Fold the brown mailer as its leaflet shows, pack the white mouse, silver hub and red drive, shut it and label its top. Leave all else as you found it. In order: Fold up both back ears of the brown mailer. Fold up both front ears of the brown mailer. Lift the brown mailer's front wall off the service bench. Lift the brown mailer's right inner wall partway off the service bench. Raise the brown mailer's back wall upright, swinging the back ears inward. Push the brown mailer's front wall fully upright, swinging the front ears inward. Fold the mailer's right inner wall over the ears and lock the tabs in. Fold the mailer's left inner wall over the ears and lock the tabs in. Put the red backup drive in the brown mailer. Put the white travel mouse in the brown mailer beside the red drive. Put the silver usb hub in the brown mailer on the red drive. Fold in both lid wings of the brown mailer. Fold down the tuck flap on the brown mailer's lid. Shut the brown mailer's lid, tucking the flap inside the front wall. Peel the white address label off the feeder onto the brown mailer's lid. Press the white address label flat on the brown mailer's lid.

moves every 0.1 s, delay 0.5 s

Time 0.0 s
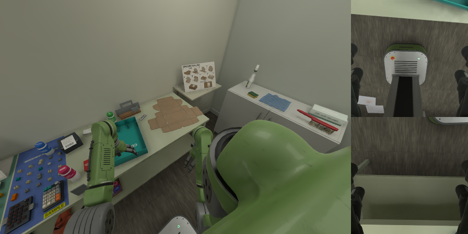C543 R531671333500600499423499437126t518426647i518574647m482574647r482426647e529635261 L424655328500600500577500564126t518574647i518426647m482426647r482574647e441609255 E460543

R500499499 L500499499
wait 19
Re500501500 Le500491498
hold
hold
L500500498
R499499501t500502500i500498500m500498500r500502500 L499499499t500498500i500502500m500502500r500498500
R491494517t500508500i500492500m500492500r500508500 L492498504503498505500t500492500i500508500m500508500r500492500
R481489537t500512500i500488500m500488500r500512500 L484497510507495510500t500488500i500512500m500512500r500488500
R475486547t500510500i500489500m500489500r500511500 L480496514508494512500t500489500i500511500m500511500r500489500
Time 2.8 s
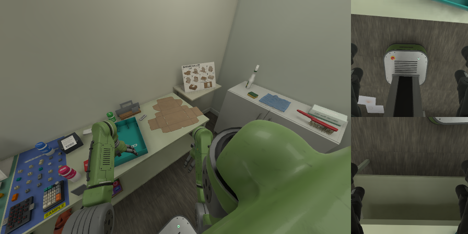C543 R531672333500600500423499437126t518426647i518574647m482574647r482426647e529636261 L424656328500600500577500564126t518574647i518426647m482426647r482574647e441607254 E460543

R474486548t500508499i500490499m500490499r500510499 L479496514508493512500t500492500i500511500m500511500r500489500
R472485546t500506500i500489500m500489500r500511500 L479493514509493512500t500495500i500511500m500511500r500489500
R472485543502500500500t500505500i500489500m500489500r500511500 L480491513510494512500t500495500i500511500m500511500r500489500
R482488534505496496500t500506500i500488499m500488499r500512499 L480489513511494512500t500494500i500511500m500511500r500489500
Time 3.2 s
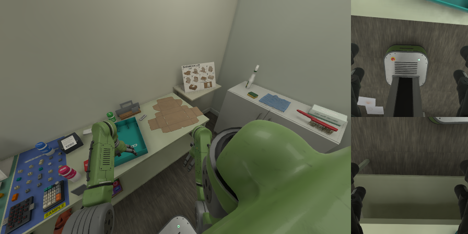C543 R528670339500600499423499437120t518432647i518568647m482568647r482432647e529635270 L421656330495600503576502565120t518568647i518432647m482432647r482568647e441609255 E460543

R495492523509493492500t500507500i500489495m500489495r500511495 L480488512511494511500t500493500i500511496m500511496r500489496
R501493520512492490500t500508500i500488490m500488490r500512490 L480486512511495510500t500492500i500511491m500511491r500489491
R501492521513492490500t500509499i500487485m500487485r500513485 L481484512511495510500t500492499i500512485m500512485r500488485
R500490523513493490500t500509495i500489489m500489489r500511489 L481484512511495511500t500491496i500511488m500511488r500489488
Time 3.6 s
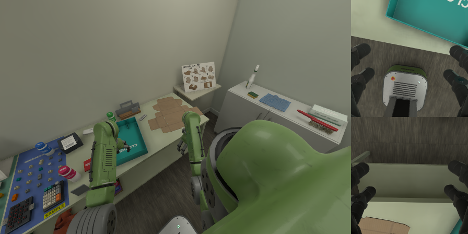C543 R516665359500600499423499437095t518443647i518554647m482554647r482446647e525629291 L412653337476596514568506573095t518557647i518446647m482446647r482554647e442611254 E460543

R500488524513494490500t500509492i500497494m500497494r500503494 L481483512512495511500t500491492i500504493m500504493r500496493
R499486525514495490500t500509488i500497498m500497498r500503498 L481481511512495510500t500491489i500504498m500504498r500496498
R499484525515495491500t500511489 L481479510513496510500t500489488i500503499m500503499r500497499
R499481524516496491500t500508497i500496499m500496499r500504499 L481478510513497510500t500491495i500503499m500503499r500497499
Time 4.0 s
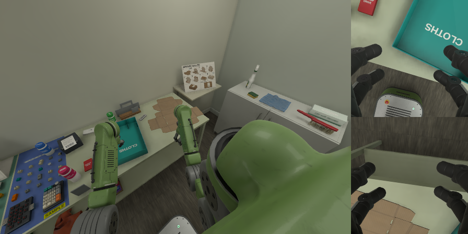C543 R514661372512599512430517430069t518452647i518537639m482537639r482463639e522632295 L403648344460588526560504580071t518548647i518462641m482462641r482538641e443614254 E460543

R498479524516496491500t500504503i500488496m500488496r500512496 L482477509513497509500t500496502i500511496m500511496r500489496
R498477524516496492500t500496502i500500501m500500501r500500501 L483476508513497509500t500504502i500501500m500501500r500499500
R497476523516496492500t500500495i500503501m500503501r500497501 L483474508513497509500t500501496i500498501m500498501r500502501
R497474522516496492500t500502495 L483474507513497509500t500498495
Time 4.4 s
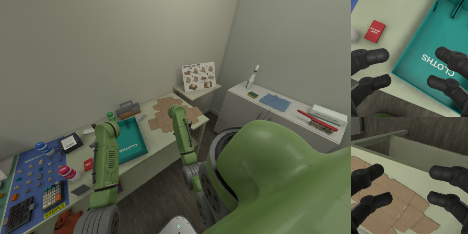C543 R515657382523593529440537430051t518463638i518530631m482530631r482470631e520633297 L395641349447577535554499584052t518537639i518469631m482469631r482531631e443616254 E460543

R496472521516496493500 L484472507514498510500t500496497
R496471520516496493500i500494498m500494498r500506498 L484472505514499510500i500506498m500506498r500494498
R496470519516496493500i500501500m500501500r500499500 L485470504514499509500i500499500m500499500r500501500
R494468518517496493500t500501500 L486470504514500509500
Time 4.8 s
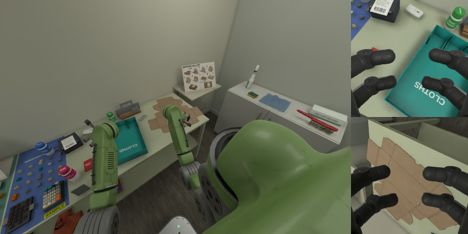C543 R514647396533578554452563439040t518468635i518524630m482524630r482476630e517635298 L386629355434559547551489585040t518532635i518476629m482476629r482524629e442618254 E460543

R494467516517496494500i500503501m500503501r500497501 L487470503514501509500i500497501m500497501r500503501
R493466515516495494500 L487469502513501509500
R492465514516495493500 L488469501513502509500
R492465512516495493500 L489468500513503509500
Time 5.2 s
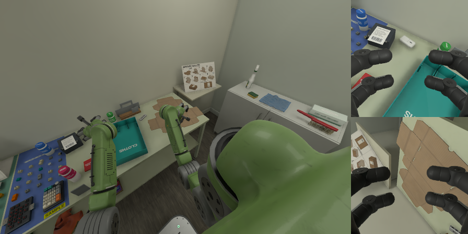C543 R513635406537559572463580453038t518471631i518525629m482525629r482475629e515635299 L378616358426538555550478584037t518528631i518475630m482475630r482525630e441620253 E460543

R491465510516494493500 L490469499513503509500
R489465508516493493500 L491467498513504510500
R488465507515493494500 L493468498512506510500
R487464506515493493500 L494469497512507509500
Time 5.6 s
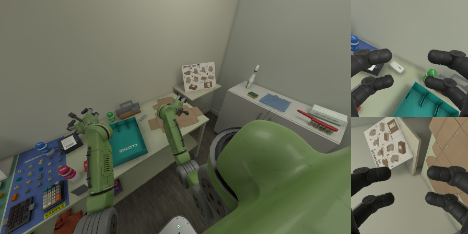C543 R510622414537539584473591469040t518472631i518528630m482528630r482472630e515636300 L373604361423520560554470579040t518528631i518472630m482472630r482528630e440621253 E460543

R486465504515493493500 L495471496511507509500
R485467502515492493500 L496473496510509510500
R484467501514492492500 L498475496508510510500
R482468499514491491500 L500478496506511509500
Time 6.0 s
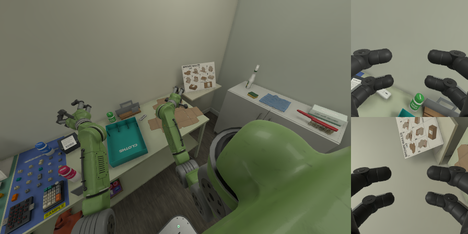C543 R506604420531512594486599493040t518472631i518528630m482528630r482472630e514636301 L368588361426494567564463568040t518528631i518472630m482472630r482528630e437623252 E460543

R481471498513491491500 L502482496504513509500
R480474496512490491500 L503488495502514508500
R478476495511489491500 L503492494500514507500
R478479494510489490500 L504497493498514506500e498442481
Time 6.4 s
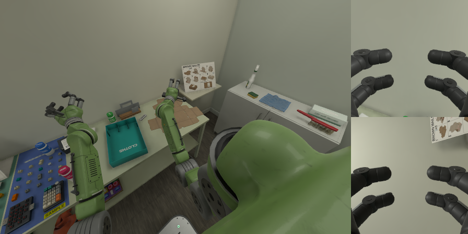C543 R499588423520488597497599513040t518472631i518528630m482528630r482472630e513636302 L367575361437473573577464553040t518528631i518472630m482472630r482528631e433623250 E460543

R477481494510490489500 L510505493494517506500
R474485493509489489500e500499502 L511516496489518503500e495468487
R472489492507488489500e500500502 L507519496489515501500e494487492
R472493492506488488500e500501502 L504522496488512499500e494498495
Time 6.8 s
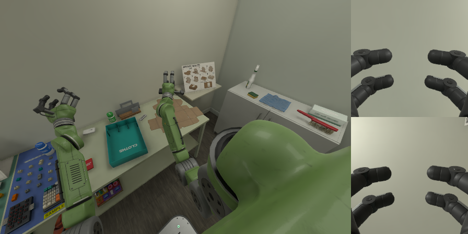C543 R489576423503468595507595531040t518472631i518528630m482528630r482472630e514635302 L368569361455463581589471537040t518528631i518472630m482472630r482528631e432610243 E460543

R472497492505488487500e500501503 L504524496487510498500e495500496
R473499490504488487500 L504525494487508497500
R473503489503486486500 L504526492486508497500
R471509485502482483500e517410473 L504528490486507496500e496508498
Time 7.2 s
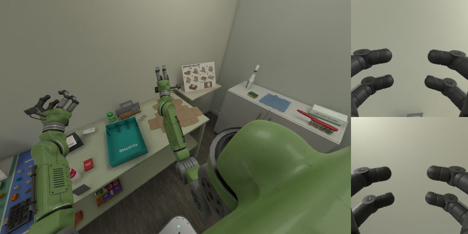C543 R479568421485458590515589544040t518472631i518528630m482528630r482472630e514635304 L371571359473468591596479521040t518528631i518472630m482472631r482528631e431597238 E460543

R462514477501478479500e513435480 L503530490485505495500e496518498
R453518473498476475500e508453486 L502529490485504495500e497509499
R457524477495479476500 L502526489485504495500e497503499
R469527485495485481500e501482499 L503530488485503495500e497506499
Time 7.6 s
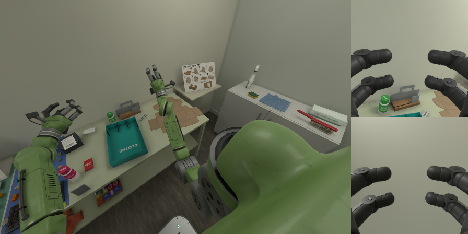C543 R467568418468456584522582552040t518472631i518528630m482528630r482472630e514632302 L373584358487486598597480510040t518528631i518472630m482472631r482528631e429597235 E460543

R477521488496488485500e499493504 L503529487485502495500e498506499
R480523488496490485500e499497504 L503530486485501494500e498506499
R482524486496490485500e499497503 L503527485485501495500e498505500
R484525485496490486500e498501503 L503526483485500495500e498507500
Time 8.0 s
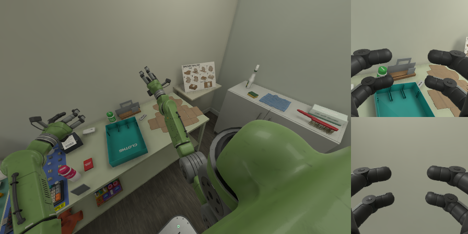C543 R456569414445461574527575560040t518472631i518528630m482528630r482472630e518610297 L374595354495508600597475507040t518528631i518472631m482472631r482528631e428598234 E460543

R486526485495491486500e498503504 L503525482485499494500e498508501
R488527485494492485500 L503525481485499494500e498508502
R489528484494492485500 L503524481485499495500
R491530483494493485500 L503524480484498496500
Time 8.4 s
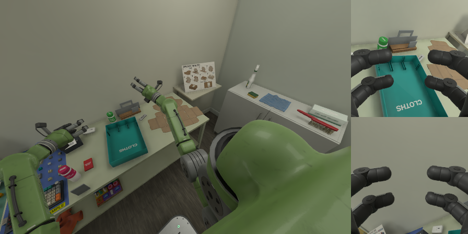C543 R443582408425483564535572560040t518472631i518528630m482528630r482472630e518605296 L376609349500531595595469510040t518528631i518472631m482472631r482528631e428601233 E460543

R493530484494493486500 L503522480485497496500
R496518489496495491500 L502513486490498497500
hold
R501499498500500499500
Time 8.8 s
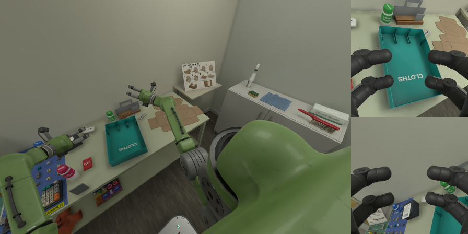C543 R436594400415508552543567560040t518472631i518528630m482528630r482472630e517603297 L377621340503553584591464519040t518528631i518472631m482472631r482528631e427602232 E460543

R501499499
hold
hold
hold
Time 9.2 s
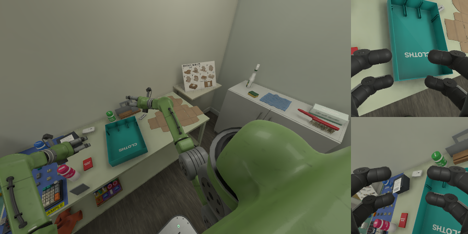C543 R433605395414526544549564559040t518472631i518528630m482528630r482472630e517602297 L377629333503567574589464529040t518528631i518472631m482472631r482528631e428600232 E460543

R501498498 L501499499
R501497498 L502499498
hold
hold
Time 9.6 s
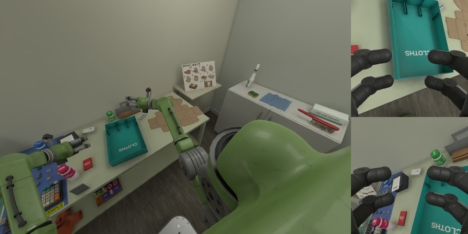C543 R433605395414526544550564559040t518472631i518528630m482528630r482472630e517603297 L377629333503568574589464529040t518528631i518472631m482472631r482528631e428600232 E460543

hold
R499513491497497494500 L501508490494498498500e499504501
R497526484494495487500 L502517480488497497500e499507501
R498529481494494484500 L503519476485496497500e499508501
R500528480494494484500 L503517475485495496500e499508502
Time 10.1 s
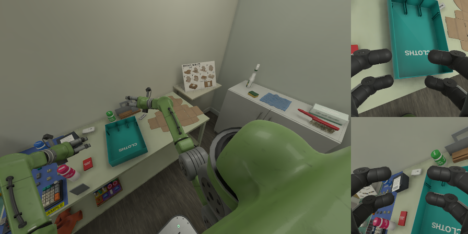C543 R433605395414526544550564559040t518472631i518528630m482528630r482472630e517603297 L378629333503567574589464529040t518528631i518472631m482472631r482528631e428600232 E460543

R502528480493495484500 L503516474485495497500e499508503
R504527480494495484500 L502515474485495498500e499507503
R506526479494495484500 L502514474485494498500e499507504
R507525479494495484500 L502511474485494498500e499505504
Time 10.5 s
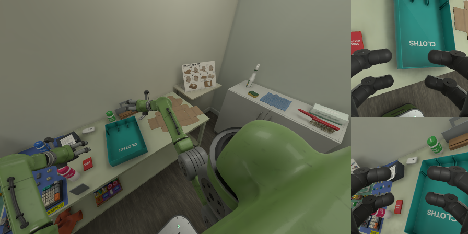C543 R432613390416539538554561558040t518472631i518528630m482528630r482472630e516603297 L378634328503576565587465535040t518528631i518472631m482472631r482528631e428602231 E460543

R509522480494496484500 L502509473485494499500e499502503
R510521479494496483500 L502508474486494499500e500502503
R511520479495496483500e496497502 L501505484491496499500e499502503
R512518479496496483500 L501502494
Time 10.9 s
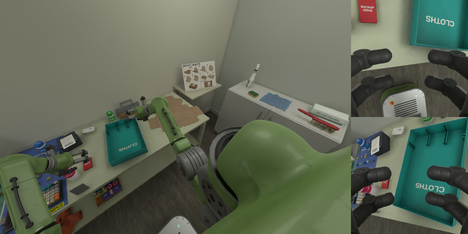C543 R434627380427564525564551557040t518472631i518528630m482528630r482472630e514602297 L379642315502589545581473551040t518528631i518472631m482472631r482528631e429606232 E460543

R514516480496496483500 L501499499499500500500
R514514480496495483500
R515511481496495483500
R515509482497496484500
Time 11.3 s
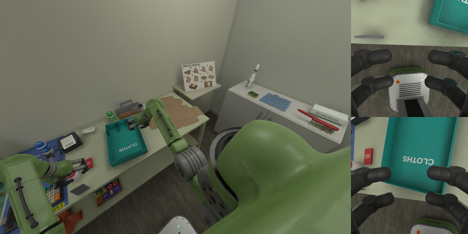C543 R437637372442579516571540558040t518472631i518528630m482528630r482472630e513602296 L379647305500596529576481562040t518528631i518472631m482472631r482528631e429609232 E460543

R510505489499498490500
hold
hold
hold
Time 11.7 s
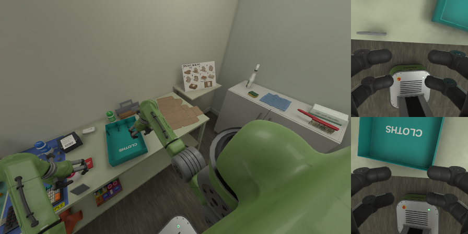C543 R444645363463592508575525561040t518472631i518528630m482528630r482472630e511601296 L380647304500596527576482562040t518528631i518472631m482472631r482528631e429609232 E460543

Re494527508
hold
hold
hold
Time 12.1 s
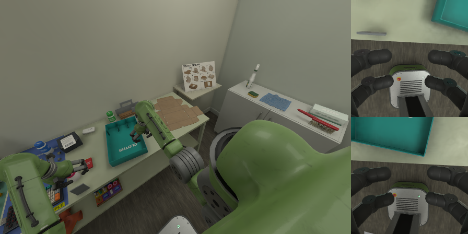C543 R447647360474596506576517562040t518472631i518528630m482528630r482472630e509601295 L380647305500596527576482562040t518528631i518472631m482472631r482528631e429609232 E460543

B503497499
B507491496
B512484494
B517477491
B522471489
B526466487
B529461485
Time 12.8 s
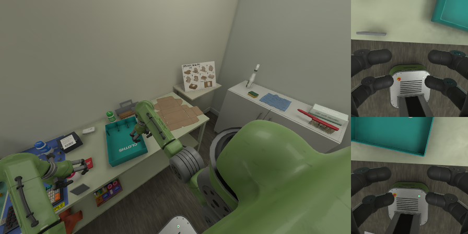C543 R447647360474596506576517562040t518472631i518528630m482528630r482472630e509601297 L380647305500596527576482562040t518528631i518472630m482472631r482528631e429609235 E460543

B532456483
B535452482
B537449481
B539447480
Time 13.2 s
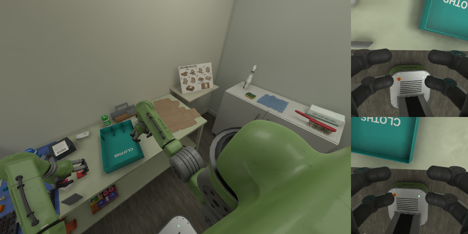C543 R447647361474596506576517562040t518472631i518528630m482528630r482472630e509601297 L380647306500596527576482562040t518528631i518472630m482472631r482528631e429609234 E460543

B541445478
B541445478
B541444479
B541444479
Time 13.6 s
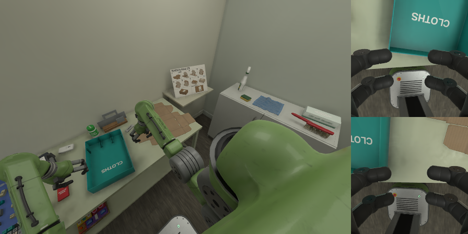C543 R447647360474596506576517562040t518472631i518528630m482528630r482472630e509601296 L380647305500596527576482562040t518528631i518472631m482472631r482528631e429609233 E460543

B540446479
B538449480
B536452481
B534455483
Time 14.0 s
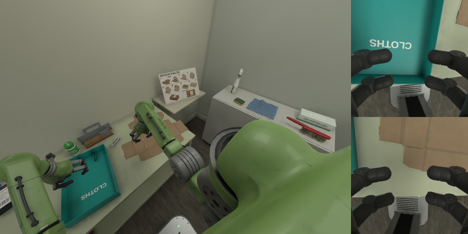C543 R447647360474596505576517562040t518472631i518528630m482528630r482472630e511601299 L380647304500596527576482562040t518528631i518472631m482472631r482528631e430608236 E460543

R500498497500500500500 B531459484
B526464486
B522470488
B518476491
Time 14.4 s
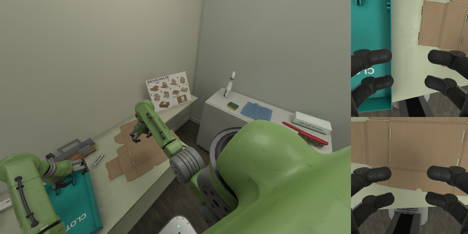C543 R447647360474596505576517562040t518472631i518528630m482528630r482472630e509601294 L380647304500596527576483562040t518528631i518472631m482472631r482528631e429608231 E460543

B514482493
B509488495
R499499497 B504495498
hold
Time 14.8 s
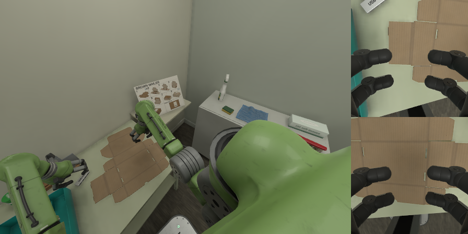C543 R447647359474596505576518562040t518472631i518528630m482528630r482472630e510600295 L380647304500596527576483562040t518528631i518472630m482472631r482528631e429608233 E460543

hold
hold
hold
hold
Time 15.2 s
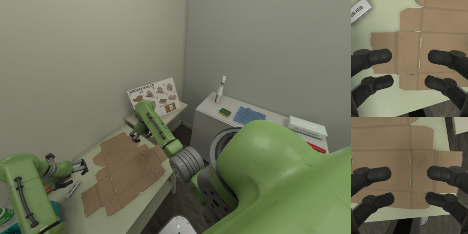C543 R447647359474596505576518562040t518472631i518528630m482528630r482472630e509600294 L379647304500596527576483562040t518528631i518472630m482472631r482528631e429608231 E460543

hold
hold
hold
hold
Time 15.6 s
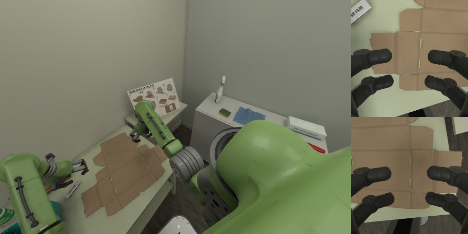C543 R447647360474596505576517562040t518472631i518528630m482528630r482472630e509601296 L380647305500596527576482562040t518528631i518472630m482472631r482528631e429609233 E460543

E505502
E526507
E558516
E591525
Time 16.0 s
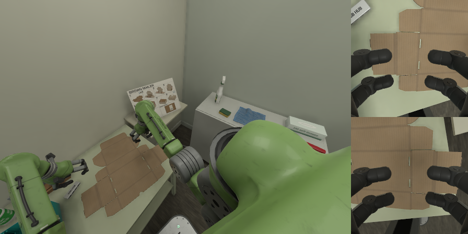C543 R447647360474596505576517562040t518472631i518528630m482528630r482472630e509601295 L380647304500596527576482562040t518528631i518472630m482472631r482528631e429608232 E460543

E612531
E615532
E599528
E567519
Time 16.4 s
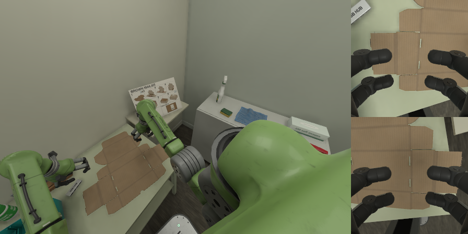C543 R451647362474596506578517560040t518472631i518528630m482528630r482472630e511600295 L382647308501596527578482560040t518528631i518472630m482472631r482528631e429608235 E462544

hold
hold
hold
hold
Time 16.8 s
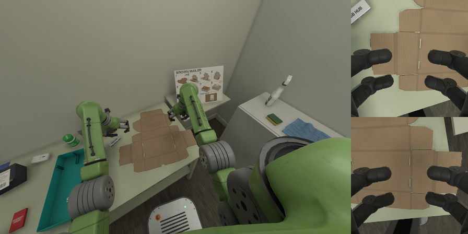C550 R511644371479596516596517522040t518472631i518528630m482528630r482472630e538598285 L426644351512596524596482522040t518528631i518472630m482472631r482528631e438606264 E487551

hold
hold
hold
B494499499
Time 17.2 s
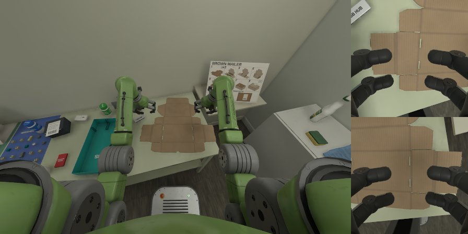C554 R543643365483596521598517499040t518472631i518528630m482528630r482472630e549597276 L456643366517596521598482500040t518528631i518472630m482472631r482528631e448604279 E500554

B482497497
B471496496
B470496496
B481497497
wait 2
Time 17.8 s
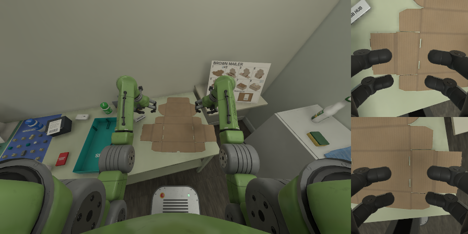C554 R543643365483596521598517499040t518472631i518528630m482528630r482472630e550596275 L456643365517596520598482499040t518528631i518472631m482472631r482528631e448604278 E500554

hold
hold
hold
hold
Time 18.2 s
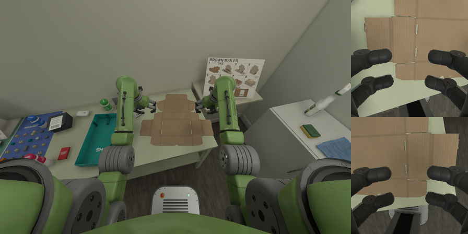C554 R543642366483596522598518499040t518472631i518528630m482528630r482472630e549597278 L456642366517596521598482499040t518528631i518472631m482472631r482528631e447605281 E500554

hold
hold
hold
R499504503 L500504504
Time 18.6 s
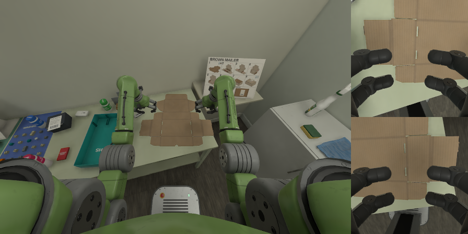C554 R544644364483597520598517499040t518472631i518528630m482528630r482472630e550596273 L456644365518596520598482499040t518528631i518472631m482472631r482528631e448604276 E500554

R499514504498500498500e499510506 L501515503498500502500e500500501
R498527504497500497500 L503527503496500503500
R497538505495499496500 L505538505495501504500
R497545507494499495500 L505545508495501505500
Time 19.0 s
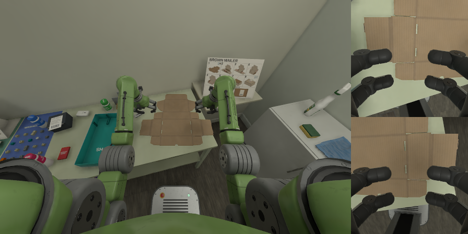C554 R543642365483596521598517499040t518472631i518528630m482528630r482472630e549597277 L456642366517596521598482499040t518528631i518472630m482472631r482528631e448605280 E500554

R497549510494499495500 L505549509494500506500
R496550510494500495500 L505550510494500506500
R496549510495500494500 L506550510495501505500
R496548509495499494500 L505548508495501505500
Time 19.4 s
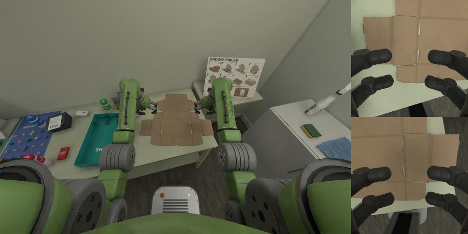C554 R543651367486598517599514499040t518472631i518528630m482528630r482472630e549600280 L457651367515598516599485500040t518528631i518472631m482472631r482528631e449605282 E500554

R497546507496499495500 L504545507496500505500
R498542505497500497500 L504541506497500504500
R498534503499500498500 L502534503
R499525501 L501526501
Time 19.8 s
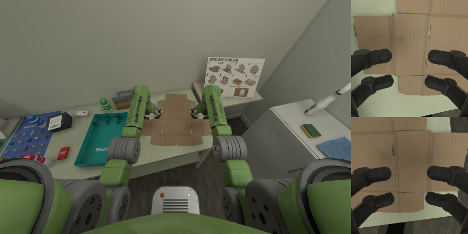C554 R542670370492599507600508499040t518472631i518528630m482528630r482472630e547603288 L459670371507599507600493500040t518528631i518472631m482472631r482528631e451608289 E500554

R500516499 L500517499
R500509498 L500509498
R500506494 L499507494e500508498
R500506491e500513491 L499507490e499507497
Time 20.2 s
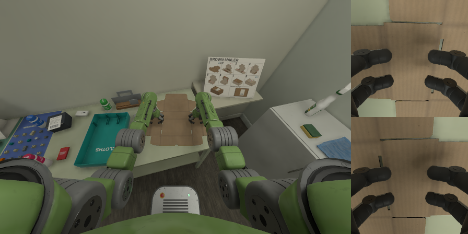C554 R541690373499600499600501499040t518472631i518528630m482528630r482472630e545606299 L461690374500600499600500499040t518528631i518472631m482472631r482528631e454609299 E500554

R499506487 L499507486i500499501m500499501r500501501e499510487
R499506482t500499501i500501501m500501501r500499502 L499507481e499515484
R499506480m500501502r500498502 L498507479t500501501m500498502
R499506481t500498501 L498507480i500498502r500502502
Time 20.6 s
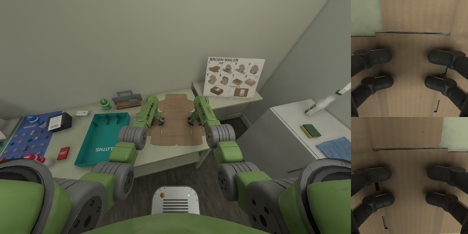C554 R541698375500600501600500499039t518473630i518528630m482528630r482473630e544608303 L461697376500600501600500499039t518528630i518473630m482472630r482528630e454611302 E500554

R500506483r500497502 L498507483
R500505486m500502502 L499506486t500501501
R500499492i500501502r500497503 L499499492i500498502m500497503
R500491498499500501500t500499501 L499492498t500501501r500502503
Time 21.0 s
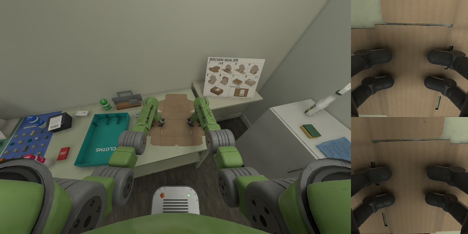C554 R540698371500600501600500499039t518473630i518527630m482527630r482473629e544613295 L460698371500600501600500499038t518527630i518473630m482473629r482527629e454616295 E500554

R503484508499500503500 L497485508499500498500
R505481517500500504500t500501499i500500499m500500499r500500499 L495481516500500495500i500500499m500500499r500499499
R507484525500500507500t500501499i500499499r500501498 L492484524500500493500t500499499i500501499m500501498
R509488530500500509500m500499499 L490488530500500491500t500499499
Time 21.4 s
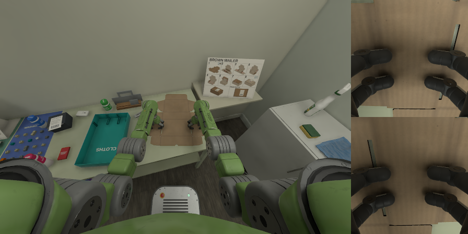C554 R540698367500600501600500499040t518472630i518528630m482527630r482473630e544614292 L460698367500600501600500499039t518528630i518473630m482473630r482527630e453618292 E500554

R510489531500500509500r500501499 L490489532500500491500m500501499
R509491526500500507500 L492491526500500492500
R505494514501500504500 L495493514
R502496502e502507503 Le498494507
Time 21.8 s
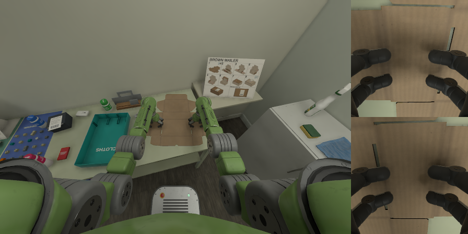C554 R541692371495600499600505499041t518471631i518529631m482529631r482471632e547609298 L459692371505600500600495499041t518529631i518471631m482471632r482529632e451613298 E500554

hold
hold
hold
hold
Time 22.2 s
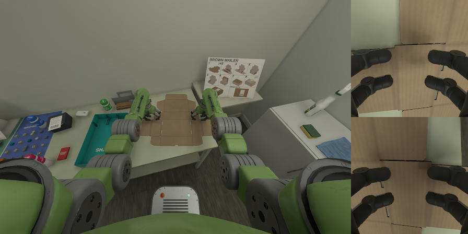C554 R545689382484599499599516499040t518472630i518528631m482528631r482472630e551602309 L455689383516599499599484499040t518528630i518472631m482472630r482528631e447604309 E500554

R500501500 L500501500
R500501499
L500499498
hold
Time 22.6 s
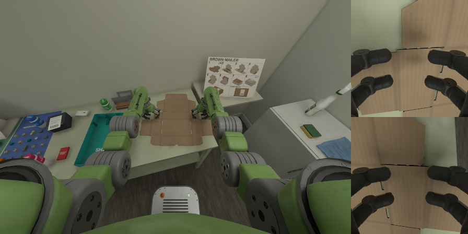C554 R545687384483599500599517499040t518472630i518528631m482528631r482472630e551603310 L455687384517599499599483499040t518528630i518472631m482472630r482528631e447603311 E500554

hold
hold
R499500499506501500500t500495502i500506502m500506503r500494503 L502500499506499500500t500505502i500494502m500494503r500506502
R497501499512502499500t500491507i500509506m500509507r500491507 L504501499512498501500t500509507i500491507m500491507r500509507
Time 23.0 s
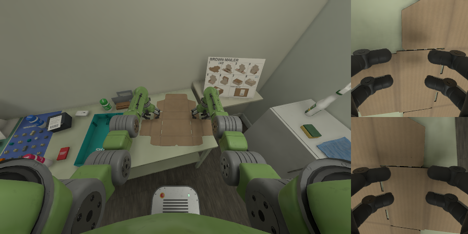C554 R545688383483599500599517499040t518472630i518528631m482528631r482472630e551603309 L455688384517599499599483499040t518528630i518472631m482472630r482528631e447602310 E500554

R497501497515502499500 L505501497516498502500i500492506r500508506
R497499497517502499500t500496504 L505499497518498502500
R497500497517502498500e498516480 L504500497518497501500e504530463
R496501498517502498500e496526465 L504501499517497501500e502517481
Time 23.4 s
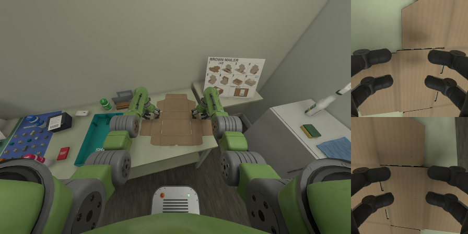C554 R545688384483599500599517499040t518472630i518528631m482528631r482472630e551603310 L455688384517599499599483499040t518528630i518472631m482472630r482528631e447603311 E500554

R497502499518503498500e497531462 L504503499517498502500
R499505498518503498500e498516479 L503504498518498502500e503530464
R500503500518502499500e498519469 L502504499518497502500e501522479
R499503500518502499500 L501504501518497501500
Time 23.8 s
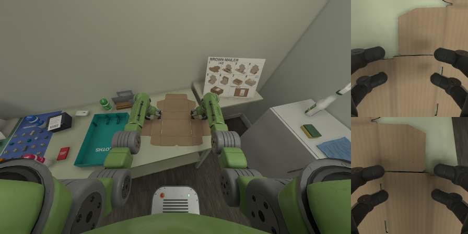C554 R544688384485597521599515500058t518463637i518537637m482537637r482463637e550614295 L457688385515597521599485499058t518537637i518463637m482463637r482537637e448614295 E500554

R499504506516502499500 L501503506517498501500
R500505511513501499500 L500504510514499501500
R500506510508501500500 L500506510508499500500
R500507505 L500508505
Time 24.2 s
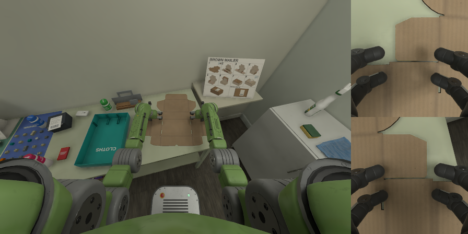C554 R543689385490587548599512500058t518463637i518537637m482537637r482463637e548626276 L458689386511587548599488499058t518537637i518463637m482463637r482537637e450626277 E500554

R500505497497500500500 L500505497497501499500
R500503490492499501500 L500503490492501499500
R500503487489498502500 L500504487489501499500
R501503486487498501500 L500504486487502499500
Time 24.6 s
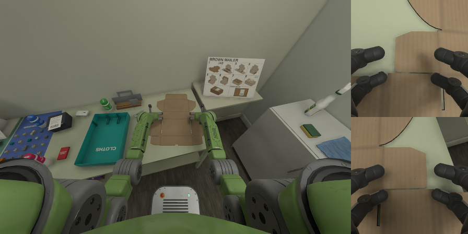C554 R543691390492575565599510500058t518463637i518537637m482537637r482463637e548630273 L458691390508575566599490499058t518537637i518463637m482463637r482537637e450629273 E500554

R501503486486499501500 L500504486486502498500
R500503487486499502500 L500504486486501498500
R500503487487499502500m500502501 L500504486487501498500
R500503488488498501500t500502497i500497496m500499496r500503496 L500503487487501498500t500498497i500503496m500502496r500497496
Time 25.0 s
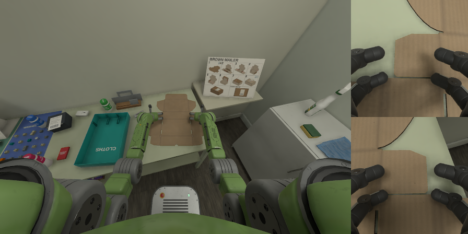C554 R543692389492578563599511500058t518463637i518537637m482536637r482463637e548629274 L458692389509577563599489499058t518537637i518463637m482464637r482537637e450628274 E500554

R501502494487498501500t500505493i500495494m500496494r500505493 L499502493486502498500t500495493i500505493m500504494r500495493
R502499500484498502500i500495495r500505494 L497500500485502498500i500505494m500504495r500495494
R503495505482498502500i500495497m500500501r500505497 L497496504483502498500i500505497m500499500r500495497
R504495506482497502500t500501499i500496499m500501502r500504499 L497495504481503499500t500499499i500504499m500498502
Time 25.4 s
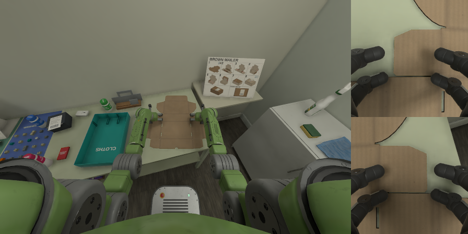C554 R543693384489588547599513500058t518463637i518537637m482536637r482463637e548626278 L459692384512587548599487499058t518537637i518463637m482464636r482537637e450625278 E500554

R506496505483497502500t500501500 L496495505482503499500t500499500r500497500
R507496503485498501500t500503500r500502500 L495495504485503499500t500497500i500502500
R505495500491499500500t500503500 L497495501491502499500t500497500
R501496498497499500500t500501501i500496499m500496499r500504499 Lt500497499i500507498m500510495r500493498
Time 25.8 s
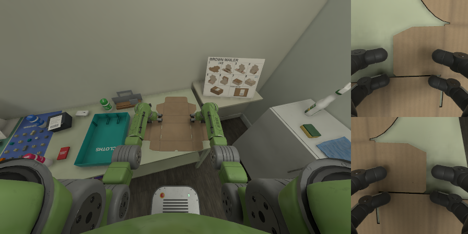C554 R543693381486595528599515500049t518468631i518532632m482533632r482468631e549620287 L458693382515594529599485500049t518532631i518468631m482468631r482532631e449619287 E500554

Rt500505499i500490497m500488494r500509497 Lt500499500i500501500m500503497r500499500
Rt500501500i500501500m500496497r500499500 Li500499500m500504498r500501500
Ri500503501m500499499r500497501 Li500497501m500501501r500503501
Rm500502501 L500500499
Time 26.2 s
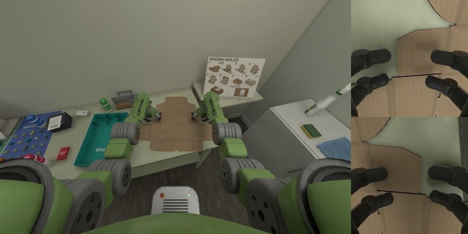C554 R546693382483598503598518499044t518469630i518529631m482534634r482471630e552606306 L457693382517598503599483499043t518531631i518471630m482466633r482528630e448605306 E500554

R500502499 L500503499
R498507498 L500507498499500500500
R497510497 L500510497
R498510497 L501511497
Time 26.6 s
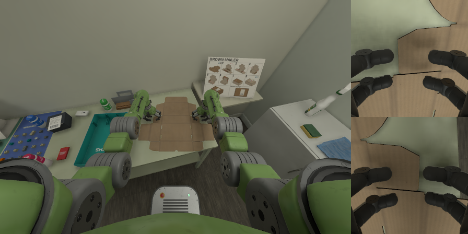C554 R546692382482598500598518500036t518473630i518525630m482527630r482475629e552604309 L456692383518598501598482499039t518528630i518473630m482471630r482527630e447603310 E500554

R497508498 L503508497
R494503498 L506503498
R492501497 L508502497m500499500
R491501498 L509502497
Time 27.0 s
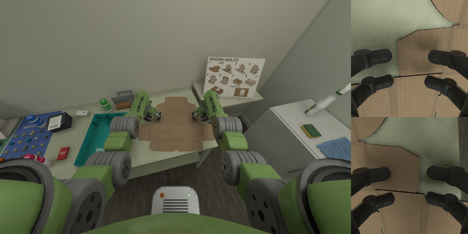C554 R546694382482598500598518500040t518472631i518527631m482528631r482473630e552604309 L456694382518598500598482500040t518528631i518472630m482472631r482528630e447603310 E500554

R493501498i500501501 L507502497m500499501
R495500498 L505501497i500500501
R496497498 L504498497
R495492498500500500500i500498500e497504496 L505493497500500500500i500502501
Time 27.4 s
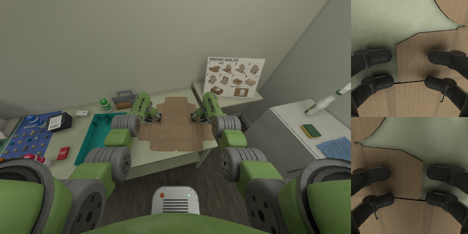C554 R544697382483599500599517500040t518472631i518527630m482528630r482473630e551605311 L458697383517599500599483499040t518528631i518472630m482473630r482528630e448603313 E500554

R493485498500500499500i500497499m500497500 L507486497500500501500i500503500m500503500e505515488
R489479498500501498500i500495499m500495499 L511479497500500502500i500505499m500505499e507516488
R484476497500500498500t500506500i500499500m500499500r500505500 L516476496500500502500t500494500i500501500m500500499r500495500
R479475497501500498500t500510500i500499500m500499500 L521475497500500502500t500490500i500501500m500501500
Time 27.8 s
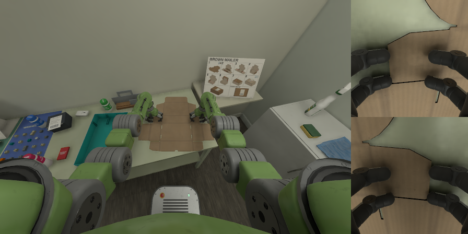C554 R542697382483599500599517500042t518472631i518530631m482530631r482473630e550604311 L460697383517599500599483500042t518528630i518470630m482470630r482528630e449603312 E500554

R474481497500500498500r500505500 L526481497t500491500r500495500
R469488498t500501500r500505500 L531488498t500499500r500495500
R466496498499500504500r500505500 L534496498499500496500t500502500r500495500
R466506498499500510500t500498500 L535506498499500490500
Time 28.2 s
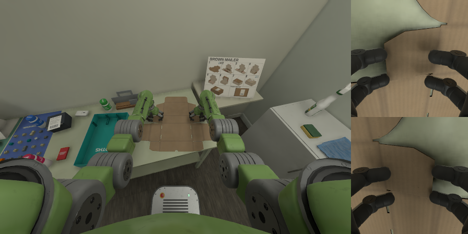C554 R540692382485599500599515499046t518472631i518534632m482534632r482473630e548606307 L461692382514599500599486500046t518528630i518466632m482466632r482528630e450608307 E500554

R470518498498499516500t500499500 L531518498499501485500
R477526498498499519500i500501503 L525528497498501482500i500500503
R484532497498500516500 L517533497498500484500
R488526502 L512526502
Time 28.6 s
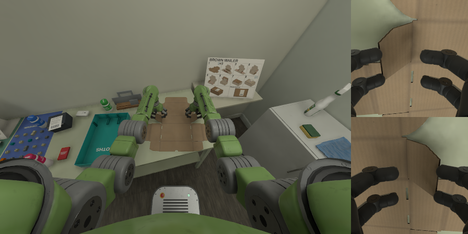C554 R531682383490599501599510499042t518481631i518539632m482539632r482478630e543603308 L470682384511599501599489500043t518519630i518460632m482460632r482522630e456606308 E500554

R494520498501500500500t500502500 L505520498501500500500t500499500
R502516494501500492500t500503500 L498516494501500508500t500497500
R505511494501500490500t500503500 L495512494501500510500
R505510495500500493500 L495511495500500507500
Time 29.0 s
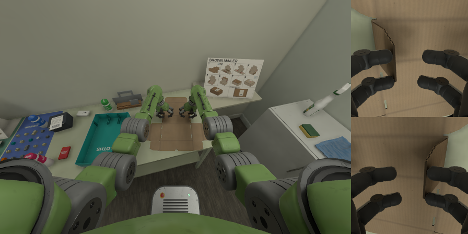C554 R518687383469595499595531499038t518478631i518532632m482531631r482482630e542604310 L484687383530595499595470500037t518521631i518469631m482469632r482518630e456606310 E500554

R502504497500500499500e500506499 L498504496499500501500
R498492497499500506500e506514491 L501493497499500494500e494507494
R499480497499500507500t500496500i500499500m500499500 L500481497499500492500t500504500i500501500m500501500
R504469498t500500498i500490496m500490496r500507497 L496470497500500496500t500500498i500509496m500510496r500494497
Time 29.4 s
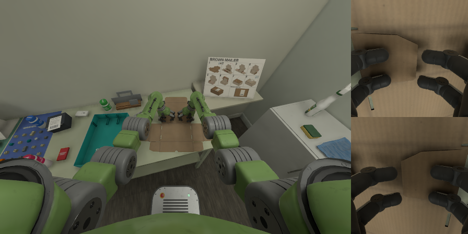C554 R516695383473596500596527500034t518480631i518531631m482531631r482482630e540604311 L486695383527596500596473499034t518520631i518469631m482470631r482518630e459605311 E500554

R510466495500501497500t500500499i500490497m500491497r500505498 L490466494500500503500t500500499i500509497m500509497r500495498
R516469491500501491500t500498500i500496499m500496499r500498500 L484469490500500509500t500502500i500504499m500503499r500502500
R521477484500500491500t500493501i500503501m500503501r500488502 L479476484500500510500t500507501i500498501m500497501r500511502
R524486475500499494500t500492501i500505502m500504502r500486502 L476486475499500507500t500508501i500496502m500495502r500513502
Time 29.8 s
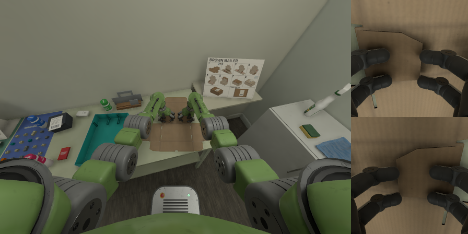C554 R516695382473596500596527500034t518482631i518532632m482531632r482482630e540607310 L485695383527596500596473499034t518518631i518469632m482469632r482518630e459606311 E500554

R525495466499500496500 L476494466499500504500
R523500459499500498500m500502501 L477500459
R521504455 L479504455
R519507454 L480507453r500501500
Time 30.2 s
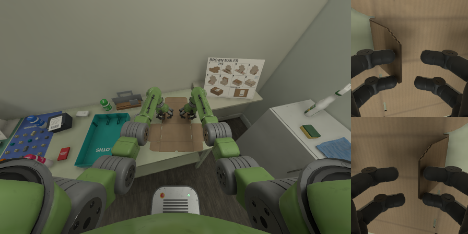C554 R521681380478598501598522499029t518479630i518524629m482524629r482484629e542610301 L480681380522597500597478499029t518521630i518476629m482476629r482516629e456609302 E500554

R519510454 L480509453
R519511454 L481510454
R519514455 L481513455
R517517457 L483517457
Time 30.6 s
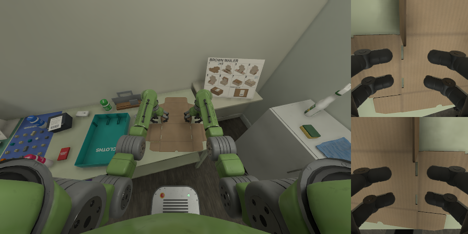C554 R532679365482598501598518499040t518472631i518528631m482527631r482472630e546617284 L470679365518598500598482500039t518528631i518473631m482472631r482527631e452617285 E500554

R514520460 L486521460
R510523465 L490523465
R506519476 L494519476
R503509489 L497509489
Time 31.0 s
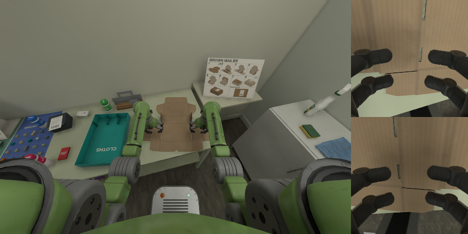C554 R539683348482598501598518499040t518472631i518528631m482528631r482472630e548622270 L462683348518598500598482500040t518528631i518473631m482472631r482528631e450621271 E500554

hold
hold
hold
hold
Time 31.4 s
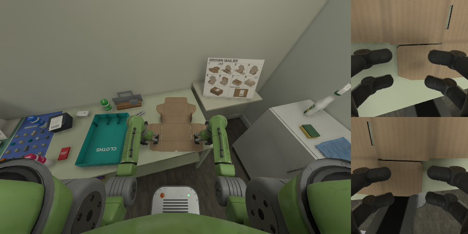C554 R545692330482598500598518499040t518472631i518528631m482528631r482472630e549627252 L456693330518598500598482500040t518528631i518473631m482472631r482528631e449626253 E500554

hold
hold
R500499499 L500499499
hold
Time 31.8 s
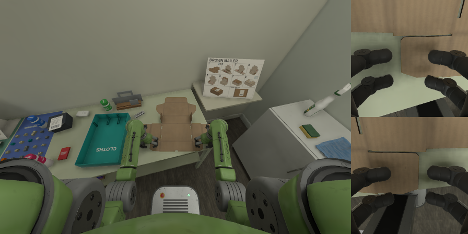C554 R546694328482598500598518499040t518472631i518528631m482528631r482472630e549627251 L455694328517598500598483500040t518528631i518473631m482472631r482528631e449626252 E500554

hold
R499505500 L501504499
R498510500 L502509499
R498512500 L503512500
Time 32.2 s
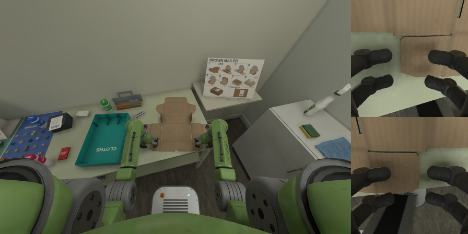C554 R546693328482598500598518499040t518472631i518528631m482528631r482472630e549627251 L455694329517598500598483500040t518528631i518473631m482472631r482528631e449626252 E500554

R497511500 L503511500
R495506500 L505507500
R493502499 L507502499
R492502498 L509502498
R492502498 L508502499
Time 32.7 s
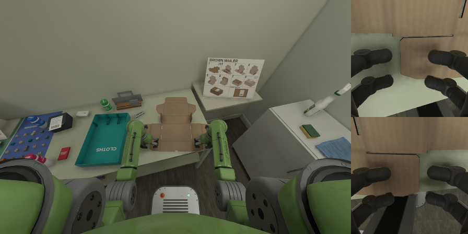C554 R545696328482598500598518499040t518472631i518528631m482528631r482472630e549627252 L456696329517598500598483500040t518528631i518473631m482472631r482528631e449627252 E500554

R495501499 L505501499i500499501
R497500499 L504500499
R496495499500499500500i500498500 L504495499
R495489499500499499500i500497500m500497500 L506489499500500500500m500503500
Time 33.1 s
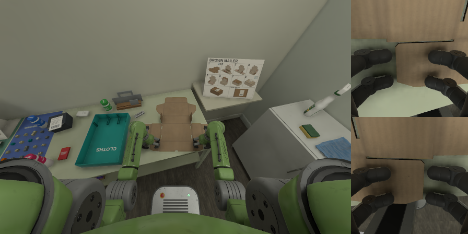C554 R543698329483599500599517499040t518472631i518528630m482528630r482472630e548628252 L458698329517599500599483500039t518528631i518473630m482472630r482528631e449627253 E500554

R492482499500500498500i500496499 L509483499501500501500i500504499
R488478498t500503500i500499500m500501500r500503500 L512478498501500502500t500497500i500499500m500501500r500497500
R482477498500500499500t500509500i500499500r500508500 L518476499500500502500t500491500i500501500m500501500r500495500
R477478499500500498500t500501499i500495499m500495499r500502499 L523478499500500502500t500491500r500495500
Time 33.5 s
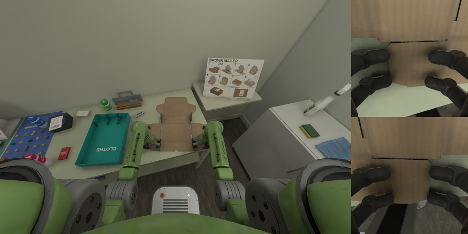C554 R542698329483599500599517499042t518472631i518530631m482530631r482472630e548628252 L460698329517599500599483500042t518528631i518470631m482470631r482528631e449627253 E500554

R472483499t500500499i500489498m500489498r500503498 L528483499t500498500i500504500m500504500r500495500
R468490499t500498499 L532490499499500498500t500501500r500495500
R466501499499500507500e498502502 L534500499499500492500r500496500
R468512499499499513500t500502499i500492498m500492499r500503499e500507500 L533512499499500487500r500497500
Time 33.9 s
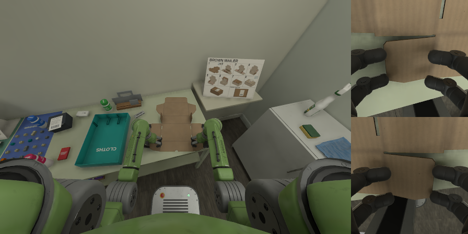C554 R539690329486599500599514500046t518474631i518536632m482536632r482473630e548625251 L463690329513599501599487500046t518526631i518464633m482464632r482526630e450624252 E500554

R475520499498499517500t500503499i500497500m500497501r500504499e502511497 L529522499498501482500e500508498
R482524499498500518500t500504499i500500502m500500502r500505499 L522529499498501481500
R486520502500500513500t500502500i500500501m500500501r500502500 L514529501500500486500
R491521499501500504500t500502501i500499501m500499501r500502501 L508522500501500495500
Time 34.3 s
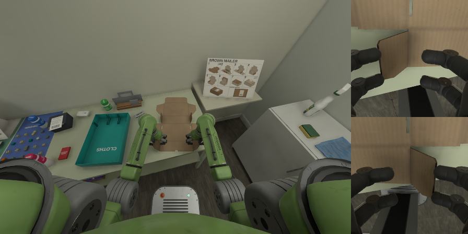C554 R527681330489599501599511500038t518476630i518529629m482529628r482477629e546623255 L474681330511599501599489500044t518521631i518461631m482461631r482520630e451622255 E500554

R498520498501500495500t500503500i500498500m500498500r500503500 L501520497501500504500t500498500
R504516498501500489500t500504500i500496500m500496500r500504500 L495517497500500510500
R505511498501500491500t500504499i500495500m500495500r500505499 L495511498500500509500
R503506499500500496500t500504499i500495499m500495499r500505498 L497508498
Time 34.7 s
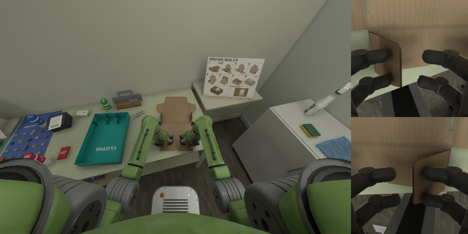C554 R516687329467594499594533500028t518479629i518523628m482523628r482482628e546625252 L485687329532595499595468500038t518521631i518467632m482468632r482518630e451623253 E500554

R499493500500500503500t500504499i500495499m500495499r500506498 L500496498500500497500
R496481500500500508500t500504499i500495499m500495499 L501482498500500492500t500508500i500501501m500501501r500509500
R500471500t500496503i500502504m500502504r500493504 L496469499500500495500t500513501i500497501m500497501r500515502
R507468498500500499500t500494503m500504504 L490464501500500503500t500515506i500491508m500492508r500519509
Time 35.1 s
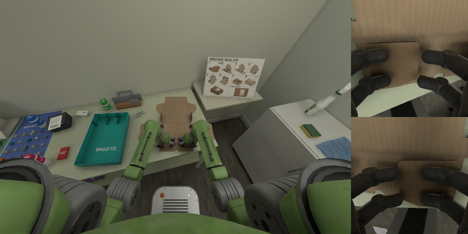C554 R516695329473596500596527500023t518482629i518521628m482520628r482484628e546626253 L485694329527596500596473500034t518520631i518470631m482470631r482518630e452625255 E500554

R516470494499500492500t500495502i500504503 L490467508500500510500t500515513i500489513m500490513r500515514
R524476490499500486500 L495473517499500514500t500515513i500485512m500485512r500517512
R529486481498500484500 L509484529499500513500t500512508i500489507m500489507r500512507
R531494472496500484500 L523495536500500511500t500506503
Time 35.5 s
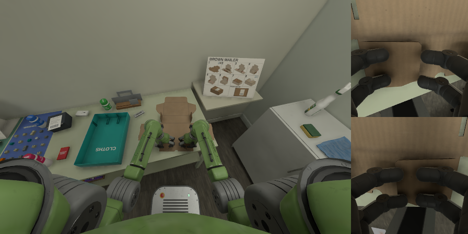C554 R516692328471596500596529500011t518487628i518514627m482514627r482490626e546626252 L485691329529596500596471500036t518521631i518469632m482469632r482520631e451624253 E500554

R529502467496500485500 L533508533500500510500r500503501
R525507467496500487500 L536519526501500508500t500502500
R517514474497500491500 L529527516501500505500
R508518484498500495500 L519529509
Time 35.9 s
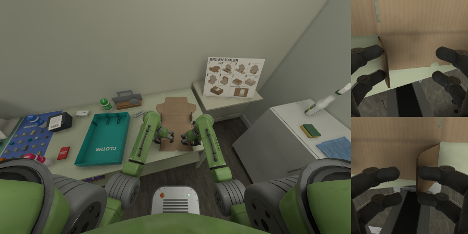C554 R523680327481598500598519500020t518482630i518518631m482518630r482482630e547621251 L482678333517598500598483500069t518542643i518457644m482457644r482542644e453618258 E500554

R502513492 L509519504502500500500
hold
L499501498
L499500498500500500500
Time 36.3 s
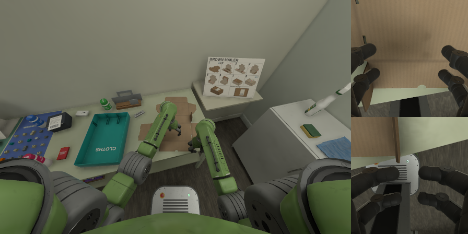C554 R536680312504600494600496499021t518482630i518518631m482518631r482482631e548619238 L495682347501600499600499500083t518549646i518450647m482450647r482550647e465615278 E500554

hold
R500500499
hold
hold
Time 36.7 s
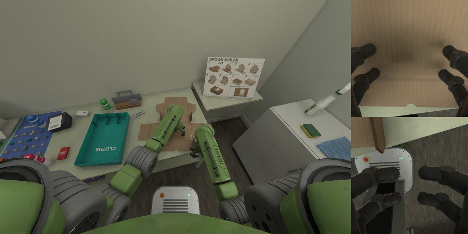C554 R538685309507600493600493500021t518482630i518518631m482518631r482482631e549620238 L499689350500600500600500500083t518549646i518450647m482450647r482550647e466616280 E500554

L499500499
R499500499 L499501499
hold
hold
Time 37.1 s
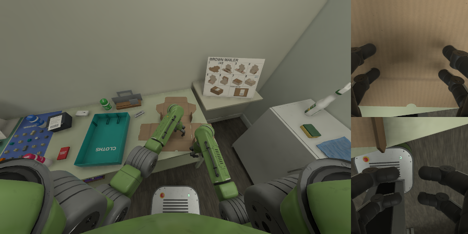C554 R538685309507600493600493500021t518482630i518518631m482518631r482482631e549620238 L499689349500600500600500500083t518549646i518450647m482450647r482550647e466616280 E500554

hold
R499506500 L500507499
R498514500 L499516499
R497516501 L498521497
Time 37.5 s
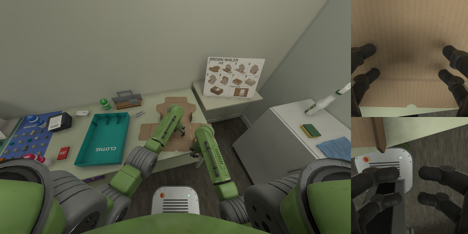C554 R538685309507600493600493500021t518482630i518518631m482518631r482482631e549620238 L498689349500600500600500500083t518549646i518450647m482450647r482550647e466616280 E500554

R497514501500499499500 L498520496
R498508504 L497522494
R500500509 Lm500501501
R500493514 Li500502501
R499488515 Lr500500502
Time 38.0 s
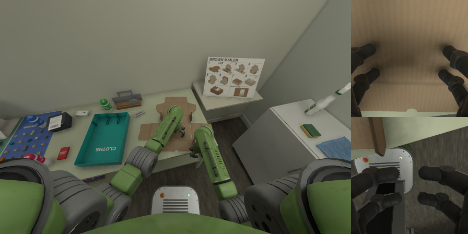C554 R537689310507600493600493500021t518482630i518518631m482518631r482482631e548622239 L499693350500600500600500500084t518549646i518449646m482450646r482550646e466617281 E500554

R499484516 L496522494499500499500i500503501m500502502
R499482518 Lt500501500
R499484522t500501500
R499487525500501500500 Li500503501r500500502
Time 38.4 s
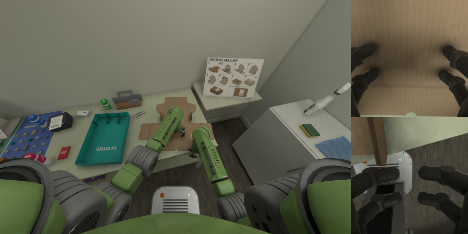C554 R537692312507599493600493500021t518482630i518518631m482518631r482482631e548623243 L499693352500600501600500500085t518549646i518449646m482449645r482550645e467618283 E500554

R499490527t500500501 Lm500502503r500500503
R499493528499501500500 Li500504502
R499498528497501500500t500498503
R499501528496501500500t500497503
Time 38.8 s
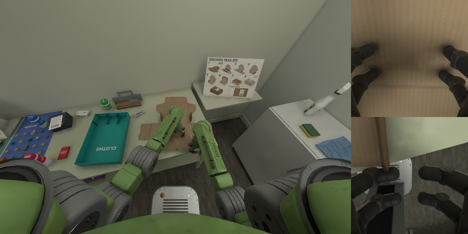C554 R537685318508599493600492501021t518481630i518518631m482518631r482482631e547621248 L499693352500600501600500500085t518550646i518449646m482449645r482550645e467618283 E500554

R499506527496501499500t500496504
R499510525496501499500t500495504
R500512520496501499500t500494505
R500514515
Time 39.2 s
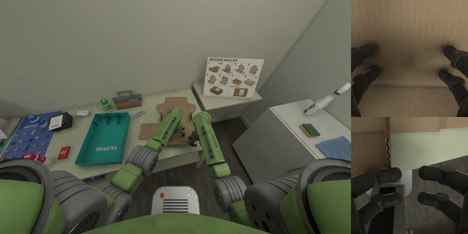C554 R536680328507600493600493501018t518484629i518518631m482518631r482482631e545619257 L499693352500600501600500500085t518550646i518449647m482450646r482550646e467618283 E500554

R500515508497500499500t501493506 Li500504500
R500515503t501493506
Rt500492507
R501512502498501499500t500491508r500498503 Li500502500
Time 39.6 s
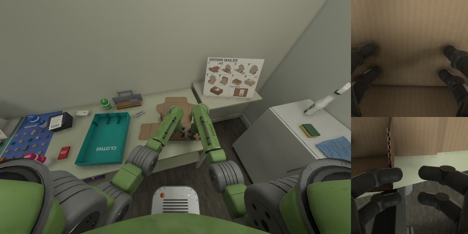C554 R536679339507599489600493500017t518485628i518518631m482518631r482482631e543616272 L499693352500600501600500500084t518550646i518450647m482450647r482550647e467617283 E500554

R502501498499501500500t500490508
R504489494501501501500t500486508i500503500m500503500r500494503 Li500501500
R511482493502500502500t500482505i500509500m500509500r500490501 L497523494
R520480497503500504500t500483502i500509500m500510500r500491500 Li500501500r500500501
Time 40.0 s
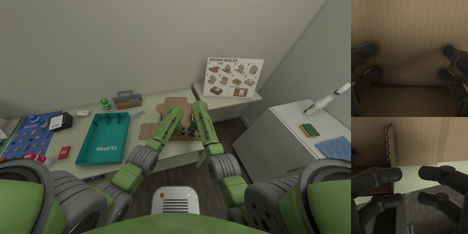C554 R536680343506599488600494501017t519485628i518518631m482518631r482484628e543616276 L499693353500600501600500500083t518550646i518452647m482450647r482550647e467618285 E500554

R532492507503500507500t500495498m500507500r500494499 Li500500501m500501501
R540505518502500509500t500505496
R540515527502501509500t500509496
R537522532503500509500t500506497 Li500499500
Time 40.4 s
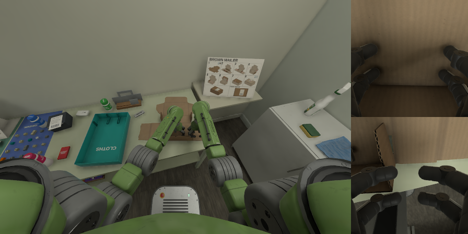C554 R537676340504599491600496500030t519474635i518520631m482519631r482480631e545615269 L499693351500600500600500500083t518550646i518451646m482450647r482550647e467617283 E500554

R533526532504500508500
R530528528503500507500
R522530518502500504500 Lm500502502
R514529509 Li500499501
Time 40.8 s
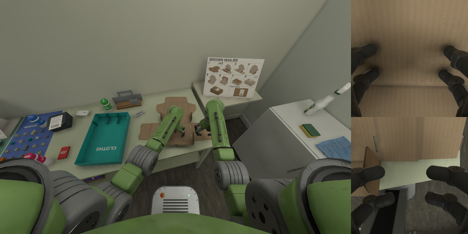C554 R549674343494600495600506500045t519466634i518527631m482528631r482472631e549615270 L499693351500600501600500500083t518550646i518451646m482450646r482550647e467617283 E500554

R506520503
hold
Lm500503502
R499501501
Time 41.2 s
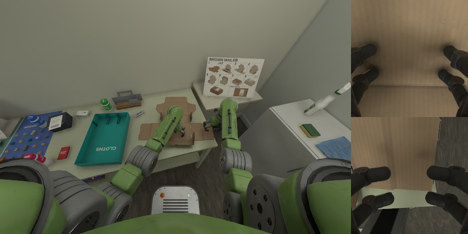C554 R564684355481598499598519500040t519472631i518528631m482528631r482472631e557617282 L499693351500600501600500500084t518550646i518451646m482449646r482550646e466617282 E500554

Li500499501r500501501
Lm500503502
R499501503
R499502504 Li500498501
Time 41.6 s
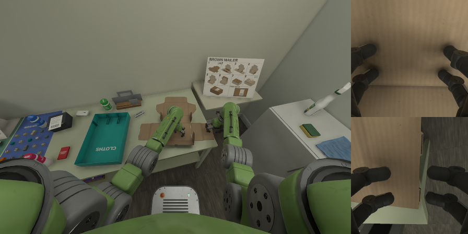C554 R568692357480598500598520500040t519472631i518528631m482528631r482472631e559619284 L498693351500600501600500500084t518550646i518450646m482449646r482549646e466617283 E500554

R499502504 Lm500504502r500501502
Lr500502502
hold
hold
R498506501500500501500
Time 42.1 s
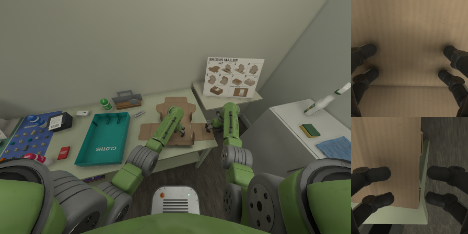C554 R568692357480598500598520500040t519472631i518528631m482528631r482472631e559619285 L498693351500600501600500500084t518550646i518451646m482449646r482550646e466617283 E500554

R497512501 Li500497501m500504502
R497514501e500501500 Le497512494
R497512501499501500500
R494507502
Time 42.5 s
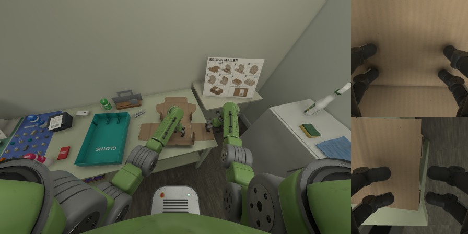C554 R568692357480598500598520500040t519472631i518528631m482528631r482472631e559619285 L499693351500600501600500500083t518550646i518451647m482449646r482550646e467617283 E500554

R491503502 Lm500505502
R489502501 Li500497501
R490501502 Li500496500
R492500502
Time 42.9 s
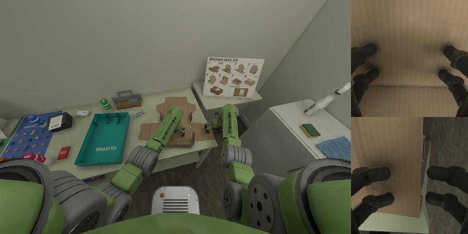C554 R567696357479598500598521500040t519472631i518528631m482528631r482472631e559619285 L499693351500600501600500500083t518550646i518451647m482449647r482550646e466618283 E500554

R494499501i500496499m500496499 Lr500503501
R493494501i500494499m500494499 Lm500506501r500504501
R491489502m500493499 Lm500507501
R488485502500500500500i500492498m500492498
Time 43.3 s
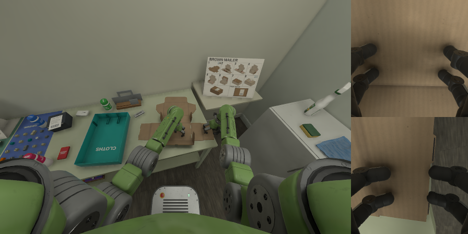C554 R564697357479598500598521499043t519472631i518531631m482531631r482472631e558619285 L498693351500600501600500500084t518550646i518450647m482449647r482549647e466618283 E500554

R485482501500500499500i500490498m500490498 Lr500505501
R480481501500499498500i500489497m500488497 Lm500508502r500505502
R475483501499499498500i500488497m500488497
R471487501499500499500i500487497m500487497 Lr500506502
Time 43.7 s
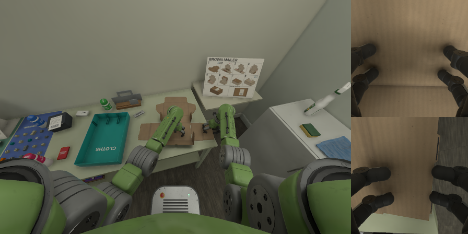C554 R562695357479598500598521499046t519472631i518533632m482533632r482472631e557619284 L498693351500600500600500500084t518550646i518450647m482448647r482549646e466618282 E500554

R473492501499500500500i500488498m500488499
R495499500 Lm500508501
R522504499i500497501 Lr500505501
R534514497i500500502m500499502
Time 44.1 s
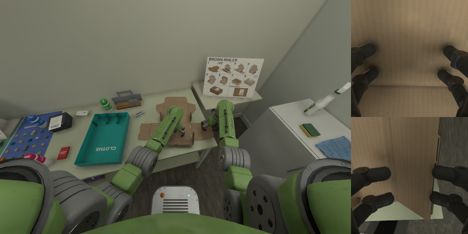C554 R558685357483599501599517500045t519472631i518533631m482533630r482472631e554617283 L498693351500600501600500500084t518550646i518450646m482448646r482549646e465618283 E500554

R532525496499500502500i500502502m500502502 Lm500506502
R521532496500500503500i500506502m500503502 Lr500503501
R509533495500500504500i500506501m500505501 Li500494501m500506502
R493523495500500503500m500505500 Lm500506502r500503501
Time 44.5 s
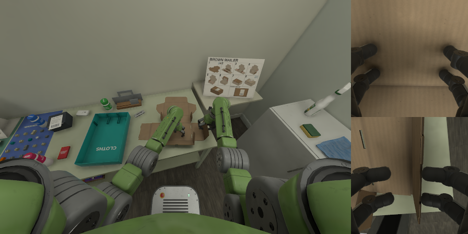C554 R557681356484599501599516499033t519472631i518521628m482521629r482472631e554615281 L499693351501600501600499500082t518550646i518452646m482451646r482552647e467618282 E500554

R480510496m500504500
R475501496500500498500
R475496498500500495500i500501500
R476488500500500495500m500501500
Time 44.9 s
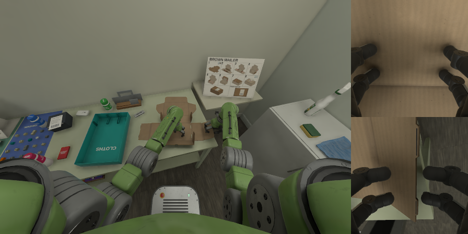C554 R566692354480598500598520499036t519472631i518524630m482523631r482472631e557617282 L498693351500600501600500500083t518550646i518451646m482450646r482551647e466618282 E500554

R477480501500500497500
R478475502500500498500 Li500495500
R477472502499500500500 Lr500504500
R472470502499500504500
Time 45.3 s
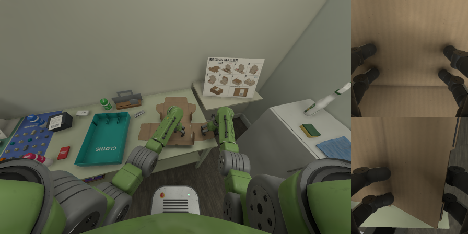C554 R558695352480598500598520500040t519472631i518527631m482527631r482472631e555620279 L498693351500600501600500500084t518550646i518450647m482450647r482550647e466618283 E500554

R467470502499500507500m500499499
R463474502499500511500i500498500 Lr500504501
R463478503500500513500m500498499
R478478514502501507500
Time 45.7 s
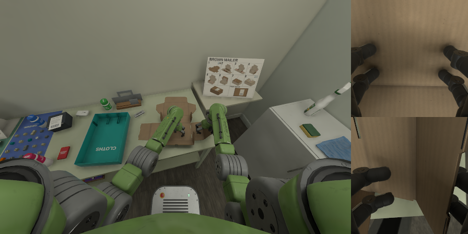C554 R547684352485599501599515500041t519472631i518529631m482529631r482472631e550616275 L498693351500600501600500500084t518550646i518450647m482450647r482550647e466618283 E500554

R495476527506501498500t500503500i500499500m500499500r500503500
R504478538508502492500t500508500i500501500m500501500r500509500 Lr500504502
R506483544508502490500t500501499i500497499m500497499r500503499
R506491548507502489500t500500498i500494498m500494498r500503498
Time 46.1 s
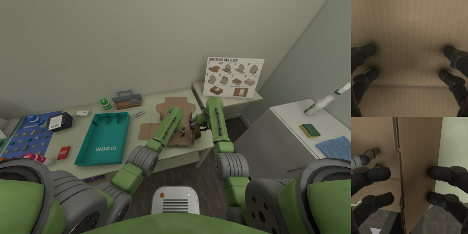C554 R533672352473596501596527499041t519472631i518529631m482529631r482472631e548612275 L498693351499600501600501500084t518550646i518450647m482450646r482550646e467618283 E500554

R506499549507501488500t500500499i500492498m500492498r500502498
R505507548507501488500
R504515546507501490500t500503500i500496500m500496500r500503500
R504522543507500491500t500504499i500496499m500496499r500504499
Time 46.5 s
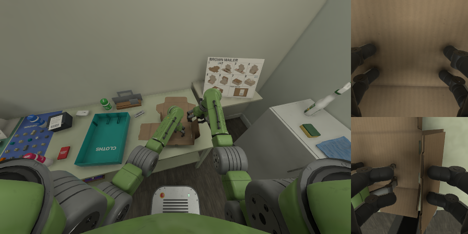C554 R532661366479597512598521500035t519477631i518528631m482529630r482477631e546607283 L499693351500600501600500500084t518550646i518450647m482450646r482550646e467618283 E500554

R504528540507500492500t500500501i500500502m500500502r500500502 Li500494500
R504531535507500493500t500503501i500499502m500497502r500502502
R503533530507500495500t500502500i500496500m500496500r500504500
R502533520505499497500t500510496i500485493m500486493r500515493
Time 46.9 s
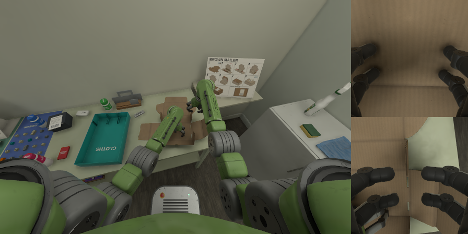C554 R535662384494598519600506499028t519477630i518521629m482522629r482479629e544604294 L499693351500600501600500500084t518550646i518450647m482450646r482550646e467618282 E500554

R501529511t500501500i500499500m500499500r500501500
R500518505501500499500i500504502r500496502
R500508502t500497503m500506504
Rt500499501 Lr500503502
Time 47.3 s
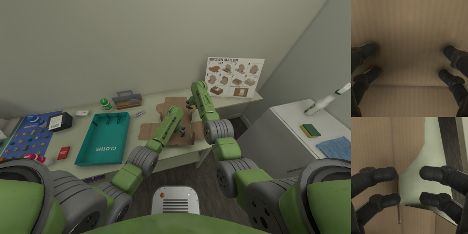C554 R537675402505596529600495499022t519480630i518518630m482518630r482482630e541603309 L499693351500600501600500500084t518550646i518450647m482450646r482550646e467618282 E500554

hold
hold
hold
R501502502
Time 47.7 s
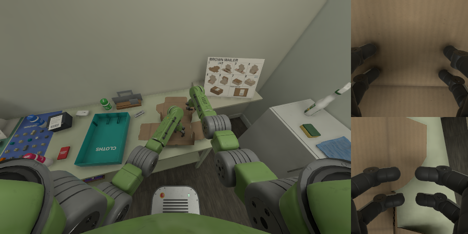C554 R537683404506595530600494500017t519482630i518515630m482516629r482484630e540603312 L499693351500600500600500500084t518550646i518450647m482450646r482550646e467618282 E500554

R501503502
Lr500504501
hold
hold
R500508501 Lm500507502
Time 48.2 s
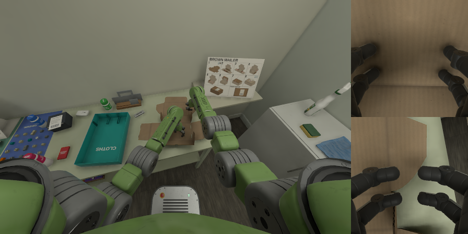C554 R537683404506595531600493500020t519482630i518517630m482518630r482482630e540603312 L499693351500600500600500500084t518550646i518450647m482450646r482550647e467618282 E500554

R499516500
R499519500
R500517500
R500509498
R500501493501500500500 Lr500503500
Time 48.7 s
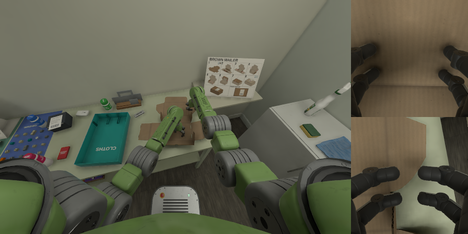C554 R537684404506595531600493500020t519482630i518517630m482518630r482482630e540603312 L499693351500600500600500500084t518550646i518450647m482450646r482550647e467618282 E500554

R500492489502500500500
R500486487502500500500
R499485483503500500500 Lr500503501
R499485480505499499500 Li500494500
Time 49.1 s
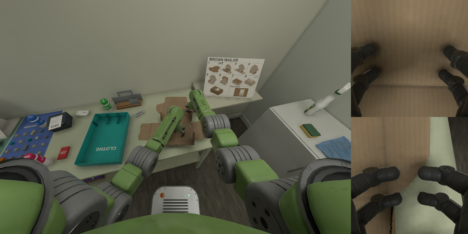C554 R537690404506595531600493500020t519482630i518517630m482518630r482482630e540604313 L499693351500600500600500500084t518550646i518450647m482450646r482550647e467618282 E500554

R500487476506499499500
R500491474507499500500 Lr500503502
R499495472509498500500
R499500471511498499500
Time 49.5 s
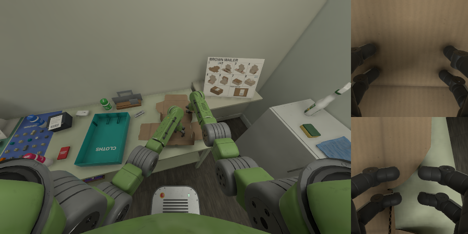C554 R537686400506594534600494499020t519482630i518517630m482518630r482482631e541609305 L499693351499600500600501500084t518550646i518450646m482450646r482550646e467618282 E500554

R499504471511499499500r500499501 Li500494500
R499508471512499499500r500498502 Li500495500
R499513472512498499500
R500516474511498499500 Li500497500r500502502
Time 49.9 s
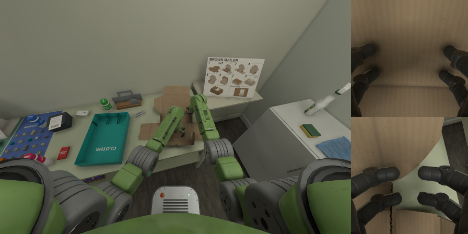C554 R537678391506590543600494499020t519482630i518517630m482518630r482482630e542617288 L499693351499600500600501500084t518550646i518450646m482450646r482550646e467618282 E500554

R501518481507499499500t500499502r500497503 Li500498500
R501517489504500499500 Li500500501m500506502
R500517495t500498502r500495504 Li500501500
R501519496t500499500r500494505 L497520495500500500500t500498500m500507501r500499501
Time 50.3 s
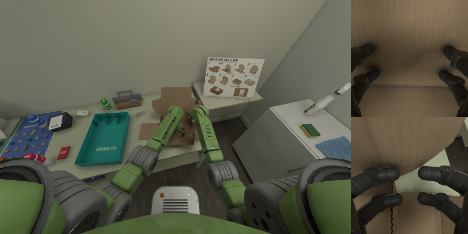C554 R536675380505580560600494499019t519483629i518517630m482518630r482484629e544625267 L499693351500600500600500500087t518550646i518447647m482450646r482551646e467618283 E500554

R501519497r500493505 L496504496503500500500t500492498i500508500m500510496r500492499
R501519497498499497500t500501499r500492506 L493485498508500500500t500489493i500512497m500513490r500489494
Rr500490507 L491466502512500500500t500491493i500512495m500512486r500488494
Rr500489509 L489455503514500500500t500494493i500512489m500511489r500489488
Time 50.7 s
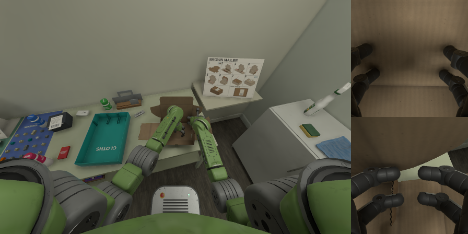C554 R536677373504571570600495499019t519482631i518517630m482518630r482485628e546629254 L499693352500600501600500500089t518550646i518445647m482450646r482551647e467618283 E500554

Rr500488509 L483461502515500500500t500491490i500513486m500510493r500488488
Rr500487510 L477468501517500500500t500490492i500511490m500510498r500489492
R502518496r500486510 L473476500518500500500i500510495m500506499r500490496
Rr500485510 L472482499518500500500t500496499i500508499m500504500r500494499
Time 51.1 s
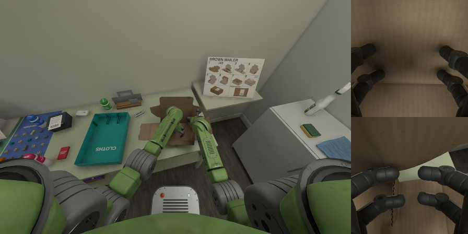C554 R535677371504571570600495500020t519482630i518517630m482518630r482487626e546629252 L496688350500600508600500500069t518540642i518455645m482463640r482542643e463619274 E500554

Rr500485510 L472490498518499501500t500497500r500495500
Rr500484510 L472496497518499501500t500496500
Rr500484510 L473500497517500501500t500496500
Rr500483510 L477502498515500500500t500496500i500501500
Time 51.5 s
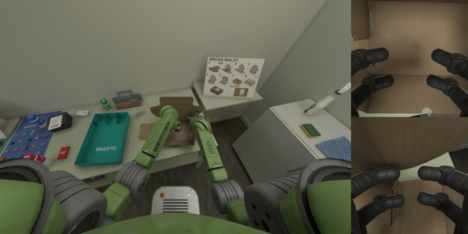C554 R536677372504571570600495500019t519482630i518517630m482518630r482486627e546629253 L490673351501596528600499500045t518531632i518470632m482474631r482529632e458620264 E500554

L486502499509500500500
Rr500483509
Rr500482508
hold
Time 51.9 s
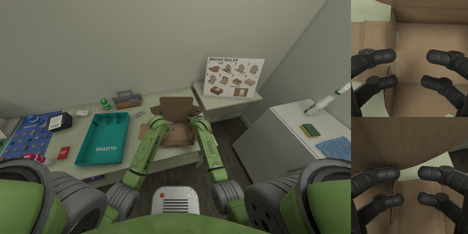C554 R536676372503571570600495500019t519482630i518517630m482518630r482485629e546629253 L478667351501585553600499500032t518526631i518477631m482478631r482523631e450624247 E500554

hold
Rr500482508
hold
Rr500483508
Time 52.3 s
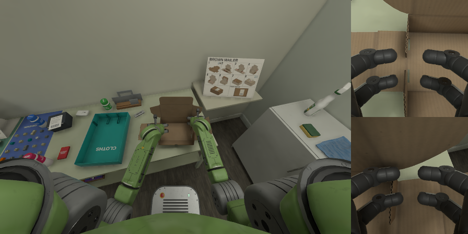C554 R536676372503571570600495500019t519482630i518517630m482518630r482484630e546629253 L471667350501576565600499499028t518522631i518478631m482478631r482522631e447626238 E500554

hold
hold
L500502503
L500503504
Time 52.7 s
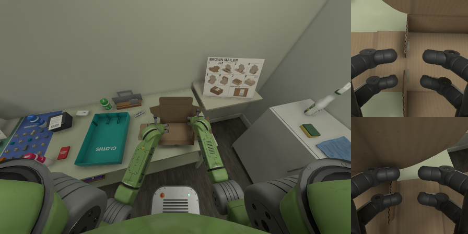C554 R536676372503571570600495500019t519482630i518517630m482518630r482482631e546629253 L471667350501576565600499499028t518522631i518478631m482478631r482522631e447626238 E500554

Rr500485508 L500502504
hold
Rr500486508
hold
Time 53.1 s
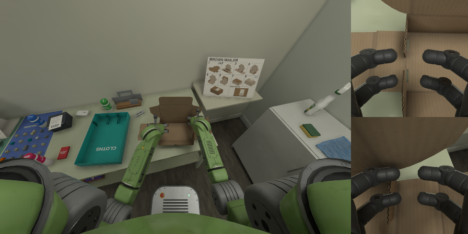C554 R536676372503571570600496500019t519482630i518517630m482518630r482481631e546629253 L471667350501576565600499499028t518522631i518478631m482478631r482522631e447626238 E500554

Rr500487508 L500503502
L498515500503500500500
L496529498505500501500
L496536498505500501500
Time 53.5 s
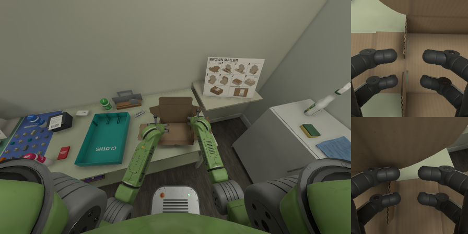C554 R536676372503571570600496500019t519482630i518517630m482518630r482481631e546629253 L471667351501576565600499500028t518522631i518478631m482478631r482522631e447626238 E500554

Rr500488507 L496538501505500500500
L498533506
Rr500489507 L499525512t500499500i500502500m500502500r500497500
L500516517t500496500i500505500m500505500r500494500
L500509520i500505500m500505500
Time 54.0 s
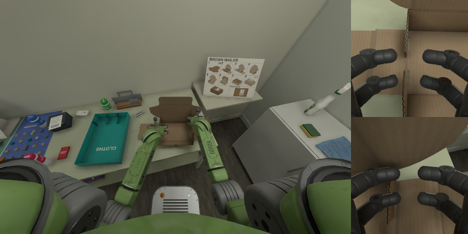C554 R536676372503571570600496500019t519482630i518517630m482518630r482481631e546629253 L470673350500574567600500500028t518522631i518478631m482478631r482522631e446628236 E500554

L500505522t500496500i500505500m500505500r500494500
Rr500490507 L500506521t500497500i500505500m500505500r500494500
L500509520t500497500i500505500m500505500r500494500
L500510519t500497500i500505500m500505500r500494500
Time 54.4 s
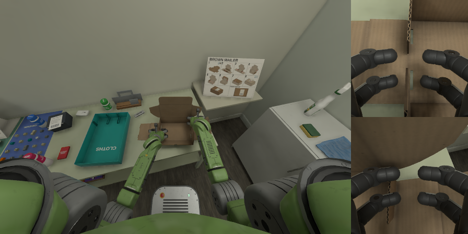C554 R536676372503571570600496500019t519482630i518517630m482518630r482481631e547629253 L469687352500571571600500500027t518522631i518478631m482478631r482521631e447631236 E500554

L501512516501499501500t500496500i500505500m500505500r500494500
Rr500491506 L501513513502499501500t500496500i500505500m500505500r500494500
L501514509504500500500t500495500i500505500m500501500
L501515505506500500500t500495499i500500499m500500499r500497499
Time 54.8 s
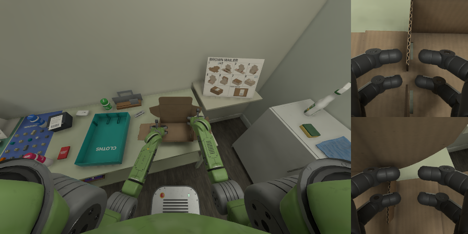C554 R536676372503571570600496500019t519482630i518517630m482518630r482481631e546629253 L470688361501571570600500499016t518517631i518484631m482484631r482514631e449632244 E500554

L501514501506500500500t500495499i500499499
Rr500491506 Lt500495499
Lt500500499i500504498m500504498r500497498
R503519498498500497500t500498500i500503500m500503500r500489506 Lt500497496i500512494m500511494r500491494
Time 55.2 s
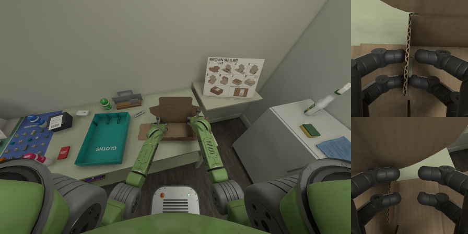C554 R536676372503571570600496500019t519482630i518517630m482518630r482481631e547629253 L470690368500571570600500500007t518512631i518490631m482489631r482507631e451633251 E500554

R505509498494500499500t500492500i500508500m500508500r500482505 Lt500492493i500519489m500519489r500484488
R507495497489500501500t500487501i500513500m500513500r500474503 Lt500488491i500524484m500524484r500479483
R512484496487500503500t500486505i500517507m500516507r500467507
R518475496486500505500t500488508i500514509m500514509r500481506
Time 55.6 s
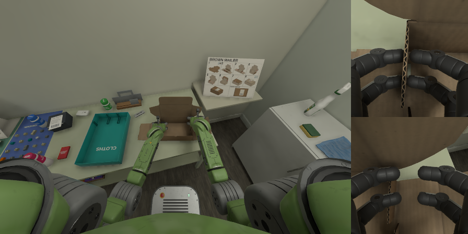C554 R536676372503571570600496500019t519482630i518517630m482518630r482481631e547629253 L471691370501570572600499500002t518506630i518488631m482487631r482504631e451633253 E500554

R526481492484500506500t500493507i500509508r500499504
R534487490485499505500r500510501
R543494491488499503500m500501501
R549499493490500501500t500499500r500506499
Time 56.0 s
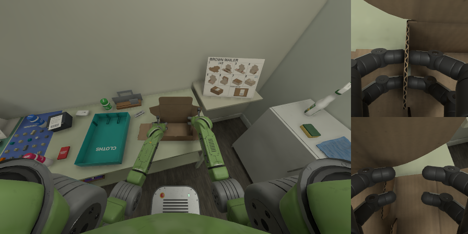C554 R538674370501578562600498500039t519472631i518527631m482527631r482463636e546626255 L471691369501570571600499500000t518504628i518489630m482489629r482504629e451633251 E500554

R551503496493500499500
R550507497495500497500
R541516498497500496500t500499501
R531524498498500495500
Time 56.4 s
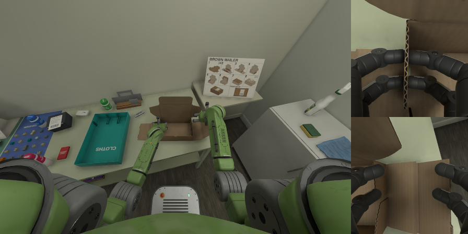C554 R548667366495589546600506500060t519463639i518539640m482539639r482455641e548621261 L471691369501570571600499500000t518504628i518490630m482489629r482504629e451633252 E500554

R519528499499501496500
R508526499500501497500
R503518499500500498500
hold
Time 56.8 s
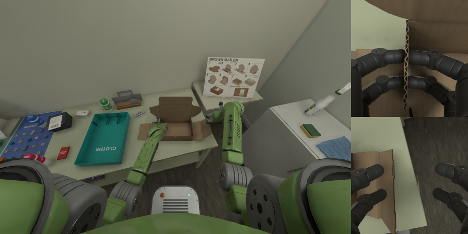C554 R569668363494593536600506500061t519462639i518539640m482539640r482461640e554618266 L471691369501570571600499500000t518504628i518490630m482489629r482504629e451633251 E500554

hold
hold
hold
hold
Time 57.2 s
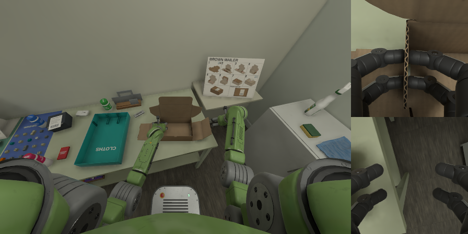C554 R579680362499594534600501500062t519461640i518539640m482539640r482461640e555621267 L471691369501570571600499500000t518504628i518490630m482489629r482504629e451633251 E500554

R499499500
hold
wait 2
R487504499500500502500
R475508498500500504500
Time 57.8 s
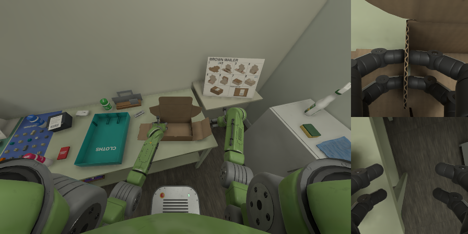C554 R579681362500594534600500500062t519461640i518539640m482539640r482461640e555622267 L471691369501570571600499500000t518504628i518490630m482489629r482504629e451633251 E500554

R468510498500501505500
R466510498500501507500
R469503499500500512500
R472496500500500516500
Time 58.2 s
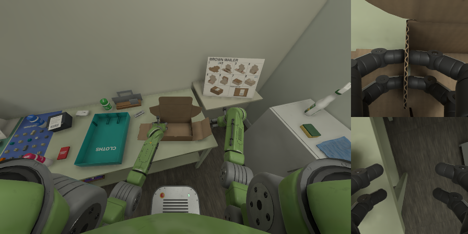C554 R578681362500594534600501500062t519461640i518539640m482539640r482461640e555622267 L471691369501570571600499500000t518504628i518489630m482489629r482504629e451633251 E500554

R476492501500500518500
R477491501500500518500
R471489501500500517500r500499501
R463486500500499514500
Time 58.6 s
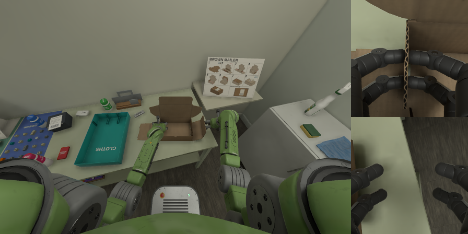C554 R564684361491593534599510499062t519461640i518539640m482539640r482461640e553622265 L471691369501570571600499500000t518504628i518490630m482489629r482504629e451633252 E500554

R457486500500499511500
R455489500499500507500t500500499i500499499r500498499
R457495501500500501500e491502496
R461505500500500496500t500502497i500498496m500497496r500496497e490505496
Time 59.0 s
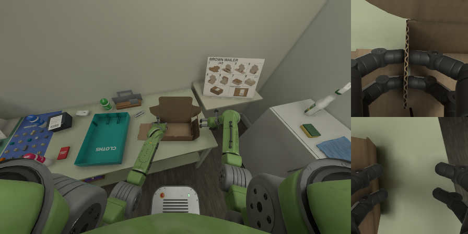C554 R553681361467588535593536499062t519461640i518539640m482539640r482462640e553621265 L471691369500570571600499500000t518504628i518490630m482489629r482504629e451633251 E500554

R471513501500500490500t500504496i500499500m500498500r500497500e491505498 Le498506492
R483516502500500485500t500507499i500491499m500490499r500508498
R492514502500500484500t500513497i500481495m500481495r500518495
R496511501500500485500
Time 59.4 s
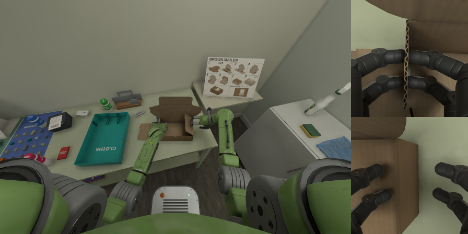C554 R534674361455582535588548499061t519461640i518538640m482539640r482468638e551620264 L471691369500570571600499500000t518504628i518489630m482489629r482504629e451633252 E500554

R498510501501500485500t500505499i500491497m500488497r500510497
R497510502502500485500m500490498
R497511502503501486500i500494499m500491499r500503500
R498512502503501487500t500501500i500493499r500503500
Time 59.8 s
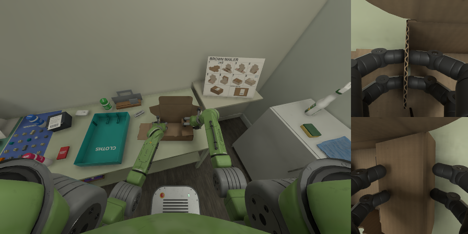C554 R524679361469589534594533499049t519467637i518533638m482534638r482468636e547620263 L471690369500570571600500500000t518504628i518490630m482489629r482504629e451633251 E500554

R499513502503500492500t500502500i500492499m500491499r500504500
R501513502503500497500t500502499m500491498r500504499
R502513502503500499500t500502499i500491498m500491498r500504499
R502512501503500500500t500513492i500478485m500478485r500519488
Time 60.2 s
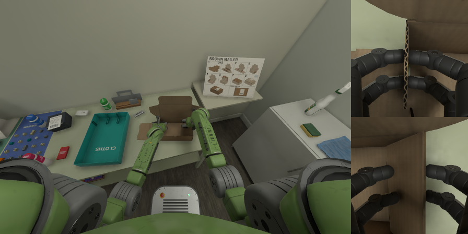C554 R525682362493593537600508499034t519475635i518525634m482526634r482479632e543621264 L470690370500570571600499500000t518504628i518490630m482489629r482504629e451633252 E500554

R502513500502500500500t500517488i500478485m500478486r500519488
R502514500502499500500r500519488
R500514499502499500500t500506496i500483491
R500516498502500500500m500484493r500518490
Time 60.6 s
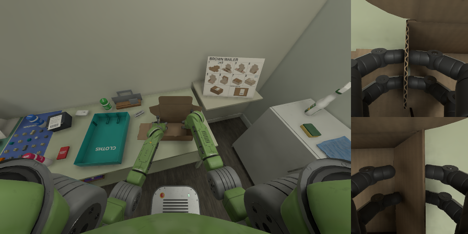C554 R526685363500591540600500499029t519477635i518522634m482522634r482482632e543622263 L471690369500570571600499500000t518504628i518490630m482489629r482504629e451633252 E500554

R501518498t500506497m500484493r500518490
R501520498500500500500i500483492m500483493
R501521498t500506497r500517491
R501521498499500499500i500483492m500483493
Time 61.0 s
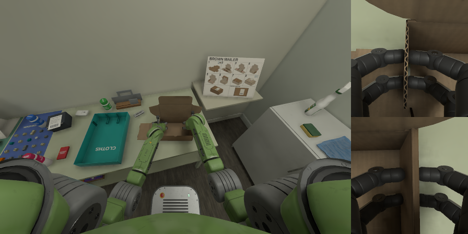C554 R527687363500590544600500499011t519488627i518515627m482515627r482485628e543624261 L470690369500570571600499500000t518504628i518489630m482489629r482504629e451633252 E500554

R501521497
hold
hold
hold
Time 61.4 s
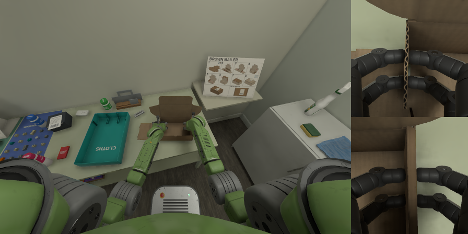C554 R528689364500588548600501499008t519490625i518513626m482514625r482488626e544625261 L471690370500570572600499500000t518504628i518490630m482489630r482504629e451633253 E500554

R500520497i500485493m500485493r500515493
R500519497t500503499i500492497m500492497r500507497 L497511497
R500517497499499499500t500499500i500499500m500499500r500501500 L497509497
R500508497504498497500i500501500m500501500r500499500 L498507497
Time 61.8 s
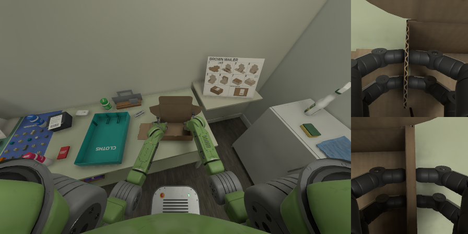C554 R529689365501588548600500499007t519490625i518513625m482513625r482489625e544625260 L471690370500570572600499500000t518504628i518490630m482489630r482504629e451633253 E500554

R499493497511496494500t500499500m500501500 L498505497
R499481497515495493500 L497502497
R499475497516495492500 L498501497
R499475497516495492500i500498499 L499501497
R499478498514495493500i500497499m500498500r500504498
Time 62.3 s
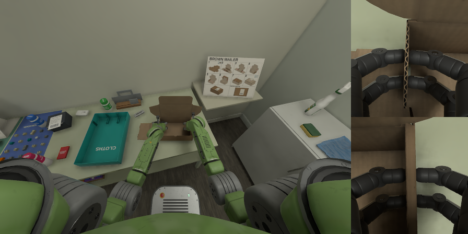C554 R528691363501587549600499500008t519489625i518513626m482513625r482488626e544626257 L471690369500570571600500500000t518504628i518490630m482489630r482504630e451633251 E500554

R499487499509497496500
Ri500496498r500505498
R500499500
Rt500498506i500502503m500503505r500498503
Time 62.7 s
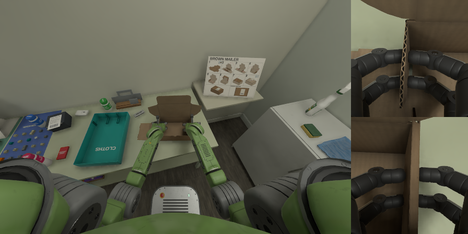C554 R528684362505577564599489505011t519489625i518515627m482514626r482485627e546627248 L470689368501569572600499500000t518504628i518490630m482489630r482504630e451633250 E500554

R501500499t500500506i500503503m500500505r500496504
Rt500502504i500503503
Rt500504501m500501501
Rt500504500
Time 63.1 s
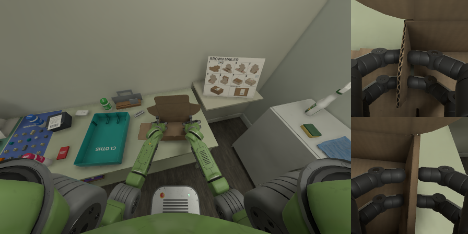C554 R528678362507567574598482507011t519489625i518516627m482513626r482485627e548628243 L470689368501568573600499500000t518504628i518490630m482490630r482504630e451633249 E500554

Rt500504500i500501500
hold
Rt500502500
Rt500502500
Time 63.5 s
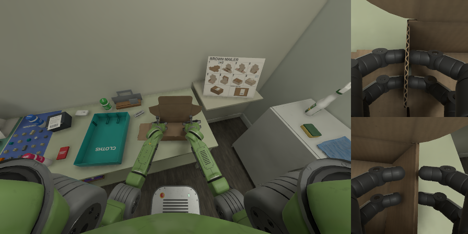C554 R528678362507567574598482507014t519489631i518518630m482515631r482481631e548628243 L470689368501569573600499500000t518504629i518490631m482490630r482504630e451633249 E500554

Rt500499499i500496498m500496498r500504498
Rt500503496i500488495m500488494r500512494
Rt500509492i500481489m500480488r500520488
Rt500512491i500480487m500477484r500523485
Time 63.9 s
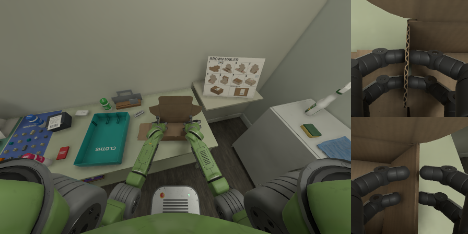C554 R528678362507567574598482507010t519494631i518520631m482516631r482480631e548628243 L470689368500569573600500500000t518504629i518490631m482490630r482504630e451633249 E500554

Rt500508494i500487492m500480486r500518489
Rt500504497i500492496m500485490r500513493
Rt499500500i500498500m500490495r500507497
Rt500496502i500504502m500496498r500501500
Rt500494503i500508503m500500499r500497501
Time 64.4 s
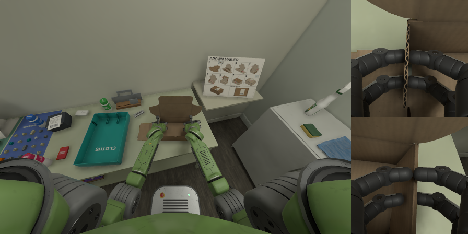C554 R528678362507567574598482507000t519498627i518510626m482512629r482487628e548628243 L470689368500569573600500500000t518504629i518490631m482490630r482504630e451633249 E500554

Rm500500499
Rt500503498i500496498m500491495r500506497
Rt500510493i500485491m500482489r500517491
Rt500512491i500481488m500478485r500520487
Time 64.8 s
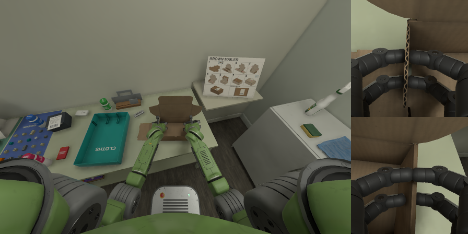C554 R528678362507567574598482507000t518497627i518510627m482512630r482487628e548628243 L470689368500569573600500500000t518504629i518490631m482490630r482504630e451633249 E500554

Rt500508494i500487492r500518488
Rt500504498i500493497m500484491r500513493
Rt500500501i500499500m500490494r500507496
Rt500496502i500505502m500496498r500501499
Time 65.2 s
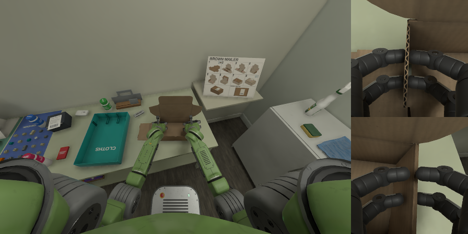C554 R528678362507567574598482507002t519495628i518513627m482513629r482486629e548628243 L470689368500569573600500500000t518504629i518490631m482490630r482504630e451633249 E500554

Rt500494503i500509504m500500499r500497501
Ri500507503m500500499
Rt500503498i500496498m500491495r500507497
Rt500510493i500484491m500482489r500517491
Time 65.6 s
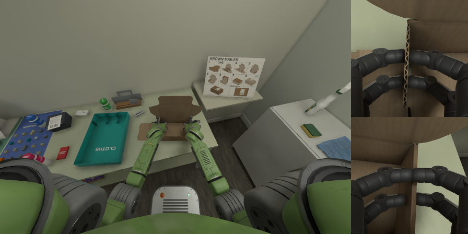C554 R528678362507567574598482507000t519498626i518509626m482512629r482487628e548628243 L470689368500569573600500500000t518504629i518490631m482490630r482504630e450633249 E500554

Rt500512491i500481488m500478485r500520487
Rt500508495i500487492m500480486r500518488
Rt500504498i500493496m500484490r500513492
Rt499500501i500499500m500490495r500507496
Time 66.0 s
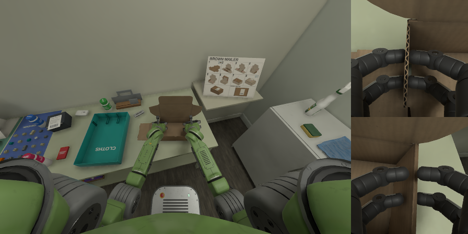C554 R528678362507567574598482507008t519492629i518516629m482514630r482484629e548628243 L470689368500569573600500500000t518504629i518490631m482490630r482504630e451633249 E500554

Rt500496502i500505502m500496498r500501499
Rt500493504i500509504m500500501r500497501
Rt500495503m500500499
Rt500503498i500496498m500491495r500507497
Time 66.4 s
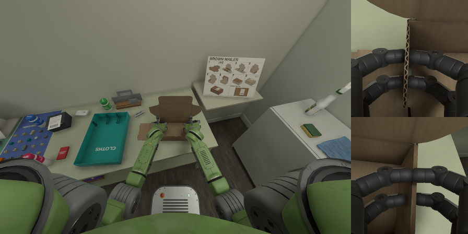C554 R528678362507567574598482507000t519498626i518509625m482512629r482487628e548628243 L470689368500569573600500500000t518504629i518490631m482490630r482504630e450633249 E500554

Rt500511493i500484491m500482489r500517491
Rt500513491i500481488m500479485r500520487
Rt500508495i500487492m500480486r500518488
Rt500504498i500493497m500484491r500513492
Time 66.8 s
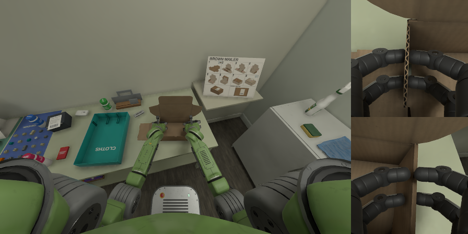C554 R528678362507567574598482507006t519493629i518515628m482513630r482485629e548628243 L470689368500569573600500500000t518504629i518490631m482490630r482504630e451633249 E500554

Rt500499501i500499500m500490495r500507496
Rt500495502i500505502m500496498r500501499
Rt500493503i500509504m500499500r500497501
Rm500500499
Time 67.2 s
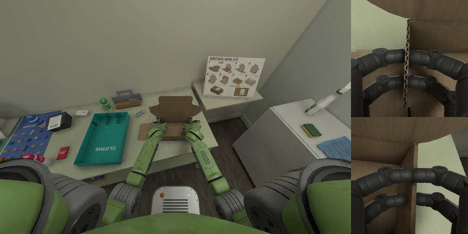C554 R528678362507567574598482507000t519498626i518509625m482512629r482487628e548628243 L470689368500569573600500500000t518504629i518490631m482490630r482504630e450633249 E500554

Rt500503498i500496498m500491495r500507497
Rt500511494i500484491m500482489r500517491
Rt500513492i500481488m500479486r500520487
Ri500487492r500518488 Li500523482m500521485r500478483
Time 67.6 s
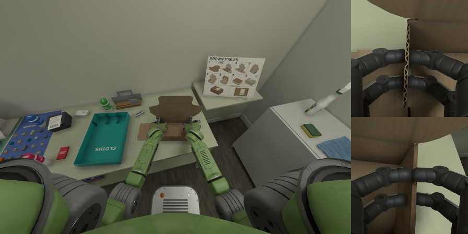C554 R528678362507567574598482507001t519495627i518512627m482513629r482487629e548628243 L470689368500569573600500500000t518504629i518490631m482490630r482504630e451633249 E500554

Rt500504498i500493497m500484491r500513492
Rt500500501i500499500m500490495r500507496
Rt500496502i500505502m500496498r500501499
Rt500493503i500509504m500501500r500497501
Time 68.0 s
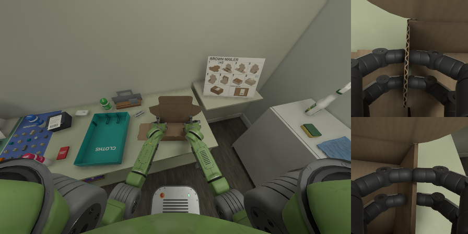C554 R528678362507567574598482507000t519497626i518509625m482512629r482487629e548628243 L470689368500569573600500500000t518504629i518490631m482490630r482504630e451633249 E500554

R500500500i500507503m500500499
R500502500t500503498i500496498m500491495r500507497
R500503499t500511493i500484491m500482489r500517490
R500506499t500513491i500481488m500479486r500520487
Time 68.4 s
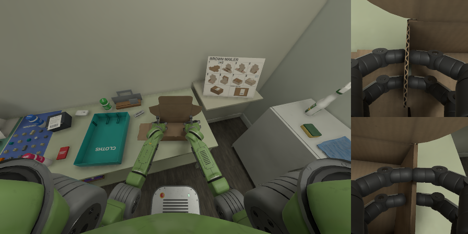C554 R528678362507567574598482507000t519496627i518511626m482512629r482487629e548628243 L470689368500569573600500500000t518504629i518490631m482490630r482504630e451633249 E500554

R500510499t500508495i500487492m500480487
R500513498t500504498i500493497m500485492r500513492
R500515497t499500501i500499500m500490496r500507497
R500515497t499496503i500505503m500496500r500500501
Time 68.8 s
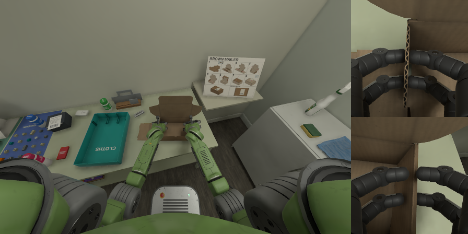C554 R528678362507567574598482507003t519494627i518513627m482512629r482486629e548628243 L470689368500569573600500500000t518504629i518490631m482490630r482504630e451633250 E500554

Rt500493504i500509504m500499501r500496503
Rm500499501
Rt500503497i500499501m500490496r500506497
Rt500511493i500490497m500481490r500516491
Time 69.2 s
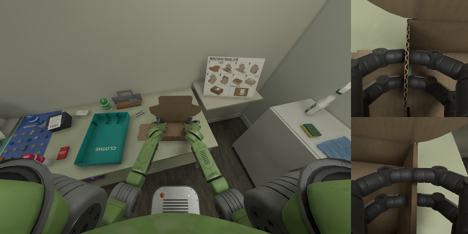C554 R528680363507566574598482507000t519497626i518509625m482513628r482488627e548629244 L470690368500570572600500500000t518504629i518490631m482490630r482504630e451633250 E500554

Rt500513491i500486494m500477486r500520487
R501511496t500508494i500489496m500480488r500515490
R501507495t500501499i500495500m500487494r500509495
R501505495t500497505i500503507m500502503r500496504
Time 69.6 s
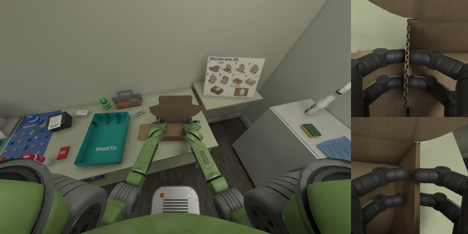C554 R528680363507566575598482507005t519491630i518512624m482515629r482485629e548629244 L470690368500570572600500500000t518504629i518490631m482490630r482504630e451633250 E500554

Rt500499505i500502507
Ri500501506
R501507498i500500505
Rt500501500i500499504
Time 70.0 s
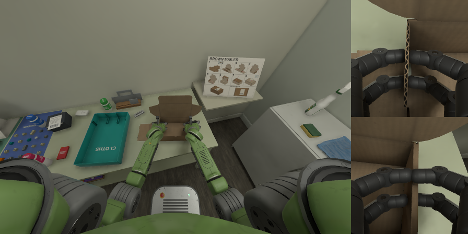C554 R528680363507566574598482507000t518497626i518509624m482513628r482490627e548629244 L470689368500570572600500500000t518504629i518490631m482490630r482504630e451633250 E500554

hold
Ri500498503
Lt500489490m500521486
hold
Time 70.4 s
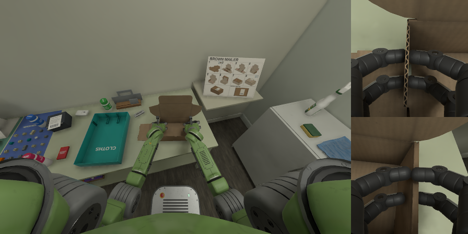C554 R528680363507566574598482507000t518495631i518509627m482515631r482486631e548629244 L470689368500569572600500500000t518504629i518490631m482490630r482504630e451633250 E500554

Ri500498503
hold
Rt500494499i500503503m500496499r500505499
Ri500504504m500496500
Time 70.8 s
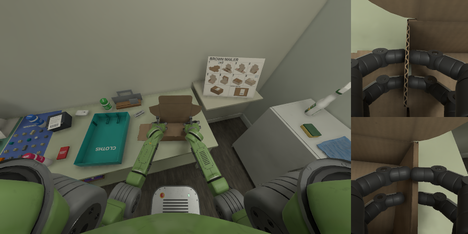C554 R528679363507566575598482507000t518495631i518509628m482515631r482485631e548629244 L470689368500569572600500500000t518504629i518490631m482490630r482504630e451633250 E500554

Rt500502499i500499503m500499499r500501499
Rt500504500m500500499
Rt500504500
Rt500502500i500498503
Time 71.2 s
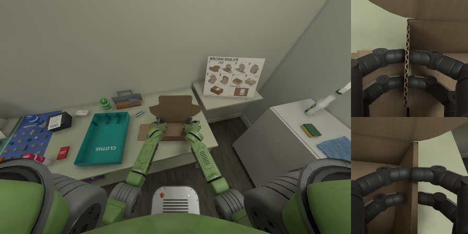C554 R528679363507566575598482507000t518494631i518508628m482514631r482485631e548629244 L470689368500569572600500500000t518504629i518490631m482490630r482504630e451633250 E500554

hold
hold
hold
Ri500498503
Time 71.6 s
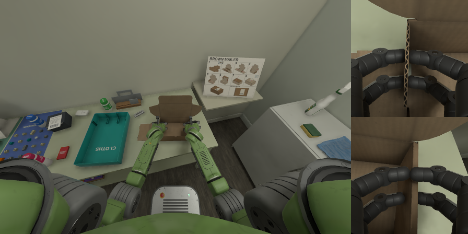C554 R528680363507566575598482507000t518494630i518508628m482514631r482485631e548629244 L470689368500569572600500500000t518504629i518490631m482490630r482504630e451633250 E500554

hold
Rt500501499i500501502m500498499r500503498
Ri500500502m500497499r500504498
Ri500500501
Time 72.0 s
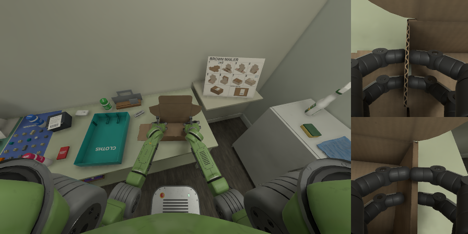C554 R528680363507566575598482507000t518495631i518508628m482514630r482485631e548629244 L470689368500569572600500500000t518504629i518490631m482490630r482504630e451633250 E500554

Rt500498499i500501502
Rt500501500i500499503m500501500r500499500
Rr500499500
hold
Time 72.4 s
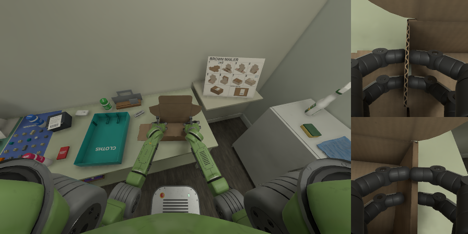C554 R528680363507566575598482507000t518495631i518508628m482514630r482485631e548629243 L470689368500569572600500500000t518504629i518490631m482490630r482504630e451633250 E500554

hold
Ri500498503
hold
hold
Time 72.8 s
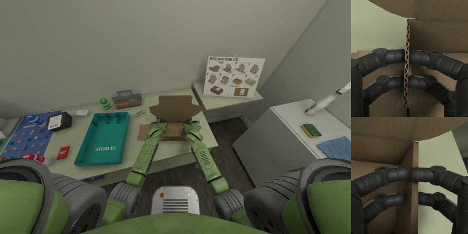C554 R528680363507566574598482507000t518494630i518508627m482514630r482485631e548629244 L470689368500569572600500500000t518504629i518490631m482490630r482504630e451633250 E500554

hold
Ri500498503 Li500523481m500521488r500478484
Rt500501499i500501502m500498499r500503499
Rt500501498i500500501m500497499r500504498
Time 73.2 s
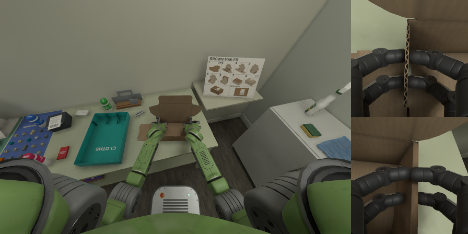C554 R528680363507566575598482507000t518495631i518508628m482515630r482484631e548629244 L470689368500569572600500500000t518504629i518490631m482490630r482504630e451633250 E500554

hold
hold
hold
hold
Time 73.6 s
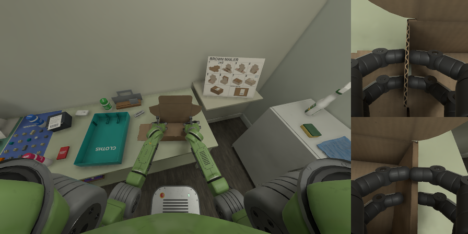C554 R528680363507566575598482507000t518495631i518507628m482515630r482484631e548629244 L470689368500569572600500500000t518504629i518490631m482490630r482504630e451633250 E500554

Rt500499500i500501503r500503499
Rt500501501i500500504m500501501r500500501
Ri500499504
Rt500502500
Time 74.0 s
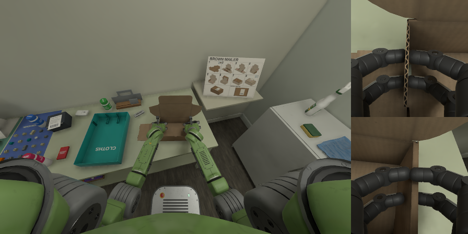C554 R528680363507566574598482507000t518495630i518508627m482514630r482485630e548629244 L470689368500570572600500500000t518504629i518490631m482490630r482504630e451633250 E500554

Ri500498503
hold
Ri500498503
Rr500500499
hold
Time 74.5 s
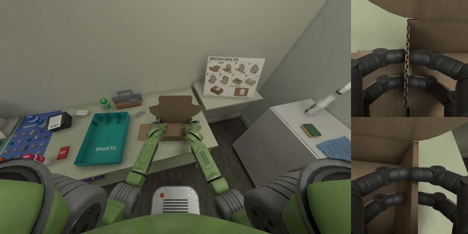C554 R528680363507566574598482507000t518494631i518508628m482515631r482485631e548629244 L470689368500570572600500500000t518504629i518490631m482490630r482504630e451633250 E500554

Ri500498502
hold
Rt500502498i500500501m500497498r500504498
R501506499t500501498
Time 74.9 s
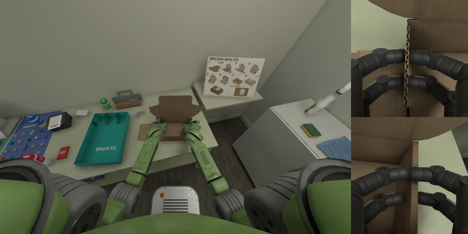C554 R528680363507566574598482507000t518494631i518507628m482515631r482485631e548629244 L470689368500570572600500500000t518504629i518490631m482490630r482504630e451633250 E500554

R501503499t500498499i500502502m500497499r500504499
R501502499t500502500i500498503m500500501r500499500
Rr500499500
hold
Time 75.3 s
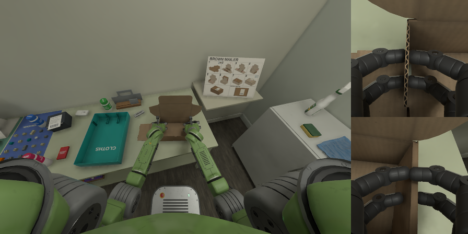C554 R528680363507566575598482507000t518494631i518507628m482514631r482484631e548629244 L470689368500570572600500500000t518504629i518490631m482490630r482504630e451633250 E500554

Rt500502499i500497502
R501503500t500502498i500499500m500496498r500504498
hold
Ri500499500m500496498r500505498
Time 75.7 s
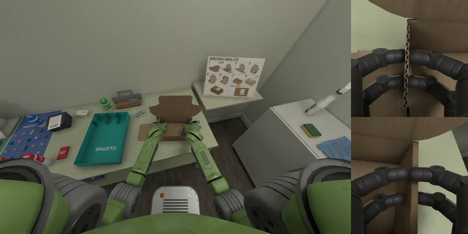C554 R528679362507567574598482507000t518494631i518507629m482514631r482484631e548628243 L470689368500570572600500500000t518504629i518490631m482490630r482504630e451633250 E500554

hold
Rt500502498
hold
hold
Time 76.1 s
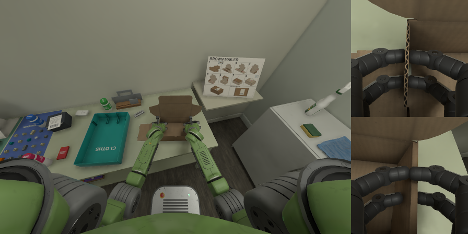C554 R528679362507567574598482507000t518494631i518507629m482514631r482484631e548628243 L470689368500570572600500500000t518504629i518490631m482490630r482504630e451633250 E500554

Rt500501499i500500501
Rt500501500i500500502m500500501r500499500
Rt500502500i500498502m500500501
Rm500499500
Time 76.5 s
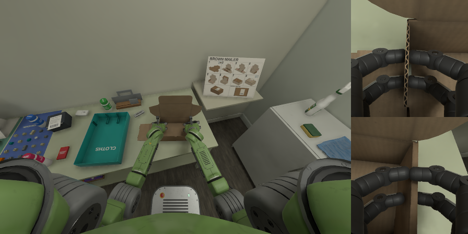C554 R528680362507567574598482507000t518494631i518507628m482513631r482485630e548628243 L470689368500570572600500500000t518504629i518490631m482490630r482504630e451633250 E500554

Ri500497502m500499499
Rt500502498i500499500m500496498r500504499
hold
Rm500496498
Rt500502498
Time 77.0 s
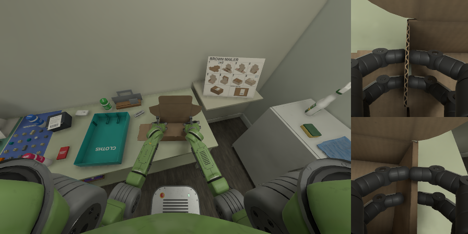C554 R528679362507567574598482507000t518494632i518507629m482514631r482484631e548628243 L470689368500570572600500500000t518504629i518490631m482490630r482504630e451633250 E500554

hold
hold
R500499500
R500497499i500500501
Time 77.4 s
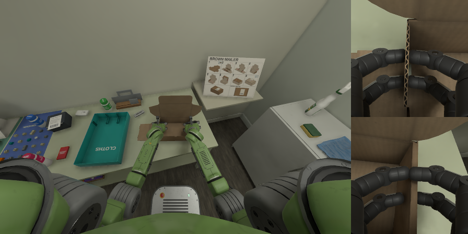C554 R528679362507567574598482507000t518494631i518507628m482513631r482485630e548628243 L470689368500570572600500500000t518504629i518490631m482490630r482504630e451633250 E500554

R500496500
hold
Ri500499500 Lt500488489i500524480m500520488
R500499500
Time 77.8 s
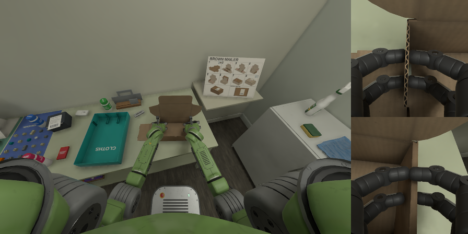C554 R528679362507567574598482507000t518494631i518507628m482513631r482485630e548628243 L470689368500570572600500500000t518504629i518490631m482490630r482504630e451633250 E500554

hold
hold
hold
R501500499
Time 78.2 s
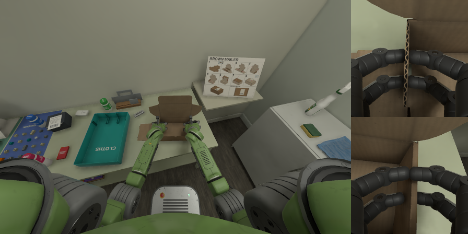C554 R528678362507567574598482507000t518494631i518507629m482513631r482485631e548628243 L470689368500569572600500500000t518504629i518490631m482490630r482504630e451633250 E500554

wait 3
R500500500t500500499i500500501
R500501500t500501500i500500502m500499500r500501500
Ri500498502
Rt500500499i500501501m500498499r500501499
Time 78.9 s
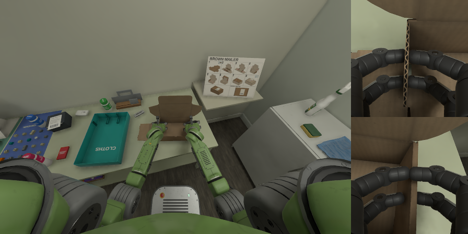C554 R528678362507567574598482507000t518494631i518507629m482513631r482485631e548628243 L470689368500569572600500500000t518504629i518490631m482490630r482504630e451633249 E500554

Rt500502498i500499499m500496497r500504498
hold
Rt500504497i500495498m500492496r500508496
Rt500502499i500499500m500496498r500504498
Rt500501499
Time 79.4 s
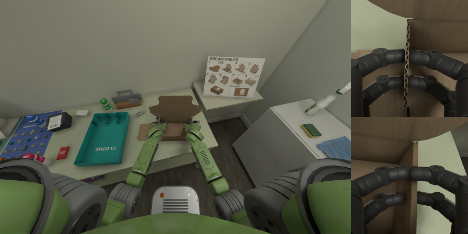C554 R528679362507567574598482507000t518494632i518507630m482513632r482485631e548628243 L470689368500569572600500500000t518504629i518490631m482490630r482504630e451633249 E500554

hold
hold
Rr500502499
Rt500502500i500499502m500499500r500500501
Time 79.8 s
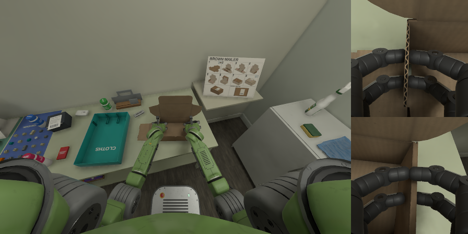C554 R528679362507567574598482507000t518494630i518506629m482512631r482487630e548628243 L470689368500569572600500500000t518504629i518490631m482490630r482504630e451633249 E500554

Rt500500499i500500501m500498499r500501500
Rt500501498i500499499m500496498r500503498
hold
R500499500t500502499
Ri500499500r500503499
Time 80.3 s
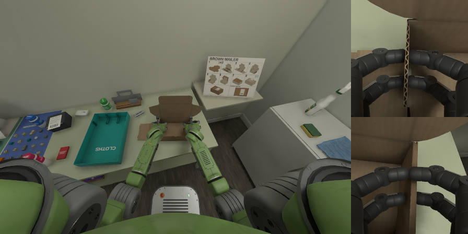C554 R528679362507567574598482507000t518494631i518507629m482512631r482487630e548628243 L470689368500569572600500500000t518504629i518490631m482490630r482504630e451633249 E500554

hold
R500500500501500500500
R500501500506499500500t500499500i500501501m500498499r500502499
R500502501512498501500t500495500i500505501m500500499r500501500
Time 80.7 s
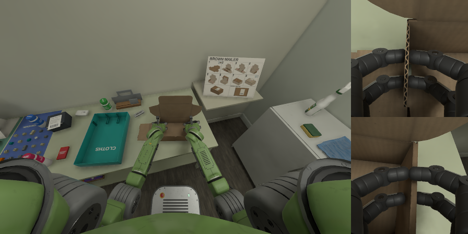C554 R528679362507567574598482507000t518493630i518507629m482512631r482487630e548628243 L470689368500569572600500500000t518504629i518490631m482490630r482504630e451633249 E500554

R500503501515498501500t500493500i500507501m500502500r500499500
R500504501514497501500t500494500
R500503501509498501500i500504501m500502500
Rm500501500
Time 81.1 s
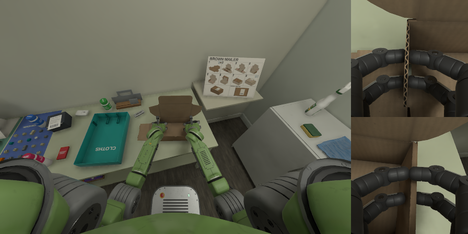C554 R528679362507567574598482507000t518494630i518507629m482512631r482487630e548628243 L470689368500569572600500500000t518504629i518490631m482490630r482504630e451633249 E500554

R500500500
Rt500504500i500497500m500497500r500501500
Rt500505500i500495500m500495500r500501500
Rt500505500i500498500m500499500r500501500
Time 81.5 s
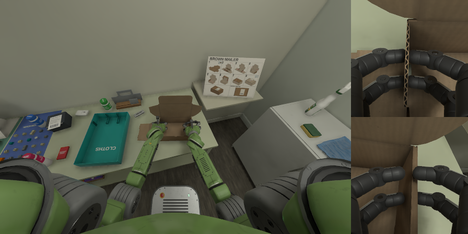C554 R528679363504552586598482507010t518487631i518513630m482514631r482485631e550632238 L470689368500569572600500500000t519504629i518490631m482490630r482504630e451633250 E500554

Rt500504500i500500499m500501500r500501500
Rt500503500
Rt500503500
Rt500501500m500499499
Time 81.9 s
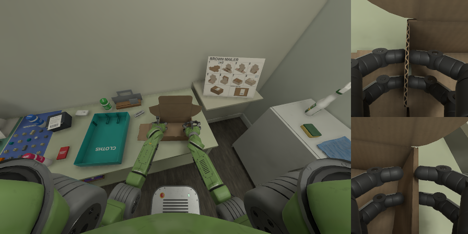C554 R528679363503549587598482507011t518487631i518514631m482514631r482485631e550632237 L470689368500569572600500500000t518504629i518490631m482490630r482504630e451633250 E500554

Rt500501498i500493497m500493497r500507497
Rt500506494i500485492m500485491r500515491
Rt500511491i500478486m500478486r500522485
Rt500510492i500479485m500479485r500520486
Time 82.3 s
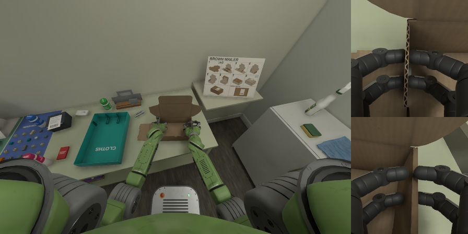C554 R528679363503549587598482507004t518493631i518513631m482514631r482484631e550632237 L470689368500569572600500500000t518504629i518490631m482490630r482504630e451633250 E500554

Rt500505496i500485490m500485490r500516490
Rt500501499i500491495m500490494r500510495
Rt500497501i500498499m500496498r500504498
Rt500495503i500502501m500500499r500501500
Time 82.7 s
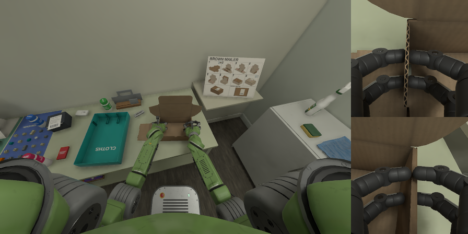C554 R528679363503549587598482507000t518496628i518511629m482511629r482488629e550632237 L470689368500569572600500500000t519504629i518490631m482490630r482504630e451633250 E500554

Rm500500499r500500499
Rt500499500i500497499m500496498r500504498
Rt500507495i500488493m500486492r500513492
Rt500513490i500480486m500479485r500521486
Rt500511493i500480487m500479486
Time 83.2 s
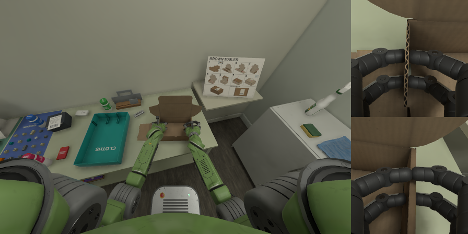C554 R528679363503549587598483506000t518496628i518509629m482510630r482488629e550632237 L470689368500569572600500500000t519504629i518490631m482490630r482504630e451633250 E500554

Rt500508495i500484489m500480487r500519488
R499498499t500502498i500491494m500486492r500513493
Rt500498504i500500503m500501501r500498502
R499498500t500497504
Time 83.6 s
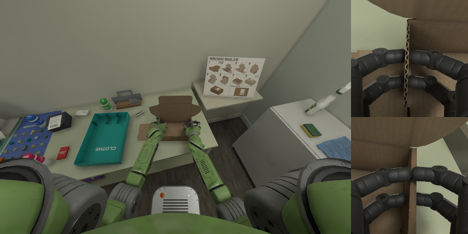C554 R528679363503549587598482507000t518497627i518509628m482511629r482489629e550632237 L470689368500569572600500500000t519504629i518490631m482490630r482504630e451633250 E500554

Rt500498503
Rt500497501i500500501r500501500
Rt500501498i500497497m500494497r500507497
Rt500507494i500489492m500486492r500515492
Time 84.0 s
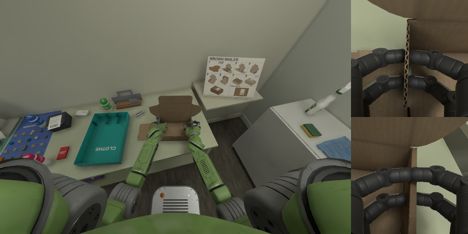C554 R528679363503549587598482507000t518496627i518507628m482511630r482489629e550632237 L470689368500569572600500500000t519504629i518490631m482490630r482504630e451633250 E500554

Rt500513491i500482486m500479486r500521486
Rt500511492i500483487m500479486r500520486
Rt500506496i500489493m500484491r500514491
R500501500498500499500t500502498i500495497m500490495r500509495
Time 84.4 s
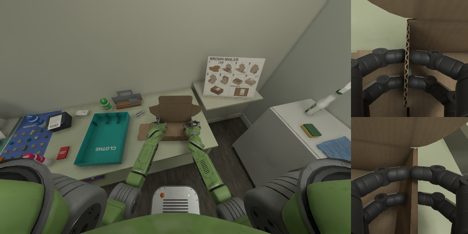C554 R528679363503549587598482507000t519493630i518508630m482513631r482487631e550632237 L470689368500569572600500500000t519504629i518490631m482490630r482504630e451633250 E500554

R500503501492501499500t500497501i500502501m500496499r500503499
R500505501487502499500t500497501i500503501m500498499r500502499
R500507500485503498500
R500511500487503498500t500501500i500501501m500495498r500504498
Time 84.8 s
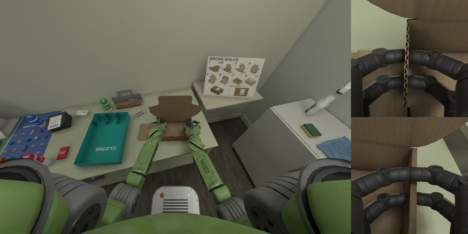C554 R528679363503549587598482507000t519495628i518506628m482511630r482490630e550632237 L470689368500569572600500500000t519504629i518490631m482490630r482504630e451633250 E500554

R501518499492501499500t500507496i500493497m500486492r500512492
R501523498496500500500t500512491i500486493m500478485r500520486
R501525497t500510493i500487496m500480488r500518488
R501527497t500505497i500492501m500486493r500512493
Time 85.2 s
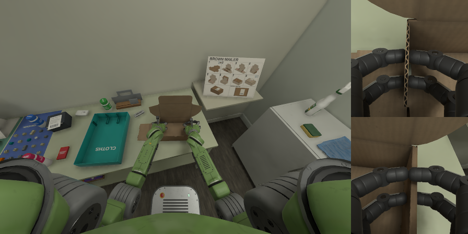C554 R528680364505560580598482507000t519492629i518506627m482512631r482489630e549630240 L470689368500569572600500500000t519504629i518490631m482490630r482504630e451633250 E500554

R502528497t500501500i500498504m500491497r500506497
R502523496t500498502i500502506m500496499r500501500
R502514496
R502508496m500496499
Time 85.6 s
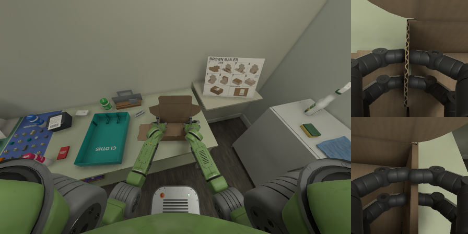C554 R528681365507565576598482506000t519494628i518506623m482512630r482490629e547629246 L470690369500569572600500500000t519504629i518490631m482490630r482504630e451633251 E500554

R502507497t500502500i500500505m500494498r500503499
Rt500508495i500492499m500485492r500512493
Rt500512492i500487495m500480487r500517488
Rt500507495i500492499m500486492r500511493
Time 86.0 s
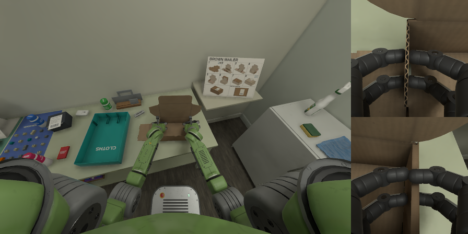C554 R528681365507566575598482507000t519492629i518507623m482513630r482490630e547629246 L470690369500569572600500500000t519504629i518490631m482490630r482504630e451633251 E500554

Rt500503499i500498503m500493497r500505497 Lt500493494i500516488m500512494r500486491
Rt500500501i500501505m500497499r500501499 Lt500499499i500503498m500503499r500497499
Rt500501500 Lt500501500i500499500m500499500r500501500
Rt500501499 Lt500502500i500499500
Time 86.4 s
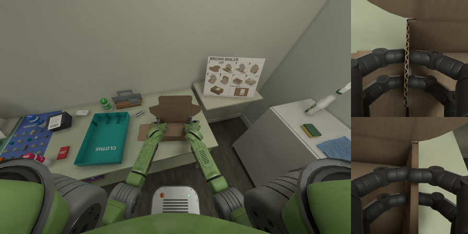C554 R528681364507566575598482507000t519494629i518506625m482512630r482490630e547629245 L470689368500569572600500500000t519504629i518490631m482490630r482504630e451633250 E500554

Rm500496498 Lt500502500i500498500m500498500r500502500
Rt500502499 Lt500503499i500498499m500498500r500503500
Ri500501504 Lt500508500i500493499m500492500r500511500
Rt500503499 Lt500513501i500489499m500488500r500515500
Lt500517503i500485500m500484501r500518501
Lt500513501i500489500m500489500r500513500
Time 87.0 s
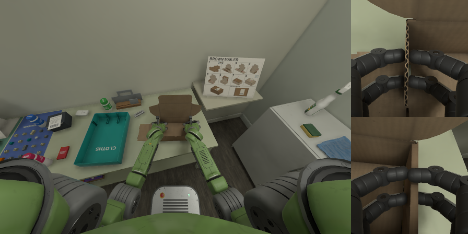C554 R528681364507566575598482507000t519492630i518505625m482513631r482489630e547629245 L470689369500569573600500500001t519506629i518488632m482489630r482505630e451633250 E500554

Lt500508500i500494500m500495500r500508500
hold
Lt500501501
Lt500501500
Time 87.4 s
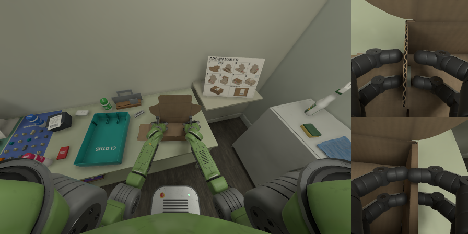C554 R528681364507566575598482507000t519492631i518505625m482512631r482489630e547629245 L470689369500568573600500500021t519517630i518480631m482479630r482517630e451633250 E500554

L499501498500500500500
L499494495497500500500
L499486492494500500500
L500477491490501500500t500499500
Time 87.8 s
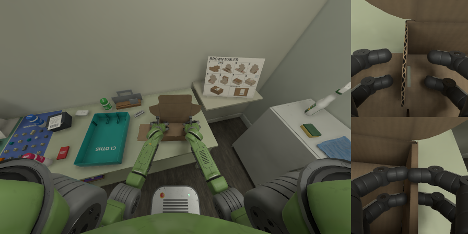C554 R528681364507566575598482507000t519493631i518505625m482512631r482489630e547629245 L470689369500568574600500500040t519528630i518472631m482472631r482527631e451633250 E500554

L499473490486501500500
L498471491483500500500
L495474491481500500500
L490477492480500500500
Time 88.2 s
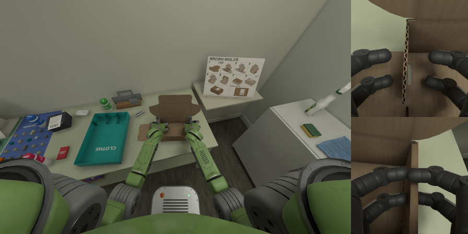C554 R528681364507566575598482507000t519493631i518505625m482512631r482489630e547629245 L470687367500571571600500500041t519529630i518472631m482472631r482528631e451632249 E500554

L483482493480500500500
L476487495481500500500
L470493496481500498500
L463502497483501495500
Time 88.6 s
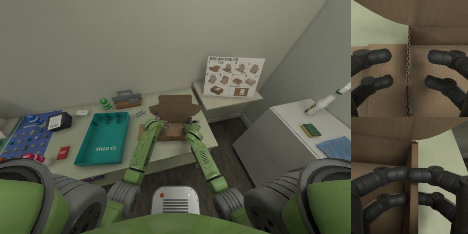C554 R528681364507566575598482507000t519493631i518505625m482512631r482489630e547629245 L469678363501582557600500499040t519528630i518472631m482472631r482528631e451627252 E500554

L457510499485501492500
L452516501486501490500
L454521502488501490500
L464528501492501492500
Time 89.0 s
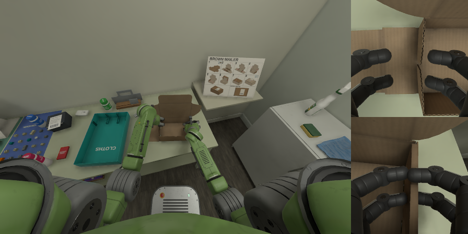C554 R528681364507566575598482507000t519493631i518505625m482512631r482489630e547629245 L462670359501595532600499499040t519528630i518472631m482472631r482528631e452620263 E500554

L476532501495501495500
L486534500
L494529500
L499516500
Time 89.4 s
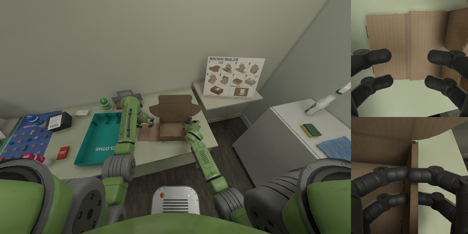C554 R528681364507566575598482507000t519493631i518505625m482512631r482489630e547629245 L444674358512599509599488499040t519528630i518472631m482472631r482528631e445615276 E500554

hold
hold
hold
hold
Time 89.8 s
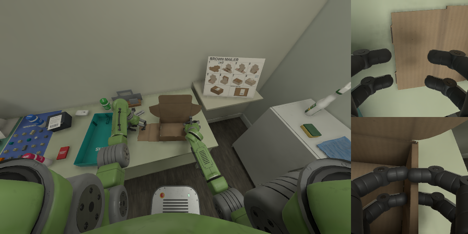C554 R528681364507566575598482507000t519493631i518506625m482513631r482489630e548629244 L432689357521598499598479499040t519528630i518472631m482472631r482528631e439616285 E500554

L501499499
L501498498
hold
hold
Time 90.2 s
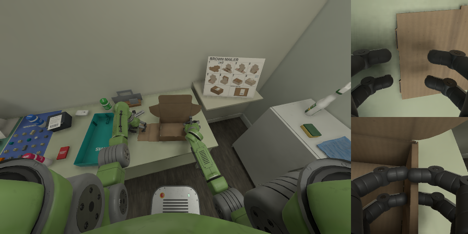C554 R528681364507566575598482507000t519493631i518506625m482513631r482489630e548629244 L432692358521598500598479499040t519528630i518472631m482472631r482528631e439617285 E500554

hold
L501505498500499500500
L502510495499498500500
L503512494499497500500
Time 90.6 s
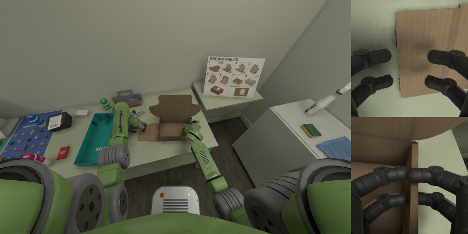C554 R528681364507566575598482507000t519493631i518506625m482513631r482489630e548629244 L432691357521598500598479499040t519528630i518472631m482472631r482528631e439617284 E500554

L503511495
L505507497500499500500
L509503498
L511503499i500500501
L511502499
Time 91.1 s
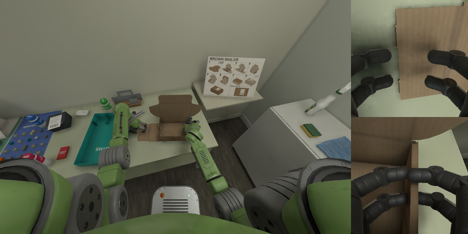C554 R528681364507566575598482507000t519493631i518506625m482513631r482489630e548629244 L433694356521598500598479501040t519528630i518472631m482472631r482528631e439618283 E500554

hold
Ri500500504 L506501499500500499500
L507496499i500504500m500504500
L509490500i500505500m500505500
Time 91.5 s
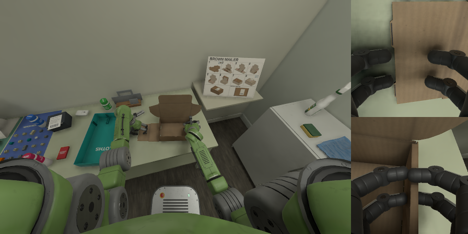C554 R528681364507566575598482507000t519493631i518506625m482513631r482489630e548629245 L435696355520598500598480502039t519528630i518472630m482472630r482528631e440619282 E500554

L511484501500500500500i500507499m500507499
L514480501500500501500i500509498m500510498
L519479500500500501500i500511497m500512497
L524480501500500501500i500513496m500513496
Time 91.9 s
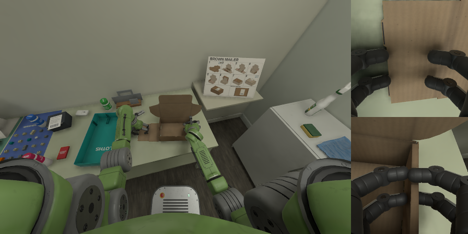C554 R528681364507566575598482507000t519493631i518506625m482513631r482490630e548629245 L437695355520598501598480503043t519528630i518468631m482468631r482528631e441619281 E500554

L529484501499500501500i500514496m500514496
L528489501499501501500i500514496m500515496
L506497498i500513498m500513498
L480504496m500508500
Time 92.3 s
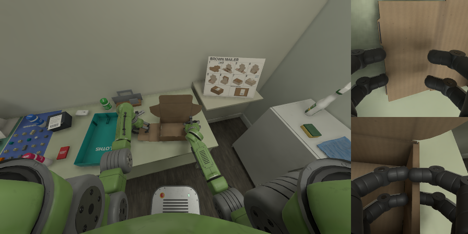C554 R529681364507566575598481507000t519493631i518507626m482514632r482490629e548629244 L439689355519598501598481503046t519528630i518465633m482465633r482528631e443617280 E500554

L468515495499500497500i500503501m500503501
L468524494500500497500i500495502m500495502
L478531493501500497500i500492502m500492502
L491531493501500496500m500492502
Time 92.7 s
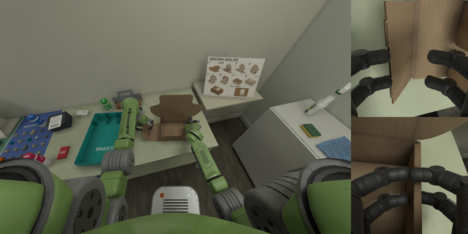C554 R529681364507566575598481507000t519494630i518507627m482516633r482491629e548629245 L447679356514599501599486503038t519527630i518474628m482474628r482528631e446614279 E500554

L507521494500500497500i500496501
L519509495500500498500
L525501495500500502500
L525494497500500505500i500499500
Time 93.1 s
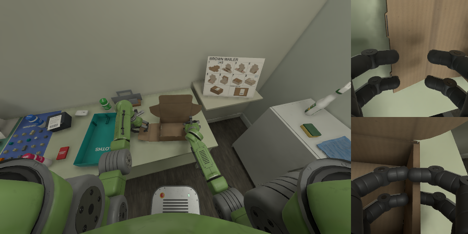C554 R528680364507566575598481507000t519493631i518506626m482515632r482491629e547629244 L436685353517598500598483503032t519527630i518480629m482480629r482528631e442616278 E500554

L523487499500500505500
L522480500500500504500
L521474500
L522470501
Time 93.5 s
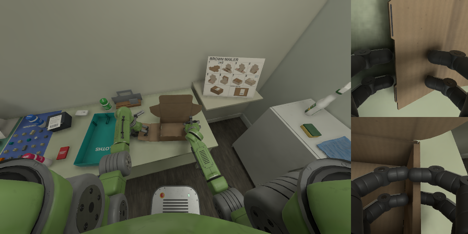C554 R528681364507566575598481507000t519493630i518506626m482515632r482491629e547629244 L439695350522598500598478503039t519528630i518473630m482472631r482528631e443619276 E500554

L526469501500500497500i500501500m500501500
L531469501500500493500
L537473501500500488500i500502500
L540479502500500484500m500502500
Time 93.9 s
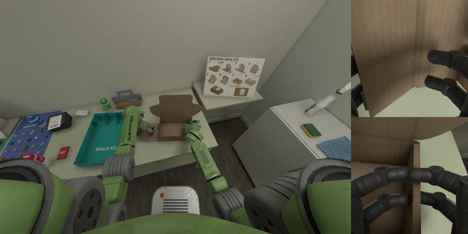C554 R528681364507566575598481507000t519493630i518506626m482515632r482491629e547629245 L448689350515599500599485503040t519528630i518471631m482472631r482528631e446618274 E500554

L538486501500500482500
L532491502500500483500t500503500i500499500m500499500r500503500
L514489504503499491500t500507504i500491506m500491506r500509506
L496484507507497500500t500511510i500487511m500487511r500511510
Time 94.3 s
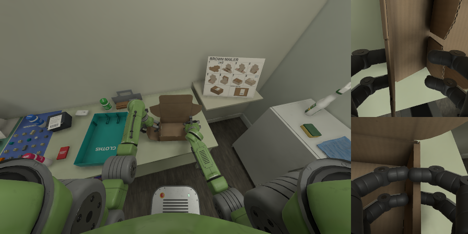C554 R528681364507566575598481507000t519493630i518506626m482515632r482491629e547629245 L460676350519598501598481503041t519528630i518471631m482471631r482528631e449612273 E500554

L482481509509496506500i500490509m500487511r500508508
L473481509510496510500i500497504m500492507
L462482508510496511500i500501500
L454485506509497512500t500503501m500502499
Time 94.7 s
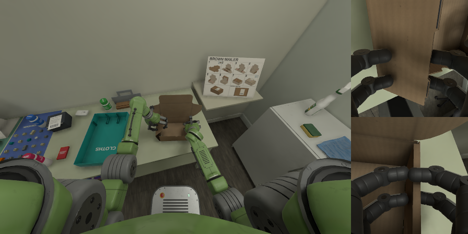C554 R528681364507566575598482507000t519493630i518506626m482515632r482491629e547629245 L477667351543590502590457502042t519529631i518471631m482471631r482529631e449610272 E500554

L450489505507498513500t500500499m500505497
L449493504506498512500m500505497
L451499504506498511500
L454504504505499510500
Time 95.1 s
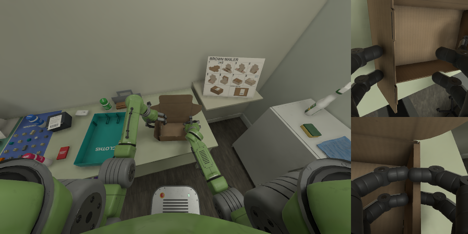C554 R528681364507566575598482507000t519493630i518506626m482515632r482491629e547629245 L470660354535593515594465502063t519539640i518460641m482456643r482539640e449609269 E500554

L461506504504500509500
L469506503503500507500
L482504502502499504500
hold
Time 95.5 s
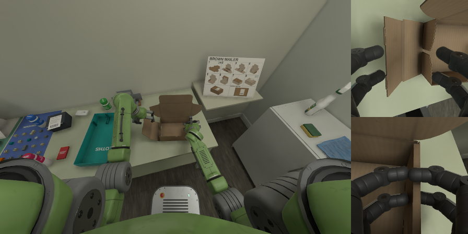C554 R528681364507566575598482507000t519493630i518506626m482515632r482491629e547629245 L449655357518595527598481503062t519539640i518461640m482460641r482539640e446609265 E500554

hold
hold
hold
hold
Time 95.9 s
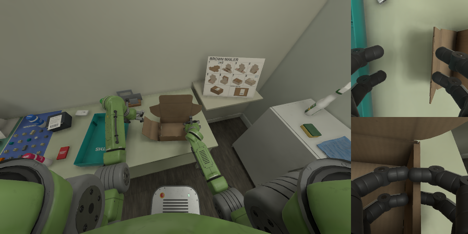C554 R528681364507566575598482507000t519493630i518506626m482515632r482491629e547629245 L430657359505594533600494503062t519539640i518461640m482461640r482539640e444612264 E500554

L499501500
hold
hold
hold
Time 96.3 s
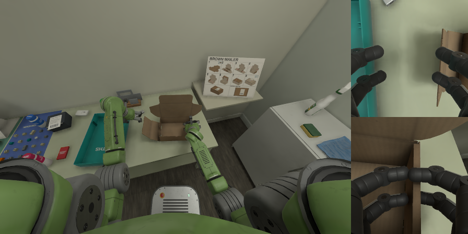C554 R528681364507566575598482507000t519493630i518506626m482515632r482491629e547629245 L430657359504594534600494503062t519539640i518461640m482461640r482539640e444612264 E500554

L493514500500501503500
L487529500500501505500
L491536500
L499536500
L511532500501500499500
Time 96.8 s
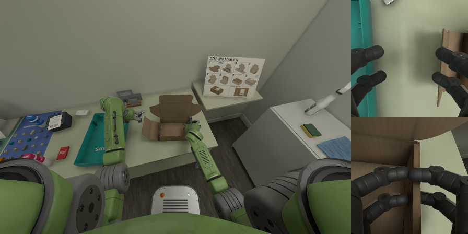C554 R528681364507566575598482507000t519493630i518506626m482515632r482491629e547629245 L429657359504594534600494503062t519539640i518461640m482461640r482539640e444612264 E500554

L521525501501500497500
L526519500501500494500
L527512501501500490500
L527504501500500486500
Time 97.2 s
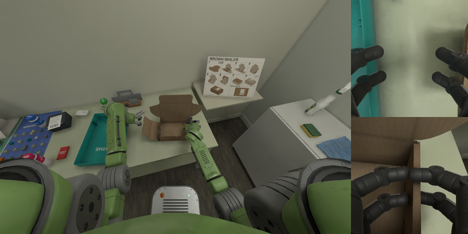C554 R528681364507566575598481507000t519493630i518506626m482515632r482491629e547629245 L426670359500594534600499502062t519539640i518461640m482461640r482539640e444616264 E500554

L526497501500500484500
L525494501501500483500
L525492501501500482500
L528491501501500484500
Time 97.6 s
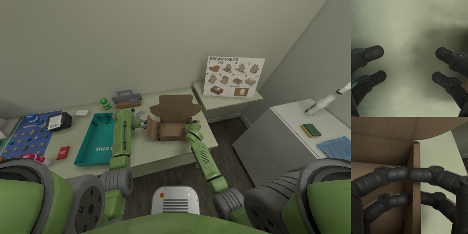C554 R528681364507566575598482507000t519493630i518506626m482515632r482491629e547629245 L437680359509593535599490502062t519539640i518461640m482461640r482539640e445620262 E500554

L532491501500500486500
L538491501500500490500
L541492502500500495500i500501500m500501500r500501500
L538499502500500501500t500500499i500501499m500501499r500502499
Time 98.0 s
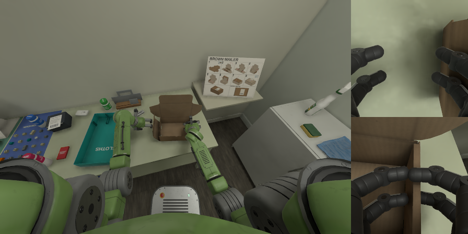C554 R528681364507566575598481507000t519493630i518506626m482515632r482491629e547629245 L448679360529589535595468502062t519539640i518461640m482461640r482539640e445619262 E500554

L534508501500500506500t500498498i500503496m500503496r500505497
L524514501499500511500t500496496i500502498m500502498r500504500
L514516501499500515500t500493499i500508499m500508499r500493499
L506513502500500515500t500487497i500518496m500518496r500482495
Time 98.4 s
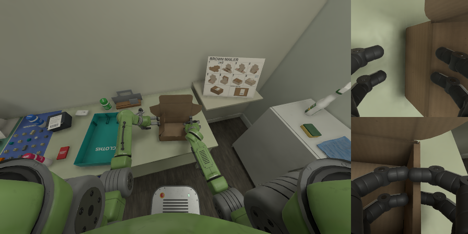C554 R528681364507566575598481507000t519493630i518506627m482515632r482491629e548629245 L465673360544582536588452502062t519539640i518461640m482461640r482531638e447618262 E500554

L502510501500500515500t500491498i500514496m500515496r500485495
L501509501501500515500t500498499i500506498m500508498r500493497
L502509502502500514500t500501500m500506499
L501510502502500514500i500504500m500506500r500498501
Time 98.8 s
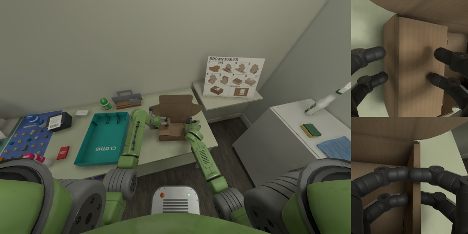C554 R528681364507566575598482507000t519493630i518506627m482515632r482491629e547629245 L475678361532588535594465503053t519534637i518465638m482465638r482535636e450618263 E500554

L500512502502500513500t500499500i500505500m500506500r500497500
L499512502503500508500t500494496i500515488m500516488r500486491
L498511501503500504500t500488491i500515488m500516488
L498510501503500501500t500488491i500515490m500515490r500487492
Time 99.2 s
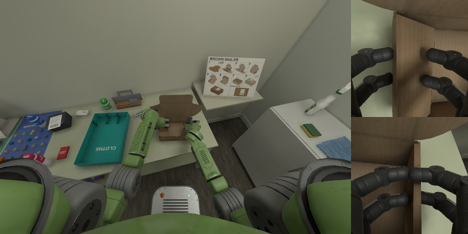C554 R529681364507566575598481507000t519493630i518507627m482515632r482491629e548629245 L475681361514592536599484502037t519527635i518474635m482472635r482523632e453618264 E500554

L499509500503500500500
L498511499503500500500t500497499m500511496r500490496
L498513499502500500500i500511495
L497516499502500500500t500499500m500511496r500489496
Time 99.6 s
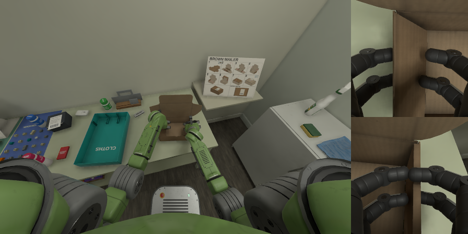C554 R528681364507566575598481507000t519493630i518506627m482515632r482491629e547629245 L474685362499592539600500502028t519523633i518479631m482479631r482517629e454619264 E500554

L497517499t500501500i500508497m500508498r500492498
L498517498501500501500t500498499i500510497m500510497r500489497
L498516498501501501500i500510497m500510497
L498515498501501501500m500510496r500487495
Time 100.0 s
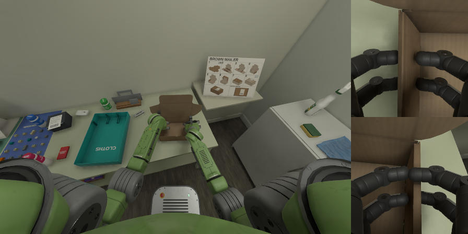C554 R528681364507566575598482507000t519493630i518506627m482515632r482491629e547629245 L472687363499590544600500503014t519513626i518483627m482483626r482516626e454621262 E500554

L498515498t500498499i500510496m500510496
Lt500497499i500510496m500510496r500488495
Li500510496r500487495
Lt500497499i500511496m500511496
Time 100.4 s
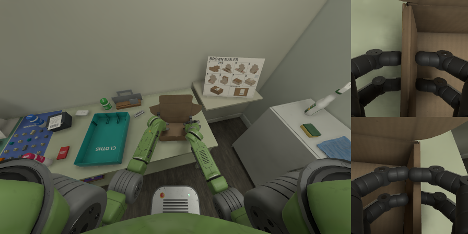C554 R528681364507566575598482507000t519493630i518506627m482515632r482491629e547629245 L471690363499589546600500503010t519512626i518487625m482486625r482514625e453623261 E500554

L499512498r500487495
Lt500498500i500508497m500508497r500490497
L500509498t500499500i500503499m500503499r500496499
L500507498t500502505i500498505m500498505r500502505
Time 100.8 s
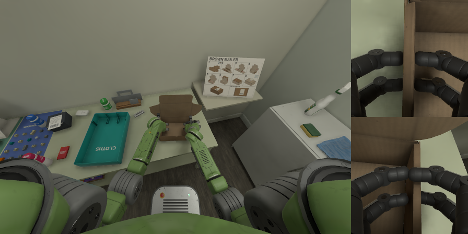C554 R528681364507566575598482507000t519493630i518506627m482515632r482491629e547629245 L471691363499588547600500503008t519512625i518488625m482488624r482513625e453623261 E500554

Lt500496501i500506500m500506500r500493500
L499506499t500490496i500515493m500515493r500485493
Lt500488493i500519489m500519489r500481489
L499504499m500517490r500484490
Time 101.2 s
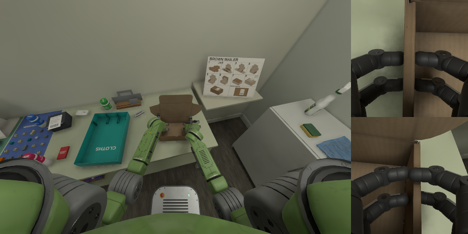C554 R528681364507566575598482507000t519493630i518506627m482515632r482491629e547629245 L471691363498588547600500503008t519512625i518488625m482488625r482513625e453623260 E500554

L500503499i500517490
L500503499500500500500
hold
Lt500490493
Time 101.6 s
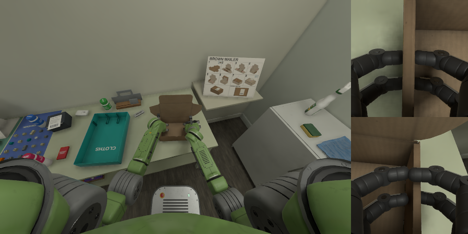C554 R528680364507566575598481507000t519493630i518506627m482515632r482491629e547629245 L471692362498588547600501503005t519510628i518489627m482489626r482510627e453623260 E500554

Lt500492495i500513493m500513493r500488493
Lt500497498i500505498m500505498r500496498
L500501499501500500500t500501500i500500501m500500501r500501500
L500497499506501501500i500499500m500499500
L500492499511503503500t500501500
L500488500514503504500
L501487500515503505500
L501487500515503505500
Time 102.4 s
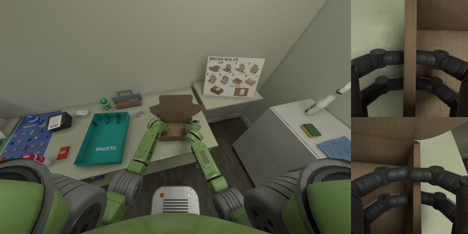C554 R528681364507566575598481507000t519493630i518506627m482515632r482491629e547629245 L471692362498588547600501502005t519510628i518489627m482489627r482511627e453623259 E500554

L500487500514504505500i500503498r500497498
L500488500514504505500
L500488500515503504500m500501499
L501489499515503504500i500504497r500496498
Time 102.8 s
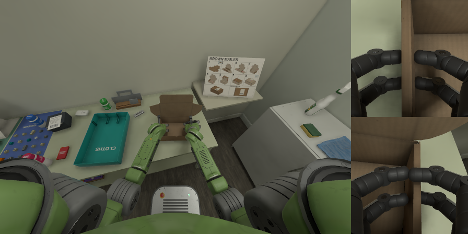C554 R528680364507566575598482507000t519493630i518506627m482515632r482491629e547629244 L471688362496579561600505499009t519512628i518486628m482487627r482514628e451625253 E500554

L501490500514503505500t500500503i500499502m500499504r500501502
L500494500510503503500t500497503i500499502m500498504r500502503
Lt500497502i500499501m500496503r500502502
L499501500502500500500t500496500
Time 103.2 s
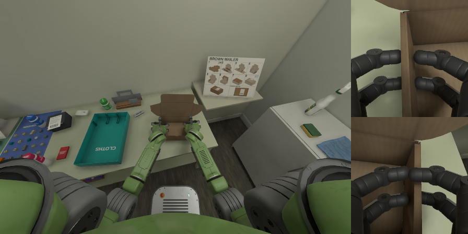C554 R528680364507566575598482507000t519494630i518507627m482515632r482491629e547629245 L471682363495562578599514496010t519512628i518485629m482488627r482514628e449628243 E500554

Lt500496500
L500502500501500501500t500496500
L500503500t500499500m500501500
Lt500499498i500506498m500507497r500493497
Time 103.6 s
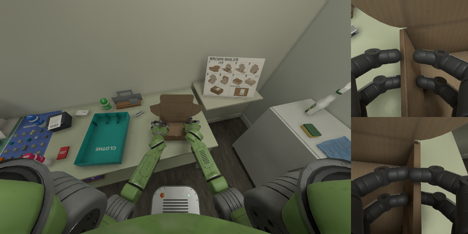C554 R528681364507566575598482507000t519493631i518505626m482515632r482491629e547629245 L472678363495550586598518495010t519509631i518483631m482485631r482517631e447630239 E500554

Lt500495494i500514493m500515492r500485492
Lt500489490i500521487m500522486r500477485
Lt500490492i500517489m500521486r500479486
Lt500495497i500510495m500516490r500486491
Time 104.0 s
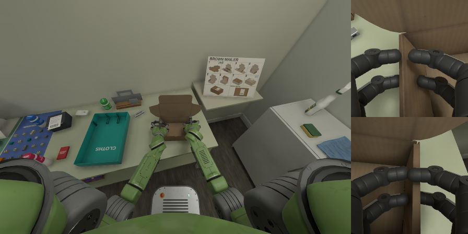C554 R528681364507566575598482507000t519493631i518505626m482514632r482491629e547629245 L472678363495549587598519495006t519505631i518483630m482483631r482517631e447630239 E500554

Lt500499499i500503498m500510494r500492495
L501501500t500503501i500497501m500504498r500498498
L500503500499500500500t500506503i500493503m500500499r500501501
L500505500m500500499r500501500
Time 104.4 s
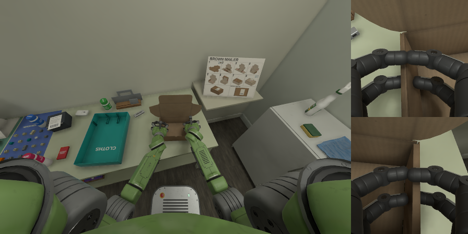C554 R528681364507566575598481507000t519493631i518505626m482515632r482491629e548629245 L472679363495549587598519495000t519502627i518491626m482487629r482512629e447631239 E500554

L500507500498500500500t500499499i500502499m500506497r500495498
L500508500t500491494i500511494m500515492r500486492
Lt500487490i500518489m500522486r500480486
Lt500490494i500516491m500520487r500483488
Lt499495497i500511495m500517490r500486491
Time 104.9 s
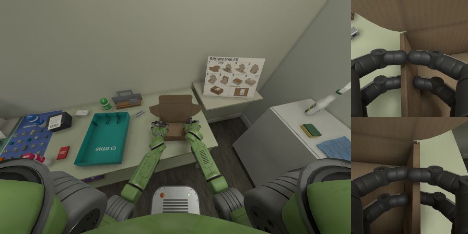C554 R528681364507566575598481507000t519493631i518505626m482514632r482491629e547629245 L472679363495549587598519495003t519507629i518488628m482486629r482513629e447631239 E500554

Lt499499500i500505499m500511495r500492495
L501506499497499500500t500503502i500499502m500505498r500498499
L501507499492498500500t500506504i500493504m500500501r500503501
L501507500488498501500t500505503
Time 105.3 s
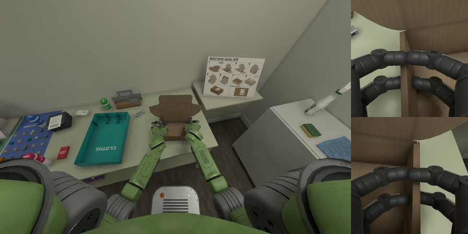C554 R528681364507566575598481507000t519493631i518505627m482515632r482491629e548629245 L472680364495550587598519495000t519502626i518491625m482487628r482510628e448631240 E500554

L500508501486498501500t500499499i500499502m500506497r500497498
L499510501487498501500t500491494i500509497m500516490r500486491
L499517501491499500500t500487491i500515494m500522485r500480486
L500522500t500491493i500513496m500520486r500484489
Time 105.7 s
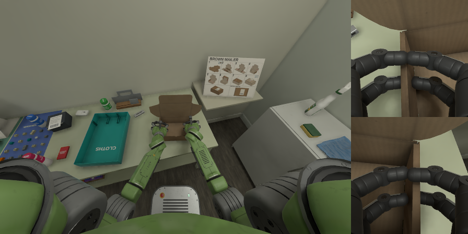C554 R528681364507566575598481507000t519493631i518505627m482515632r482491629e548629245 L472680364494552585598518495000t518504627i518491626m482487629r482510629e448630241 E500554

L500525499t500495497i500509501m500516491r500488493
L500528499t500491495i500513498m500520487r500484490
hold
L499524498
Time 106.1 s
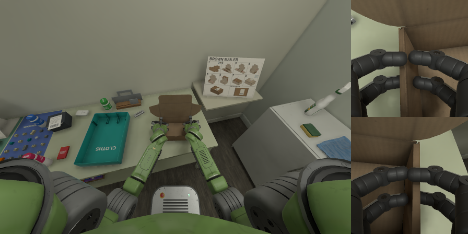C554 R528681364507566575598482507000t519493631i518505627m482514632r482491629e547629246 L471680364491564576598519495000t518504627i518491623m482487629r482510628e450627246 E500554

L499515498
L500508498
L500507499m500521487
Lm500521486
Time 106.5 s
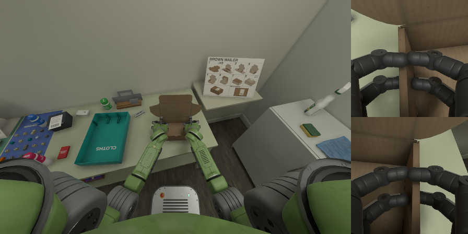C554 R528681365507566575598482507000t519493631i518505627m482515632r482491629e547629247 L472681365492565576598518495000t518503626i518491621m482486629r482509627e450628248 E500554

hold
Lt500495497i500508501m500515491r500490493
Rt500502499i500501503m500495497 L500507499t500497498i500506502m500513492r500492494
R502507499498499500500t500497500i500506504m500499498r500497501 L500506498t500503500i500500504m500507495r500498497
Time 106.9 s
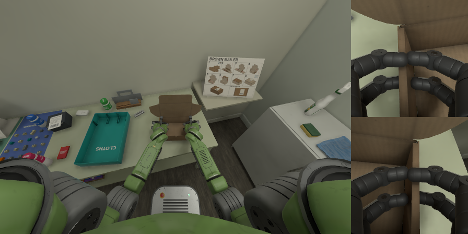C554 R528680364507566575598482507000t519493631i518505626m482514632r482491629e547629246 L472681364491566575598518495000t518503627i518491622m482486629r482509628e450627247 E500554

R502505499498498500500t500490500i500512504m500504498r500491501 L499504498t500511502i500492506m500498499r500506500
R502504499499498500500t500487502i500515504m500507499r500489502 L499503497t500516504i500487507m500492501r500511502
R502502499t500490500i500516505 L499501496i500485508m500492501r500511503
R502501499499499500500i500515505 L498501497t500507501i500485508m500494501
R501500499i500513504r500498500 L498500498i500487507r500503501
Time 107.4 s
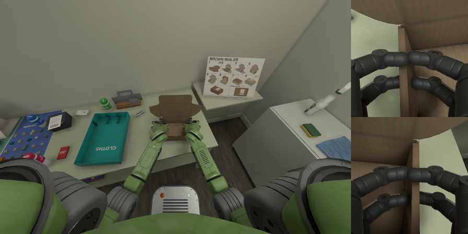C554 R528680364506566575598482508000t519492631i518506626m482514632r482490629e548629245 L471681363492566575598518495000t518505628i518492623m482487630r482510628e450627246 E500554

R500497500i500503501 L499499500i500492504m500499500
R500497499i500498500 L500497500i500501500
Ri500496499 L500498499i500504498
hold
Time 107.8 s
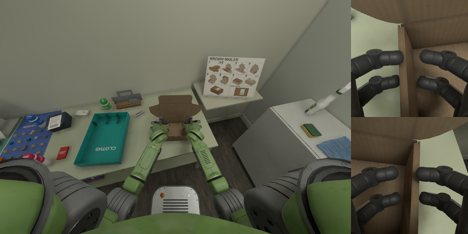C554 R528681363505567574598482510025t519479631i518520630m482521631r482480631e547629244 L471680362491567574598518495023t518520631i518481629m482480630r482520630e449627244 E500554

L500499499i500503499
hold
hold
hold
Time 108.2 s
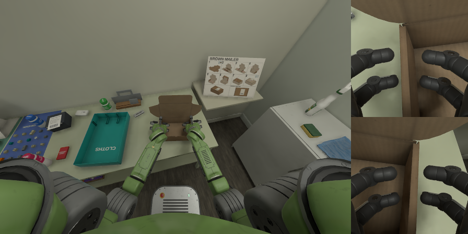C554 R529680363504567574598482511028t519479631i518523631m482521631r482479631e548628243 L471680361491567573598518495030t518521631i518475632m482479630r482521631e450626244 E500554

hold
L500499498
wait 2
R500493499t500499500i500501500m500501500r500499500 L500493499t500501500i500498500m500499500r500501500
R500485499499501501500t500497500i500503500m500503500r500497500 L500485498499499500500t500503500i500497500m500497500r500503500
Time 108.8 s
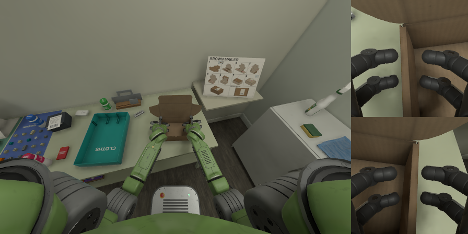C554 R529680363504567574598482511027t519479631i518521631m482521631r482479631e548628243 L471680362491567574598518495026t518521631i518479631m482479630r482521631e449626244 E500554

R501482497496501502500t500491500i500508500m500508500r500491500 L499482497496498498500t500509501i500491500m500492500r500509500
R502483495493502504500t500488503i500513504m500513504r500487504 L498483496494498495500t500512503i500487504m500487504r500513504
R503484494490504506500t500487509i500515512m500513510r500487510 L498484494491496493500t500513509i500487510m500485512r500513510
R503485494488505507500t500487514i500510512m500510512r500490512 L497485493488495492500t500513513i500490511m500487513r500510511
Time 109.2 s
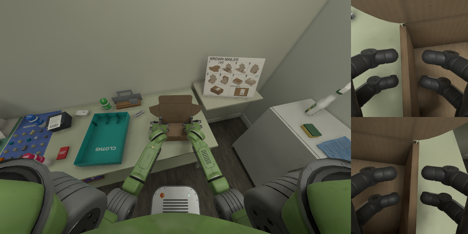C554 R529679363504567574598482511027t519479631i518522631m482521631r482479631e548628243 L471679361491567574598518495026t518521631i518479631m482478630r482521631e449626244 E500554

R504486493486505507500i500508509m500509509r500491509 L496485492486495492500t500509510i500491509m500491509r500508509
R505485492485504507500i500504504r500495505 L496485492486496492500r500505505
R507484491484503506500t500497502m500503502r500497502 L494484491485498493500t500503502i500497503r500503503
R510482490484501505500t500499500 L491482489484499494500t500501500e502490517
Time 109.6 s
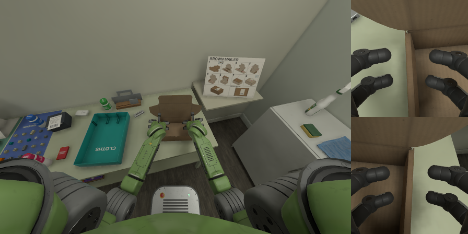C554 R529672362503573569599487509047t519468633i518531633m482531634r482469634e547626244 L470672360493572569599513496047t518532633i518469634m482469633r482531633e449624244 E500554

R512481489484500504500t500500499e500489511 L489481488484500495500t500499500e501492519
R512482489483500503500e500497511 L489481489484500495500e501491522
R511483491484500503500e500500515 L490483490484500496500e500491522
R510485493486499502500e500499515 L491485491486501497500e499491520
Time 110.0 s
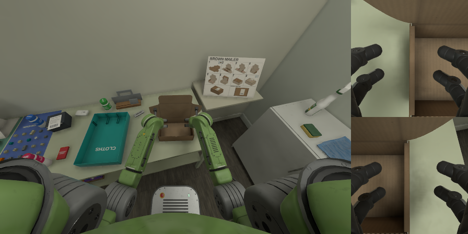C554 R531666358498586552600499504069t519458646i518542645m482542645r482457645e546621249 L469666356498585552600501502069t518543645i518457644m482457645r482542644e450619248 E500554

R506491496490499501500 L494491494e499494513
L497497497497500500500t500501500e500498505
R500499498
hold
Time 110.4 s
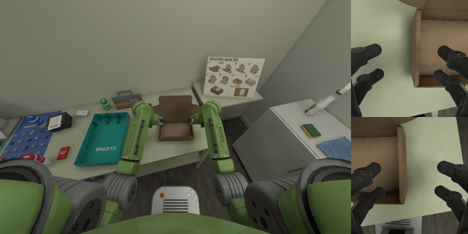C554 R536658352492595529600507503070t519457645i518543645m482543645r482457645e546616259 L464658350506596528600493503070t518543645i518457646m482456645r482543645e451614258 E500554

hold
hold
Lt500501500i500499500m500499501r500502500
Lt500509502i500491502m500492502r500509502
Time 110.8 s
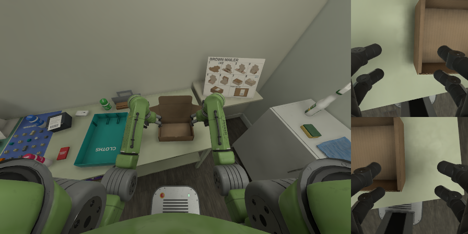C554 R537657351491598520600509503070t519457645i518543645m482543645r482457645e547615263 L462657348508597521600492502070t518543645i518457646m482456645r482543645e451613260 E500554

Lt500520503i500480503m500481503r500520503
L500499499t500524502i500475501m500476501r500522502
Lt500518500i500479499m500479499r500521499
Lt500510498
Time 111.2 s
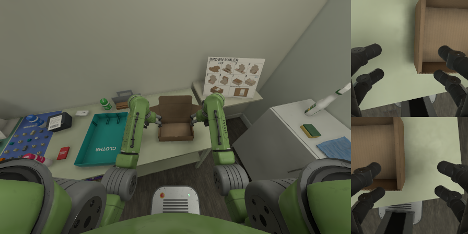C554 R538657351491598520600509503070t519457645i518543645m482543645r482457645e547615264 L462656349507598521600492502070t518543645i518457646m482456645r482543645e451613261 E500554

Lt500507498
Lt500504499m500498500
Lt500501500
Rt500498501i500502501m500502501r500499501
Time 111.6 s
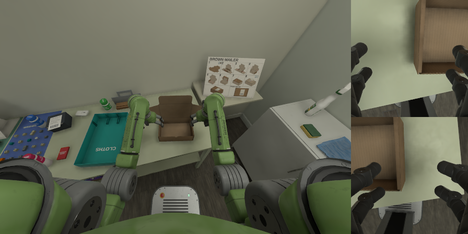C554 R538657351491598520600509503070t519457645i518543645m482543645r482457645e547615264 L462656349507598521600492502122t518569648i518431648m482432647r482568648e451613261 E500554

Rt500491503i500509503m500509503r500491503
Rt500481503i500520503m500520503r500480503
Rt500478501i500525501m500525501r500475501
Rt500482500i500521499m500521499r500479499
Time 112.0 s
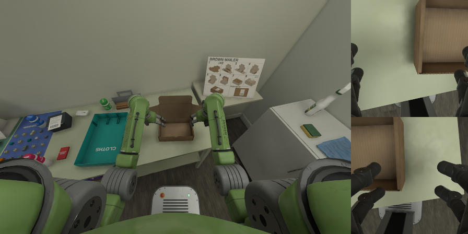C554 R537657351491598520600509503070t519457645i518543645m482543645r482457645e547615263 L462656349507598521600492502126t518575647i518426647m482426647r482574647e451613261 E500554

Rt500490499
Rt500492498i500504499m500504499r500496499
hold
Rt500498500
R500499499501490498500t500510500i500495500m500494500r500505500 L500499499501511502500t500494500i500506500m500506500r500495500
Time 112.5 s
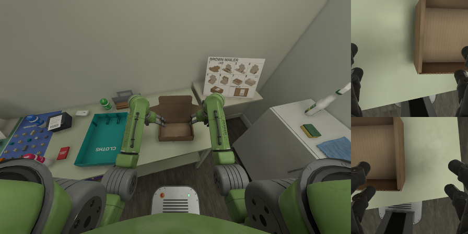C554 R538657351491598520600509503116t519435648i518567648m482567648r482434648e547615264 L462656349507598521600492502126t518574647i518426647m482426647r482574647e451613261 E500554

R500499499503471494500t500513500i500489500m500489500r500511500e500499500 L500499499503531506500t500488500i500511500m500511500r500489500e500509503
R500500499504457491500t500511499i500489499m500489499r500511499 L500500499504545509500t500489500i500511500m500511500r500489500
R500500499504453490500t500508499i500490499m500490499r500510499 L500500499504549510500t500491499i500510499m500510499r500490499
R500499499504453490500t500506500i500489500m500489500r500511500 L500499499504549511500t500494499i500510499m500510499r500490499
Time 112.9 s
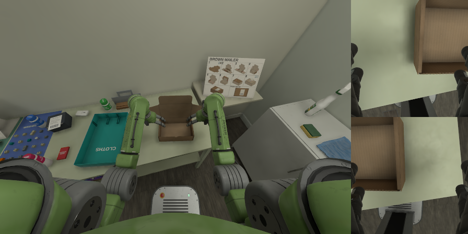C554 R537657351491598520600509503126t519425647i518574647m482574647r482426647e547615263 L462656349507598521600492502126t518574647i518426647m482426647r482574647e451613261 E500554

R500499499504453491500t500505500i500488500m500488500r500512500 L500499499504549511500t500495500i500511500m500511500r500489500
R500499499504452491500t500505500i500488500m500488500r500512500 L500499499503549511500t500494500i500512500m500512500r500488500
R500500499505453490500t500506500i500495500m500495500r500505500 L500499499503549511500t500493500i500505500m500505500r500494500
R500499499505453490500t500508500i500496500m500496500r500504500e500503500 L500500499504549510500t500492500i500505500m500505500r500495500e500510505
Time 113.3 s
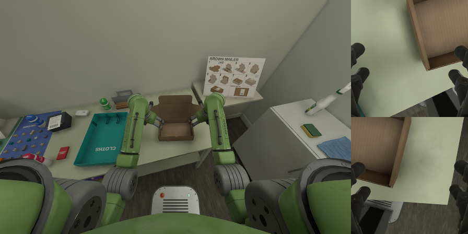C554 R538656351491598520592500540110t519437647i518563647m482563647r482437647e547614264 L463656349508597521593500463111t518563647i518437647m482436647r482563647e451615261 E500554

R500499499504453490500t500503500i500498500m500499500r500501500 L500500499504549510500t500492500m500503500
R500500499504453490500t500504500i500486499m500486499r500514499 L500499499504549511500t500497501i500512500m500512500r500488500
R499499499504453491500t500499500i500499500m500499500r500501500 L500498500504549511500t500502500i500501500m500501500r500499500
R500500499503464493500t500502500i500499500m500498500r500502500 L500500499503549510500t500498500i500499500m500499500
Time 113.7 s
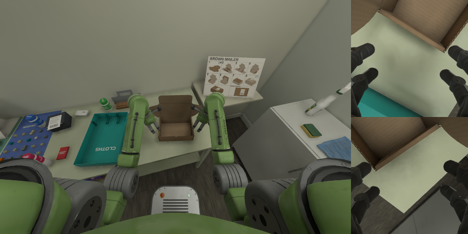C554 R538656351491598520542486590089t519445647i518550647m482550647r482450647e547617265 L462656349508598521542516411090t518556647i518450647m482450647r482550647e451617262 E500554

R500499499502483496500t500503500i500505500m500505500r500495500 L501500499503549510500m500496500r500504500
Ri500503500 L500499499503538508500
R500499499 L500499499502518504500t500499500
hold
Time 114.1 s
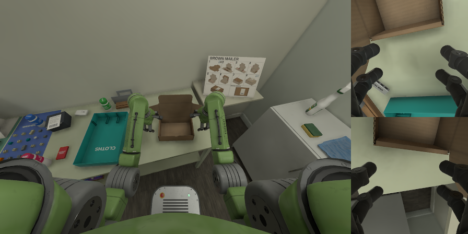C554 R537655351491598520462478590073t519452647i518541646m482541646r482459646e547618265 L463655349507597521459522412072t518547647i518459647m482459647r482541647e451621264 E500554

L500500499500500500500
hold
hold
hold
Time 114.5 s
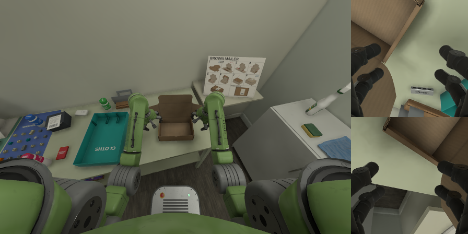C554 R537655351491598520440479577074t519454647i518544646m482544646r482456646e547619265 L463655349508598521413517454073t518545647i518456647m482455647r482544647e451623265 E500554

R500499498
hold
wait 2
R509496494500500498500
R519493489501500495500
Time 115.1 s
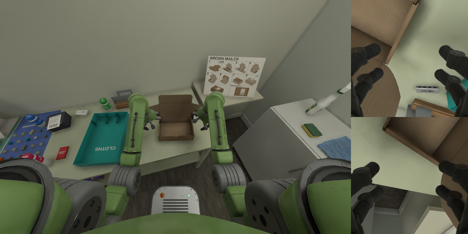C554 R538655351491598520440479577075t519455647i518545646m482545646r482455646e547619265 L463655349508598521412516455073t518545647i518456647m482455647r482544647e451623265 E500554

R523492487501501494500
R522492487501501494500 L500499498
R513494492
hold
hold
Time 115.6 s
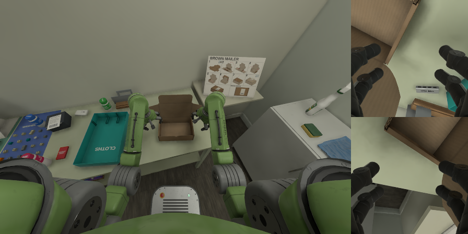C554 R540654349493598520440480577075t519455647i518545646m482545646r482455646e547619263 L463655349508598521412516454073t518545647i518456647m482455647r482544647e451623265 E500554

hold
B499501501
B494507510
B483517525
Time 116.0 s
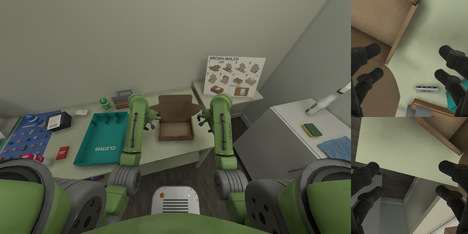C554 R548651345500598522439482577075t519455647i518545646m482545646r482455646e548619260 L462655349508598521412516455073t518545647i518456647m482455647r482544647e451623265 E500554

R497498496 B472527541
B465535551
B463537555
B465535551
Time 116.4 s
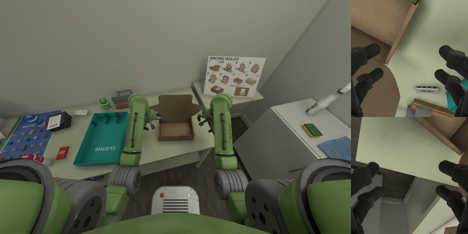C554 R547651345500598521439483578075t519455647i518545646m482545646r482455646e546619259 L462655349507598521412516454073t518545647i518456647m482455647r482544647e450623263 E500554

B472528541
B483517526
B496506512
B510505510
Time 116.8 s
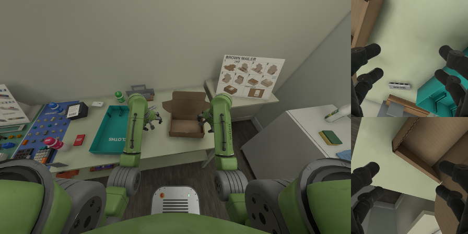C554 R547651344500598522439483577075t519455647i518545646m482545646r482455646e544619257 L461655348507598521412516454073t518545647i518455647m482455647r482544647e447623260 E500554

B523512519
L496503504499500500500 B533522533
B541530542
B545534547
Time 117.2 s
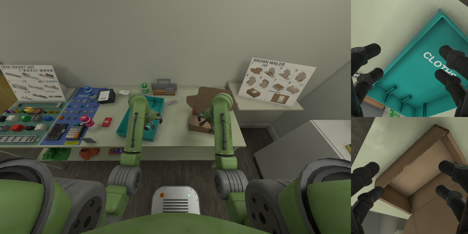C554 R550650346501598522439483578075t519455647i518545646m482545646r482455646e551619263 L464654350509597521413518455073t518545647i518455647m482455647r482545647e455623267 E500554

B545534547
B541530543
B533523534
B522514523
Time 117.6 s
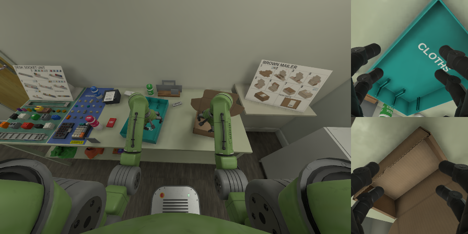C554 R546652346499598522439482577075t519455647i518545646m482545646r482455646e541619265 L460654350506598521412515455073t518545647i518455647m482455647r482545647e445623268 E500554

L505496495 B509506511
hold
hold
hold
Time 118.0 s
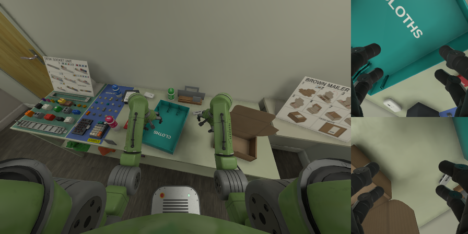C554 R548651344500598521439484578075t519455647i518545646m482545646r482455646e548619260 L463655348508598520412516455073t518545647i518455647m482455647r482545647e452623263 E500554

hold
hold
hold
hold
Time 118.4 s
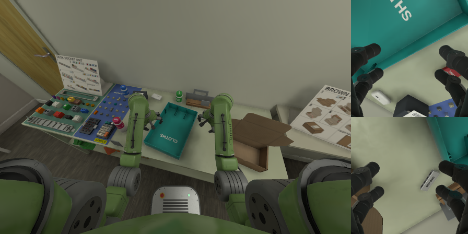C554 R548651344500598522439483578075t519455647i518545646m482545646r482455646e548619259 L463654348507598521412516455073t518545647i518455647m482455647r482545647e451623264 E500554

hold
hold
L494498502499504501500
L486499508498508502500
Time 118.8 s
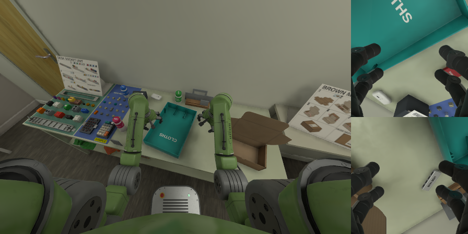C554 R547651346500598521439483578075t519455647i518545646m482545646r482455646e548619260 L462655349507598520412516455073t518545647i518455647m482455647r482545647e451623265 E500554

L478498512498511503500
L473497514497514504500
L471496515496516505500
L471496515497517505500
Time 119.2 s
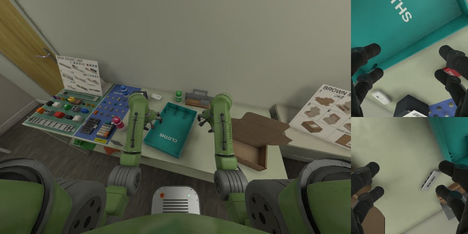C554 R548651345500598522439483578075t519455647i518545646m482545646r482455646e548619260 L462655349507598520412516455073t518545647i518455647m482455647r482545647e451622266 E500554

L471496515497517505500
L470496515497516505500
L470496515497516506500
L471497515497516506500
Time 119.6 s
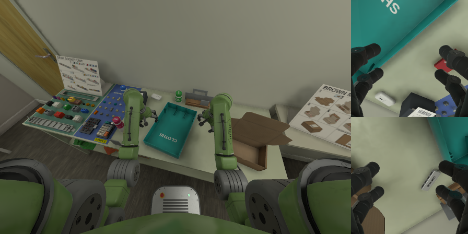C554 R548651345500598521439483578075t519455647i518545646m482545646r482455646e548619260 L454654353506599516405511469073t518545647i518455647m482455647r482545647e449620272 E500554

L471497515497516505500
L473498514497516505500
L477505511498513504500
L483515508498509503500
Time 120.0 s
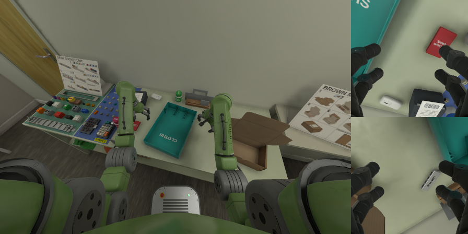C554 R548651345500598522439483578075t519455647i518545646m482545646r482455646e548619260 L439653361502600508400502497073t518545647i518455647m482455647r482545647e445616285 E500554

L491526504499505502500
L497535501
L500539499501500501500
L501539498
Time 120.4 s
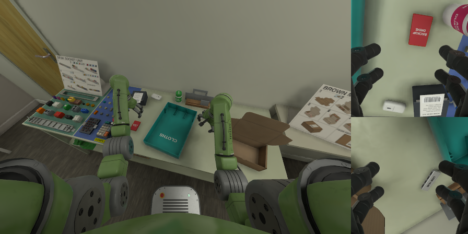C554 R548651345500598522439483578075t519455647i518545646m482545646r482455646e548619260 L428652367496600503402496519073t518545647i518455647m482455647r482545647e441613292 E500554

L501531499
L500522499
L500511499
L501504498
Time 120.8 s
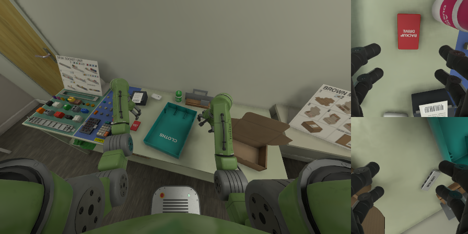C554 R548651345500598522439483578075t519455647i518545646m482545646r482455646e548619260 L423663370494600501404494528073t518545647i518455647m482455647r482545647e440617295 E500554

hold
hold
L500498499
hold
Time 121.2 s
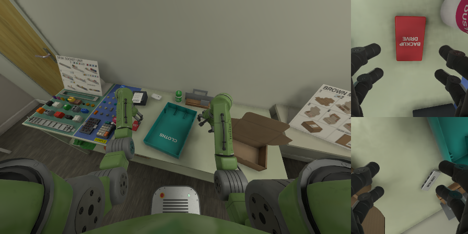C554 R548651345500598522439483578075t519455647i518545646m482545646r482455646e548619260 L423677370493600502404493528073t518545647i518455647m482455647r482545647e440621293 E500554

L499504500500501500500t500498500i500503500m500503500r500497500
L498514501t500492499i500512499m500512499r500488499
L497522501500501500500t500498500i500503500m500503500r500497500
L497525501501501500500i500498500m500498500r500502500
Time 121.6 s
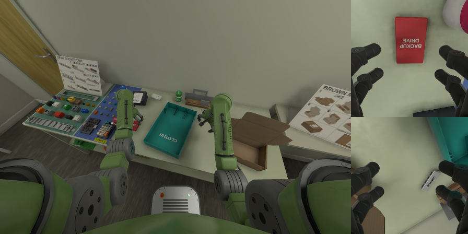C554 R548651345500598522439483578075t519455647i518545646m482545646r482455646e548619260 L423678370493600502404493528073t518545647i518455647m482455647r482545647e440622293 E500554

L498522501501501500500
L499516500
L500509500m500499500
hold
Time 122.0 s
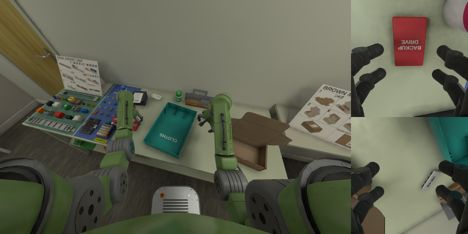C554 R548651345500598522439483578075t519455647i518545646m482545646r482455646e548619260 L422684371494600501405493529061t518540646i518462646m482462646r482538646e440622294 E500554

Lt500495500i500505500m500505500r500495500
L500503498m500505500
Lt500495499i500505500r500495500
Lt500495500i500505501m500505501r500495500
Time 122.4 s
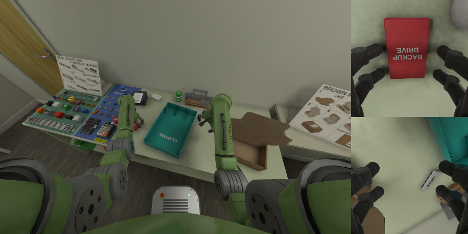C554 R548651345500598522439483578075t519455647i518545646m482545646r482455646e548619260 L421691372494600502405493530069t518542647i518458646m482458646r482542646e439623294 E500554

Lt500495500i500505501m500505501r500495500
Lt500495500i500505500r500495500
Lt500495500i500505500m500505500r500495500
Lt500495500i500505500m500505500r500495500
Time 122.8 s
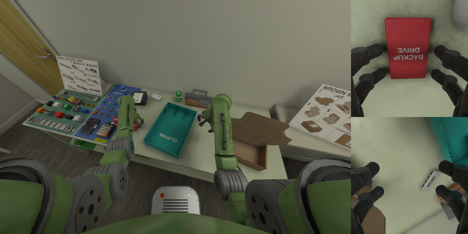C554 R548651345500598522439483578075t519455647i518545646m482545646r482455646e548619260 L421691372494600502405494530063t518538647i518459646m482460646r482538646e439623295 E500554

Lt500495500i500505500r500495500
Lt500501500i500500501m500505500r500495500
Lt500496499i500506500m500506500r500495499
Lt500487496i500519496m500519496r500483495
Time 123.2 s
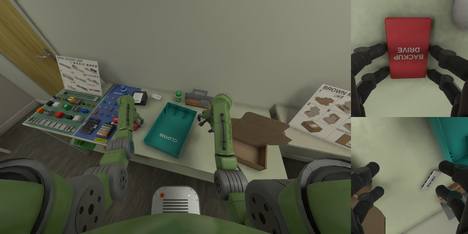C554 R548651345500598522439483578075t519455647i518545646m482545646r482455646e548619260 L421691372495600502405494530053t518532647i518463646m482462647r482533647e439623295 E500554

Lt500478493i500532491m500530491r500471489
Lt500476492i500536489m500535489r500467487
Lt500477492i500535489r500468488
Li500534490
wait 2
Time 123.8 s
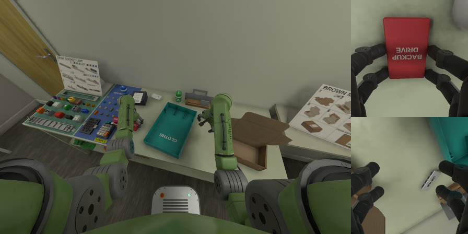C554 R548651345500598522439483578075t519455647i518545646m482545646r482455646e548619260 L421691372494600502405494530048t518528646i518464646m482465646r482529646e439623295 E500554

L500496498
L500487498
L500472500
L500461499e500496500
L501452499e499493504
L501448498
L502447498
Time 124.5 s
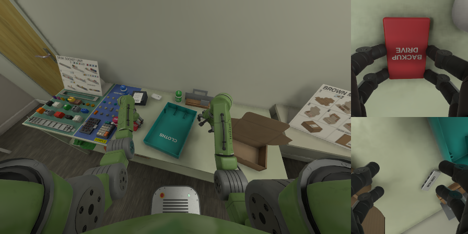C554 R548651345500598522439483578075t519455647i518545646m482545646r482455646e548619260 L421690371494600502405494530046t518527646i518465646m482466646r482528646e439623294 E500554

L506451494
L516464485500500499500
L526476476501500498500
L534486468503500498500
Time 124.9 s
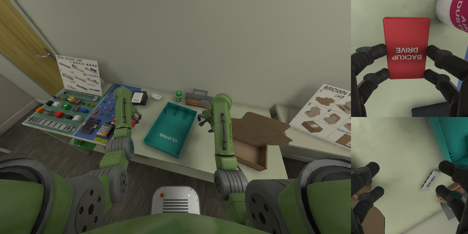C554 R548651345500598522439483578075t519455647i518545646m482545646r482455646e548619260 L421673371493600503405493530046t518527646i518465646m482466646r482528646e440622294 E500554

L538491464506500498500
L540495462508501497500
L539496463509501497500
L532497470508500497500
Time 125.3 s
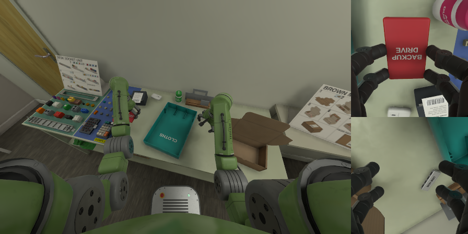C554 R548651345500598521439483578075t519455647i518545646m482545646r482455646e548619259 L428654365495600504405494530046t518527646i518465646m482466646r482528646e442617290 E500554

L523498478506500497500
L512499488
hold
L501500499
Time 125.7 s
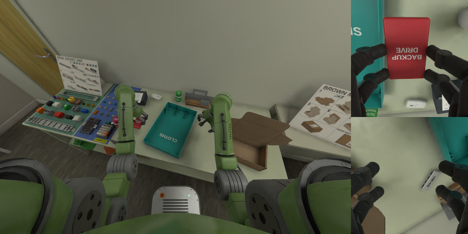C554 R548651345500598521439483578075t519455647i518545646m482545646r482455646e548619260 L444651350498599517405493530046t518527646i518465646m482466646r482528646e448623271 E500554

hold
B500500501
B501503507
B501509519
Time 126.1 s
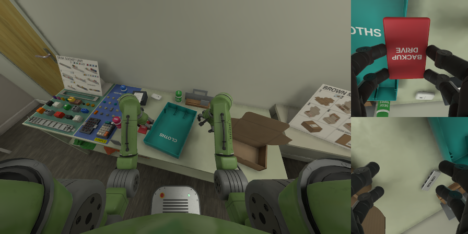C554 R548651345500598522439483578075t519455647i518545646m482545646r482455646e548619260 L451651345500597523405493529046t518527646i518465646m482466646r482528646e449626263 E500554

B501515532
B501520544
L495500499 B502525555
B502529564
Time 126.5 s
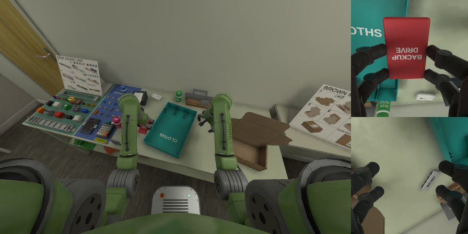C554 R548651345500598522439483578075t519455647i518545646m482545646r482455646e548619260 L451651345500598522405493529046t518527646i518465646m482466646r482528646e449626263 E500554

B502532570
B502533573
B502534574
B501533573
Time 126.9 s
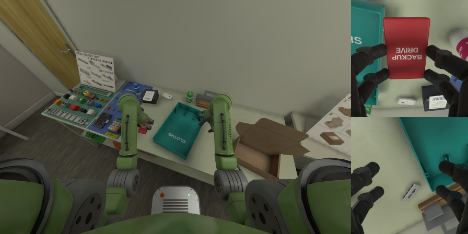C554 R547651345499598522439483578075t519455647i518545646m482545646r482455646e547619260 L450651345500598522405493529046t518527646i518465646m482466646r482528646e448626263 E500554

B501531569
B502528562
B502524553
B501519542
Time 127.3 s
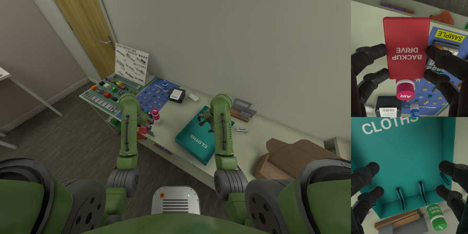C554 R548651345500598521439483578075t519455647i518545646m482545646r482455646e548619259 L451651344500598522405494529046t518527646i518465646m482466646r482528646e449626262 E500554

B501513529
B501507516
B502502508
B505499511
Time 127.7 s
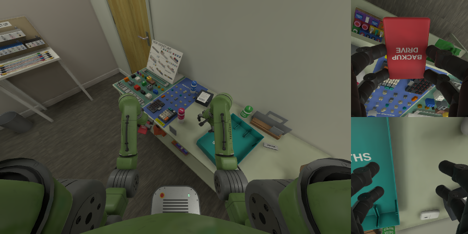C554 R548651345500598521439483578075t519455647i518545646m482545646r482455646e551619259 L451651344501598522405494530046t518527646i518465646m482466646r482528646e453626263 E500554

B511498523
B517498537
B523498548
B528498558
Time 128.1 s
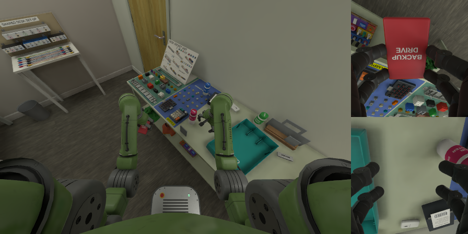C554 R548651345500598521439483578075t519455647i518545646m482545646r482455646e549619260 L452651345501598522405494530046t518527646i518465646m482466646r482528646e451626263 E500554

B531498566
Li500535489 B534498571
B535498574
B535498574
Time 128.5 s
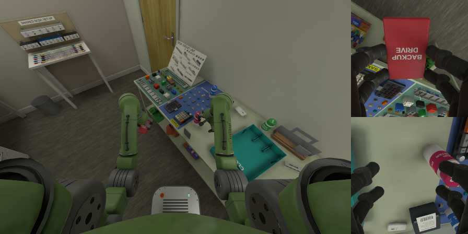C554 R547651346499598522439482578075t519455647i518545646m482545646r482455646e547619259 L450650345500598522405493529046t518527646i518465646m482466646r482528646e449626264 E500554

B533498572
B531498568
B528498560
B524498551
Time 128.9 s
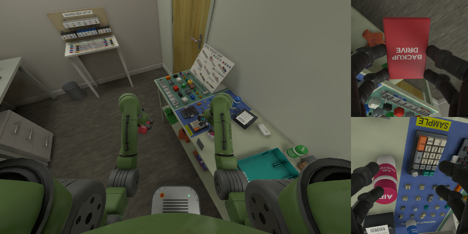C554 R547651345500598521439483578075t519455647i518545646m482545646r482455646e547619260 L451651345500598522405493529046t518527646i518465646m482466646r482528646e449626263 E500554

B519499540
B513499528
B507499515
hold
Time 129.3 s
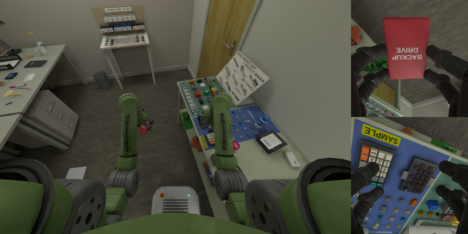C554 R548651345500598521439483578075t519455647i518545646m482545646r482455646e548619259 L451651344500598522405494530046t518527646i518465646m482466646r482528646e449626262 E500554

hold
hold
hold
hold
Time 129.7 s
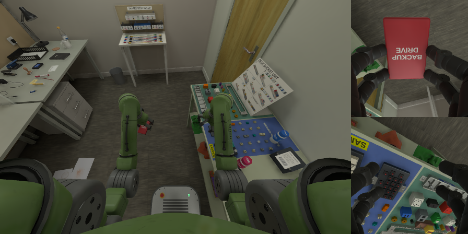C554 R548651345500598521439483578075t519455647i518545646m482545646r482455646e548619258 L451651344500598522405494530046t518527646i518465646m482466646r482528646e450626261 E500554

R510500495501498499500
R523499487503497499500
R536499483503495499500
R545499483503493498500
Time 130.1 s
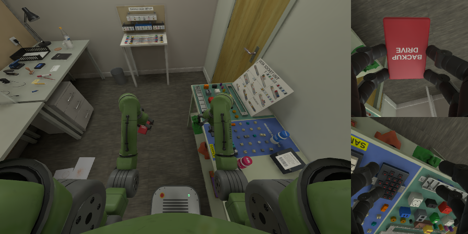C554 R548651345500598522439483578075t519455647i518545646m482545646r482455646e548619261 L451651345500598522405493529046t518527646i518465646m482466646r482528646e449626263 E500554

R550500488501493497500
R552501494499494496500
R553500495498494496500
R554500492497494497500
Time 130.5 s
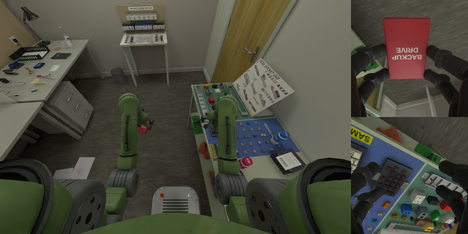C554 R554651342500597524437481575075t519455647i518545646m482545646r482455646e549620256 L451651344500598522405494530046t518527646i518465646m482466646r482528646e450626262 E500554

R553499488498494497500
R552499484498494496500e515502507
R551499481498494496500
R550499480498494497500
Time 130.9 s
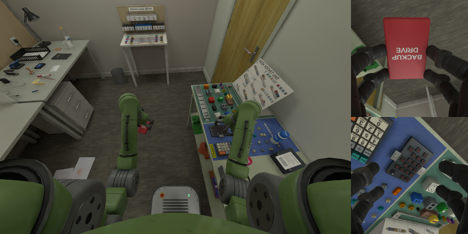C554 R576651338501597525428483568075t519455647i518545646m482545646r482455646e552621255 L451651345500598522405494529046t518527646i518465646m482466646r482528646e449626263 E500554

R549499479497495497500
R548499477497495497500
R545499472497494497500
R542500468497494496500
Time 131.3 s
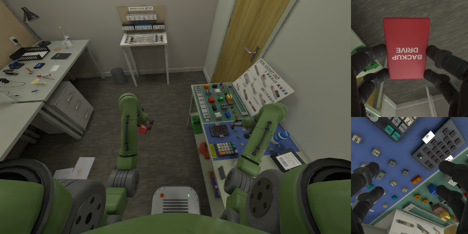C554 R600651332502597522421488561075t519455647i518545646m482545646r482455646e558620259 L451650345500598522405494529046t518527646i518465646m482466646r482528646e449625263 E500554

R539499464497494496500
R537499460497494496500
R534499458497493496500
R531499457497493496500
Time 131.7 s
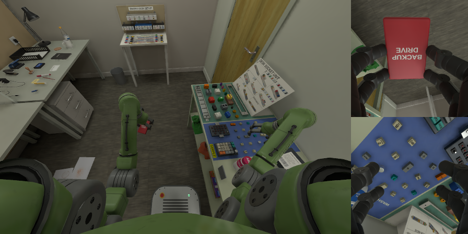C554 R621651322503598519416492554075t519455647i518545646m482545646r482455646e566619261 L451650345500598522405494529046t518527646i518465646m482466646r482528646e449625263 E500554

R531499457497493497500
R533499459496493498500
R538499463495493500500
R542499468494493502500
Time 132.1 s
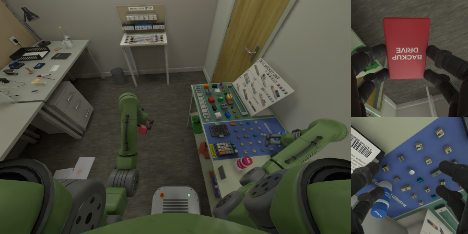C554 R640651304507599515410499544075t519455647i518545646m482545646r482455646e575619258 L451650345500598522405494529046t518527646i518465646m482466646r482528646e449625263 E500554

R545499471495493503500
R546499473496493502500
R547498473496493501500
R546498473497493499500
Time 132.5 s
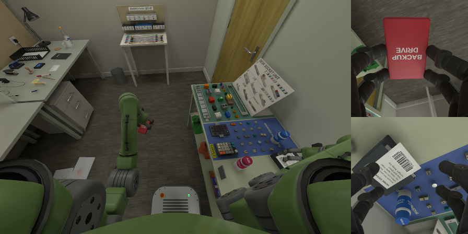C554 R653651288507599512406503535075t519455647i518545646m482545646r482455646e580619256 L451650345500598522405494529046t518527646i518465646m482466646r482528646e449625263 E500554

R544500475498493498500
R540504478498494497500
R529515484499496497500
R516527491499498498500
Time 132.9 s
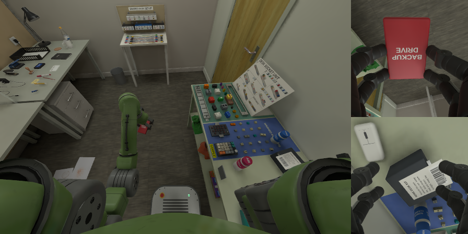C554 R673651275501600506403500524075t519455647i518545646m482545646r482455646e598612255 L451650345500598522405494530046t518527646i518465646m482466646r482528646e449625263 E500554

R506535497499499498500
R501538500
R499534501
R499525501
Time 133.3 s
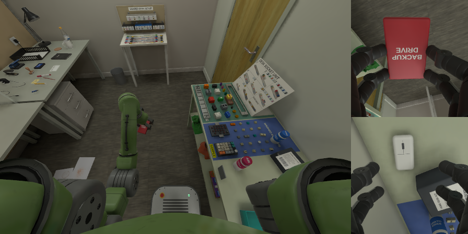C554 R693655263501600503401501513075t519455647i518545646m482545646r482455646e616603252 L450650345500598522405493530046t518527646i518465646m482466646r482528646e449625263 E500554

R499514500
hold
hold
hold
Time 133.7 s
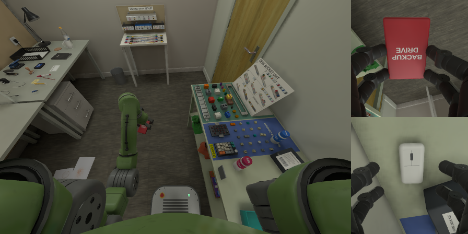C554 R694669262502600502401502512075t519455647i518545646m482545646r482455646e616605252 L450650345500598522405493529046t518527646i518465646m482466646r482528646e449625263 E500554

hold
hold
hold
R498498499
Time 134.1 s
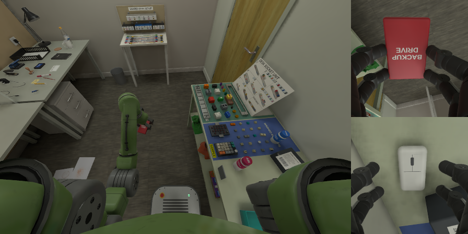C554 R695674262503600502401503513075t519455647i518545646m482545646r482455646e616606252 L450650345500598522405493529046t518527646i518465646m482466646r482528646e449625263 E500554

hold
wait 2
R498511505t500502500i500497500m500497500r500503500
R497523510t500507500i500490500m500490500r500510500
R498529509t500503500i500496500m500496500r500504500
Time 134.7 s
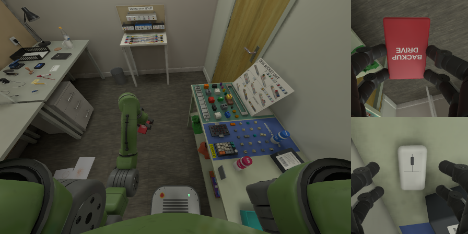C554 R695674263503600502401503513075t519455647i518545646m482545646r482455646e616607252 L450650345500598522405493529046t518527646i518465646m482466646r482528646e449625263 E500554

R498529505500500500500t499500500i500501500m500501500r500499500
R499523501t500498500m500504500
R499516499e512481502
R499507499e508485501
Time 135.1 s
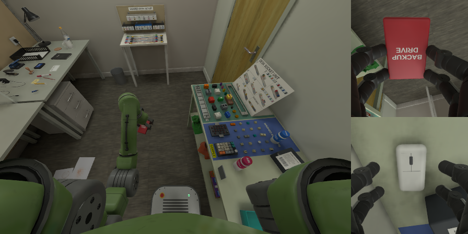C554 R694677264503600502401503513072t519456647i518544646m482543646r482456646e616607252 L450650345500598522405493529046t518527646i518465646m482466646r482528646e449625263 E500554

Re503495500
hold
Rt500503500i500497500m500497500r500503500 Li500535488r500469489
Rt500505500i500495500m500495500r500505500
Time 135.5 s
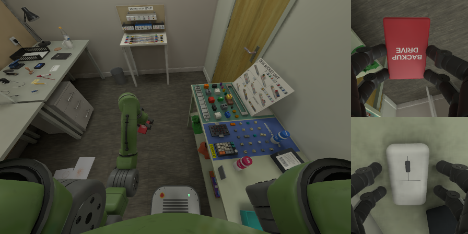C554 R694689266502600502401502513068t518458647i518542647m482542646r482458646e619604254 L450650345500598522405493529046t518527646i518465646m482466646r482528646e449625263 E500554

Rt500505500i500495500m500495500r500505500
Rt500505500i500495500m500495500r500505500
Rt500505500i500495500m500495500r500505500
Rt500505500i500495500m500495500r500505500
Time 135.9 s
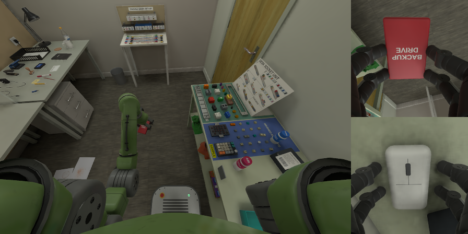C554 R694691266503600502401502513069t519457647i518542646m482542646r482458646e621600254 L450651345500598522405493529046t518527646i518465646m482466646r482528646e449626263 E500554

Rt500505500i500495500m500495500r500505500
Rt500502500i500499500m500495500r500505500
Rt500505499i500493499m500493499r500507499
Rt500514496i500480495m500480495r500519495
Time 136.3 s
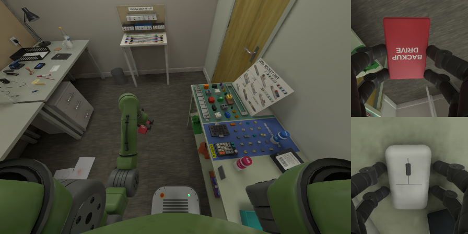C554 R694691266503600502401502513057t519464647i518537647m482537646r482463646e621600254 L450651345500598522405493529046t518527646i518465646m482466646r482528646e449626263 E500554

Rt500522493i500468490m500469490r500531490
Rt500524492i500466488m500466488r500533488
Rt500523493r500532489
hold
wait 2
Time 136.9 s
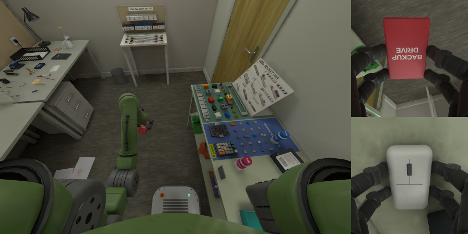C554 R694691266503600502401502513048t519469646i518533646m482532646r482469646e621600254 L450651345500598522405493529046t518527646i518465646m482466646r482528646e449626263 E500554

hold
R498498499
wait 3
R498491499e496508499 L510499496501500499500
R498483498e491514498 L523499493
R498473498e491514498 L536500491501500498500
R499463499e493509498 L544500489502501497500
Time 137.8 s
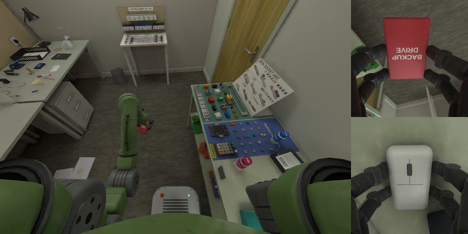C554 R694691266503600502401502513048t519469646i518532646m482532646r482469646e620601254 L450651345500598522405493529046t518527646i518465646m482466646r482528646e449626263 E500554

R498453499e497503499 L547500488501501497500
R498448499 L546500489499501496500
R496449501 L538500491498501495500
R490454504 L528500493
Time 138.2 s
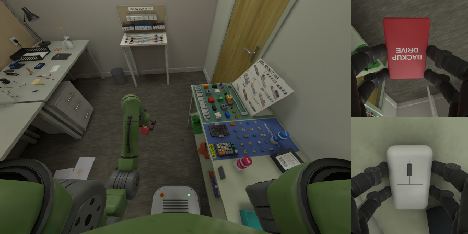C554 R694688266503600502401503513048t519469646i518532646m482532646r482469646e618605254 L455651344501597523405494529046t518527646i518465646m482466646r482528646e450626261 E500554

R478467510 L514499496
R467481516 L503499498
R458491521
R453496523 L498499499500500499500
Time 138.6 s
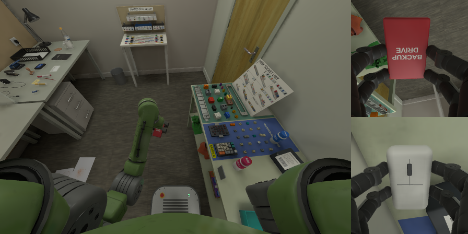C554 R694669266504600502401503513048t519469646i518532646m482532646r482469646e615608254 L476652339505597524405497530046t518527646i518465646m482466646r482528646e453626259 E500554

R450498524 L499499499
R451499525501500500500 L499499499500500499500
R452499527502500499500
R453499528502500498500
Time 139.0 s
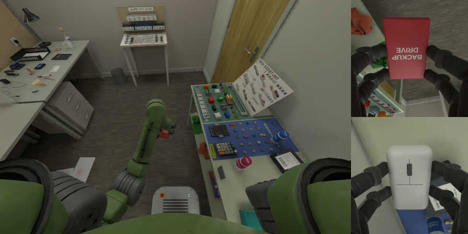C554 R685655271504600502401503513048t519469646i518532646m482532646r482469646e609611255 L483652337507597522405500531046t518527646i518465646m482466646r482528646e454625259 E500554

R456499532502500498500
R460499536503500499500
R463499539503500499500
R465500540502500500500
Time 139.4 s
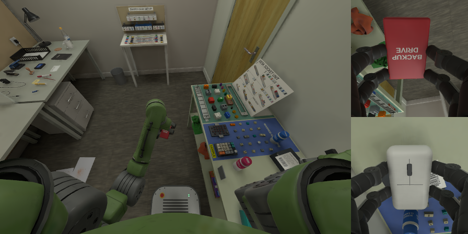C554 R663654283506600502401505513048t519469646i518532646m482532646r482469646e589620258 L484652337508597522405501531046t518527646i518465646m482466646r482528646e454625259 E500554

R463499538503499500500
R459499535503499500500
R457499533504500500500 L499499499
R456498531504500500500
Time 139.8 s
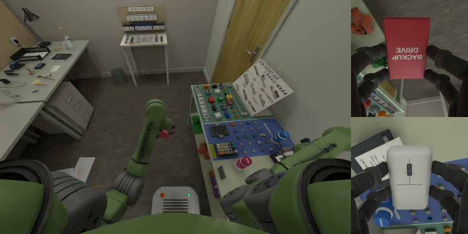C554 R647653296509599505401509513048t519469646i518532646m482532646r482469646e579623260 L484652337508597522405501531046t518527646i518465646m482466646r482528646e455625259 E500554

R454498526504500500500
R452498523505500501500
R450499519505499501500
R449499517504499501500
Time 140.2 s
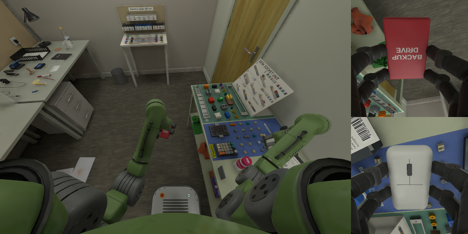C554 R631653313511599508401510512048t519469646i518532646m482532646r482469646e570623262 L484652337508597522405501531046t518527646i518465646m482466646r482528646e454625259 E500554

R449499515504500502500
R449498514505500503500
R447499511504499503500
R447499508504499503500
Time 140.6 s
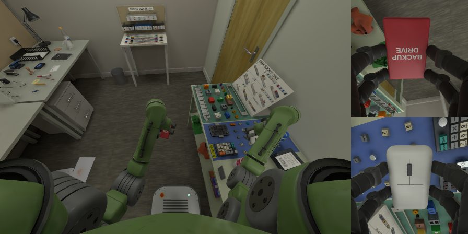C554 R608653327511598515401509513048t519469646i518532646m482532646r482469646e560625260 L484652337508597522405501531046t518527646i518465646m482466646r482528646e455625259 E500554

R447498507504499504500
R447499507503499504500
R449499511501499504500
R453498515499499505500
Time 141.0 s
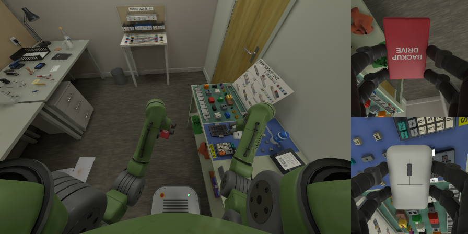C554 R586652334509597521401507514048t519469646i518532646m482532646r482469646e553626256 L484652337508597522405501531046t518527646i518465646m482466646r482528646e455625259 E500554

R462498515498500504500
R473499512498500503500
R486499507
hold
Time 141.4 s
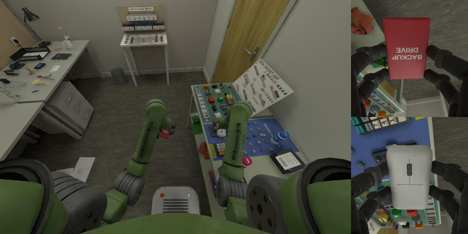C554 R563652338505597525401502513048t519469646i518532646m482532646r482469646e549625254 L484652337508597522405501531046t518527646i518465646m482466646r482528646e455625259 E500554

R500499499500500501500 L500499498
R500499498
hold
hold
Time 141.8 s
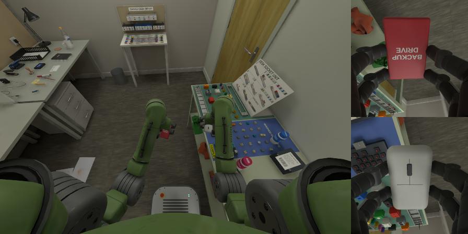C554 R548652344501597523401498512048t519469646i518532646m482532646r482469646e548622260 L484652337508597522405501531046t518527646i518465646m482466646r482528646e455625258 E500554

hold
R501500500
R502500500
hold
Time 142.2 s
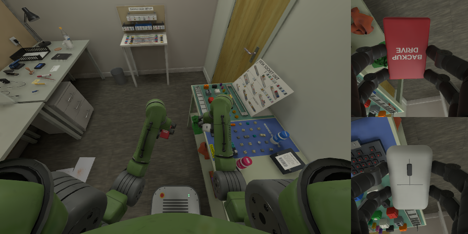C554 R548652344500597522401497512048t519469646i518532646m482532646r482469646e548622260 L484652337508597522405501531046t518527646i518465646m482466646r482528646e455625259 E500554

hold
hold
B499500499
B497498494
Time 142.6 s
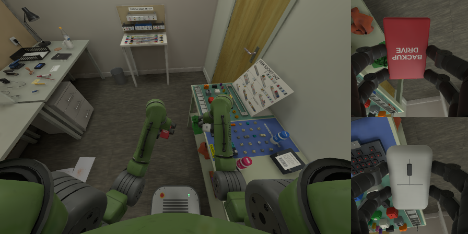C554 R548652345500597522401497512048t519469646i518532646m482532646r482469646e548622260 L484652337509597522405501531046t518527646i518465646m482466646r482528646e455625259 E500554

B493496487
B489493480
B486491473
B482489466
B479488459
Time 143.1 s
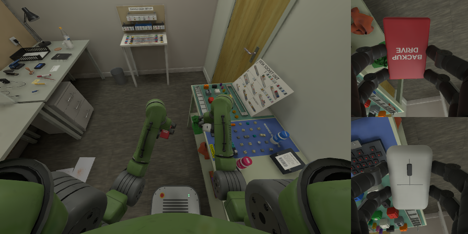C554 R548652345500597522401497512048t519469646i518532646m482532646r482469646e548622260 L484652337509597522405501531046t518527646i518465646m482466646r482528646e455625258 E500554

B475486453
B472484447
B470482442
B467481437
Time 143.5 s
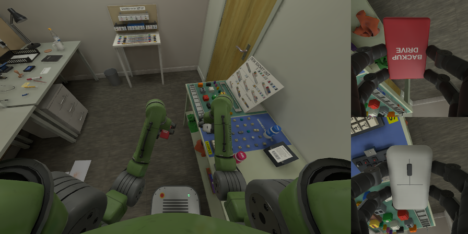C554 R548652344500597522401497512048t519469646i518532646m482532646r482469646e548622259 L484652337509597522405502531046t518527646i518465646m482466646r482528646e455625258 E500554

B464480433
B462479429
B460478425
R499499498 B459478422
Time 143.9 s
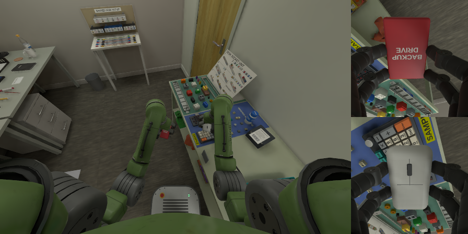C554 R548652344500597522401497512048t519469646i518532646m482532646r482469646e548622259 L484652337509597522405501531046t518527646i518465646m482466646r482528646e455625258 E500554

B457477420
B457477419
B456476418
B456476417
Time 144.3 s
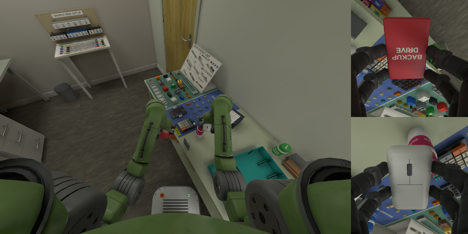C554 R548652344500597522401497512047t519469646i518532646m482532646r482469646e548622259 L484652337508597522405501531046t518527646i518465646m482466646r482528646e455625258 E500554

B456476417
B457477419
B457477420
B458477422
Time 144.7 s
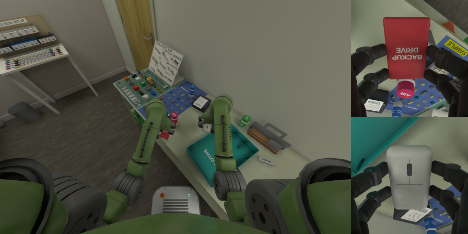C554 R548652344500597522401497512047t519469646i518532646m482532646r482469646e550622256 L484652337508597522405501531046t518527646i518465646m482466646r482528646e457625257 E500554

B460478425
B462479428
B464480432
B466481436
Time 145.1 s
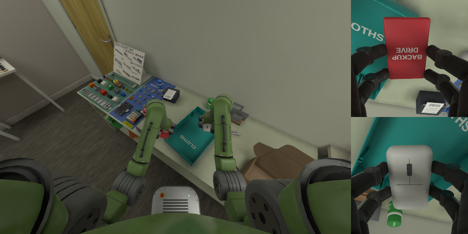C554 R548652344500597522401497512047t519469646i518532646m482532646r482469646e550622256 L484652337508597522405501531046t518527646i518465646m482466646r482528646e457625257 E500554

B469483442
B472484447
B475486453
B479488459
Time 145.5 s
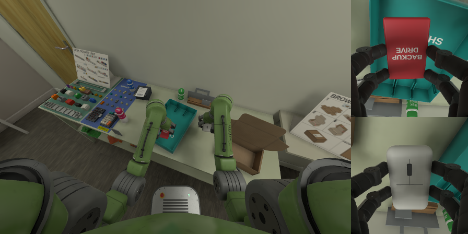C554 R548652345500597522401497512047t519469646i518532646m482532646r482469646e547622260 L484652337508597522405501531046t518527646i518465646m482466646r482528646e454625259 E500554

B483489465
B486491472
B489493479
B493496487
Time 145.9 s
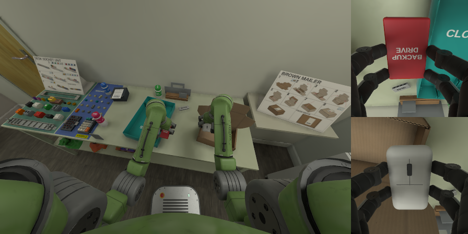C554 R548652345500597522401497512047t519469646i518532646m482532646r482469646e547622260 L484652337508597522405501531046t518527646i518465646m482466646r482528646e454625259 E500554

B497498494
B504496492
B515490478
B528482461
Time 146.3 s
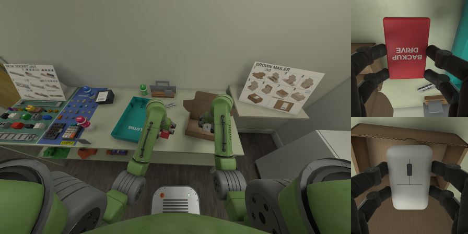C554 R548652345500597523401497512047t519469646i518532646m482532646r482469646e547622261 L484652338508597522405501531046t518527646i518465646m482466646r482528646e454625259 E500554

B537474448
B541470441
B540472442
B534477452
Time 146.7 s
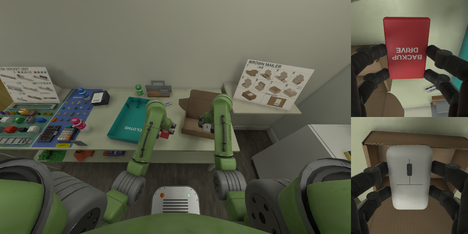C554 R549651345500597523401497512047t519469646i518532646m482532646r482469646e550623262 L485651338509597523405501531046t518527646i518465646m482466646r482528646e457625262 E500554

B523484467
B510493485
hold
hold
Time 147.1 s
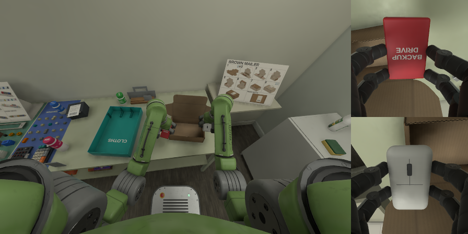C554 R549652345500597522401497513047t519469646i518532646m482532646r482469646e549622260 L485652338509597522405502531046t518527646i518465646m482466646r482528646e456625259 E500554

hold
hold
hold
hold
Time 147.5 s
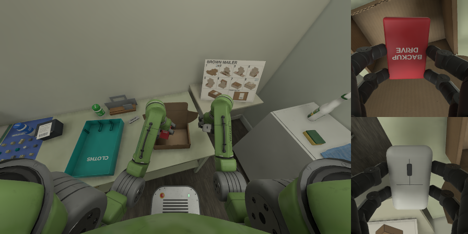C554 R547652343499597522401497512047t519469646i518532646m482532646r482469646e545622257 L483652335508597522405501531046t518527646i518465646m482466646r482528646e452625255 E500554

hold
hold
hold
L498502499499496500500
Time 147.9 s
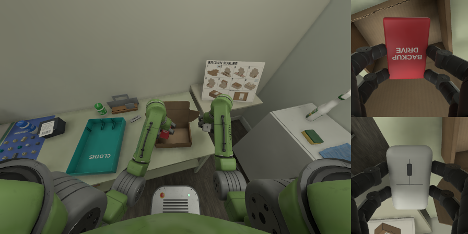C554 R548652345500597522401497512047t519469646i518532646m482532646r482469646e549622261 L485652338509597522405502531046t518527646i518465646m482466646r482528646e456625260 E500554

L499505502498492501500
L500508503497488502500
Rt500522494m500466488 L499510502495485502500
L498512502494484502500
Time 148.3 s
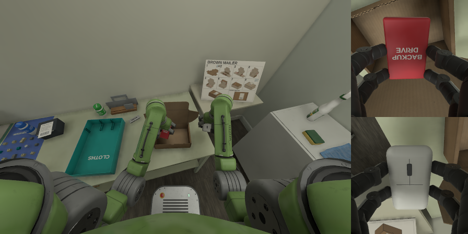C554 R548652344500597522401497512047t519469646i518532646m482532646r482469646e547622260 L484652337508597522405501531046t518527646i518465646m482466646r482528646e454625258 E500554

L498515503494485503500
L499523505492489504500
L500531508490494504500
L500537508492497503500
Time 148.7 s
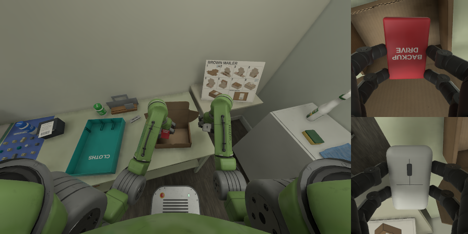C554 R548652345500597522401497512047t519469646i518532646m482532646r482469646e548622260 L484654338505598520402501520046t518527646i518465646m482466646r482528646e456625260 E500554

L500539505495499502500
L499539501
L499536499500501500500
L499530498
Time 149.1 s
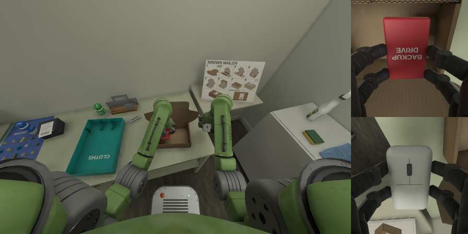C554 R548652345500597522401497512048t519469646i518532646m482532646r482469646e548622260 L483662340497599509400497499046t518527646i518465646m482466646r482528646e458623266 E500554

L500522499
L500515499
L500509500t500483495i500527492m500526493r500476493
L500504500t500494499i500510499m500509499r500492499
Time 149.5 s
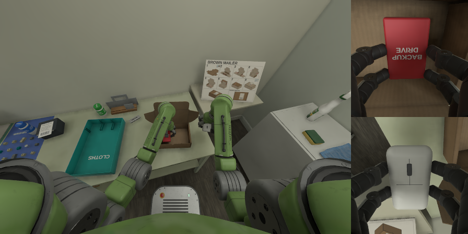C554 R548652344500597522401497512048t519469646i518532646m482532646r482469646e548622259 L483681342493600499400493496046t518527646i518465646m482466646r482528646e460627270 E500554

Lt500501500i500499500m500499500r500501500
L499500498t500501500
Lt500501499i500498500m500498500r500501499
Lt500501500i500498500m500498500r500501500
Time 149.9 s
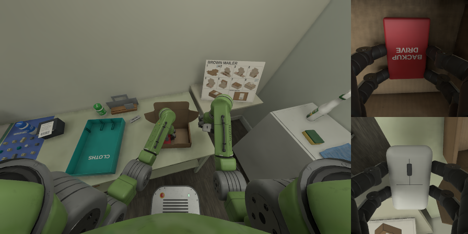C554 R548652345500597522401497512048t519469646i518532646m482532646r482469646e548622260 L483690342493600500400493497046t518527646i518465646m482466646r482528646e460629270 E500554

Lt500506500i500495500m500495500r500506500
Lt500507500i500494500m500494500r500506500
Lt500505500i500494501
Li500495501m500495501
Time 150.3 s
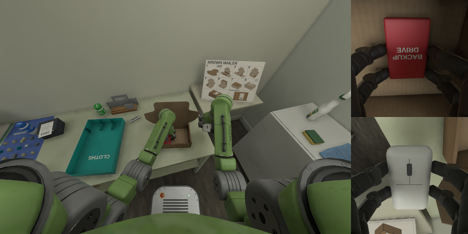C554 R548652345500597522401497512048t519469646i518532646m482532646r482469646e548622260 L483691342493600500400493497050t518530647i518464646m482464646r482530647e459629270 E500554

Li500495501m500496501
Lm500498501
Li500503500m500504500
Lt500497500i500506500m500506500r500494500
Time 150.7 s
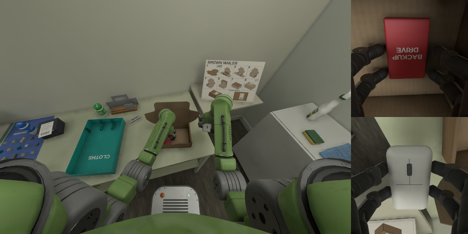C554 R548652345500597522401497512048t519469646i518532646m482532646r482469646e548622260 L483691342493600500400493497060t518536646i518460646m482461646r482536646e459629270 E500554

Lt500492499i500512499m500512499r500489499
R501499498 L499500499t500501500i500503500m500503500r500501500
R507499492501499499500 L499494499
R513499486502498499500 L499486499r500507501
R509499483502498499500 L500475498r500503500
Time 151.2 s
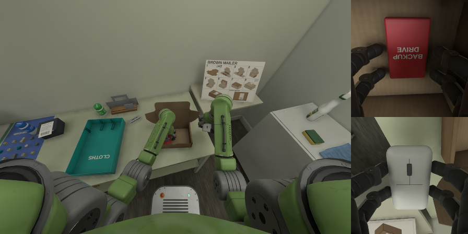C554 R548652345500597522401497512048t519469646i518532646m482532646r482469646e548622260 L483691342493600500400493497060t518536647i518460646m482460647r482536646e459629270 E500554

R498501484501497499500 L501465497r500501500
R477503491499496499500 L500457495502500499500
R459505497498497500500 L499454494504500498500e498491494
R450506501497497500500 L496456491507500498500e495496487
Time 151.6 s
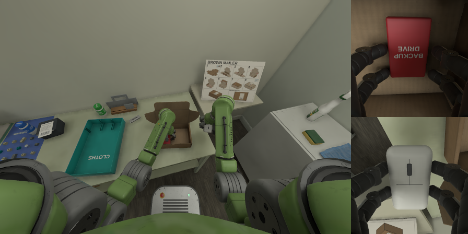C554 R550652342500597523401498511048t519469646i518532646m482532646r482469646e548623258 L483689342493600500400493497056t518536646i518464646m482464646r482535646e459629270 E500554

R447506502495496500500 L491460488510500497500
R447506501495496500500 L479470489510500497500
R448506501495496500500 L467479492509500499500
R450508502494496500500 L458486494507499501500
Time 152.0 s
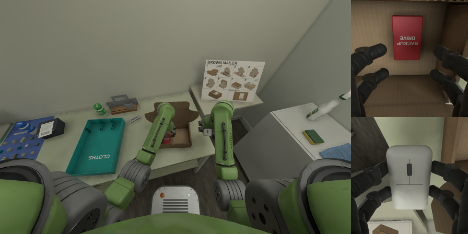C554 R542653338500597523400499506048t519469646i518532646m482532646r482469646e547624253 L483671341495600504400495497058t518537646i518463646m482463647r482537647e458625268 E500554

R455511503493497500500e482495523 L453490497505499502500
R467520506493498499500e484501523 L451492498505500503500e495503495
R480530508494499499500 L454492498504500504500
R491536507496499499500 L463493498503499503500
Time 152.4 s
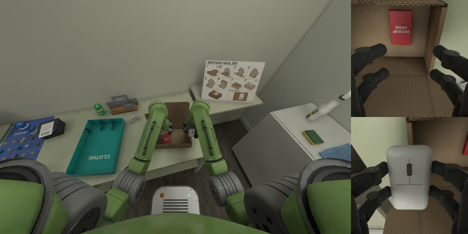C554 R523657339500599517400500501048t519469646i518532646m482532646r482469646e544622258 L476658337498598517400499496058t518537646i518463646m482463647r482537647e455625260 E500554

R499539504497499499500 L474495498502499503500
R502539502499500500500 L486497498
R502537501
R502530500
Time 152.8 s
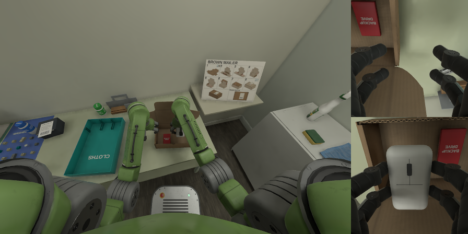C554 R506663341502600506400502497048t519469646i518532646m482532646r482469646e537619268 L456652337496597525400497496058t518537646i518463646m482463647r482537647e451626253 E500554

R502523499 L501499499
R502515499
R501509499t500516496i500474492m500474492r500525493
R501504499t500506499i500491498m500491498r500509498
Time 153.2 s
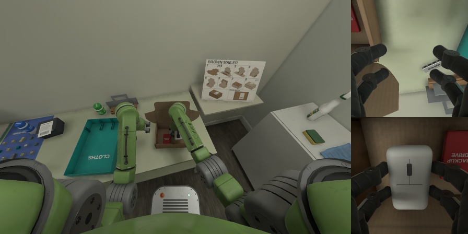C554 R504680343503600502400503497048t519469646i518532646m482532646r482469646e534623272 L446651336493596528400494495058t518537646i518463646m482463647r482537647e449627251 E500554

Rt500499500i500501500m500501500r500499500
Rt500499500i500501500m500501500r500499500
Rt500498500i500501500m500501500r500499500
Rt500498500i500502500m500502500r500498500
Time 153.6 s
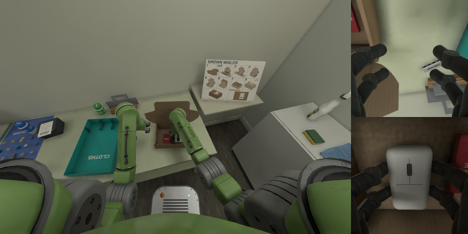C554 R504689343503600502400503497048t519469646i518532646m482532646r482469646e535626271 L446651336492596528400494495058t518537646i518463646m482463647r482537647e449627251 E500554

Rt500495500i500505500m500504500r500495500
Rm500504500
Ri500502500
hold
hold
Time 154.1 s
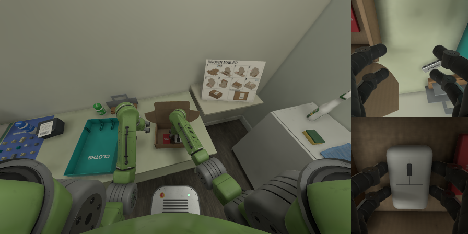C554 R504690343503600503400503497053t519466647i518535646m482535646r482466646e535627271 L446651336492596528400494495058t518537646i518463646m482463647r482537647e449627251 E500554

hold
hold
hold
L501499499
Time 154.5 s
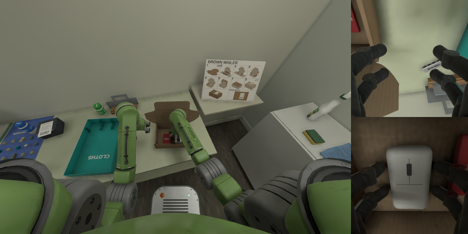C554 R504690343503600503400503497061t519462646i518539646m482538646r482461646e535627271 L446651336492596528400494495058t518537646i518463646m482463647r482537647e449627251 E500554

hold
L501499500
hold
L501499499
R500498499 L499499499
R500492499 L490499500500504500500
R500483499 L480500501499508501500
R500469498 L470499503499512502500
R501457497 L464499505498516502500
R501451494502500501500 L467499510496517502500
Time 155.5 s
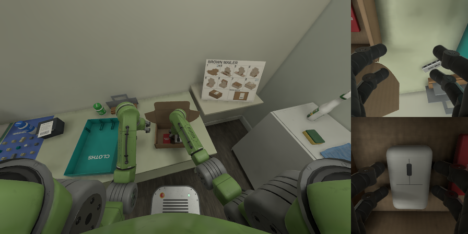C554 R504690343503600503400503497061t519462646i518539646m482538646r482461646e535627271 L447651336492596528400494495058t518537646i518463646m482463647r482537647e449627251 E500554

R503449490505500502500 L474500516495517502500m500501500
R513454489507500503500 L481499522494516502500t500496499i500506499m500506499r500494499
R525464490508500503500 L486498527494516502500t500499500i500501500m500501500r500498500
R540475494508500501500 L487498533494517502500t500496500i500506500m500505500r500494500
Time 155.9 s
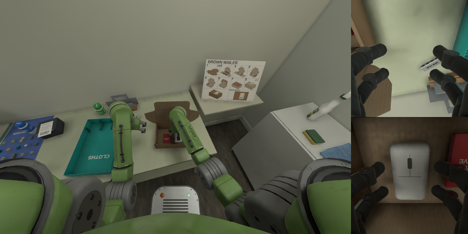C554 R504682343503600503400503497061t519462646i518539646m482538646r482461646e535625271 L438650338494596527400492506058t518537646i518463646m482463647r482537647e448627253 E500554

R551484498507500500500 L486499536494517502500t500501501i500498501m500498501r500501501
R555489501506501499500 L486499538495516502500r500502500
R554491502505501498500 L486499539496516502500m500497500
R546492501504500497500 L485499540496517502500i500499500
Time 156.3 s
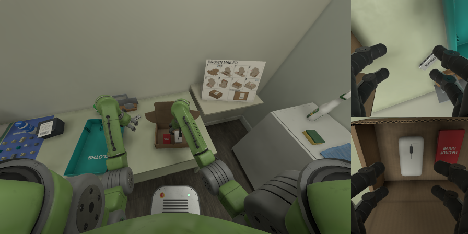C554 R508659339499599512400499497061t519462646i518539646m482539646r482461646e540620262 L426651346499598519407492535053t518535646i518466646m482466646r482535646e443623269 E500554

R534494500503500497500 L485500538496517502500
R519497499 L488506532497514502500
L491515524498510502500
Re500506503 L496527513500506502500e498497510
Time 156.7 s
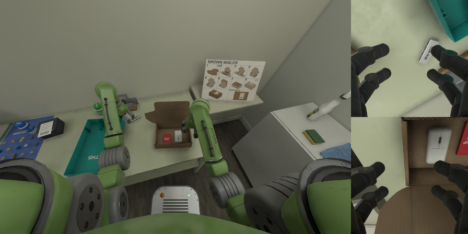C554 R529652339499597523400499497061t519462646i518539646m482539646r482461646e546622254 L419651362501600510419495558054t518535647i518465647m482465647r482535647e436615289 E500554

L499536505
R501499499501500500500 L501540500
L501539499
R501500499 L501533498
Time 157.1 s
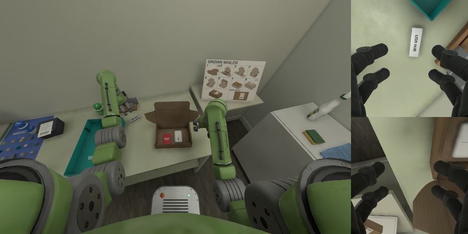C554 R541650339501597526400502497061t519462646i518539646m482539646r482461646e547622253 L413652376501600503433499575055t518536647i518465647m482464647r482536646e433608302 E500554

L501525498
L501513499
hold
hold
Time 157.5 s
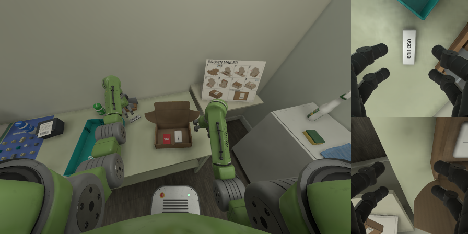C554 R541650339501596527400502497061t519462646i518539646m482539646r482461646e547624253 L412669380500600502438499578055t518536647i518465647m482464647r482536646e432611304 E500554

L501499499500500500500
L501499499
hold
L501501499t500497500i500503500m500503500r500497500
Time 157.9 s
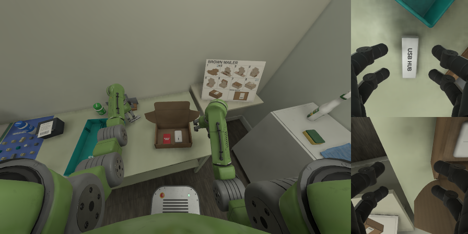C554 R541650339501596527400502497061t519462646i518539646m482539646r482461646e547624253 L412678380500600502438498578055t518536647i518465647m482464647r482536646e433612304 E500554

L505508503t500496499i500505499m500505499r500495499
L509517507t500489497i500516496m500516497r500485497
L510523509501500500500t500498500i500502500m500502500r500498500
L510524509t500502501i500497501m500497501r500503501
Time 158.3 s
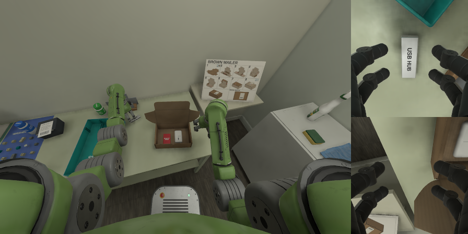C554 R541650339501596527400502497061t519462646i518539646m482539646r482461646e547624253 L412678380500600502438498578055t518536647i518465647m482464647r482536646e433612304 E500554

L507520505
L503514502501501500500r500503501
L502507500
L501502498
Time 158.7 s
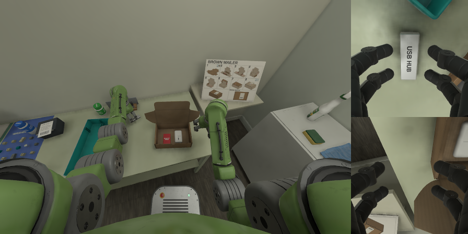C554 R541650339501596527400502497061t519462646i518539646m482539646r482461646e547624253 L415685383500600502438498578037t518528645i518475645m482474645r482526645e433611307 E500554

hold
Lt500497500i500502501m500503500r500497500
Lt500495500i500504501m500505500r500495500
Lt500495500r500495500
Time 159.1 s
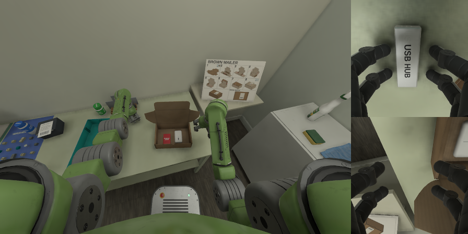C554 R541650339501596527400502497061t519462646i518539646m482539646r482461646e547624253 L416691385500600503438498579048t518532647i518468646m482468646r482532646e433608310 E500554

Lt500495500m500505500r500495500
Lt500495500i500505500m500505500r500495500
Lt500495500m500505500r500495500
Lt500495500m500505500r500495500
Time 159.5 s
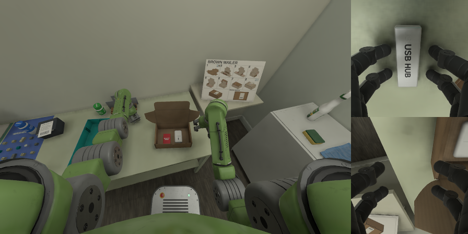C554 R541650339501596527400502497061t519462646i518539646m482539646r482461646e547624253 L417691385500600503438498579045t518530647i518469646m482469646r482531647e433608311 E500554

L500502499t500495500m500505500r500495500
Lt500495500i500504500m500505500r500495500
Lt500500499m500499500r500500499
Lt500501500i500504501
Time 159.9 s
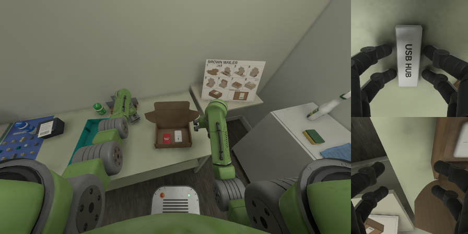C554 R541650339501596527400502497061t519462646i518539646m482539646r482461646e547624253 L417691385500600503438498579037t518524647i518470646m482475646r482525647e433608311 E500554

Li500504501
hold
Li500505500m500501500r500501501
Li500506500
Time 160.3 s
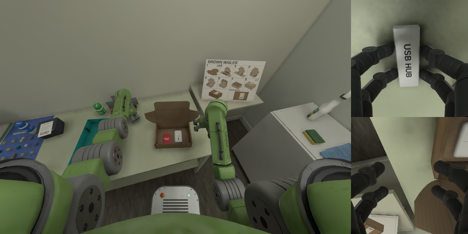C554 R541650339501596527400502497061t519462646i518539646m482539646r482461646e547624253 L417691385500600503438498579030t518519647i518473646m482478647r482521647e433607311 E500554

hold
Li500505500
Lt500494498i500507498m500508498r500492498
Lt500485494i500519493m500520492r500479492
Lt500477490i500530487m500530486r500469486
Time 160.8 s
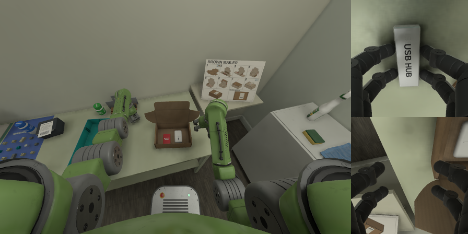C554 R541650339501596527400502497061t519462646i518539646m482539646r482461646e547624254 L417691385500600503438498579030t518520647i518475647m482477647r482523647e433607311 E500554

Lt500477489i500531486m500531485r500469485
Lt500478490
hold
hold
L500495499
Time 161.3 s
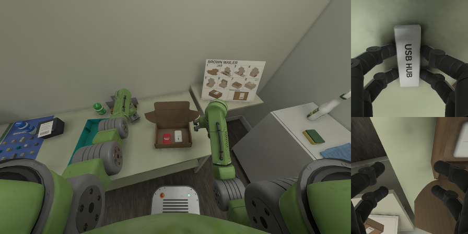C554 R541650339501596527400502497061t519462646i518539646m482539646r482461646e547624253 L417691385500600503438498579025t518519646i518477646m482479646r482521646e433608311 E500554

L500486499
L500473499
L501463498
L501454498
L501449498
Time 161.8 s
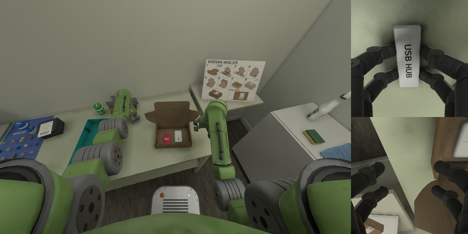C554 R541650339501596527400502497061t519462646i518539646m482539646r482461646e547624253 L417691385500600503438498579024t518518646i518478645m482480646r482520646e433608311 E500554

L501448497500499500500
L502451493499498500500
L505462481499495499500
L509474469500492499500
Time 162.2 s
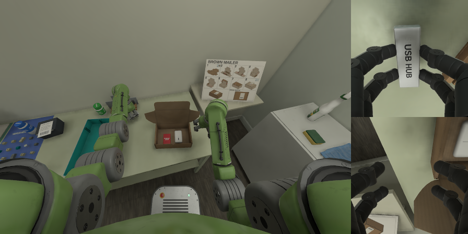C554 R541650339501596527400502497061t519462646i518539646m482539646r482461646e547624253 L417676385500600504438497579024t518518646i518478645m482480646r482520646e434609307 E500554

L512486457500490500500
L514492450501488500500
L515496448503487500500
L515497449506487500500
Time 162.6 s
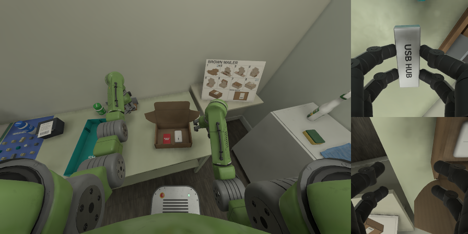C554 R541650339501596527400502497061t519462646i518539646m482539646r482461646e547624253 L417658383500600504436497577024t518518646i518478645m482480646r482520646e435606306 E500554

L515498451508487500500e514522444
L515498454509486500500
L518499460509486499500
L524500467508487498500
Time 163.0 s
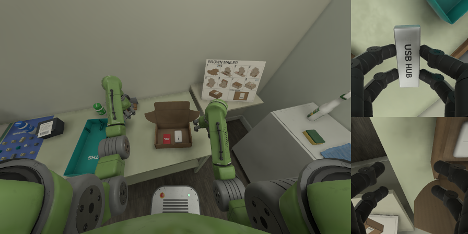C554 R541650339501596527400502497061t519462646i518539646m482539646r482461646e547624253 L423652362498600508423494564024t518518646i518478645m482480646r482520646e440614285 E500554

L535503476505487496500
L544505485502487494500
L550506494500488493500
L552506500498488493500e504498502
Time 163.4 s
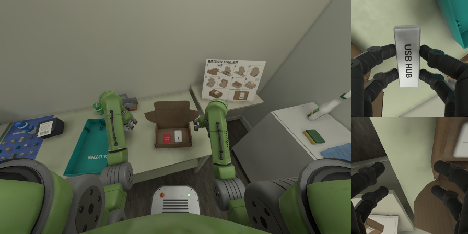C554 R541650339501596527400502497061t519462646i518539646m482539646r482461646e547623254 L429650345495598521413486548024t518518646i518478645m482480646r482520646e444621266 E500554

L552507503496487494500e505496512
L552507505494487494500e507494518
Re500500499 L552507505494488495500e510491521
L549509505493489496500
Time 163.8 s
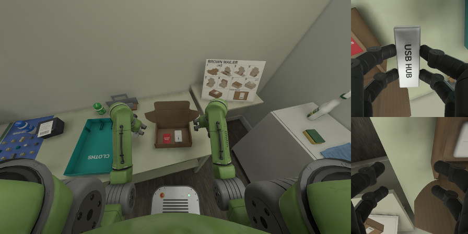C554 R541650340501596527400502497061t519462646i518539646m482539646r482461646e547623254 L445652336497596527405489529024t518518646i518478645m482480646r482520646e449624250 E500554

L540515507492490498500
L528524509491493500500
L515533509491496501500
L505538508493499501500
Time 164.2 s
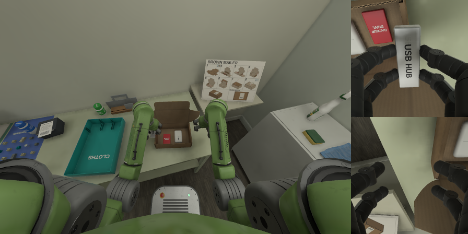C554 R541651340501596526400502497061t519462646i518539646m482539646r482461646e547624254 L468656338500598520401498510024t518518646i518478645m482480646r482520646e451623254 E500554

L500539505496500501500
L499537501
L499531499
L499523499
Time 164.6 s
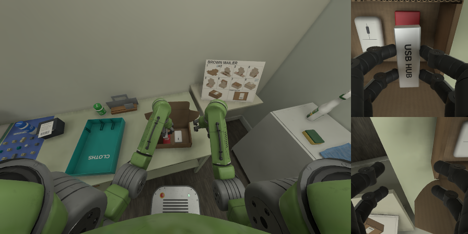C554 R541651340501596527400502497061t519462646i518539646m482539646r482461646e546625254 L483665341499600507400499497024t518518646i518478645m482480646r482520646e457620264 E500554

L499515500
L499510499t500483493i500524491m500524490r500477491
Lt500494498i500508498m500509498r500492498
L499501499t500501500i500499500m500499500r500501500
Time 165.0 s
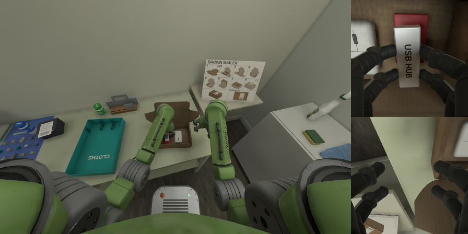C554 R541651339501596527400502497061t519462646i518539646m482539646r482461646e547624253 L484682342497600501400497497024t518518646i518478645m482480646r482520646e459623269 E500554

Lt500501500i500499500m500499500
Lt500501500i500498500m500498500r500501500
Lt500501500i500498500m500498500r500501500
Lt500506500i500494501m500495500r500504500
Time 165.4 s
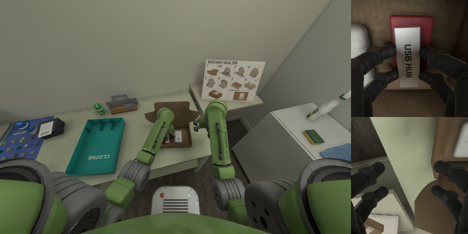C554 R541651339501596527400502497061t519462646i518539646m482539646r482461646e547624253 L484688342497600502400497497025t518518646i518478646m482479646r482520646e459626269 E500554

Lt500507500i500493501m500494500r500505500
Lt500505500i500492501m500493500
Li500492502m500495501r500502500
Li500497501m500499501
Li500503500m500502500
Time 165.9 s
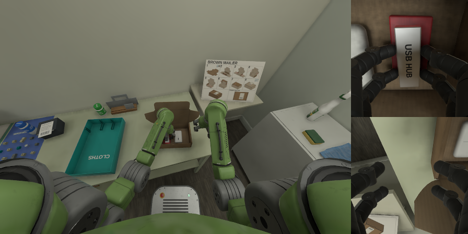C554 R541651339501596527400502497061t519462646i518539646m482539646r482461646e547625254 L483688343497600502400497497029t518521647i518476645m482477646r482523646e459626269 E500554

Li500505500
hold
hold
L500492499
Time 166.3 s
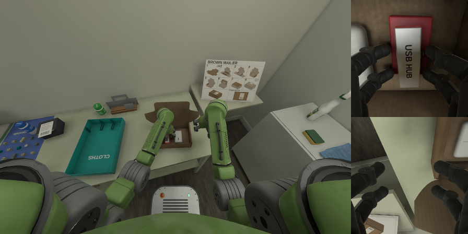C554 R541651339501596527400502497061t519462646i518539646m482539646r482461646e547624254 L483688343497600502400497497043t518527647i518468647m482470647r482527646e458626269 E500554

L500483499t500497500i500504499m500502500r500498500
L500471498t500496500i500505499m500504500r500496500
L500461496501500499500t500499500i500502500m500501500r500499500
L500453493504500498500t500494498i500510498m500509498r500491498
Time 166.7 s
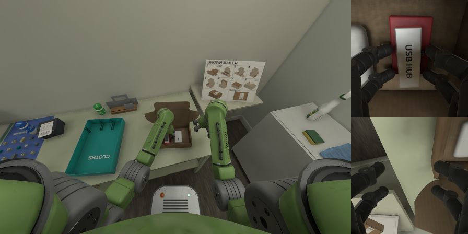C554 R541651339501596527400502497061t519462646i518539646m482539646r482461646e547624254 L483688343497600502400497497040t518527647i518471647m482472646r482527646e459626269 E500554

L500451489506500498500t500499500i500501500m500501500r500498500
L500459487507500498500t500496499i500505499m500505499r500495499
L500470489507500498500t500502501i500497501m500498501r500502501e495499485
L500484493t500501501i500498501m500499501r500502501
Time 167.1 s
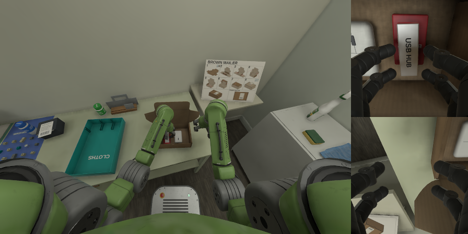C554 R541651339501596527400502497061t519462646i518539646m482539646r482461646e547624253 L483676342498600503400498497033t518524647i518475646m482475646r482525646e458623268 E500554

L500495497501500499500
L500499500
hold
hold
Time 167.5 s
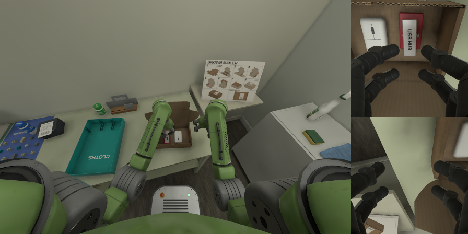C554 R541651339501596527400502497061t519462646i518539646m482539646r482461646e547624254 L484660338501599512400501497025t518521646i518480646m482479646r482520646e456619262 E500554

B491500501
B476499504
L500498496500500500500 B461499507
B451499508
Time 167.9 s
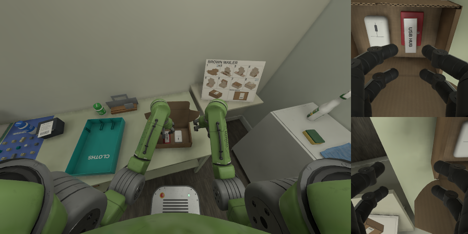C554 R541651339501596527400502497061t519462646i518539646m482539646r482461646e547624254 L484657337502599515400503497029t518523647i518478647m482477647r482522647e456619260 E500554

B447499508
B450499508
B459499507
B473500504
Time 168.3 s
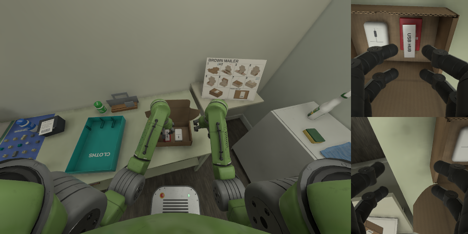C555 R541651337501597526400502497061t519462646i518539646m482539646r482461646e547624252 L484658335502599514400502497029t518523647i518477647m482477647r482522647e456619258 E500554

B490500502
hold
hold
hold
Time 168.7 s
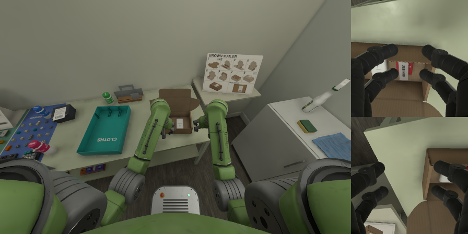C553 R541650341501596528400502497061t519462646i518539646m482539646r482461646e547624257 L484656339502599515400503497029t518523647i518477647m482477647r482522647e456619264 E500554

hold
hold
hold
hold
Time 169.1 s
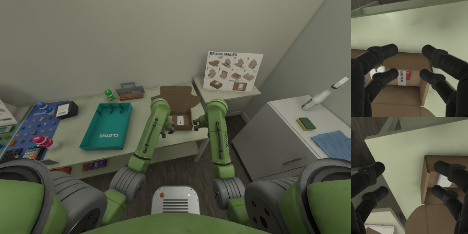C554 R541651339501596526400502497061t519462646i518539646m482539646r482461646e547624253 L484657337502599514400502497029t518523647i518477647m482477647r482522647e456619260 E500554

hold
hold
R499498505500496500500 L496497505501504500500
R499495509501492499500 L492493510502509501500
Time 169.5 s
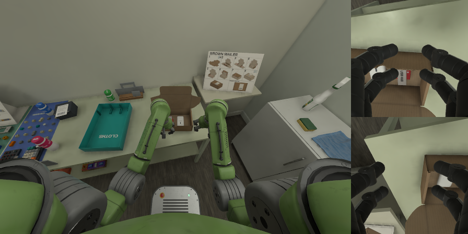C554 R541650340501596527400502497061t519462646i518539646m482539646r482461646e547624254 L484657338502599515400502497029t518523647i518477647m482477647r482522647e456619261 E500554

R499492515502488498500 L489490516503513501500
R499492520502484498500 L486489521504516501500
R498492524501482498500 L484488524504518502500
R498491525501482498500t500503500i500497500m500497500r500503500 L484487525504519502500
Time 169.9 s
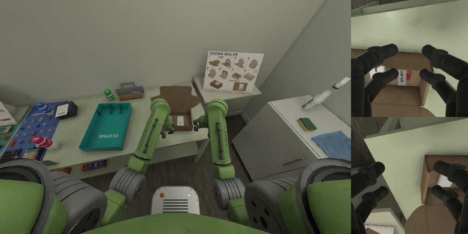C554 R541651340501596526400502496061t519462646i518539646m482539646r482461646e547624254 L483657338502599514400502498029t518523647i518477647m482477647r482522647e456619260 E500554

R499491524502483498500t500508500i500492500m500492500r500508500 L484487524504519502500
R498490523503483499500t500512500i500488500m500488500r500512500 L484487523505518501500
R498490522502482499500t500512500i500488500m500488500r500512500 L485487523505518501500
R499490522502482498500t500503500i500496500m500496500r500504500 L484487523505518502500
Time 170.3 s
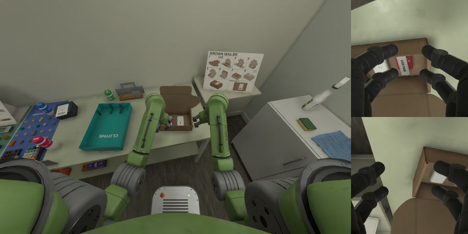C554 R541647349497596528404505473061t519462646i518539646m482539646r482461646e546623264 L477652348504598519403500522029t518523647i518477647m482477647r482523647e456619267 E500554

R499491523502482498500t500510497i500485496m500485496r500514496 L484487524504519502500
R498491524502483498500t500502500i500497500m500497500r500503500 L484487524504518502500
R498491524502483498500t500507498i500491498m500491498r500509498 L485487524505518501500
R499491523502482498500t500498501i500503502m500503502r500497502 L485488524505518501500
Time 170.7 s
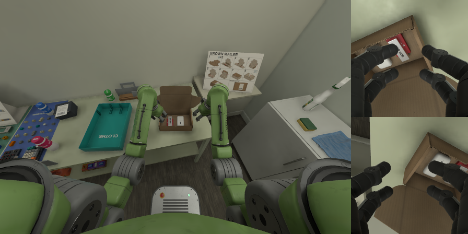C554 R540644359492595529413508451043t519471647i518530646m482530646r482470646e547621271 L471648357508597522411497546029t518523647i518477647m482477647r482523647e455618272 E500554

R499492522502482498500t500498501 L486488523504519502500
R499493521502483497500 L488489522503519503500
R499495521501483496500 L493492522502518504500
R499497520501483496500i500501500m500501500 L498495521502518504500
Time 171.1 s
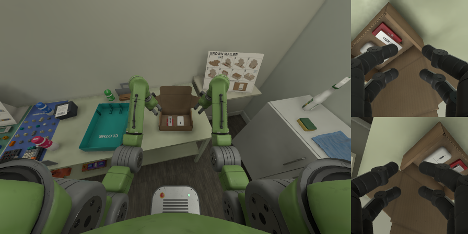C554 R539640371487595528432512427025t519479645i518520645m482520645r482480645e547616285 L464642370513596526430491571029t518523647i518477647m482477647r482523647e452615284 E500554

R498497519501483496500 L501497521501518504500
R498497519500483496500 L501497520501518505500
R499497519500483495500 L501497520501518505500
R499497518501484495500 L502498519500517505500
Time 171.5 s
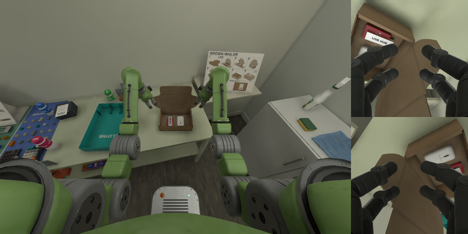C554 R539637381484595525455515412029t519477646i518522647m482522647r482477646e548611295 L459637380517595525454485587029t518523647i518477647m482477647r482523647e449610294 E500554

R499498514501487496500 L502497515500514504500
R499498509500491498500 L501497510501510503500
R500498504501495499500 L500498504501505501500
hold
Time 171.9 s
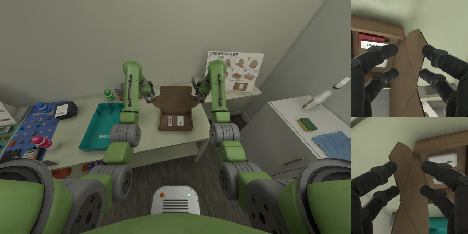C554 R538637389483596521477517404029t519477646i518523647m482523647r482477646e548606302 L459637389517596521477483596029t518523647i518477647m482477647r482523647e449605302 E500554

hold
hold
L500499499
hold
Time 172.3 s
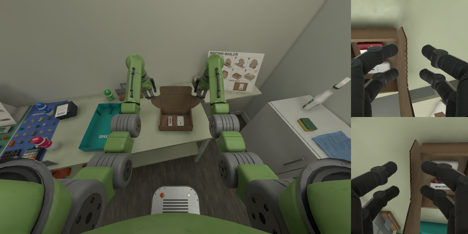C554 R538636395485597518496518402029t519477646i518523647m482523647r482477646e547600309 L460636395516597518497482598029t518523647i518477647m482477647r482523647e450599309 E500554

R499501499499500500500t500502500i500497500m500497500r500502500 L501501499t500497500i500503500m500503500r500497500
R498510499497499500500t500505500i500495500m500495500r500505500 L504509499498501501500t500494500i500505500m500505500r500495500
R496519498495498500500t500507500i500493500m500493500r500507500 L507518498495501501500t500492500i500507500m500507500r500493500
R495524499493499500500t500510500i500490500m500493500r500510500 L509523498494500500500m500510500
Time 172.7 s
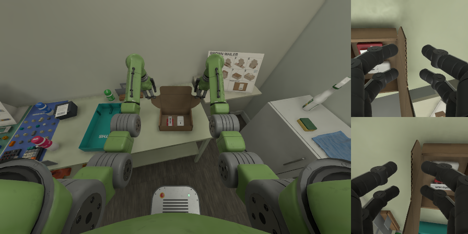C554 R538636395485597519496519402029t519477646i518523647m482523647r482477646e547600310 L460636395516597518497482598029t518523647i518477647m482477647r482523647e450599310 E500554

R495523498493502500500t500503499i500495498m500495498r500505498 L509524498494498500500t500494500i500505500m500505500r500495500
R496514496496508501500t500501500i500499500m500498500r500501500 L507516496496492499500i500505500m500505500r500495500
R498505493499514501500t500501500i500500501m500499500r500501500 L503506493498486499500t500499499i500502499m500502499r500498499
R499499491500518501500t500504499i500495499m500496499r500504499 L501500491499483499500t500495498i500507497m500508497r500493497
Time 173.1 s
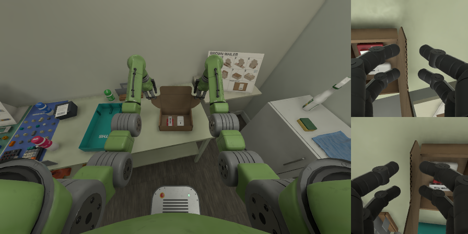C554 R537641395484598514498514401020t519482646i518518647m482518647r482481647e547600311 L462640395515598514498486599019t518517647i518482647m482481647r482518647e451599311 E500554

R499499490500519501500t500501500i500499500m500499500r500501500 L501498491500482499500t500492496i500511495m500512495r500489495
R499499491500519501500i500499499 L501499492500481499500t500490496i500512495m500514494r500488495
R498500493499519501500t500503499i500495499m500496499r500504499 L501499493500481499500t500492497i500508497m500513495r500492497
R498500493499519501500t500506497i500492497m500492497r500508497e498508495 L501499493499481498500i500505498r500495498e501508494
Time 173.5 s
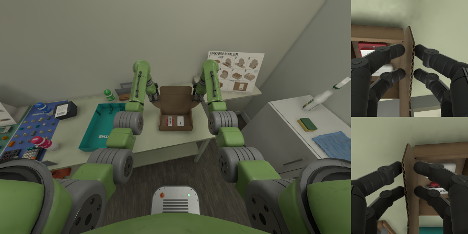C554 R536648394484598508490507401012t519486646i518514646m482514646r482486646e546599312 L464648394515598509490492599009t518512647i518487647m482488647r482513647e452599311 E500554

R498500492500519502500t500505498i500495498m500495498r500505498 L502500492499481498500
R498500491500519503500t500506498i500497499m500494498r500503499 L503499492500481498500
R497499491500519503500i500498499m500493497r500502499 L503499491500481497500
R497500491499519503500t500507498i500496499m500491497r500503499 L503500491499481497500t500493497i500504499m500511495r500495498
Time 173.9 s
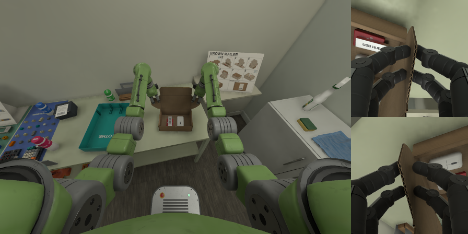C554 R535648391486598513458506409008t519486646i518511646m482512646r482488646e545603307 L465648391513598513459493591000t518510646i518495643m482490646r482506643e453603307 E500554

R497500492499519503500i500495498m500490496r500504498 L503500492499481497500
R496500493500518504500t500507497i500494497m500489495r500505498 L504501492500481496500i500505498m500512495r500494498
R496501493500518505500 L504501492500482495500t500492497
R495501492500519505500 L505500493501482494500r500493497
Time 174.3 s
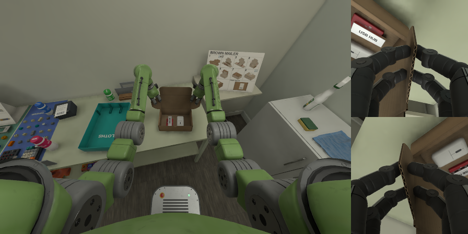C554 R534647388487598516437504423001t519488646i518505644m482512646r482494644e545606304 L466647389512598516438495578000t518509646i518495643m482491646r482506644e453605304 E500554

R495500492501519506500 L505501493501481494500m500511495
R495500493501518506500 L505501493501482494500
R495501494501518506500 L506501493501482494500
R494501494502518507500 L506501494501482493500
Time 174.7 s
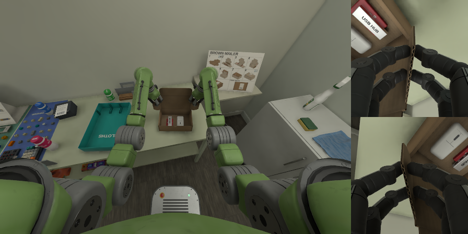C554 R533648385487597519416499446000t519489646i518504643m482511645r482495643e545609299 L467648385513597519416500555000t518509646i518494644m482491646r482506644e454608299 E500554

R494501495502518508500 L506501495502483493500t500494497i500507497
R495501496502517508500 L506501495502483493500
R495500496502517507500m500492496r500506497 L507501496502483492500
R495500496502516507500 L506501496502485493500
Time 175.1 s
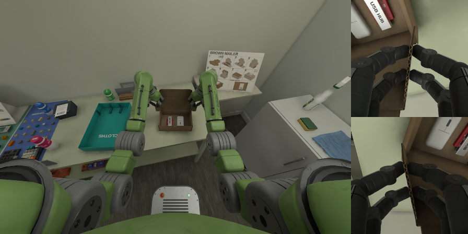C554 R531648383485596524405493468000t519489645i518504643m482510645r482495643e544611295 L469648384515596524406506533000t518509646i518494644m482492646r482506644e453610295 E500554

R495501496503513507500 L505501495503487494500
R496504492508507505500 L504504492507493495500
R499507488512501503500 L502507488512500497500
R500509485515497502500 L500510485515503498500
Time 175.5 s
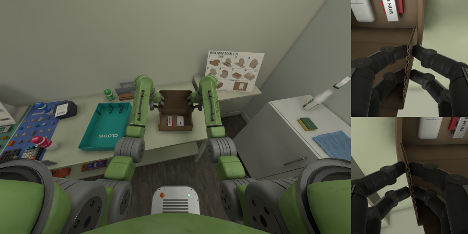C554 R528649382482593531402483495000t519490645i518505644m482509645r482494643e544614290 L472649382517594531402516506000t518509645i518494644m482492646r482507644e454613290 E500554

R500511485516496502500i500492496m500493497 L500511485516504498500
R500512486516495500500 L500512486516504499500t500495498i500508496m500509495r500491496
R501512487517495498500 L500513487516505501500
R501513487517495497500 L500514488516505503500
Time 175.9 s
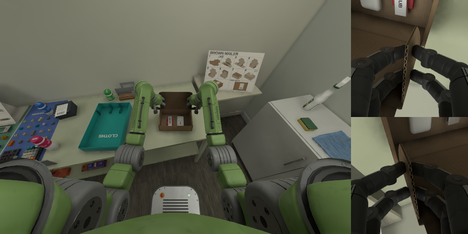C554 R527650380480589541404475508000t519490645i518505644m482509645r482494643e544619283 L473650380520589541403525493000t518508645i518493644m482493646r482507644e453617283 E500554

R501514488516495497500t499505499r500507497 L500515488517505504500
R501515489516496496500 L500515489517505505500
R500515490516497495500 L500516490516503505500
R500515491516497495500 L500515491515502505500
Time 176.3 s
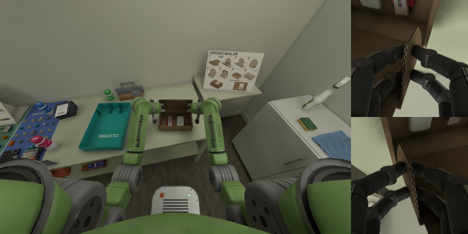C554 R527654375476577559404473497000t519490645i518506644m482509645r482494643e546629267 L473654375524577559404527504000t518508645i518493644m482493646r482507644e451628267 E500554

R500513492514498496500t500503499i500493497m500495499r500506498 L501514492514502505500
R500509495509499497500t500501499i500497499m500499499r500502499 L501509495509502503500
Rt500499500i500500499m500501500r500500499 Li500509496m500508497
Rt500498500i500501500m500502500r500499500 L501502499
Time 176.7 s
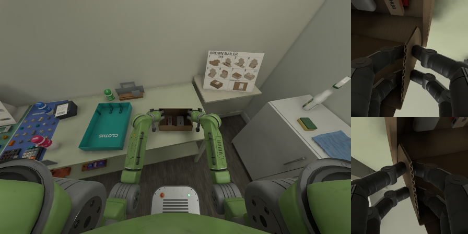C554 R527659371476562575403480486000t518490645i518506644m482509645r482494643e547636251 L472659371524562575403519515000t518508645i518493644m482493645r482507644e450635251 E500554

R500501499t500498500i500502500m500502500r500499500
Rt500497500i500502500m500503500r500498500
Rt500494500i500507500m500507500r500494501
Rt500489501i500514502m500513501r500484502 L501501499500500501500
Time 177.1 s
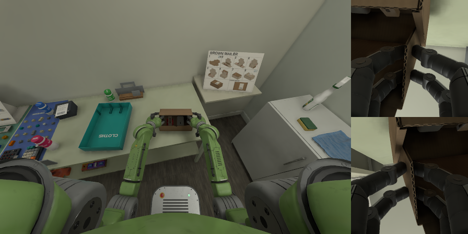C554 R528663369478550584403487482001t518490645i518507644m482509645r482492644e548639240 L472663369523551583403512519000t518508645i518493644m482493645r482507644e449637241 E500554

Rt500490501i500514502r500485502
Rm500508502r500491502
Rt500497500i500505501m500504501
Rr500499501
hold
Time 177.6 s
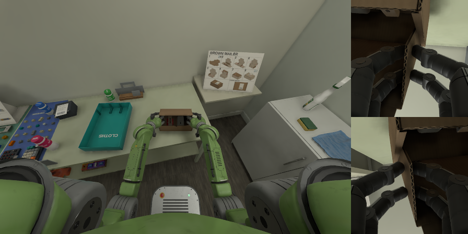C554 R528663368478550584403488481008t518486646i518510644m482512645r482489644e548639239 L472663369523550583403512519000t518508645i518493644m482493646r482507644e449638240 E500554

Ri500501500
hold
hold
R500498498 Lt500496499i500510495m500509495
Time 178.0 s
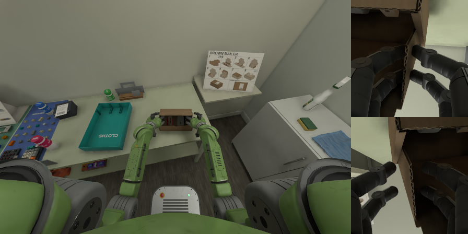C554 R528663368478550584403488481032t518475646i518524646m482524647r482475646e548639239 L472663369522551583403512519000t518509645i518493644m482493646r482507644e449638240 E500554

R500494493
R500490487500500501500
R499487482500504501500
R496484480499509501500
R492482478498512501500
R488481477498512500500
R480479475497508500500
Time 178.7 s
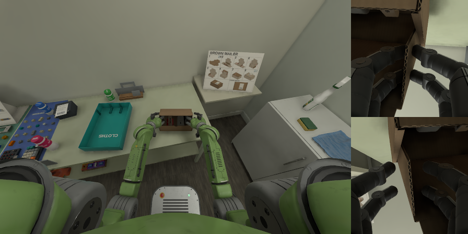C554 R527661366477550583403487481033t518475646i518525646m482525647r482475647e548638237 L472663369522551583403512519000t518509646i518494644m482493646r482507644e449637240 E500554

R473477473496503499500
R468475476493500499500
R464474481490499500500
R463474488488499500500e483495533
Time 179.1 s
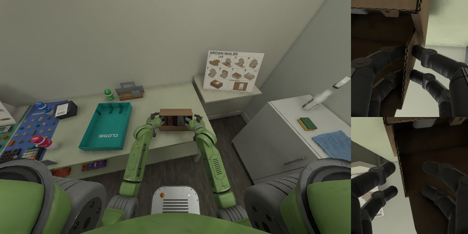C554 R524654357490552585401486497034t518475646i518525646m482525647r482475647e552636231 L472663369522551583403512519000t518509646i518493644m482493646r482507644e449638240 E500554

R464476494488498500500e475494538
R469479502488498500500
R476483507489498500500 Lm500508496
R486490506
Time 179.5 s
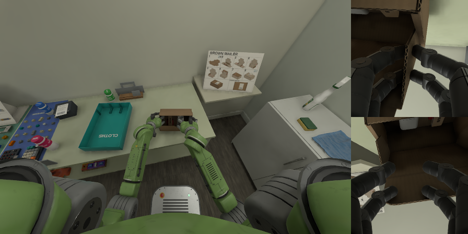C554 R513644347493559581401487501034t518475646i518525646m482525647r482475647e554634232 L472663369522551583403512519000t518509646i518493644m482493646r482507644e449638241 E500554

hold
R500499499
hold
hold
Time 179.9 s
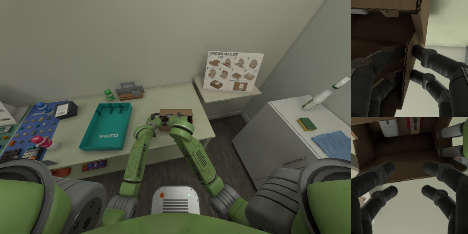C554 R498635346492573568401488501034t518475646i518525646m482525647r482475647e542630251 L472663369522551583403512519000t518509646i518493644m482492646r482507644e449638240 E500554

hold
R497504504499500500500 Lt500489495i500519489m500517491r500482491
R495508510498500500500 Lm500518491
R495511512 Lt500497499i500507497m500506498r500494498
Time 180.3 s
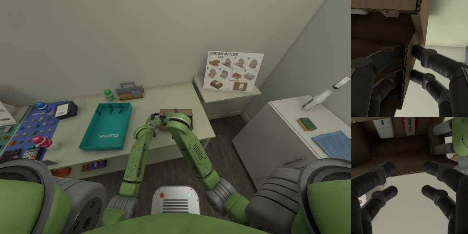C554 R496634347491574567401488501034t518475646i518525646m482525647r482475647e541629252 L472663369522551583403512519000t518509646i518493644m482492646r482507644e449638240 E500554

R497513511499500500500 Lt500501500i500499500m500499500r500501500
R499513509 Lt500502500i500498500m500498500r500502500
R500512507 Lt500503500i500498500m500498500r500503500
R500507504 Lt500503500i500498500m500498500r500503500
L500499499500501500500t500506500i500494500m500493500r500507501
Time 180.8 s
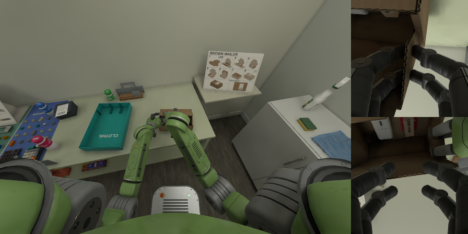C554 R495637350491575566401488501034t518475646i518525646m482525647r482475647e539629255 L472663369522551583403512519000t518508645i518493644m482493645r482506643e449638240 E500554

L499494494500504498500t500512500i500487501m500487500r500513502
L498489488498508496500t500511501i500487502m500487501r500513502
L497485484496512495500t500508501i500490502
L496485483495516495500r500505501
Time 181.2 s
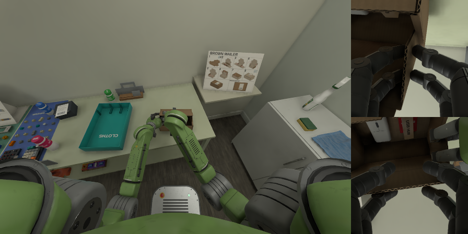C554 R494642354491575565401488501034t518475646i518525646m482525647r482475647e538630256 L472664369522551583403511519003t518510646i518491644m482490646r482509644e449638240 E500554

L492486487495517497500m500498500
L486489492494518499500
L482491496493518501500i500499500
L479492499492517503500
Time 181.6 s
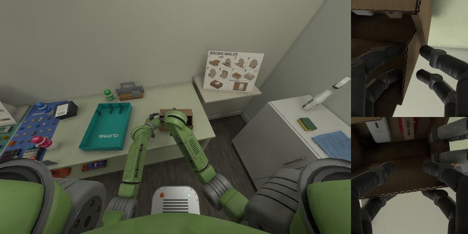C554 R494642354491575565401488501034t518475646i518525646m482525647r482475647e538630256 L472662366529551581404515525025t518522646i518481645m482480646r482520645e449637239 E500554

L479491503491516507500
L479490507491514510500t500498500i500502500m500502500r500499500
L482493514493512512500t500496499i500506499m500506499r500495499
L486498521495511513500t500499500i500502500m500502500r500499500
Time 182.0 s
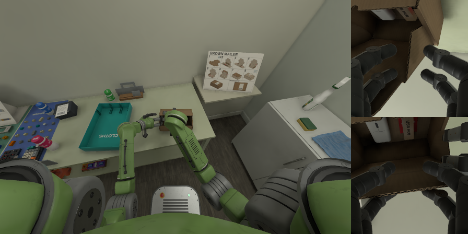C554 R494642354491575565401488501034t518475646i518525646m482525647r482475647e538630256 L468656360552556564416522549033t518525647i518476646m482475647r482524646e448635247 E500554

L491505529500510515500
L494511537504508516500r500501501
L495514540506507517500
R501501498 L496515541507507517500
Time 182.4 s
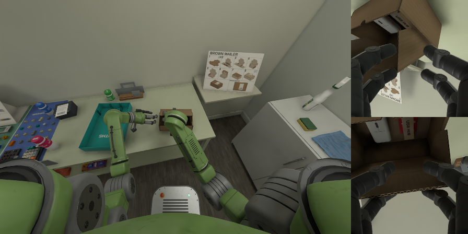C554 R494642354492575565401488501034t518475646i518525646m482525647r482475647e539630256 L460653361558567546425521562033t518524647i518475646m482475647r482524646e444632260 E500554

R501508493501500500500 L496515541508507517500
R501516487502501499500 L497515542508507517500
R500522483503501497500 L501516542508507516500
R500525483503500497500 L506517543508507514500
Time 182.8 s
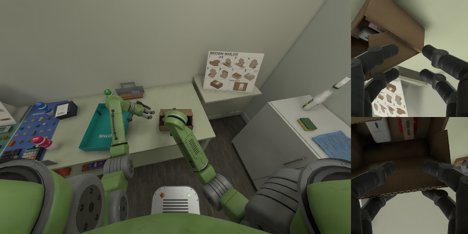C554 R494642354492575565401488501034t518475646i518525646m482525647r482475647e539630256 L455656373549579537432507573029t518523647i518478646m482478647r482523646e441626277 E500554

R500527484503500497500 L514517544508507511500
R501528486504500496500 L522517542508507508500
R501529488505500496500 L531516532508507505500
R501529490505500497500r500499500 L540513520507506502500
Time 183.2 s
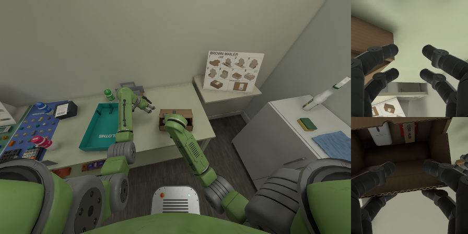C554 R494646351492574566401489501034t518475646i518525646m482525647r482475647e540631252 L453663392533585540443484581030t518523647i518478646m482478647r482523647e443622291 E500554

R500529491505500498500 L548511509506506500500
R500529493506500498500 L553510502505506499500
R501529496506500498500 L553510498504505498500
R500528498506500499500 L550508498504505498500
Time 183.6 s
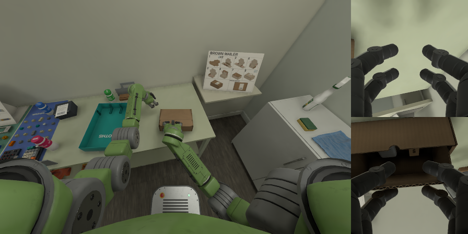C554 R494657345497571570400494501034t518475646i518525646m482525647r482476647e545635245 L458671411524586545457468584030t518523647i518478646m482478647r482523647e446614305 E500554

R500526501506500500500 L539506496503504498500
R500525504505500500500 L528504494501502497500
R501524506503500500500m500501501 L519503493500501497500
R501523508501500500500i500501500 L512503494499501498500
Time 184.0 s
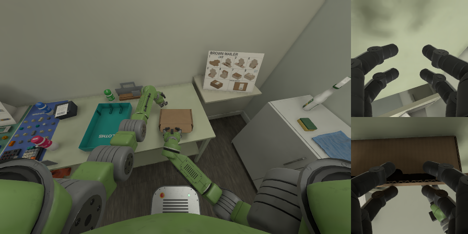C554 R494672342501564577400499501034t518475646i518525646m482525647r482475646e550638240 L481677417529582549466460585030t518523647i518478646m482478647r482523647e457609311 E500554

R500513509 L506502497
R501506504499500500500m500503501r500499501
Rr500499502 Li500499500
Rm500503501 L500499498
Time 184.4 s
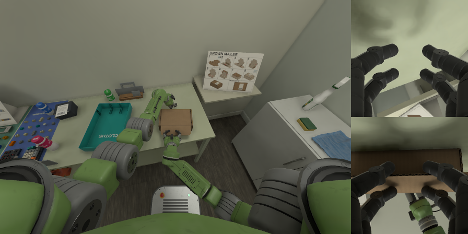C554 R494681344501556583400500501034t519475647i518525647m482523645r482475645e550640241 L496679416534579551469459586030t518523647i518478646m482478647r482523647e462609312 E500554

R500501500r500498502
R500496501500501501500m500502501r500497502 Li500498501
R500490501501501501500r500496502
R500483502
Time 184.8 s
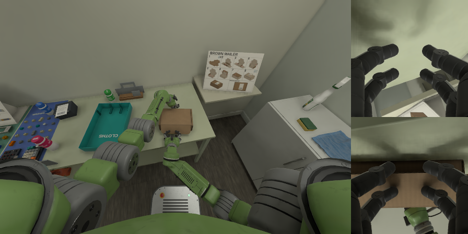C554 R494685345501554584400500501034t519475646i518525647m482524646r482476646e550640241 L499680415535579549469460586029t518523647i518478646m482478647r482523647e463609311 E500554

R500478502m500499500r500496501 L500499498i500498500
R500474505
R500474507
R500474510r500498500 Li500497500
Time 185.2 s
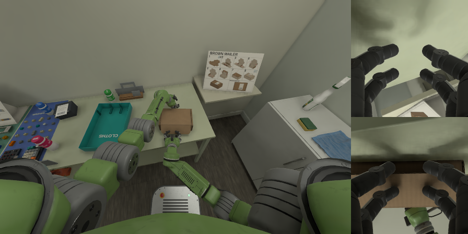C554 R494684345501554584400500502034t518475646i518525647m482526647r482477646e550640240 L499680415536579549469460586029t518523647i518478646m482478647r482523647e462609311 E500554

R500476513499501500500 Li500496500
R500478514498501500500
R500483514497500500500t500500501
R501491517495500501500m500499500r500499500
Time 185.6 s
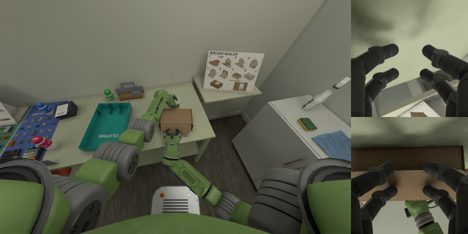C554 R494675345501554584400500502034t519475646i518525646m482526647r482474647e550639240 L499680414536579549469460586029t518523647i518478647m482478647r482523647e462609310 E500554

R501497520492500501500 Li500496500
R501500520492500500500t500500499 Li500495500
R500500518493500500500t500500499r500501500
R500498508
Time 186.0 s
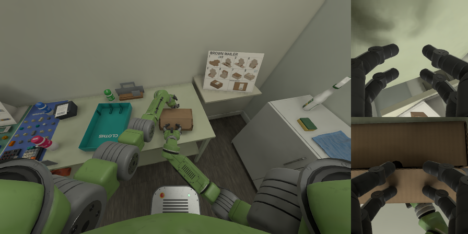C554 R495667350502556583400500502034t519475646i518525646m482525647r482474647e547638243 L499680414536579549469460586029t518523647i518478647m482478647r482523647e462609310 E500554

R500494497m500501500
R500488486
R500480480501501500500
R500475488503501500500
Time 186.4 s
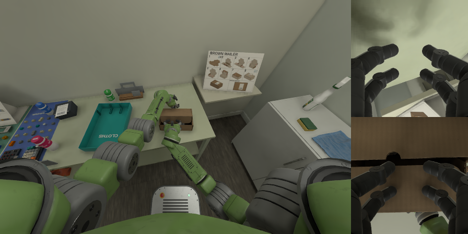C554 R495666356501563578400500502034t519475647i518525647m482525647r482473647e543637248 L499680415536579549469460586029t518523647i518478646m482478647r482523647e462609310 E500554

R500473500504500500500m500501500 Li500499500
R500474512504500500500 Li500500499
R500477518505500500500 Li500501500
R500485513
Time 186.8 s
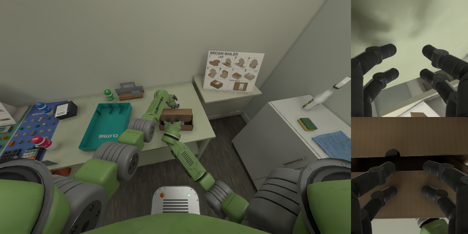C554 R495663354502565576400500502034t519475646i518525647m482524646r482474647e543636248 L499680414536580549469460587032t518523647i518475647m482478647r482523647e462609310 E500554

Li500501501
Li500501500
Li500501500
R500501499 Li500501500
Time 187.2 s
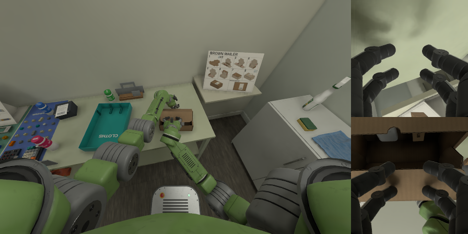C554 R495654355502562579400500502034t519475646i518525646m482525646r482474647e542635249 L499680414535579549469460586033t518523647i518475646m482478647r482523647e462609310 E500554

R500508497 Li500501500
R500515494499500500500 Li500501500
R500519490497500500500r500501500
R500519486m500499500
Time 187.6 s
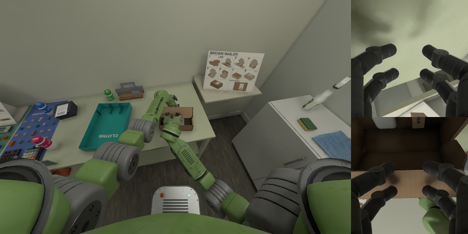C554 R495650358502560580400500502034t519475646i518525646m482525646r482474647e541634250 L499680414535580549469460586032t518523647i518476647m482478647r482523647e462609310 E500554

R500515480498500500500
R500508475499500500500
R500500473
R500496475501500500500
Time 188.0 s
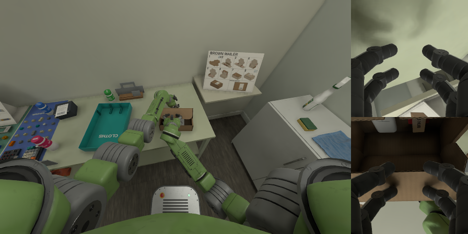C554 R495654357502560580400500502035t519475646i518525647m482526646r482475647e542635249 L499680414535579549469460586030t518523647i518477647m482478647r482523647e462609310 E500554

R500496484
hold
hold
hold
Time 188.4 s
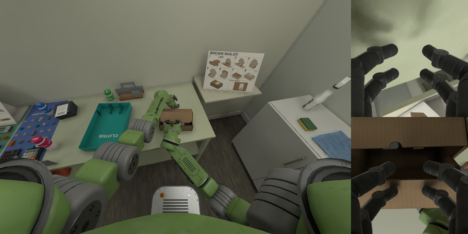C554 R495660348502562578400500503035t519475646i518525647m482525646r482475647e547636243 L499680414535579549469460586030t518523647i518477647m482478647r482523647e462609310 E500554

R500489504
R500477509499500500500
R500473516497500500500
R500474522496500500500
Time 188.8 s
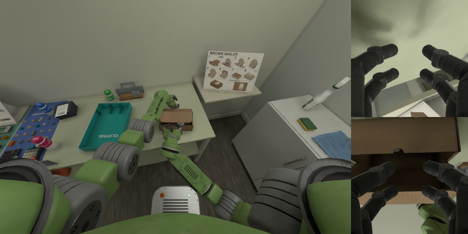C554 R495659342502561579400500502035t519475646i518525647m482525646r482475647e549636241 L499680414535579550469460586030t518523647i518477647m482478647r482523647e462609310 E500554

R501479527497500500500
R501486529497500500500
R501492528497500500500
R502496523498500500500
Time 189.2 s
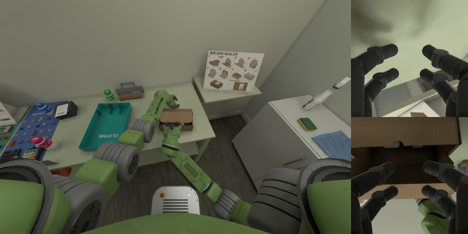C554 R495654345502562578400500502035t519475646i518525647m482525646r482475647e547635243 L499680414535579549469460586030t518523647i518477647m482478647r482523647e462609310 E500554

R502502515
R500508508
R500511506
R501512506
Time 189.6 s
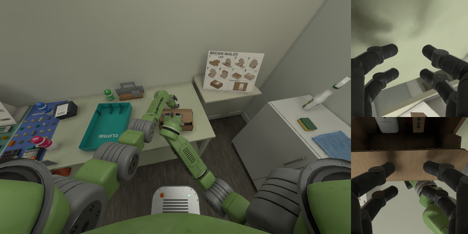C554 R495646356502566575400500502035t519475646i518525647m482525646r482475647e539632253 L499680414535579549469460586030t518523647i518477647m482478647r482523647e462609310 E500554

R501514507 Li500499500
R501518507 Li500498500
R500520502504500500500t500500501 Li500497500
R500519495508500500500i500501502 Li500496500
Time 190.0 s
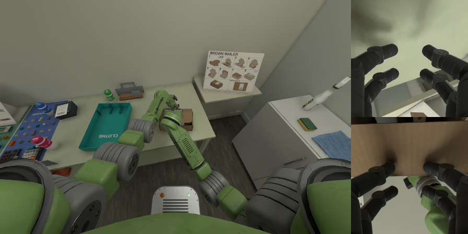C554 R495647364502568574400500502034t519475646i518525646m482525646r482475647e536631259 L499680414535579550469460586030t518523647i518478647m482478647r482523647e462609310 E500554

R500519490504500500500i500502502
R500519489498500500500r500499500
R500518490492500500500
R500516491489500500500m500501501 Li500496501
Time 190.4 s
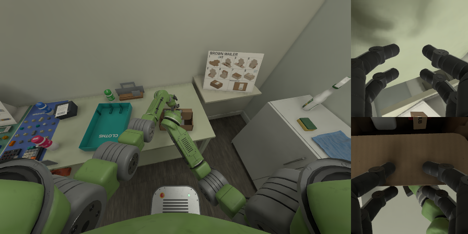C554 R496653367502567574400500502033t519475646i518524646m482525646r482475647e537633258 L499680415536579550469460586028t518523647i518479646m482478647r482523647e462609311 E500554

R500509494492501500500i500502501
hold
R500501499499500500500i500502500
Li500499500
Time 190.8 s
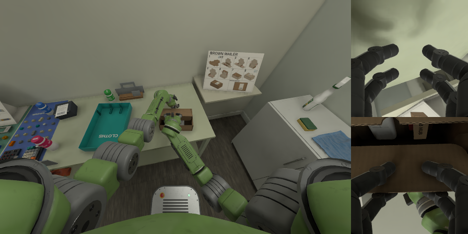C554 R495659363501565576400500502033t519475647i518524647m482525646r482476646e539634254 L499680415536579549469460586029t518523647i518478646m482478647r482523647e462609311 E500554

hold
hold
R500504498494500500500i500501500 Li500500499
R500507497487501500500
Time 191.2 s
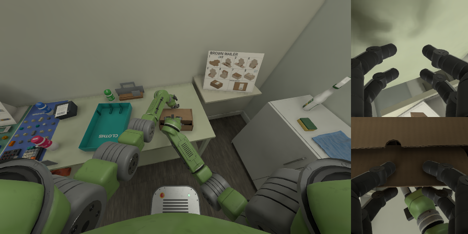C554 R495664360502573569400500502034t519475647i518525647m482525647r482475646e538633255 L499680414535580549469460586032t518523647i518476647m482478647r482523647e462609310 E500554

R500508496484501500500
R500509496483500500500
R500510497483500500500m500501500 Li500499500
R500510498483500500500
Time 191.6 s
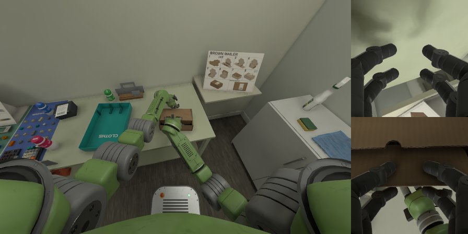C554 R495664360501574568400500502034t519475647i518525647m482525647r482475646e538633256 L499680414535580549469460586031t518523647i518476647m482478647r482523647e462609310 E500554

R500510498483500500500i500500499
R500510498484500500500i500499500m500502500 L499498499
R501512498487500500500 L493492501500500501500
R501509499492500500500 L486485503499501503500
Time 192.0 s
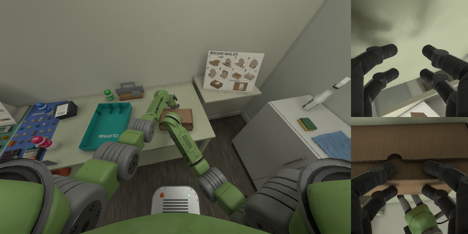C554 R495668358501587548400500502035t519475647i518526647m482525647r482475646e534629265 L499680414535580549469460586030t518523647i518477646m482478647r482523647e463609310 E500554

R500507498496500500500r500500501e497502508 L475480498497501505500i500501501
R500506498 L466479492496501507500i500501500
R501496498498497499500m500501501 L459478487496502507500i500501500
R503486498499494498500t500504500i500497500m500500501r500501501 L456478483495502508500
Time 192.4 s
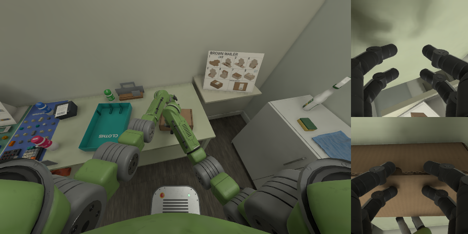C554 R495673357501596526400500502034t519475647i518525646m482525646r482475646e531624274 L498680414535580549469460586031t518523647i518476646m482478647r482523647e462609310 E500554

R508477503501490499500t500505500i500495500m500496501r500505500 L458478477495502508500
R515476505501487499500m500495500 L462478471494503508500e488510486
R522479507501484499500i500499500m500498500r500501500 L467480464493503508500e491512485
R527484509502482498500i500499500m500497500r500502500 L472482460493503508500
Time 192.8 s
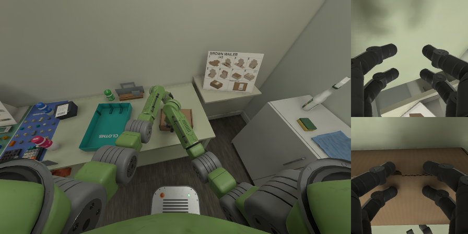C554 R495673358500597522400500502034t519475647i518525647m482525646r482475646e530625276 L488673414530584546473461588031t518523647i518477647m482478647r482523647e459610309 E500554

R529486510502481498500r500501500 L473483458493503508500
R529486510502481498500 L473483458493503508500
R529486510502482498500 L475484461493503508500
R528486510502482499500 L478487466494503507500
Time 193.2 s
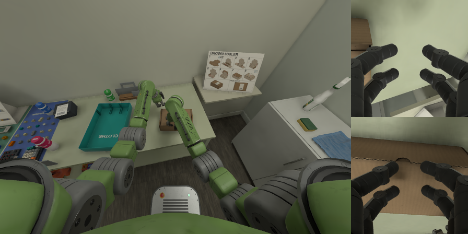C554 R499666358499598522401502488025t519480647i518521647m482523647r482478647e532623276 L470664404522589539480465592030t518523647i518477646m482478647r482523647e453615302 E500554

R527487509502483499500 L487492480496502504500
R523489508502483498500 L496497493
R514493505502476495500
R505497502503469492500
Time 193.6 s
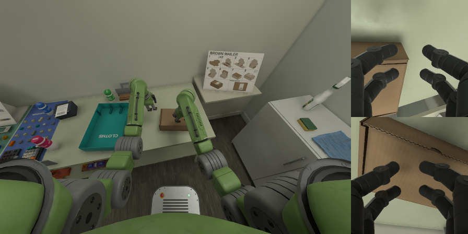C554 R512658364495597524410505457024t519480647i518520647m482520647r482480647e537622279 L456655384511595529489472595030t518523647i518477646m482478647r482523647e449620291 E500554

R500499499504466491500
R499499498504465491500 L500499498
R499499498504465491500
R500499499504467491500
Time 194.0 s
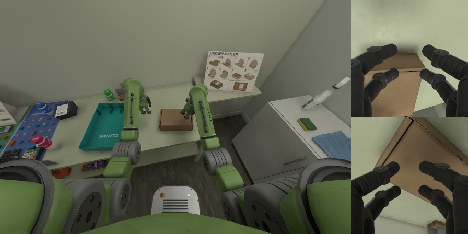C554 R523653368490596524425509434024t519480647i518520647m482520647r482480647e541621282 L451653377507597525492476597030t518523647i518477646m482478647r482523647e448620290 E500554

R501500499502480495500
R501500499500493498500
R500500499500499500500
hold
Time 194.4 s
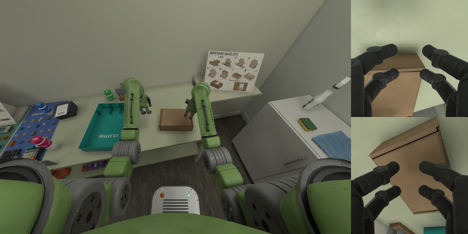C554 R523653368490596524470520407024t519480647i518520647m482520647r482480647e541622282 L451653377507597524492476597030t518523647i518477646m482478647r482523647e448620289 E500554

hold
hold
hold
hold
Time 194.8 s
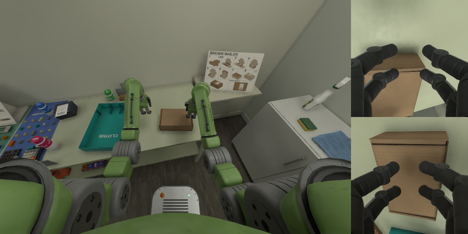C554 R523653368490597524495524403024t519480647i518520647m482520647r482480647e541623282 L451653377507597524492476597030t518523647i518477646m482478647r482523647e448620289 E500554

R501499498 L500499498
hold
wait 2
B500502501
B501506502
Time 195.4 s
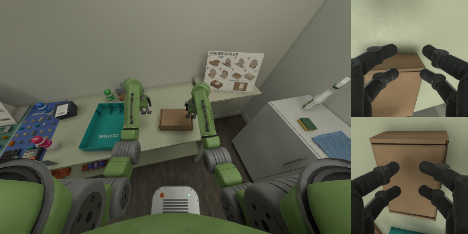C554 R523653368490596524495524403024t519480647i518520647m482520647r482480647e541623282 L451653377507597524492476597030t518523647i518477646m482478647r482523647e448620289 E500554

B503513505
B505521508
B506528510
B507535512
B509541514
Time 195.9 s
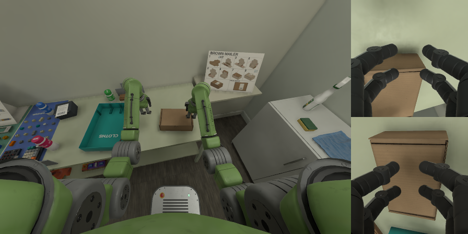C554 R523653368490596524495524403024t519480647i518520647m482520647r482480647e541623282 L451653377507597524492476597030t518523647i518477646m482478647r482523647e448620289 E500554

B510546517
B510550519
R499499499 B511554520
B512558521
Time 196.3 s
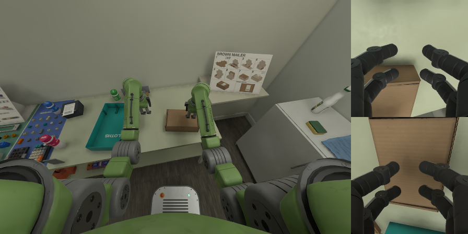C554 R523653368490596524495524403024t519480647i518520647m482520647r482480647e542623282 L450653377507597524492476597030t518523647i518477646m482478647r482523647e449620289 E500554

B513561522
B513564523
B513565523
B513565523
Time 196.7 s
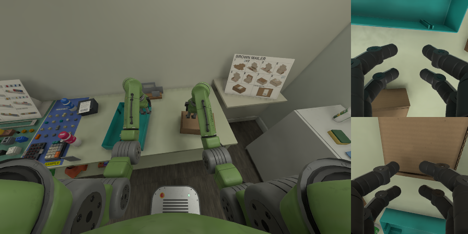C554 R523653368490596524495524403024t519480647i518520647m482520647r482480647e544623281 L451653377507597524492476597030t518523647i518477646m482478647r482523647e451620289 E500554

L500499498 B513565524
B513564524
B513562523
B512559521
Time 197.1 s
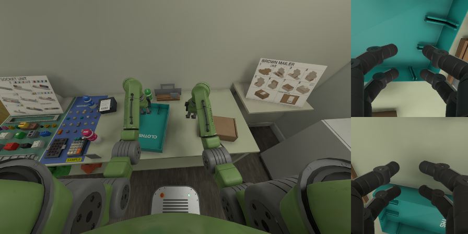C554 R523653368490596524495524403024t519480647i518520647m482520647r482480647e545623281 L451653377507597524492476597030t518523647i518477646m482478647r482523647e452620289 E500554

B511556520
B511551519
B510547517
B509542515
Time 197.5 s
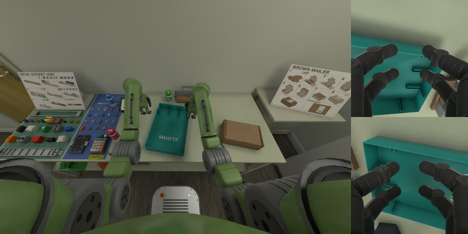C554 R523653368490596524495524403024t519480647i518520647m482520647r482480647e545623281 L451653377507597524492476597030t518523647i518477646m482478647r482523647e452620288 E500554

B508536513
B506529511
B505522508
B503516506
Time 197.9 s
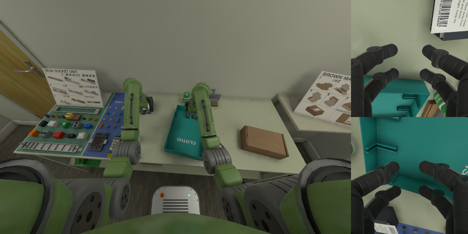C554 R524653368490596524495524403024t519480647i518520647m482520647r482480647e542623282 L451653377507597524492476597030t518523647i518477646m482478647r482523647e449620289 E500554

B502509503
hold
hold
hold
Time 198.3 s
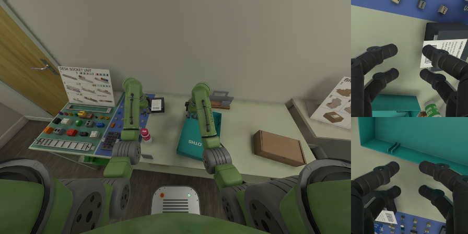C554 R524653367490597524495524403024t519480647i518520647m482520647r482480647e544623281 L452653376507597524492476597030t518523647i518477646m482478647r482523647e451620288 E500554

hold
hold
hold
R490500502502500499500 L489499499t500505500i500495500m500494500r500505500
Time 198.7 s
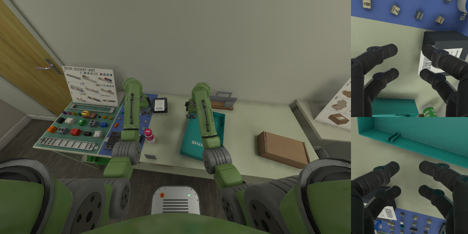C554 R524653368490596524495524403024t519480647i518520647m482520647r482480647e542623282 L452653377507597524492476597030t518523647i518477646m482478647r482523647e449620289 E500554

R480501507504500499500 L478499499t500510500i500489500m500489500r500511500
R469501511506499499500 L466499499t500515500i500485500m500484500r500515500
R461501514508499498500 L457499499t500514500i500485500m500485500r500515500
R456502516510499497500 L452500499
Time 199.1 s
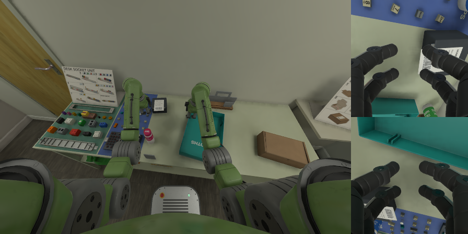C554 R523653368490596524495524403024t519480647i518520647m482520647r482480647e541623282 L451653377507597524492476597030t518523647i518477646m482478647r482523647e448620289 E500554

R455502516510499498500 L451500499
R455502516510499498500 L452499498
R456503516510499498500 L454498498
R458504515510498498500 L464499499
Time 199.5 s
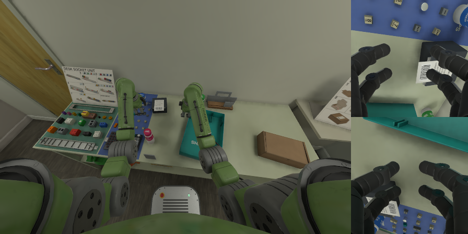C554 R511654373492594532497532405024t519480647i518520647m482520647r482480647e535623284 L437653377507597524492476597059t518538647i518463647m482463647r482537647e442619290 E500554

R460506515509498498500 L474499499
R463509513509499499500 L487498499
R467510512508499499500
R475509509506499499500
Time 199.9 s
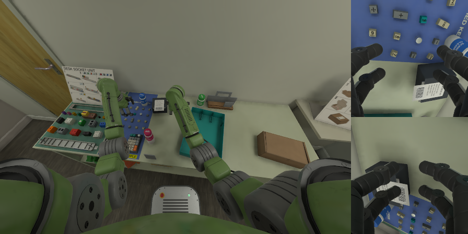C554 R491655381495589545500545411024t519480647i518520647m482520647r482480647e526622286 L416653377507597524492476597068t518542647i518458647m482458647r482542647e434617292 E500554

R483506506505500499500
R492503502503500500500
hold
hold
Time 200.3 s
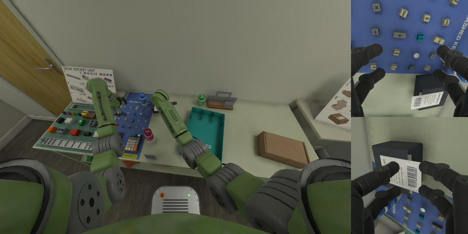C554 R477659387497584554503554416024t519480647i518520647m482520647r482480647e520620288 L409653377507597524492476597068t518542647i518458647m482458647r482542647e431616293 E500554

hold
hold
hold
R502499500
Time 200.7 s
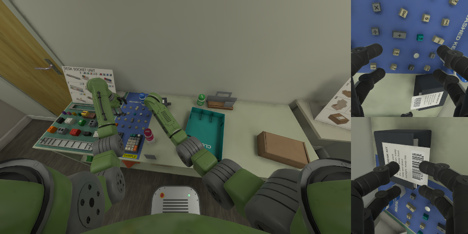C554 R470661390498581559504559419024t519480647i518520647m482520647r482480647e515617290 L409653377507597524492476597068t518542647i518458647m482458647r482542647e431616292 E500554

L502499499
hold
hold
hold
R499511498501500500500 Lt500506500i500494500m500494500r500506500
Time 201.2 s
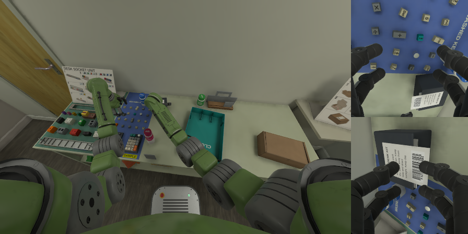C554 R470661390498581559504559419024t519480647i518520647m482520647r482480647e515618290 L409653377507597524492476597068t518542647i518458647m482458647r482542647e431616293 E500554

R497522498502500500500
R497526498503500500500
R497525499
R499520499502500501500
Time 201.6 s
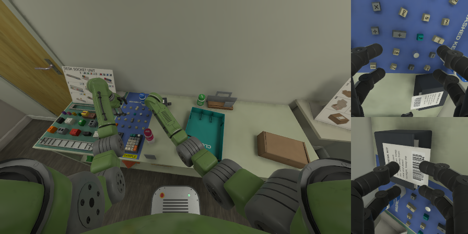C554 R470661391498581559504559419024t519480647i518520647m482520647r482480647e515618290 L409653377507597524492476597068t518542647i518458647m482458647r482542647e431616293 E500554

R500512499t500504500i500497500m500496500r500503500
R501505500t500506500i500495500m500494500r500505500 L501498499
R501499501t500506500i500495500m500494500r500505500
R501497502t500501500i500495500m500494500r500505500
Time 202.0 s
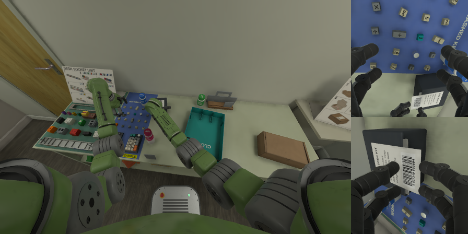C554 R469670390498579561504561421024t519480647i518520647m482520647r482480647e515619289 L409653377507597524492476597079t518548647i518452647m482453647r482547647e431616293 E500554

R501497502i500495500m500494500r500505500
R501497501i500495500m500494500r500505500
R501497501i500495500m500494500r500505500
R501497501i500495500m500498500r500500499
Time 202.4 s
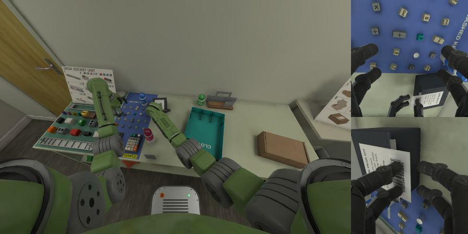C554 R468675391497578562503562422016t519485647i518517647m482516647r482483647e515620289 L409653377507597524492476597080t518548647i518452647m482452647r482548647e431616293 E500554

R501497502i500494500m500498499r500499500
R501498502t500503499i500497499m500494498r500504499
R501498501t500507498i500493496m500490496r500510497
Rt500510496i500490494m500486494r500514494
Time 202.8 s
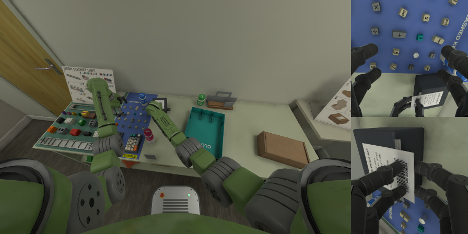C554 R468674392497579562503562422011t519485647i518511647m482511648r482488647e514619290 L409653377507597524492476597080t518548647i518452647m482452647r482548647e431616293 E500554

Ri500490495m500487494r500514494
Rr500515494
Rm500491495r500514494
R501500498
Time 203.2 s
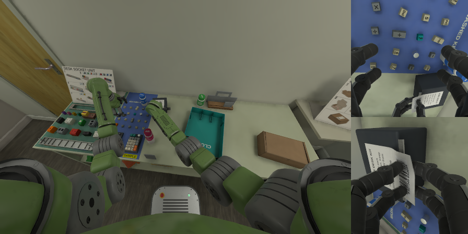C554 R468674393497579562503562422005t519486647i518507647m482508647r482489646e514618290 L409653377507597524492476597080t518548647i518452647m482452647r482548647e431616293 E500554

R501495498502500499500
R501488498505500500500
R501479499508500500500i500493497m500491496r500514494
R501471501511500500500i500494497
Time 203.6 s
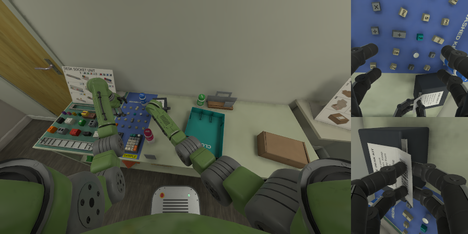C554 R468673393497578562503562422000t519489645i518504645m482504645r482490646e514618291 L409653377507597524492476597080t518548647i518452647m482452647r482548647e431616293 E500554

R501464504513500501500m500492497
R501460505514500501500
R501458504513500501500i500495498
R501458502512500501500m500491496
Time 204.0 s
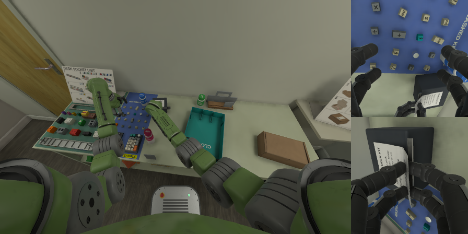C554 R468670393497575566503566425000t519490645i518503644m482503644r482492646e515619289 L409653377507597524492476597080t518548647i518452647m482452647r482548647e431616292 E500554

R501461500510500501500
R501467499507500500500
R501480499504500500500
hold
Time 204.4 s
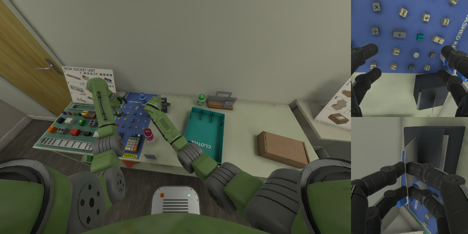C554 R468651396497559580503581441000t519490645i518502644m482504645r482492646e516623284 L409653377507597524492476597080t518548647i518452647m482452647r482548647e431616293 E500554

hold
R501500499
B500499500
Ri500496498 B500495497
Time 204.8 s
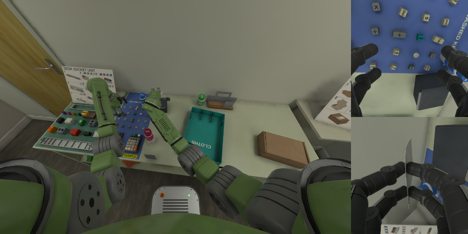C554 R468637397496550586502586450000t519490645i518503644m482504645r482492646e516623283 L409653377507597524492476597080t518548647i518452647m482452647r482548647e431616293 E500554

Rr500513493 B499488491
B498479484
Rr500514493 B497470478
B497462473
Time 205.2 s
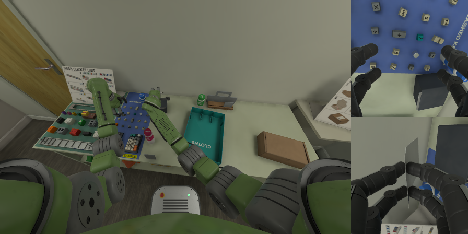C554 R468638397496550586502587450000t519490645i518503644m482504645r482492646e517623282 L409653377507597524492476597080t518548647i518452647m482452647r482548647e431616293 E500554

B496455467
B495449462
B494444458
B493439455
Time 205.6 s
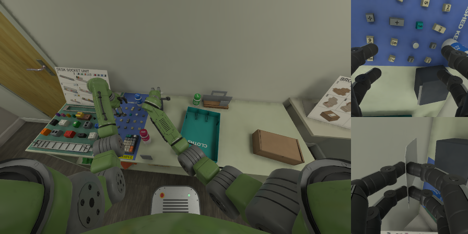C554 R469638397496550587503587450000t519490645i518503644m482504645r482492646e519623282 L411653377507597524492476597080t518548647i518452647m482452647r482548647e433616293 E500554

B492436453
B492433451
B492431449
B492432449
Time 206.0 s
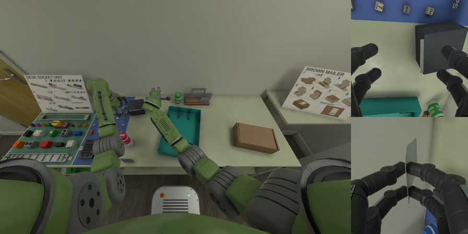C554 R469638397496550586502587450000t519490645i518503644m482504645r482492646e517623282 L410653377507597524492476597080t518548647i518452647m482452647r482548647e432616292 E500554

B492432449
B492434451
Ri500496499 B493438454
B494442457
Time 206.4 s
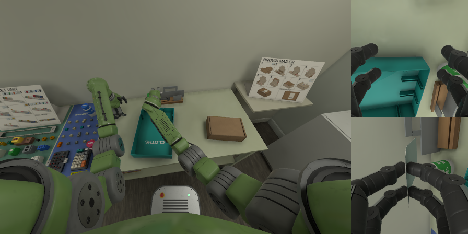C554 R468637397496550586502587450000t519490645i518503644m482504645r482492646e517623282 L409653377507597524492476597080t518548647i518452647m482452647r482548647e431616292 E500554

B495447461
B495452465
Ri500496498 B496459470
Rm500492496 B497467475
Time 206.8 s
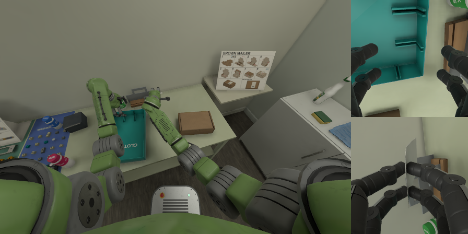C554 R467638396496550586502587450000t519490645i518503644m482504645r482492646e516623282 L409653377507597524492476597080t518548647i518452647m482452647r482548647e430616292 E500554

B498475481
Rr500515493 B498483488
B499492495
Rr500514493
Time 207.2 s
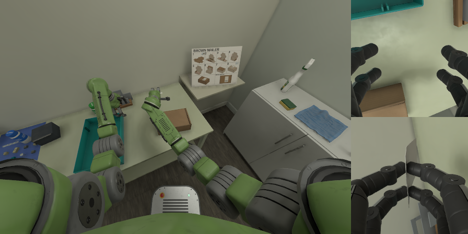C554 R467637397496550586502587450000t519490645i518503645m482504645r482492646e515623282 L408653377507597524492476597080t518548647i518452647m482452647r482548647e429616292 E500554

hold
hold
hold
hold
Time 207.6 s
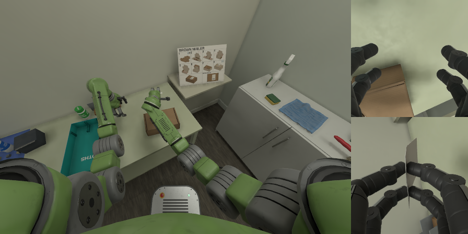C554 R467637397496550586502587450000t519490645i518503644m482504645r482493646e514623282 L408652377506597524492476597080t518548647i518452647m482452647r482548647e428616293 E500554

R508502490500498500500 L514499500500498499500
R511506479500495500500 L524501502499496498500
R515510469500492500500 L535502504499494497500
R518512464500491500500 L543503505499492496500
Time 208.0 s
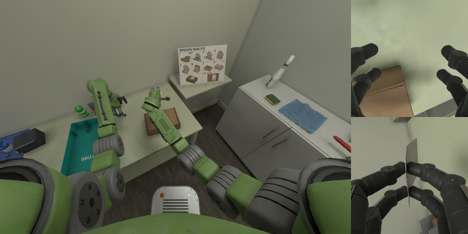C554 R468638397496550586503587450000t519490645i518503644m482504645r482493646e517623282 L409653377507597524492476597080t518548647i518452647m482452647r482548647e432616293 E500554

R519515464500491500500i500497499 L548504506499492496500
R518516467501491501500 L547503506499492496500
R513515475500493501500 L539503505499493496500
R508511485500495500500 L527502503499495497500
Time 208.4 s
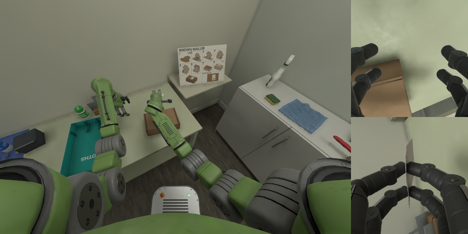C554 R470639391492550586505586450000t519490645i518503644m482504645r482493646e520626278 L416653378508597524488477597080t518548647i518452647m482452647r482548647e433616293 E500554

R504506493 L514501502
L504500500
hold
hold
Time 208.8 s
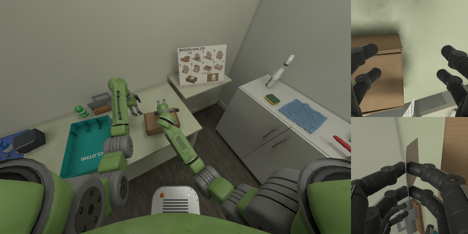C554 R477646376480550584511587451000t519490645i518503645m482504645r482493646e532635264 L435655381511597523474480595080t518548647i518452647m482452647r482548647e440617293 E500554

hold
hold
R500499499m500491497
R499499499 L500499499
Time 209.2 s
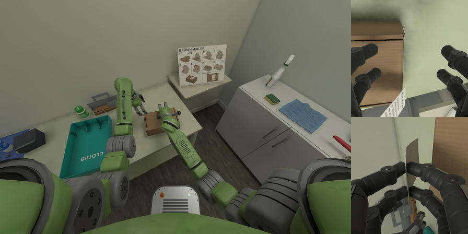C554 R479649374477550584513587452000t519490645i518503645m482504645r482493646e536637260 L441656382512597523471481594080t518548647i518452647m482452647r482548647e443616294 E500554

hold
hold
Rm500491496
hold
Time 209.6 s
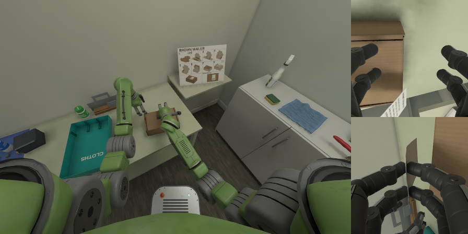C554 R479649374477550584513587452000t519490645i518503645m482504645r482493646e536637260 L440656382512597523471481594080t518548647i518452647m482452647r482548647e443617294 E500554

R501504499
R500512500
R500516498 L506501502
R502516492500499500500 L516504509500500502500
R504516487499499499500 L525505515499499504500
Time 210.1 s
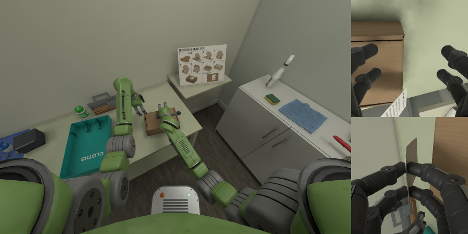C554 R478649374477550584513587452000t519490645i518503645m482504645r482493646e535637260 L440656382512597523471481594080t518548647i518452647m482452647r482548647e443616294 E500554

R506515486497500499500 L529505517499499505500
R505516486496500499500 L531507518500500505500
R504517488495500499500 L532508517500500504500
R503516490494500498500 L532508515499500504500
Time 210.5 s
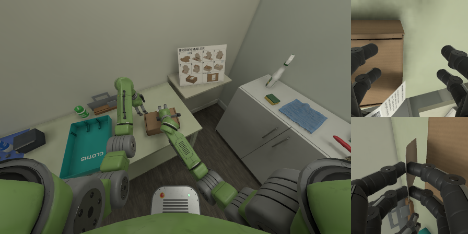C554 R478654373477550584513587452000t519490645i518503645m482504645r482493646e536638259 L442657383512597523471481594080t518548647i518452647m482452647r482548647e443616294 E500554

R502513493493500498500 L532509511499500505500
R501509495494500499500 L531511507500500504500
R501503497 L527513504500500503500
L518514502500500503500
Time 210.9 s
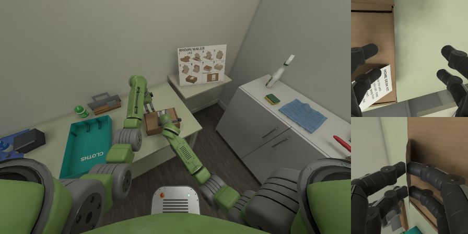C554 R479662367478554581515584448000t519490645i518503645m482504645r482493646e538639255 L454660391505598521472481594080t518548647i518452647m482452647r482548647e449613301 E500554

L509514500
L504513499
Ri500495498r500514492 L501514498
L501515498
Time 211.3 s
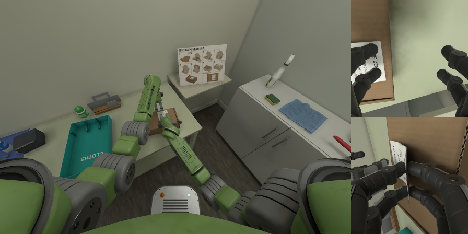C554 R480667365479561576516579441000t519490645i518503645m482504645r482493646e538639255 L469666396498598519473481594080t518548647i518452647m482452647r482548647e459608307 E500554

L500515498
R500500500
Li500499502
hold
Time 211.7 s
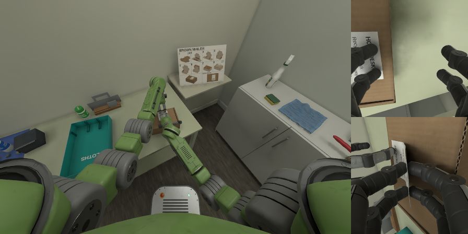C554 R480667366479561576516579441000t519491645i518504645m482505646r482493646e538639256 L471669398497598519474481595080t518548647i518452645m482452646r482548647e461607310 E500554

R500499500t500502499i500497499m500495498r500507497 Li500499503
R499498502t500499500i500499500m500499500r500501500 Lm500499502
R499497503i500501500m500501500r500499500
R499496503t500498500i500502500m500502500r500499500
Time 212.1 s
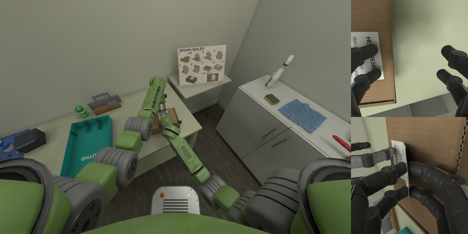C554 R480667366479561576516579441000t519491645i518504645m482504645r482493645e538639256 L471669398497598518474482595079t518548647i518452645m482452646r482548647e461606311 E500554

R499497503500500499500t500498500i500503500m500503500r500498499
R499498503t500497500i500503500m500503500r500497500
R500499501499500500500t500494501i500510501m500512501r500493501
R501500497497500499500i500510501m500514501r500493501
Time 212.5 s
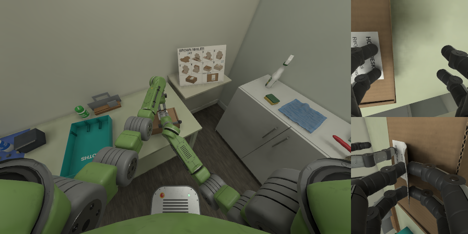C554 R480666366479561576516579441000t519490645i518505645m482505646r482491646e538639257 L471669398497598517474482595079t518548647i518452646m482452647r482548647e461605312 E500554

R502501494495500498500t500497501m500514501
R502501492494500499500i500504500m500508499r500497500 Li500498502
R502500490493500499500t500499501i500502500
R502500487492499498500
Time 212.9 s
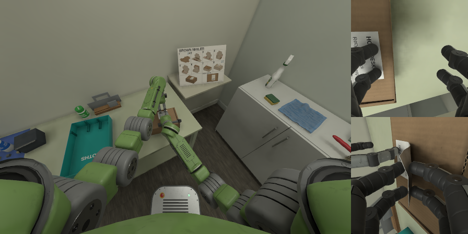C554 R480665367479562576516579440008t519486645i518509646m482510646r482488646e537638258 L471669398497598517474482595079t518548647i518452646m482452647r482548647e461605312 E500554

R503500485490499497500m500504499 L501516496i500501502m500501500
R504501485487499497500m500503499 Lm500501500
R504499485487499497500m500499500 Li500501502m500501500
R505498484488500497500m500496500
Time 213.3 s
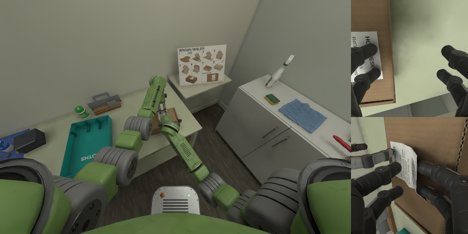C554 R481666364481568571517573434019t519483646i518517646m482520647r482483646e537638258 L471669397497599517474483595082t518548647i518450647m482450647r482548647e461605311 E500554

R504498487492500497500m500496501
Li500499502
R500500499
R500500501499500500500m500499500 Lm500499500
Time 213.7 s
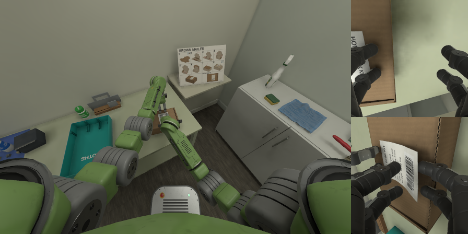C554 R482666359483578560521563425020t519482647i518518646m482523646r482482646e536636260 L472669398496598517474482595079t518548647i518452647m482452647r482548647e461605312 E500554

hold
hold
R512495501498500500500t500495500i500506500m500505500r500494500 L499508497
R525488503496500500500t500489500i500511500m500510500r500489500 L500501495
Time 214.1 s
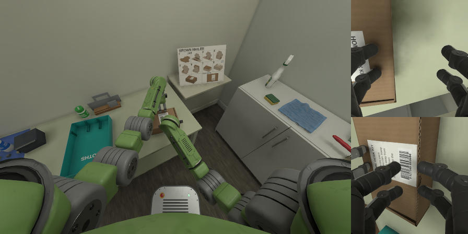C554 R483666354485583553523555420020t519482647i518518646m482519647r482482646e535635261 L472669398496598517474483595079t518548647i518452647m482452647r482548647e461605312 E500554

R535484508494501500500t500485500i500516500m500515500r500484500 L502496489i500497501
R541483512494501499500t500486500i500515500m500515500r500485500 L505493482i500496500
R544484516493500499500 L507495477
R546485521493500500500 L507499476i500500499
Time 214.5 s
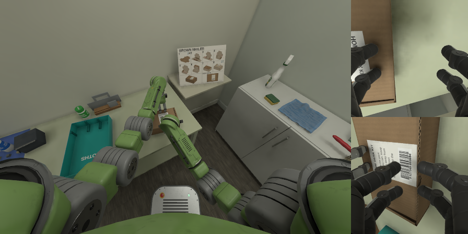C554 R484665354485584552523554419020t519482647i518518646m482519647r482482646e535635261 L472669398496598517474483595079t518548647i518453647m482452647r482548647e461605312 E500554

R547486525493500500500m500502500 L504504484i500501499
R546488526493500499500 L501507494i500501499
R541489524494501499500 L499505501
R533491519495501499500 L498503503
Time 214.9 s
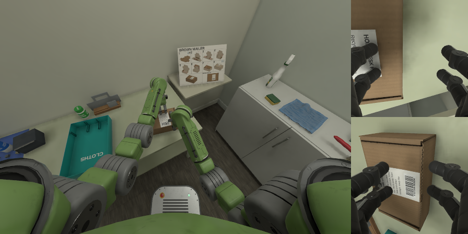C554 R503658358486589543522546414055t519464647i518535646m482536647r482465647e539631264 L474667390497598519474481594081t518548647i518451648m482452647r482548647e461612302 E500554

R519494510497500499500 L497502504
L496501505
L496501505i500504501
L496501504i500505501
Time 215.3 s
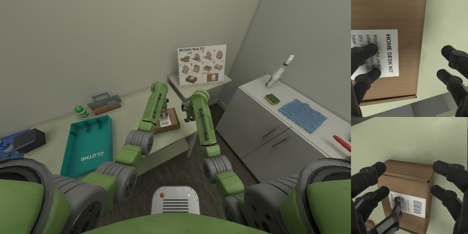C554 R522653369486593534522537410058t519463647i518537646m482537647r482463646e542625278 L475669387497598519474480594081t518548647i518451647m482452647r482548647e461615299 E500554

L497501503
Li500505500
Li500505500
Li500505500
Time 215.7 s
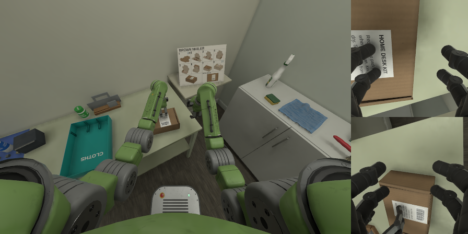C554 R527651372486594531523534409058t519463647i518537646m482537647r482463646e543623281 L474669389497598519474481595083t518548647i518449646m482452647r482548647e461614301 E500554

hold
Lm500501500
R499500499
R498500499 Li500500501
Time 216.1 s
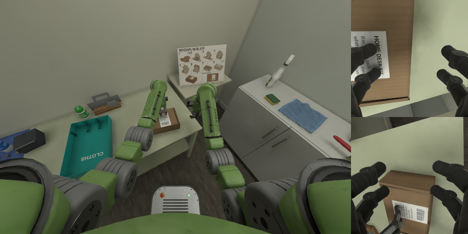C554 R527651372486594531522534409058t519463647i518537646m482537647r482463646e543623281 L473669390497598519473481594080t518548647i518451646m482452647r482548647e461613302 E500554

hold
Li500499501
hold
Li500498500
L499503499
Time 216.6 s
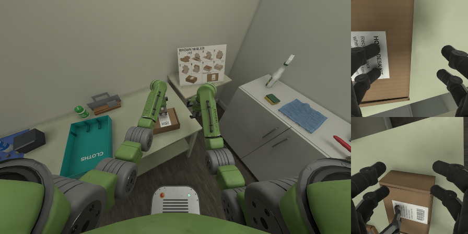C554 R527651372486594531522534409058t519463647i518537646m482537647r482463646e543623281 L473669390497598519473481594077t518548647i518455646m482452647r482548647e461613302 E500554

L499506500i500497500
L499507501i500497500
R500500500 L498508504
L497508506
L497508507
L497508505
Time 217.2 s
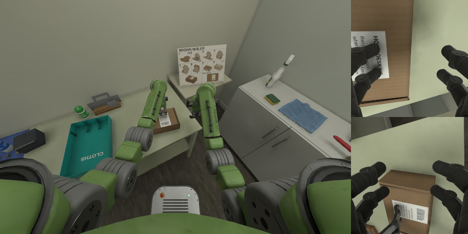C554 R527651372486594531522534409058t519463647i518537646m482537647r482463646e543623281 L473669390497598519474481594078t518548647i518454646m482452647r482548647e461612302 E500554

Li500505502
Li500508502m500503500
Li500510503m500504501
L499507500i500512503
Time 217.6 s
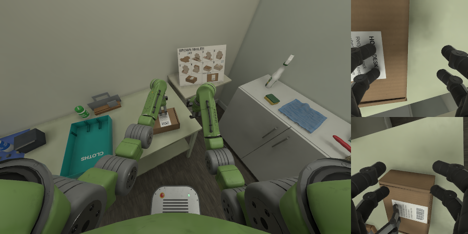C554 R527651372486594532522534409058t519463647i518537646m482537647r482463646e543623282 L473669393497598518474481595083t518548647i518449646m482450646r482548647e461611306 E500554

Rt500494500i500505500m500505500r500495500 L500504498i500513503m500501500
Rt500489500i500511500m500511500r500489500 L501497495i500515502m500499500
Rt500485500i500516500m500516500r500484500 L503493488i500514502
Rt500483500i500518500m500518500r500482500 L506493477i500505500
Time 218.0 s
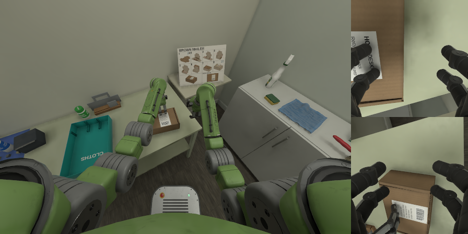C554 R527651372486594532522534409058t519463647i518537646m482537647r482463646e543623282 L472669394497598517473482595087t518548647i518444645m482451646r482548647e460609307 E500554

Rt500484500i500518500m500518500r500482500 L507498472i500496499
Rt500483500i500518500m500518500r500482500 L506504476i500494499
Rt500485500i500515500m500515500r500485500 L504508485i500495499
Rt500491500 L502511494
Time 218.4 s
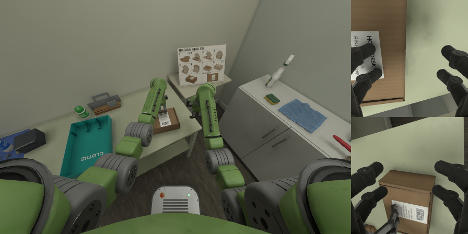C554 R527652372486594531522534409069t519457647i518542647m482542647r482458647e543623281 L473668392497598518473482595079t518548647i518453648m482453647r482548647e461610305 E500554

Rt500496500 L500505499
Rm500501500 L500497498i500498500
L502492491m500499500
L506491479i500498500
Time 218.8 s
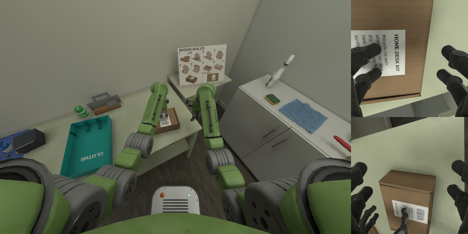C554 R527651371486594532522534409114t519435647i518565647m482565647r482435647e543623281 L475668383497598520474480594077t518548647i518455647m482453647r482548647e461617295 E500554

L506498474i500499500
L504505480
L503510489
L501512497
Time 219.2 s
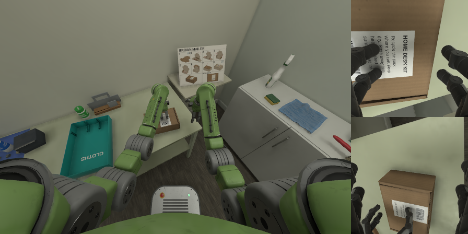C554 R527652372486594531522534409126t519426647i518574647m482574647r482426647e543623281 L476669381497598519474481595079t518548647i518453646m482453647r482548647e461618294 E500554

L499505500
L499497499
L493488497501500500500i500500501
L485480493502500499500
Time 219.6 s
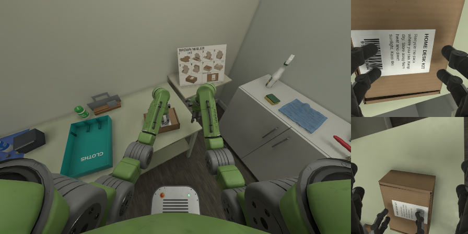C554 R527651372486594532522534409126t519426647i518574647m482575647r482426647e543623281 L478668372497598520474480594080t518548647i518452646m482452647r482548647e461622286 E500554

L474480487502500499500
L463483482502500499500
L457486480501500499500
L455488480501500499500
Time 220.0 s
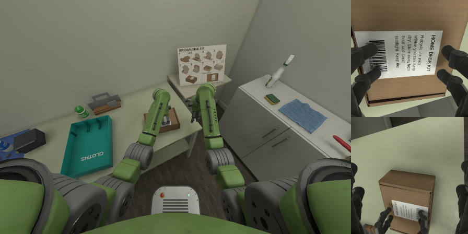C554 R527652372486594531522534409126t519426647i518574647m482575647r482426647e543623281 L478669372497598519474481595080t518548647i518452646m482452647r482548647e461622287 E500554

L455488481501500499500
L455488480501500499500
L456488480501500499500
L456489479501500499500
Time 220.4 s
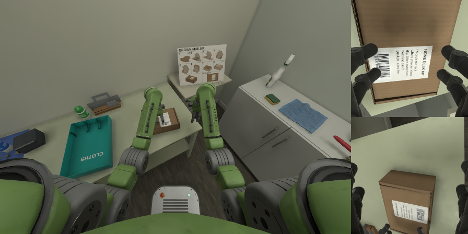C554 R527651372486594531522534409126t519426647i518574647m482575647r482426647e543623281 L468661367498598522473478594080t518548647i518452647m482452647r482548647e456623280 E500554

L459490480
L464491483501500500500
L476494488
L490497494
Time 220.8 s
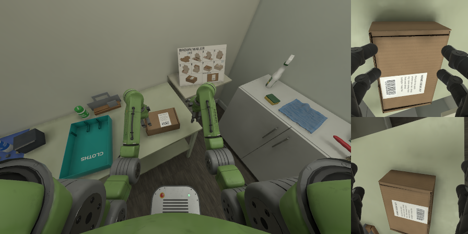C554 R527652372486594531522534409126t519426647i518574647m482575647r482426647e543623281 L448656359501597524473477593080t518548647i518452647m482452647r482548647e449625272 E500554

hold
hold
hold
L500499499
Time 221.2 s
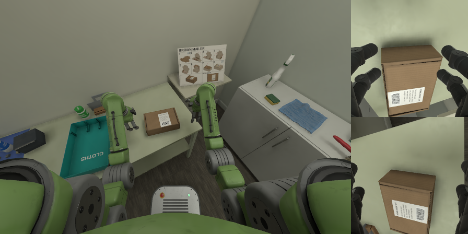C554 R527651372486594531522534409126t519426647i518574647m482575647r482426647e543623281 L430652351502597526473476593080t518548647i518452647m482452647r482548647e444624266 E500554

L499499499
R501499498
L500500499
R501499499
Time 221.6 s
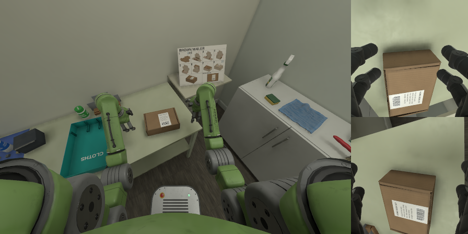C554 R527652372486594531522534409126t519426647i518574647m482575647r482426647e543623281 L427651349502597526473475593080t518548647i518452647m482452647r482548647e443624266 E500554

hold
hold
hold
hold
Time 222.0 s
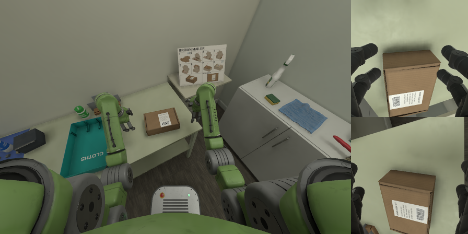C554 R527651372486594531523534409126t519426647i518574647m482575647r482426647e543623281 L427651349502597526473476593080t518548647i518452647m482452647r482548647e443624266 E500554

hold
hold
hold
hold
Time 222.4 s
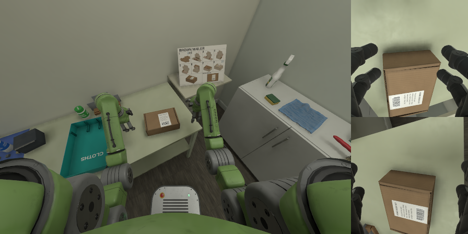C554 R527651372486594531522534409126t519426647i518574647m482575647r482426647e543623281 L427651349502597526473476593080t518548647i518452647m482452647r482548647e443624266 E500554

hold
hold
hold
hold
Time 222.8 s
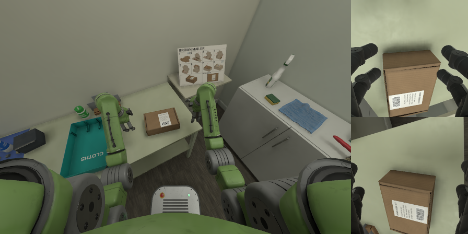C554 R527651372486594531522534409126t519426647i518574647m482575647r482426647e543623281 L427651349502597526473476593080t518548647i518452647m482452647r482548647e443624266 E500554

done
